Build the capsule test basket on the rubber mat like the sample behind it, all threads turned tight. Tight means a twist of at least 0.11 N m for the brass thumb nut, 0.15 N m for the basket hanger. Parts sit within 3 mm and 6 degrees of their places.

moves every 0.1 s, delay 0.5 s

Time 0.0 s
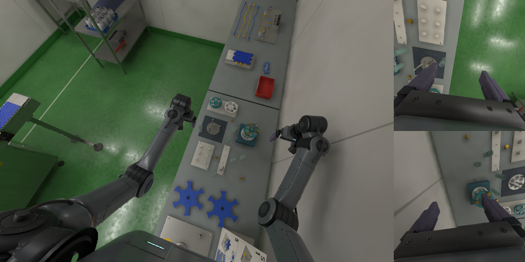C569 R609683304500600500406500533094e566640227 L486700340500600500406500533094e447646258 E519569

hold
R496500493501501500500
R491499481504501499500e481511486
R485500470506502498500e470516476
R482500463506503498500
R481500459507503497500
R481500458507503497500
R480500458507503497500
R481499459507503497500e466505451
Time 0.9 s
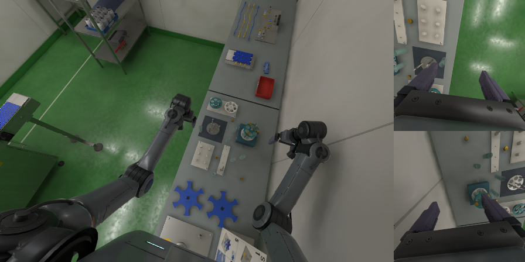C569 R606683298501600504406500534094e562643224 L486701340500600500406500533094e447646258 E519569

R486499470505502498500e477502460
R494500487e491500482
Re498500497
hold
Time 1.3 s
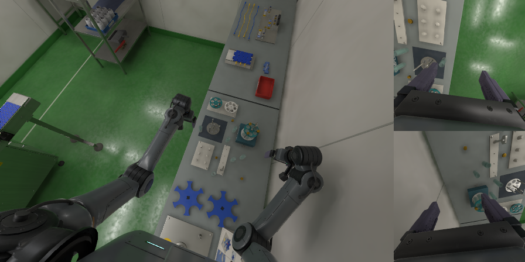C569 R596683278507598516408500539094e541650202 L486700340500600500406500533094e447645258 E519569

R500500500
hold
hold
Re502500495
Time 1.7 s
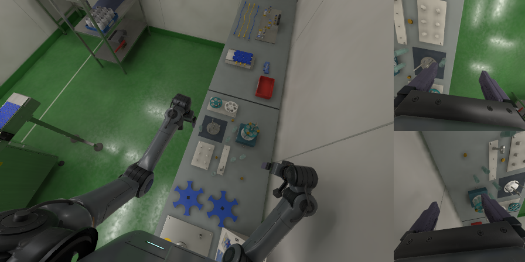C569 R592682270510597521409500541094e535651192 L486700340500600500406500533094e447645258 E519569

Re506501490
Re509502487
Re510502487
Re511501488
Re511501488
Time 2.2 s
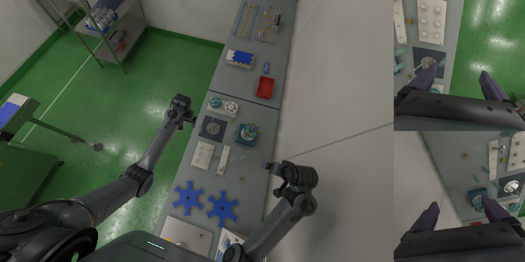C569 R592682270509597521409500541094e535651192 L486700340500600500406500533094e447645258 E519569

Re512501490
R496498498501499500500e506500488
R486494492504497499500e493498480
R477490486506495498500e482496472
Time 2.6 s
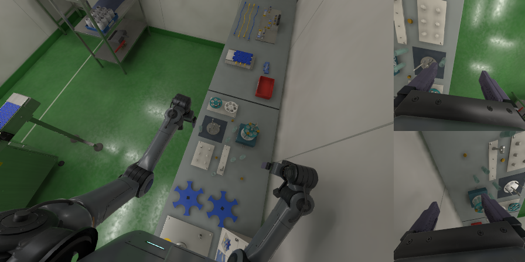C569 R592682270509597520409500541094e538651187 L486701340500600500406500533094e447645258 E519569

R471487482507494497500e477493466
R469485481507493497500e477489462
R468485480507493498500e478485460
R469485482507493498500e482483461
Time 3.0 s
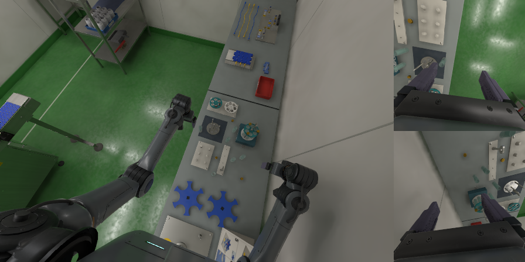C569 R591682270509597521408500540094e543652182 L486700340500600500406500533094e447645258 E519569

R474488485506494499500e488484466
R483492490504496500500e493488475
R492496496502498500500e496494489
R497499499e497499498
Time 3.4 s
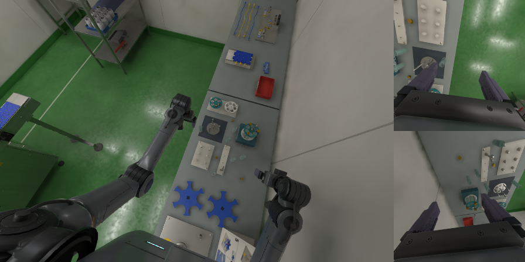C569 R577675261511594533405500530094e532647163 L486700340500600500406500533094e447645258 E519569

Re498500500
hold
B500500499
B499502495
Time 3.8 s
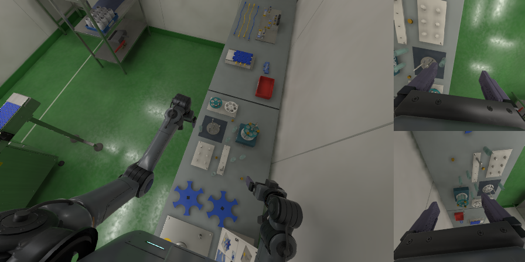C569 R568671256509591541403500523094e529642152 L486701340500600500406500533094e447645258 E519569

B498504489
B497507482
B497510475
B496512468
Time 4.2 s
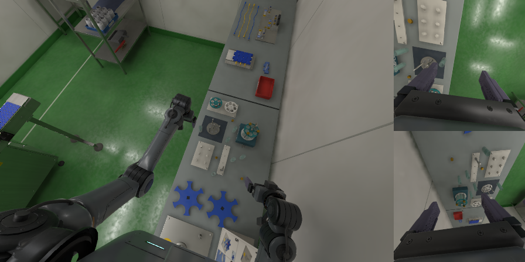C569 R567671256509591541403500523094e528641152 L486700340500600500406500533094e447645258 E519569

B495514462
B494516457
B493519451
B492521446
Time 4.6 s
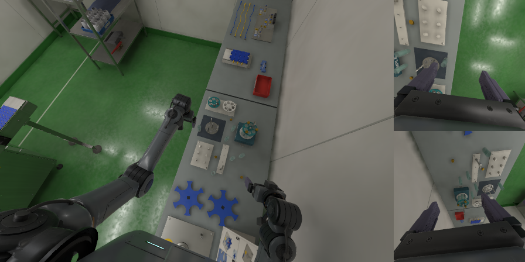C569 R567671254510591541403500524094e525642151 L487701340500600500406500535094e447645259 E519569

B492523441
B492524436
B491526432
B491527429
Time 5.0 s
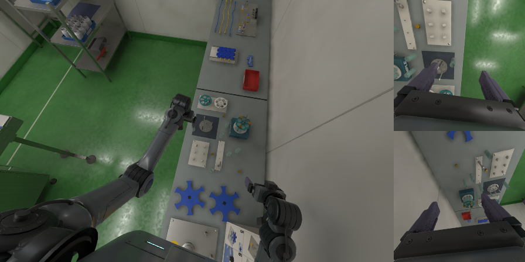C568 R568668251510591541403499524094e527639148 L488698337500600500406500535094e448643255 E519569

B491528425
B490529423
B490531421
B490531419
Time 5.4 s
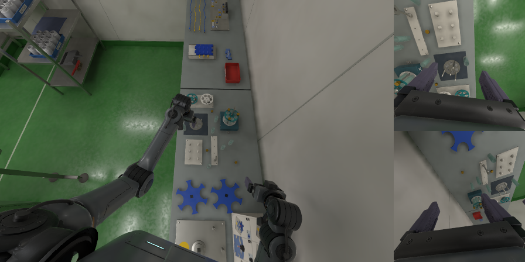C568 R563668254511591541404499526094e517639150 L485698341500600500407500537094e443643261 E519569

B490531418
B489532418
B489532418
B490531419
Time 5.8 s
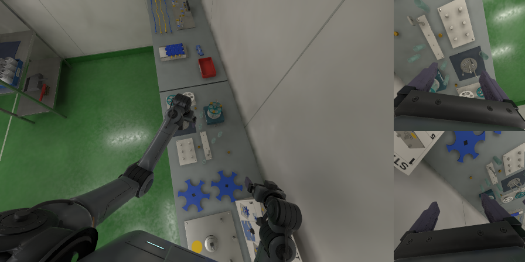C569 R562666248511591541404499528094e514637145 L485696336500600500407500538094e443641258 E519569

R501500501 B491530420
B490530422
B490530424
B491528426
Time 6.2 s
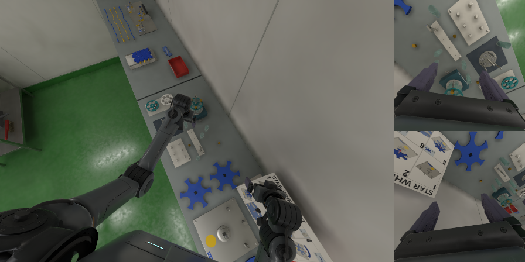C569 R566665252511591541404499528094e516636150 L489695341500600500408500539094e446640263 E519569

B491526430
B491525434
B492524438
B493522442
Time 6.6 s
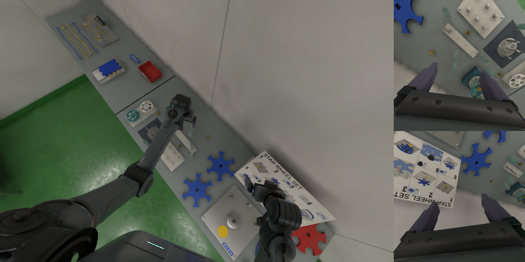C568 R563665252510591541403499525094e521636149 L484695338500600500406500535094e443640257 E519569

B493520448
B493518453
B494515459
B495513465
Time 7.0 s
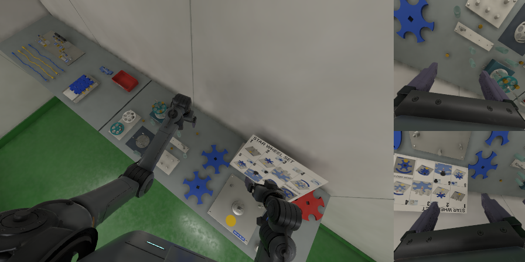C568 R563665254511591541404499527094e517636151 L484695341500600500407500537094e443640262 E519569

B496511471
B497509477
B498506484
B499503491
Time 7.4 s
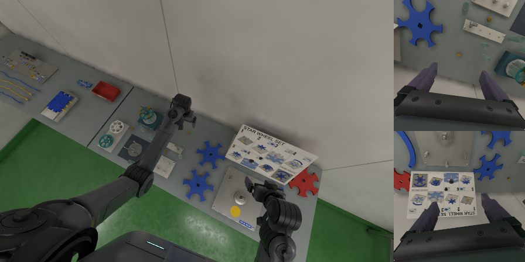C569 R567671252510591541403499525094e524642148 L487701337500600500406500535094e447646257 E519569

hold
hold
hold
E511498
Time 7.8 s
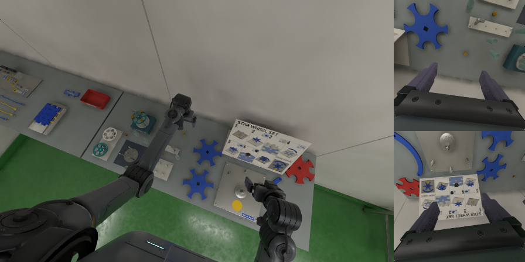C569 R566669255509591541403499522094e528640151 L484699339500600500405500533094e446644256 E519569

E536493
E569487
E601481
E624476
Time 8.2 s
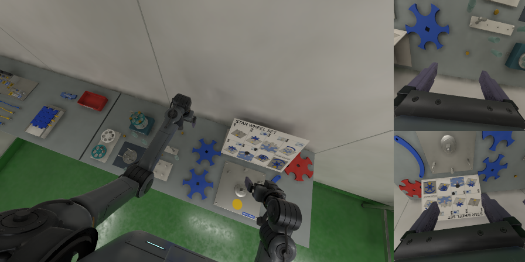C569 R566669255509591541402500522094e529640151 L484699339500600500405500532094e446644256 E519569

E634474
E629475
E610479
E579485
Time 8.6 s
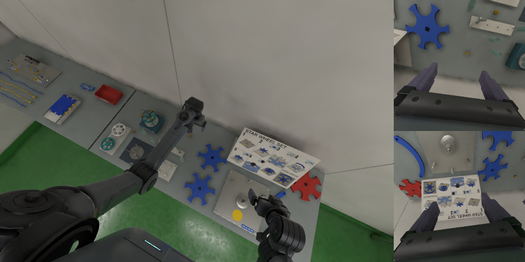C567 R570670254514591540406500535094e519641156 L499700348500600500410500544094e451645271 E533566

hold
hold
hold
hold
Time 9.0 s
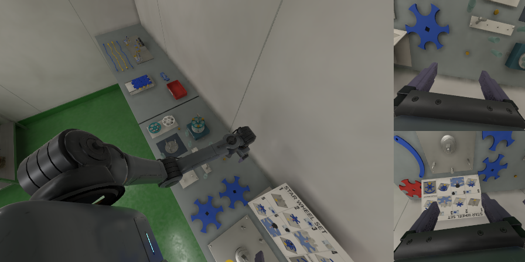C560 R562667215533591526438500579094e466638159 L551696332500600500447500585094e469641292 E565560

hold
hold
hold
L494499511500502500500
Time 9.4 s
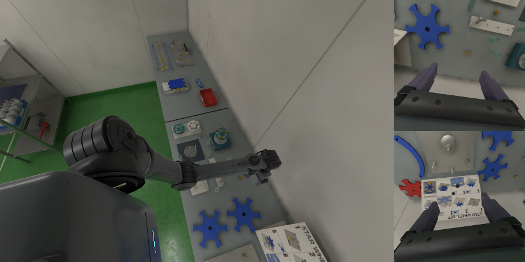C558 R554673190539591516462500593094e447644162 L575703305500600500472500596094e486647289 E574558

L486499522500503500500
L479499533500505500500
L475499540500506500500
L474499543500506500500
L474499543500507500500
L474498543500507500500
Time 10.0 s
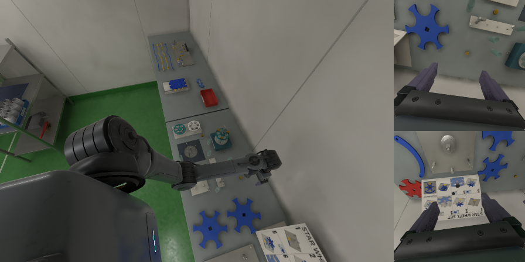C558 R554673190539591516463500593094e446644162 L575702307500600500474500597094e486648290 E574558

L473498543500506501500
L474498543501506500500
L474498543501507500500
L473498543500507500500
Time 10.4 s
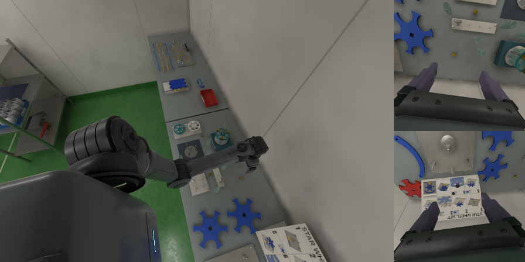C558 R554673190539591516463499593094e446644162 L564702323500600500482500598094e479650292 E574558

L474497543500506500500
L474497543500506501500
L474497543500507501500
L474497543501506500500
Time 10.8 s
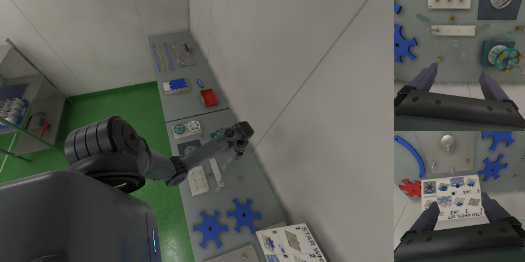C558 R554673190539591516463499593094e446644162 L551701345500600500494500600094e475650296 E574558

L474497543501506500500
L474496543500507500500
L474496543500507500500
L474496543500506500500
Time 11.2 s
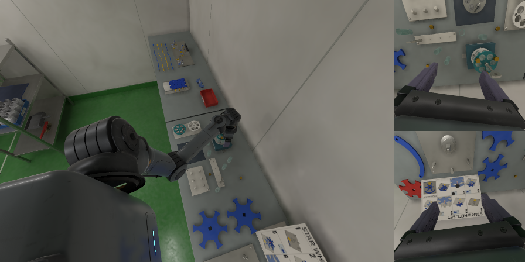C558 R554673190539591516463499593094e446644162 L540700365500600499504501600094e476649303 E574558

L473496543501506500500
L474496543501506500500
L474496542500506500500
L475495542500506500500
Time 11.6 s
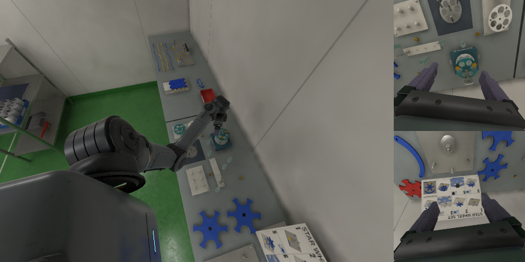C558 R554673190539591516463499593094e446644162 L529698381500600500513500599094e476647310 E574558

L476496539501506500500
L482497529501505500500
L489498518
L495499508500501500500
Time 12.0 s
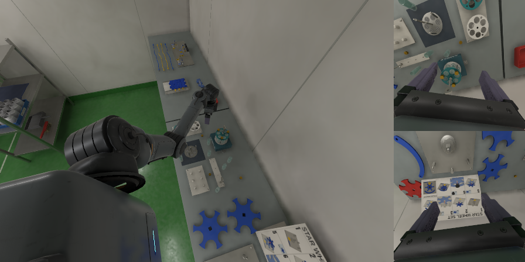C558 R554673190539591516463499593094e446644162 L517697401500600500523500597094e474642323 E574558

L498500502
hold
hold
hold
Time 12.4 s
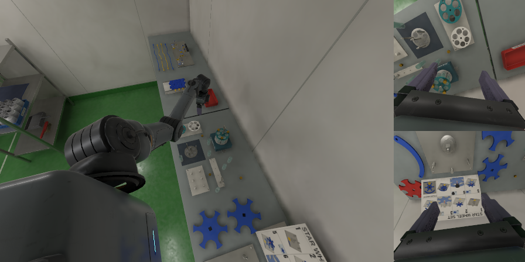C558 R554673190539591516463499593094e446644162 L508695417500600500532500595094e471633336 E574558

hold
L501500500
hold
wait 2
R500501500 L500502500
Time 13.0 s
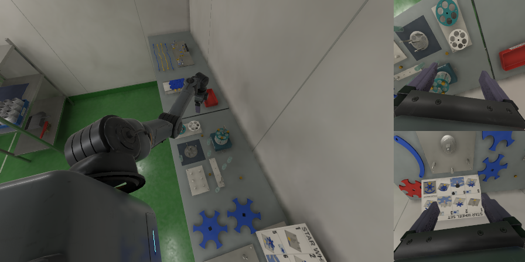C558 R554673190539591516463500593094e446644162 L506695419500600500532500595094e471632338 E574558

R500506500e500506500 L500506500e500506500
R500512500e500513500 L500512500e500513500
R500518500e500518500 L500518499e500519500
R500522500e499519500 L500522500e500520500
R500525500e499519499 L500525500e499520501
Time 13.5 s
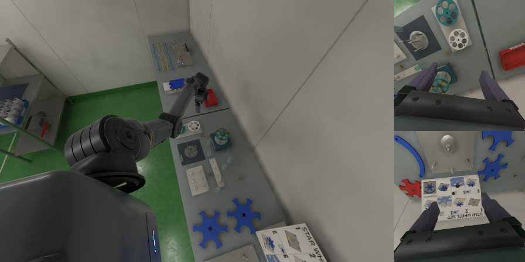C558 R554673190539591516463500593094e446644162 L506695419500600500532500595094e471632338 E574558

R500522500e499519499 L500523500e500519501
R500519500e500519500 L500520500e500519500
R500519500e500519500 L501519500e500519500
R500520500e500519500 L500520500e500520500
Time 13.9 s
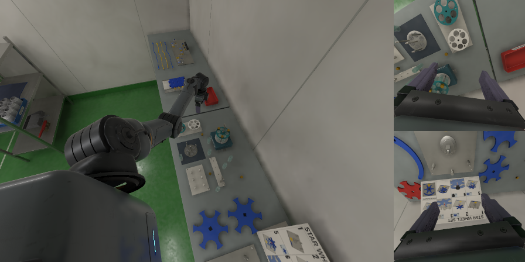C558 R551675190539591516464500593094e443644163 L506697420500600500534500594094e469632340 E574558

R500519500e500520500 L500518500e500520500
R500519500e500520500 L500518500e500520500
R500519500e500520500 L500519501e500520500
R500520500e500520500 L500520500e500520500
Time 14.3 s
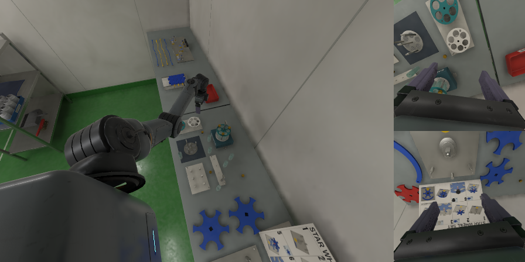C559 R555676189539591516462500592094e447644160 L506699418500600500532500595094e471632338 E574558

R500519500e500520500 L500519500e500520500
R500519500e500520500 L500520500e500520500
R500519500e500520500 L500519500e500520500
R500519500e500520500 L500519500e500520500
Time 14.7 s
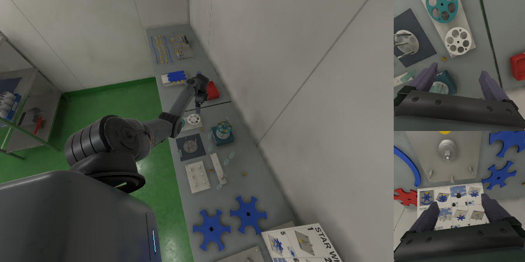C558 R556677192539591517462500592094e448645163 L507699421500600500532500595094e472633340 E574558

R500516500e500520501 L500516500e501520499
R500510500e501517502 L500510500e501517499
R500504500 L500504500
hold
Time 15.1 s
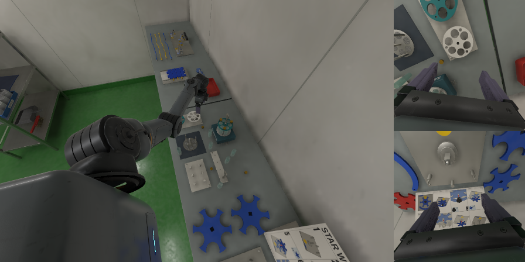C558 R551679188539591516462500593094e443647159 L502701417500600500532500595094e467635336 E574558

hold
hold
hold
L500493500
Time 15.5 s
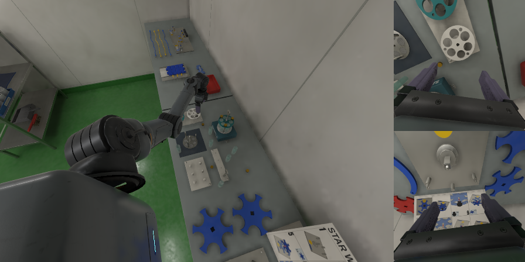C558 R556673190539591516462500593094e448644161 L507696419500600500532500595094e472632338 E574558

L499487500
L497491497
L494500494
L493509493
L494517495
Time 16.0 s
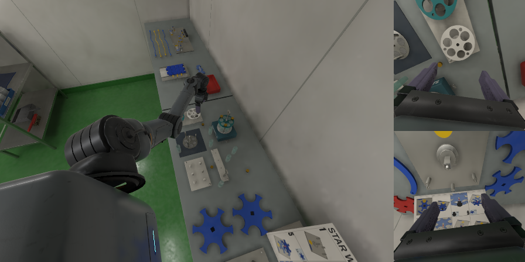C558 R556673190539591516462500593094e448644162 L507695419500600500532500595094e472632338 E574558

L497527498
L499535500500501500500
L500533500
L500526500
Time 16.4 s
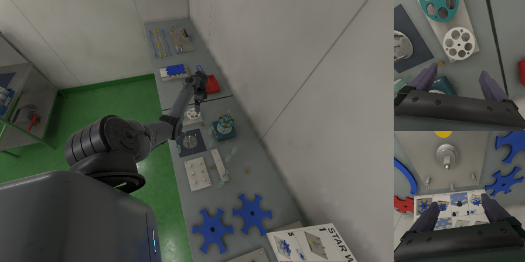C558 R556673190539591516462500593094e448644162 L505693417500600500532500595094e471634335 E574558

L500514500
hold
hold
L500500500
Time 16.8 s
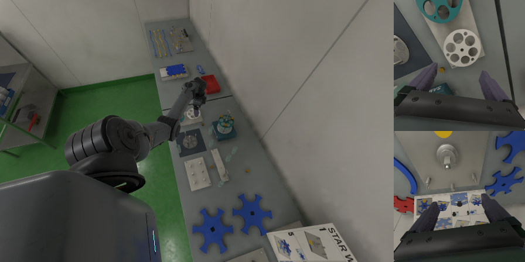C558 R556673190539591516462500593094e448644162 L504703417500600500532500595094e469634336 E574558

L500501500
L499507500
L499512501
L498511501
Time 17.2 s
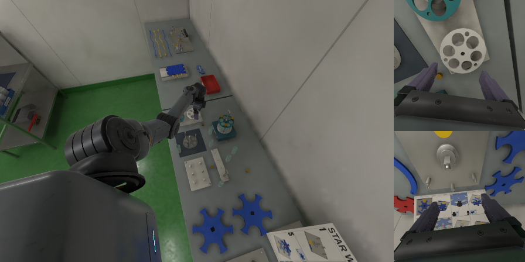C558 R556673190539591516462500593094e448644162 L504710417500600500533500594094e469633338 E574558

L497508502
L495505502
L494502502
hold
hold
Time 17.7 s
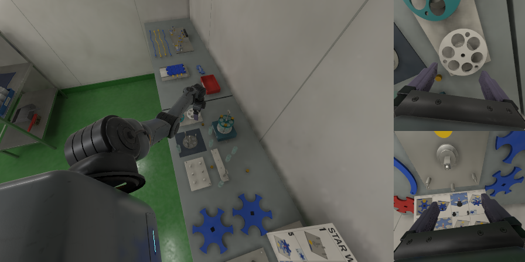C558 R556673190539591516462500593094e448644162 L504714417500600500533500595094e469631339 E574558

L500500500500500500460
L500500500500500501460
L499500500500500501460
L500500500500500500500
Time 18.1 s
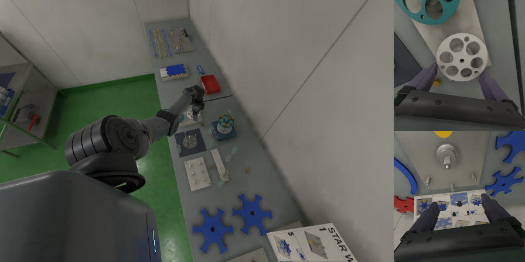C558 R556673190539591516462500593094e448644162 L501716418500600500533500594094e468631340 E574558

hold
hold
hold
hold
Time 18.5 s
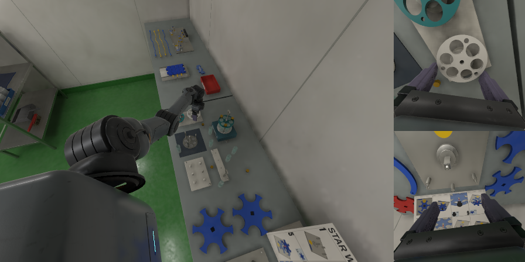C558 R556673190539591516462500593094e448644162 L501716418499600500533500594093e468631340 E574558

hold
L500485500
L500470499
L499467495500501500500
L499472488500502500500
L498483481499504500500
L497492479499505500500
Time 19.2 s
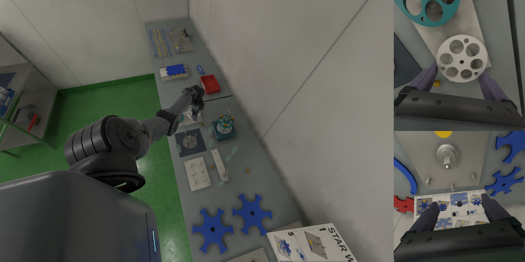C558 R556673190539591516462500593094e448644162 L501716418500600500533500594092e468631340 E574558

L498497486500504500500
L499499495
hold
hold
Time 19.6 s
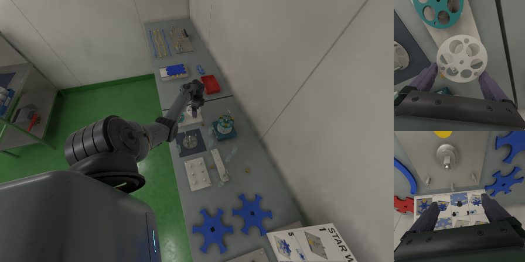C558 R556673190539591516462500593094e448644161 L501703415500600501534499594092e467636334 E574558

L500493496499502500500
L499486491500504500500
L498489482500506500500
L496496472499507501500
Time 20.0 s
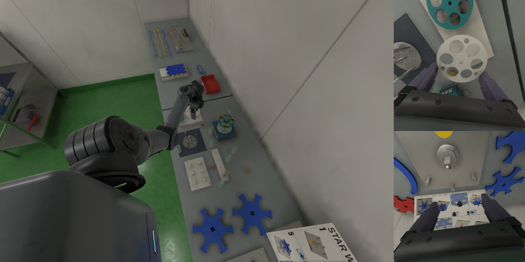C558 R559672187539591516462500593094e451643159 L504700407500600500539500592092e471640325 E574558

L495500462500508501500
L495501455500509500500
L494501452499509500500
L493500452499509500500
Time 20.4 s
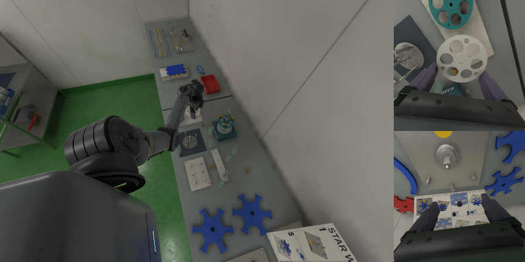C558 R556673190539591516462500593094e448644162 L500697407500600500542500591092e469642326 E574558

L493500452499510500500
L494501453499510500500
L495502461500508501500
L496505472500506501500
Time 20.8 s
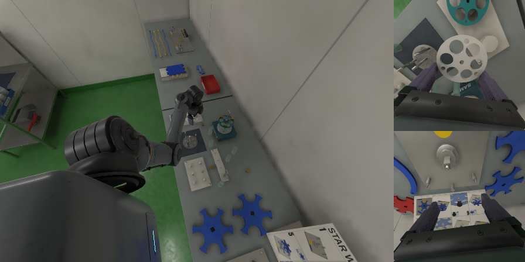C558 R556673190539591516462500593094e448644161 L498696391500600501553499585092e472648310 E574558

L498510484499505500500
L500514493
L501510499500501500500
hold
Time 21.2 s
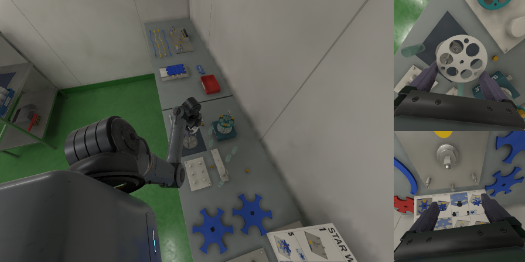C558 R556673190539591516462500593094e448644161 L495696370500600500565500576092e476652289 E574558

hold
L500500500
hold
L500500500
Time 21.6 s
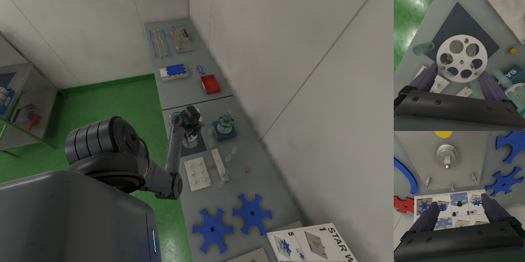C558 R556673190539591516462500593094e448644162 L494701362499600500570501571092e472653281 E574558

hold
L500499501
hold
hold
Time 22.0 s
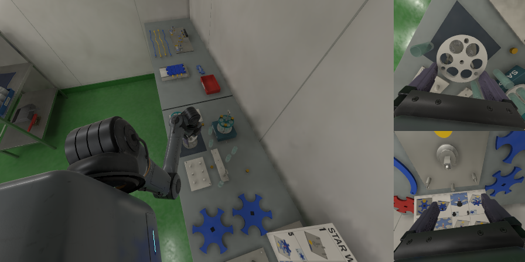C558 R556673190539591516462500593094e448644162 L494701362499600500570501571092e472653281 E574558

hold
L500501499
L501502499
L501502499
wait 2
L500502500500501499500
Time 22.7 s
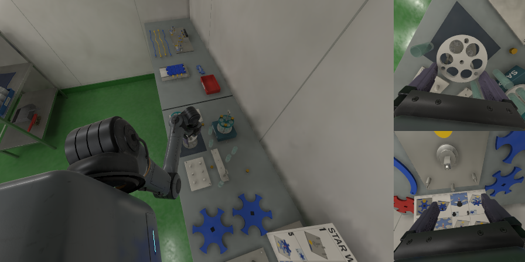C558 R556673190539591516462500593094e448644162 L494701362500600500570500571092e472653281 E574558

L500504501
L500504500
L500504500
hold
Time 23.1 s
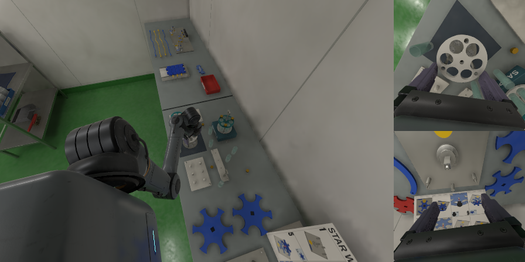C558 R556673190539591516462500593094e448644162 L494702362500600500570500571092e471653281 E574558

hold
hold
L500503500
L500507500
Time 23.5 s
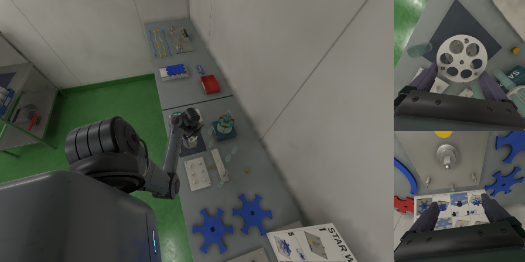C558 R556673190539591516462500593094e448644162 L494703362500600500571500570092e471653282 E574558

L499508500
L500507501
hold
L500505501
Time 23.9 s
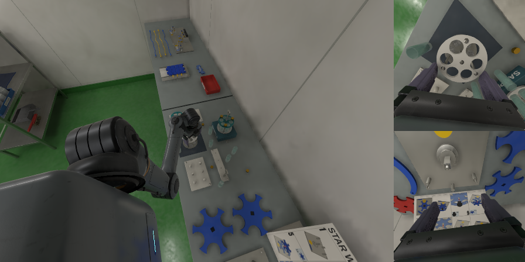C558 R556673190539591516462500593094e448644162 L494704362500600500571500570092e469653282 E574558

hold
hold
L500503501
L499502502
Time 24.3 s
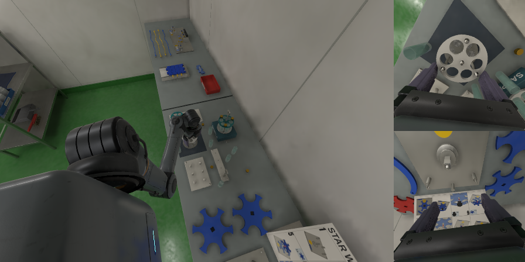C558 R556673190539591516462500593094e448644162 L494706362499600499571501571092e467654283 E574558

hold
L499502501
L499502500
hold
L500502500
L501502500
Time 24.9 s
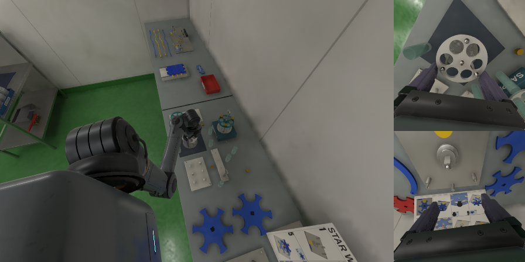C558 R559672187539591516462500593094e451643159 L498705359500600499571501571092e471653280 E574558

L501502501
L501502502
L500502502
hold
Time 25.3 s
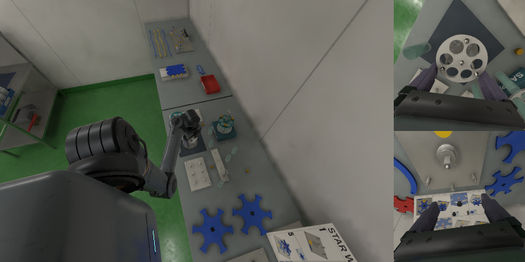C558 R556673190539591516462500593094e448644162 L494706362500600499571500571092e468654282 E574558

L500503501
L500504501
hold
hold
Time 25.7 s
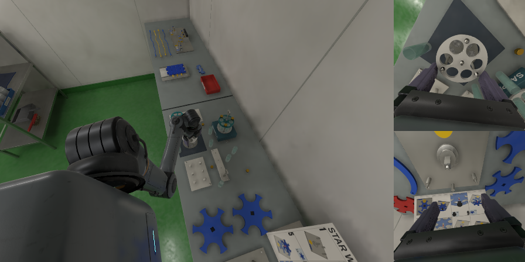C558 R556673190539591516462500593094e448644162 L494706362500600499571501571092e468654283 E574558

L500500501
L500496501
L500495501
hold
hold
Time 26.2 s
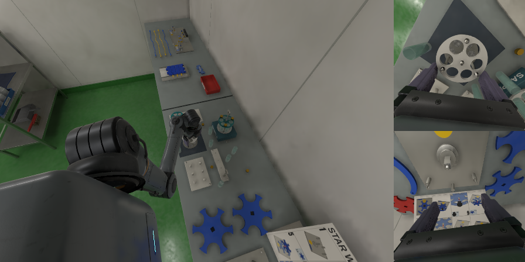C558 R556673190539591516462500593094e448644162 L494706362499600499571501571092e468654283 E574558

hold
L500504500
L500507499
L500506499
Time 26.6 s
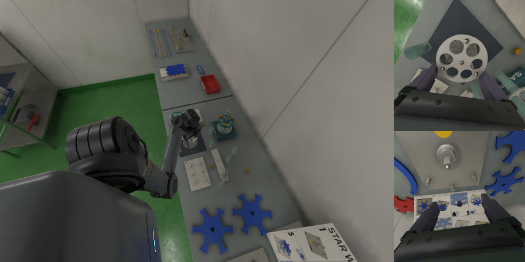C558 R559672187539591516462500593094e451643159 L498704359500600500571500570092e472653280 E574558

L500507499500499500500
hold
hold
L499504500
L499502501
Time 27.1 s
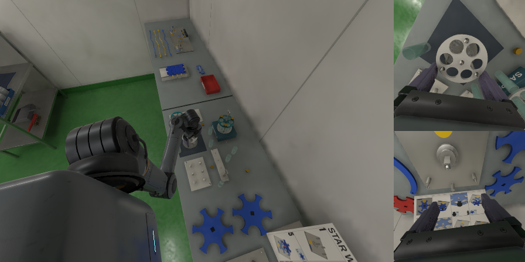C558 R556673190539591516462500593094e448644162 L494706362501600501571499570092e467654282 E574558

L499502500
L498502499
hold
L500502498
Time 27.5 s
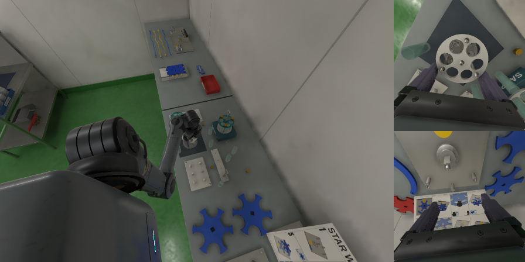C558 R556673190539591516462500593094e448644162 L494706362500600501570499571092e466654282 E574558

L501502498
L502502499
hold
L501502500
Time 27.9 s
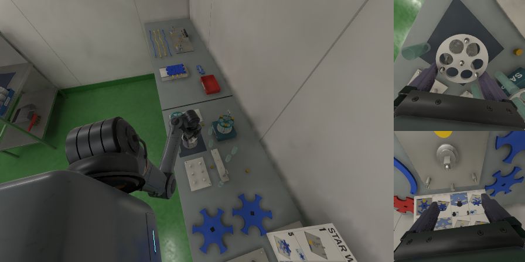C558 R556673190539591516462500593094e448644162 L494706362501600501570499571092e467654282 E574558

L500502501
L499502501
L499503500
L499505499
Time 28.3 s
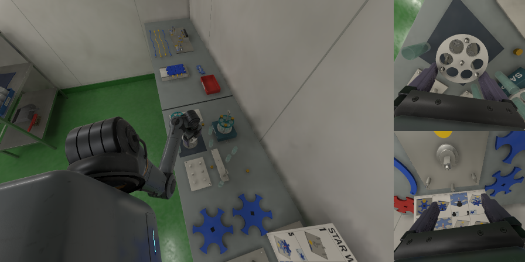C558 R556673190539591516462500593094e448644162 L495706362500600501570499571092e466654282 E574558

hold
hold
hold
L499501499
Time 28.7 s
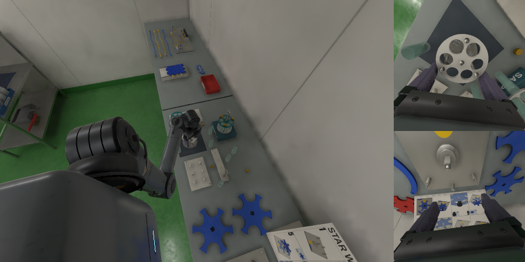C558 R556673190539591516462500593094e448644162 L494706362501600500570499571092e467654282 E574558

L499497499
L500496499
hold
hold
L499500500
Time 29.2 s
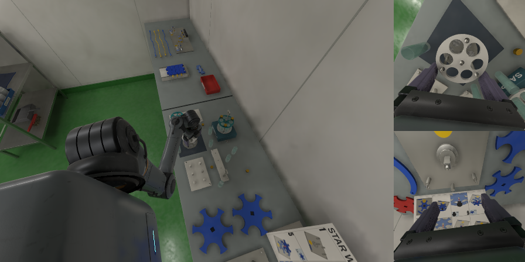C558 R556673190539591516462500593094e448644162 L494706362501600500570499571092e467654282 E574558

hold
L499503501500500501500
L499507501
L499507500
L500506499
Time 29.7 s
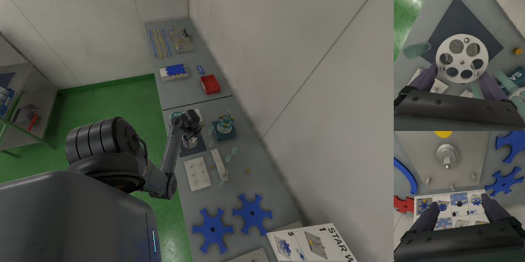C558 R559672187539591516462500593094e451643159 L498705359501600500570499571092e471653279 E574558

hold
hold
hold
L500504500
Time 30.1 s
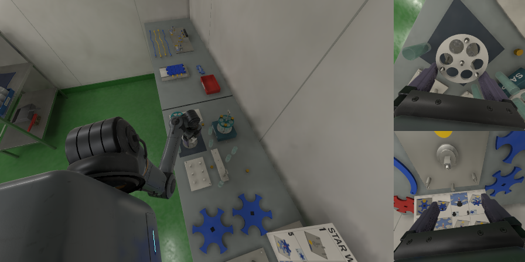C558 R556673190539591516462500593094e448644162 L494706362500600501570500571092e466654282 E574558

L499502501
hold
L499502500
L499502499
L499502498
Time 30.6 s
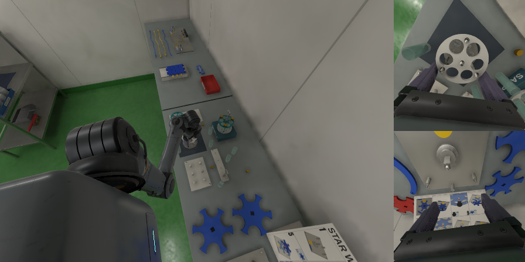C558 R556673190539591516462500593094e448644162 L494707362499600501570500571092e465654283 E574558

L500502498
L501502499
L502502500
L501501501
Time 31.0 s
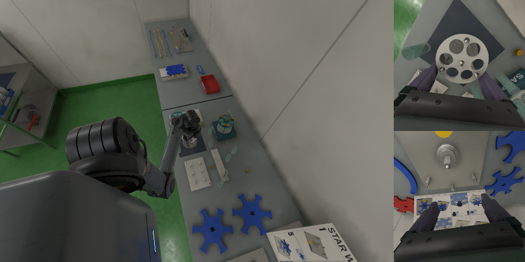C558 R559672187539591516462500593094e451643159 L498706359500600500570500571092e469653280 E574558

L500501501
L499502501
L499503500
L500505499
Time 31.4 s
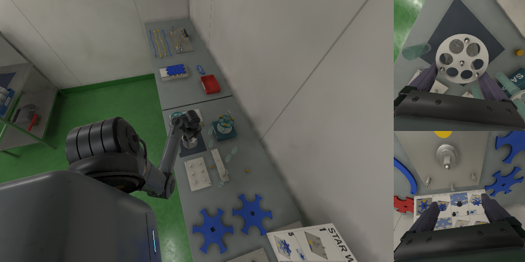C558 R556673190539591516462500593094e448644162 L494707362499600500570500571092e466654283 E574558

hold
hold
hold
L500501499
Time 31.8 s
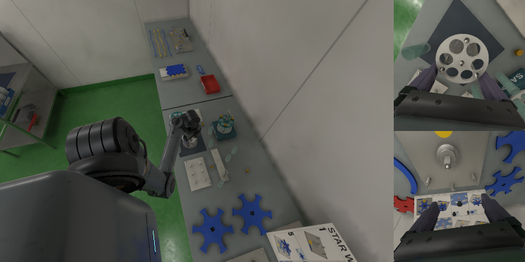C558 R556673190539591516462500593094e448644162 L494707362500600500570500571092e466654283 E574558

L499497499
hold
L500498500
hold
hold
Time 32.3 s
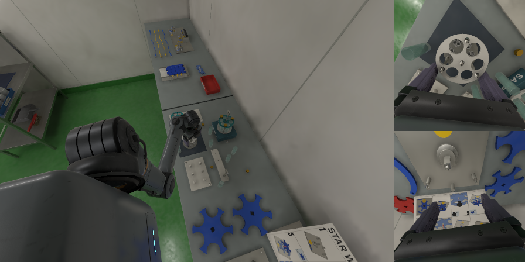C558 R556673190539591516462500593094e448644162 L494707362499600501570500571092e466654283 E574558

L501500500
L501501500
hold
hold
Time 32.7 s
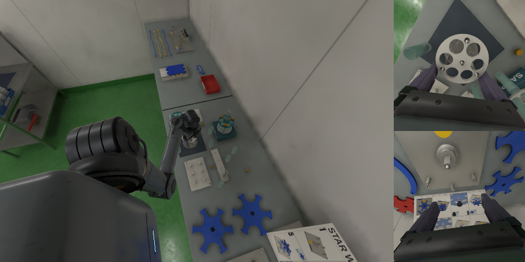C558 R559672187539591516462500593094e451643159 L498705359500600500571500571092e470653280 E574558

hold
L501502500
L501504500
hold
hold
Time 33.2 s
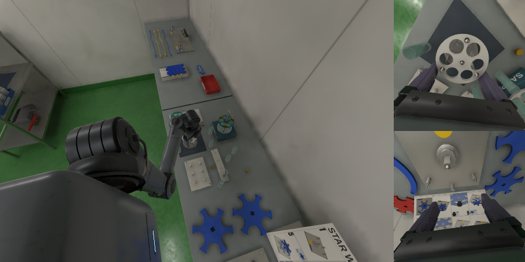C558 R556673190539591516462500593094e448644162 L494706361500600500570500571092e467654282 E574558

hold
L500502500
L500503500
hold
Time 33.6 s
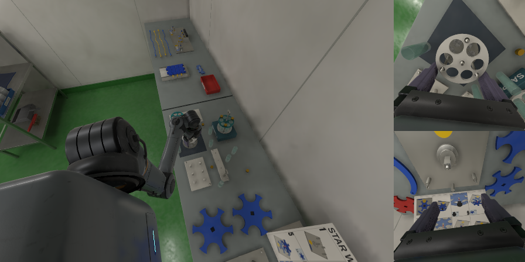C558 R556673190539591516462500593094e448644162 L494707361500600500570500571092e466654283 E574558

hold
hold
L500509500
L500517500
L500520501500501500500
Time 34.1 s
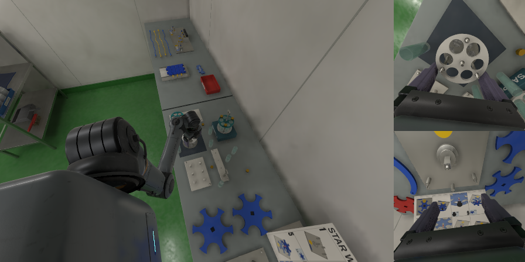C558 R556673190539591516462500593094e448644162 L494708361500600500570500571092e465654283 E574558

L500520501
L499519500
L499517500
L500512500
L500508500500500500510
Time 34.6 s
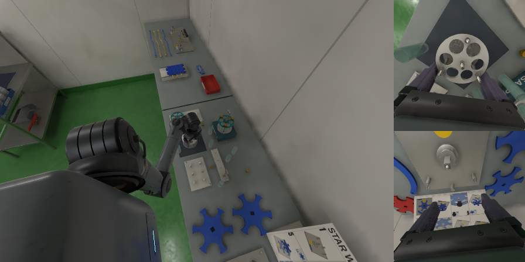C558 R556673190539591516462500593094e448644162 L494713361500600500570500571092e459654285 E574558

hold
hold
L502500499
L503500497
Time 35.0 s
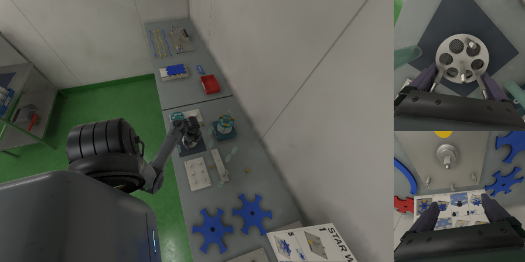C558 R556673190539591516462499593094e448644162 L494720361500600500571500571092e453654288 E574558

hold
L501500499
hold
hold
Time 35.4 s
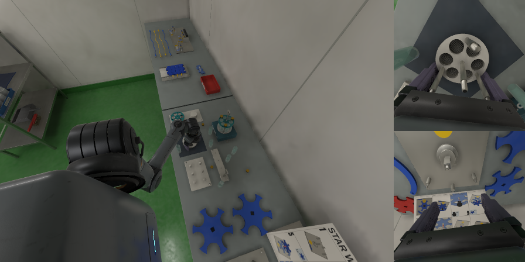C558 R556673190539591516462500593094e448644162 L494722361500600500571500571094e451654289 E574558

hold
hold
R500498500 L500498500
R500493500e500493499 L500493500e501494499
R500486500e500485499 L500486500e500485499
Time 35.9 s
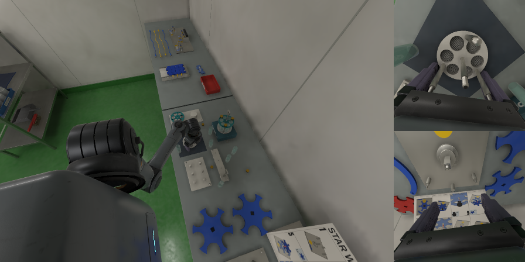C558 R556673190539591516462500593094e448644162 L495722361500600500571500571094e451654289 E574558

R500480500e500480500 L500480500e501480500
R500476500e501480501 L500475500e504480498
R500475500e501480501 L500475500e504480498
R500479500e500480500 L501479500e501480500
R500481500e500480500 L500481500e499480501
R500480500e500480500 L499480500e500480500
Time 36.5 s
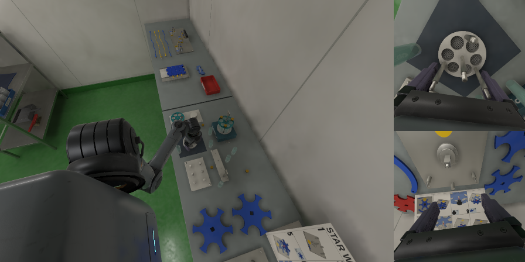C558 R556671190539591516462500593094e448643162 L495721361500600500571500571094e452653288 E574558

R500480500e500480500 L500481500e500480500
R500481500e500480500 L500481500e500480500
R500481500e500480500 L500481500e500480500
R500481500e500480500 L500480500e500480500
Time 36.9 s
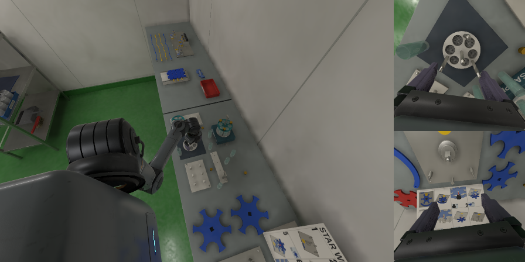C558 R556669193539591516462500593094e449640165 L497718364500600500571500570094e454651291 E574558

R500483500e500480499 L500483500e498480502
R500489500e499482498 L500489500e495482504
hold
hold
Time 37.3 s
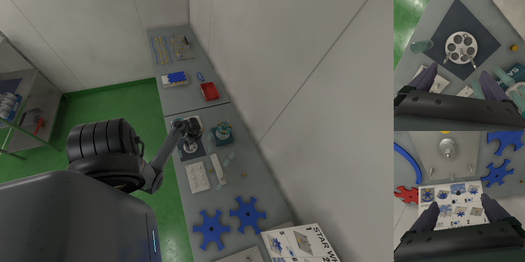C558 R553668192539591516463500593094e445641165 L493718364500600500571500570094e451652291 E574558

hold
hold
hold
L499490500500498500460
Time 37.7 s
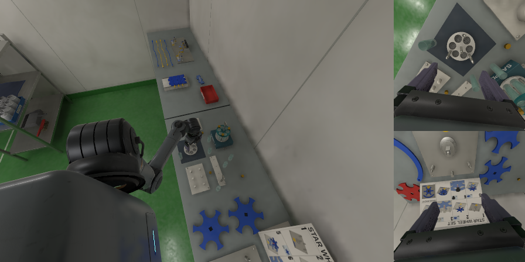C558 R555672190539591516462500593094e448643162 L495722361500600500571500570094e451654290 E574558

L498482499499496500460
L494485496499494500460
L487492492500492500460
L476497486500489500467
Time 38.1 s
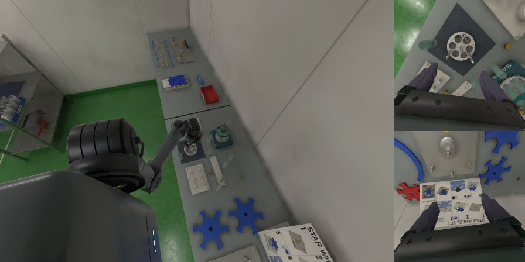C558 R555674190539591516462500593094e448645162 L495723361500600500571500570094e451655290 E574558

L468500482500486500500
L466503480500485501500
L468506481500484501500
L475513485500484500500
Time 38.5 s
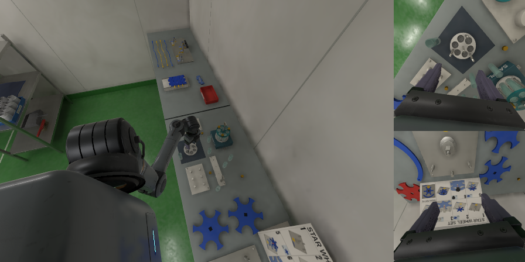C558 R555674190539591516462500593094e447645162 L492717359500600500564500576063e456655283 E574558

L483519490500485500500
L490523495500488500500
L496522498500491500500
L499514499
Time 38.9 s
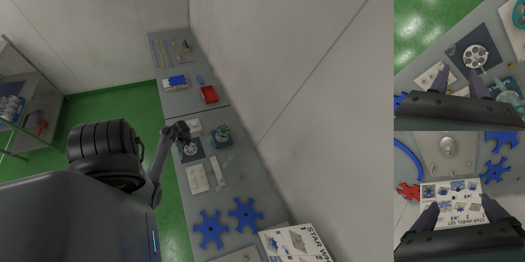C558 R555674190539591516462500593094e448645162 L478718351500600500545501589045e452654271 E574558

hold
L500500500
hold
hold
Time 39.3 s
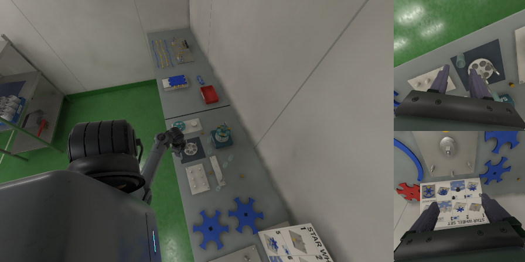C558 R555674190539591516462500593094e448645162 L473726348500600499529501596045e445653269 E574558

hold
L499509502
L498517503
L498518503
L500515502
L500509501
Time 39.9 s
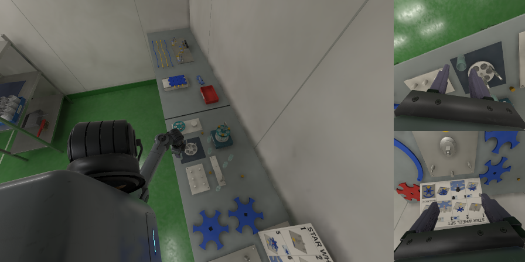C558 R555674190539591516462500593094e448645162 L473729348500600499527501596045e442653270 E574558

hold
hold
L501500500500500500476
L500500500
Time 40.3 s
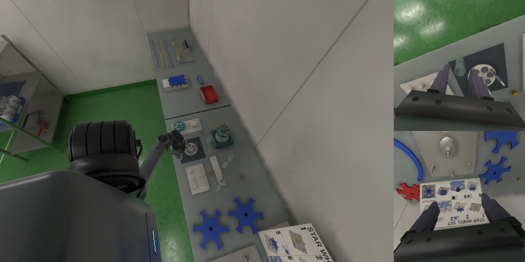C558 R555674190539591516462499593094e448645162 L472735349500600499527501596045e438653274 E574558

hold
hold
hold
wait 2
L500500500500500500496
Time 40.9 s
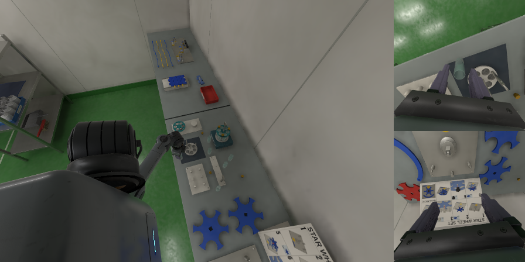C558 R555674190539591516462500593094e448645162 L472737349500600499527501596041e437653275 E574558

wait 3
L501500500e495499503
Le491498507
L500493500500499500500
L499480500
L502467501500496500500
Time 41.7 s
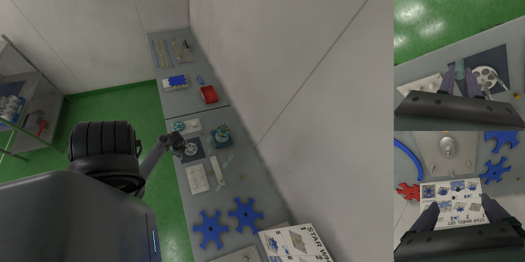C558 R555674190539591516462500593094e448645162 L472737349500600499527501596024e437653275 E574558

L503458505500490500500
L505458509500485500500
L510465515500483501500
L514474524500483501500
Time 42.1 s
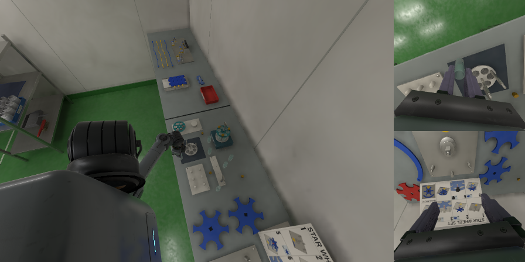C558 R553673191539591516463499593094e445644163 L470734350500600499526501597024e433652277 E574558

L519483533500483500500
L522491537500484500500
L522496537500486500500
L518500531500489500500
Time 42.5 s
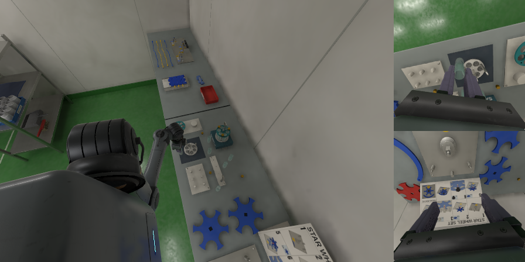C558 R553673191539591516462500593094e445644163 L473715354500600500506500600024e453654271 E574558

L512504519500492500500
L505505509501495500500
L502503503
hold
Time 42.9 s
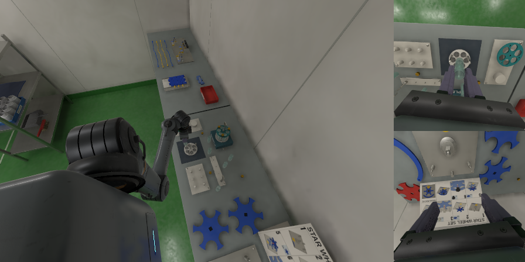C558 R553673191539591516462500593094e445644163 L481710367500600500484500599024e458654281 E574558

hold
hold
L500513500
L500528500
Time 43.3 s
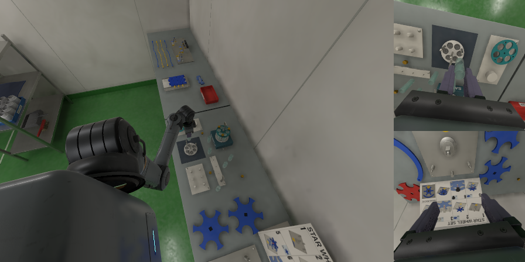C558 R553673191539591516462500593094e445644163 L485712375500600500474500596024e458654292 E574558

L499537500
L500540500
L500533500
L500524500
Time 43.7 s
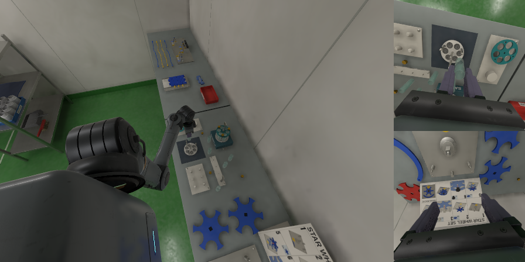C558 R553673191539591516462500593094e445644163 L485712375500600500474500597024e457654292 E574558

L500512500
L500503499
hold
L500500500
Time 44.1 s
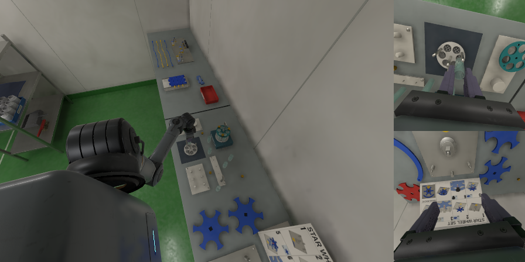C558 R553673191539591516462500593094e445644163 L485729375499600500474500597024e450654296 E574558

hold
L501501500
L501502500500501499500
L501502500
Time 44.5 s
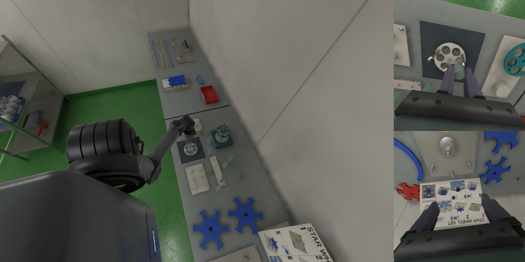C558 R553673191539591516462500593094e445644163 L485733375500600500474500597024e448653298 E574558

L500503500
hold
hold
hold
L500502500
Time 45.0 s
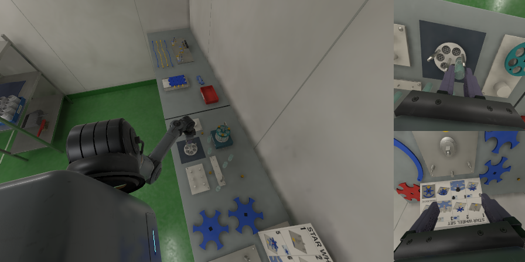C558 R553673191539591516462500593094e445644163 L485734375501600500475500597024e448653299 E574558

L500504500500500500510
L500503500500500500506
hold
hold
hold
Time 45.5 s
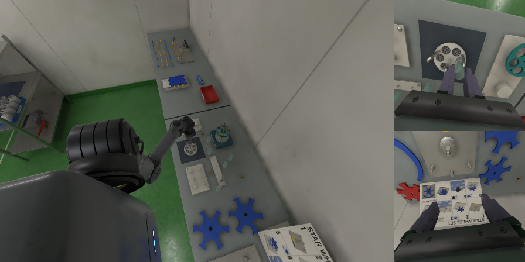C558 R553673191539591516462500593094e445644163 L485735375501600500475500597024e448653299 E574558

hold
hold
hold
hold
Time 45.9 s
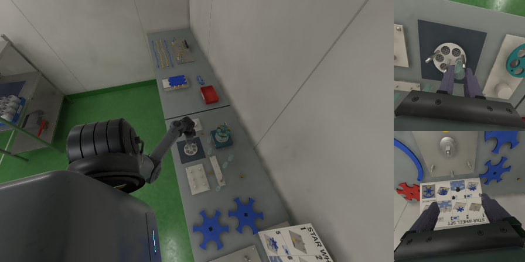C558 R553673191539591516462500593094e445644163 L485736375501600500475500597031e448653299 E574558

L500485500
L500472500500500500514
L502474497499498500500
L505483491499496501500
L512491481500495501500
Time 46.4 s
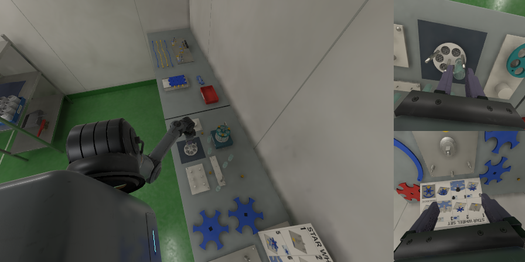C558 R553673191539591516462500593094e445644163 L485736375501600500475500597030e448653299 E574558

L518497471500494500500
L523500462500492500500
L527500457500491500500
L528500455500491500500
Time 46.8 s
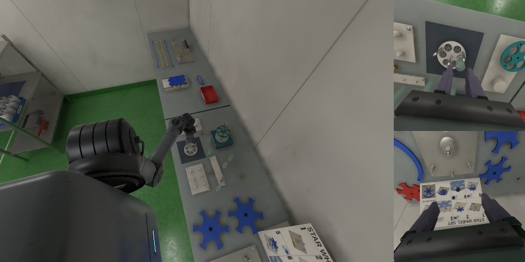C558 R553673191539591516463500593094e445644163 L486726374501600500473501596035e450654295 E574558

L528500455500491500500
L527500455499492500500
L527500455499492500500
L527501454500491500500
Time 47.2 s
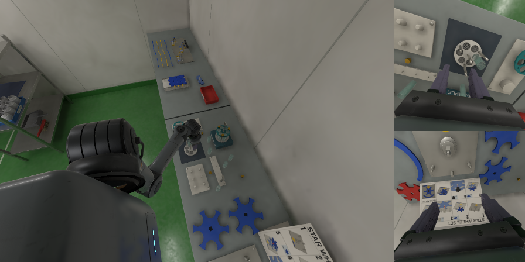C558 R553673191539591516463500593094e445644163 L496725357500600500461500592044e448655284 E574558

L526500454500491499500
L526500454500491499500
L526500454500491500500
L525500454499491500500
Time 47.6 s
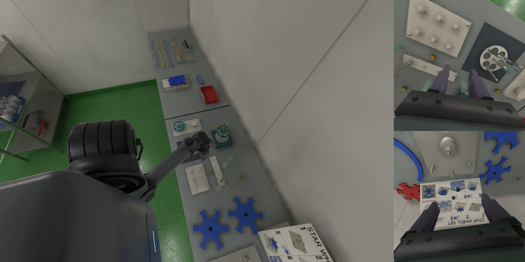C558 R553673191539591516463500593094e445644163 L509725337500600500449500586044e443654277 E574558

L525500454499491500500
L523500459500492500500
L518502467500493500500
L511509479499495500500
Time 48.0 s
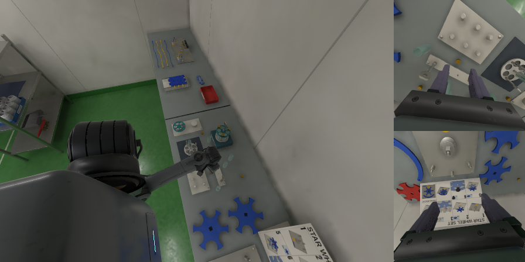C558 R553673191539591516463500593094e445644163 L519725319500600500439500579044e439653278 E574558

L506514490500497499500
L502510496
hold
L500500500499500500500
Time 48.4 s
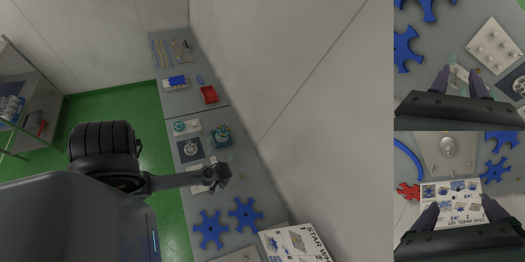C558 R553673191539591516462500593094e445644163 L529725300500600500429500570044e441654282 E574558

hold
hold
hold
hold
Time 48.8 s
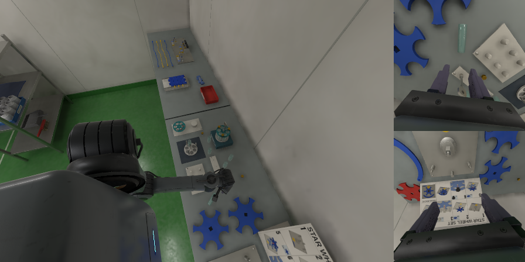C558 R553673191539591516462500593094e445644163 L531729295500600500426500567044e444654282 E574558

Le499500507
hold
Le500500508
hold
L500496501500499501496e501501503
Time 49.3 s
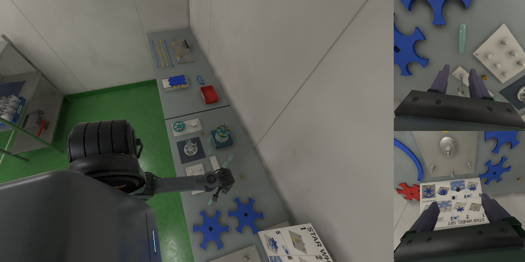C558 R553673191539591516462500593094e445644163 L531729295500600499426501567044e444654281 E574558

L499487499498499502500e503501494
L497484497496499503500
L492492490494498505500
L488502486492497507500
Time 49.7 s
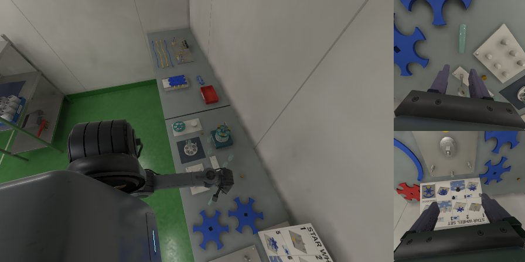C558 R553673191539591516462500593094e445644163 L531729295500600500426500567044e444654285 E574558

L486510485489496510500
L488519486486496512500
L492531489483495513500
L495535493484495512500
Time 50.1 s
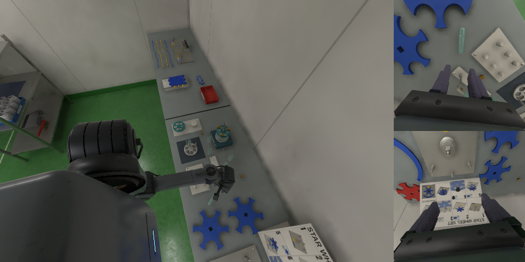C558 R553673191539591516463499593094e445644163 L530724294497600495425501566040e445654281 E574558

L498531495487496509500
L499522497491497506500
L500510499
hold
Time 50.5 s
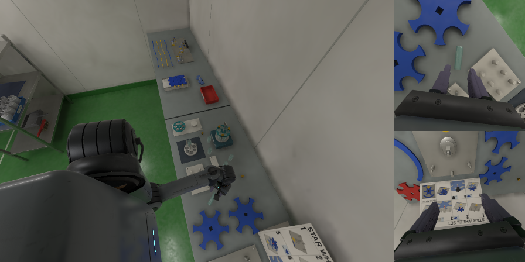C558 R555674190539591516462500593094e448645162 L527731287482595476421500561040e454654270 E574558

hold
hold
L499508501
L499516501500501500500
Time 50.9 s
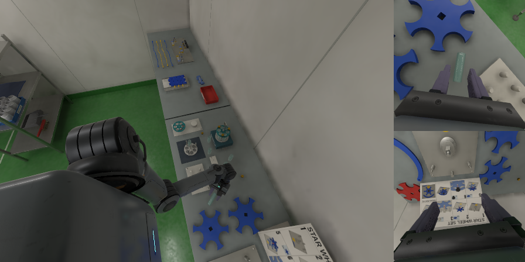C558 R555674190539591516462500593094e448645162 L526743285472586458417501556040e470653273 E574558

L500517501
L501514500500500500500
L500508500
hold
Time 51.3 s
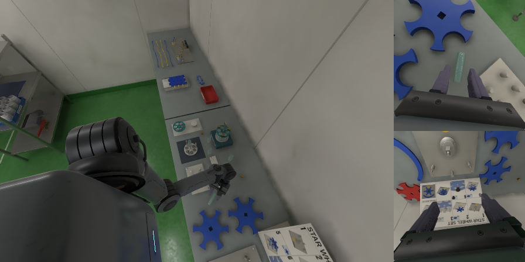C558 R555674190539591516462500593094e447645162 L526744285472587458417501556040e470653273 E574558

hold
L499500499500500500476
hold
L500500500
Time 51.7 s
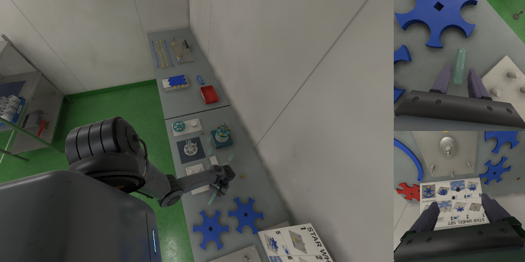C558 R555674190539591516462500593094e448645162 L526751285472587458418500557040e473653278 E574558

hold
hold
hold
hold
hold
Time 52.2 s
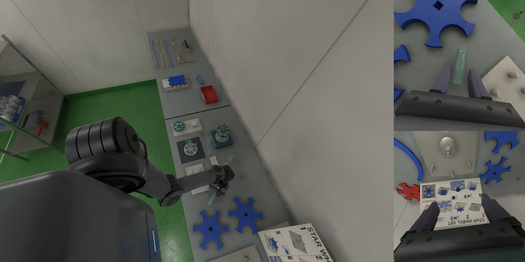C558 R555674190539591516462500593094e448645162 L526751285472587459418500557039e473653277 E574558

L500486500
L500472502502500499500
L500470507509500494500
L500473515516500489500
L498481524519501487500
L497489533520501487500
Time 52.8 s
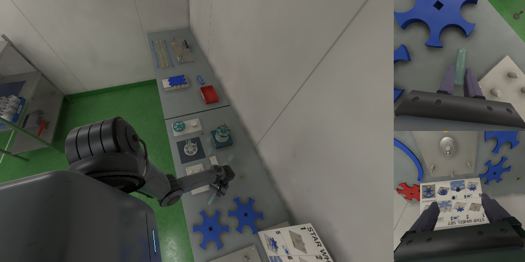C558 R555674190539591516462500593094e448645162 L526750285472587459418500557024e472653276 E574558

L496495540520501486500
L495499544519501485500
L493501546519500485500e457491551
L492500545520501485500e460485559
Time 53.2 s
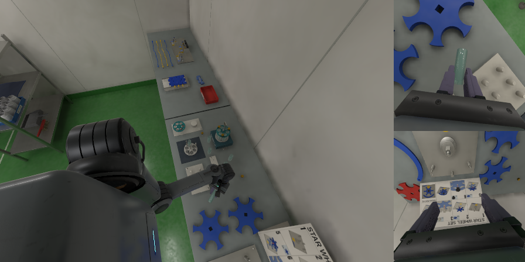C558 R555674190539591516462500593094e447645162 L526738290483595474418500557024e455654272 E574558

L489498545520501486500
L488498543520500486500
L487498543520500485500
L485498543520501485500
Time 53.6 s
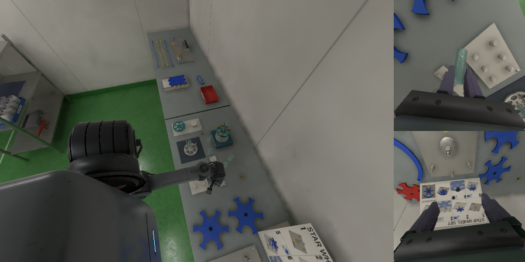C558 R555674190539591516462499593094e447645162 L524736306501600501418500558024e440654284 E574558

L483497542520501486500
L482496541520500486500
L483496538519500486500
L485498533518500487500
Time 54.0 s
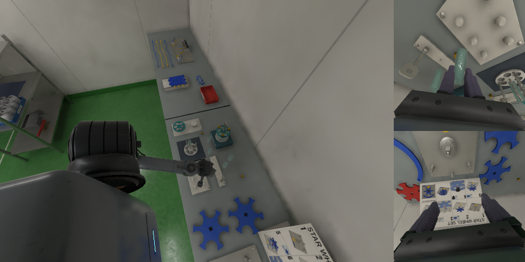C558 R553673191539591516462499593094e445644163 L518735326522593530419500558024e424646309 E574558

L490504522514500490500
L496509510510500493500
hold
L500502500
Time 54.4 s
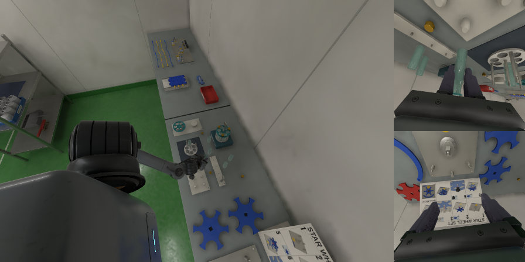C558 R553673191539591516462499593094e445644163 L511733345542572555420501560024e418640317 E574558

hold
L500501500500500500500
hold
hold
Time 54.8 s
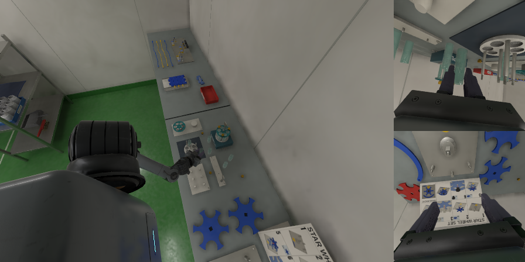C558 R553673191539591516463500593094e445644163 L506735355552550569420500560024e421644312 E574558

L500507500
L500514500
L500511499
hold
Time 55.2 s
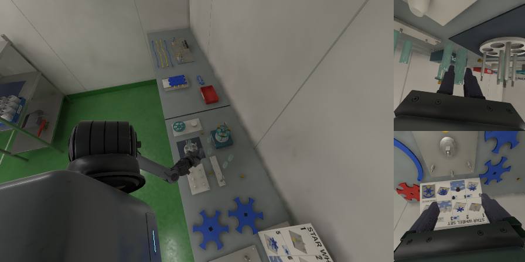C558 R553673191539591516463500593094e445644163 L506735356552550569420500560024e421644312 E574558

hold
hold
hold
L500502500
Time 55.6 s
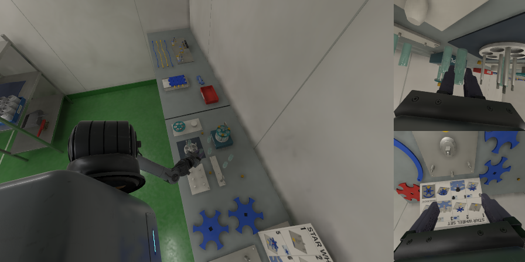C558 R553673191539591516463500593094e445644163 L506738356552550569420500560024e424645311 E574558

L500504501
L500505500
L500504500
L500500500
hold
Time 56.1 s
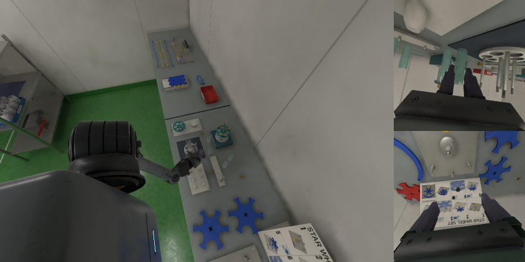C558 R553673191539591516462500593094e445644163 L506739355552550569420500560024e424646310 E574558

hold
hold
hold
hold
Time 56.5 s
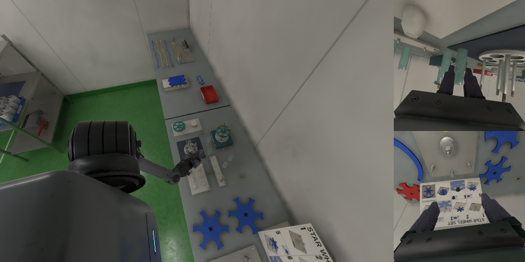C558 R553673191539591516463500593094e445644163 L506741356552550569420500560024e425646309 E574558

L500500500500500500516
hold
hold
hold
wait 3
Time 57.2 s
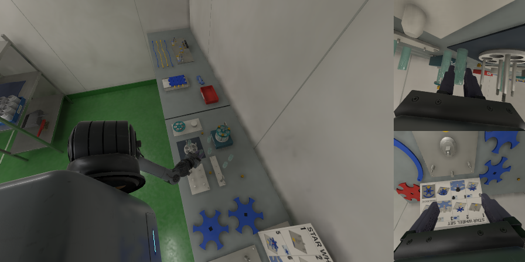C558 R553673191539591516462500593094e445644163 L506741356552550569420500560024e425646309 E574558

hold
L499499500
L499492500
L500484500
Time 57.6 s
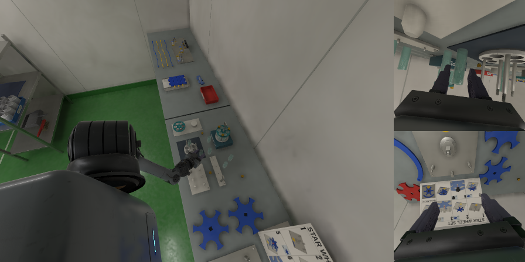C558 R553673191539591516462500593094e445644163 L506741356552550569420500560040e425646309 E574558

L501483500
L500486500
L500492500
L500497500
hold
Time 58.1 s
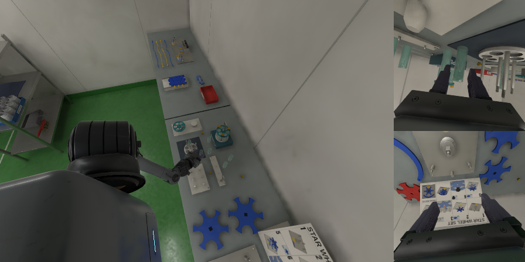C558 R553673191539591516462500593094e445644163 L506737355552550569420500560040e422644311 E574558

hold
hold
hold
L500492500498500502504
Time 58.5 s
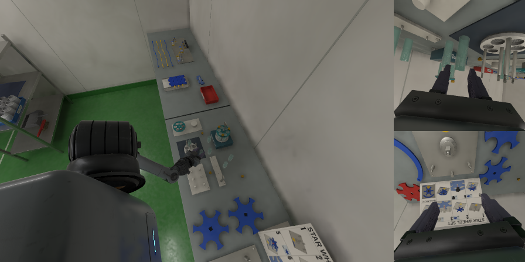C558 R553673191539591516463499593094e445644163 L506733355552550569420500560040e420643312 E574558

L499484500494499504500
L499487501488497508500
L499494500483497512500
L500497499481497513500
L500498500481496513500
L501500500481496513500
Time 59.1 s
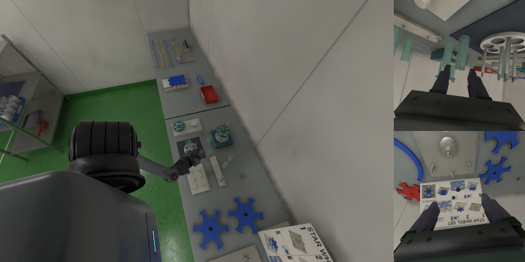C558 R553673191539591516462500593094e445644163 L506732355551552568420500560040e419642314 E574558

L503500501481497512500
L503500502480497512500e515525469
L502501503479496512500e533538453
L501505499479496512500
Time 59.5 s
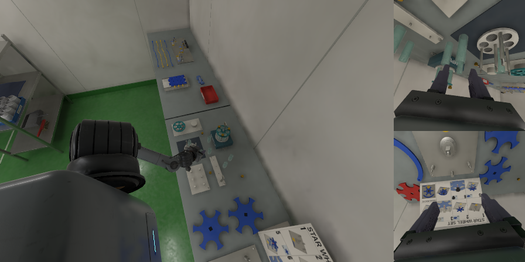C558 R553673191539591516462499593094e445644163 L505728355536576554417501556044e413634324 E574558

L501506498479496511500
L501507498483497509500
L501508495487498507500
L500506496493499504500
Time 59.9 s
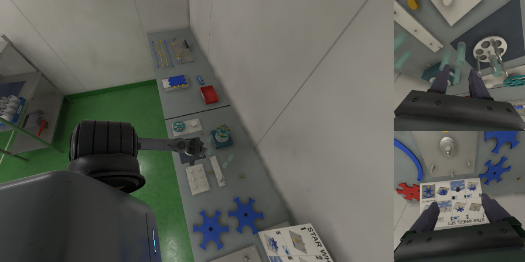C558 R553673191539591516463499593094e445644163 L506727356520592534414500552044e416639318 E574558

L501502498497500501500
hold
hold
L501507500501500500500
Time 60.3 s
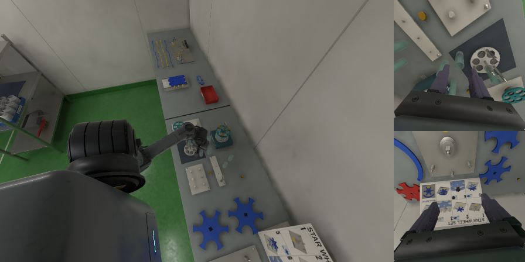C558 R553673191539591516463500593094e445644163 L506730356502600504411500546044e442651306 E574558

L500513500
L499514500
L500512500500499500500
L500507500
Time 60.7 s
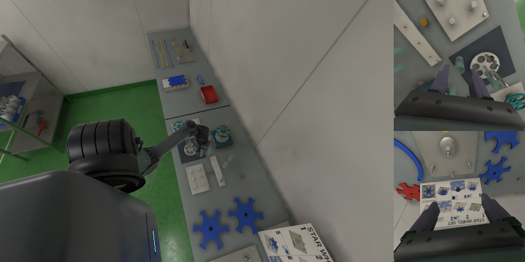C558 R553673191539591516462500593094e445644163 L506731355500600499411500546044e444651306 E574558

hold
hold
L500500500500500500477
hold
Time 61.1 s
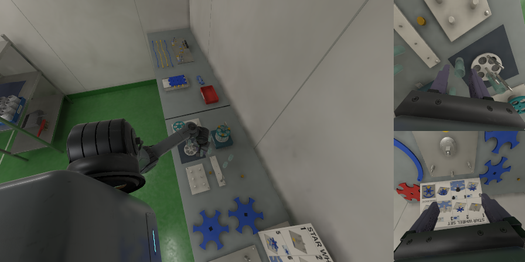C558 R553673191539591516462500593094e445644163 L506736355500600500411500546044e443650309 E574558

hold
hold
hold
hold
hold
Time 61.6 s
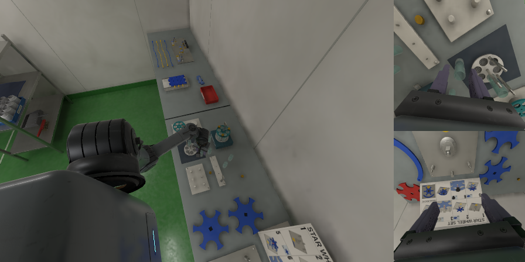C558 R553673191539591516462500593094e445644163 L506737355500600500411500545044e443650309 E574558

L500500500500500500496
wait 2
L500485500
L500470500
L498460502500497500500
L494457504500494500500e535509463
L486462508500494500500e543507459
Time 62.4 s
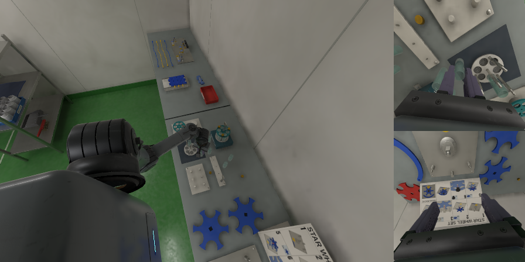C558 R553673191539591516462500593094e445644163 L506737355500600500411500545024e443650309 E574558

L478471510500494501500e538503466
L468481514500493501500e523500478
L462489518500493501500e511499491
L460494519500494501500
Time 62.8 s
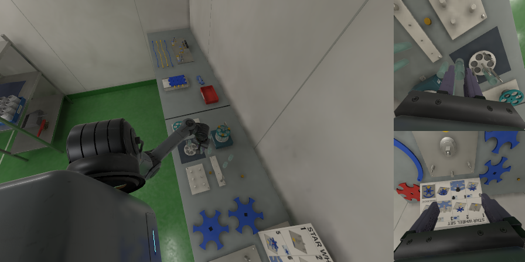C558 R553673191539591516463500593094e445644163 L505720357501600501409501541024e451653298 E574558

L464498518500495501500
L475503513500496500500
L486505508
L494503503
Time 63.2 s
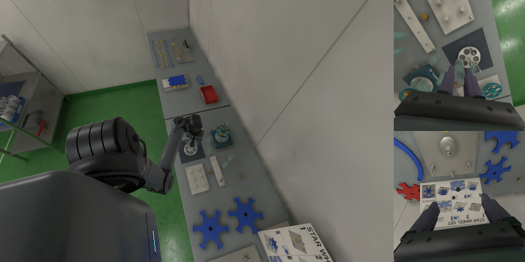C558 R553673191539591516462500593094e445644163 L494712361501600500406501533024e462654288 E574558

hold
hold
L501514500
L501528501
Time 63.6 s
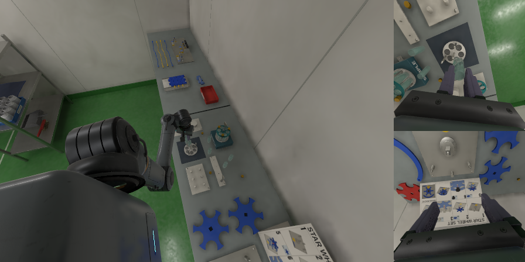C558 R555674190539591516462499593094e447645162 L483712368500600500404500526024e464655289 E574558

L498537500
L500540499
L500535499
L499525500
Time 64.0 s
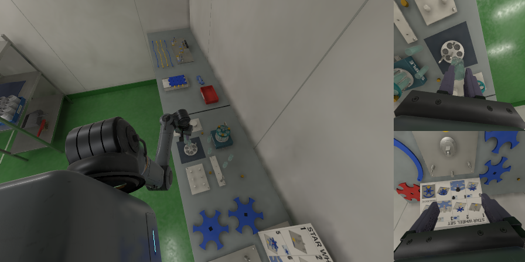C558 R553673191539591516462500593094e445644163 L481714369500600500404500526024e457654291 E574558

L500513500
L500504500
hold
hold
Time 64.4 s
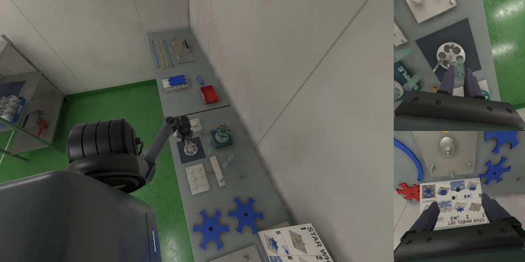C558 R555674190539591516462499593094e448645162 L482730368500600500404500526024e445654296 E574558

hold
hold
L500501500
L500503500
L499504500
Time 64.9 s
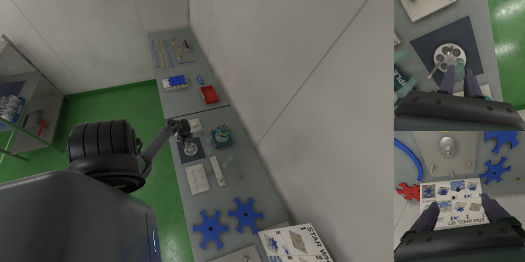C558 R553673191539591516462500593094e445644163 L480734369500600500404500526024e438652300 E574558

hold
L500500500
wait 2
L500502500
L500504500500500500510
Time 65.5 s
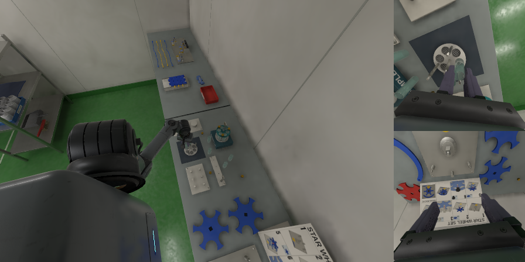C558 R555674190539591516462500593094e448645162 L482736368500600500404500526024e440652300 E574558

L500503500500500500506
hold
L500500500
hold
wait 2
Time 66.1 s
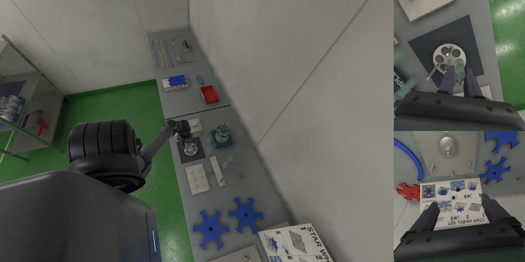C558 R555674190539591516462500593094e447645162 L482737368500600500404500526024e440652300 E574558

hold
L501486500
L501472500500499500514
L504474499500497500500
L509483497500494501500
L520491495500490501500
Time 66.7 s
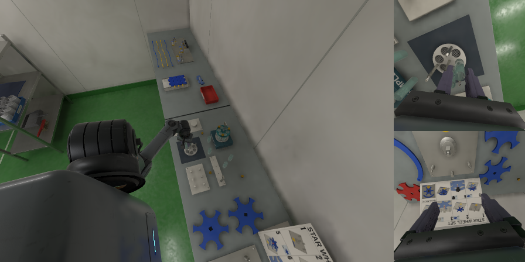C558 R555674190539591516462500593094e448645162 L482737368500600500404500526030e439652300 E574558

L531497493500488500500
L542499491500486500500
L548500490500483500500
L551500489500482500500
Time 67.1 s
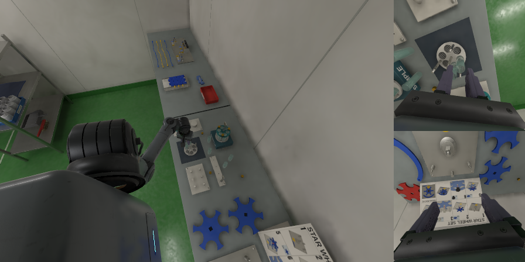C558 R553673191539591516463500593094e445644163 L481727368500600500403500523030e444653296 E574558

L550500489500483500500
L544501490500485499500
L536502492500487499500
L522508495500490500500
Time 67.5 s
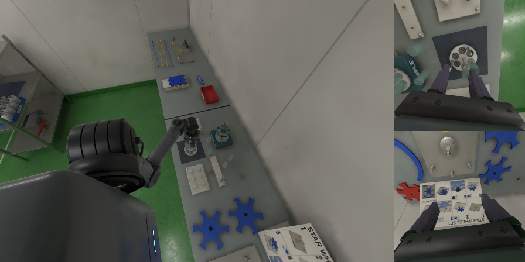C558 R555674190539591516462500593094e448645162 L496726365500600500400500507044e450654294 E574558

L511514498500493500500
L503510499
hold
L500500500
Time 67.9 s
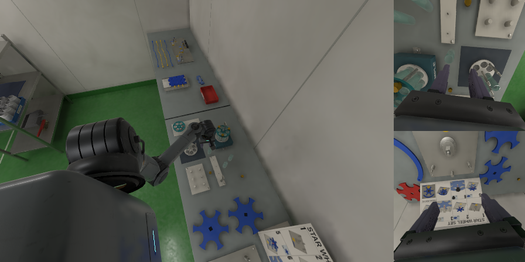C558 R553673191539591516462500593094e445644163 L517726360500600500402500478044e458653298 E574558

hold
hold
hold
L499508500
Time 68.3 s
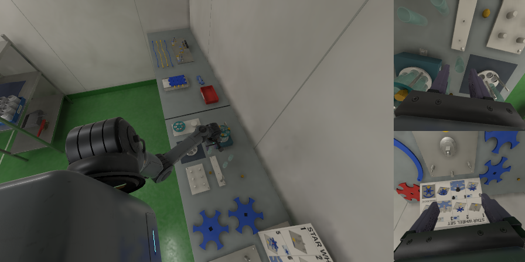C558 R555674190539591516462500593094e447645162 L524730359500600500405500470044e461654299 E574558

L499516500e497498509
L499518500
L499515500
L500509499
L500503500
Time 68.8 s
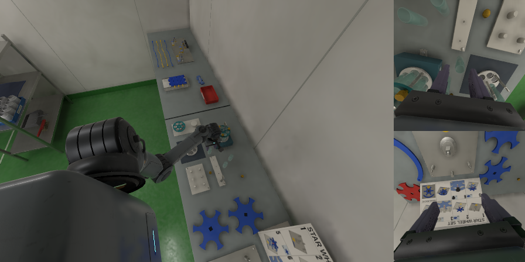C558 R555674190539591516462500593094e448645162 L524731359500600500405500470044e461654299 E574558

hold
L500500500500499500477
hold
hold
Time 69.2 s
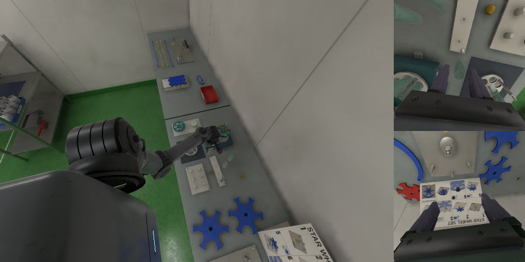C558 R553673191539591516463500593094e445644163 L521737359500600500405500470044e458652303 E574558

hold
hold
hold
hold
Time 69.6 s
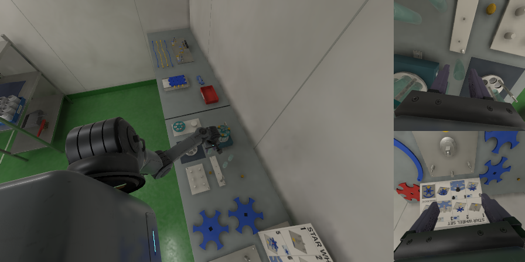C558 R553673191539591516462500593094e445644163 L521738359500600500405500469044e459652304 E574558

hold
L500484500500500500496
L500468500500498500500
L497459501500493500500
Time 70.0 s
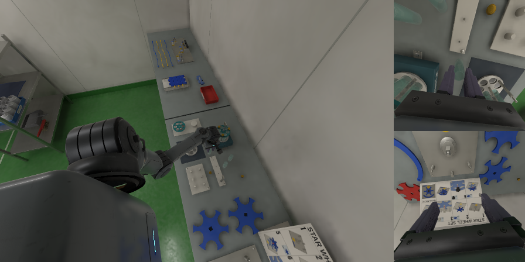C558 R553673191539591516462500593094e445644163 L521738359500600500405500469024e459652304 E574558

L493456503500488500500
L485462507500486500500
L477470511500486501500
L467480515500485501500
L460489518500485500500
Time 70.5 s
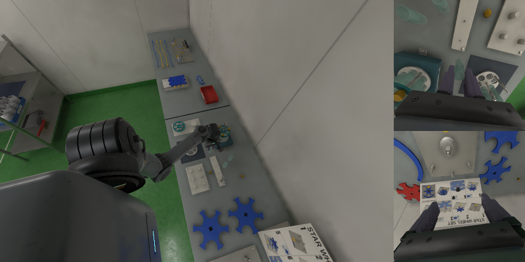C558 R553673191539591516463500593094e445644163 L521726359501600500406501465024e458653298 E574558

L458496519500487500500
L462499518500489501500
L473502513500492501500
L485505507500495500500
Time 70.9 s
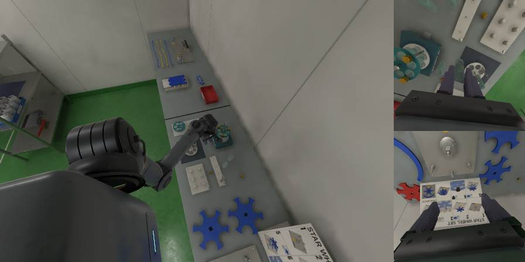C558 R553673191539591516462500593094e445644163 L513712363500600501415501447024e459654292 E574558

L494504503500497500500
L498501501
hold
hold
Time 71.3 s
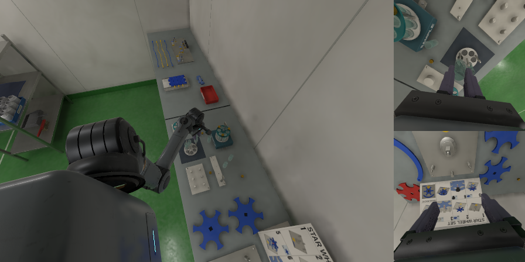C558 R553673191539591516462499593094e445644163 L495711371500600500427500431024e457654290 E574558

L500514500
L500528500
L500537500
L501539500
L500533500e491499512
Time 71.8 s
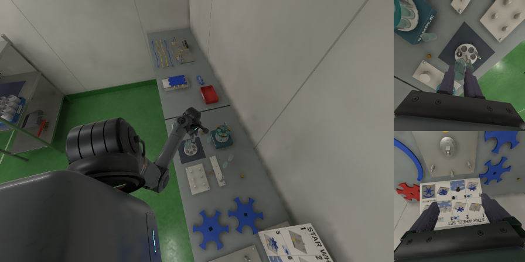C558 R553673191539591516462500593094e445644163 L493712372500600500429500429024e457654290 E574558

L499524500
L499513500
hold
hold
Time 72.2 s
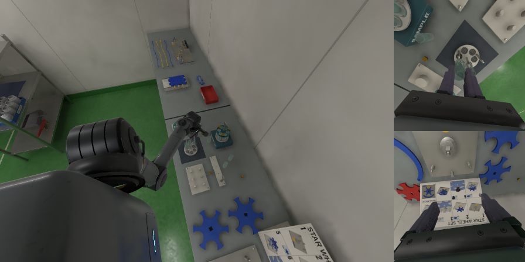C558 R553673191539591516462500593094e445644163 L494725372500600500429500430024e453654294 E574558

hold
L501500501
L501501501
L500502501
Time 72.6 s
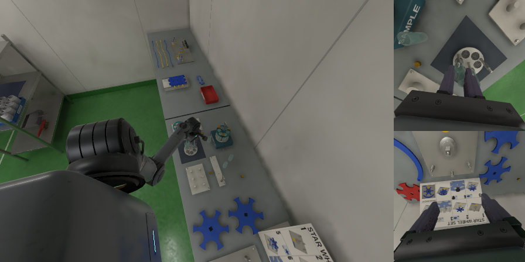C558 R555674190539591516462500593094e448645162 L495735371500600500429500429024e454654296 E574558

L500503500
L500502500
hold
hold
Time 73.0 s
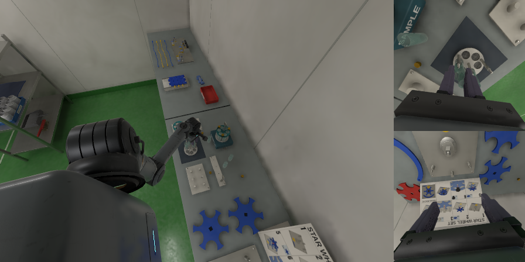C558 R555674190539591516462500593094e448645162 L496735372500600500429500430024e454654297 E574558

hold
L500502500
L500503500500500500510
L500502500500500500506
L500501500
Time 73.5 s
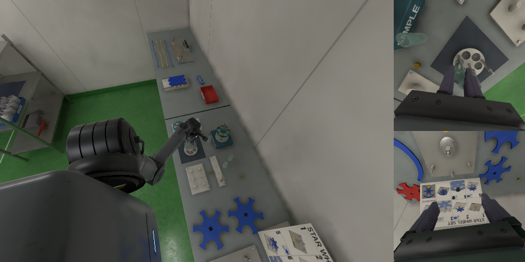C558 R555674190539591516462500593094e448645162 L496736372500600500429500430024e454654297 E574558

hold
hold
hold
hold
hold
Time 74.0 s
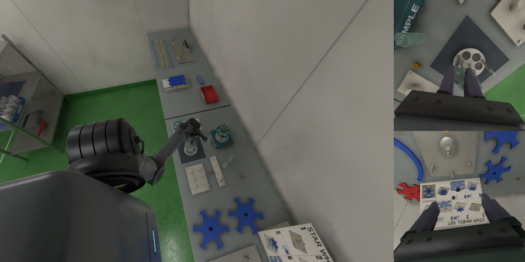C558 R555674190539591516462500593094e448645162 L496736372500600500429500430024e454654297 E574558

L500486500
L501473499500500500514
L504474498
L507482494500499500500
L516491489
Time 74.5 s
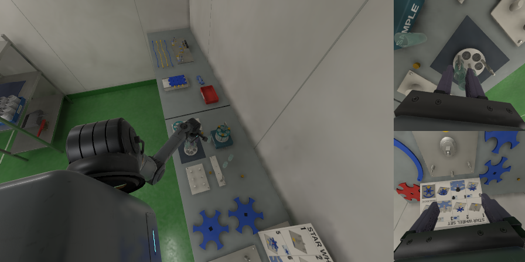C558 R555674190539591516462500593094e448645162 L496737372500600500429500430030e454654297 E574558

L525498482
L534500476500499500500
L540500472
L543500470500499500500
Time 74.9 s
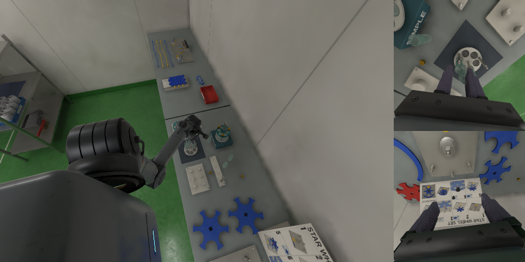C558 R555674190539591516462500593094e448645162 L497727371500600500429500429030e455655294 E574558

L543500470500499500500
L542500470500499500500
L542500470500499500500
L543500471
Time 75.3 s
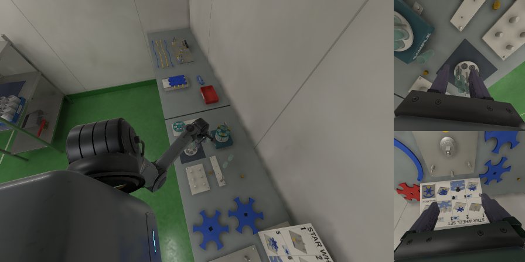C558 R555674190539591516462500593094e448645162 L509726362500600500430500428044e456655291 E574558

L542500471500499499500
L538500473
L532503477499499500500
L520509486
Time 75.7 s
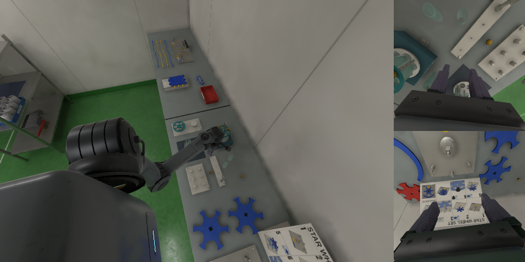C558 R555674190539591516462500593094e448645162 L530726347500600501432500427044e461655291 E574558

L510513493500499500500
L502510498
hold
hold
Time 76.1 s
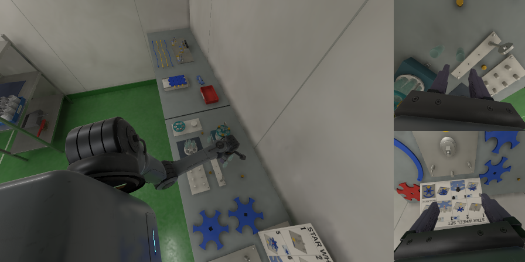C558 R555674190539591516462500593094e448645162 L546726336500600501432501426044e467654292 E574558

hold
hold
hold
L499508500e499499504
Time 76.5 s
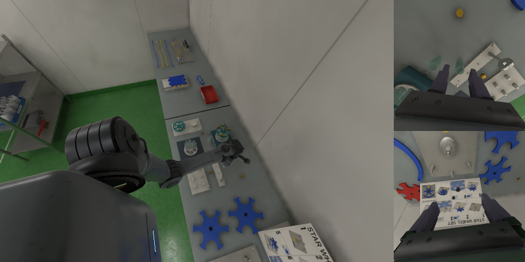C558 R555674190539591516462500593094e448645162 L550730333500600500434500425044e472653293 E574558

L498516500
L498518501
L498515500
L499509500
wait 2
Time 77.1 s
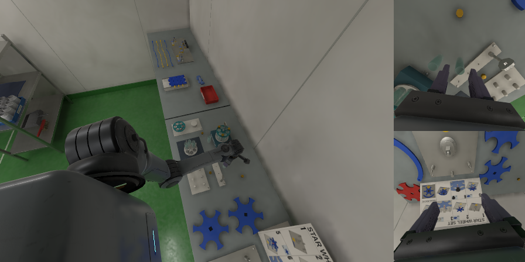C558 R555674190539591516462500593094e448645162 L550732333500600500433500425044e472653294 E574558

L500499501500500500476
hold
L500500500
hold
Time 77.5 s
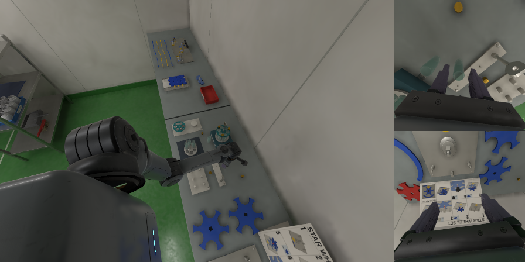C558 R553673191539591516462500593094e445644163 L547738334500600500433500425044e471652296 E574558

hold
hold
hold
hold
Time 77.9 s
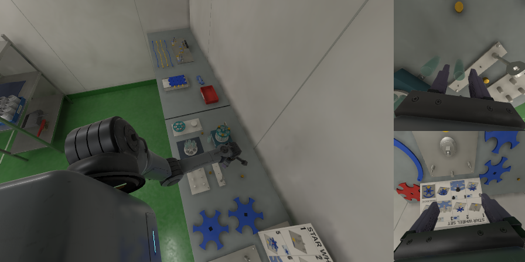C558 R553673191539591516462500593094e445644163 L547737334500600500433500425044e471652296 E574558

L500484500
L499467500
L497458502500501500500
L492456503
L484461506
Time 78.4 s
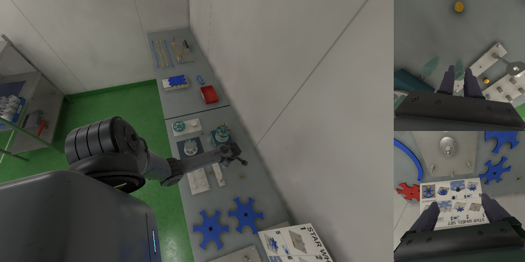C558 R553673191539591516462500593094e445644163 L547737334500600500433500425024e471652296 E574558

L475470510500501500500
L464481515
L457490519499501501500
L454496520
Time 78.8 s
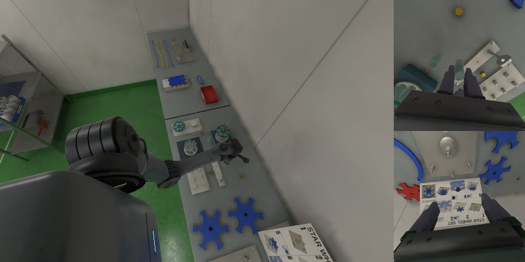C558 R553673191539591516462500593094e445644163 L546725334500600501433501426024e467653293 E574558

L453499520500501500500
L452501520
L452501521501501501500
L452500521
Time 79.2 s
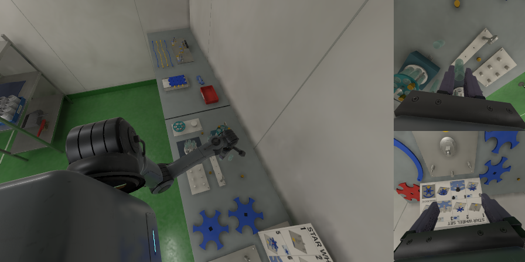C558 R553673191539591516462499593094e445644163 L535711339501600501432501427024e459654289 E574558

L452500521500501500500
L453500520
L457500519500501500500
L468503514
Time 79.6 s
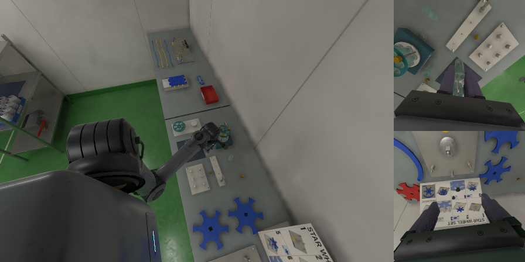C558 R553673191539591516462499593094e445644163 L512711349501600500431500428024e451655281 E574558

L481505508
L491504504
hold
hold
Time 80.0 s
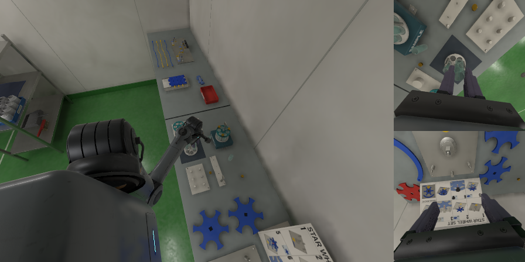C558 R553673191539591516462500593094e445644163 L490710358501600500430501429024e452654277 E574558

hold
L500513500500501501500
L500527500
L500537500
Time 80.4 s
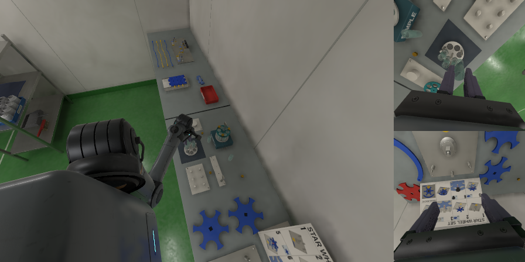C558 R553673191539591516462500593094e445644163 L483712362501600500429501429024e452654277 E574558

L500540500e492500510
L500534500e493500510
L499524500e495500507
L500512500e498500503
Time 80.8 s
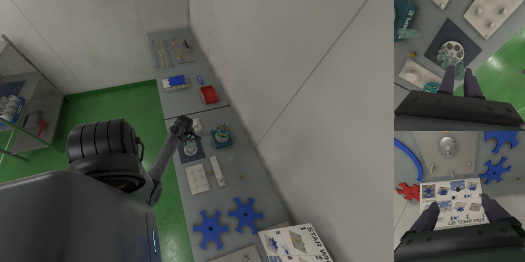C558 R553673191539591516462500593094e445644163 L483716362499600500429500430024e451654277 E574558

L500503500e499500501
hold
hold
L501500500
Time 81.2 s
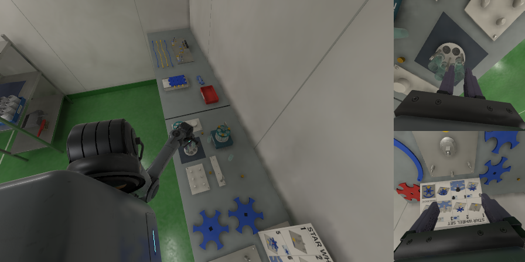C558 R553673191539591516462500593094e445644163 L483732362499600500429500430024e447654282 E574558

L502501500
L501502500
L500503500
hold
hold
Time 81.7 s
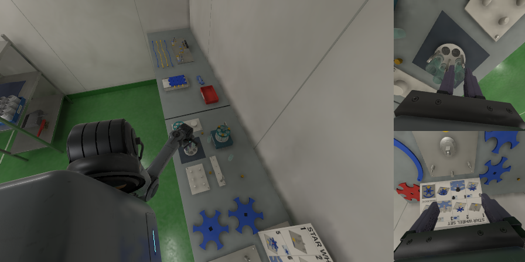C558 R553673191539591516462500593094e445644163 L483734362500600500429500430024e447654283 E574558

hold
L500500500
hold
L500502500
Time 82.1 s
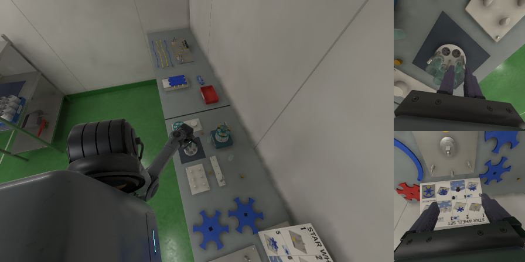C558 R553673191539591516462500593094e445644163 L483735362500600500429500430024e447654283 E574558

L500504500500500500510
L500503500500500500506
hold
hold
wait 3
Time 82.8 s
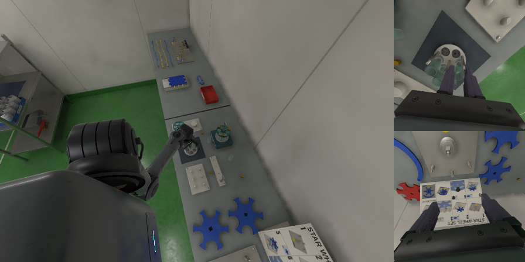C558 R553673191539591516462500593094e445644163 L483736362500600500429500430024e447654284 E574558

hold
L500485500
L501470501500501499514
L504468502500504500500
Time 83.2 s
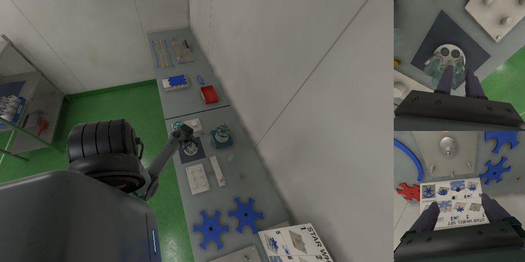C558 R553673191539591516462500593094e445644163 L483736362500600500429500430030e447654284 E574558

L508473504500508500500
L517481510500510500500
L526490515500511500500
L535496520500512500500
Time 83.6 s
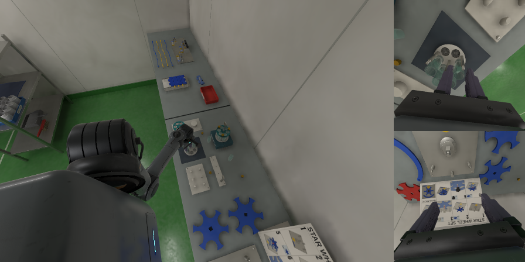C558 R553673191539591516462500593094e445644163 L483733362500600500429500430030e447654283 E574558

L541499523500512500500
L545500524500513500500
L545500524500514500500
L542499523500513500500
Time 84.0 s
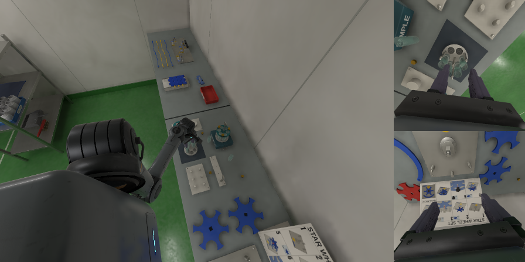C558 R553673191539591516462500593094e445644163 L487721364500600501422501438044e451655283 E574558

L537500521500511500500
L525506514500509500500
L514512508500507499500
L505519502500504499500
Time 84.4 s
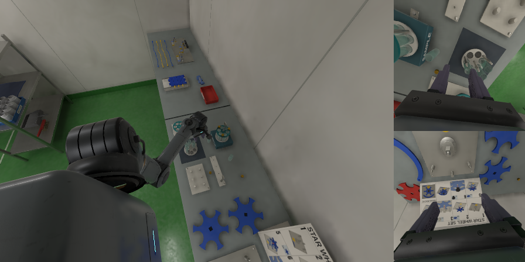C558 R553673191539591516462500593094e445644163 L507721375500600500410500456044e461652302 E574558

L502522500e500496511
L500515500
hold
hold
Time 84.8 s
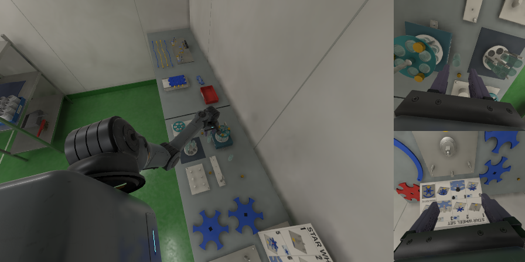C558 R553673191539591516462499593094e445644163 L521721382499600500405500470044e467649312 E574558

hold
hold
hold
L500508500
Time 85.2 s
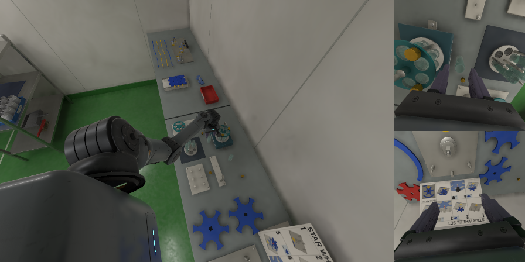C558 R555674190539591516462499593094e447645162 L524730383500600500404500473044e470647316 E574558

L499516500
L499517499
L500516499
L500510500
hold
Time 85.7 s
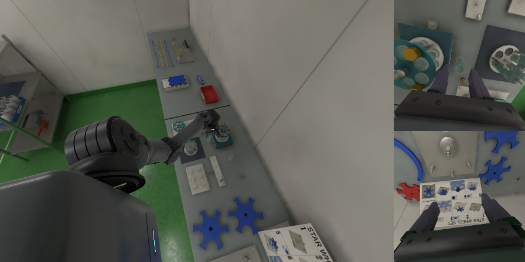C558 R555674190539591516462500593094e448645162 L524730382500600500404500473044e470647316 E574558

hold
L500500499500500500477
hold
L500500500
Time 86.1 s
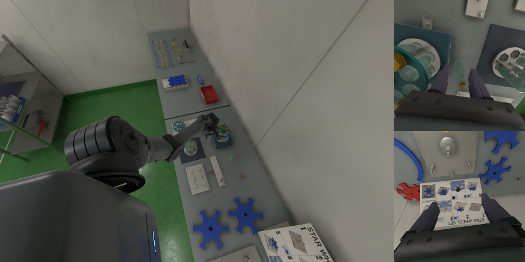C558 R555674190539591516462500593094e448645162 L524738382500600500404500473044e472646319 E574558

hold
hold
hold
L500500500500500500495
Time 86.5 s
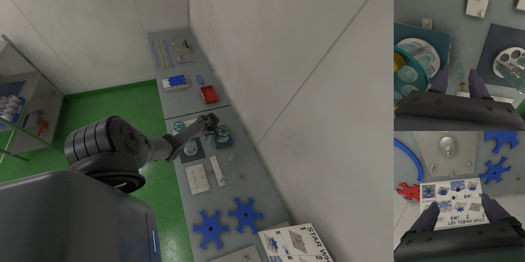C558 R555674190539591516462500593094e448645162 L524738382500600500404500473044e472646319 E574558

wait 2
L500484500500501500500
L500467500500502500500
L497458498500508500500
L493455494500514501500
L485461489500516501500
L478471485499516500500
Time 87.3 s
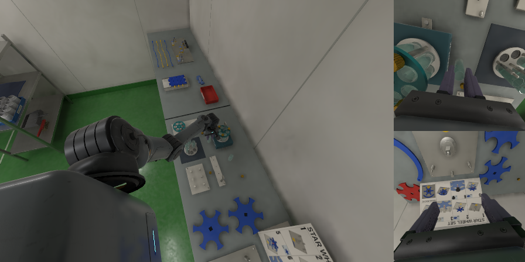C558 R555674190539591516462500593094e448645162 L524738382500600500404500473024e472646319 E574558

L468482479499517501500
L461490474500517501500
L459497472500515501500
L462501473499513501500
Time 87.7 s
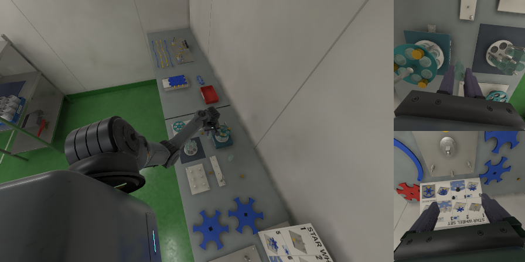C558 R555674190539591516462500593094e448645162 L522718381500600501401501488024e467650309 E574558

L473503482499510500500
L485505490499507500500
L493504496
hold
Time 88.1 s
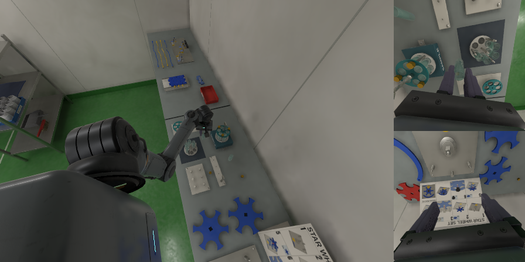C558 R555674190539591516462500593094e448645162 L507711371500600501401500513024e463654293 E574558

hold
L501500500
L501502500
L501513500
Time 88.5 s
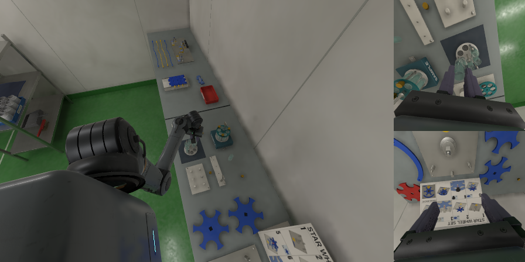C558 R555674190539591516462500593094e448645162 L497712364500600500404500527024e461655286 E574558

L501526500
L500536500
L500540500e473497521
L500535500
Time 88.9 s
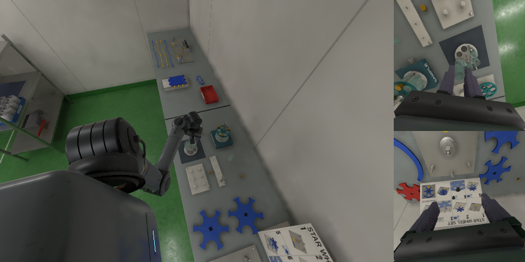C558 R555674190539591516462500593094e448645162 L497713364500600500404500527024e460655286 E574558

L499525500
L500512499
L500503499
L500500501
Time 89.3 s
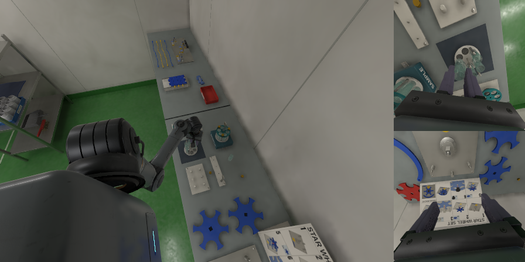C558 R555674190539591516462499593094e447645162 L497725364500600500404500526024e453655291 E574558

hold
hold
hold
L500500501
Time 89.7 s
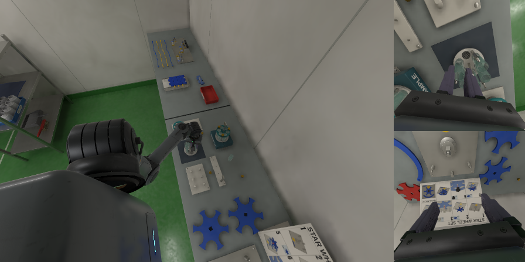C558 R553673191539591516462500593094e445644163 L495734364500600500404500527024e445653298 E574558

hold
hold
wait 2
L499500500
L499502500
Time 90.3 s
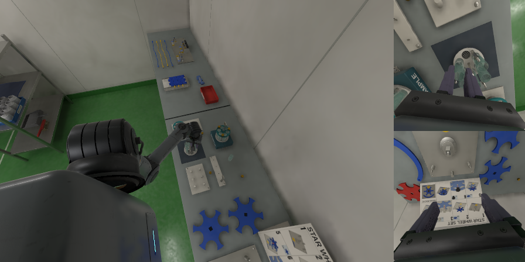C558 R553673191539591516462500593094e445644163 L495734365500600500404500527024e445653298 E574558

L500504500
hold
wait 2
L500502500
L500503500500500500510
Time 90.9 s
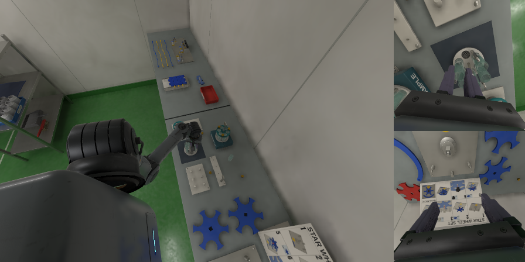C558 R553673191539591516462500593094e445644163 L495735365500600500404500527024e445653298 E574558

L500502500500500500505
L500501500
hold
hold
hold
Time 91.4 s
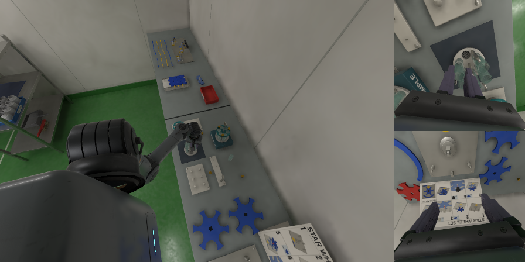C558 R553673191539591516462500593094e445644163 L495736365500600500404500526024e445653299 E574558

hold
hold
L500486500
L501473500501500500515
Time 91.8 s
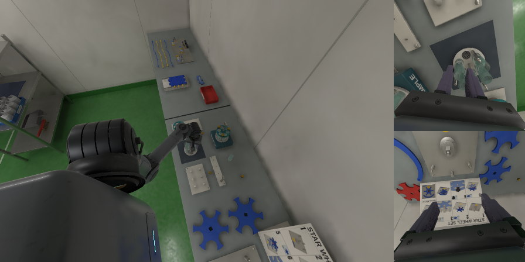C558 R553673191539591516462500593094e445644163 L495736365500600500404500526029e445653299 E574558

L504474499503502499500
L508482498504504499500
L518491496506506499500
L530497494508508498500
L540499491510510496500
L547499489511511494500
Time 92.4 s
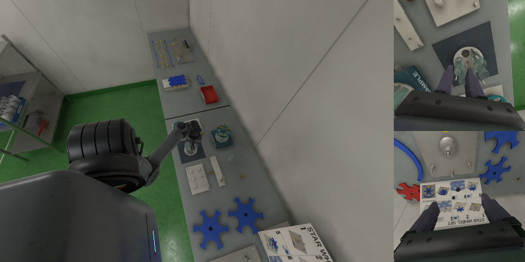C558 R553673191539591516463500593094e445644163 L495728365501600501404500527029e446654294 E574558

L551499487511512494500
L552499487511512494500
L552499487511512493500
L552499487511512492500
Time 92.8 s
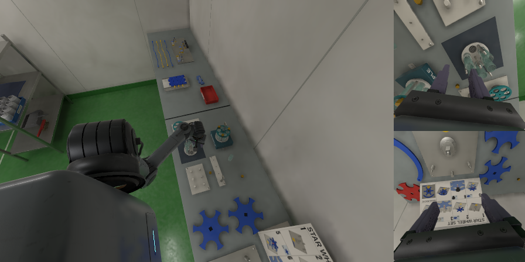C558 R553673191539591516462500593094e445644163 L503725363503599510406499535044e442653296 E574558

L552499486510512491500
L550498487510512491500e521494521
L544500489509511492500e521495517
L535504492507509493500
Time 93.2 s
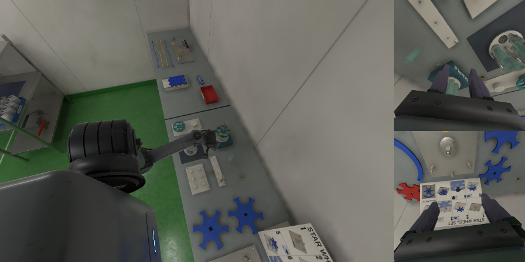C558 R553673191539591516463500593094e445644163 L528725357516595527415499553044e439649310 E574558

L522511494505508494500
L510516497504506495500
L503511499
L501503500501501499500
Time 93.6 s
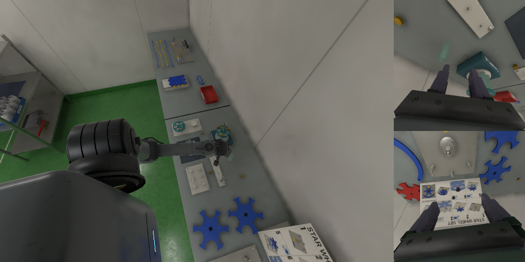C558 R553673191539591516463500593094e445644163 L550724351533587537426500568044e448647319 E574558

hold
hold
hold
hold
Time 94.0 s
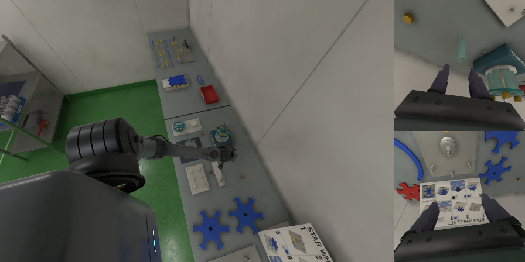C558 R553673191539591516462500593094e445644163 L558729349544581539434500575044e452647320 E574558

L500506499
L500512499
L500514499
L499512500
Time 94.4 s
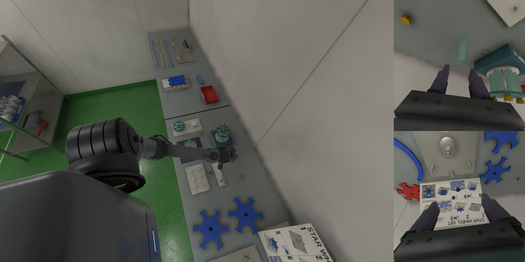C558 R553673191539591516462500593094e445644163 L558729349544581539434500575044e452647320 E574558

L499507500
L500502500
hold
L500500500500500500472
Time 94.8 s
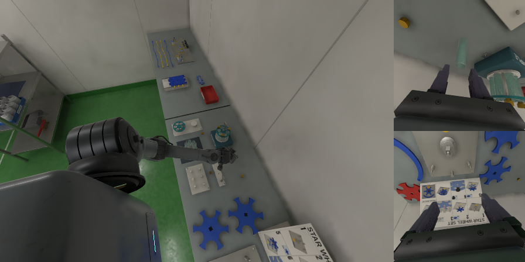C558 R553673191539591516463500593094e445644163 L558733349544581539434500575044e454647319 E574558

hold
hold
hold
hold
hold
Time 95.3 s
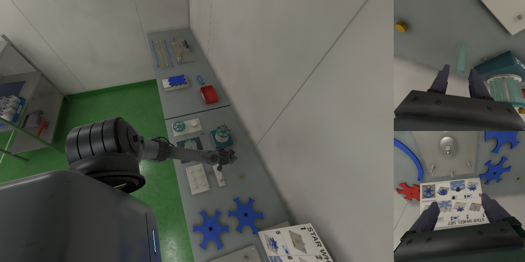C558 R553673191539591516462500593094e445644163 L558736349544581539434500575044e455648318 E574558

hold
hold
L500484500
L500467500500501500490
L497458501500504500500
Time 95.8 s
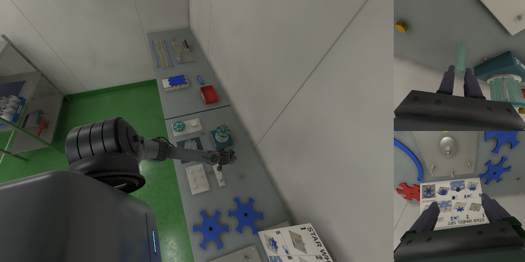C558 R553673191539591516462500593094e445644163 L558736349544581539434500575024e455648318 E574558

L492455501500507500500e473490517
L484461503500509500500e469488517
L475470505500509500500e465487514
L464482506500508500500e460483512
L456491508500508500500e456479512
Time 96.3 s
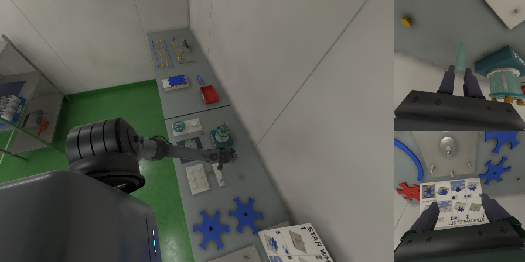C558 R555674190539591516462500593094e447645162 L560729348545581539434500575024e453647319 E574558

L452496509500508500500e455475512
L450499510499508500500
L450500510500508500500
L450501510500508500500
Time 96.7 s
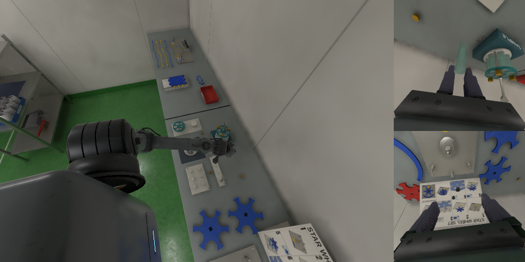C558 R555674190539591516462499593094e447645162 L553712349549581533444499583024e439642326 E574558

L450501509500508500500
L450500509500507500500
L450500509500507500500
L454501509500507500500e477468502
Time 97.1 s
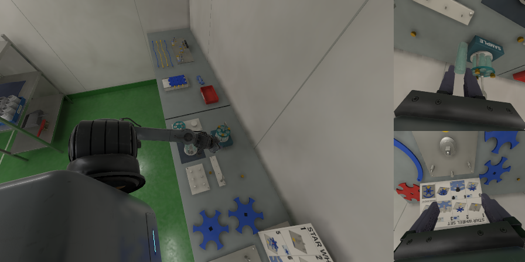C558 R555674190539591516462499593094e447645163 L529709354553581526456500590024e415628332 E574558

L466503507500505500500e486479501
L480505505500504500500e493490500
L491504502e497497499
Le499499500
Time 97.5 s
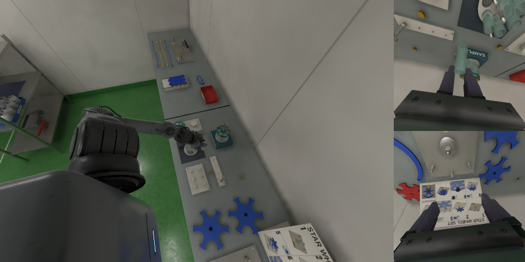C558 R553673191539591516462499593094e445644163 L508708358555581520466500594024e402616335 E574558

hold
hold
hold
Le495513483
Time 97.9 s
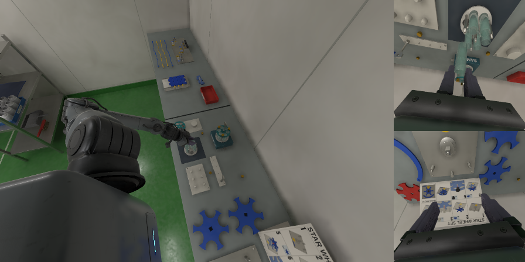C558 R553673191539591516462499593094e445644163 L492710361557581515474500597024e395606335 E574558

Le491526466
Le494531461
Le498531461
Le503531461
Le508531461
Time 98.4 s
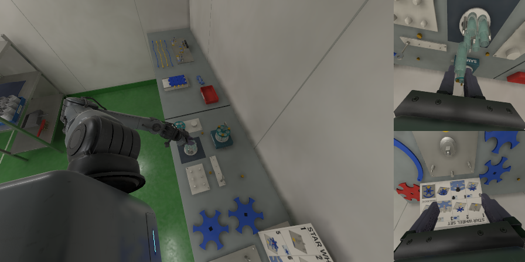C558 R555674190539591516462500593094e448644162 L494710360557581515475500597024e396608332 E574558

Le513530462
Le517529464
Le521528466
Le525527467
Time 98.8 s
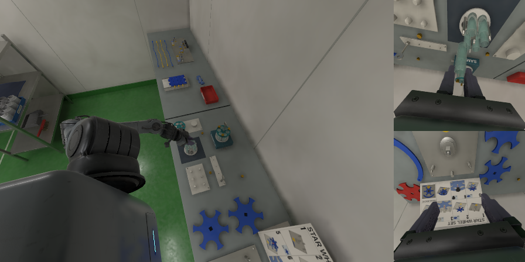C558 R553673191539591516463500593094e445644163 L492710361557581515475500597024e392618319 E574558

Le528525469
Le532523472
Le535521475
Le537519477
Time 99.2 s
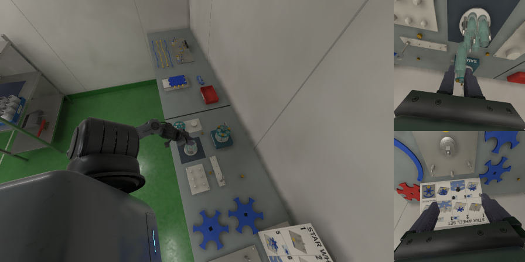C558 R553673191539591516463500593094e445644163 L492710361557581515475500597024e398632303 E574558

Le539517481
Le541515484
Le536511488
hold
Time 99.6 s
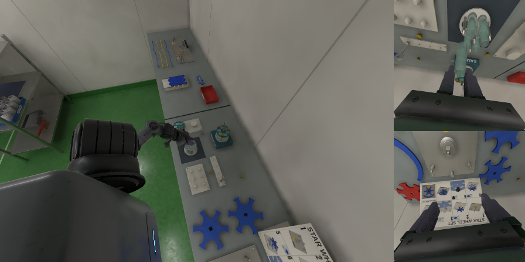C558 R553673191539591516463500593094e445644163 L491710361557581515475500597024e414645286 E574558

hold
L499500501
hold
hold
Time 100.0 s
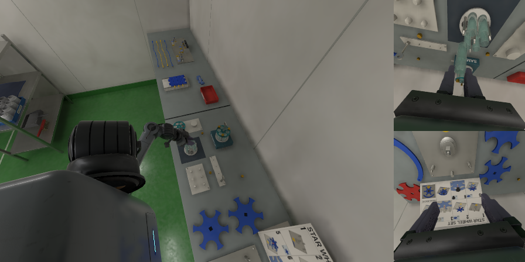C558 R553673191539591516463500593094e445644163 L491710361557581515475500597024e428651280 E574558

L500513500
L500527501
L500537500500499500500e508502498
L500540500
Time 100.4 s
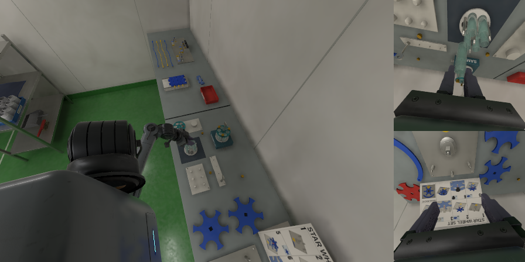C558 R553673191539591516462500593094e445644163 L492710361557581515475500597024e432652279 E574558

L500534499
L499524500
L499513500
L500504500
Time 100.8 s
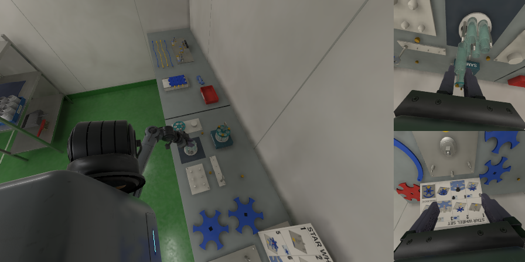C558 R553673191539591516463500593094e445644163 L491718361557581515475500597024e433652279 E574558

hold
hold
hold
L500500500
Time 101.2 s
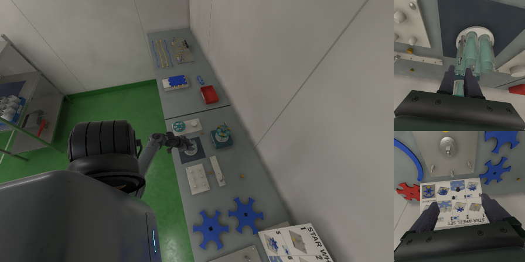C558 R555674190539591516462500593094e448645162 L493732360557581515474500597024e437653280 E574558

L500502500
L500503500
L500502500
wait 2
L500502500
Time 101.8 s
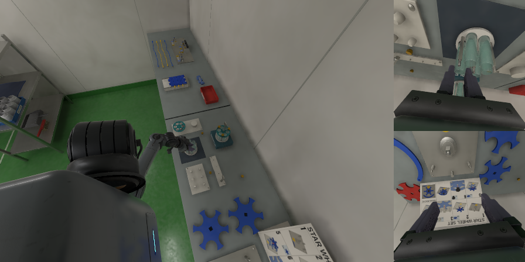C558 R555674190539591516462500593094e448645162 L493733360557581515474500597024e437653280 E574558

L500504500500500500510
L500503500500500500506
hold
hold
hold
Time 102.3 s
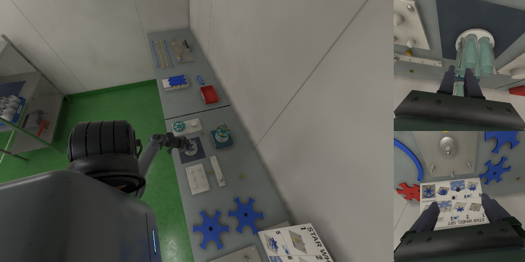C558 R555674190539591516462500593094e448645162 L493733360557581515474500597024e437653280 E574558

hold
hold
hold
hold
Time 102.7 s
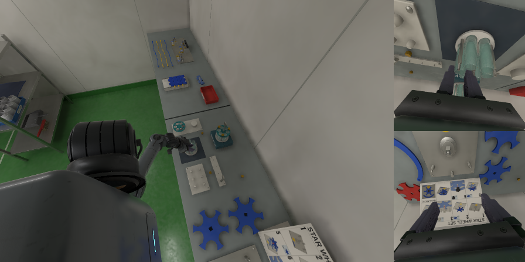C558 R555674190539591516462500593094e448645162 L493735360557581515474500597030e437653280 E574558

L500485500
L500470501500500500540
L497465504499497504540e501500493
L496465509498495509540e504501499
L495472517497494510540e504501514
L491481526496494510540e504501527
L488490535496494511540e506500539
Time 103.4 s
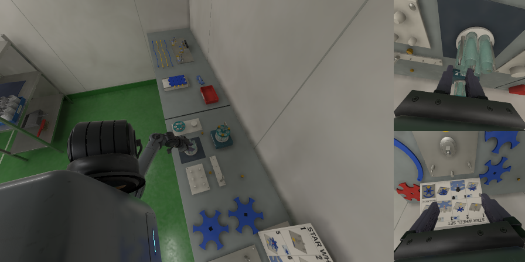C558 R555674190539591516462500593094e447645162 L493728360557581516474500596030e436653279 E574558

L487496541495494511536e507498547
L486499545495494510500e508495551
L485500547495494511500e509491551
L485501547495493511500e509487552
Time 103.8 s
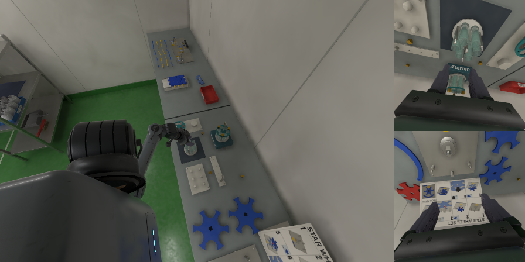C558 R553673191539591516462500593094e445644163 L488715368543589516465500594058e436653284 E574558

L485500546495493511500e509483551
L485500546494494510500
L486500545494494510500
L487501540495494509500
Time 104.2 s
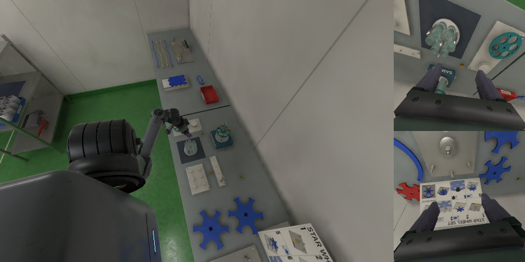C558 R553673191539591516462499593094e445644163 L482714388526596513457500590091e439651306 E574558

L490503532496495508500
L493508519497496506500
L496512509498497504500
L498510502
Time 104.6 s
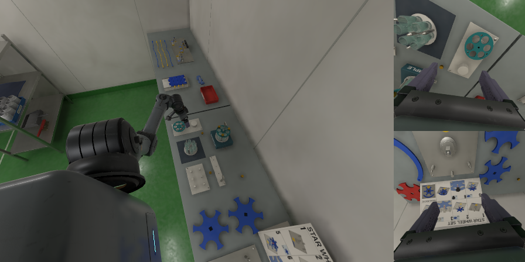C558 R553673191539591516462499593094e445644163 L476715409510599506448501585094e444641330 E574558

hold
hold
L501500499500500500500
L501501499
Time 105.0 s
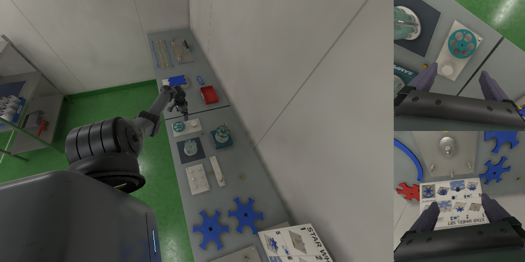C558 R553673191539591516462499593094e445644163 L472717418501600501443500582094e447632342 E574558

R500505500e500505500 L500505500e500505500
R500512500e500513500 L500512500e500513500
R500519500e500519500 L500519500e500519500
R500524500e499520499 L500525500e501520501
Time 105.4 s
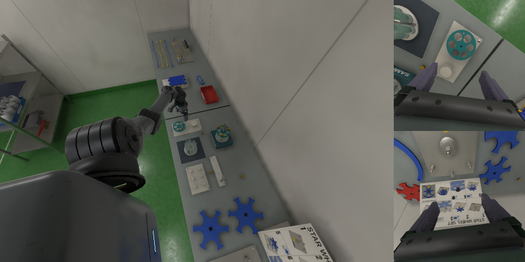C558 R553673191539591516462500593094e445644163 L472719418500600500442500581094e448631343 E574558

R500525500e499520499 L500525501e501519501
R500522500e499520500 L500521500e501520500
R500520500e500520500 L500519500e500520500
R500519500e500520500 L500519500e500520500
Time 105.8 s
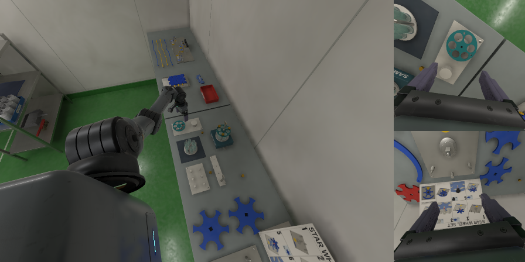C558 R555677190539591516462500593094e447647162 L474722418500600500442500581094e450634343 E574558

R500516500e501520501 L500516500e499521499
R500509500e501517502 L500509500e499517498
R500502500
hold
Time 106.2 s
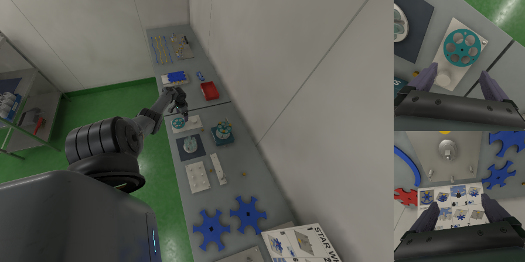C558 R556678192539591517462500592094e448647163 L474724419500600500442500581094e451634344 E574558

hold
hold
L500502500
L500506500
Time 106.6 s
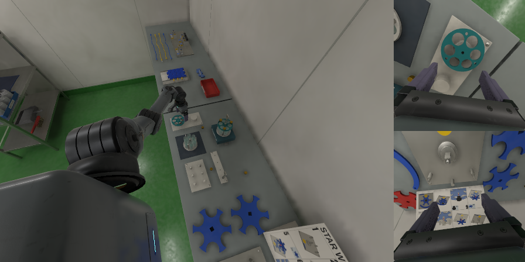C558 R556673193539591516462500593094e449644165 L476718420500600500442500581094e451631345 E574558

L500511500
L500514499
L499514499
L498512499
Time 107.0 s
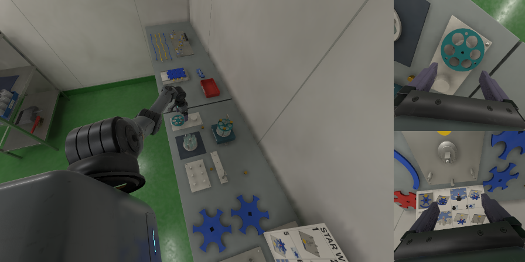C558 R556672193539591516462500593094e449643165 L476718420500600500442500581094e452630345 E574558

L497509498
L496505497
L495502496
hold
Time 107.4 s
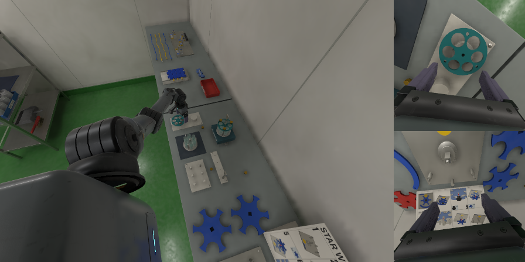C558 R556672193539591516462500593094e449643165 L476723420500600500442500581094e453629346 E574558

L499500499
hold
L500500500500499500460
L500500500500499500460
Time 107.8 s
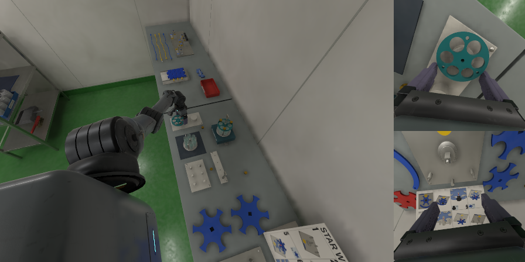C558 R556672193539591516462500593094e449643165 L474726419500600500442500581094e453629346 E574558

L500500500500500500460
hold
hold
L500500500500500500490
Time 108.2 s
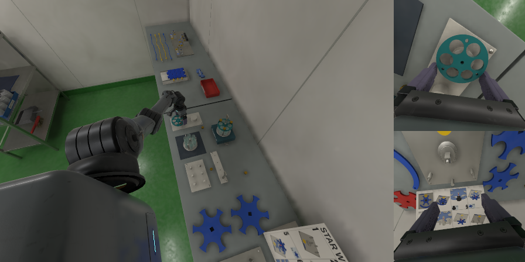C558 R556672193539591516462500593094e449643165 L473726418500600500441500581094e452630345 E574558

L500500500500500500490
L500500500500500500490
hold
hold
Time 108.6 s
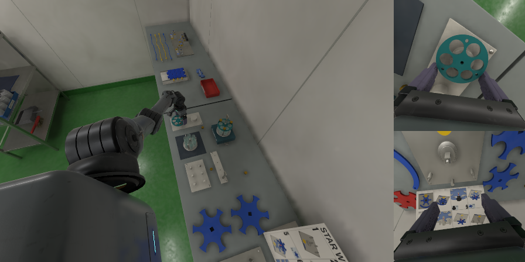C558 R556672193539591516462500593094e449643165 L473726418500600500441500581092e452630345 E574558

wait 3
L500486500
L501473499
L502469496
L505471490499499500500
L507479484499493500500
L509488478499487500500
L513495471499485500500
L515499468499485501500
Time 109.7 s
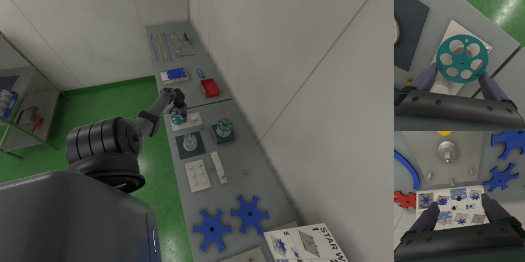C558 R556673193539591516462500593094e449643165 L474718418500600501441500581092e450632343 E574558

L512500472500487501500
L509500481500491500500
L504500490
L501500498500498500500
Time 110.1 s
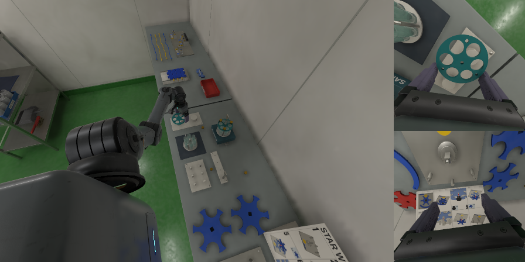C558 R551676188539591516462500593094e444647159 L472714403500600500429500570092e447644327 E574558

L500500501500499500500
L500500500
L501499499
L502493497500497500500
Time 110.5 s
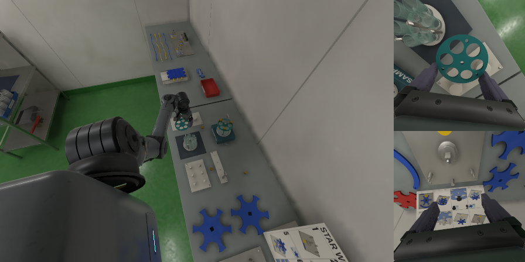C558 R551676188539591516462500593094e444647159 L476714394500600500420500560092e452650317 E574558

L504488492500493500500
L508491483500491500500
L512497474499489500500
L516500465499487500500
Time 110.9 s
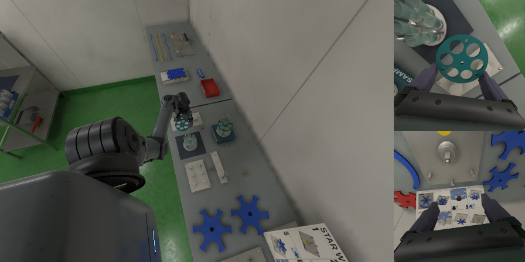C558 R556673193539591516462500593094e449643165 L482710399500600500419500559092e458646322 E574558

L518500461500485500500
L515502466500487500500
L511505475500490501500
L506510487500492500500
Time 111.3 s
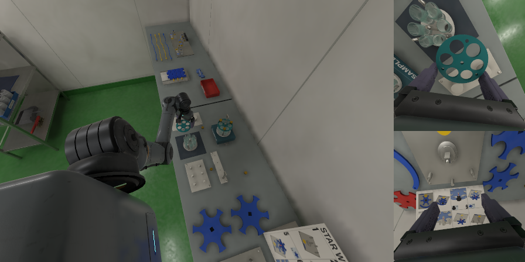C558 R556673193539591516462500593094e449643164 L485706392500600500412500548092e465649313 E574558

L502514494500495500500
L500510499
hold
L501500500
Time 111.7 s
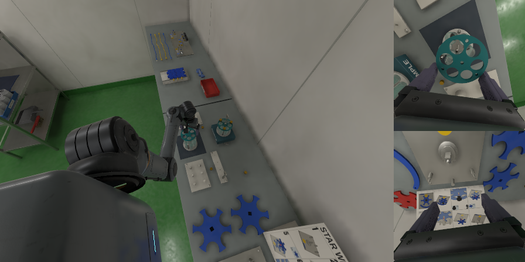C558 R551676188539591516462500593094e444647159 L485710374500600500405500531092e462656296 E574558

hold
hold
L500503500
L500506500
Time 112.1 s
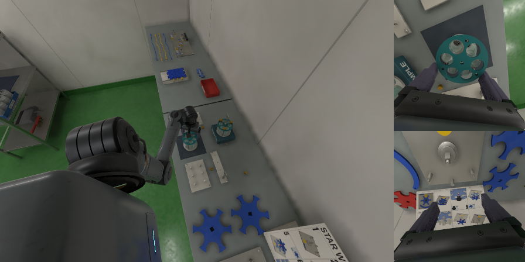C558 R551676188539591516462500593094e444647159 L486715371499600500403499525092e457657293 E574558

hold
hold
L500501500
hold
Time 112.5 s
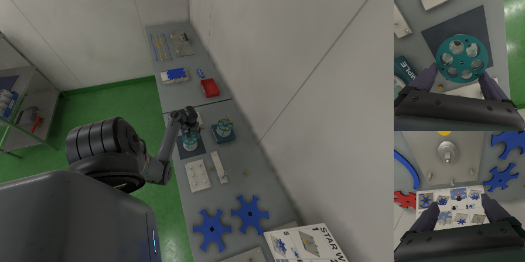C558 R551676188539591516462500593094e444647159 L486715371500600500403500525092e457657293 E574558

hold
L500502500
L500505500
L500504500
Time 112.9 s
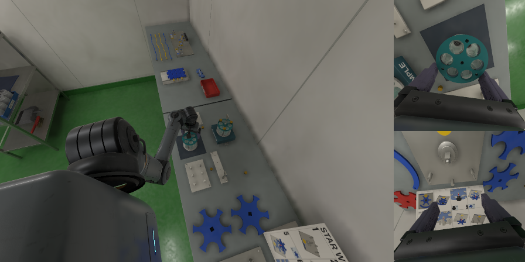C558 R556672193539591516462500593094e449643165 L493713376500600500403500525092e462653299 E574558

hold
hold
L500503500
L500505500500499500510
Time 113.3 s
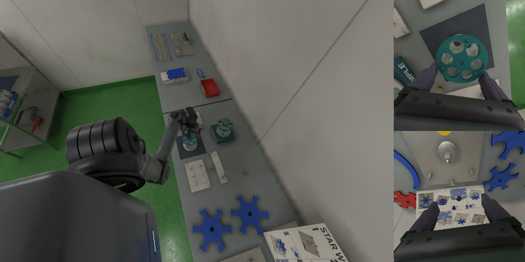C558 R556673193539591516462500593094e449643165 L493714376499600500403499525092e460653299 E574558

hold
hold
L501501502
L501500504
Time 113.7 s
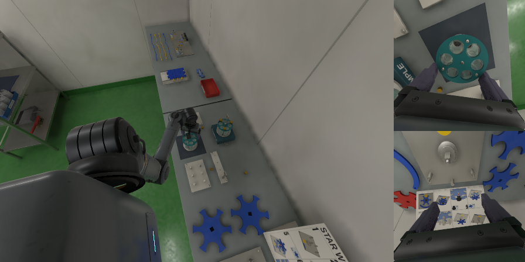C558 R556672193539591516462500593094e449643165 L493715376500600500403500525092e460653299 E574558

L501500504
hold
L500500500
hold
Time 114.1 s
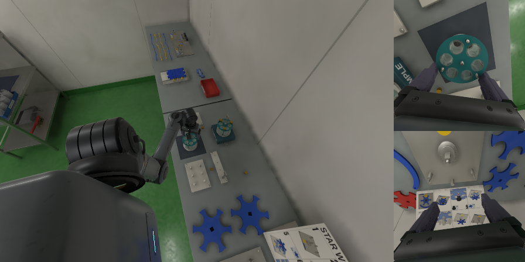C558 R556672193539591516462500593094e449643165 L493716376500600500403500525094e459653300 E574558

hold
hold
L500485500
L501472500500500500460
L504475496499494500460
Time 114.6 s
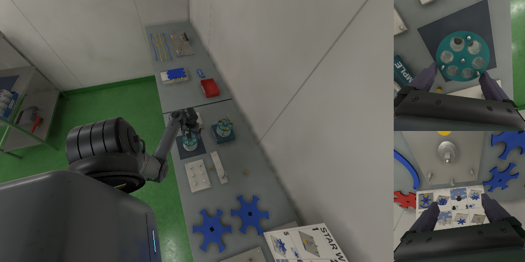C558 R556672193539591516462500593094e449643165 L493716377500600500403500525094e459653301 E574558

L505483491499488500460
L510491482500482500460e509501482
L517497472500477500461e501502476
L523500463500472500500e493502470
L526500457500468500500e487502468
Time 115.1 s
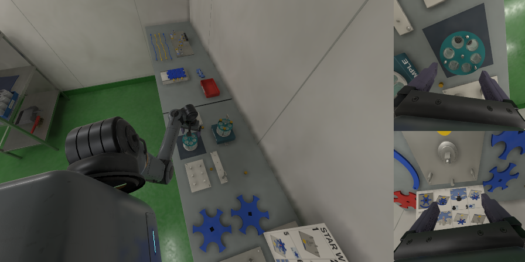C558 R557672193539591516462500593094e449643164 L494708377500600500403500523094e465653299 E574558

L527500455500467500500e483501471
L527500455500466500500e480500476
L528501455500466500500e479500482
L528502455500466500500
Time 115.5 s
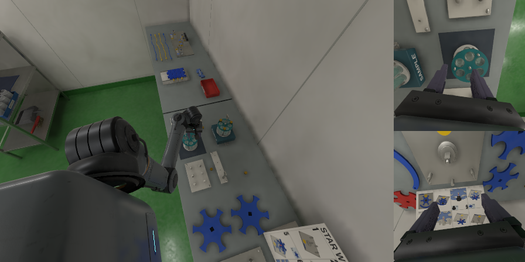C558 R551676188539591516462500593094e444647159 L494708360500600500401500486039e462657282 E574558

L526507459500464500500
L523515463499462499500
L517525471500462499500
L512533480500464500500
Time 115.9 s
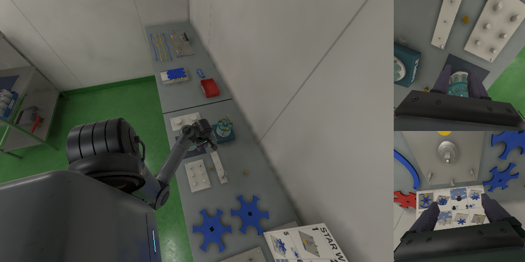C558 R556673193539591516462500593094e449643164 L511705347500600500417500444039e462653278 E574558

L506535490500470500500
L503531496500478499500
L501518499500489499500
L500506501
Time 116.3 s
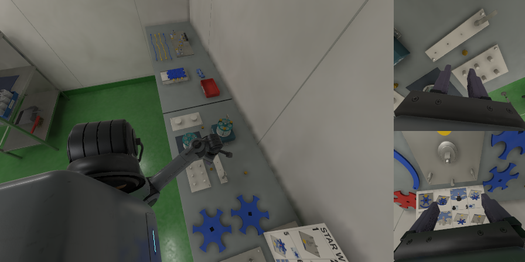C558 R551676188539591516462500593094e444647159 L517715323500600500467500406039e443657273 E574558

L500500501
L500500500500500500500
L500501500
L500507501e503500497
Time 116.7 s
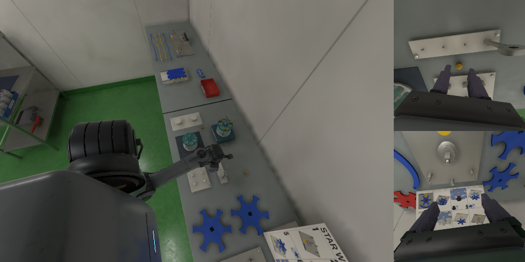C558 R551676188539591516462500593094e444647159 L518727320500600500499500400039e441657277 E574558

L500514501
L500517500
L500516502
L500509501
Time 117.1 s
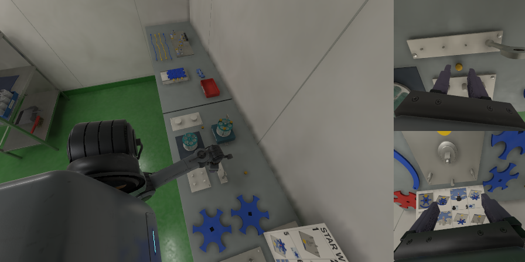C558 R551676188539591516462500593094e444647159 L519728320500600500500500400039e441657277 E574558

hold
hold
L500500500500500500462
hold
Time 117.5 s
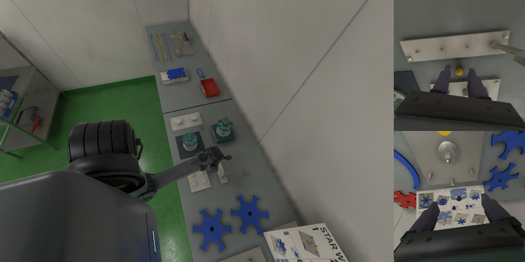C558 R551676188539591516462500593094e444647159 L518734321500600500500500400039e442657277 E574558

hold
hold
hold
hold
hold
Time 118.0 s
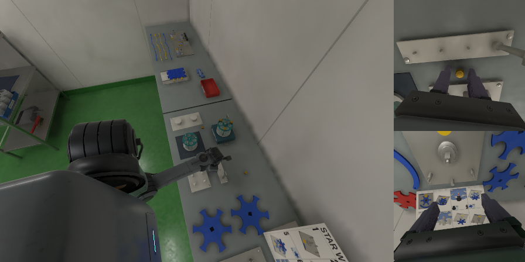C558 R551676188539591516462500593094e444647159 L519735321500600500500500400039e443657277 E574558

hold
L500484500500495500500
L499467501500489500500
L498457502500482500500
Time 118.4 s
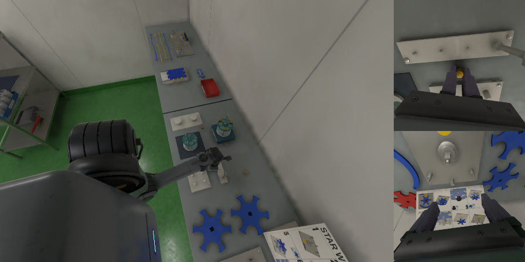C558 R551676188539591516462500593094e444647159 L519735321500600500500500400017e443657277 E574558

L495453505500477500500
L489458510500474501500e491499511
L482467517500473501500e490499517
L475479524500473500500e490499511
L468488530500474500500
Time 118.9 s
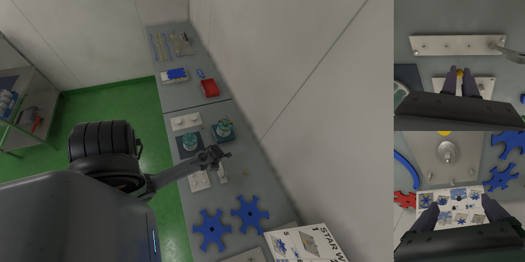C558 R551676188539591516462500593094e443647159 L518726321500600500512500401017e442657276 E574558

L464495534500475501500
L462499535500475501500
R500500500 L462500536500476500500
L463500535500477500500
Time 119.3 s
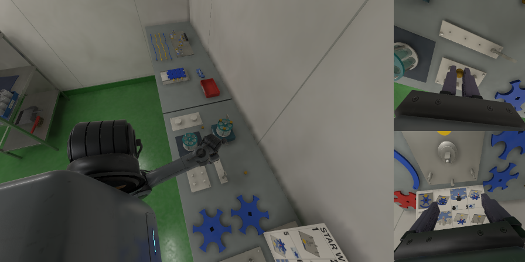C558 R556673193539591516462499593094e449643165 L519705332500600500549500413017e443653284 E574558

L468501531501479501500
L474504524501482501500
L485510514500487501500
L494515506500492500500
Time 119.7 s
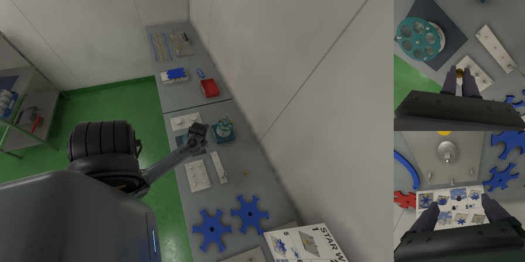C558 R551676188539591517462499593094e443647160 L496707342500600499579499439017e435656278 E574558

L498511502
L500504500
hold
hold
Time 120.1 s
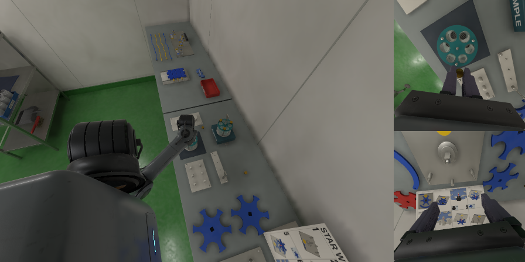C558 R551676188539591516462499593094e443647160 L483709354500600499595500467017e439657279 E574558

L500501500
L500503501
L500504501
L500503500
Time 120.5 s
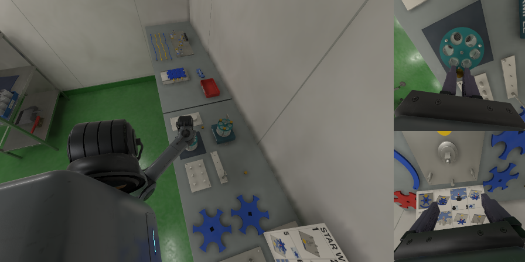C558 R551676188539591516462500593094e443647159 L482712355500600500595500470017e441657278 E574558

L500502500
hold
hold
L500502500
L500503500500504500500
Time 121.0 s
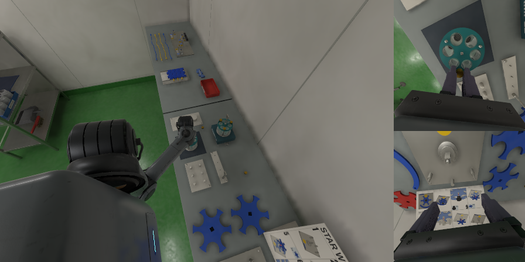C558 R551676188539591516462500593094e443647159 L482713355500600500595500470017e442657278 E574558

L500502500500524500500
L501501500500545500500
L501501500500555500500
L501501500500557500500
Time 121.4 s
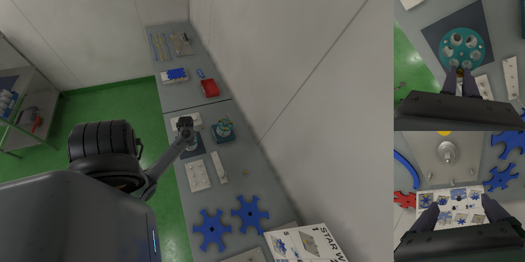C558 R551676188539591516462500593094e443647159 L482714355500600500595500470017e442657278 E574558

L501501500500557500500
L500501500500557499500
L500501500500557499500
L501501500500557500500
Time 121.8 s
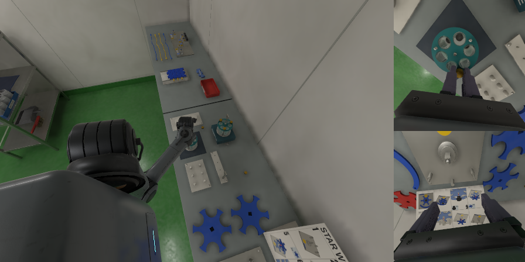C558 R551676188539591516462500593094e443647159 L482714355500600500572500430017e443657276 E574558

L500501500500557500500
L500501500500557499500
L501501500500557500500
L501501501500557500500
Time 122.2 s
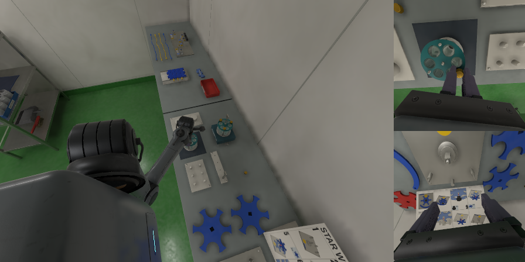C558 R551676188539591516462500593094e443647159 L482714355500600500482500402017e445657272 E574558

L500501501500557499500
L501501501500557499500
L501501501500557500500
L501501501500557500500e511500507
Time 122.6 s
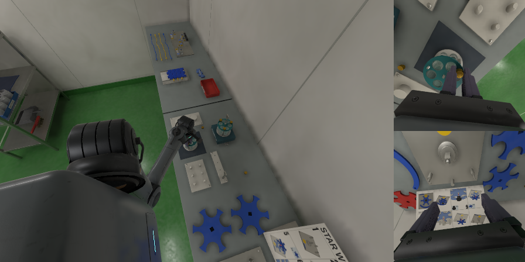C558 R551676188539591516462500593094e443647159 L482714355499600500413499451017e448657271 E574558

L501501501500557499500
L501501501500557499500
L501501501500557500500
L501501501500557500500
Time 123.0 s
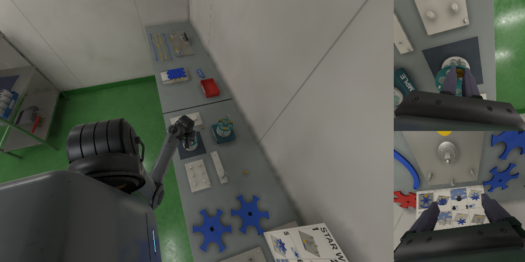C558 R551676188539591516462500593094e443647159 L482714355500600500403500525017e451657272 E574558

L501501501500557499500
L501501500500557499500e505500505
L501501500500557500500e499500502
L501501500500557500500e498501501
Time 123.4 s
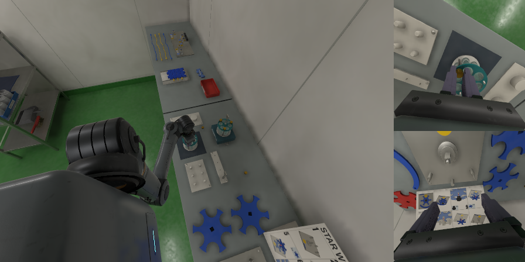C558 R556673193539591516462500593094e449643165 L488711360500600500457500590017e462654279 E574558

L501501500500556499500e498501500
L501501500500557499500e498500500
L501501500500557500500e499500501
L501501500500557500500e499501501
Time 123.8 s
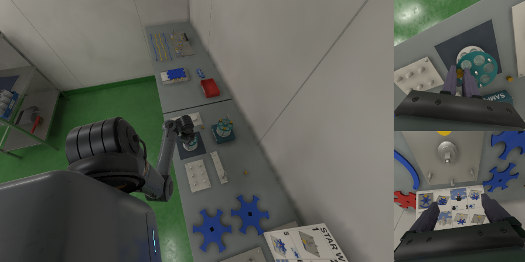C558 R556673193539591516462499593094e449643165 L488711360500600500552500586017e465653283 E574558

L501501500500556499500e499500500
L501501500500552499500e499500501
L500501500500533500500
hold
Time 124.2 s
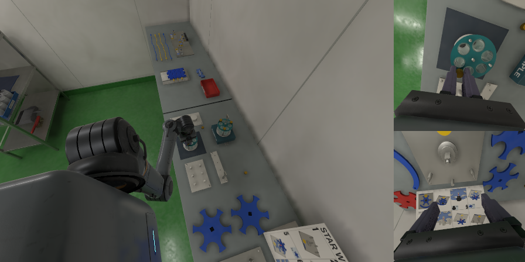C558 R556673193539591516462500593094e449643165 L488711360500600500599500516017e465654283 E574558

hold
hold
L500501500500500500511
hold
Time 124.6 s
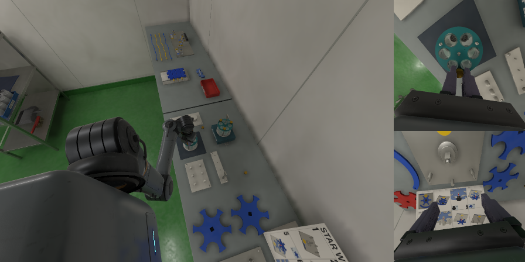C558 R556673193539591516462500593094e449643165 L488711360500600500585500447017e466653283 E574558

hold
hold
hold
hold
L500500500500486500500
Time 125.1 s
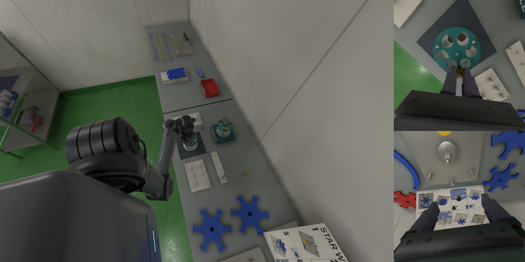C558 R556673193539591516462500593094e449643165 L488711360500600500584500445017e466653283 E574558

L500499500500463500500
L500499500500448500500
L500500500500444500500
L500500500500444500500
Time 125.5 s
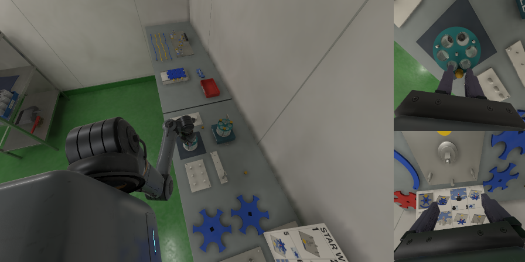C558 R556673193539591516462500593094e449643165 L488711360500600500584500446028e465653283 E574558

L500500500501444500500
L500500500501444500500
L500500500500444500500
L501500500500444500500
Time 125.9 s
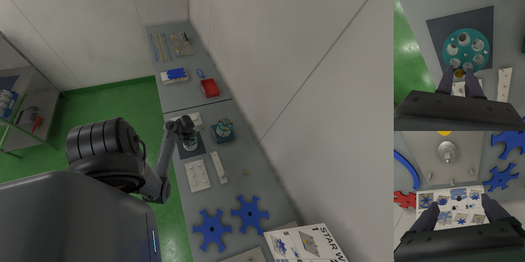C558 R556673193539591516462500593094e449643165 L488711360500600499600500502028e463654281 E574558

L500500500500444500500
L499500500500444500500
L500500500500443500500
L500499501500443500500
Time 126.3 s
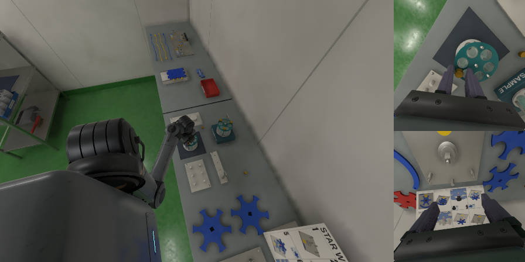C558 R556673193539591516462500593094e449643165 L489711360500600500554500584028e457654277 E574558

L500499501500444500500
L500500500500444500500
L500500500500444500500
L500500500499444500500
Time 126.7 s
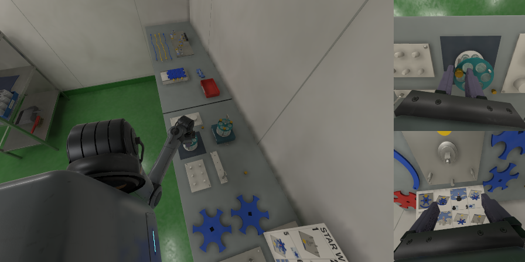C558 R556673193539591516462500593094e449643165 L488711360500600500481500598028e455653276 E574558

L500500500499444500500
L500500500500444501500
L500500500500444501500
L500500500500444500500
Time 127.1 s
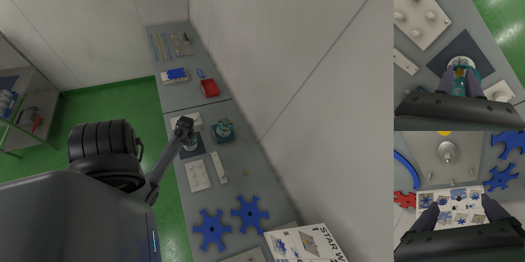C558 R556673193539591516462500593094e449643165 L489711360500600500412500548028e452653277 E574558

L500500500500443500500
L500500500500444500500
L500499500500444500500
L500499500500444500500
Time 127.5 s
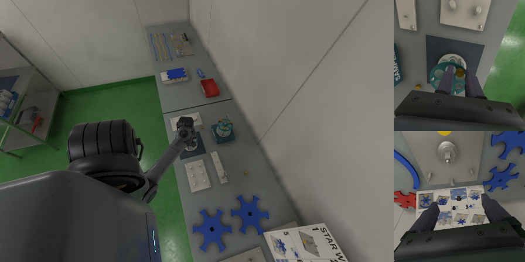C558 R556673193539591516462500593094e449643165 L488711360500600500407500464028e449654280 E574558

L500500500500444501500
L500500500500444500500e497500511
L500500500500443500500e499500503
L500500499500443500500e500500501
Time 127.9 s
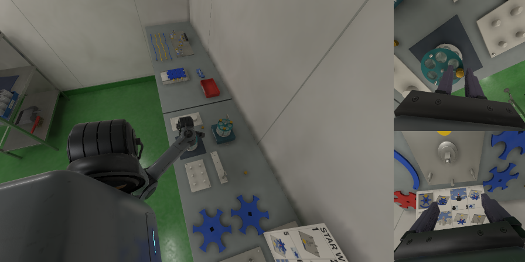C558 R556673193539591516462500593094e449643165 L489711360500600500478500403028e448654286 E574558

L500500500500444500500e500500501
L500500501500457500500e500500500
L500500500500480500500
L500500500500495500500
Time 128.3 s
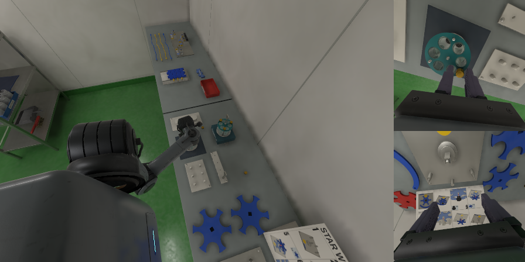C558 R551676188539591516462499593094e443647159 L482714355500600500561500421028e441657286 E574558

hold
hold
L500500500500500500472
hold
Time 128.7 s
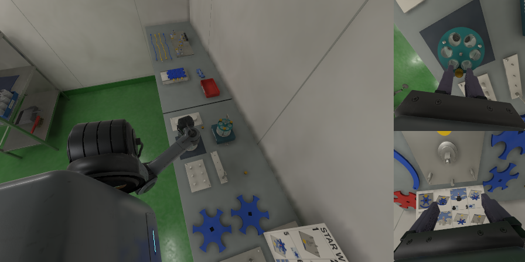C558 R551676188539591516462500593094e443647159 L482714355500600500595500470028e441657286 E574558

hold
hold
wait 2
L500500500500513500500
L500501500500537500500
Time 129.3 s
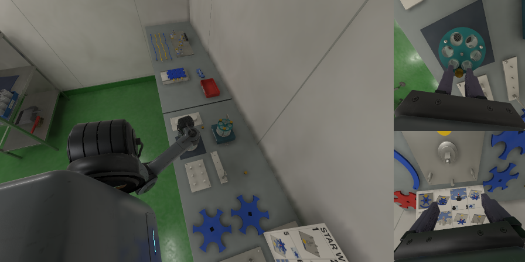C558 R551676188539591516462500593094e443647159 L482714355500600500596500471023e441657286 E574558

L500501500500552500500
L500501500500556500500
L500501500500557500500
L500501500500557500500
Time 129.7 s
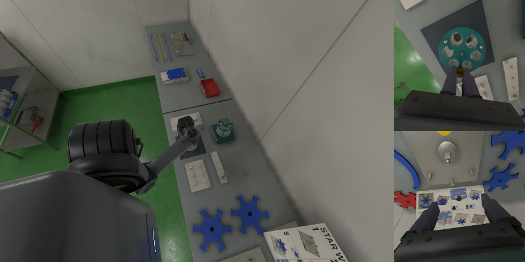C558 R551676188539591516462500593094e443647159 L482714355500600500593500463017e441657285 E574558

L500501500500557500500
L499501500500557500500
L499501500500557500500
L499501500500556500500
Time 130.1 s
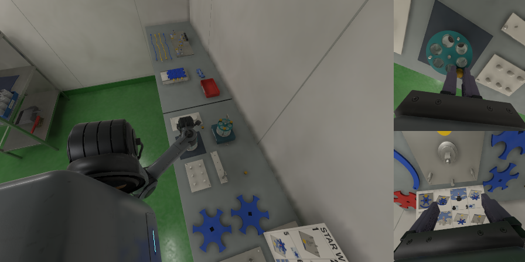C558 R551676188539591516462500593094e443647159 L482714355500600500535500406017e442657280 E574558

L499501500500557500500
L499501501500557500500
L499501501500556500500
L500501501500557500500
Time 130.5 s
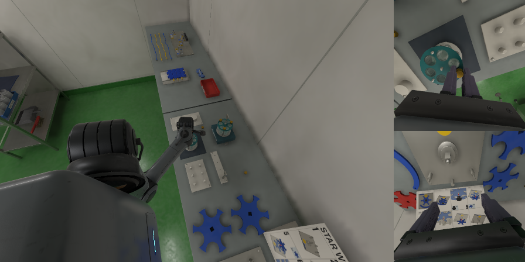C558 R551676188539591516462500593094e443647159 L482714355500600500451500413017e443657275 E574558

L500501501500557500500
L500501501500557500500
L500501501500557500500
L500501501500557500500
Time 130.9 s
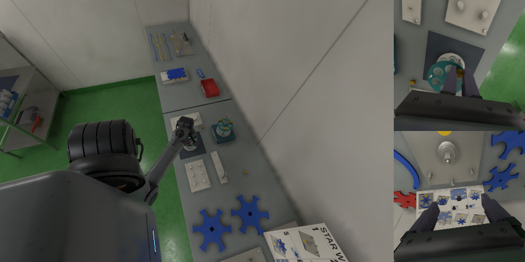C558 R551676188539591516462500593094e443647159 L482714354500600500402500481017e445657272 E574558

L500501501500557500500
L501501501500557500500
L501501501500557500500e514500507
L501501501500556500500
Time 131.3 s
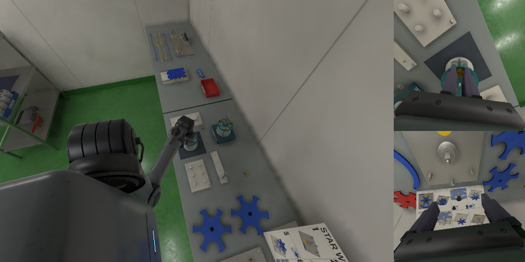C558 R551676188539591516462500593094e443647159 L482714355500600500416500555017e447657271 E574558

L501501501500557500500
L501501501499557500500
L501501501499557500500
L501501501500557499500
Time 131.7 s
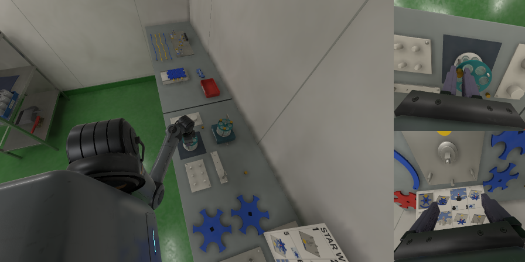C558 R551676188539591516462500593094e443647159 L482714355500600500499500600017e453657273 E574558

L501501500500557499500e504500504
L501501500500557500500e498500501
L500501500500557500500e498500500
L500501500500556500500e499500500
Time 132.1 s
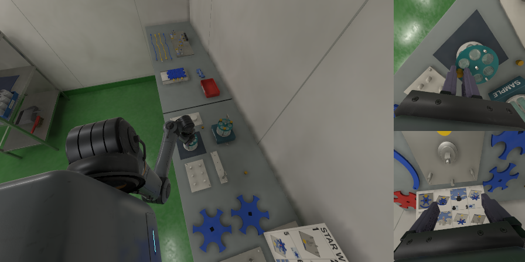C558 R551676188539591516462500593094e443647159 L482714355499600500576501565017e458657277 E574558

L500501500500543500500e499500500
L500501500500520500500
hold
hold
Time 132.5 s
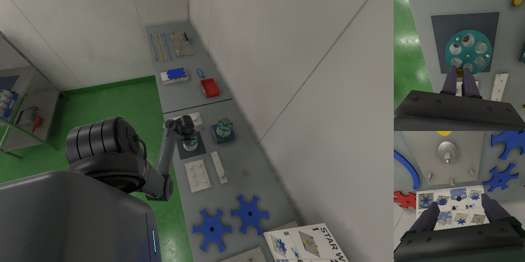C558 R551676188539591516462499593094e443647159 L482714355500600500600500494017e460657278 E574558

L500500500500500500500
hold
hold
hold
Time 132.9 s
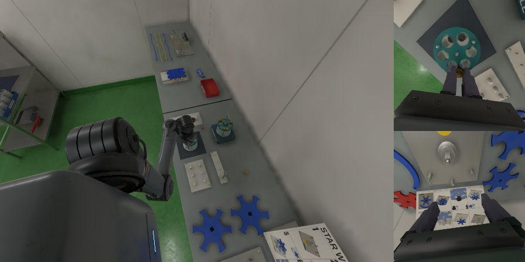C558 R551676188539591516462500593094e443647159 L482714355500600500584500446017e460657278 E574558

L500500500500500500511
hold
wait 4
L500500500500498500500
L500500500500480500500
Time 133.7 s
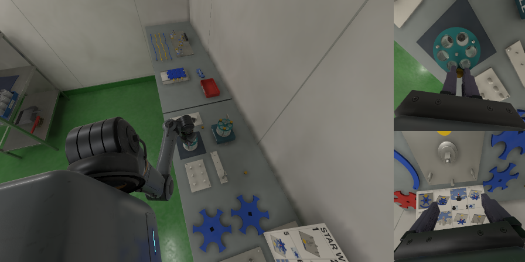C558 R551676188539591516462500593094e443647159 L482714355500600500584500446025e460657278 E574558

L500501500500457500500
L500501500500446500500
L499500500500444500500
L500499500501444500500
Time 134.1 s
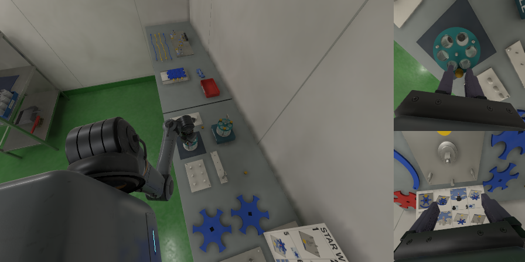C558 R551676188539591516462500593094e443647160 L482714355500600500585500447028e460657278 E574558

L500500500501444500500
L500500500500444500500
L500500500500444500500
L500500500500444500500
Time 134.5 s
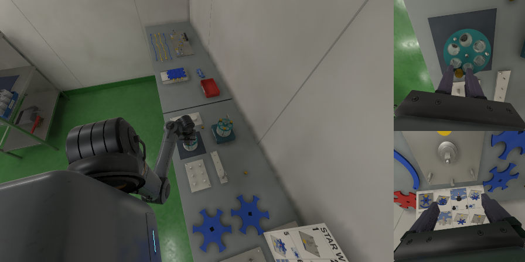C558 R551676188539591516462500593094e443647159 L482714355500600499600500509028e457657276 E574558

L500500500500443500500
L500500500500443500500
L500500500500444500500
L500500500500444500500
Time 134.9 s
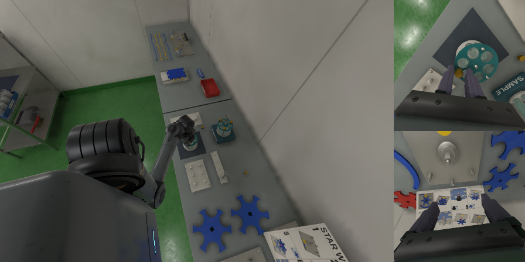C558 R551676188539591516462500593094e443647159 L482714355500600500558500582028e452657273 E574558

L500500500500444501500
L500500501500444501500
L500500501500444500500
L500500500500444500500
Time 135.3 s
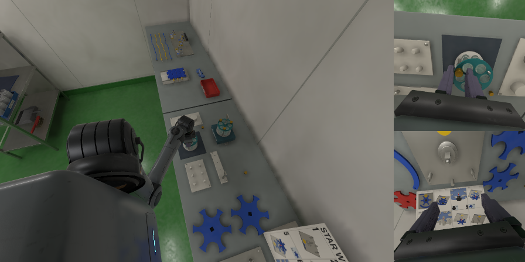C558 R551676188539591516462500593094e443647159 L482714355500600500474500596028e448657271 E574558

L500500499500444500500
L499499500500444500500
L500499500500444500500
L500500500500443500500
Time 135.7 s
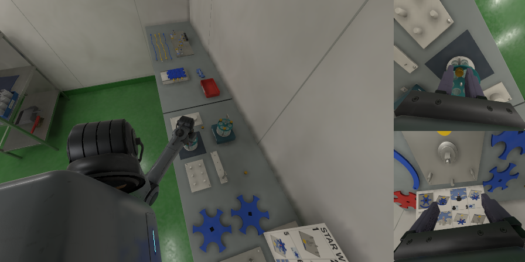C558 R551676188539591516462500593094e443647160 L482714355500600500405500532028e445657273 E574558

L500500500500443500500
L500500500500444501500
L500500500500444501500
L500500500500444500500
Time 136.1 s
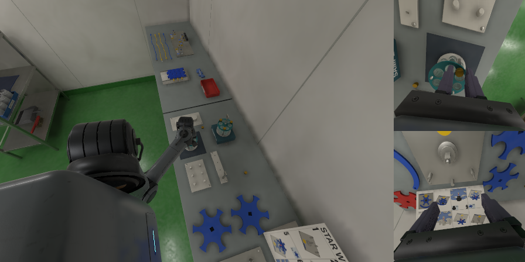C558 R551676188539591516462500593094e443647160 L482714355500600500414500448028e443657277 E574558

L500500500500444500500
L500500500500444500500e500500507
L500500501500444500500e500500500
L500500499500444500500e500500499
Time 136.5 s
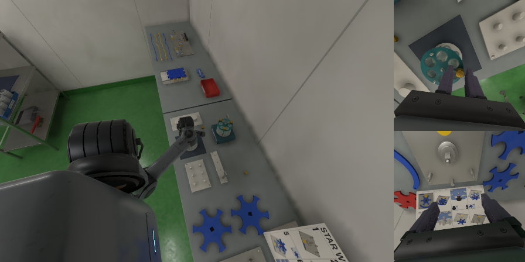C558 R551676188539591516462500593094e443647160 L482714355500600500485500401028e441657282 E574558

L500500500500445500500e499500502
L500500501500463500500
L501500500500486500500
hold
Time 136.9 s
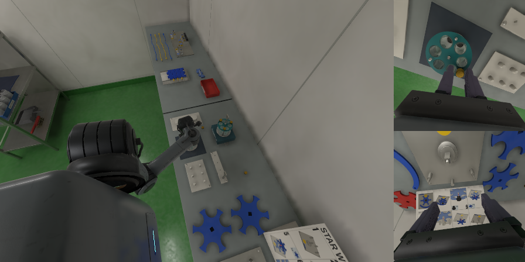C558 R551676188539591516462500593094e443647159 L482714355500600500566500425028e441657285 E574558

hold
hold
hold
L499499500
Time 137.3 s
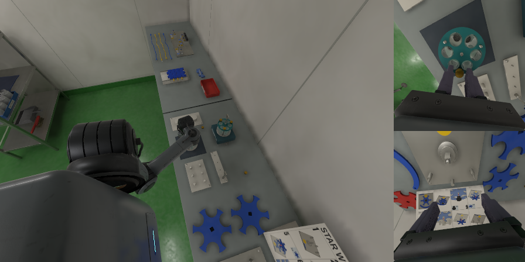C558 R551676188539591516462500593094e443647160 L482714355500600500595500470028e441657286 E574558

L499499500500500500472
L499500500
hold
hold
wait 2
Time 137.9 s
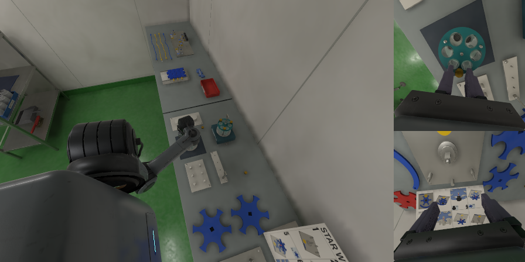C558 R551676188539591516462500593094e443647160 L482714355500600500595500470028e441657287 E574558

L500500500500504500500
L500500500500524500500
L500501500500545500500
L500501500500555500500
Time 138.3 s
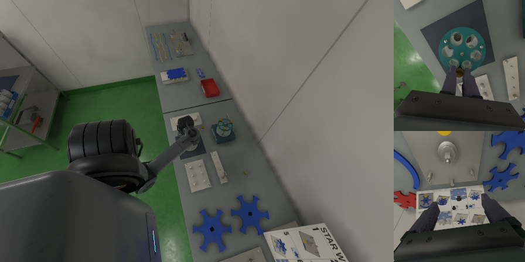C558 R551676188539591516462500593094e443647160 L482714355500600500595500470018e441657287 E574558

L500501500500557500500
L500501500500556500500
L500501500500556500500
L499501501500557499500
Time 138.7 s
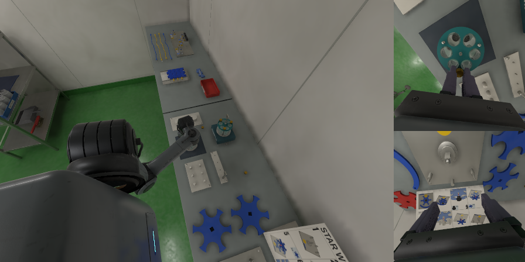C558 R551676188539591516462500593094e443647159 L482714355500600500585500447017e441657284 E574558

L499501501500557499500
L500501501500556500500
L500501501501556500500
L500501501501557500500
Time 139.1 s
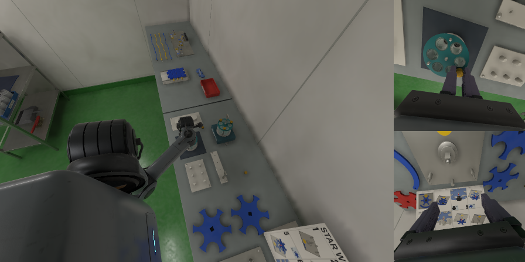C558 R551676188539591516462500593094e443647159 L482714355500600500525500403017e442657280 E574558

L500501501500557500500
L500501501500557500500
L500501502500557500500
L500501502500556500500
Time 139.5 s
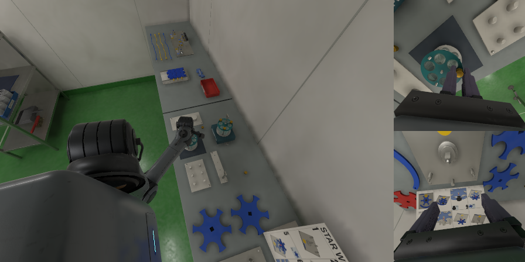C558 R551676188539591516462500593094e443647160 L482714355500600499433499425017e444657274 E574558

L501501501500556500500
L501501501500557500500
L500501501500557499500
L500501501500556499500
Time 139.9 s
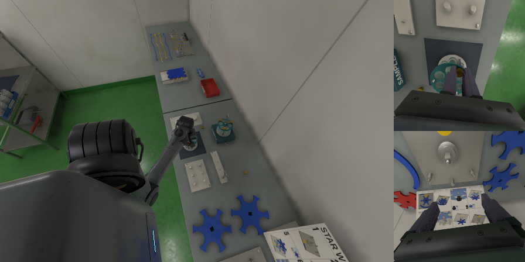C558 R551676188539591516462500593094e443647160 L482714355500600500400500504017e446657272 E574558

L500501501500556500500
L500501501500557500500e510500507
L500501501501557500500
L500501501501556500500
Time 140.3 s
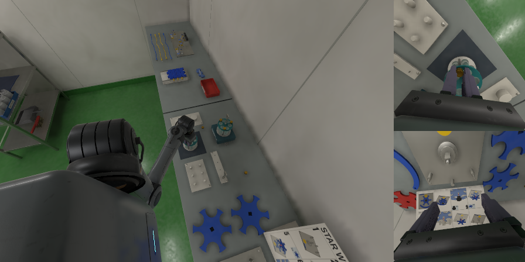C558 R551676188539591516462500593094e443647160 L482714355500600500439500579017e450657271 E574558

L500501501500556500500
L500501501500557500500
L500501501500557500500
L500501501500557500500e507500507
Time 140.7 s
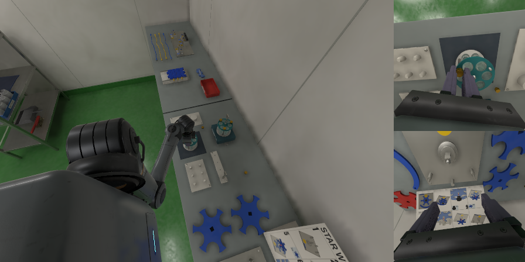C558 R551676188539591516462500593094e443647160 L482714355500600499521501598017e454657274 E574558

L500501501500556500500e502500503
L500501501500556500500e499500501
L501501501500553500500e498500501
L501501501500532500500
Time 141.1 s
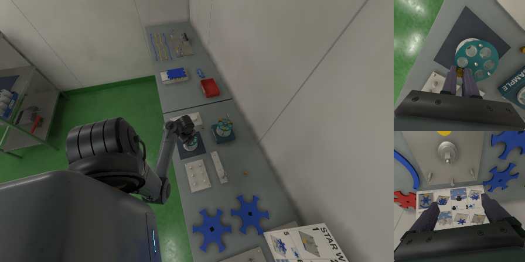C558 R551676188539591516462500593094e443647160 L482714355500600500588500547017e459657277 E574558

L501501501500511500500
hold
hold
L500500500500500500500
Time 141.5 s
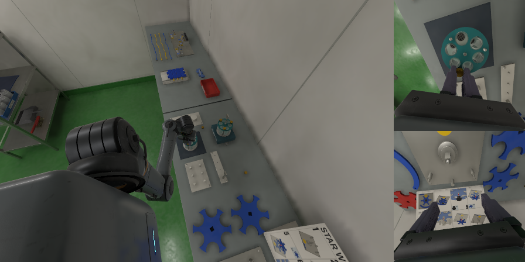C558 R551676188539591516462500593094e443647160 L482714355500600500593500463017e460657278 E574558

hold
hold
hold
L500500500500500500511
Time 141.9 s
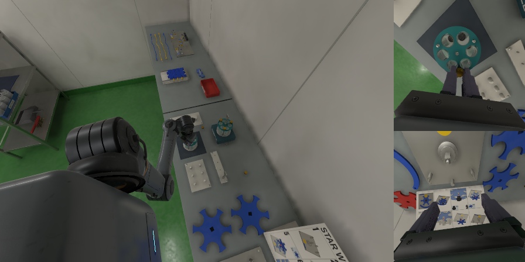C558 R551676188539591516462500593094e443647160 L482714355499600500584500446017e460657278 E574558

hold
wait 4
L501500500500498500500
L501500500500479500500
L500501501500457500500
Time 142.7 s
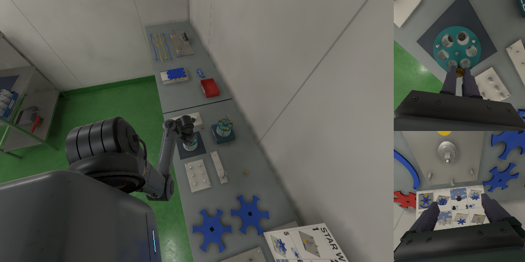C558 R551676188539591516462500593094e443647160 L482714355499600500584500445028e460657278 E574558

L499501500500446500500
L500500500501444500500
L500500500501444500500
L500500500500444500500
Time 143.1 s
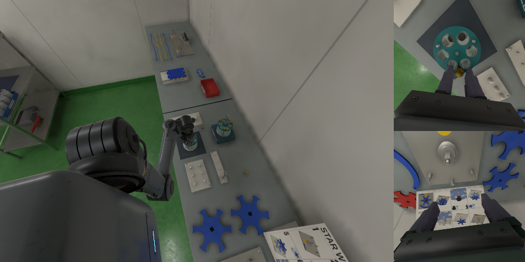C558 R551676188539591516462500593094e443647160 L482714355499600500587500450028e460657277 E574558

L501500500500444500500
L500500500500443500500
L499500500500443500500
L500500500500444500500
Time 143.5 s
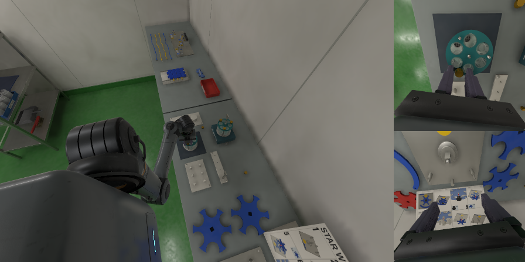C558 R551676188539591516462500593094e443647160 L482714355500600500596500530028e454657274 E574558

L501500500500444501500
L500500500500444501500
L499499501501444500500
L500500501501444500500
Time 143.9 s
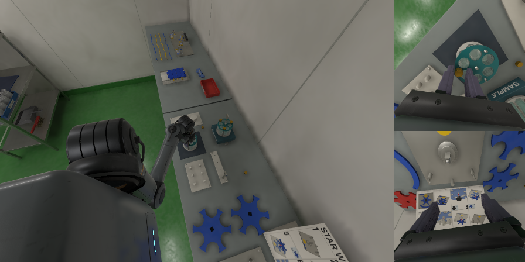C558 R551676188539591516462500593094e443647160 L482714355500600499538500593028e451657272 E574558

L500500500500444500500
L500500500500444500500
L500500500500444500500
L500500500500444500500
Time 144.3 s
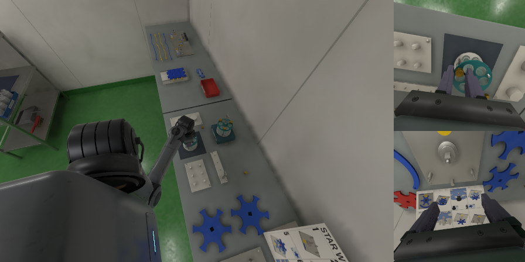C558 R551676188539591516462500593094e443647160 L482714355500600499464500593028e448657271 E574558

L500500500500444500500
L500500500500443500500
L500500500500443500500
L500500500500444500500
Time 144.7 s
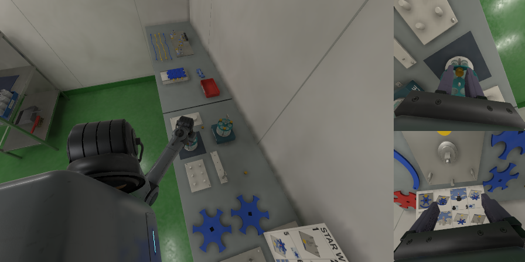C558 R551676188539591516462500593094e443647160 L482714355500600500402500522028e444657273 E574558

L500500500500444500500
L500500500500444500500
L500500500500444500500
L500500500499444500500
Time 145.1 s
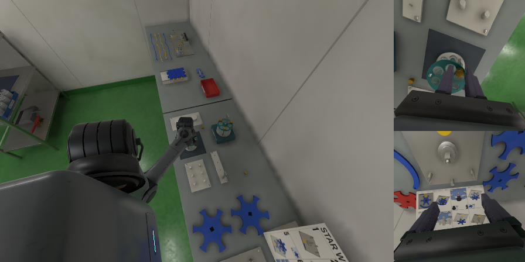C558 R551676188539591516462500593094e443647160 L482714355500600500421500439028e442657277 E574558

L500499500500444500500e498499510
L500499500500444500500e499500502
L500501499500444500500e500500500
L500501500500445500500e500500501
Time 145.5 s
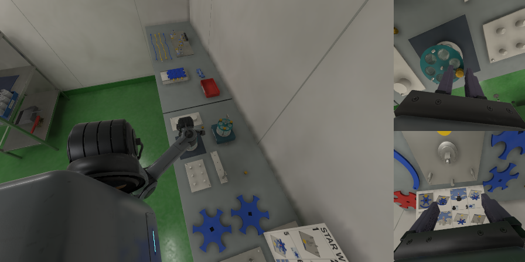C558 R551676188539591516462500593094e443647160 L482714355500600500496500400028e442657283 E574558

L500500501500463500500
L500499500500486500500
Le499500499
L500500500
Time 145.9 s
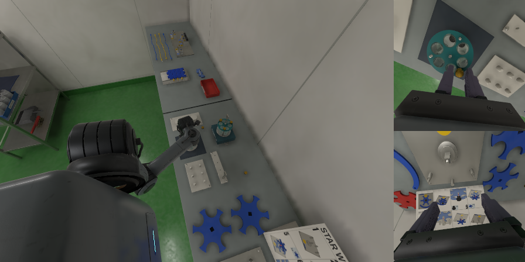C558 R551676188539591516462500593094e443647159 L482714355500600500573500432028e441657285 E574558

hold
hold
hold
L500500500500500500472
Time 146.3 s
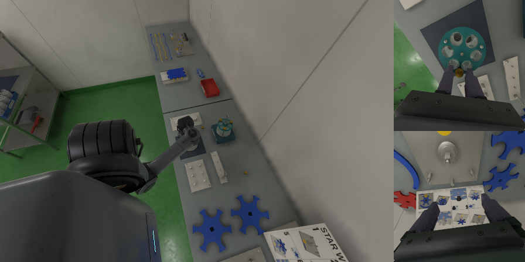C558 R551676188539591516462500593094e443647160 L482714355500600500595500470028e441657286 E574558

hold
hold
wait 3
L500500500500501500500
L500501500500519500500
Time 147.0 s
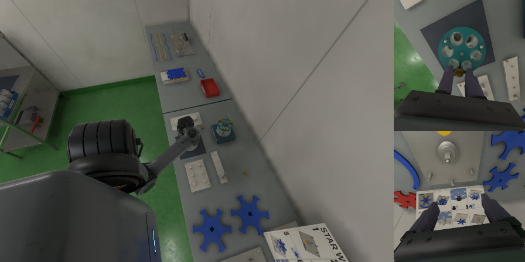C558 R551676188539591516462500593094e443647160 L482714355500600500595500470028e441657286 E574558

L500501500500543500500
L500502500500554500500
L499502500500557500500
L499502500500557500500
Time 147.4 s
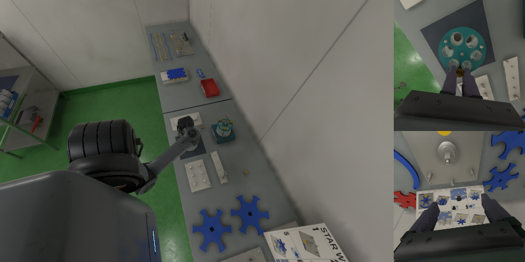C558 R551676188539591516462500593094e443647160 L482714355500600500595500469017e441657286 E574558

L499502501500557500500
L499502501500557500500
L499502501500557500500
L499502501500557500500
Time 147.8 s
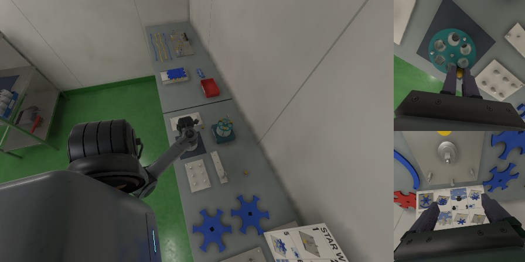C558 R551676188539591516462500593094e443647159 L482714355500600500549500413017e442657280 E574558

L499501501500558500500
L500501501501558500500
L500501502501557500500
L500501502500557500500
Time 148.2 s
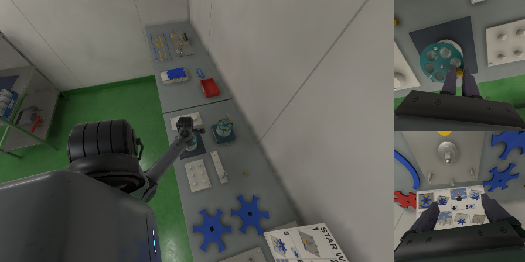C558 R551676188539591516462500593094e443647160 L482714355500600500476500403017e443657277 E574558

L500502502500557500500
L500502502500557499500
L500501502500557499500
L500501502501557500500
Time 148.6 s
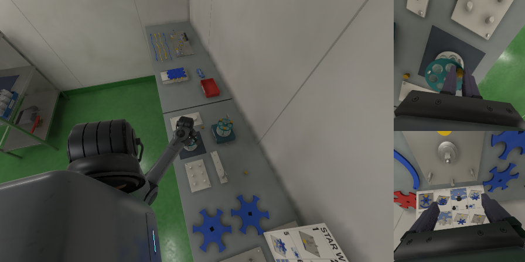C558 R551676188539591516462500593094e443647160 L482714355500600500406500467017e445657272 E574558

L500501501501558500500
L501502501500557500500
L501502501500557500500
L501502501500557499500e512500507
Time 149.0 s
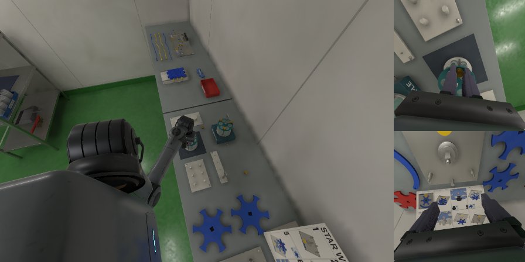C558 R551676188539591516462500593094e443647160 L482714355500600499409500541017e447657271 E574558

L501503501500558499500
L501503501500558499500
L501503501500557499500
L501504501500557500500
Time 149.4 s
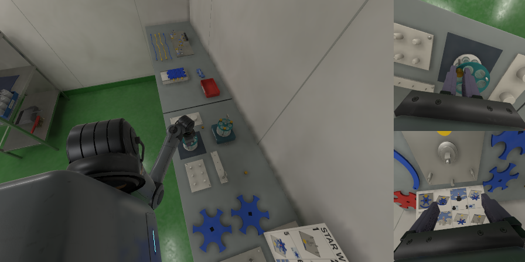C558 R551676188539591516462500593094e443647160 L482714355499600500483500599017e451657272 E574558

L501504501501557500500
L501504500500557499500e498501504
L501504500500557499500e496501501
L501503500500557499500e496501501
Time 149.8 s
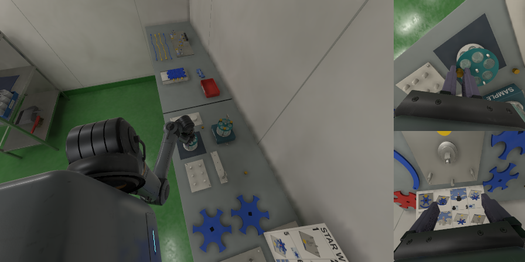C558 R551676188539591516462499593094e443647159 L482715355500600499556501583017e456657275 E574558

L500503500500556500500e496500501
L500503499500539500500
L500502499500516500500
hold
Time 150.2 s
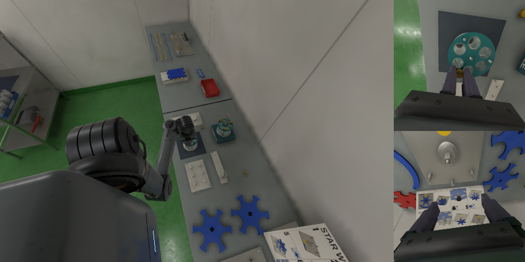C558 R551676188539591516462500593094e443647159 L482715355500600500600500500017e459657278 E574558

hold
L500502500500500500511
hold
hold
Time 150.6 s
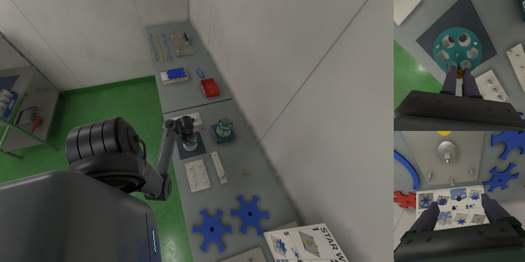C558 R551676188539591516462499593094e443647160 L482715355500600500585500447018e458657278 E574558

hold
L499501500
hold
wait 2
L501486500500499500510e518497493
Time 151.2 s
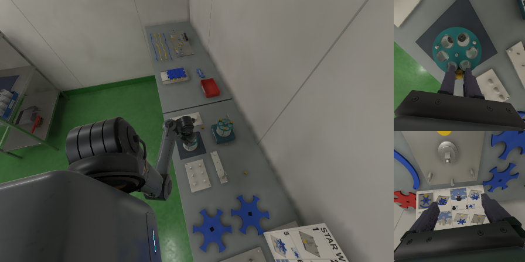C558 R551676188539591516462500593094e443647160 L482716355500600500585500447028e458657279 E574558

L501474500500498500500e534494489
L507477497500491500500
L512486494500483500500
L522493489500476500500
L534498484499470500500
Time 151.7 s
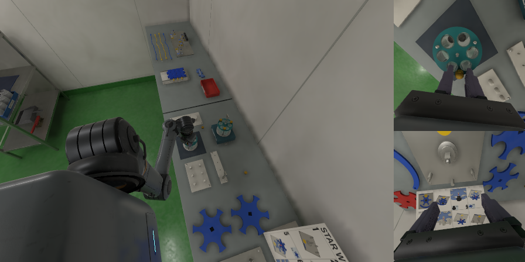C558 R551676188539591516462500593094e443647160 L482715355500600500585500447028e461657277 E574558

L543500481499464500500
L548500479500460501500
L549500478500458500500
L549501477500458499500
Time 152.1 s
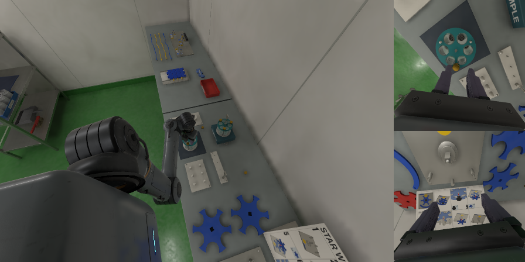C558 R551676188539591516462500593094e443647159 L486706353500600500593500464038e467656273 E574558

L550500478500458500500
L550500478500458500500
L550499478500458499500
L550500477500458499500
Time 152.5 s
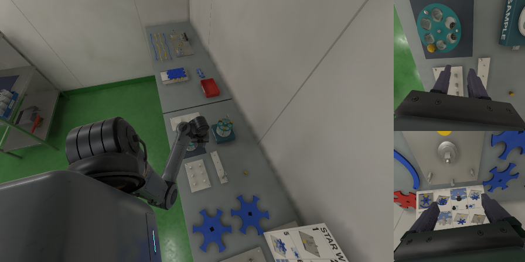C558 R551676188539591516462500593094e443647159 L506706345499600500598501519038e461657273 E574558

L550500478500458500500
L550500478500458500500
L550500478500458499500
L549501478500457499500
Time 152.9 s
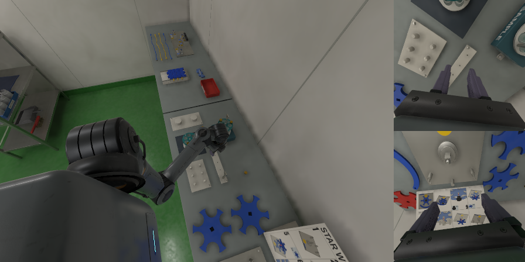C558 R551676188539591516462500593094e444647159 L525706336499600500572501569038e460657278 E574558

L545508480500455499500
L540517482500453500500
L529528486500453500500
L520536491500455499500
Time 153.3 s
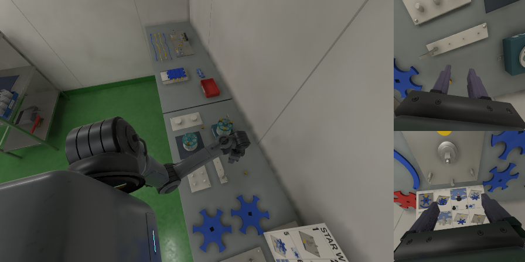C558 R551676188539591516462500593094e443647159 L547706326499600500516500599038e467656287 E574558

L509539495500463499500
L503533498500474499500
L500519499500487500500
L499506499500496500500
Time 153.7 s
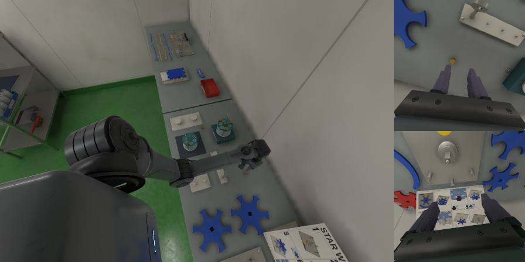C558 R551676188539591516462500593094e443647159 L567710317499600500449500586038e481651290 E574558

hold
hold
L500500500
hold
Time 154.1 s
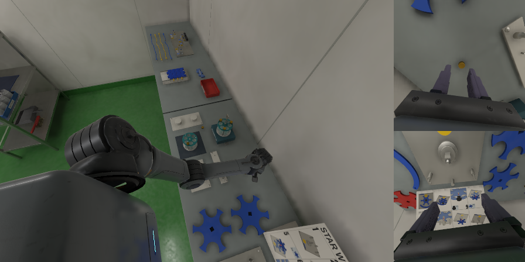C558 R551676188539591516462500593094e443647159 L573726315500600500411500545038e491647288 E574558

L499505501
L497512502
L497517502
L498517501
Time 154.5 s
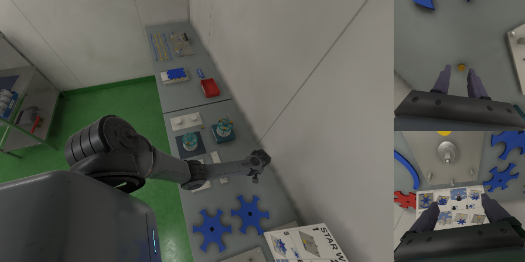C558 R551676188539591516462500593094e443647160 L573728314500600500409500542038e491647287 E574558

L499512500
L500505500
hold
hold
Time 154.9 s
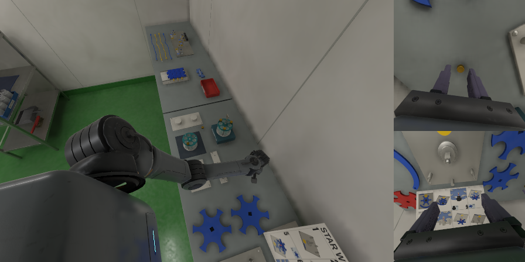C558 R551676188539591516462500593094e443647160 L572731315500600500409500542038e491647287 E574558

L500500500500500500462
hold
hold
hold
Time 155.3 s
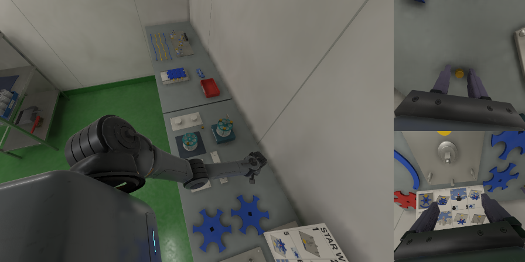C558 R551676188539591516462500593094e443647159 L571736315500600500409500542038e493646288 E574558

hold
hold
hold
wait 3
L500484500500493500500
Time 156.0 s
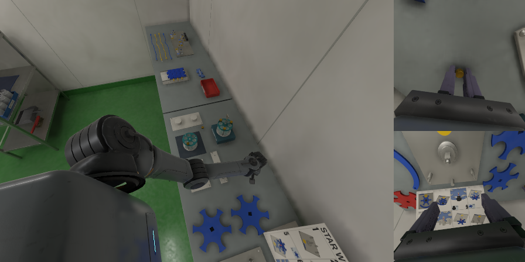C558 R551676188539591516462500593094e443647160 L571735315500600500409500542018e493646288 E574558

L500468501500484500500
L498458501500472500500
L495455503500463500500
L489459507500459501500
L481467513500458501500
L473477519500457501500
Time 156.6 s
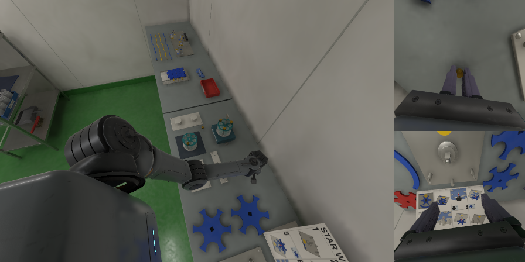C558 R551676188539591516462500593094e443647160 L571730315500600500406500534017e492646287 E574558

L465487523500457501500
L461494526500459500500
L458498528500461500500
L458500528500462501500
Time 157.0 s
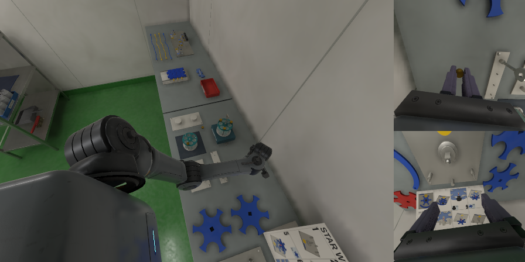C558 R551676188539591516462500593094e443647160 L568712317500600500402500479017e487649287 E574558

L458501529499462501500e470505514
L458501529499462501500e468505508
L457500528500462501500e470504505
L459500528501462500500e473502504
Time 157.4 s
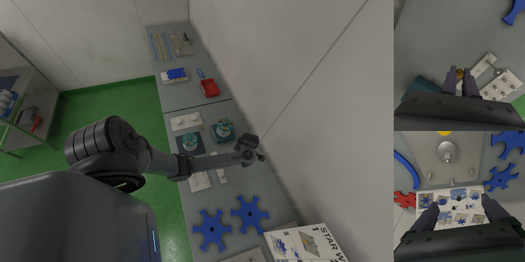C558 R551676188539591516462499593094e443647160 L550707329501600500440501420017e474653297 E574558

L459500528501462500500e476502502
L458500528500461500500e478502500
L458500529500462501500e481501500
L459500528500462501500e484500500
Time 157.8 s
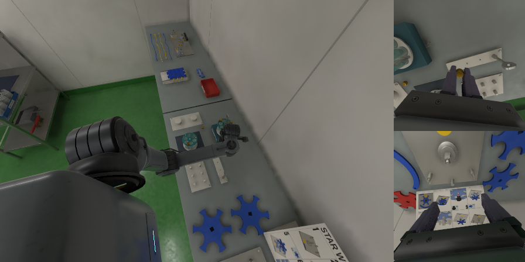C558 R551676188539591517462499593094e443647160 L531706342500600499495499400017e461654302 E574558

L460501528500462500500e488500500
L463502525500465500500e492500499
L470504520500470501500e496500500
L482510512501479501500e505501495
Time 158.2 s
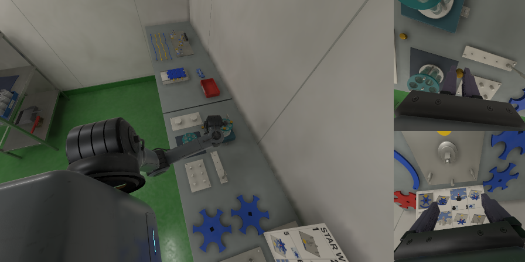C558 R551676188539591517462499593094e443647160 L515707353501600500546499411017e453655302 E574558

L493515505501488500500e513503489
L499511500500494500500e510502491
hold
hold
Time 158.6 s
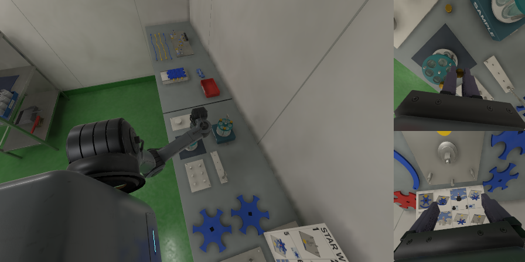C558 R551676188539591516462499593094e443647160 L498707365500600499586499449017e448655301 E574558

hold
L501502500
L501503501
L501504500
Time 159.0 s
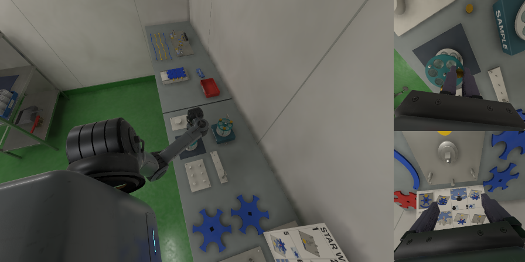C558 R551676188539591516462500593094e443647160 L494712367500600500594500465017e451656298 E574558

L500504500
hold
hold
hold
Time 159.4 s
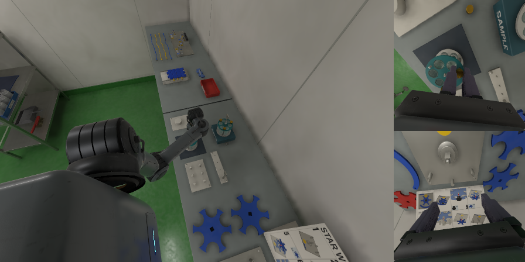C558 R551676188539591516462500593094e443647160 L494712367500600500593500464017e452656298 E574558

L500502500
L500503500500504500500
L500502500500524500500
L500501500500546500500
L500501500500555500500
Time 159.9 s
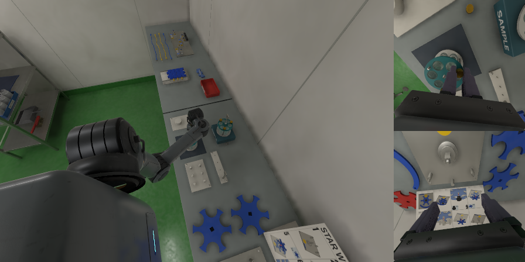C558 R551676188539591516462500593094e443647160 L494713367500600500593500464017e453656297 E574558

L500501500500557500500
L500501500500557500500
L500501500500557500500
L500501500500557499500
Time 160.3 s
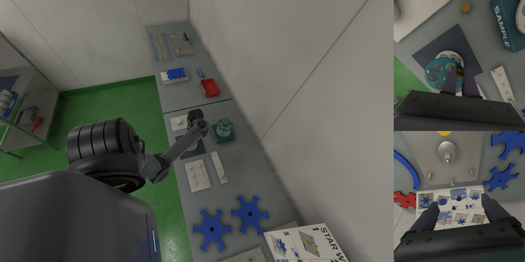C558 R551676188539591516462500593094e443647160 L494714367500600500581500442017e453657294 E574558

L500501501500558499500
L500501501500558500500
L500501501500557500500
L500501501500557500500
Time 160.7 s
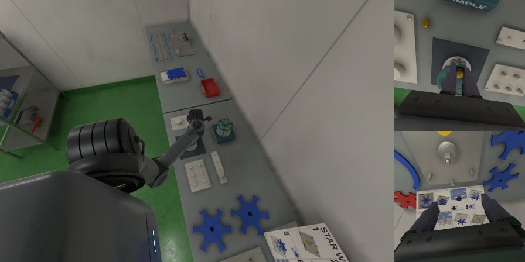C558 R551676188539591516462500593094e443647160 L494714367500600500519500402017e452657291 E574558

L500501501500557500500
L500501501500557499500
L500501500500557499500
L500501500501557500500
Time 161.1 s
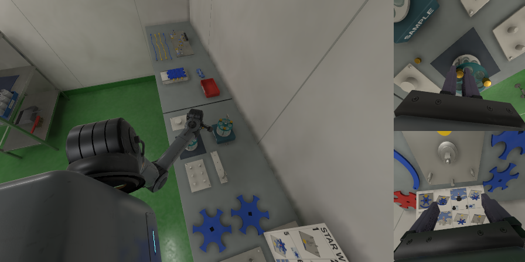C558 R551676188539591516462500593094e444647160 L494714367500600499429499430017e452657287 E574558

L500501500500557500500
L500501500500557500500
L500501500500557500500
L500501500500556500500e508499509
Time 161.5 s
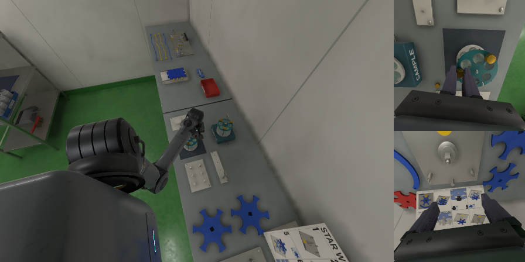C558 R551676188539591516462500593094e443647160 L494714367500600499400500499017e453657286 E574558

L500501500500556500500
L500501500500556500500
L500501500500557500500
L500501500500557500500
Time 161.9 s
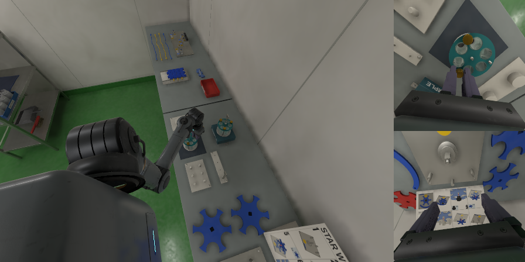C558 R551676188539591516462500593094e443647160 L494714367500600500435500576017e455657287 E574558

L500501500500556500500e504498509
L500501500500556500500e501499505
L500501500500556500500e499500502
L500501500500556500500e498500500
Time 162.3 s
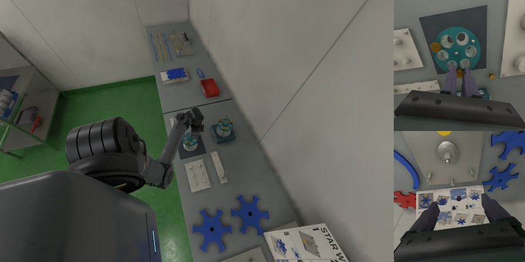C558 R551676188539591516462499593094e443647160 L494714367500600500516500599017e459657291 E574558

L500501500500556500500e499500501
L500501500500557500500e499500501
L500501500500553500500e498500500
L500501500500532500500
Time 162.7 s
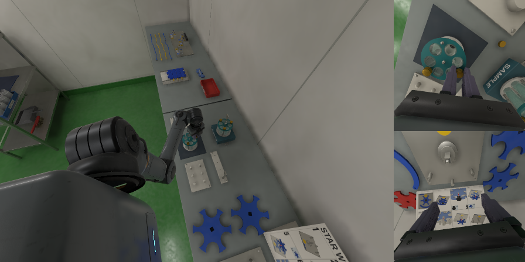C558 R551676188539591516462499593094e443647160 L494714367500600500591500541017e461656294 E574558

L500501500500510500500
hold
hold
L500500500500500500500
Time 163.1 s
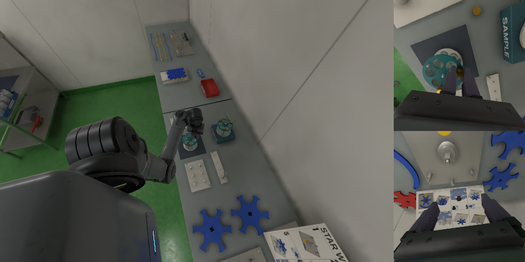C558 R551676188539591516462500593094e443647160 L494714367500600500590500457017e461656294 E574558

hold
hold
hold
L500500500500499500511
hold
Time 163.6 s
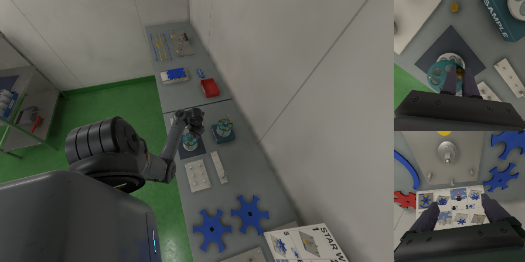C558 R551676188539591516462500593094e443647160 L494714367500600500580500440017e461656295 E574558

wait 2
L500500500500491500500
L500501500500468500500
L500501500500450500500
L500501500500445500500
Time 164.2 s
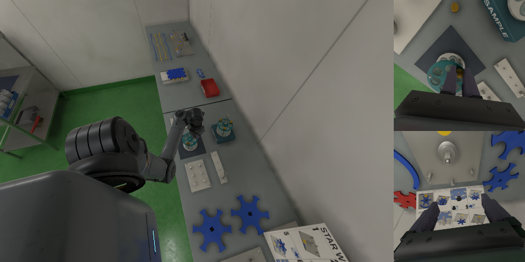C558 R551676188539591516462500593094e443647160 L494714367500600500581500441022e461656295 E574558

L500500500500444500500
L500499500500444500500
L500499500500444500500
L500500500500444501500
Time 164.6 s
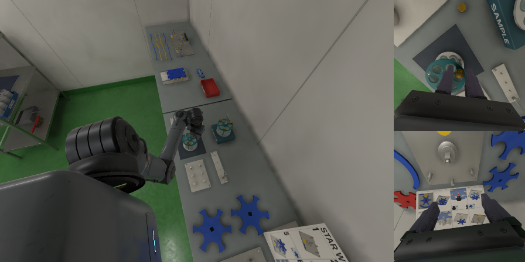C558 R551676188539591516462500593094e443647159 L494715367500600500595500470028e459656292 E574558

L500500500500443501500
L499500500501444500500
L500500500501444500500
L500500500500444500500
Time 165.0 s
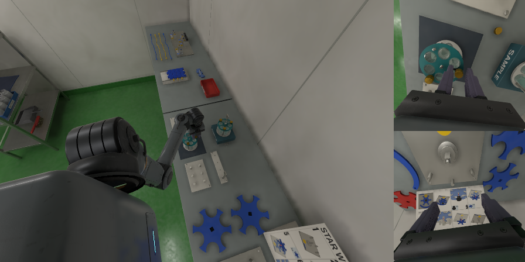C558 R551676188539591516462500593094e443647159 L494714367500600500590500544028e457657289 E574558

L500499500500444500500
L500499500500444500500
L500500500500443500500
L500500501500443500500
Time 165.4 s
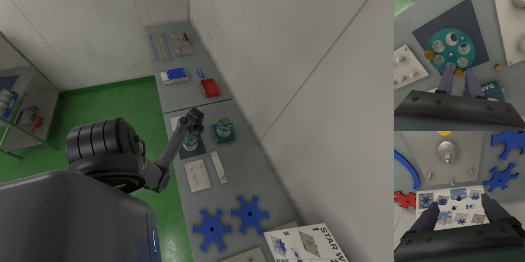C558 R551676188539591516462500593094e443647159 L494714367500600500524500597028e455657287 E574558

L500500500500444500500
L500500500500444500500
L500500500500444500500
L500499500500444500500
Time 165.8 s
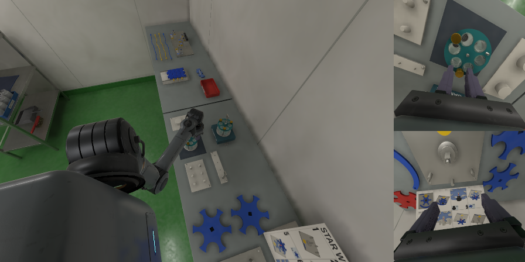C558 R551676188539591516462500593094e443647160 L494714367500600500432500574028e453657287 E574558

L500500500499444500500
L500500500499444500500
L500499500500444501500
L500500500500444501500
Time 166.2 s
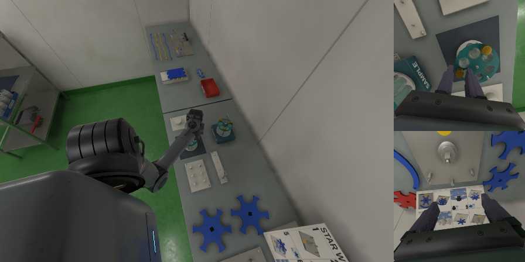C558 R551676188539591516462500593094e443647160 L494714367500600500400500506028e452657288 E574558

L500500500500444500500
L500500500500444500500e503498509
L500500500500444500500e501499505
L500500500500444500500e500500502
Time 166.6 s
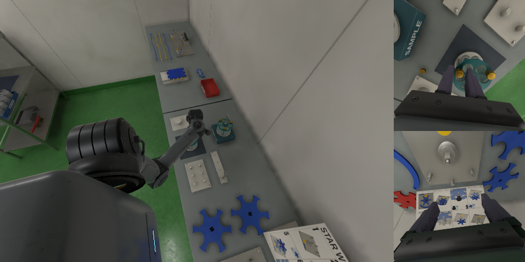C558 R551676188539591516462500593094e443647160 L494714367500600500431500428028e453657292 E574558

L500499500500444500500e499500501
L500499500500444500500e499499500
L500500500500452500500e500500500
L500500500500474500500
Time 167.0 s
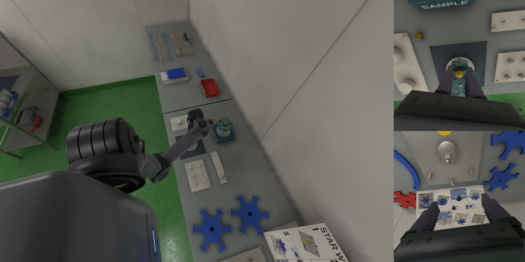C558 R551676188539591516462500593094e443647160 L494714367500600500521500402028e454656297 E574558

L500500500
hold
hold
L500500500500500500472
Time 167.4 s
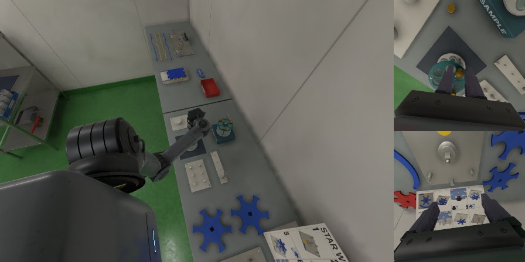C558 R551676188539591516462500593094e443647160 L494714367500600500583500444028e454656298 E574558

hold
hold
hold
hold
hold
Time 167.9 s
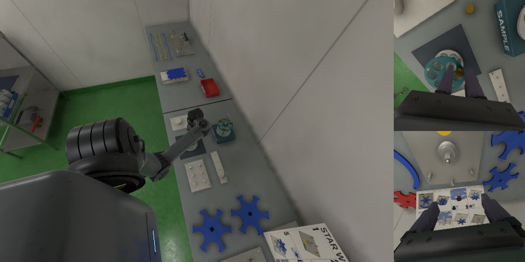C558 R551676188539591516462500593094e444647160 L494714367500600500593500464028e454656298 E574558

L500500500500509500500
L500501500500532500500
L500501500500550500500
L500501500500556500500
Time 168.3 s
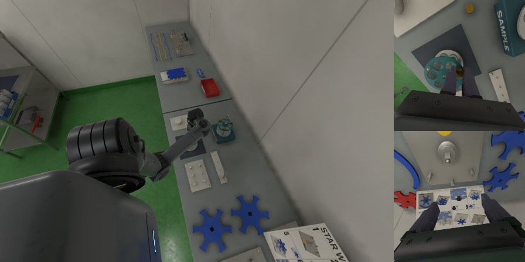C558 R551676188539591516462500593094e443647160 L494714367500600500593500464017e454656298 E574558

L500501500500556500500
L500501500500556500500
L500501500500557500500
L500501500500557500500
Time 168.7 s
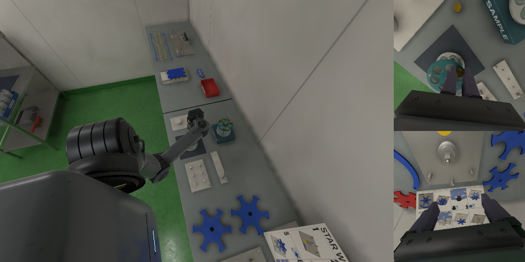C558 R551676188539591516462500593094e444647160 L494714367500600500577500436017e454656297 E574558

L500501500500557500500
L500501500500557500500
L500501500500556500500
L500501500500556500500
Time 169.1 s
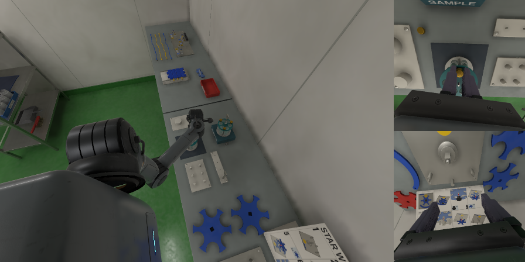C558 R551676188539591516462500593094e443647160 L494714367500600500501500400017e452657292 E574558

L500501500500557500500
L500501500500557500500
L500501500500556500500
L500501500500556500500
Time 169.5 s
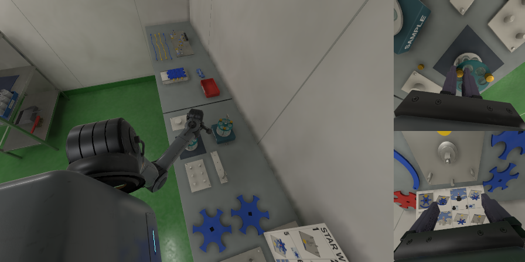C558 R551676188539591516462500593094e444647160 L494714367500600500417500444017e452657288 E574558

L500501500500556500500
L500501500500557500500
L500501500500557500500
L500501500500556500500e508498509
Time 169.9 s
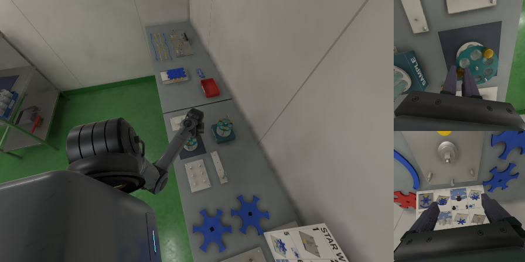C558 R551676188539591516462500593094e444647160 L494714367500600500401500517017e453657286 E574558

L500501500500556500500
L500501500500556500500
L500501500500556500500
L500501500500556500500
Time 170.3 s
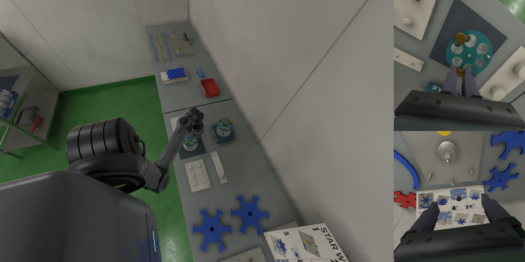C558 R551676188539591516462500593094e443647160 L494714367500600500450500586017e455657287 E574558

L500501500500556500500
L500501500500557500500e502499506
L500501500500557500500e498501501
L500501500500556500500e497501500
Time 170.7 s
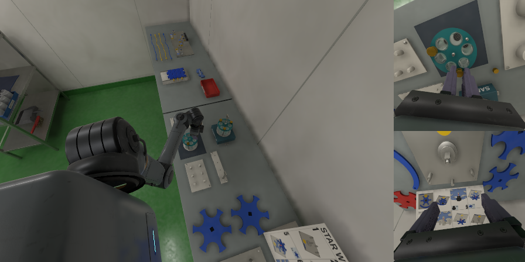C558 R551676188539591516462499593094e443647159 L494714367500600500534500594017e459657290 E574558

L500501500500556500500e498501501
L500501500500556500500e498501501
L500501500500547500500
L500501500500525500500e498501500
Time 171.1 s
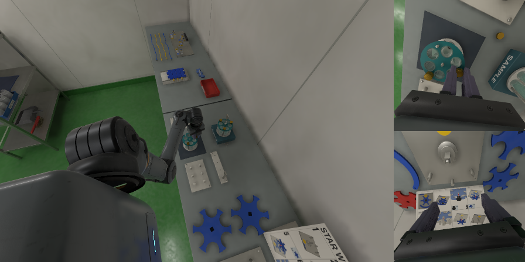C558 R551676188539591516462500593094e443647159 L494714367500600500597500524017e461656294 E574558

L500501500500507500500
hold
hold
L500501500500499500511
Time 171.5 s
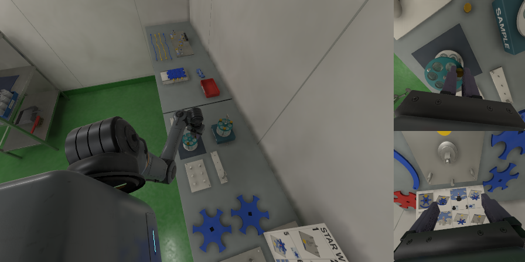C558 R551676188539591516462500593094e443647159 L494714367500600500588500452017e461656294 E574558

hold
hold
hold
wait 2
L500500500500490500500
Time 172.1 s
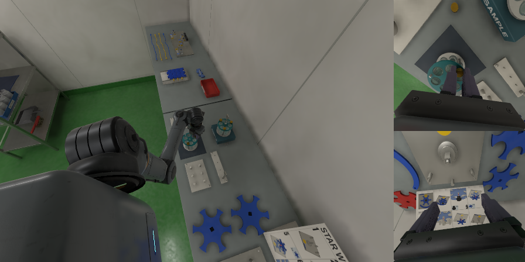C558 R551676188539591516462500593094e443647159 L494714367500600500580500440017e461656294 E574558

L500500500500468500500
L500500500500451500500
L500500500501445500500
L500500500501443500500
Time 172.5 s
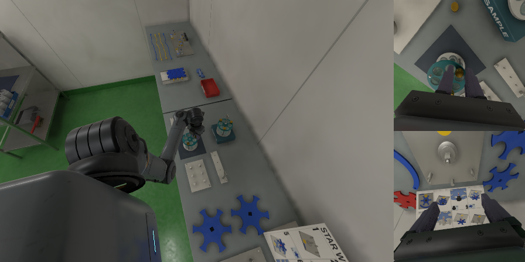C558 R551676188539591516462500593094e443647160 L494714367500600500581500441028e461656294 E574558

L500500500500443500500
L500500500500444500500
L500499500500444500500
L500500500500444501500
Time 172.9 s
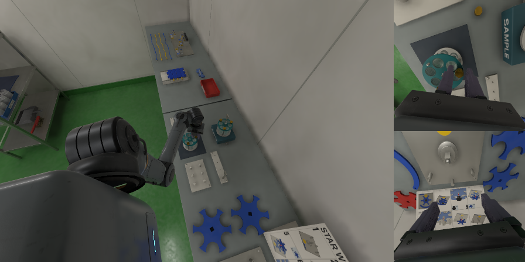C558 R551676188539591516462500593094e443647159 L494714367500600500600500502028e458657291 E574558

L500500500500444501500
L500500500500444500500
L500500500500444500500
L500500500500444500500
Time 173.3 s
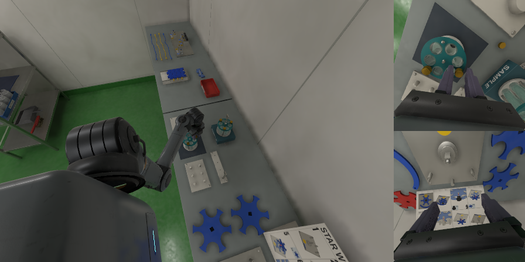C558 R551676188539591516462500593094e443647159 L494714367500600500563500578028e456657287 E574558

L500500501501444500500
L500500500500444501500
L500500500500443500500
L500500500500443500500
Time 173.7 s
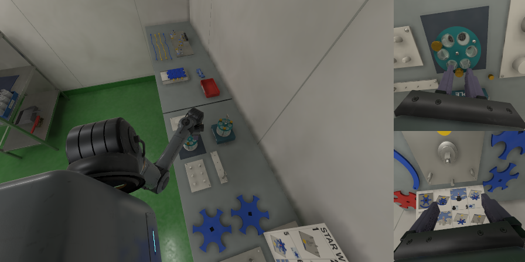C558 R551676188539591516462500593094e443647159 L494714367500600499481501598028e454657286 E574558

L499500499500444500500
L500500500500444500500
L500500501500444500500
L500499501500444500500
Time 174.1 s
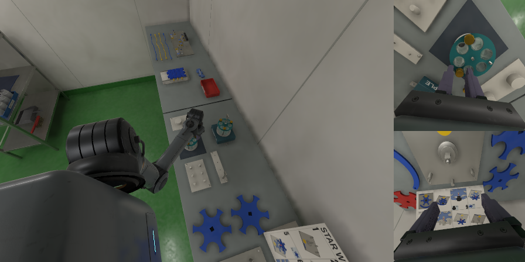C558 R551676188539591516462500593094e443647160 L495714367500600500412500548028e452657287 E574558

L500500500500444500500
L500500500500444500500
L500500500499444500500
L500499500499444500500
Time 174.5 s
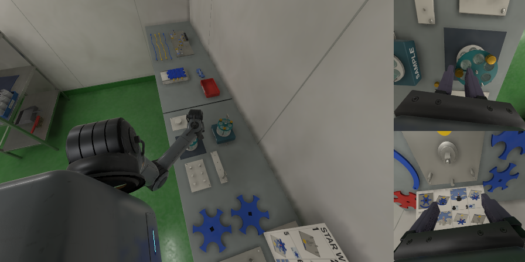C558 R551676188539591516462500593094e443647160 L494714367500600500407500464028e453657290 E574558

L500500500500444501500e502498509
L500500500500444501500e500499503
L500500499500443500500e500500501
L500500500500443500500e500501500
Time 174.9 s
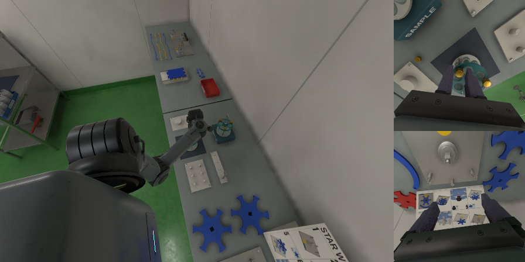C558 R551676188539591516462500593094e443647160 L494714367500600500468500405028e454656295 E574558

L500500500500444500500e500501500
L500500500500453500500e500500500
L500500500500475500500
L500500500500493500500
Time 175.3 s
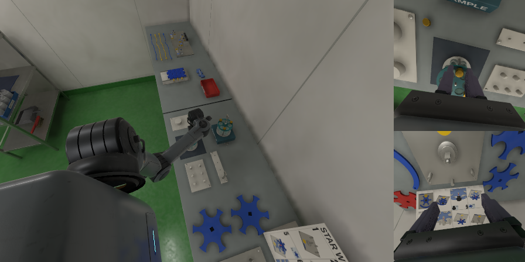C558 R551676188539591516462500593094e443647159 L494714367500600500542500409028e454656297 E574558

hold
hold
L501500500
L501500500500500500472
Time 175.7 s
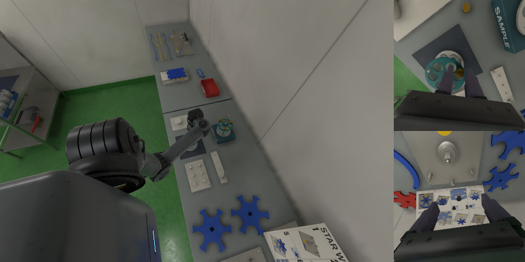C558 R551676188539591516462500593094e443647160 L494714367500600500592500462028e454656298 E574558

hold
hold
hold
hold
hold
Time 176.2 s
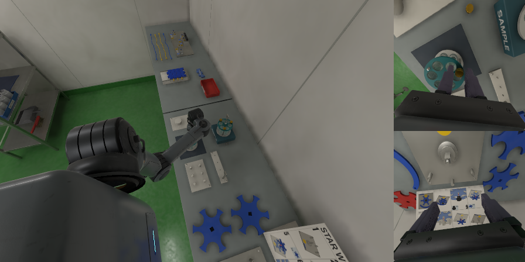C558 R551676188539591516462500593094e443647160 L495714367500600500593500464028e455656298 E574558

L500500500500504500500
L500500500500524500500
L500501500500546500500
L500501500500555500500
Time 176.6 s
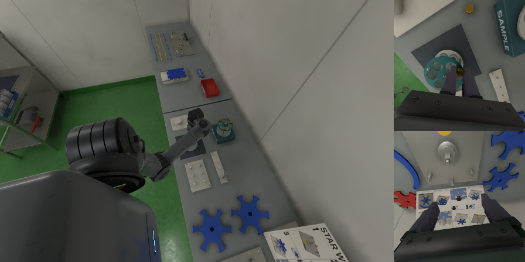C558 R551676188539591516462500593094e443647160 L494714367500600500593500464017e455656298 E574558

L500501500500556500500
L500501500500557500500
L500501500500557500500
L500501500500556499500
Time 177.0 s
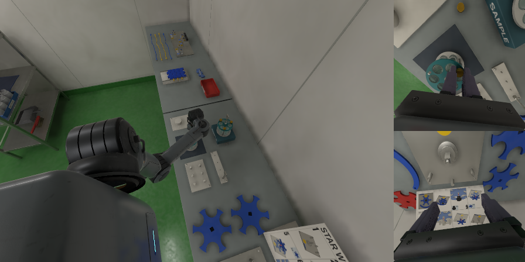C558 R551676188539591516462500593094e443647160 L495714367500600500581500441017e454656297 E574558

L500501500500556499500
L500501500500557500500
L500501500500557500500
L500501500500556500500
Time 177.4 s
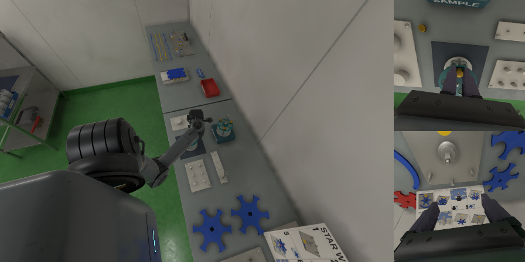C558 R551676188539591516462500593094e443647160 L495714367499600500496500400017e452657291 E574558

L500501500500556500500
L500501500500556500500
L500501500500557500500
L500501500500557500500
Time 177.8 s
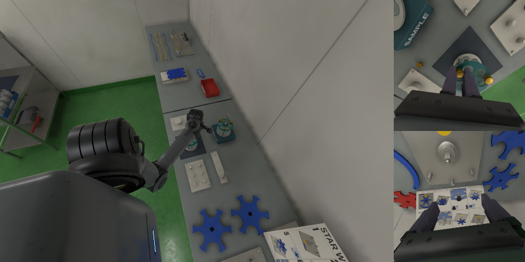C558 R551676188539591516462500593094e443647159 L495714367500600500428500430017e452657288 E574558

L500501500500556500500
L501501500500556500500
L501501500500556500500
L501501500500556500500
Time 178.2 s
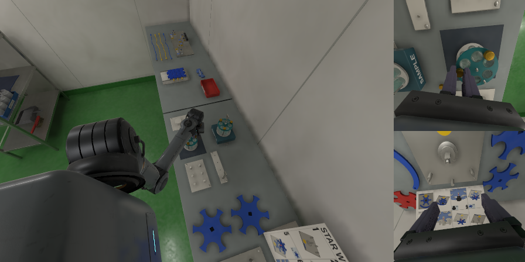C558 R551676188539591516462500593094e443647159 L494714367500600500402500521017e453657286 E574558

L501501500500556500500e509499510
L501501500500556500500
L500501500500556500500
L500501500500556500500
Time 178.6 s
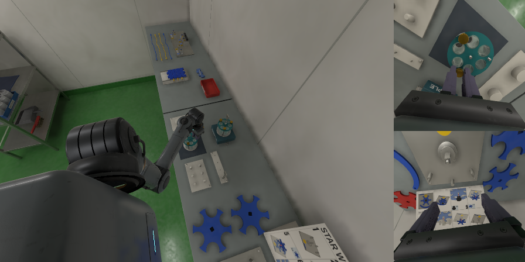C558 R551676188539591516462499593094e443647159 L494714367500600500444500583017e455657287 E574558

L500501500500557500500
L500501500500557500500e503498507
L500501500500556500500e500499502
L500501500500556500500e499500501
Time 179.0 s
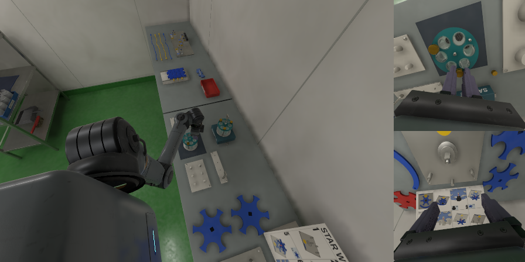C558 R551676188539591516462499593094e443647160 L494714367500600500527500596017e458657290 E574558

L500501500500556500500e499500500
L500501500500556500500e498500499
L500501500500552500500e498500500
L500501500500532500500
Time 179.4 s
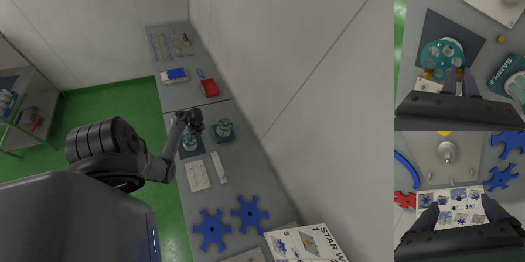C558 R551676188539591516462499593094e443647160 L494714367500600500591500541017e461656294 E574558

L500501500500511500500
hold
hold
L500500500500500500500
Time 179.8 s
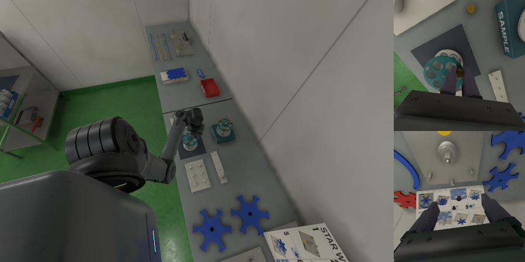C558 R551676188539591516462500593094e443647160 L495714367500600500586500449017e461656294 E574558

hold
hold
hold
L500500500500499500511
hold
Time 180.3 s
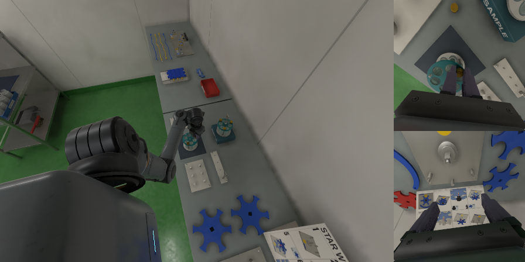C558 R551676188539591516462500593094e443647160 L495714367500600500580500440017e461656295 E574558

hold
hold
hold
hold
L500500500500491500500
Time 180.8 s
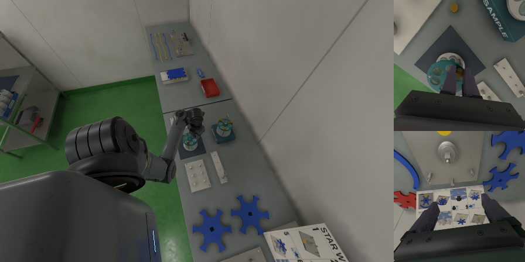C558 R551676188539591516462500593094e443647160 L495714367500600500580500440017e461656295 E574558

L500500500500468500500
L500501499500450500500
L500501499500444500500
L499500500500444500500
L500500501500444500500
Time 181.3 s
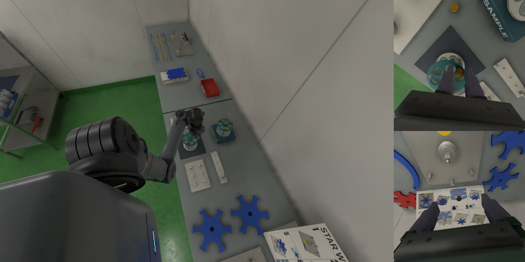C558 R551676188539591516462500593094e443647160 L495714367500600500582500442028e461656294 E574558

L500500500500444500500
L500500500500444501500
L500500500500444501500
L500500500500444500500
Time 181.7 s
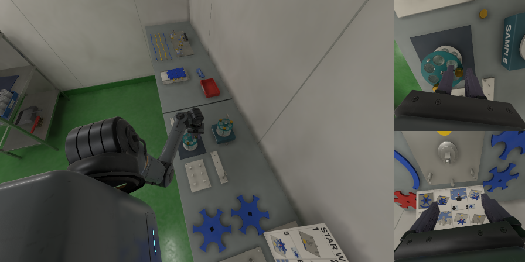C558 R551676188539591516462500593094e443647160 L495714367500600500600500502028e459657291 E574558

L500500500501444500500
L500500500501444500500
L499500500500443500500
L500500500500443500500
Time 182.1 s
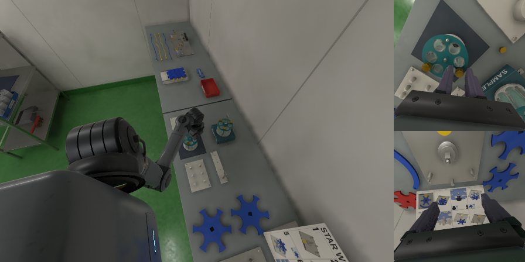C558 R551676188539591516462500593094e443647159 L495714367500600499554501584028e455657287 E574558

L501499501500444500500
L500499501500444500500
L499500500500444500500
L499501499500444500500
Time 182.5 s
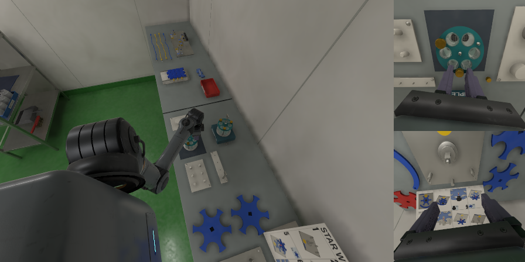C558 R551676188539591516462500593094e443647160 L495714367500600500481500598028e453657286 E574558

L500500500499444500500
L501500501499444500500
L501500501500444501500
L500500499500444501500
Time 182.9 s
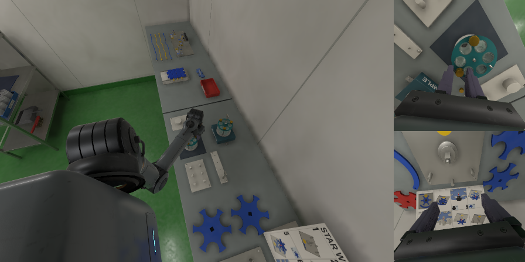C558 R551676188539591516462500593094e443647160 L495714367500600500407500538028e452657288 E574558

L499499500500444500500
L500500500500444500500
L501500500500444500500
L500500500500444500500e503498509
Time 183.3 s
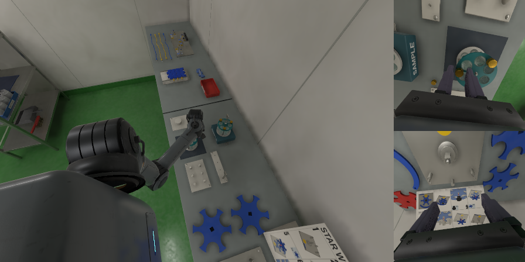C558 R551676188539591516462500593094e443647160 L495714367500600500407500464028e453657290 E574558

L500500500500444500500e500499505
L499500500500444501500e499499502
L500500500500444500500e499499501
L500500500500443500500e500500500
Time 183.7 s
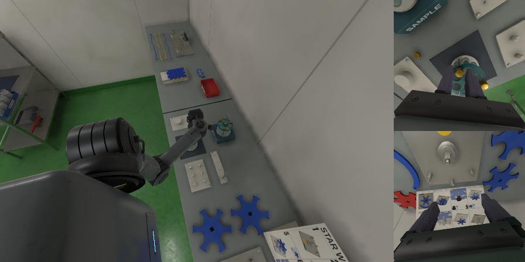C558 R551676188539591516462500593094e443647160 L495714367500600500468500405028e454656295 E574558

L500500500500452500500e500500500
L500500500500475500500
hold
hold
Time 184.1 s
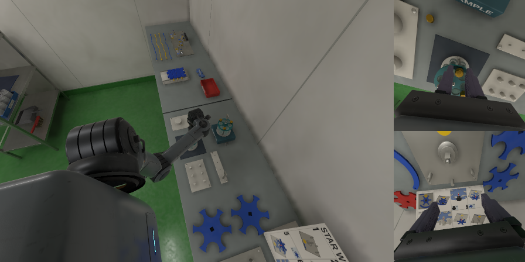C558 R551676188539591516462500593094e443647160 L494714367500600500551500414028e455656297 E574558

L500500500500500500500
hold
L500499500
L500499500500500500472
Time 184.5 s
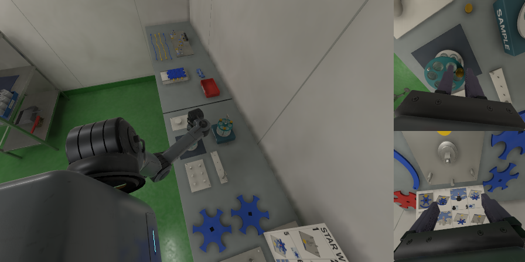C558 R551676188539591516462500593094e443647160 L494714367500600500593500464028e455656298 E574558

hold
hold
hold
hold
hold
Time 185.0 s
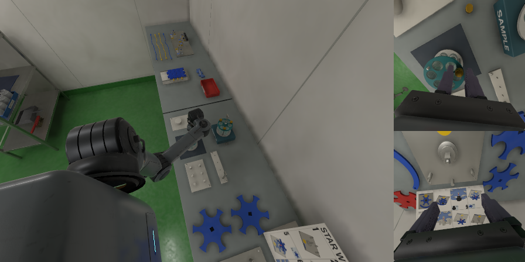C558 R551676188539591516462500593094e443647160 L495714367500600500593500464028e455656298 E574558

L500500500500509500500
L500501500500532500500
L500501500500550500500
L500501500500556500500
L500501500500557500500
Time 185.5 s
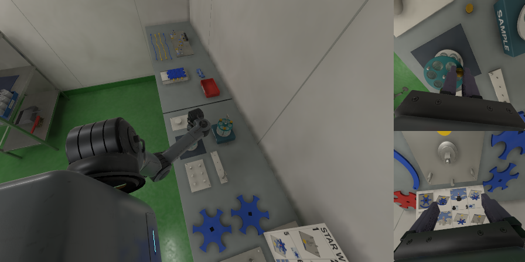C558 R551676188539591516462500593094e443647160 L495714367500600500593500464017e455656298 E574558

L500501500500556500500
L500501500500556499500
L500501500500557499500
L500501500500557500500
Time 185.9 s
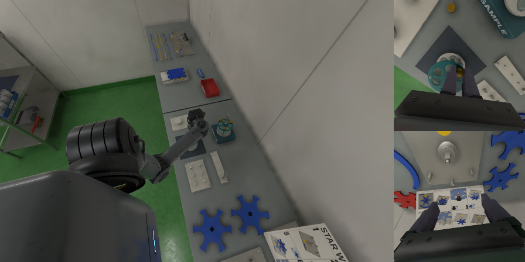C558 R551676188539591516462500593094e444647160 L495714367500600500562500421017e453657294 E574558

L500501500500556500500
L500501500500556500500
L500501500500557500500
L500501500500557500500
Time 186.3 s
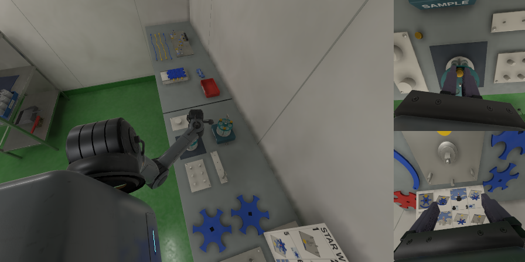C558 R551676188539591516462500593094e444647160 L495714367500600500490500400017e452657291 E574558

L500501500500556500500
L500501500500556500500
L500501500500556500500
L500501500500556500500
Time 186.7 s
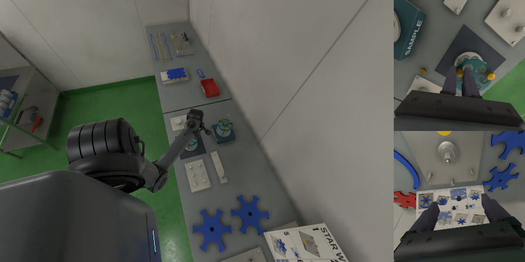C558 R551676188539591516462500593094e443647160 L495714367500600500412500453017e452657287 E574558

L500501500500556500500
L500501500500556500500
L499501500500556500500
L499502500500556500500e508499510
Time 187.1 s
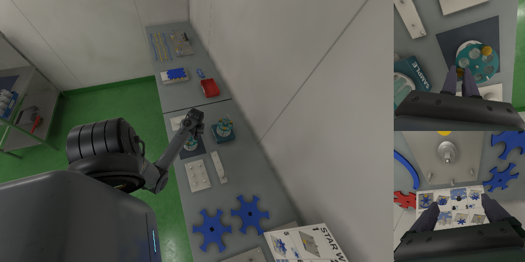C558 R551676188539591516462500593094e443647160 L495714367500600500407500538017e454657286 E574558

L499502500500556500500
L499503500500556500500
L499503500500557501500
L499503500500556501500
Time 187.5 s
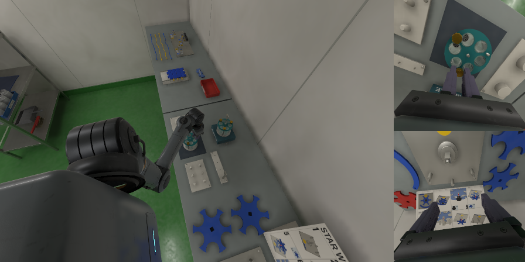C558 R551676188539591516462500593094e443647160 L495714367500600500469500595017e456657288 E574558

L499504500500556500500e499499507
L499504500500556500500e495500502
L499504500500556500500e494500502
L499503500500557500500e495500502
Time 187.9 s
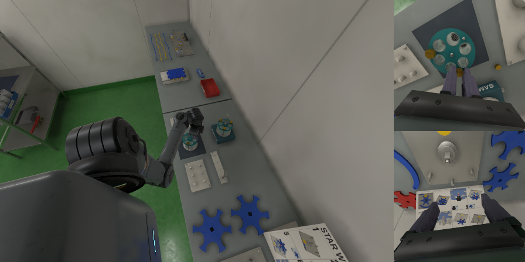C558 R551676188539591516462499593094e443647160 L495714367500600500544500590017e459657291 E574558

L499503499500557500500e496500502
L499503499500548500500e497500501
L499502499500525500500
L499502499500507500500
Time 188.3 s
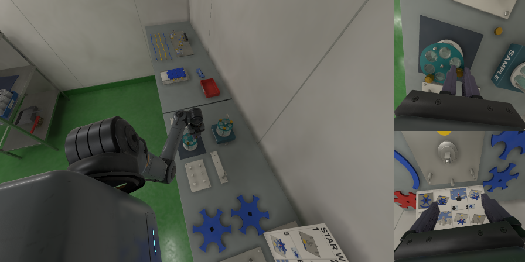C558 R551676188539591516462499593094e443647160 L494715367500600500599500514018e460656295 E574558

hold
hold
L500500499500500500500
hold
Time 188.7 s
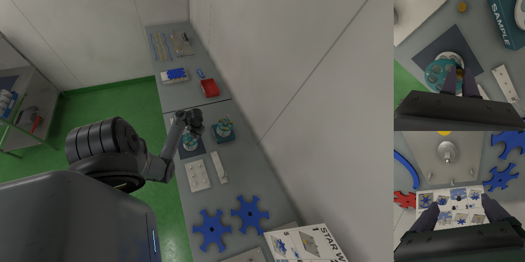C558 R551676188539591516462499593094e443647160 L495715367500600500582500443018e460656295 E574558

hold
hold
L499500500500499500511
hold
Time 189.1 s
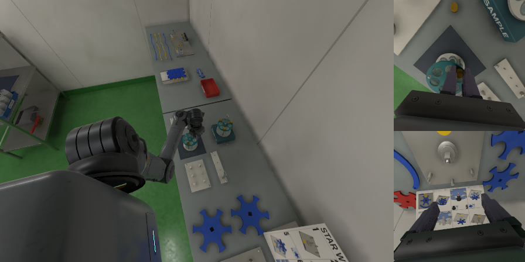C558 R551676188539591516462500593094e443647160 L495715367500600500580500440017e459656295 E574558

hold
hold
hold
hold
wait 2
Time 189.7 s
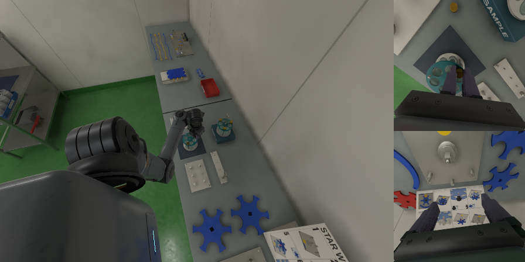C558 R551676188539591516462500593094e443647160 L495715367501600501580500440019e459656295 E574558

L500486501500497501510e517499491
L500474502499491501500e529497486
L504478505499478500500e520497492
L504487511500464500500e504499503
L505494518500455501500
L509498524500451500500
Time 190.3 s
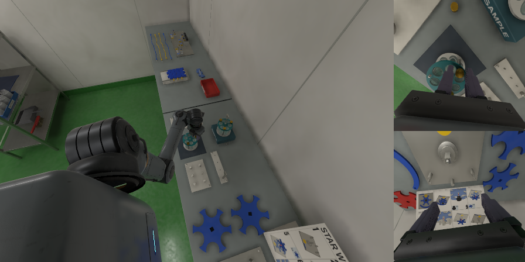C558 R551676188539591516462500593094e444647160 L494714367500600500581500441028e462656293 E574558

L511500526501451500500
L510500526501451500500
L510500524500450500500
L510501524500450500500
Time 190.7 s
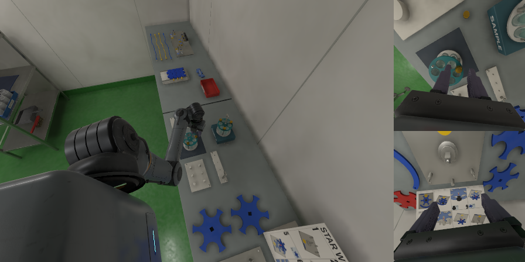C558 R551676188539591516462500593094e443647160 L496706371500600500598500479038e467655294 E574558

L509504522500451500500
L507507520501451500500
L506509517501451500500
L506511515500451500500
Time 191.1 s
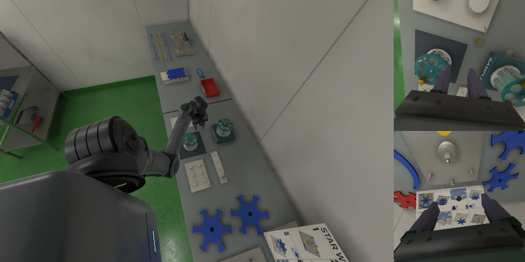C558 R551676188539591516462499593094e443647160 L499706381500600500590500544038e464654301 E574558

L506513512500450500500
L504515510501450500500
L503519508500451500500
L502521506500451500500
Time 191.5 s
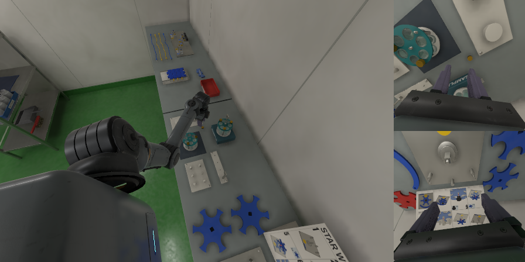C558 R551676188539591516462499593094e443647160 L504708391500600500524500597038e464651311 E574558

L502523504500451501500
L501525501500452501500
L500523501501460500500
L500519500501470500500
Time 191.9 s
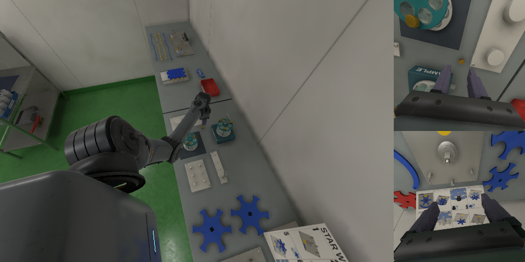C558 R551676188539591516462499593094e443647160 L506714396500600500458500591038e467649315 E574558

L500511499500484500500
hold
hold
L500500500
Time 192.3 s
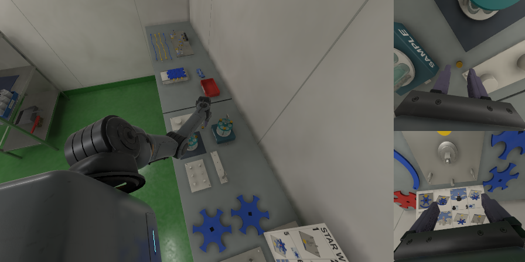C558 R551676188539591516462500593094e443647160 L506724398500600499407500537038e474645319 E574558

L500501500
L500506501
L500511501
L500513501
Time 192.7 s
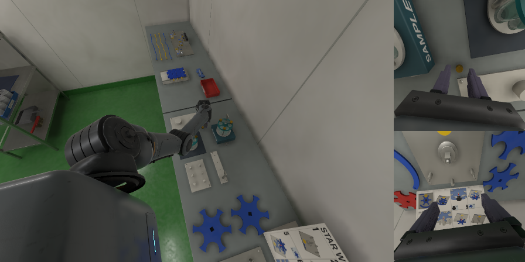C558 R551676188539591516462500593094e443647160 L506729398500600500400500509038e478643320 E574558

L500511501
L500507500
hold
hold
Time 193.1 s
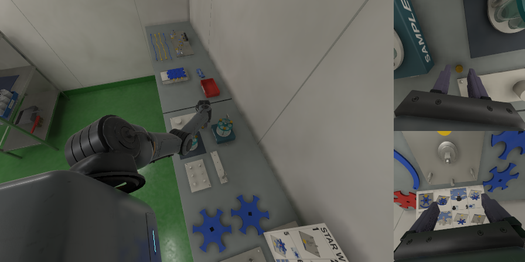C558 R551676188539591516462500593094e443647160 L506731398500600500400500510038e478643321 E574558

L500499500500500500462
L500500500
hold
hold
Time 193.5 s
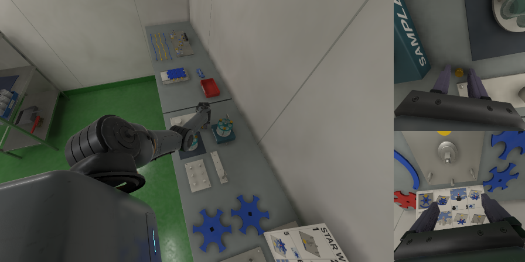C558 R551676188539591516462499593094e443647160 L506735398500600500401500510038e479641324 E574558

hold
hold
hold
hold
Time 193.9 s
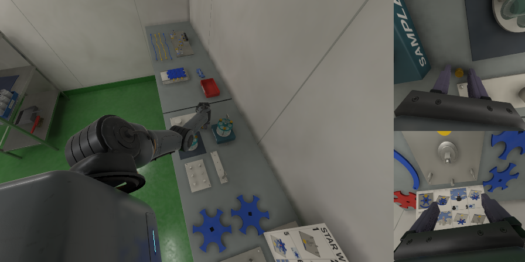C558 R551676188539591516462500593094e443647160 L506735398500600500401500510036e479641324 E574558

L500486500500489500500
L500471500500477500500
L500465499500464501500
L498464499500454501500
L497467497500450500500
L493471493499449500500
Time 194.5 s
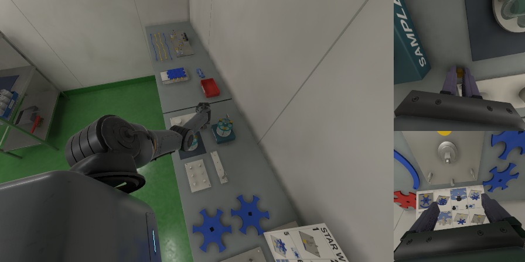C558 R551676188539591516462500593094e444647160 L506735398500600500401500510017e479641324 E574558

L489476489499448501500
L486480487499448501500e487505500
L482485484500449500500e470513497
L477490480500449500500e458516496
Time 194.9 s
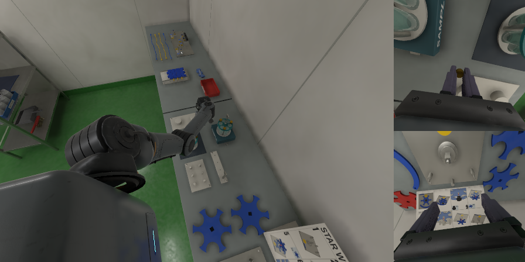C558 R551676188539591516462500593094e444647159 L506719398500600501413501451017e481642319 E574558

L475496476499448500500e451515494
L473499475499448500500e448513490
L471500473499449500500e450512485
L471501473499450500500e455510480
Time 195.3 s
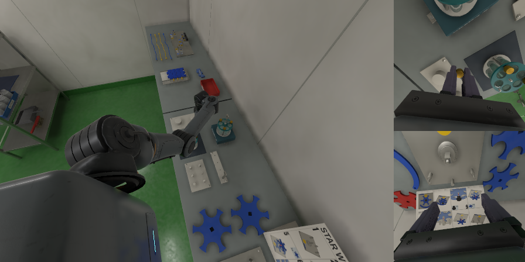C558 R551676188539591516462500593094e443647160 L502709394500600500465500406017e479643319 E574558

L473502475499452500500e465508477
L477504479500455500500e476507476
L486510487500466501500e497506477
L494515494500478501500e514506480
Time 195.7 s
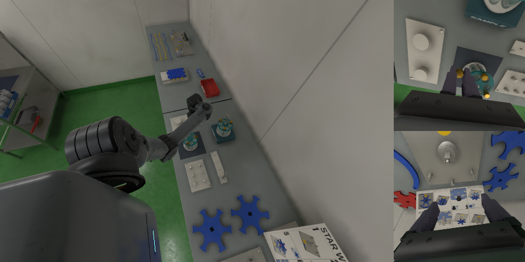C558 R551676188539591516462499593094e443647160 L491707384500600501542501409017e459650315 E574558

L499511498500489500500e513504489
L500504500500496500500e504502497
hold
hold
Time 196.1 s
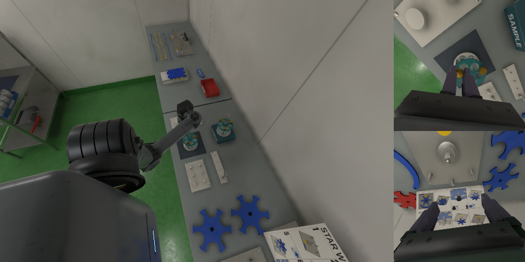C558 R551676188539591516462499593094e444647160 L480707373500600500592500461017e443654305 E574558

L500500500
L499500501
hold
hold
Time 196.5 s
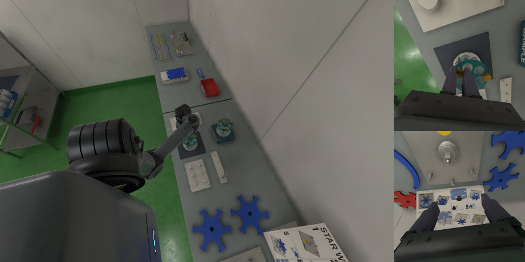C558 R551676188539591516462500593094e443647160 L478712372500600500598500481017e447656300 E574558

hold
L500504500
L500506501e510502491
L501504500e507502492
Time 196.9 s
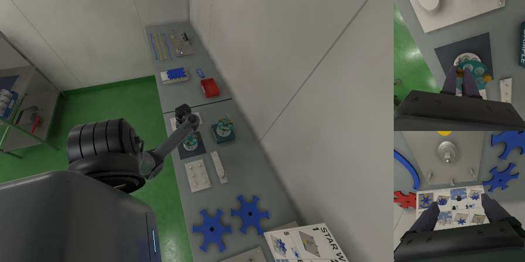C558 R551676188539591516462500593094e444647160 L478712372500600500598500481017e447655300 E574558

Le503501497
L500502499
hold
hold
L500500499
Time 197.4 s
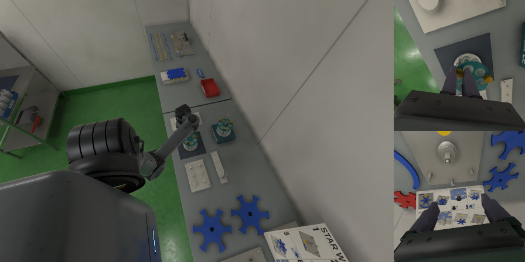C558 R551676188539591516462500593094e444647159 L478713372500600500598500481017e449656298 E574558

L500498499
L500497499
hold
hold
hold
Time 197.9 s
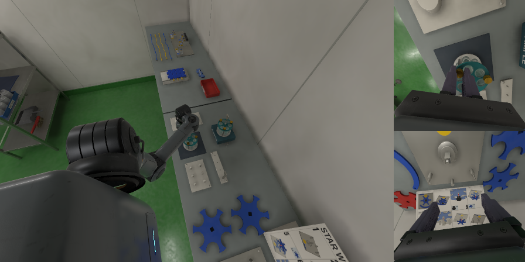C558 R551676188539591516462500593094e443647159 L478713372500600500598500481017e449656298 E574558

hold
hold
L501500499
hold
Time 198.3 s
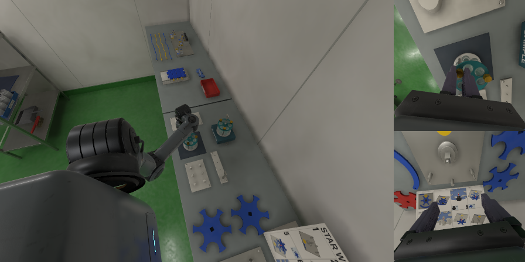C558 R551676188539591516462500593094e443647160 L478712372500600500598500481017e448656298 E574558

L500500500
hold
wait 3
L500501499
L500503499
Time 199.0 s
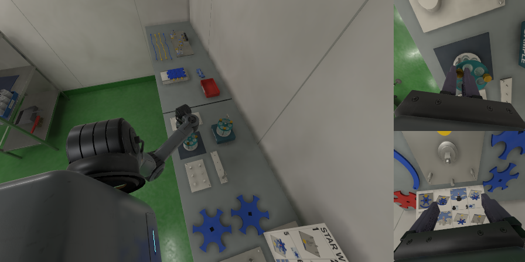C558 R551676188539591516462500593094e443647160 L478712372500600500598500481017e448656298 E574558

L500504499
hold
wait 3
L500502500
L500503500500504500500
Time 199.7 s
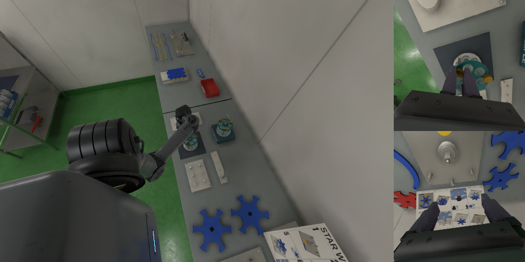C558 R551676188539591516462500593094e443647160 L478713372500600500598500481017e449656297 E574558

L500502500500524500500
L500501500500546500500
L500501500500555500500
L500501499500556500500
L500501499500557499500
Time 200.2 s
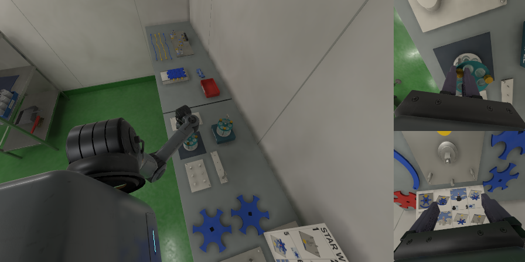C558 R551676188539591516462500593094e443647160 L478714372500600500598500479017e450656297 E574558

L500501499500557500500
L500501499500556500500
L500501499499556500500
L500501499499556500500
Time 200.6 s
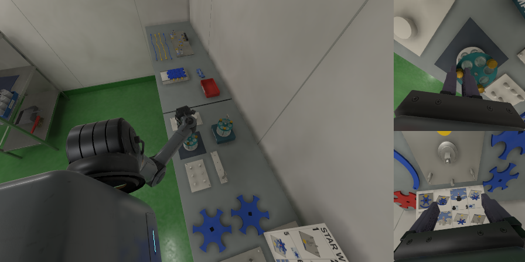C558 R551676188539591516462500593094e443647159 L478714372500600500563500423017e450657293 E574558

L500501499500556500500
L500501499500556500500
L500501499499556500500
L500501499499557500500
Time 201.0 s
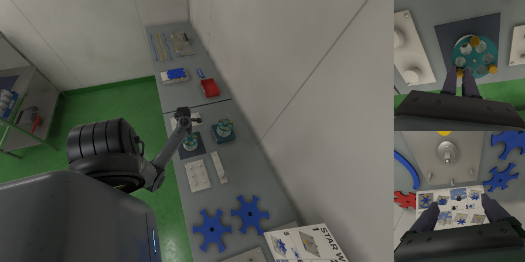C558 R551676188539591516462500593094e443647159 L478714372500600500471500404017e450657287 E574558

L499501499500557500500
L499501499500556500500
L499501499500556500500
L499501499500556500500
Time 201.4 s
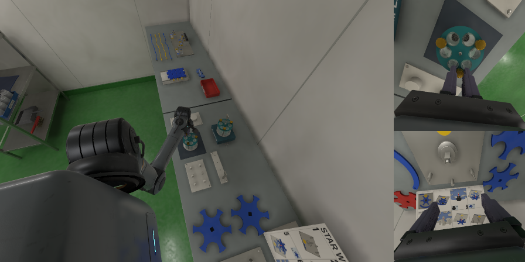C558 R551676188539591516462500593094e443647159 L478714372500600500413500451017e450658285 E574558

L499501499500556500500
L499501499499556501500
L499501499500557501500e507499511
L499501500500556500500
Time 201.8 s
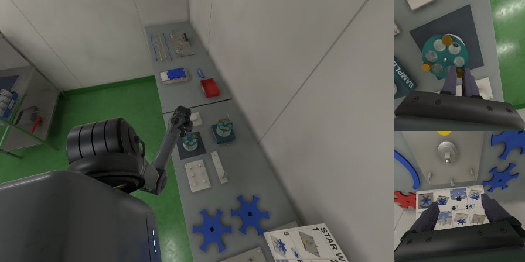C558 R551676188539591516462499593094e443647159 L478714372500600500411500546017e453658285 E574558

L499501500500556500500
L499501500500556500500
L499501500500556500500
L500501500500556500500e502499508
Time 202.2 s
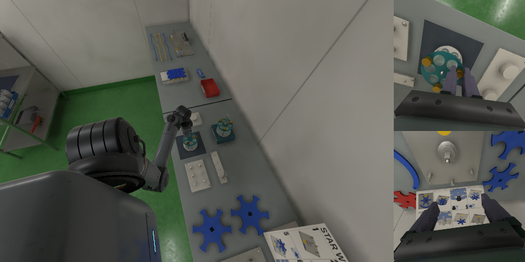C558 R551676188539591516462499593094e443647160 L478714372500600500478500598017e455657288 E574558

L500501500500557500500e500499503
L500501500500557500500e498500501
L500501500500556500500e498500500
L500501500500556500500e499500501
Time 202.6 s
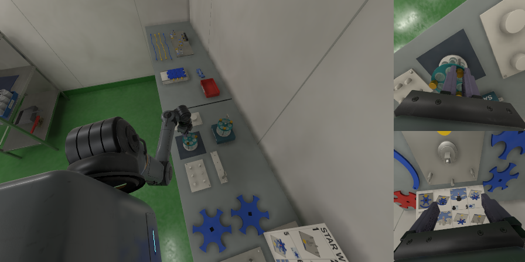C558 R551676188539591516462499593094e443647160 L478714372500600500551500586017e458657292 E574558

L500501500500552500500e498501500
L500501500500532500500
L500501500500511500500
hold
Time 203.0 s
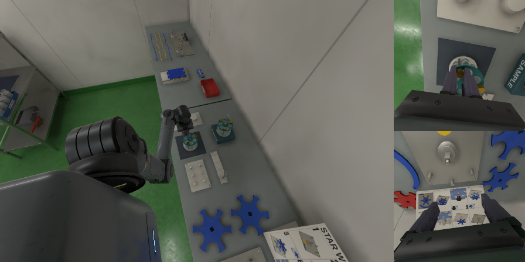C558 R551676188539591516462500593094e443647160 L478714372500600500600500505017e459656294 E574558

hold
L500500500500500500500
hold
hold
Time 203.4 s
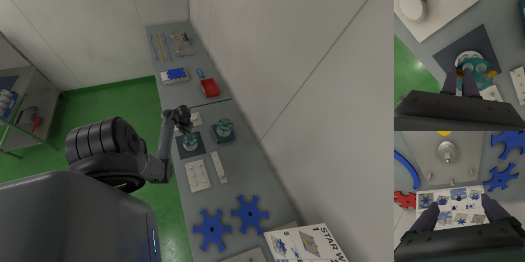C558 R551676188539591516462500593094e443647160 L478714372500600500590500456017e459656294 E574558

hold
L500500500500499500511
hold
hold
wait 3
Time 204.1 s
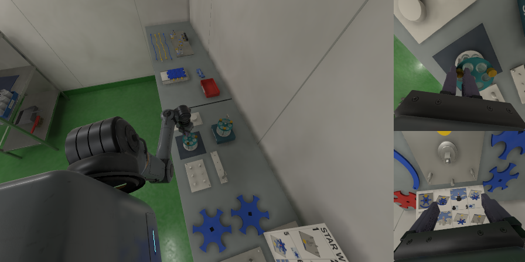C558 R551676188539591516462500593094e443647160 L478714372500600500589500455017e459656294 E574558

L500500500500491500500
L500500500500468500500
L500500500500450500500
L500500500500444500500
L500500500500444500500
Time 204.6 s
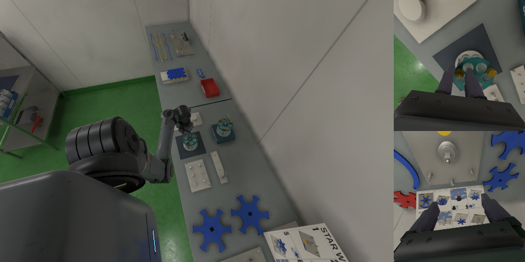C558 R551676188539591516462500593094e443647160 L478714372500600500590500456028e459656294 E574558

L500500500500444501500
L500500500500444501500
L500500500501444500500
L500500500501444500500
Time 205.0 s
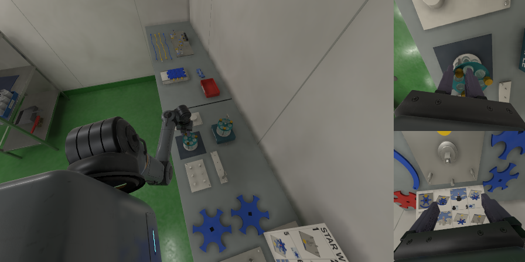C558 R551676188539591516462500593094e443647160 L478714372500600499600500498028e458657291 E574558

L500500500500444500500
L500499500500444500500
L500499500500444501500
L500500500500443500500
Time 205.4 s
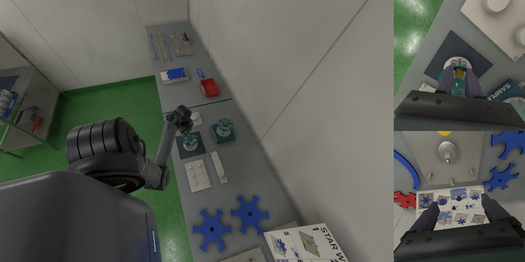C558 R551676188539591516462500593094e443647160 L478714372500600500557500582028e454657286 E574558

L500500501500443500500
L500500500500444500500
L499500500500444500500
L499500500500444500500
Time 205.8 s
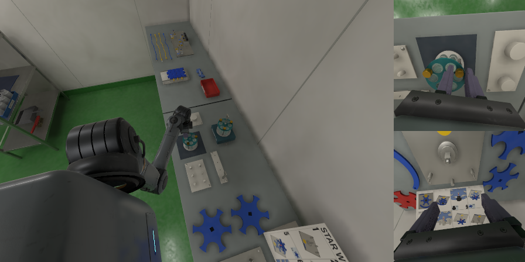C558 R551676188539591516462500593094e444647160 L478714371500600500474500597028e452658285 E574558

L500500500500444500500
L501499500500444500500
L500499500500444500500
L500500500499444500500
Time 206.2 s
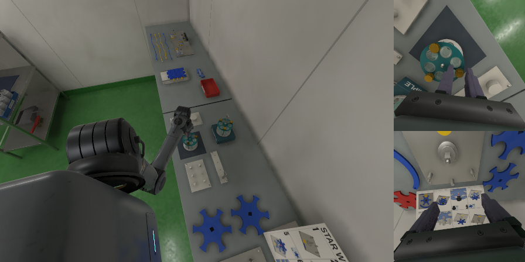C558 R551676188539591516462500593094e443647160 L478714372500600500414500552028e451658285 E574558

L500500500499444500500
L500499500500444500500
L500500500500444501500
L500500500500444501500
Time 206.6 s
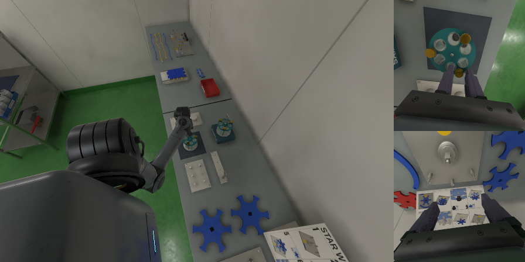C558 R551676188539591516462500593094e443647160 L478714372500600500409500458028e450657288 E574558

L500499501500444500500e500498510
L500500500500444500500e500499504
L500500500500444500500e500500501
L500500500500443500500e499500501
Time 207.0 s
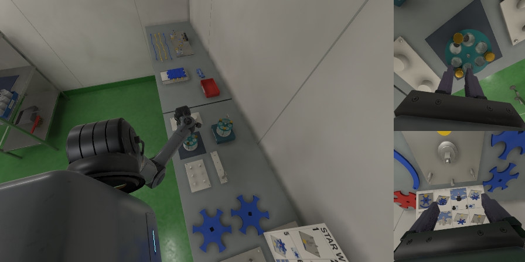C558 R551676188539591516462500593094e443647160 L478714371500600500474500403028e449657294 E574558

L500500500500443500500e499500500
L499500500500453500500e499500499
L500500500500475500500
L500500500
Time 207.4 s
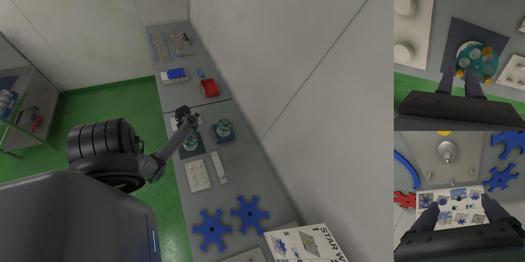C558 R551676188539591516462500593094e443647160 L478714372500600500557500418028e450656296 E574558

hold
L500500500500500500500
hold
hold
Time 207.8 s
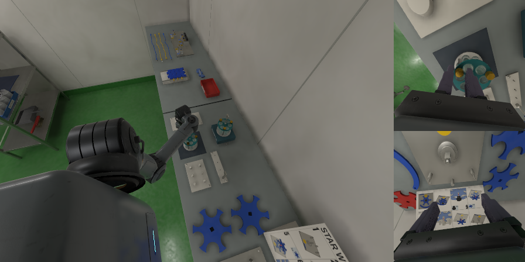C558 R551676188539591516462500593094e443647160 L478714372500600500597500475028e449656296 E574558

L500500500500500500472
hold
hold
hold
hold
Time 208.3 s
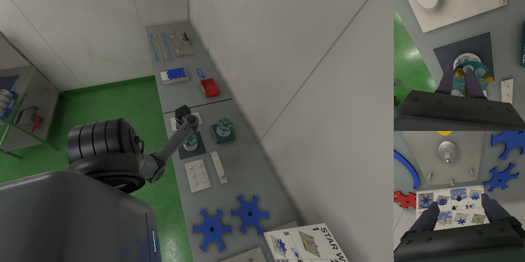C558 R551676188539591516462500593094e444647160 L478714372500600500598500481028e449656297 E574558

hold
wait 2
L500500500500509500500
L500500500500532500500
L500501500500550500500
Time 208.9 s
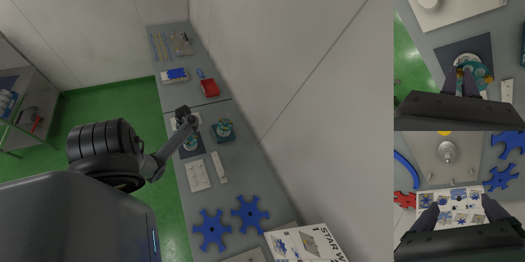C558 R551676188539591516462500593094e444647160 L478714372500600500598500481017e449656297 E574558

L500501499500555500500
L500501499500556500500
L500501500500557500500
L500501500500556500500
L500501500500556500500
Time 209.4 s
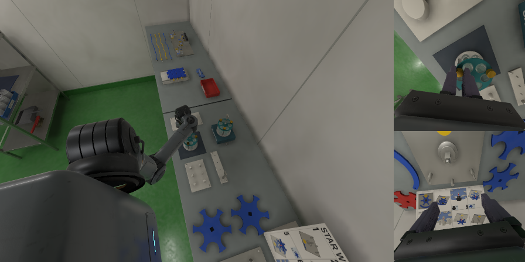C558 R551676188539591516462500593094e444647160 L478714372500600500581500441017e449657294 E574558

L499501500500556500500
L499501500500556500500
L500501500500556500500
L500501500500556500500
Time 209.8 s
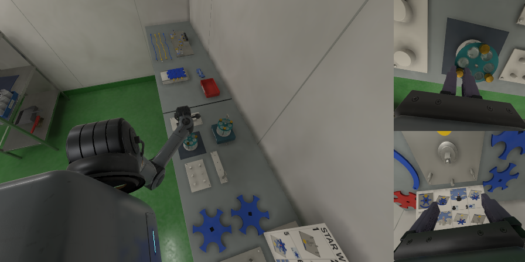C558 R551676188539591516462500593094e444647160 L478714372500600500507500400017e449657289 E574558

L500501500500557500500
L500501500500557500500
L500501500500556500500
L500501500499556500500
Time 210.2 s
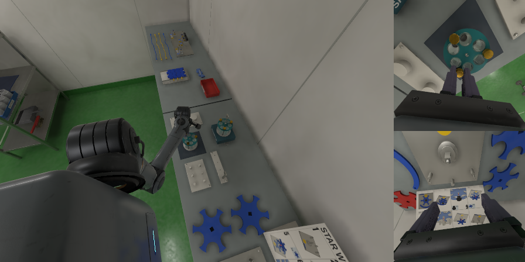C558 R551676188539591516462500593094e443647160 L478714372500600500428500430017e450658286 E574558

L500501500499556500500
L500501500500556500500
L500501500500556500500
L500501500500556500500
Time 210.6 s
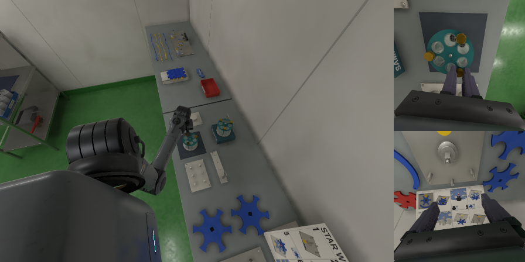C558 R551676188539591516462500593094e444647160 L478714372500600500401500510017e452658285 E574558

L500501500500556500500e508498510
L500501500500556500500
L500501500500556500500
L500501500500557500500
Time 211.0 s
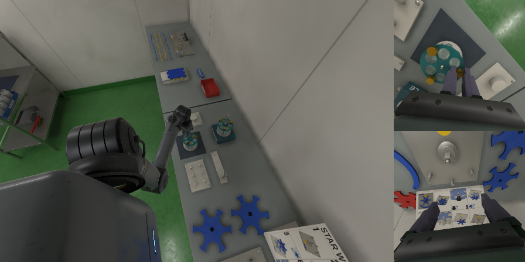C558 R551676188539591516462499593094e444647160 L478714372500600500444500583017e454657286 E574558

L500501500500556500500
L500501499500556500500e503499506
L500501499500556500500e500500501
L500501499500557500500e499500501
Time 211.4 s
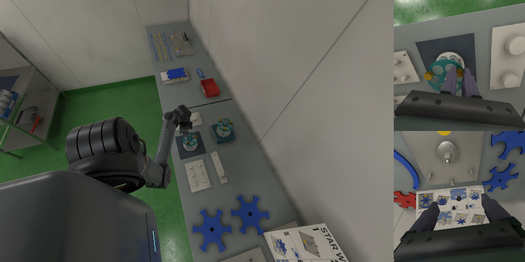C558 R551676188539591516462499593094e443647160 L478714372500600500527500596017e457657290 E574558

L499501499500557500500e499500500
L499501499500556500500e499500500
L499501499500547500500e500500500
L499501499499525500500
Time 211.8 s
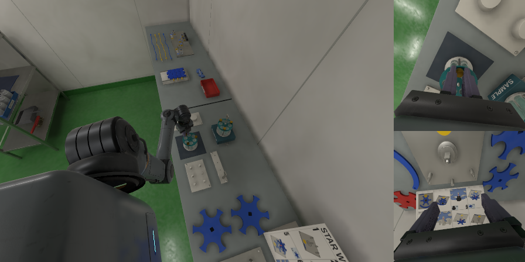C558 R551676188539591516462499593094e443647160 L478714372500600500591500541017e459656293 E574558

hold
hold
L499501499500500500511
hold
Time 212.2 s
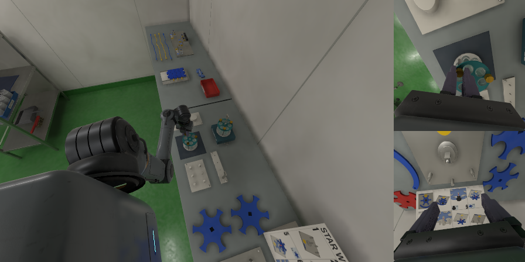C558 R551676188539591516462499593094e443647160 L478714372500600500595500469017e459656294 E574558

hold
hold
L500499501500498500500
L501499501500480500500
L501500500500457501500
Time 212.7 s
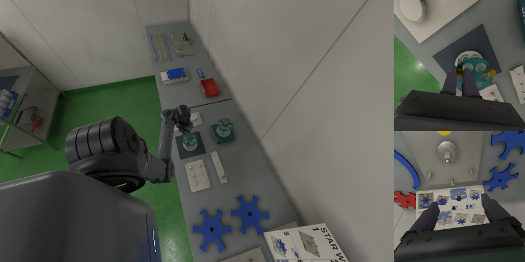C558 R551676188539591516462500593094e443647160 L478714372500600500590500456017e459656294 E574558

L500500499500446501500
L499500500500444500500
L500500500501444500500
L500500500501444500500
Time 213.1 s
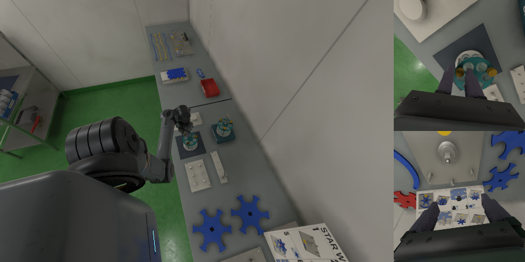C558 R551676188539591516462500593094e444647160 L477714372500600500590500457028e460656294 E574558

L500500500500444500500
L500500500500444500500
L500500500500444500500
L500500500500444500500
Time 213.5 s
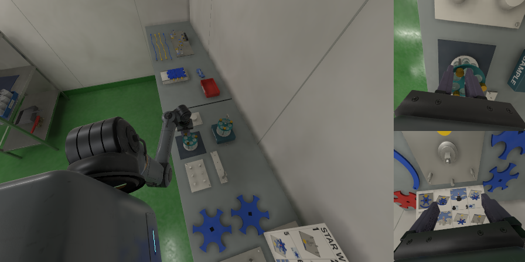C558 R551676188539591516462500593094e444647160 L478714371500600499595500530028e457657290 E574558

L500500501500444501500
L500500500500444501500
L500499500500444500500
L500500500500444500500
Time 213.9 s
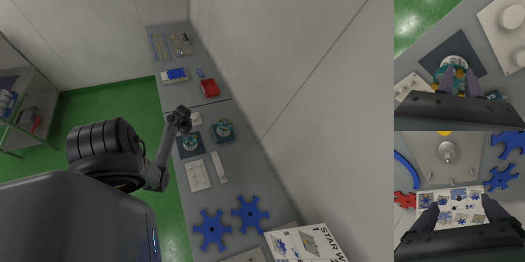C558 R551676188539591516462500593094e444647160 L478714372500600500538500592028e454657286 E574558

L500500500500443500500
L499500500500443500500
L500500500500444500500
L500500500500444501500
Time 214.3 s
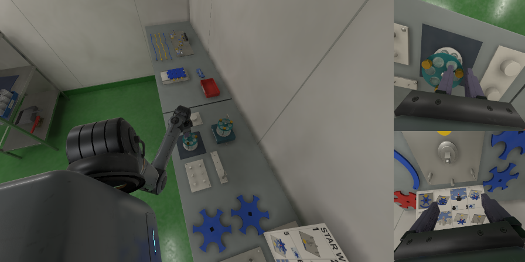C558 R551676188539591516462500593094e443647160 L478714371500600500445500583028e452658285 E574558

L500500500500444501500
L500500500500444500500
L500500500500444500500
L500500500500444500500
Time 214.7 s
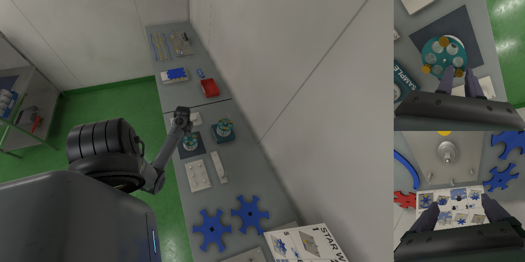C558 R551676188539591516462500593094e443647160 L477714371500600500401500511028e450658286 E574558

L500500500500444500500
L500500500500444500500
L500499501500444500500
L500499501500444500500e500498510
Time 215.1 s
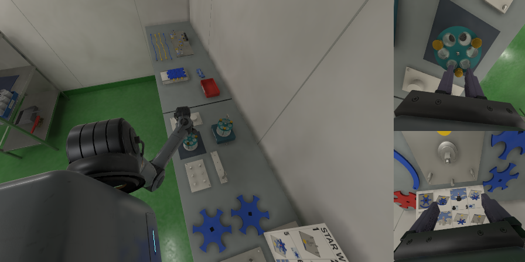C558 R551676188539591516462500593094e443647160 L478714371500600500421500439028e449657289 E574558

L501500500500444500500e500499503
L500501499500443501500e499500500
L500500499500443500500e499500501
L499500500500445500500e500500500
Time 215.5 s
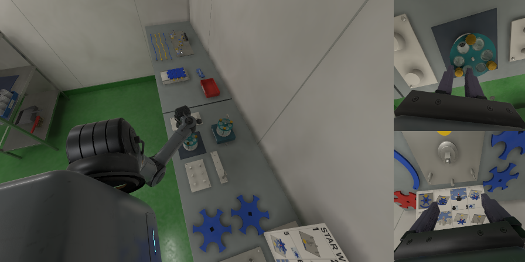C558 R551676188539591516462500593094e443647160 L477714371500600500506500400028e450656295 E574558

L500500501500463500500
L500500500500486500500
hold
hold
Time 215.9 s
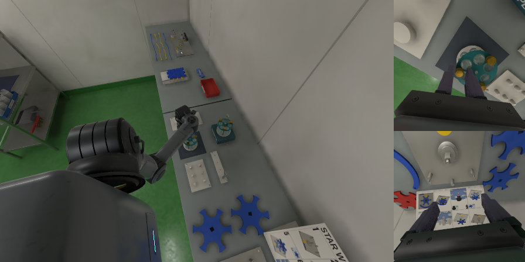C558 R551676188539591516462500593094e443647160 L478714371500600500574500432028e450656296 E574558

hold
hold
L500500500500500500472
hold
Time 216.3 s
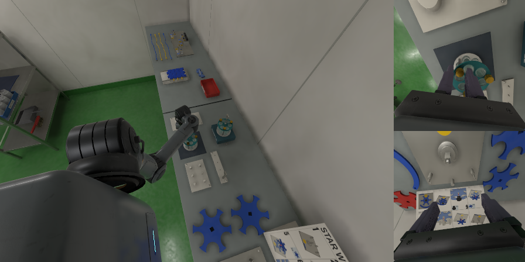C558 R551676188539591516462500593094e443647160 L478714372500600500598500481028e450656297 E574558

hold
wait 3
L500500500500509500500
L499501500500531500500
L499501500500550500500
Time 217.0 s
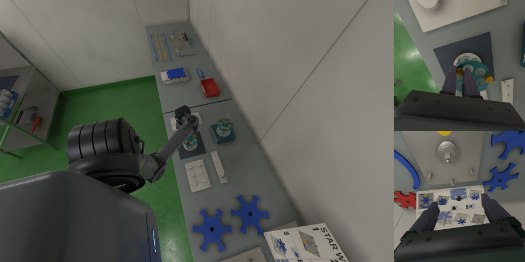C558 R551676188539591516462500593094e443647160 L478714372500600500598500481018e450656297 E574558

L500501500500556500500
L500501500500557500500
L500501500500557500500
L500501500500557500500
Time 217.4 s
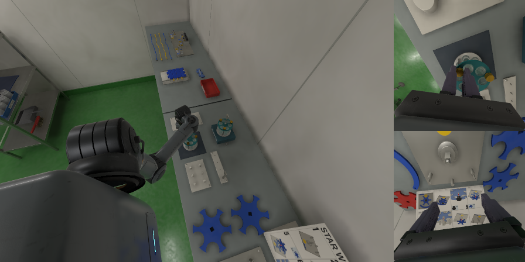C558 R551676188539591516462500593094e443647160 L478714372500600500592500460017e450656295 E574558

L500501500500557500500
L500501500500556500500
L500501500500556500500
L500501500500557500500
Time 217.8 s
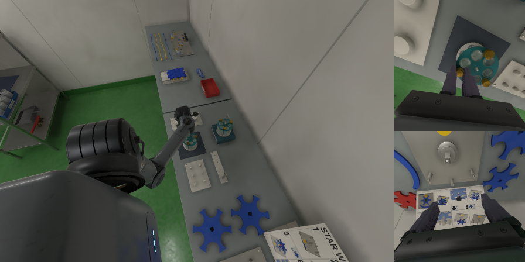C558 R551676188539591516462500593094e444647159 L478714372500600500529500404017e449657290 E574558

L500501500500557500500
L500501500500556500500
L501501500500556500500
L500501500500556500500
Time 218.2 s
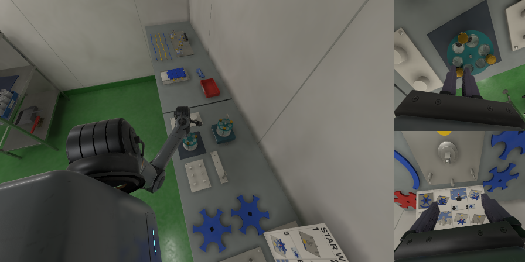C558 R551676188539591516462500593094e443647160 L478714372500600500455500411017e450657287 E574558

L500501499500556500500
L500501499500556500500
L500501499500556500500
L500501499500557500500e508499508
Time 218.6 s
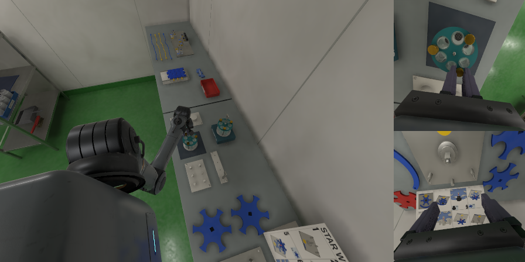C558 R551676188539591516462500593094e443647160 L478714372500600500403500478017e451658285 E574558

L500501499500557500500
L500501499499556501500
L500501499500556501500
L500501499500556500500
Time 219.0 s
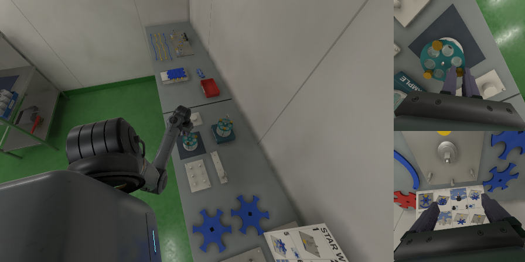C558 R551676188539591516462499593094e443647160 L478714372500600500420500560017e453658285 E574558

L500501499500556500500
L499501499500556500500
L499501500499556500500e503499506
L499501500499556500500e500500500
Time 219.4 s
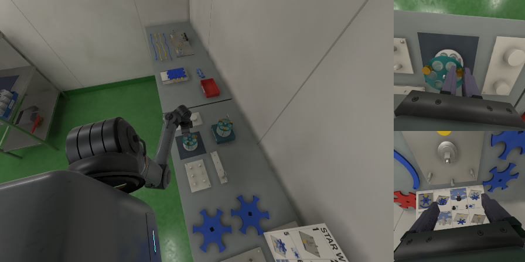C558 R551676188539591516462499593094e443647160 L478714372500600500495500600017e456657289 E574558

L500501500500556500500e498501499
L500501500501557500500e498501500
L500501500500557500500e498501500
L500501500500547500500
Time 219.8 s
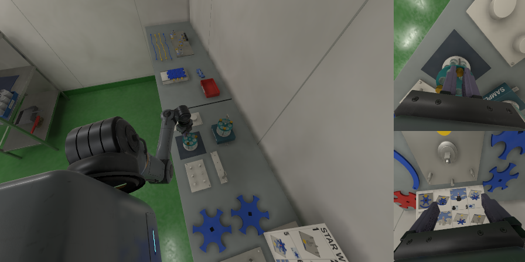C558 R551676188539591516462499593094e443647159 L478714372500600500580500560017e459656294 E574558

L500501500500525500500e497500500
hold
hold
hold
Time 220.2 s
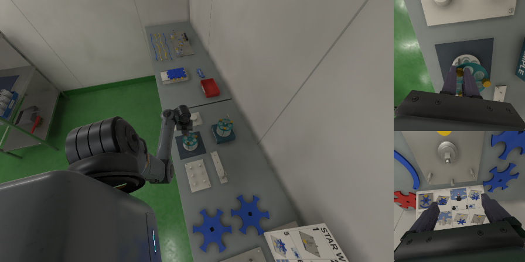C558 R551676188539591516462500593094e443647160 L478714372500600500597500477017e459656293 E574558

L500500500500500500500
hold
hold
hold
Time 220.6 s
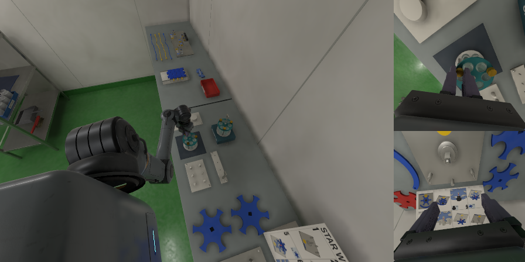C558 R551676188539591516462500593094e443647160 L478714372499600500589500455017e459656293 E574558

L500500500500499500511
hold
hold
hold
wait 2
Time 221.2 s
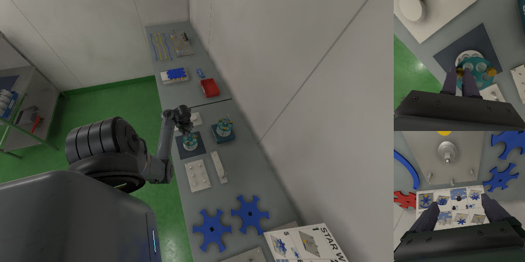C558 R551676188539591516462500593094e443647160 L478714372500600500589500455017e459656293 E574558

L500500500500494500500
L500501500500473500500
L500501500500453500500
L499500500501445500500
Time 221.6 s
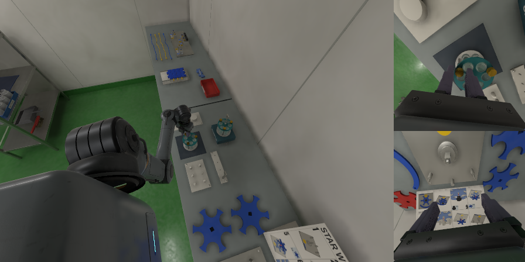C558 R551676188539591516462500593094e443647160 L478714372500600500590500455028e459656293 E574558

L500500500501443500500
L500500500500443500500
L500500500500444500500
L500500500500444500500
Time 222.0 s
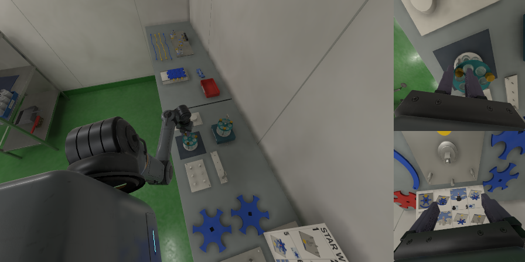C558 R551676188539591516462500593094e443647160 L478714372500600499598500482028e458657292 E574558

L500500500500444500500
L500500500500444501500
L500500500500444501500
L500500500501444500500
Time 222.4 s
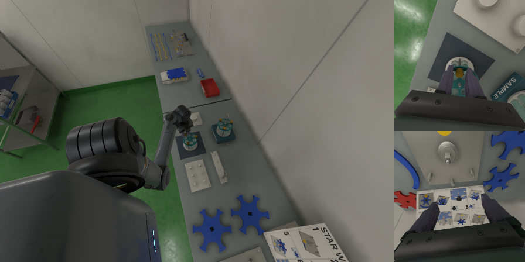C558 R551676188539591516462500593094e443647160 L478714372500600500576500565028e456657288 E574558

L500500500501444500500
L500500500500444500500
L500499501500444500500
L500500500500444500500
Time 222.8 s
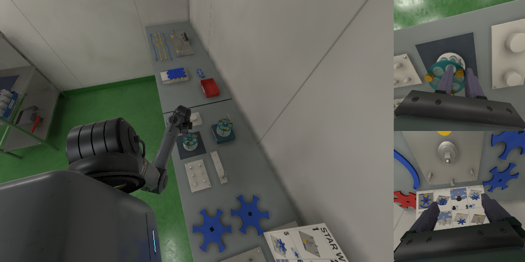C558 R551676188539591516462500593094e443647160 L477714372500600499489501599028e452658285 E574558

L500500500500444500500
L500500500500444500500
L500500500500443500500
L500500500500443500500
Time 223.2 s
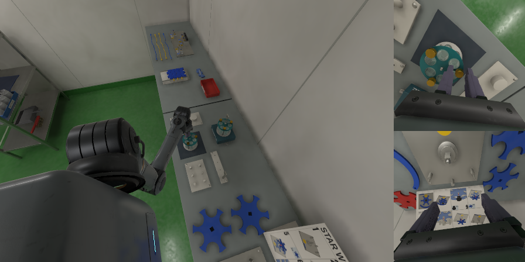C558 R551676188539591516462500593094e443647160 L478714372500600500417500556028e451658285 E574558

L500500500500444500500
L500500500500444500500
L500500500499444500500
L500500500499444500500
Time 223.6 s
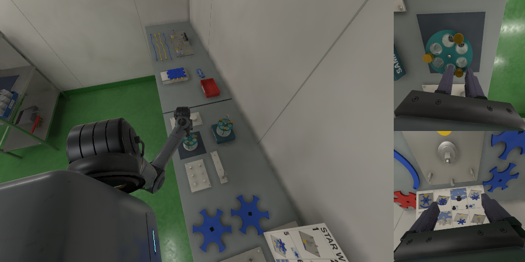C558 R551676188539591516462500593094e443647160 L478714372500600500404500472028e450657288 E574558

L500499501500444500500
L500500500500444500500e500498509
L500500499500444501500e499499504
L500500499500444501500e499500501
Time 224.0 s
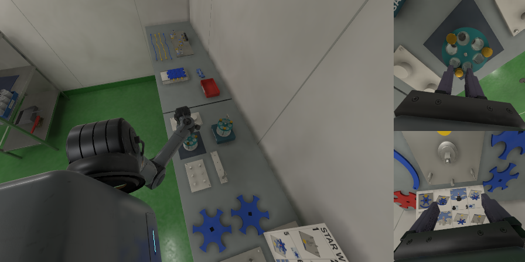C558 R551676188539591516462500593094e443647160 L477714371500600500450500413028e450657291 E574558

L499500500500443500500e500500501
L500500501500443500500e500501500
L500500501500449500500e500500499
L500500500500470500500
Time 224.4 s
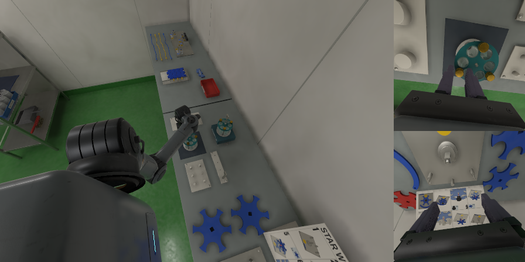C558 R551676188539591516462499593094e443647160 L478714372500600500534500406028e450656296 E574558

hold
L500500500500499500500
hold
hold
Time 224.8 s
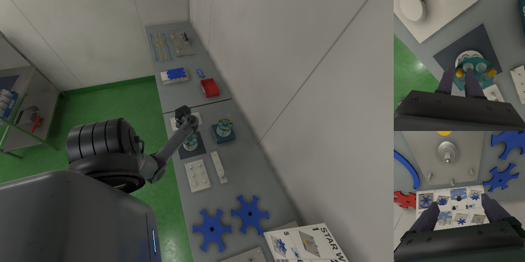C558 R551676188539591516462500593094e443647160 L478714372500600500594500465028e450656296 E574558

L500499500500500500472
hold
L500500500
hold
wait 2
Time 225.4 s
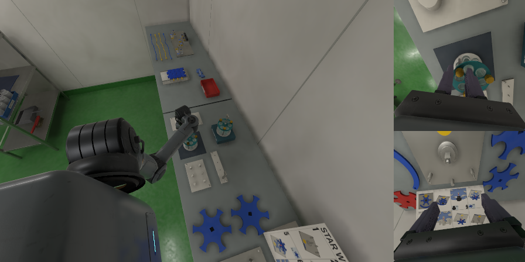C558 R551676188539591516462500593094e443647160 L478714372500600500598500481028e450656296 E574558

hold
L500500500500516500500
L500501500500539500500
L500501500500552500500
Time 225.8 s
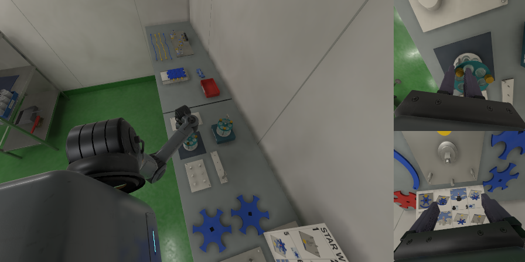C558 R551676188539591516462500593094e443647160 L478714372500600500598500481017e450656296 E574558

L500501500500556500500
L500501500500557500500
L500501500500557500500
L500501500500556500500
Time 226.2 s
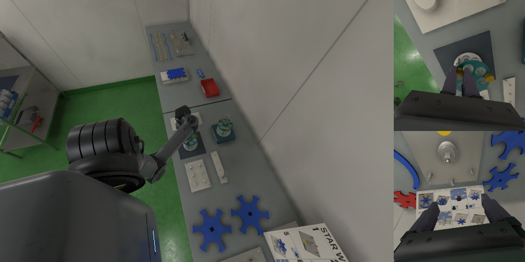C558 R551676188539591516462500593094e443647160 L478714372500600500593500463017e450657295 E574558

L500501500500556499500
L500501500500556499500
L500501500500556500500
L501501500500557500500
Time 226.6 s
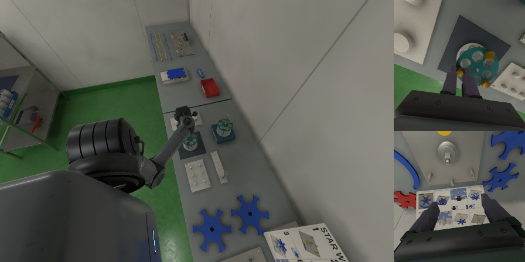C558 R551676188539591516462500593094e443647159 L478714372500600500543500410017e449657291 E574558

L501501500500557500500
L500501499500556500500
L500501499500556500500
L500501499500556500500
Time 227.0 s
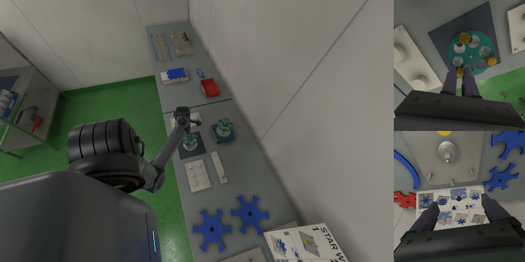C558 R551676188539591516462500593094e443647159 L477714372500600500449500414017e450658286 E574558

L500501499500556500500
L500501499500556500500
L500501499500557500500
L500502499500557500500
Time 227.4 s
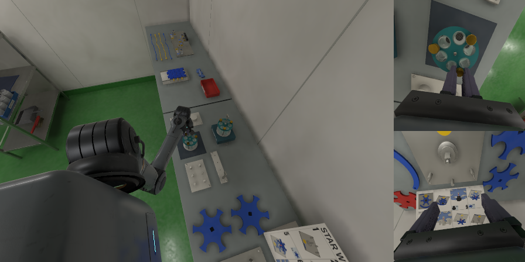C558 R551676188539591516462499593094e443647160 L478714372500600500401500484017e452658285 E574558

L500502499500556501500e506499510
L499502499500556501500
L499503499500556500500
L499503499499556500500
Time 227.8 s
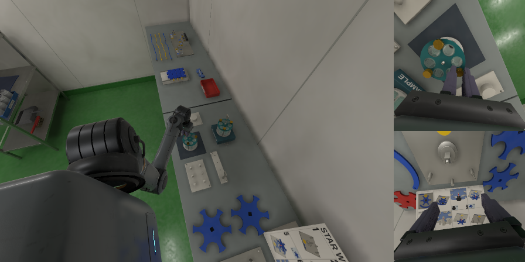C558 R551676188539591516462499593094e443647159 L478714372500600500417500556017e453658285 E574558

L499503499499556500500
L499504499500556500500
L499504500500556500500e495499505
L499504500500556500500e493500500
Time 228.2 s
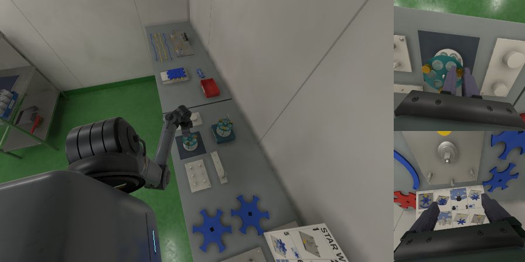C558 R551676188539591517462499593094e443647160 L478714372500600500502500600017e457657290 E574558

L500504499500557500500e493501500
L500504499500557500500e494501501
L500503500500556500500e496500502
L500502500500541500500
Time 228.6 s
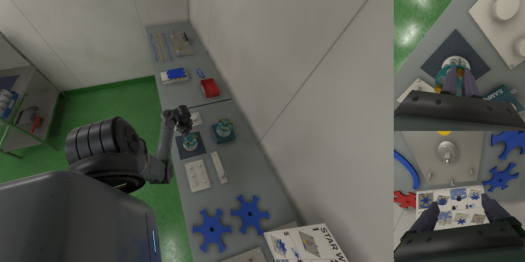C558 R551676188539591517462499593094e443647160 L478714372500600500570500571017e459656294 E574558

L500502500500519500500
hold
hold
L500500500500500500500
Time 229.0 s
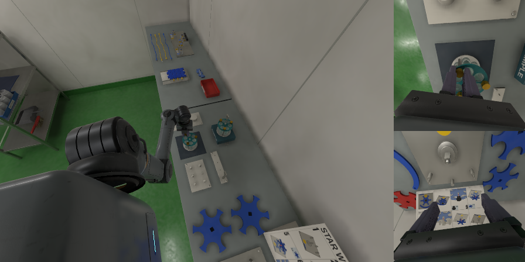C558 R551676188539591516462499593094e443647159 L478715372500600500598500482017e457656294 E574558

hold
hold
hold
L500500500500500500511
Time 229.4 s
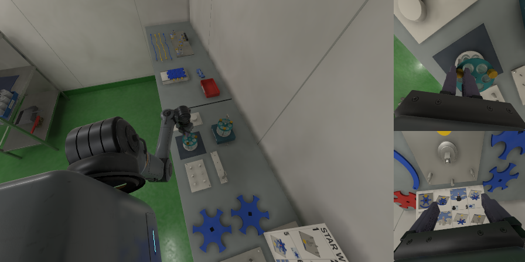C558 R551676188539591516462499593094e443647159 L477715372500600500590500455017e457656295 E574558

hold
hold
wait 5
R500498500 L500498500
R500493500e500493500 L500493500e500493500
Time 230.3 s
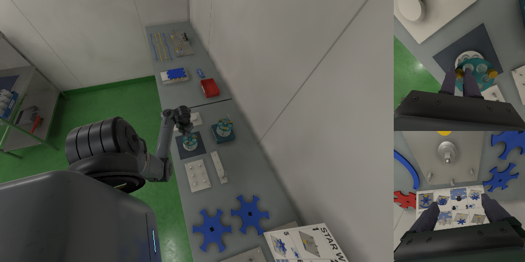C558 R551676188539591516462500593094e443647160 L478715372500600500589500455028e457656295 E574558

R500485500e500484500 L501485500e499484500
R500478500e500480500 L500478500e502479499
R500475500e501480501 L500475499e507479498
R500477500e501480501 L500477499e504479499
R501479500e500480500 L500479500e501480500
R500481500e500480500 L499481500e499480501
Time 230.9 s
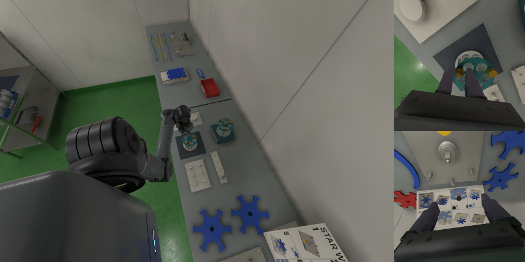C558 R551674188539591516462500593094e444644160 L477713372500600500589500455028e458653295 E574558

R500482500e500480500 L500482500e498480501
R500486500e499479499 L500486500e491481502
R500493500e499486498 L500493500e491488501
Re499496499
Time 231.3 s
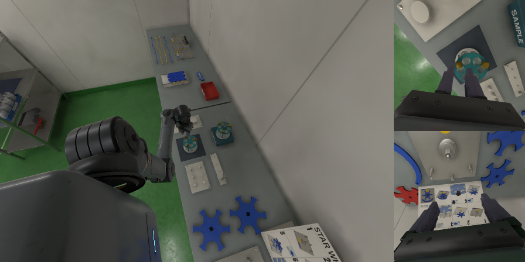C558 R556670192539591516462500592094e449642164 L482709375500600500589500455028e465651298 E574558

hold
hold
hold
L501493499500496500503
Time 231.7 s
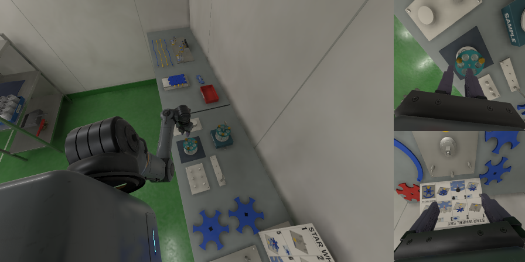C558 R555671190539591516462500593094e448642162 L482711374500600500589500455028e462651298 E574558

L503486497500492500500e516500489
L509490491500485500500
L514497484500476500500
L521499477500465500500
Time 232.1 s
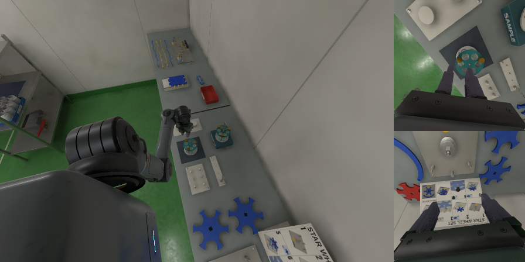C558 R555673190539591516462500593094e448645162 L482713374500600500589500455028e462654298 E574558

L527500471500456500500
L530500468500452500500
L530500467500451500500
L531500467500451500500
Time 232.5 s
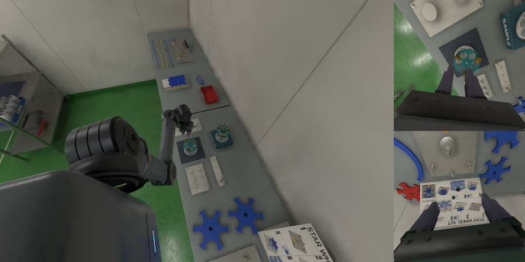C558 R553673191539591516463500593094e445644163 L482709373500600500594500467028e464653294 E574558

L531500468500451500500
L530500468500450500500
L530500468500450500500
L530500468500451499500
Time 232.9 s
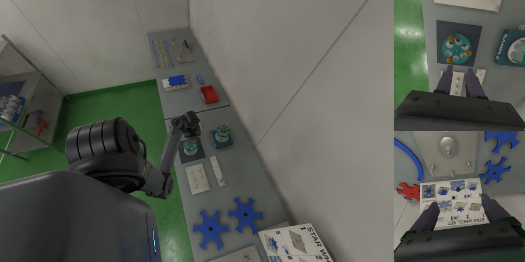C558 R555674190539591516462500593094e448645162 L497709358500600500592500538031e461655279 E574558

L531500467500451499500
L531500467500450500500
L531500468499450500500
L530500468499451499500
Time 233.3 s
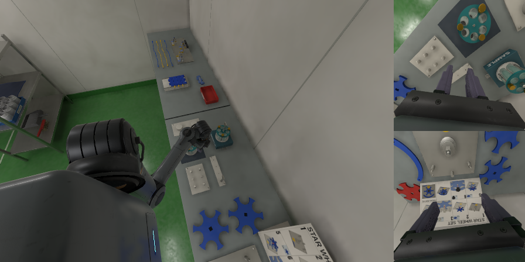C558 R553673191539591516462500593094e445644163 L509708344499600500540500592031e451654276 E574558

L530500468500451499500
L528504471500450500500
L525509474500450500500
L519516479500451500500
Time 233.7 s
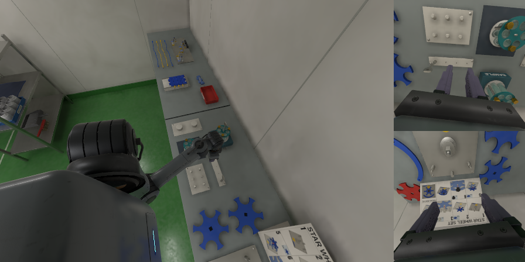C558 R555674190539591516462500593094e448645162 L523709331500600501475499597031e449655279 E574558

L513523485500453500500
L508525491500461499500
L504523496500472499500
L500514499500485500500
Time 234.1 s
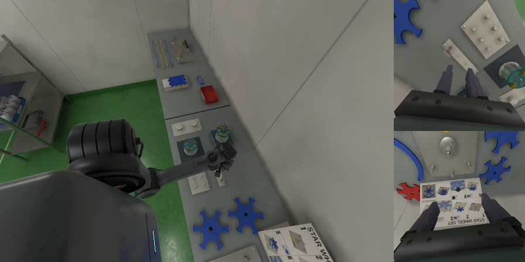C558 R555674190539591516462500593094e448645162 L536710317500600500415500552031e452655285 E574558

L500504501500495500500
L500500501
hold
hold
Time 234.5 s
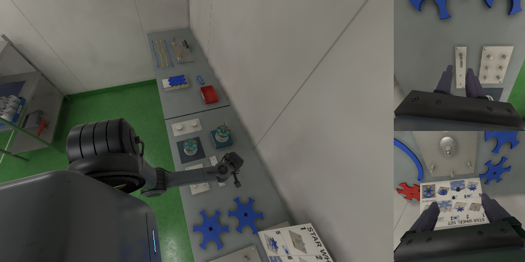C558 R555673190539591516462500593094e448645162 L542719310500600500401500486031e458655284 E574558

hold
L498507500500501500500
L496515499
L496518499500501500500
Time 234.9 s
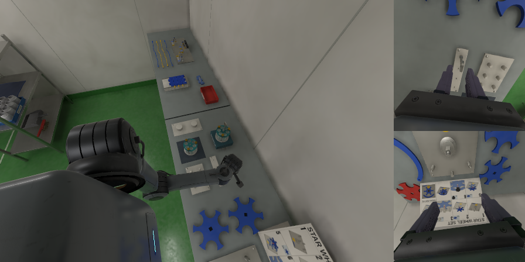C558 R553673191539591516462500593094e445644163 L540722310500600500404500472031e458654283 E574558

L497517500
L499515500
L500513500
L500508500
hold
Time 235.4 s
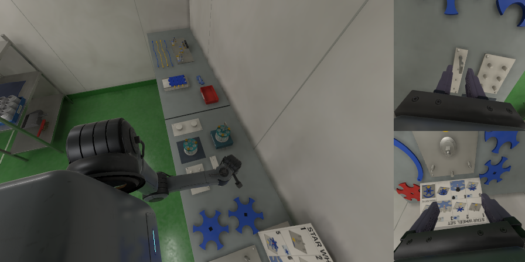C558 R553673191539591516463500593094e445644163 L539725310500600500404500473031e458654281 E574558

L500500500
L500500500500500500469
L500500500
hold
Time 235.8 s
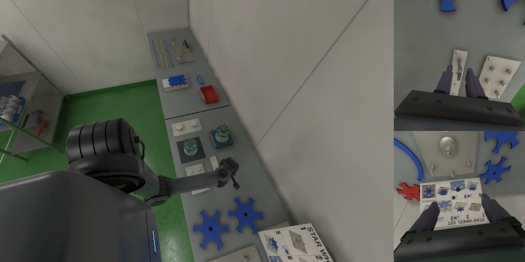C558 R555673190539591516462500593094e448645162 L541733309500600500404500473031e462655277 E574558

hold
hold
hold
hold
hold
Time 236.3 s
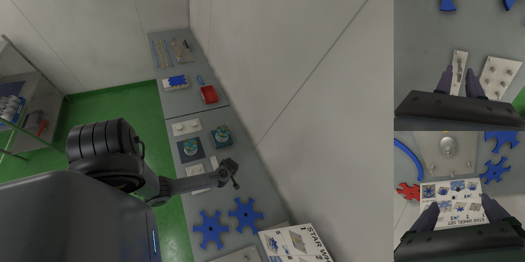C558 R555673190539591516462500593094e448645162 L541734310500600500404500473031e462655277 E574558

hold
hold
L500494500
L500488500
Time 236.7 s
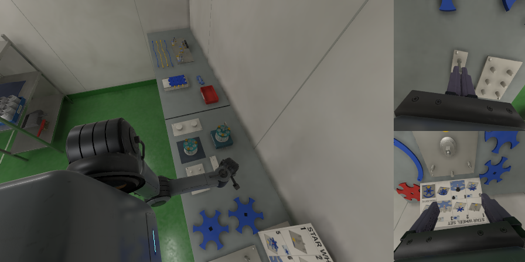C558 R555673190539591516462500593094e448645162 L541734309500600500404500473006e462655277 E574558

L500487500
L500489500
L500494500
L500498500
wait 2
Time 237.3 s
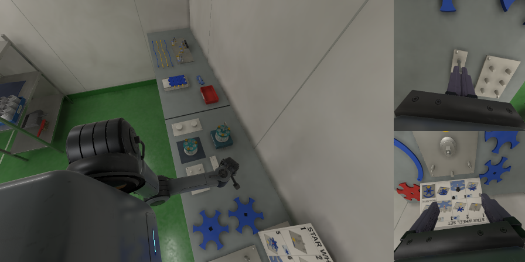C558 R555673190539591516462500593094e448645162 L541731310500600500404500473005e461655278 E574558

L499484502500487500500
L497468504500472500500
L492463510500461500500
L486465516499455500500
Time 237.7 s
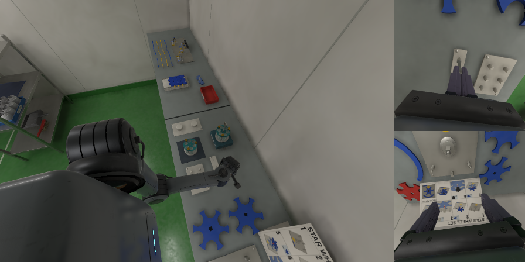C558 R555673190539591516462500593094e448645162 L541728309500600500404500473005e460655279 E574558

L478474524499453500500e485499527
L472484532500452501500e482498522
L467492537500454501500e484498515
L465497540500456500500e487498510
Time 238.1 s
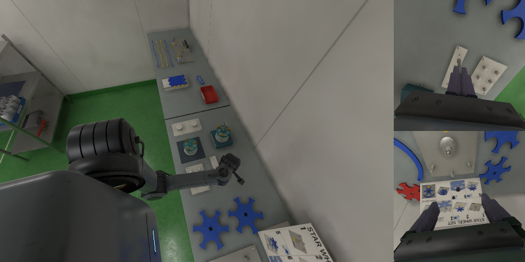C558 R553673191539591516462500593094e445644163 L537716312500600500420501440005e455655286 E574558

L465500541500456500500e490499505
L464501542500457501500e491500500
L464501541500457501500e493500497
L464500541500457501500e497500498
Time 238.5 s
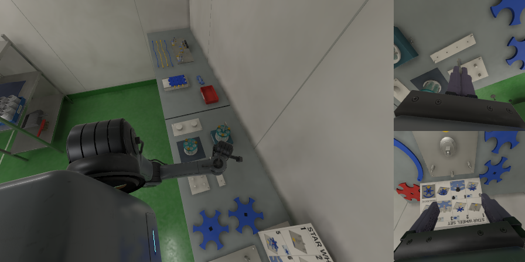C558 R555673190539591516462499593094e448645163 L529709323500600500472500404005e452655293 E574558

L464500541501457501500e501500501
L465500540501458500500e504500503
L466500538500459500500e506500508
L470501535500463501500e507500508
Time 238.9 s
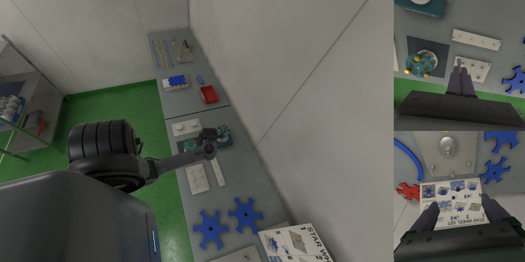C558 R555673190539591516462499593094e447645163 L513709341500600499538499408005e447654295 E574558

L480506524501475501500
L491510510501487500500
L498508502500494500500
hold
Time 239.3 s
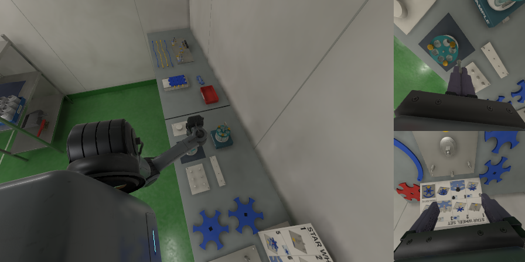C558 R553673191539591516462500593094e445644163 L493708361501600499591499458005e446654296 E574558

hold
hold
L500500499
L499501499
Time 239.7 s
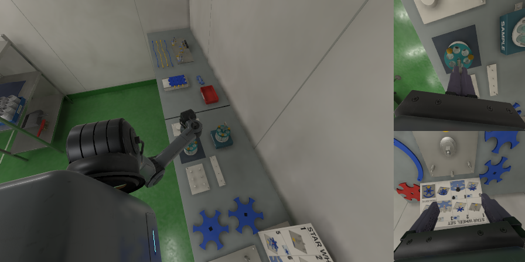C558 R555673190539591516462500593094e448645162 L490712367501600500599499483005e453654295 E574558

hold
hold
hold
L500501501
L500502501
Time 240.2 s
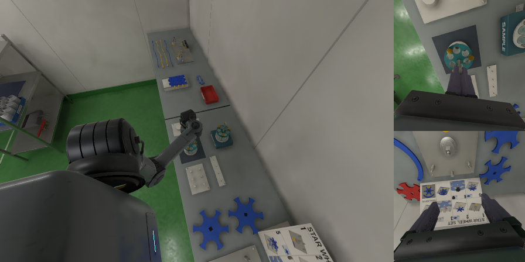C558 R555673190539591516462500593094e448645162 L490712367501600500599499483005e454654295 E574558

L500503500
L500503500
hold
L500501500
hold
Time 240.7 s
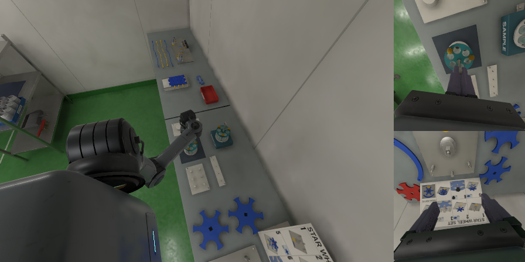C558 R555673190539591516462500593094e448645162 L490712367501600500599499483005e454654295 E574558

hold
L500501500
L500502500
hold
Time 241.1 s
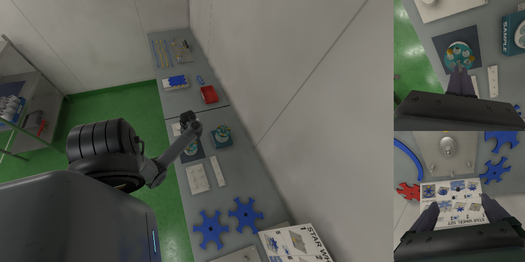C558 R555673190539591516462500593094e448645162 L490713368501600500599499483005e456655294 E574558

L500501500
hold
hold
L501501500500524500500
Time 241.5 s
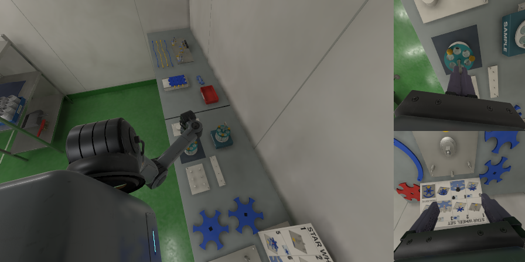C558 R555673190539591516462500593094e448645162 L490714367501600500599499483005e456655294 E574558

L501501500500547500500
R500500500 L500501500501554500500
L500501500501555500500
L501501500501555500500
L500501500501555500510
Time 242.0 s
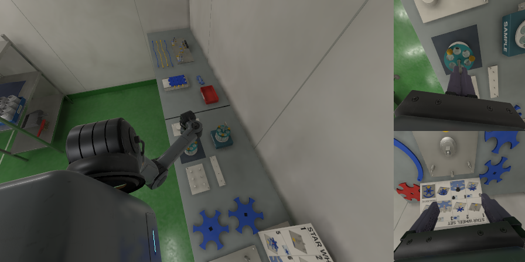C558 R555673190539591516462500593094e448645162 L490714367501600500598499478005e456655294 E574558

L500501501501555500505
L500501501501555500500
L500501501501555500500
L500501500500555500500
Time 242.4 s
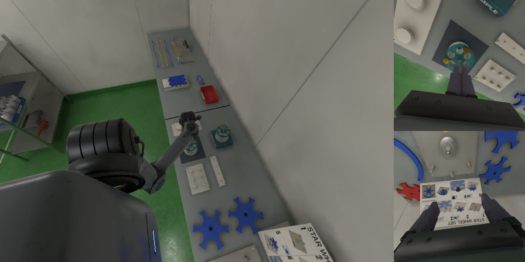C558 R555674190539591516462500593094e448645162 L490714367500600500542499409005e455655288 E574558

L500500500500555500500
L500499501500554499500
L500499501500554499497
L500500501501554500503
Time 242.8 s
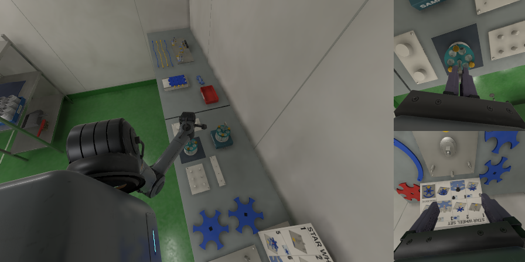C558 R555674190539591516462500593094e448645162 L490714367500600500470500405011e454655286 E574558

L500500500501554500504
L500500500500554500500
L501500501500554500500
L500500501500554500500
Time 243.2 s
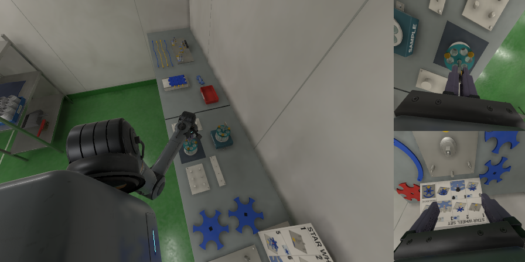C558 R555673190539591516462500593094e448645162 L489714367500600499405500469006e455655284 E574558

L500500500500554500500
L500500500500554500500
L500500501500554500500e509499511
L500500501500554500500
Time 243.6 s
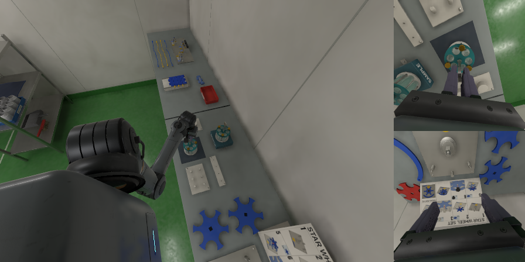C558 R555673190539591516462500593094e448645162 L489715367500600500413500550010e456655284 E574558

L500500501500554500500
L500500501500554500500
L500499501500554500500
L500499501500554500500e503499505
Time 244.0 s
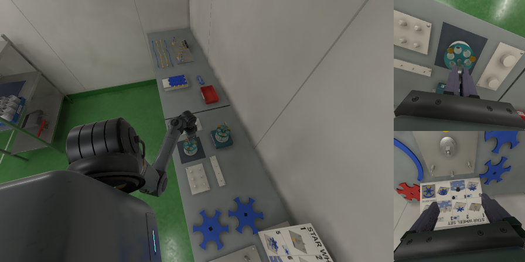C558 R555673190539591516462500593094e448645162 L490715367500600500469500595010e458655286 E574558

L500500501500554500500e500500499
L500501500500554500500e499500500
L501500500500554500500e499500500
L501499500500550500500
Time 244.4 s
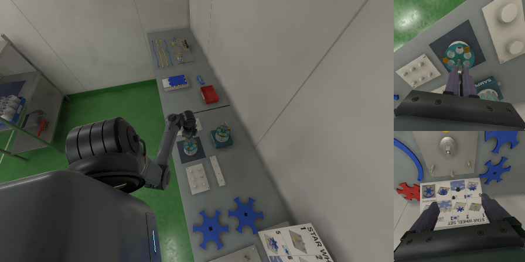C558 R555673190539591516462500593094e448645162 L489714367500600500550500586010e461655291 E574558

L501500500500531500500e500500501
L501500501500511499500
hold
hold
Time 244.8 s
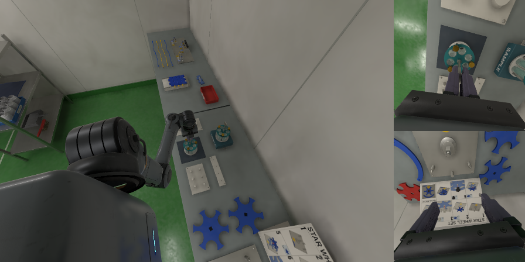C558 R555673190539591516462500593094e448645162 L489714368500600500598500521010e461655293 E574558

L500500499500499500526
hold
L501500500500500500500
hold
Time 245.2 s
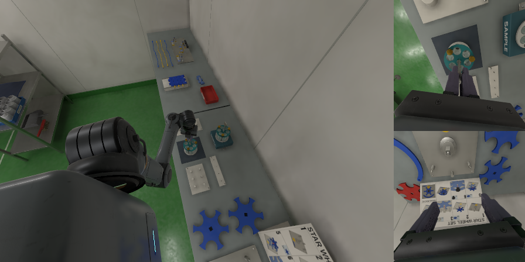C558 R555673190539591516462500593094e448645162 L490714368500600500598499483010e462654293 E574558

hold
hold
L499500500500496500500
L500500500500477500500
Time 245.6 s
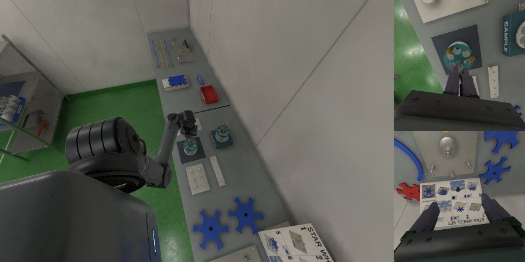C558 R555673190539591516462500593094e448645162 L490714367500600500599500483014e462654293 E574558

L500500500500456500500
L500500500500447500500
L500500499500446500500
L500500500500446501500
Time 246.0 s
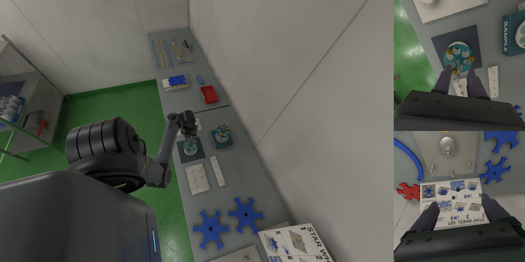C558 R555673190539591516462500593094e448645162 L490714368500600500599500486036e462655292 E574558

L500500500500446501500
L500499500500447500500
L500500499500447500500
L500500500500446500500
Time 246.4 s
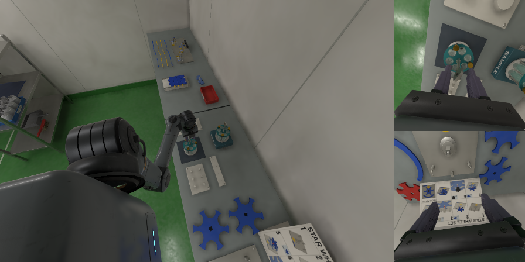C558 R555673190539591516462500593094e448645162 L490714367501600500582500557036e460655288 E574558

L500500501500446500500
L500500500500446500500
L500500500500446500500
L500500500500446500500
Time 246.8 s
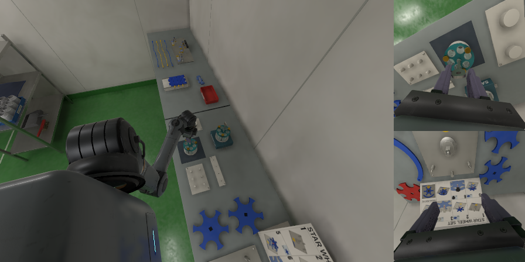C558 R555673190539591516462500593094e448645162 L490714367500600500524500597036e458655285 E574558

L500499501500446501500
L500499500500446501500
L499500500500447500500
L500501500500447500500
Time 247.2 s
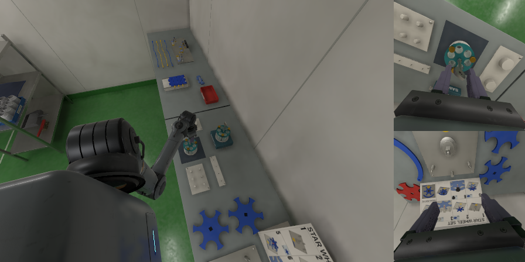C558 R555673190539591516462500593094e448645162 L490714367501600500443500582036e456655284 E574558

L501500500500446500500
L500499500500446500500
L500500500500446500500
L500500500500446500500
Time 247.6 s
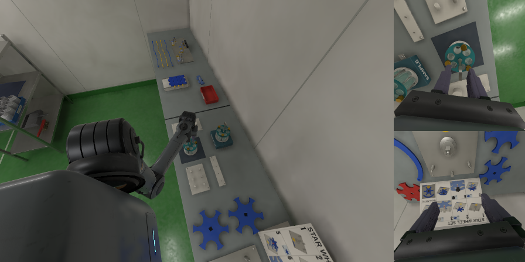C558 R555673190539591516462500593094e448645162 L490714367500600500400500503036e454655285 E574558

L500500500500446500500
L500500500499446500500
L500500500499446500500
L500500501500446500500
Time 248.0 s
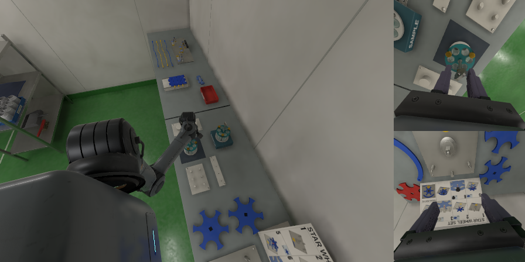C558 R555673190539591516462500593094e448645162 L490714367500600500431500428036e454655288 E574558

L500500500500446500500e502499507
L500500500500447501500e499499503
L499500500500446501500e498499501
L499500500500446500500e500500500
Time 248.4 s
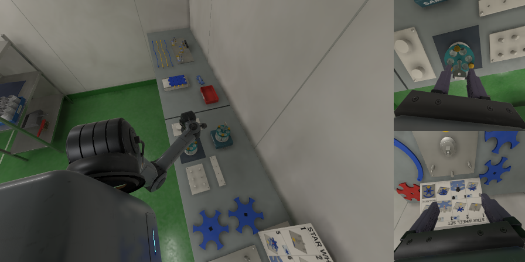C558 R555673190539591516462500593094e448645162 L490714368500600500508500400036e456655293 E574558

L500500499500450500500e500500501
L500500500500469500500
L500500500500490500500
hold
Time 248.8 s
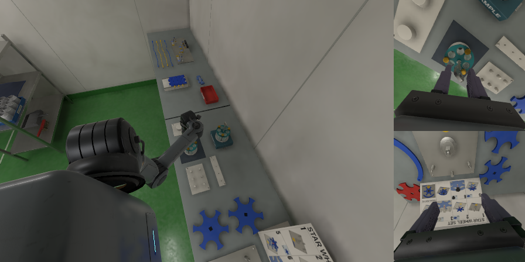C558 R555673190539591516462500593094e448645162 L490714368500600500572500431036e456655294 E574558

L500500500500500500500
hold
hold
L499499499500500500474
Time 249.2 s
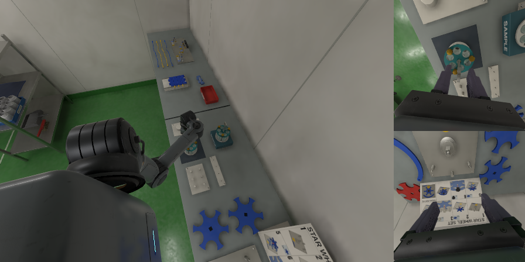C558 R553673191539591516462500593094e445644163 L487714368500600500599500483036e455654296 E574558

hold
hold
hold
hold
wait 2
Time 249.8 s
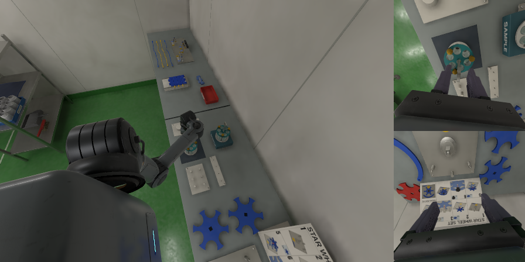C558 R553673191539591516462500593094e445644163 L487713368500600500599500483036e454654296 E574558

hold
L500500500500504500500
L500500500500524500500
L500500499500544500500
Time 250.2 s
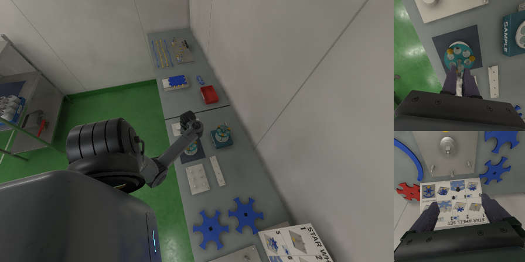C558 R553673191539591516462500593094e445644163 L487713368500600500599500483011e454654296 E574558

L500500499500552500497
L500500500500554500509
L501500500500554499500
L500500500500554499490
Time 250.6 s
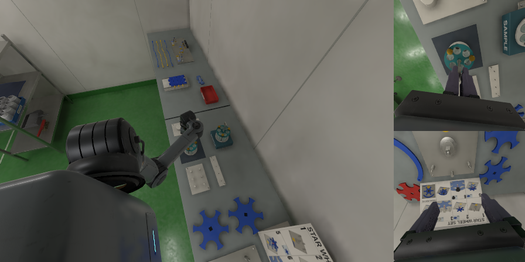C558 R553673191539591516462500593094e445644163 L487713368500600500597500476011e454654296 E574558

L500500500500554500504
L500500500500554500500
L500500500500554499500
L500500500500554499500
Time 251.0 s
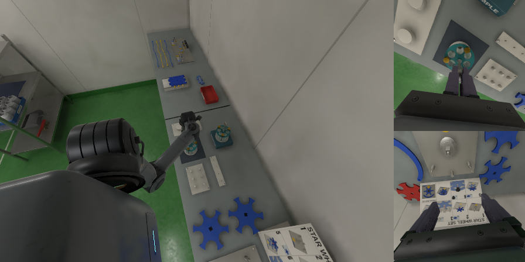C558 R553673191539591516462500593094e445644163 L487713368500600500541500409006e452654290 E574558

L501500500500554500500
L501500500501554500500
L500500500500554500500
L500500500500554500500
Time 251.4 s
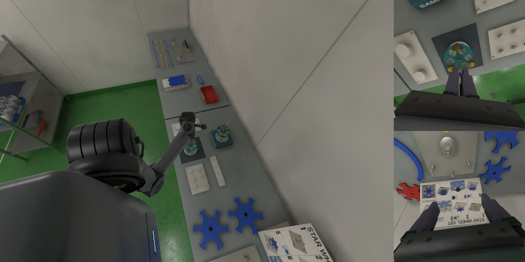C558 R553673191539591516462500593094e445644163 L487713368500600500469500405010e452655287 E574558

L500500501500554499500
L501500500500554499500
L501500500500554500500
L500500500500554500500
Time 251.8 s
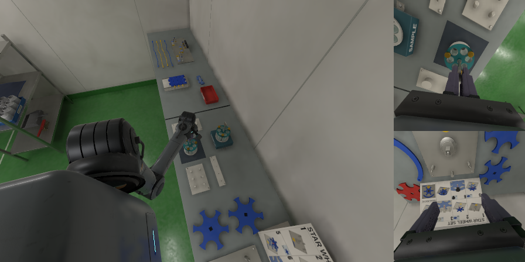C558 R553673191539591516462500593094e445644163 L487713368500600500405500469010e452655284 E574558

L501500500500554500500
L501500500500554500500
L500500500500554500500e508500509
L500500500500554499500
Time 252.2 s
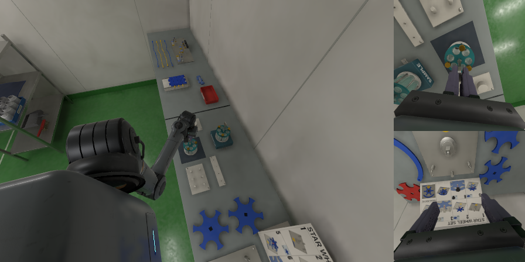C558 R553673191539591516462500593094e445644163 L487714368500600500414500550010e454655284 E574558

L500500500500554499500
L500500500500553500500
L500500500500554500500
L500500500500554500500e504499508
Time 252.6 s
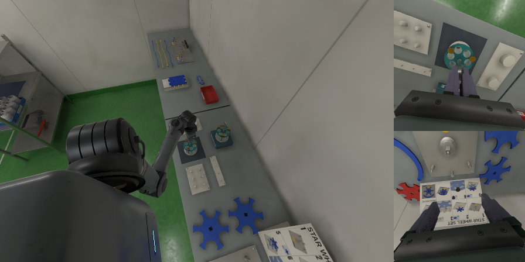C558 R553673191539591516462500593094e445644163 L487714368500600500479500598010e456655287 E574558

L500500500500554500500e502499504
L500500500500554500500e501500501
L500500500500554500500e500500500
L500499500500550500500e500500500
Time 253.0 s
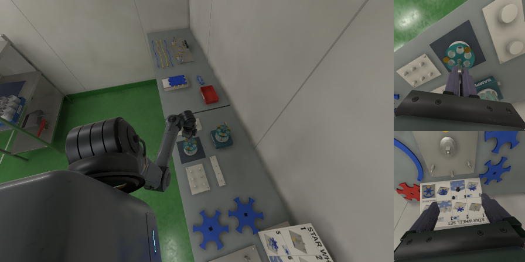C558 R555673190539591516462500593094e448645162 L489714367500600500559500581010e462655291 E574558

L501499500500531500500
L501500500
L500500500500502499500
L500500500
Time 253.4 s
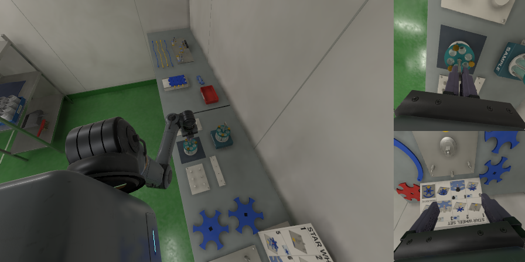C558 R555673190539591516462500593094e448645162 L489714367500600500599500511010e462655292 E574558

hold
L501500500500500500526
hold
hold
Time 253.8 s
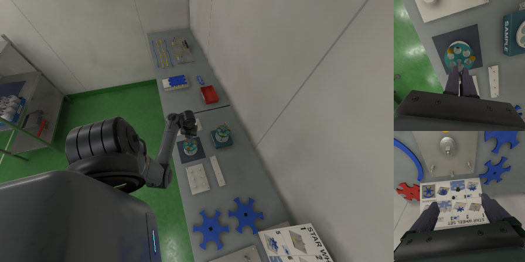C558 R553673191539591516463500593094e445644163 L487713368500600500598500483010e460654293 E574558

hold
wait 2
L500500500500496500500
L500500500500476500500
L499500500500456501500
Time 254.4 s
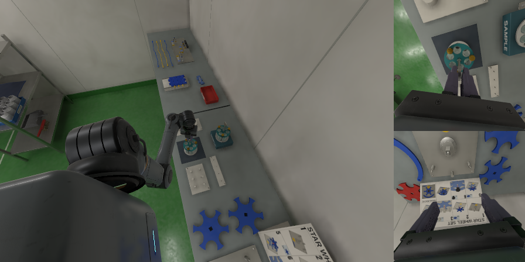C558 R553673191539591516463500593094e445644163 L487713368501600500598499482027e460654293 E574558

L499501500500447501500
L500500500500446500500
L500500500500446500500
L500500500500446500500
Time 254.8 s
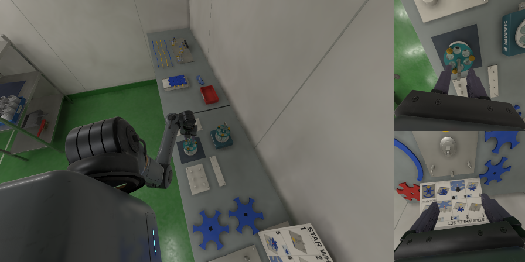C558 R553673191539591516462500593094e445644163 L488713368501600500600499490036e460654292 E574558

L500500500500446500500
L500500500500446500500
L500500500500447501500
L500500500500447501500
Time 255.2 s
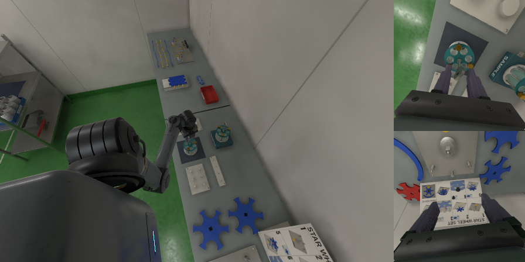C558 R553673191539591516463500593094e445644163 L487713368500600499582500557036e458654288 E574558

L500500500500446500500
L500500500500446500500
L500500500500446500500
L500500500500446500500
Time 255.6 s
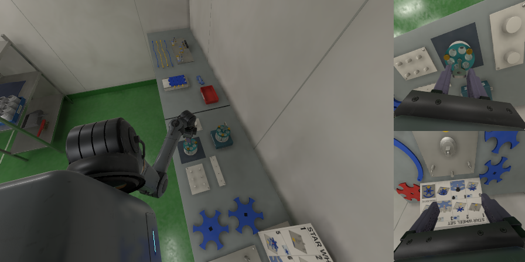C558 R553673191539591516462500593094e445644163 L487713368501600500513500599036e456655285 E574558

L500500500500446501500
L500500500500446501500
L500500501500446500500
L500501500500446500500
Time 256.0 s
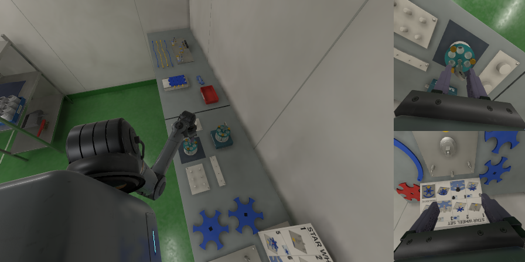C558 R553673191539591516462500593094e445644163 L487714368501600500428501569036e453655284 E574558

L500500500500446500500
L500500500500446500500
L500500500500446500500
L500500500500446500500
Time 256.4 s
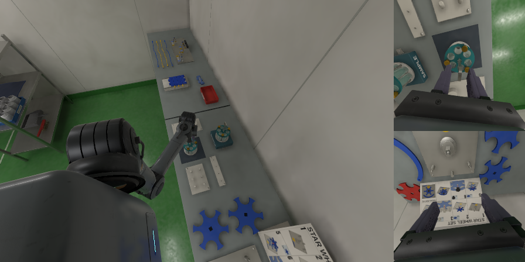C558 R553673191539591516462500593094e445644163 L487713368500600500400500503036e452655285 E574558

L500500500499447500500
L500500500499446500500
L500500500500446500500
L500500500500446500500e502500508
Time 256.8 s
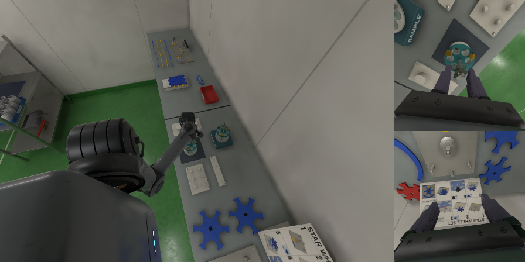C558 R553673191539591516462500593094e445644163 L487714368500600500439500420036e452654289 E574558

L500501500500446501500e500500504
L499501500500446501500e499500501
L499500500500446500500e500500501
L500500500499450500500e500500501
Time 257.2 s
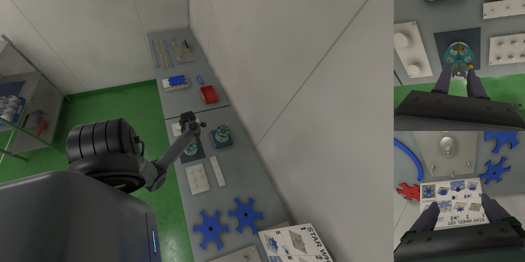C558 R553673191539591516462500593094e445644163 L487714368501600500508500400036e454654293 E574558

L500500501500469500500
L500500500500490500500
hold
hold
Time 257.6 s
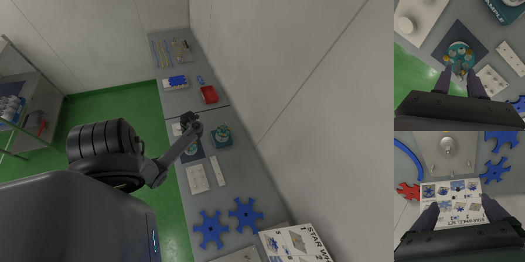C558 R555673190539591516462500593094e448645162 L489714367500600500579500439036e456655294 E574558

hold
hold
L500500500500500500474
hold
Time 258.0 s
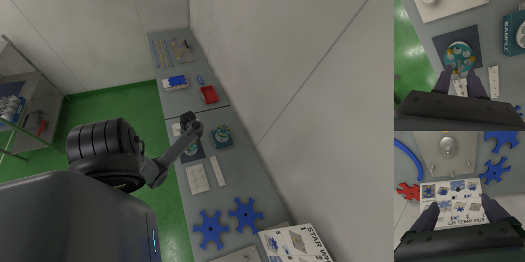C558 R553673191539591516463500593094e445644163 L487714368500600500599500483036e455654295 E574558

hold
hold
hold
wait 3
L500500500500513500500
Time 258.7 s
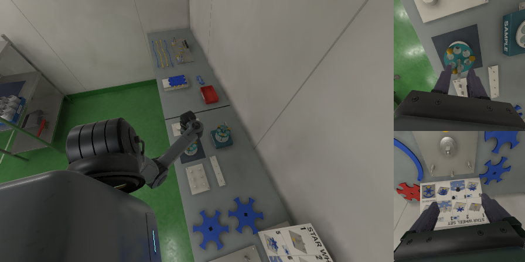C558 R553673191539591516462500593094e445644163 L487714368500600500599500483035e455654295 E574558

L500500500500535500500
L500500500500549500500
L500500499500553500497
L500500499500554499509
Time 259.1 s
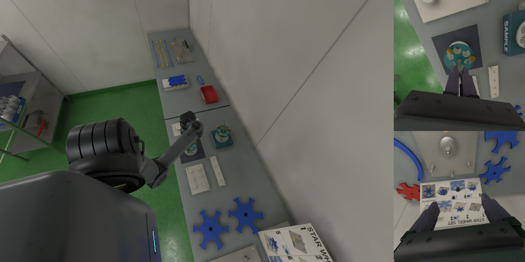C558 R553673191539591516462500593094e445644163 L487714368500600500599500483010e455654295 E574558

L500500500500554499500
L500500499500554499500
L499500500500554500500
L499500500500554500500
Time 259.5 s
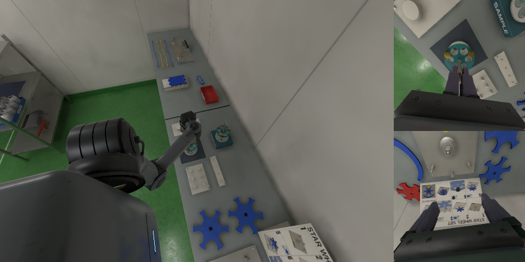C558 R553673191539591516463500593094e445644163 L487714368500600500574500433011e453654291 E574558

L499500500500554500500
L500500500500554499500
L500500500500554499500
L500500500500554500500
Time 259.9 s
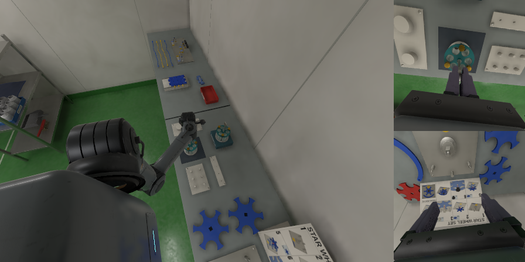C558 R553673191539591516462500593094e445644163 L487714368500600500500500400010e452655287 E574558

L499500500500554500500
L499500500500554500500
L500500500500554500500
L500500500500554500500
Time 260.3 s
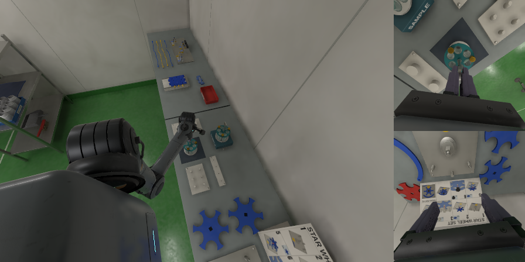C558 R553673191539591516462500593094e445644163 L487714368501600500426500433010e453655284 E574558

L500500500500554500500
L500500500500554500500
L499500501500554500500
L499500501500554500500e507500510
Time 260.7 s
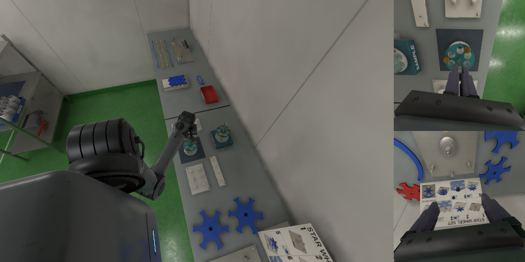C558 R553673191539591516462500593094e445644163 L487714368500600500400500500010e453655284 E574558

L500500501501554500500
L501500501500554500500
L501500500500554500500
L501499501500554499500
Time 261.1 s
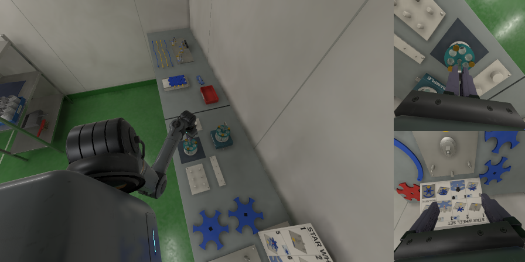C558 R553673191539591516462500593094e445644163 L487714368500600500433500574010e455655285 E574558

L501499500500554500500
L501499500500554500500e502499504
L501500500500554500500e501500500
L501500500500554499500e500500499
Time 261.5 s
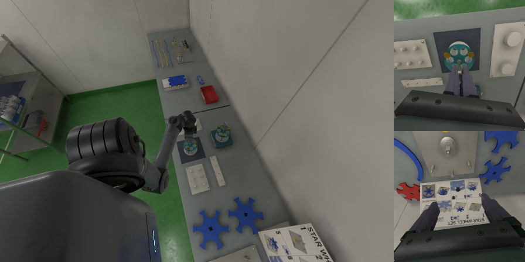C558 R555673190539591516462500593094e448645162 L489715367500600500511500599010e459655289 E574558

L500500500500554499500e500500499
L501500500500541500500
L500500500500519500500
L501500500500505500500
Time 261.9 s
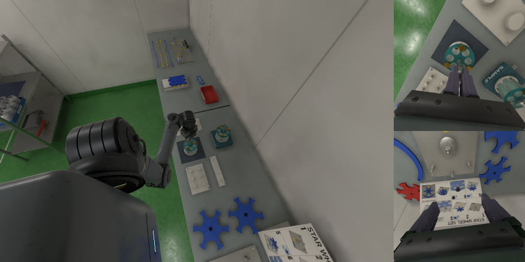C558 R555673190539591516462499593094e448645162 L489714367500600500581500559010e461654292 E574558

hold
hold
L500500499500500499526
hold
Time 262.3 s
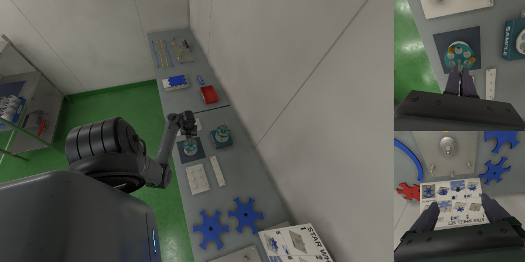C558 R553673191539591516462500593094e445644163 L487714368500600500599500484010e460654294 E574558

hold
hold
hold
hold
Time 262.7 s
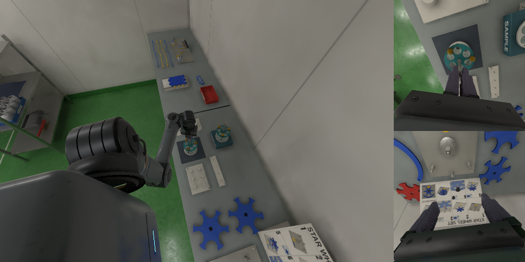C558 R553673191539591516462500593094e445644163 L487714368500600500598500483010e460654293 E574558

hold
hold
L500500501500497500500
L500500501500479500500
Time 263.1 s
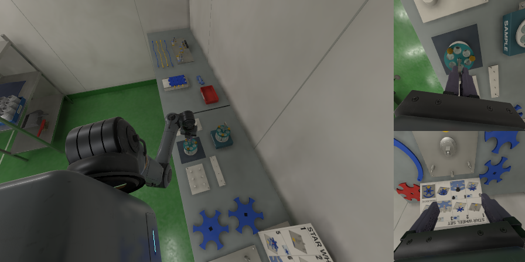C558 R553673191539591516462500593094e445644163 L487714368501600500598499483024e460654293 E574558

L500500500500458500500
L500500499500448500500
L500500500500446500500
L500500500500446501500
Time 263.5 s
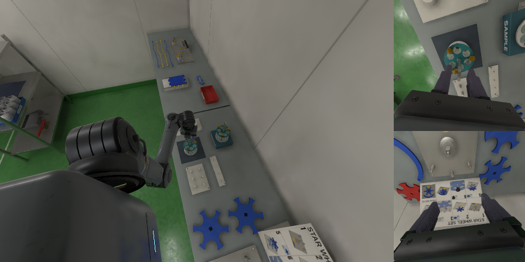C558 R553673191539591516462500593094e445644163 L487714368501600500598499483036e460654293 E574558

L500500500500446501500
L500500500500446500500
L500501499500446500500
L500500500500446500500
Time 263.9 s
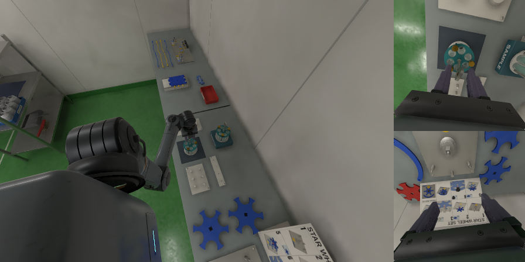C558 R553673191539591516463500593094e445644163 L487714368501600500593499536036e458654290 E574558

L500499501500446500500
L500500500500446500500
L500501500500446500500
L500500500500446500500
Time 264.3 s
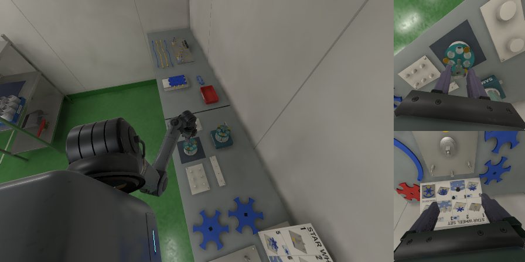C558 R553673191539591516462500593094e445644163 L487714368500600500525500597036e455655285 E574558

L500499500500446500500
L500500500500447500500
L500500500500447500500
L500500501500446501500
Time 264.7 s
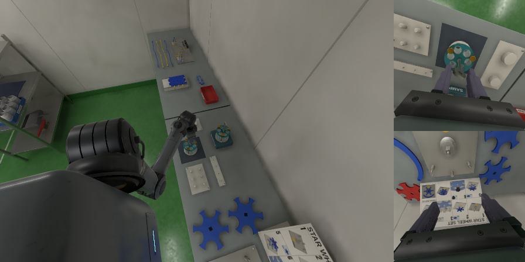C558 R553673191539591516462500593094e445644163 L487714368500600500445500583036e453655284 E574558

L500500500499446500500
L500500500499446500500
L500500500500446500500
L500500500500446500500
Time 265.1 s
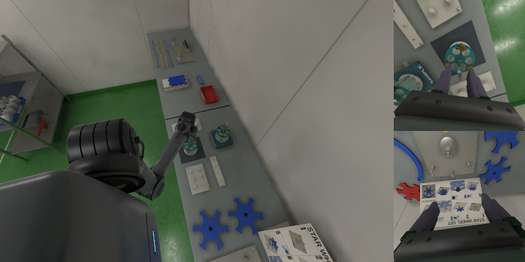C558 R553673191539591516462500593094e445644163 L487714368501600500401501515036e452655284 E574558

L500501499500446500500
L500500500500446501500
L500500501499447501500
L500500500499447500500
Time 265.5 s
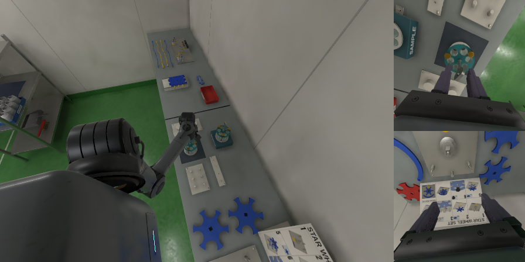C558 R553673191539591516463500593094e445644163 L487714368501600499416500445036e452655287 E574558

L500500500500446500500e503500508
L500500500500446500500e501500505
L499500500500446500500e500500502
L500500500500446500500e499500499
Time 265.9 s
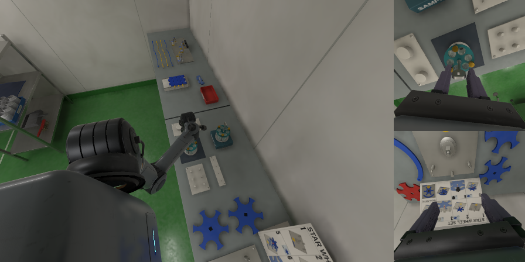C558 R553673191539591516462500593094e445644163 L487714368500600500485500401036e453654291 E574558

L500500500500448501500e499500500
L500500500500467500500
L500500501500488500500
hold
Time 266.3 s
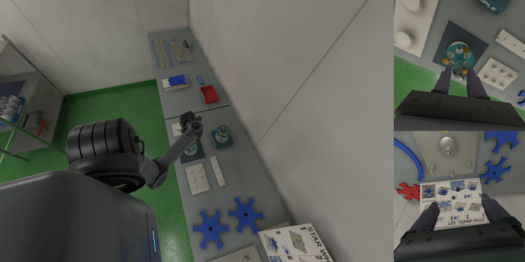C558 R555673190539591516462500593094e448645162 L489714367501600500571499430036e457655294 E574558

hold
hold
hold
L499500499
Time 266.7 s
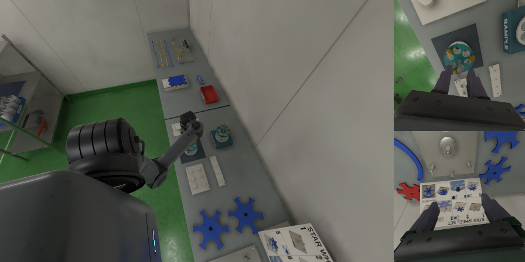C558 R555674190539591516462499593094e448645162 L489715367501600500599500483036e457655294 E574558

L499500499500500500474
L499500500
hold
hold
hold
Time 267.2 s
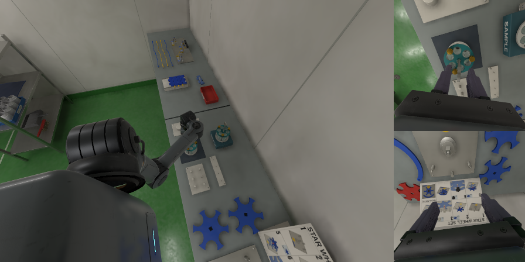C558 R553673191539591516462500593094e445644163 L487714368500600500599500483036e455654295 E574558

hold
L500500500500504500500
L500500500500525500500
L500500500500547500500
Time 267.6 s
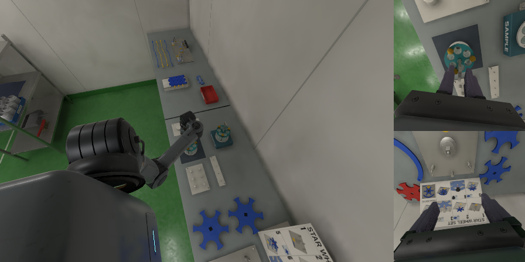C558 R553673191539591516462500593094e445644163 L487714368500600500599500483011e455654295 E574558

L500500500500555500500
L500500500500556500500
L500500500500557499500
L500500500500557499500
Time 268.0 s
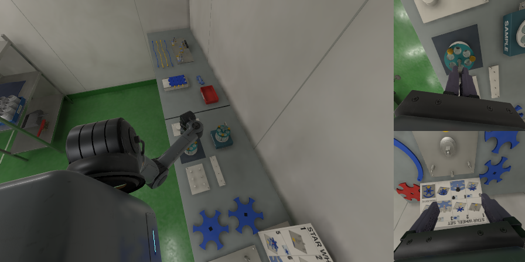C558 R553673191539591516462500593094e445644163 L487714368500600500598500481010e455654295 E574558

L499500500500557500500
L499500500501557500500
L500500500500556499500
L500500500500556500500
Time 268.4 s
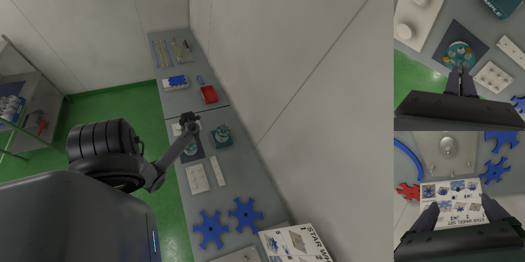C558 R553673191539591516462500593094e445644163 L487714368500600500546500411010e453654289 E574558

L500500499500557500500
L500500499500557500500
L500500500500557500500
L500500500500557500500
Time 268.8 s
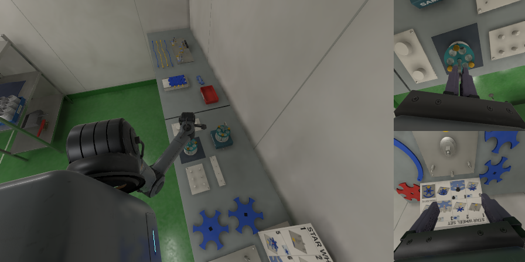C558 R553673191539591516462500593094e445644163 L487714368500600500461500408010e452655286 E574558

L500500500500557500500
L500500500500557500500
L500500500500556500500
L500500500500556500500
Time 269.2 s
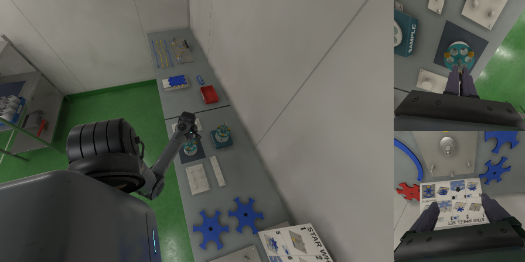C558 R553673191539591516462500593094e445644163 L487714368500600500408500461010e452655284 E574558

L500500500500557500500
L500500500500557500500e509500510
L500500500500557500500
L500500500500557500500
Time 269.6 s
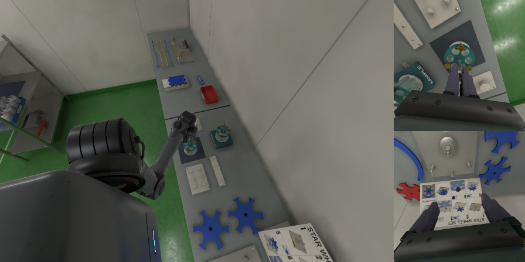C558 R553673191539591516462500593094e445644163 L487714368500600500411500547010e454655284 E574558

L500500500500557500500
L500500500500557500500
L500500500500556500500e504498506
L500500500500556500500e501499501
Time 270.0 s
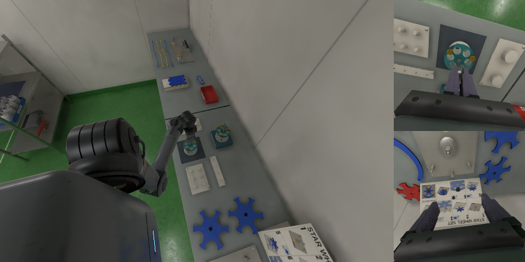C558 R555674190539591516462500593094e448645162 L489715367500600500490500599010e459655288 E574558

L500500499500557500500e500499499
L500500500500554500500e500500499
L500500500500539500500
L500499500500523500500
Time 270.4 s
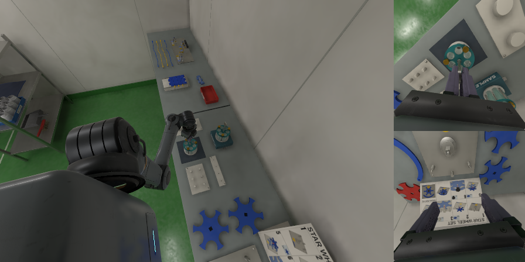C558 R555673190539591516462500593094e448645162 L489714367500600500562500578010e461655292 E574558

L500499500500518500500e499500499
L500500500500518500500
L499500500500516500500e499501498
L500500500500512500500
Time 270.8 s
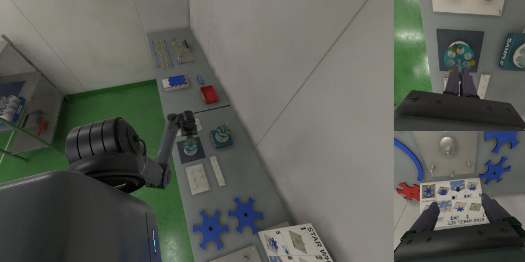C558 R555674190539591516462500593094e448645162 L489715367500600500600500497010e461655292 E574558

hold
hold
hold
L500500500500497500500
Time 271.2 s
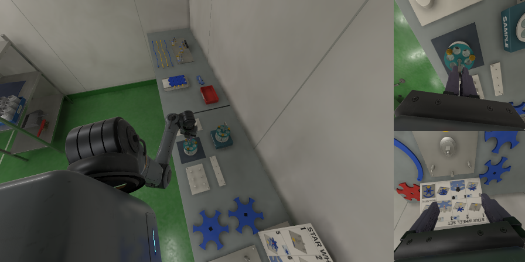C558 R553673191539591516463500593094e445644163 L487714368500600500596500472010e459654293 E574558

L500500500500493500500
L500500500500492500500
L500500500500493500500
hold
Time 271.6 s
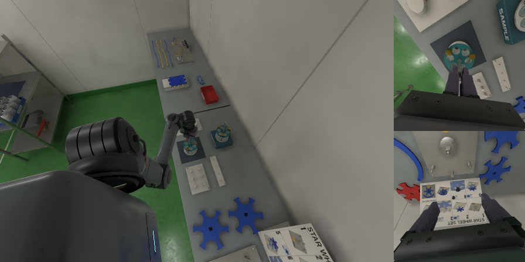C558 R555673190539591516462500593094e448645162 L489714367500600500592500462011e461655292 E574558

hold
L501500500500500500491
hold
hold
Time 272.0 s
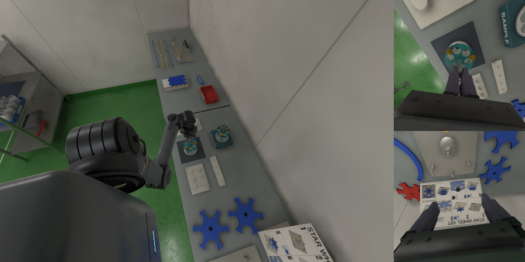C558 R555673190539591516462500593094e448645162 L489714367500600500596500471010e461655291 E574558

hold
hold
L500500500
hold
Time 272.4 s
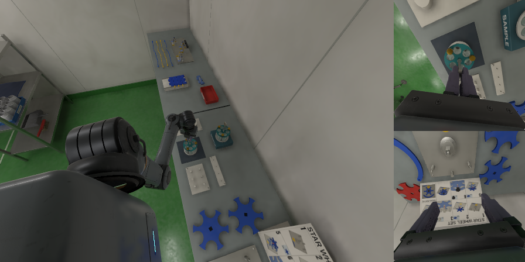C558 R555673190539591516462500593094e448645162 L489714367500600500596500473010e461655291 E574558

L500502500
L500505500
L500507500
L500509499
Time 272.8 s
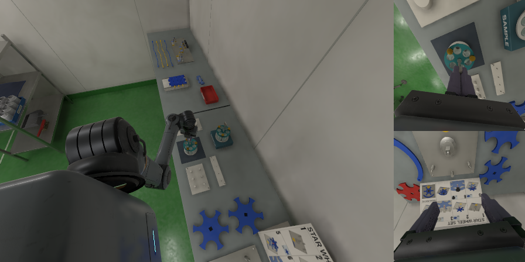C558 R555673190539591516462500593094e448645162 L489714367500600500596500472005e461655291 E574558

L500509499500502500500
L500507499500506500500
L499506499500510500500
L499506499500513500500
L499506498500513500500
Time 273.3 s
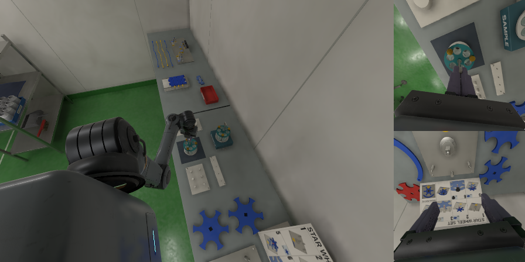C558 R553673191539591516462499593094e445644163 L487714368500600500596500472006e458654292 E574558

L499506498500513500500
L499506499500514501500e492500502
L499506499500513501500
L500505498500511500500
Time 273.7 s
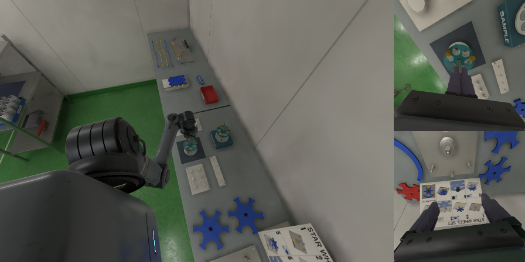C558 R555674190539591516462499593094e448645162 L489715368501600500593500463006e460655293 E574558

L499505498500508501500
hold
hold
L500500499500500500500
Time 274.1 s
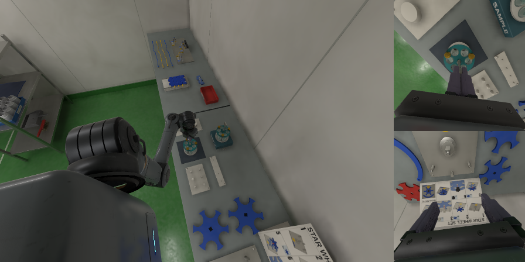C558 R555674190539591516462499593094e448645162 L489716368501600500583499445006e460655293 E574558

hold
hold
hold
hold
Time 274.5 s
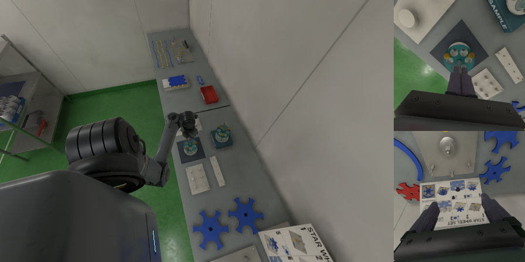C558 R555673190539591516462499593094e448645162 L490716368500600500580500440006e459655294 E574558

L499501500500500500531
hold
hold
hold
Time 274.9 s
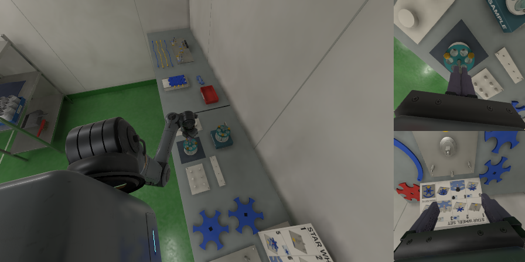C558 R555673190539591516462499593094e448645162 L490715368501600500580499440005e460654294 E574558

L500500500
hold
hold
hold
L500488500500502500500e518499491
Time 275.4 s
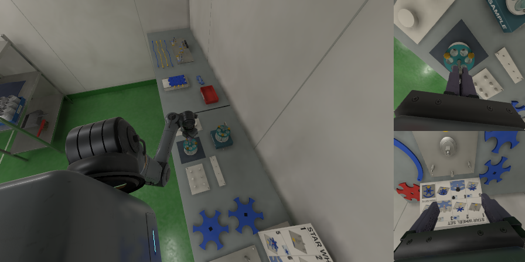C558 R555673190539591516462500593094e448645162 L489716368501600500580499440023e459655294 E574558

L499476499500502500524e534498485
L499474496e534496484
L496477495500498501500e525496485
L494485493500493501500e514498487
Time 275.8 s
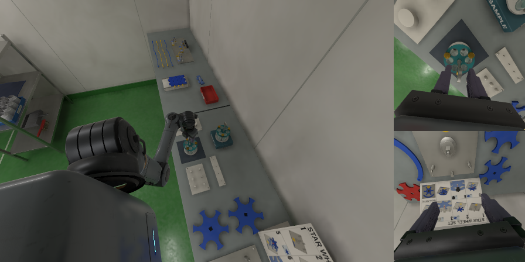C558 R555673190539591516462500593094e448645162 L489716368501600500580499440036e459654294 E574558

L494492493500488500500e505499488
L492496491499485500500
L491498490499483501500
L491499489500483501500
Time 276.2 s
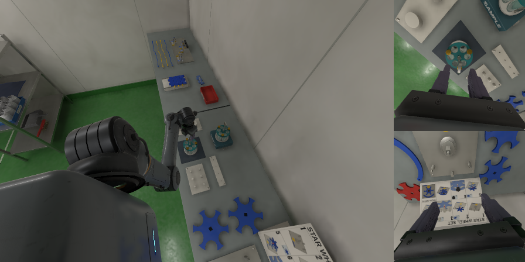C558 R555673190539591516462500593094e448645162 L488705366501600500580500440056e473653287 E574558

L490499488500483500500
L490500488500483500500
L493500492500487500500
L496500496500494500500
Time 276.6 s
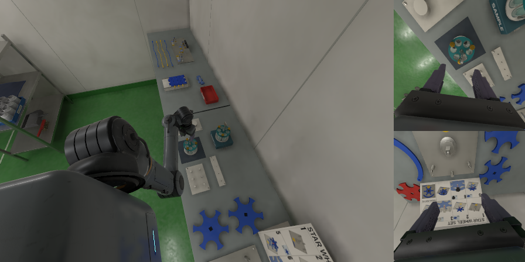C558 R555673190539591516462500593094e448645162 L485703363500600500591499459060e474653282 E574558

hold
hold
hold
hold
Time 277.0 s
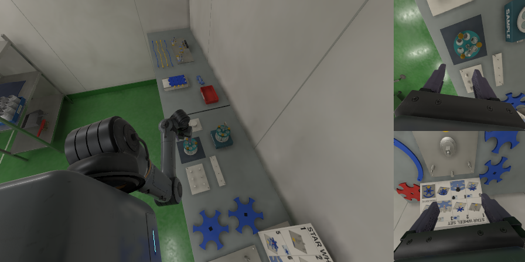C558 R555673190539591516462500593094e448645162 L481702358500600500598500480060e473653277 E574558

hold
hold
hold
hold
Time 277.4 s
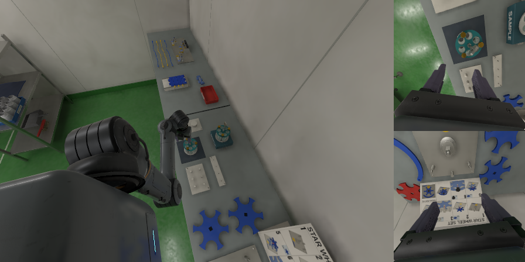C558 R555673190539591516462500593094e448645162 L481702358500600500599500483060e473653275 E574558

hold
hold
hold
hold
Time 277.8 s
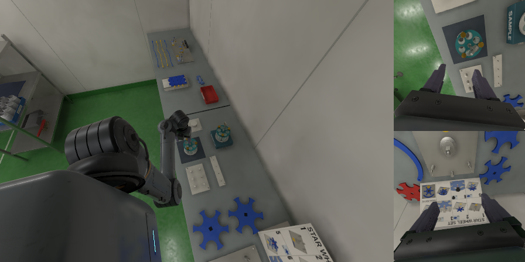C558 R555673190539591516462500593094e448645162 L481702358500600500599500483060e473653275 E574558

done
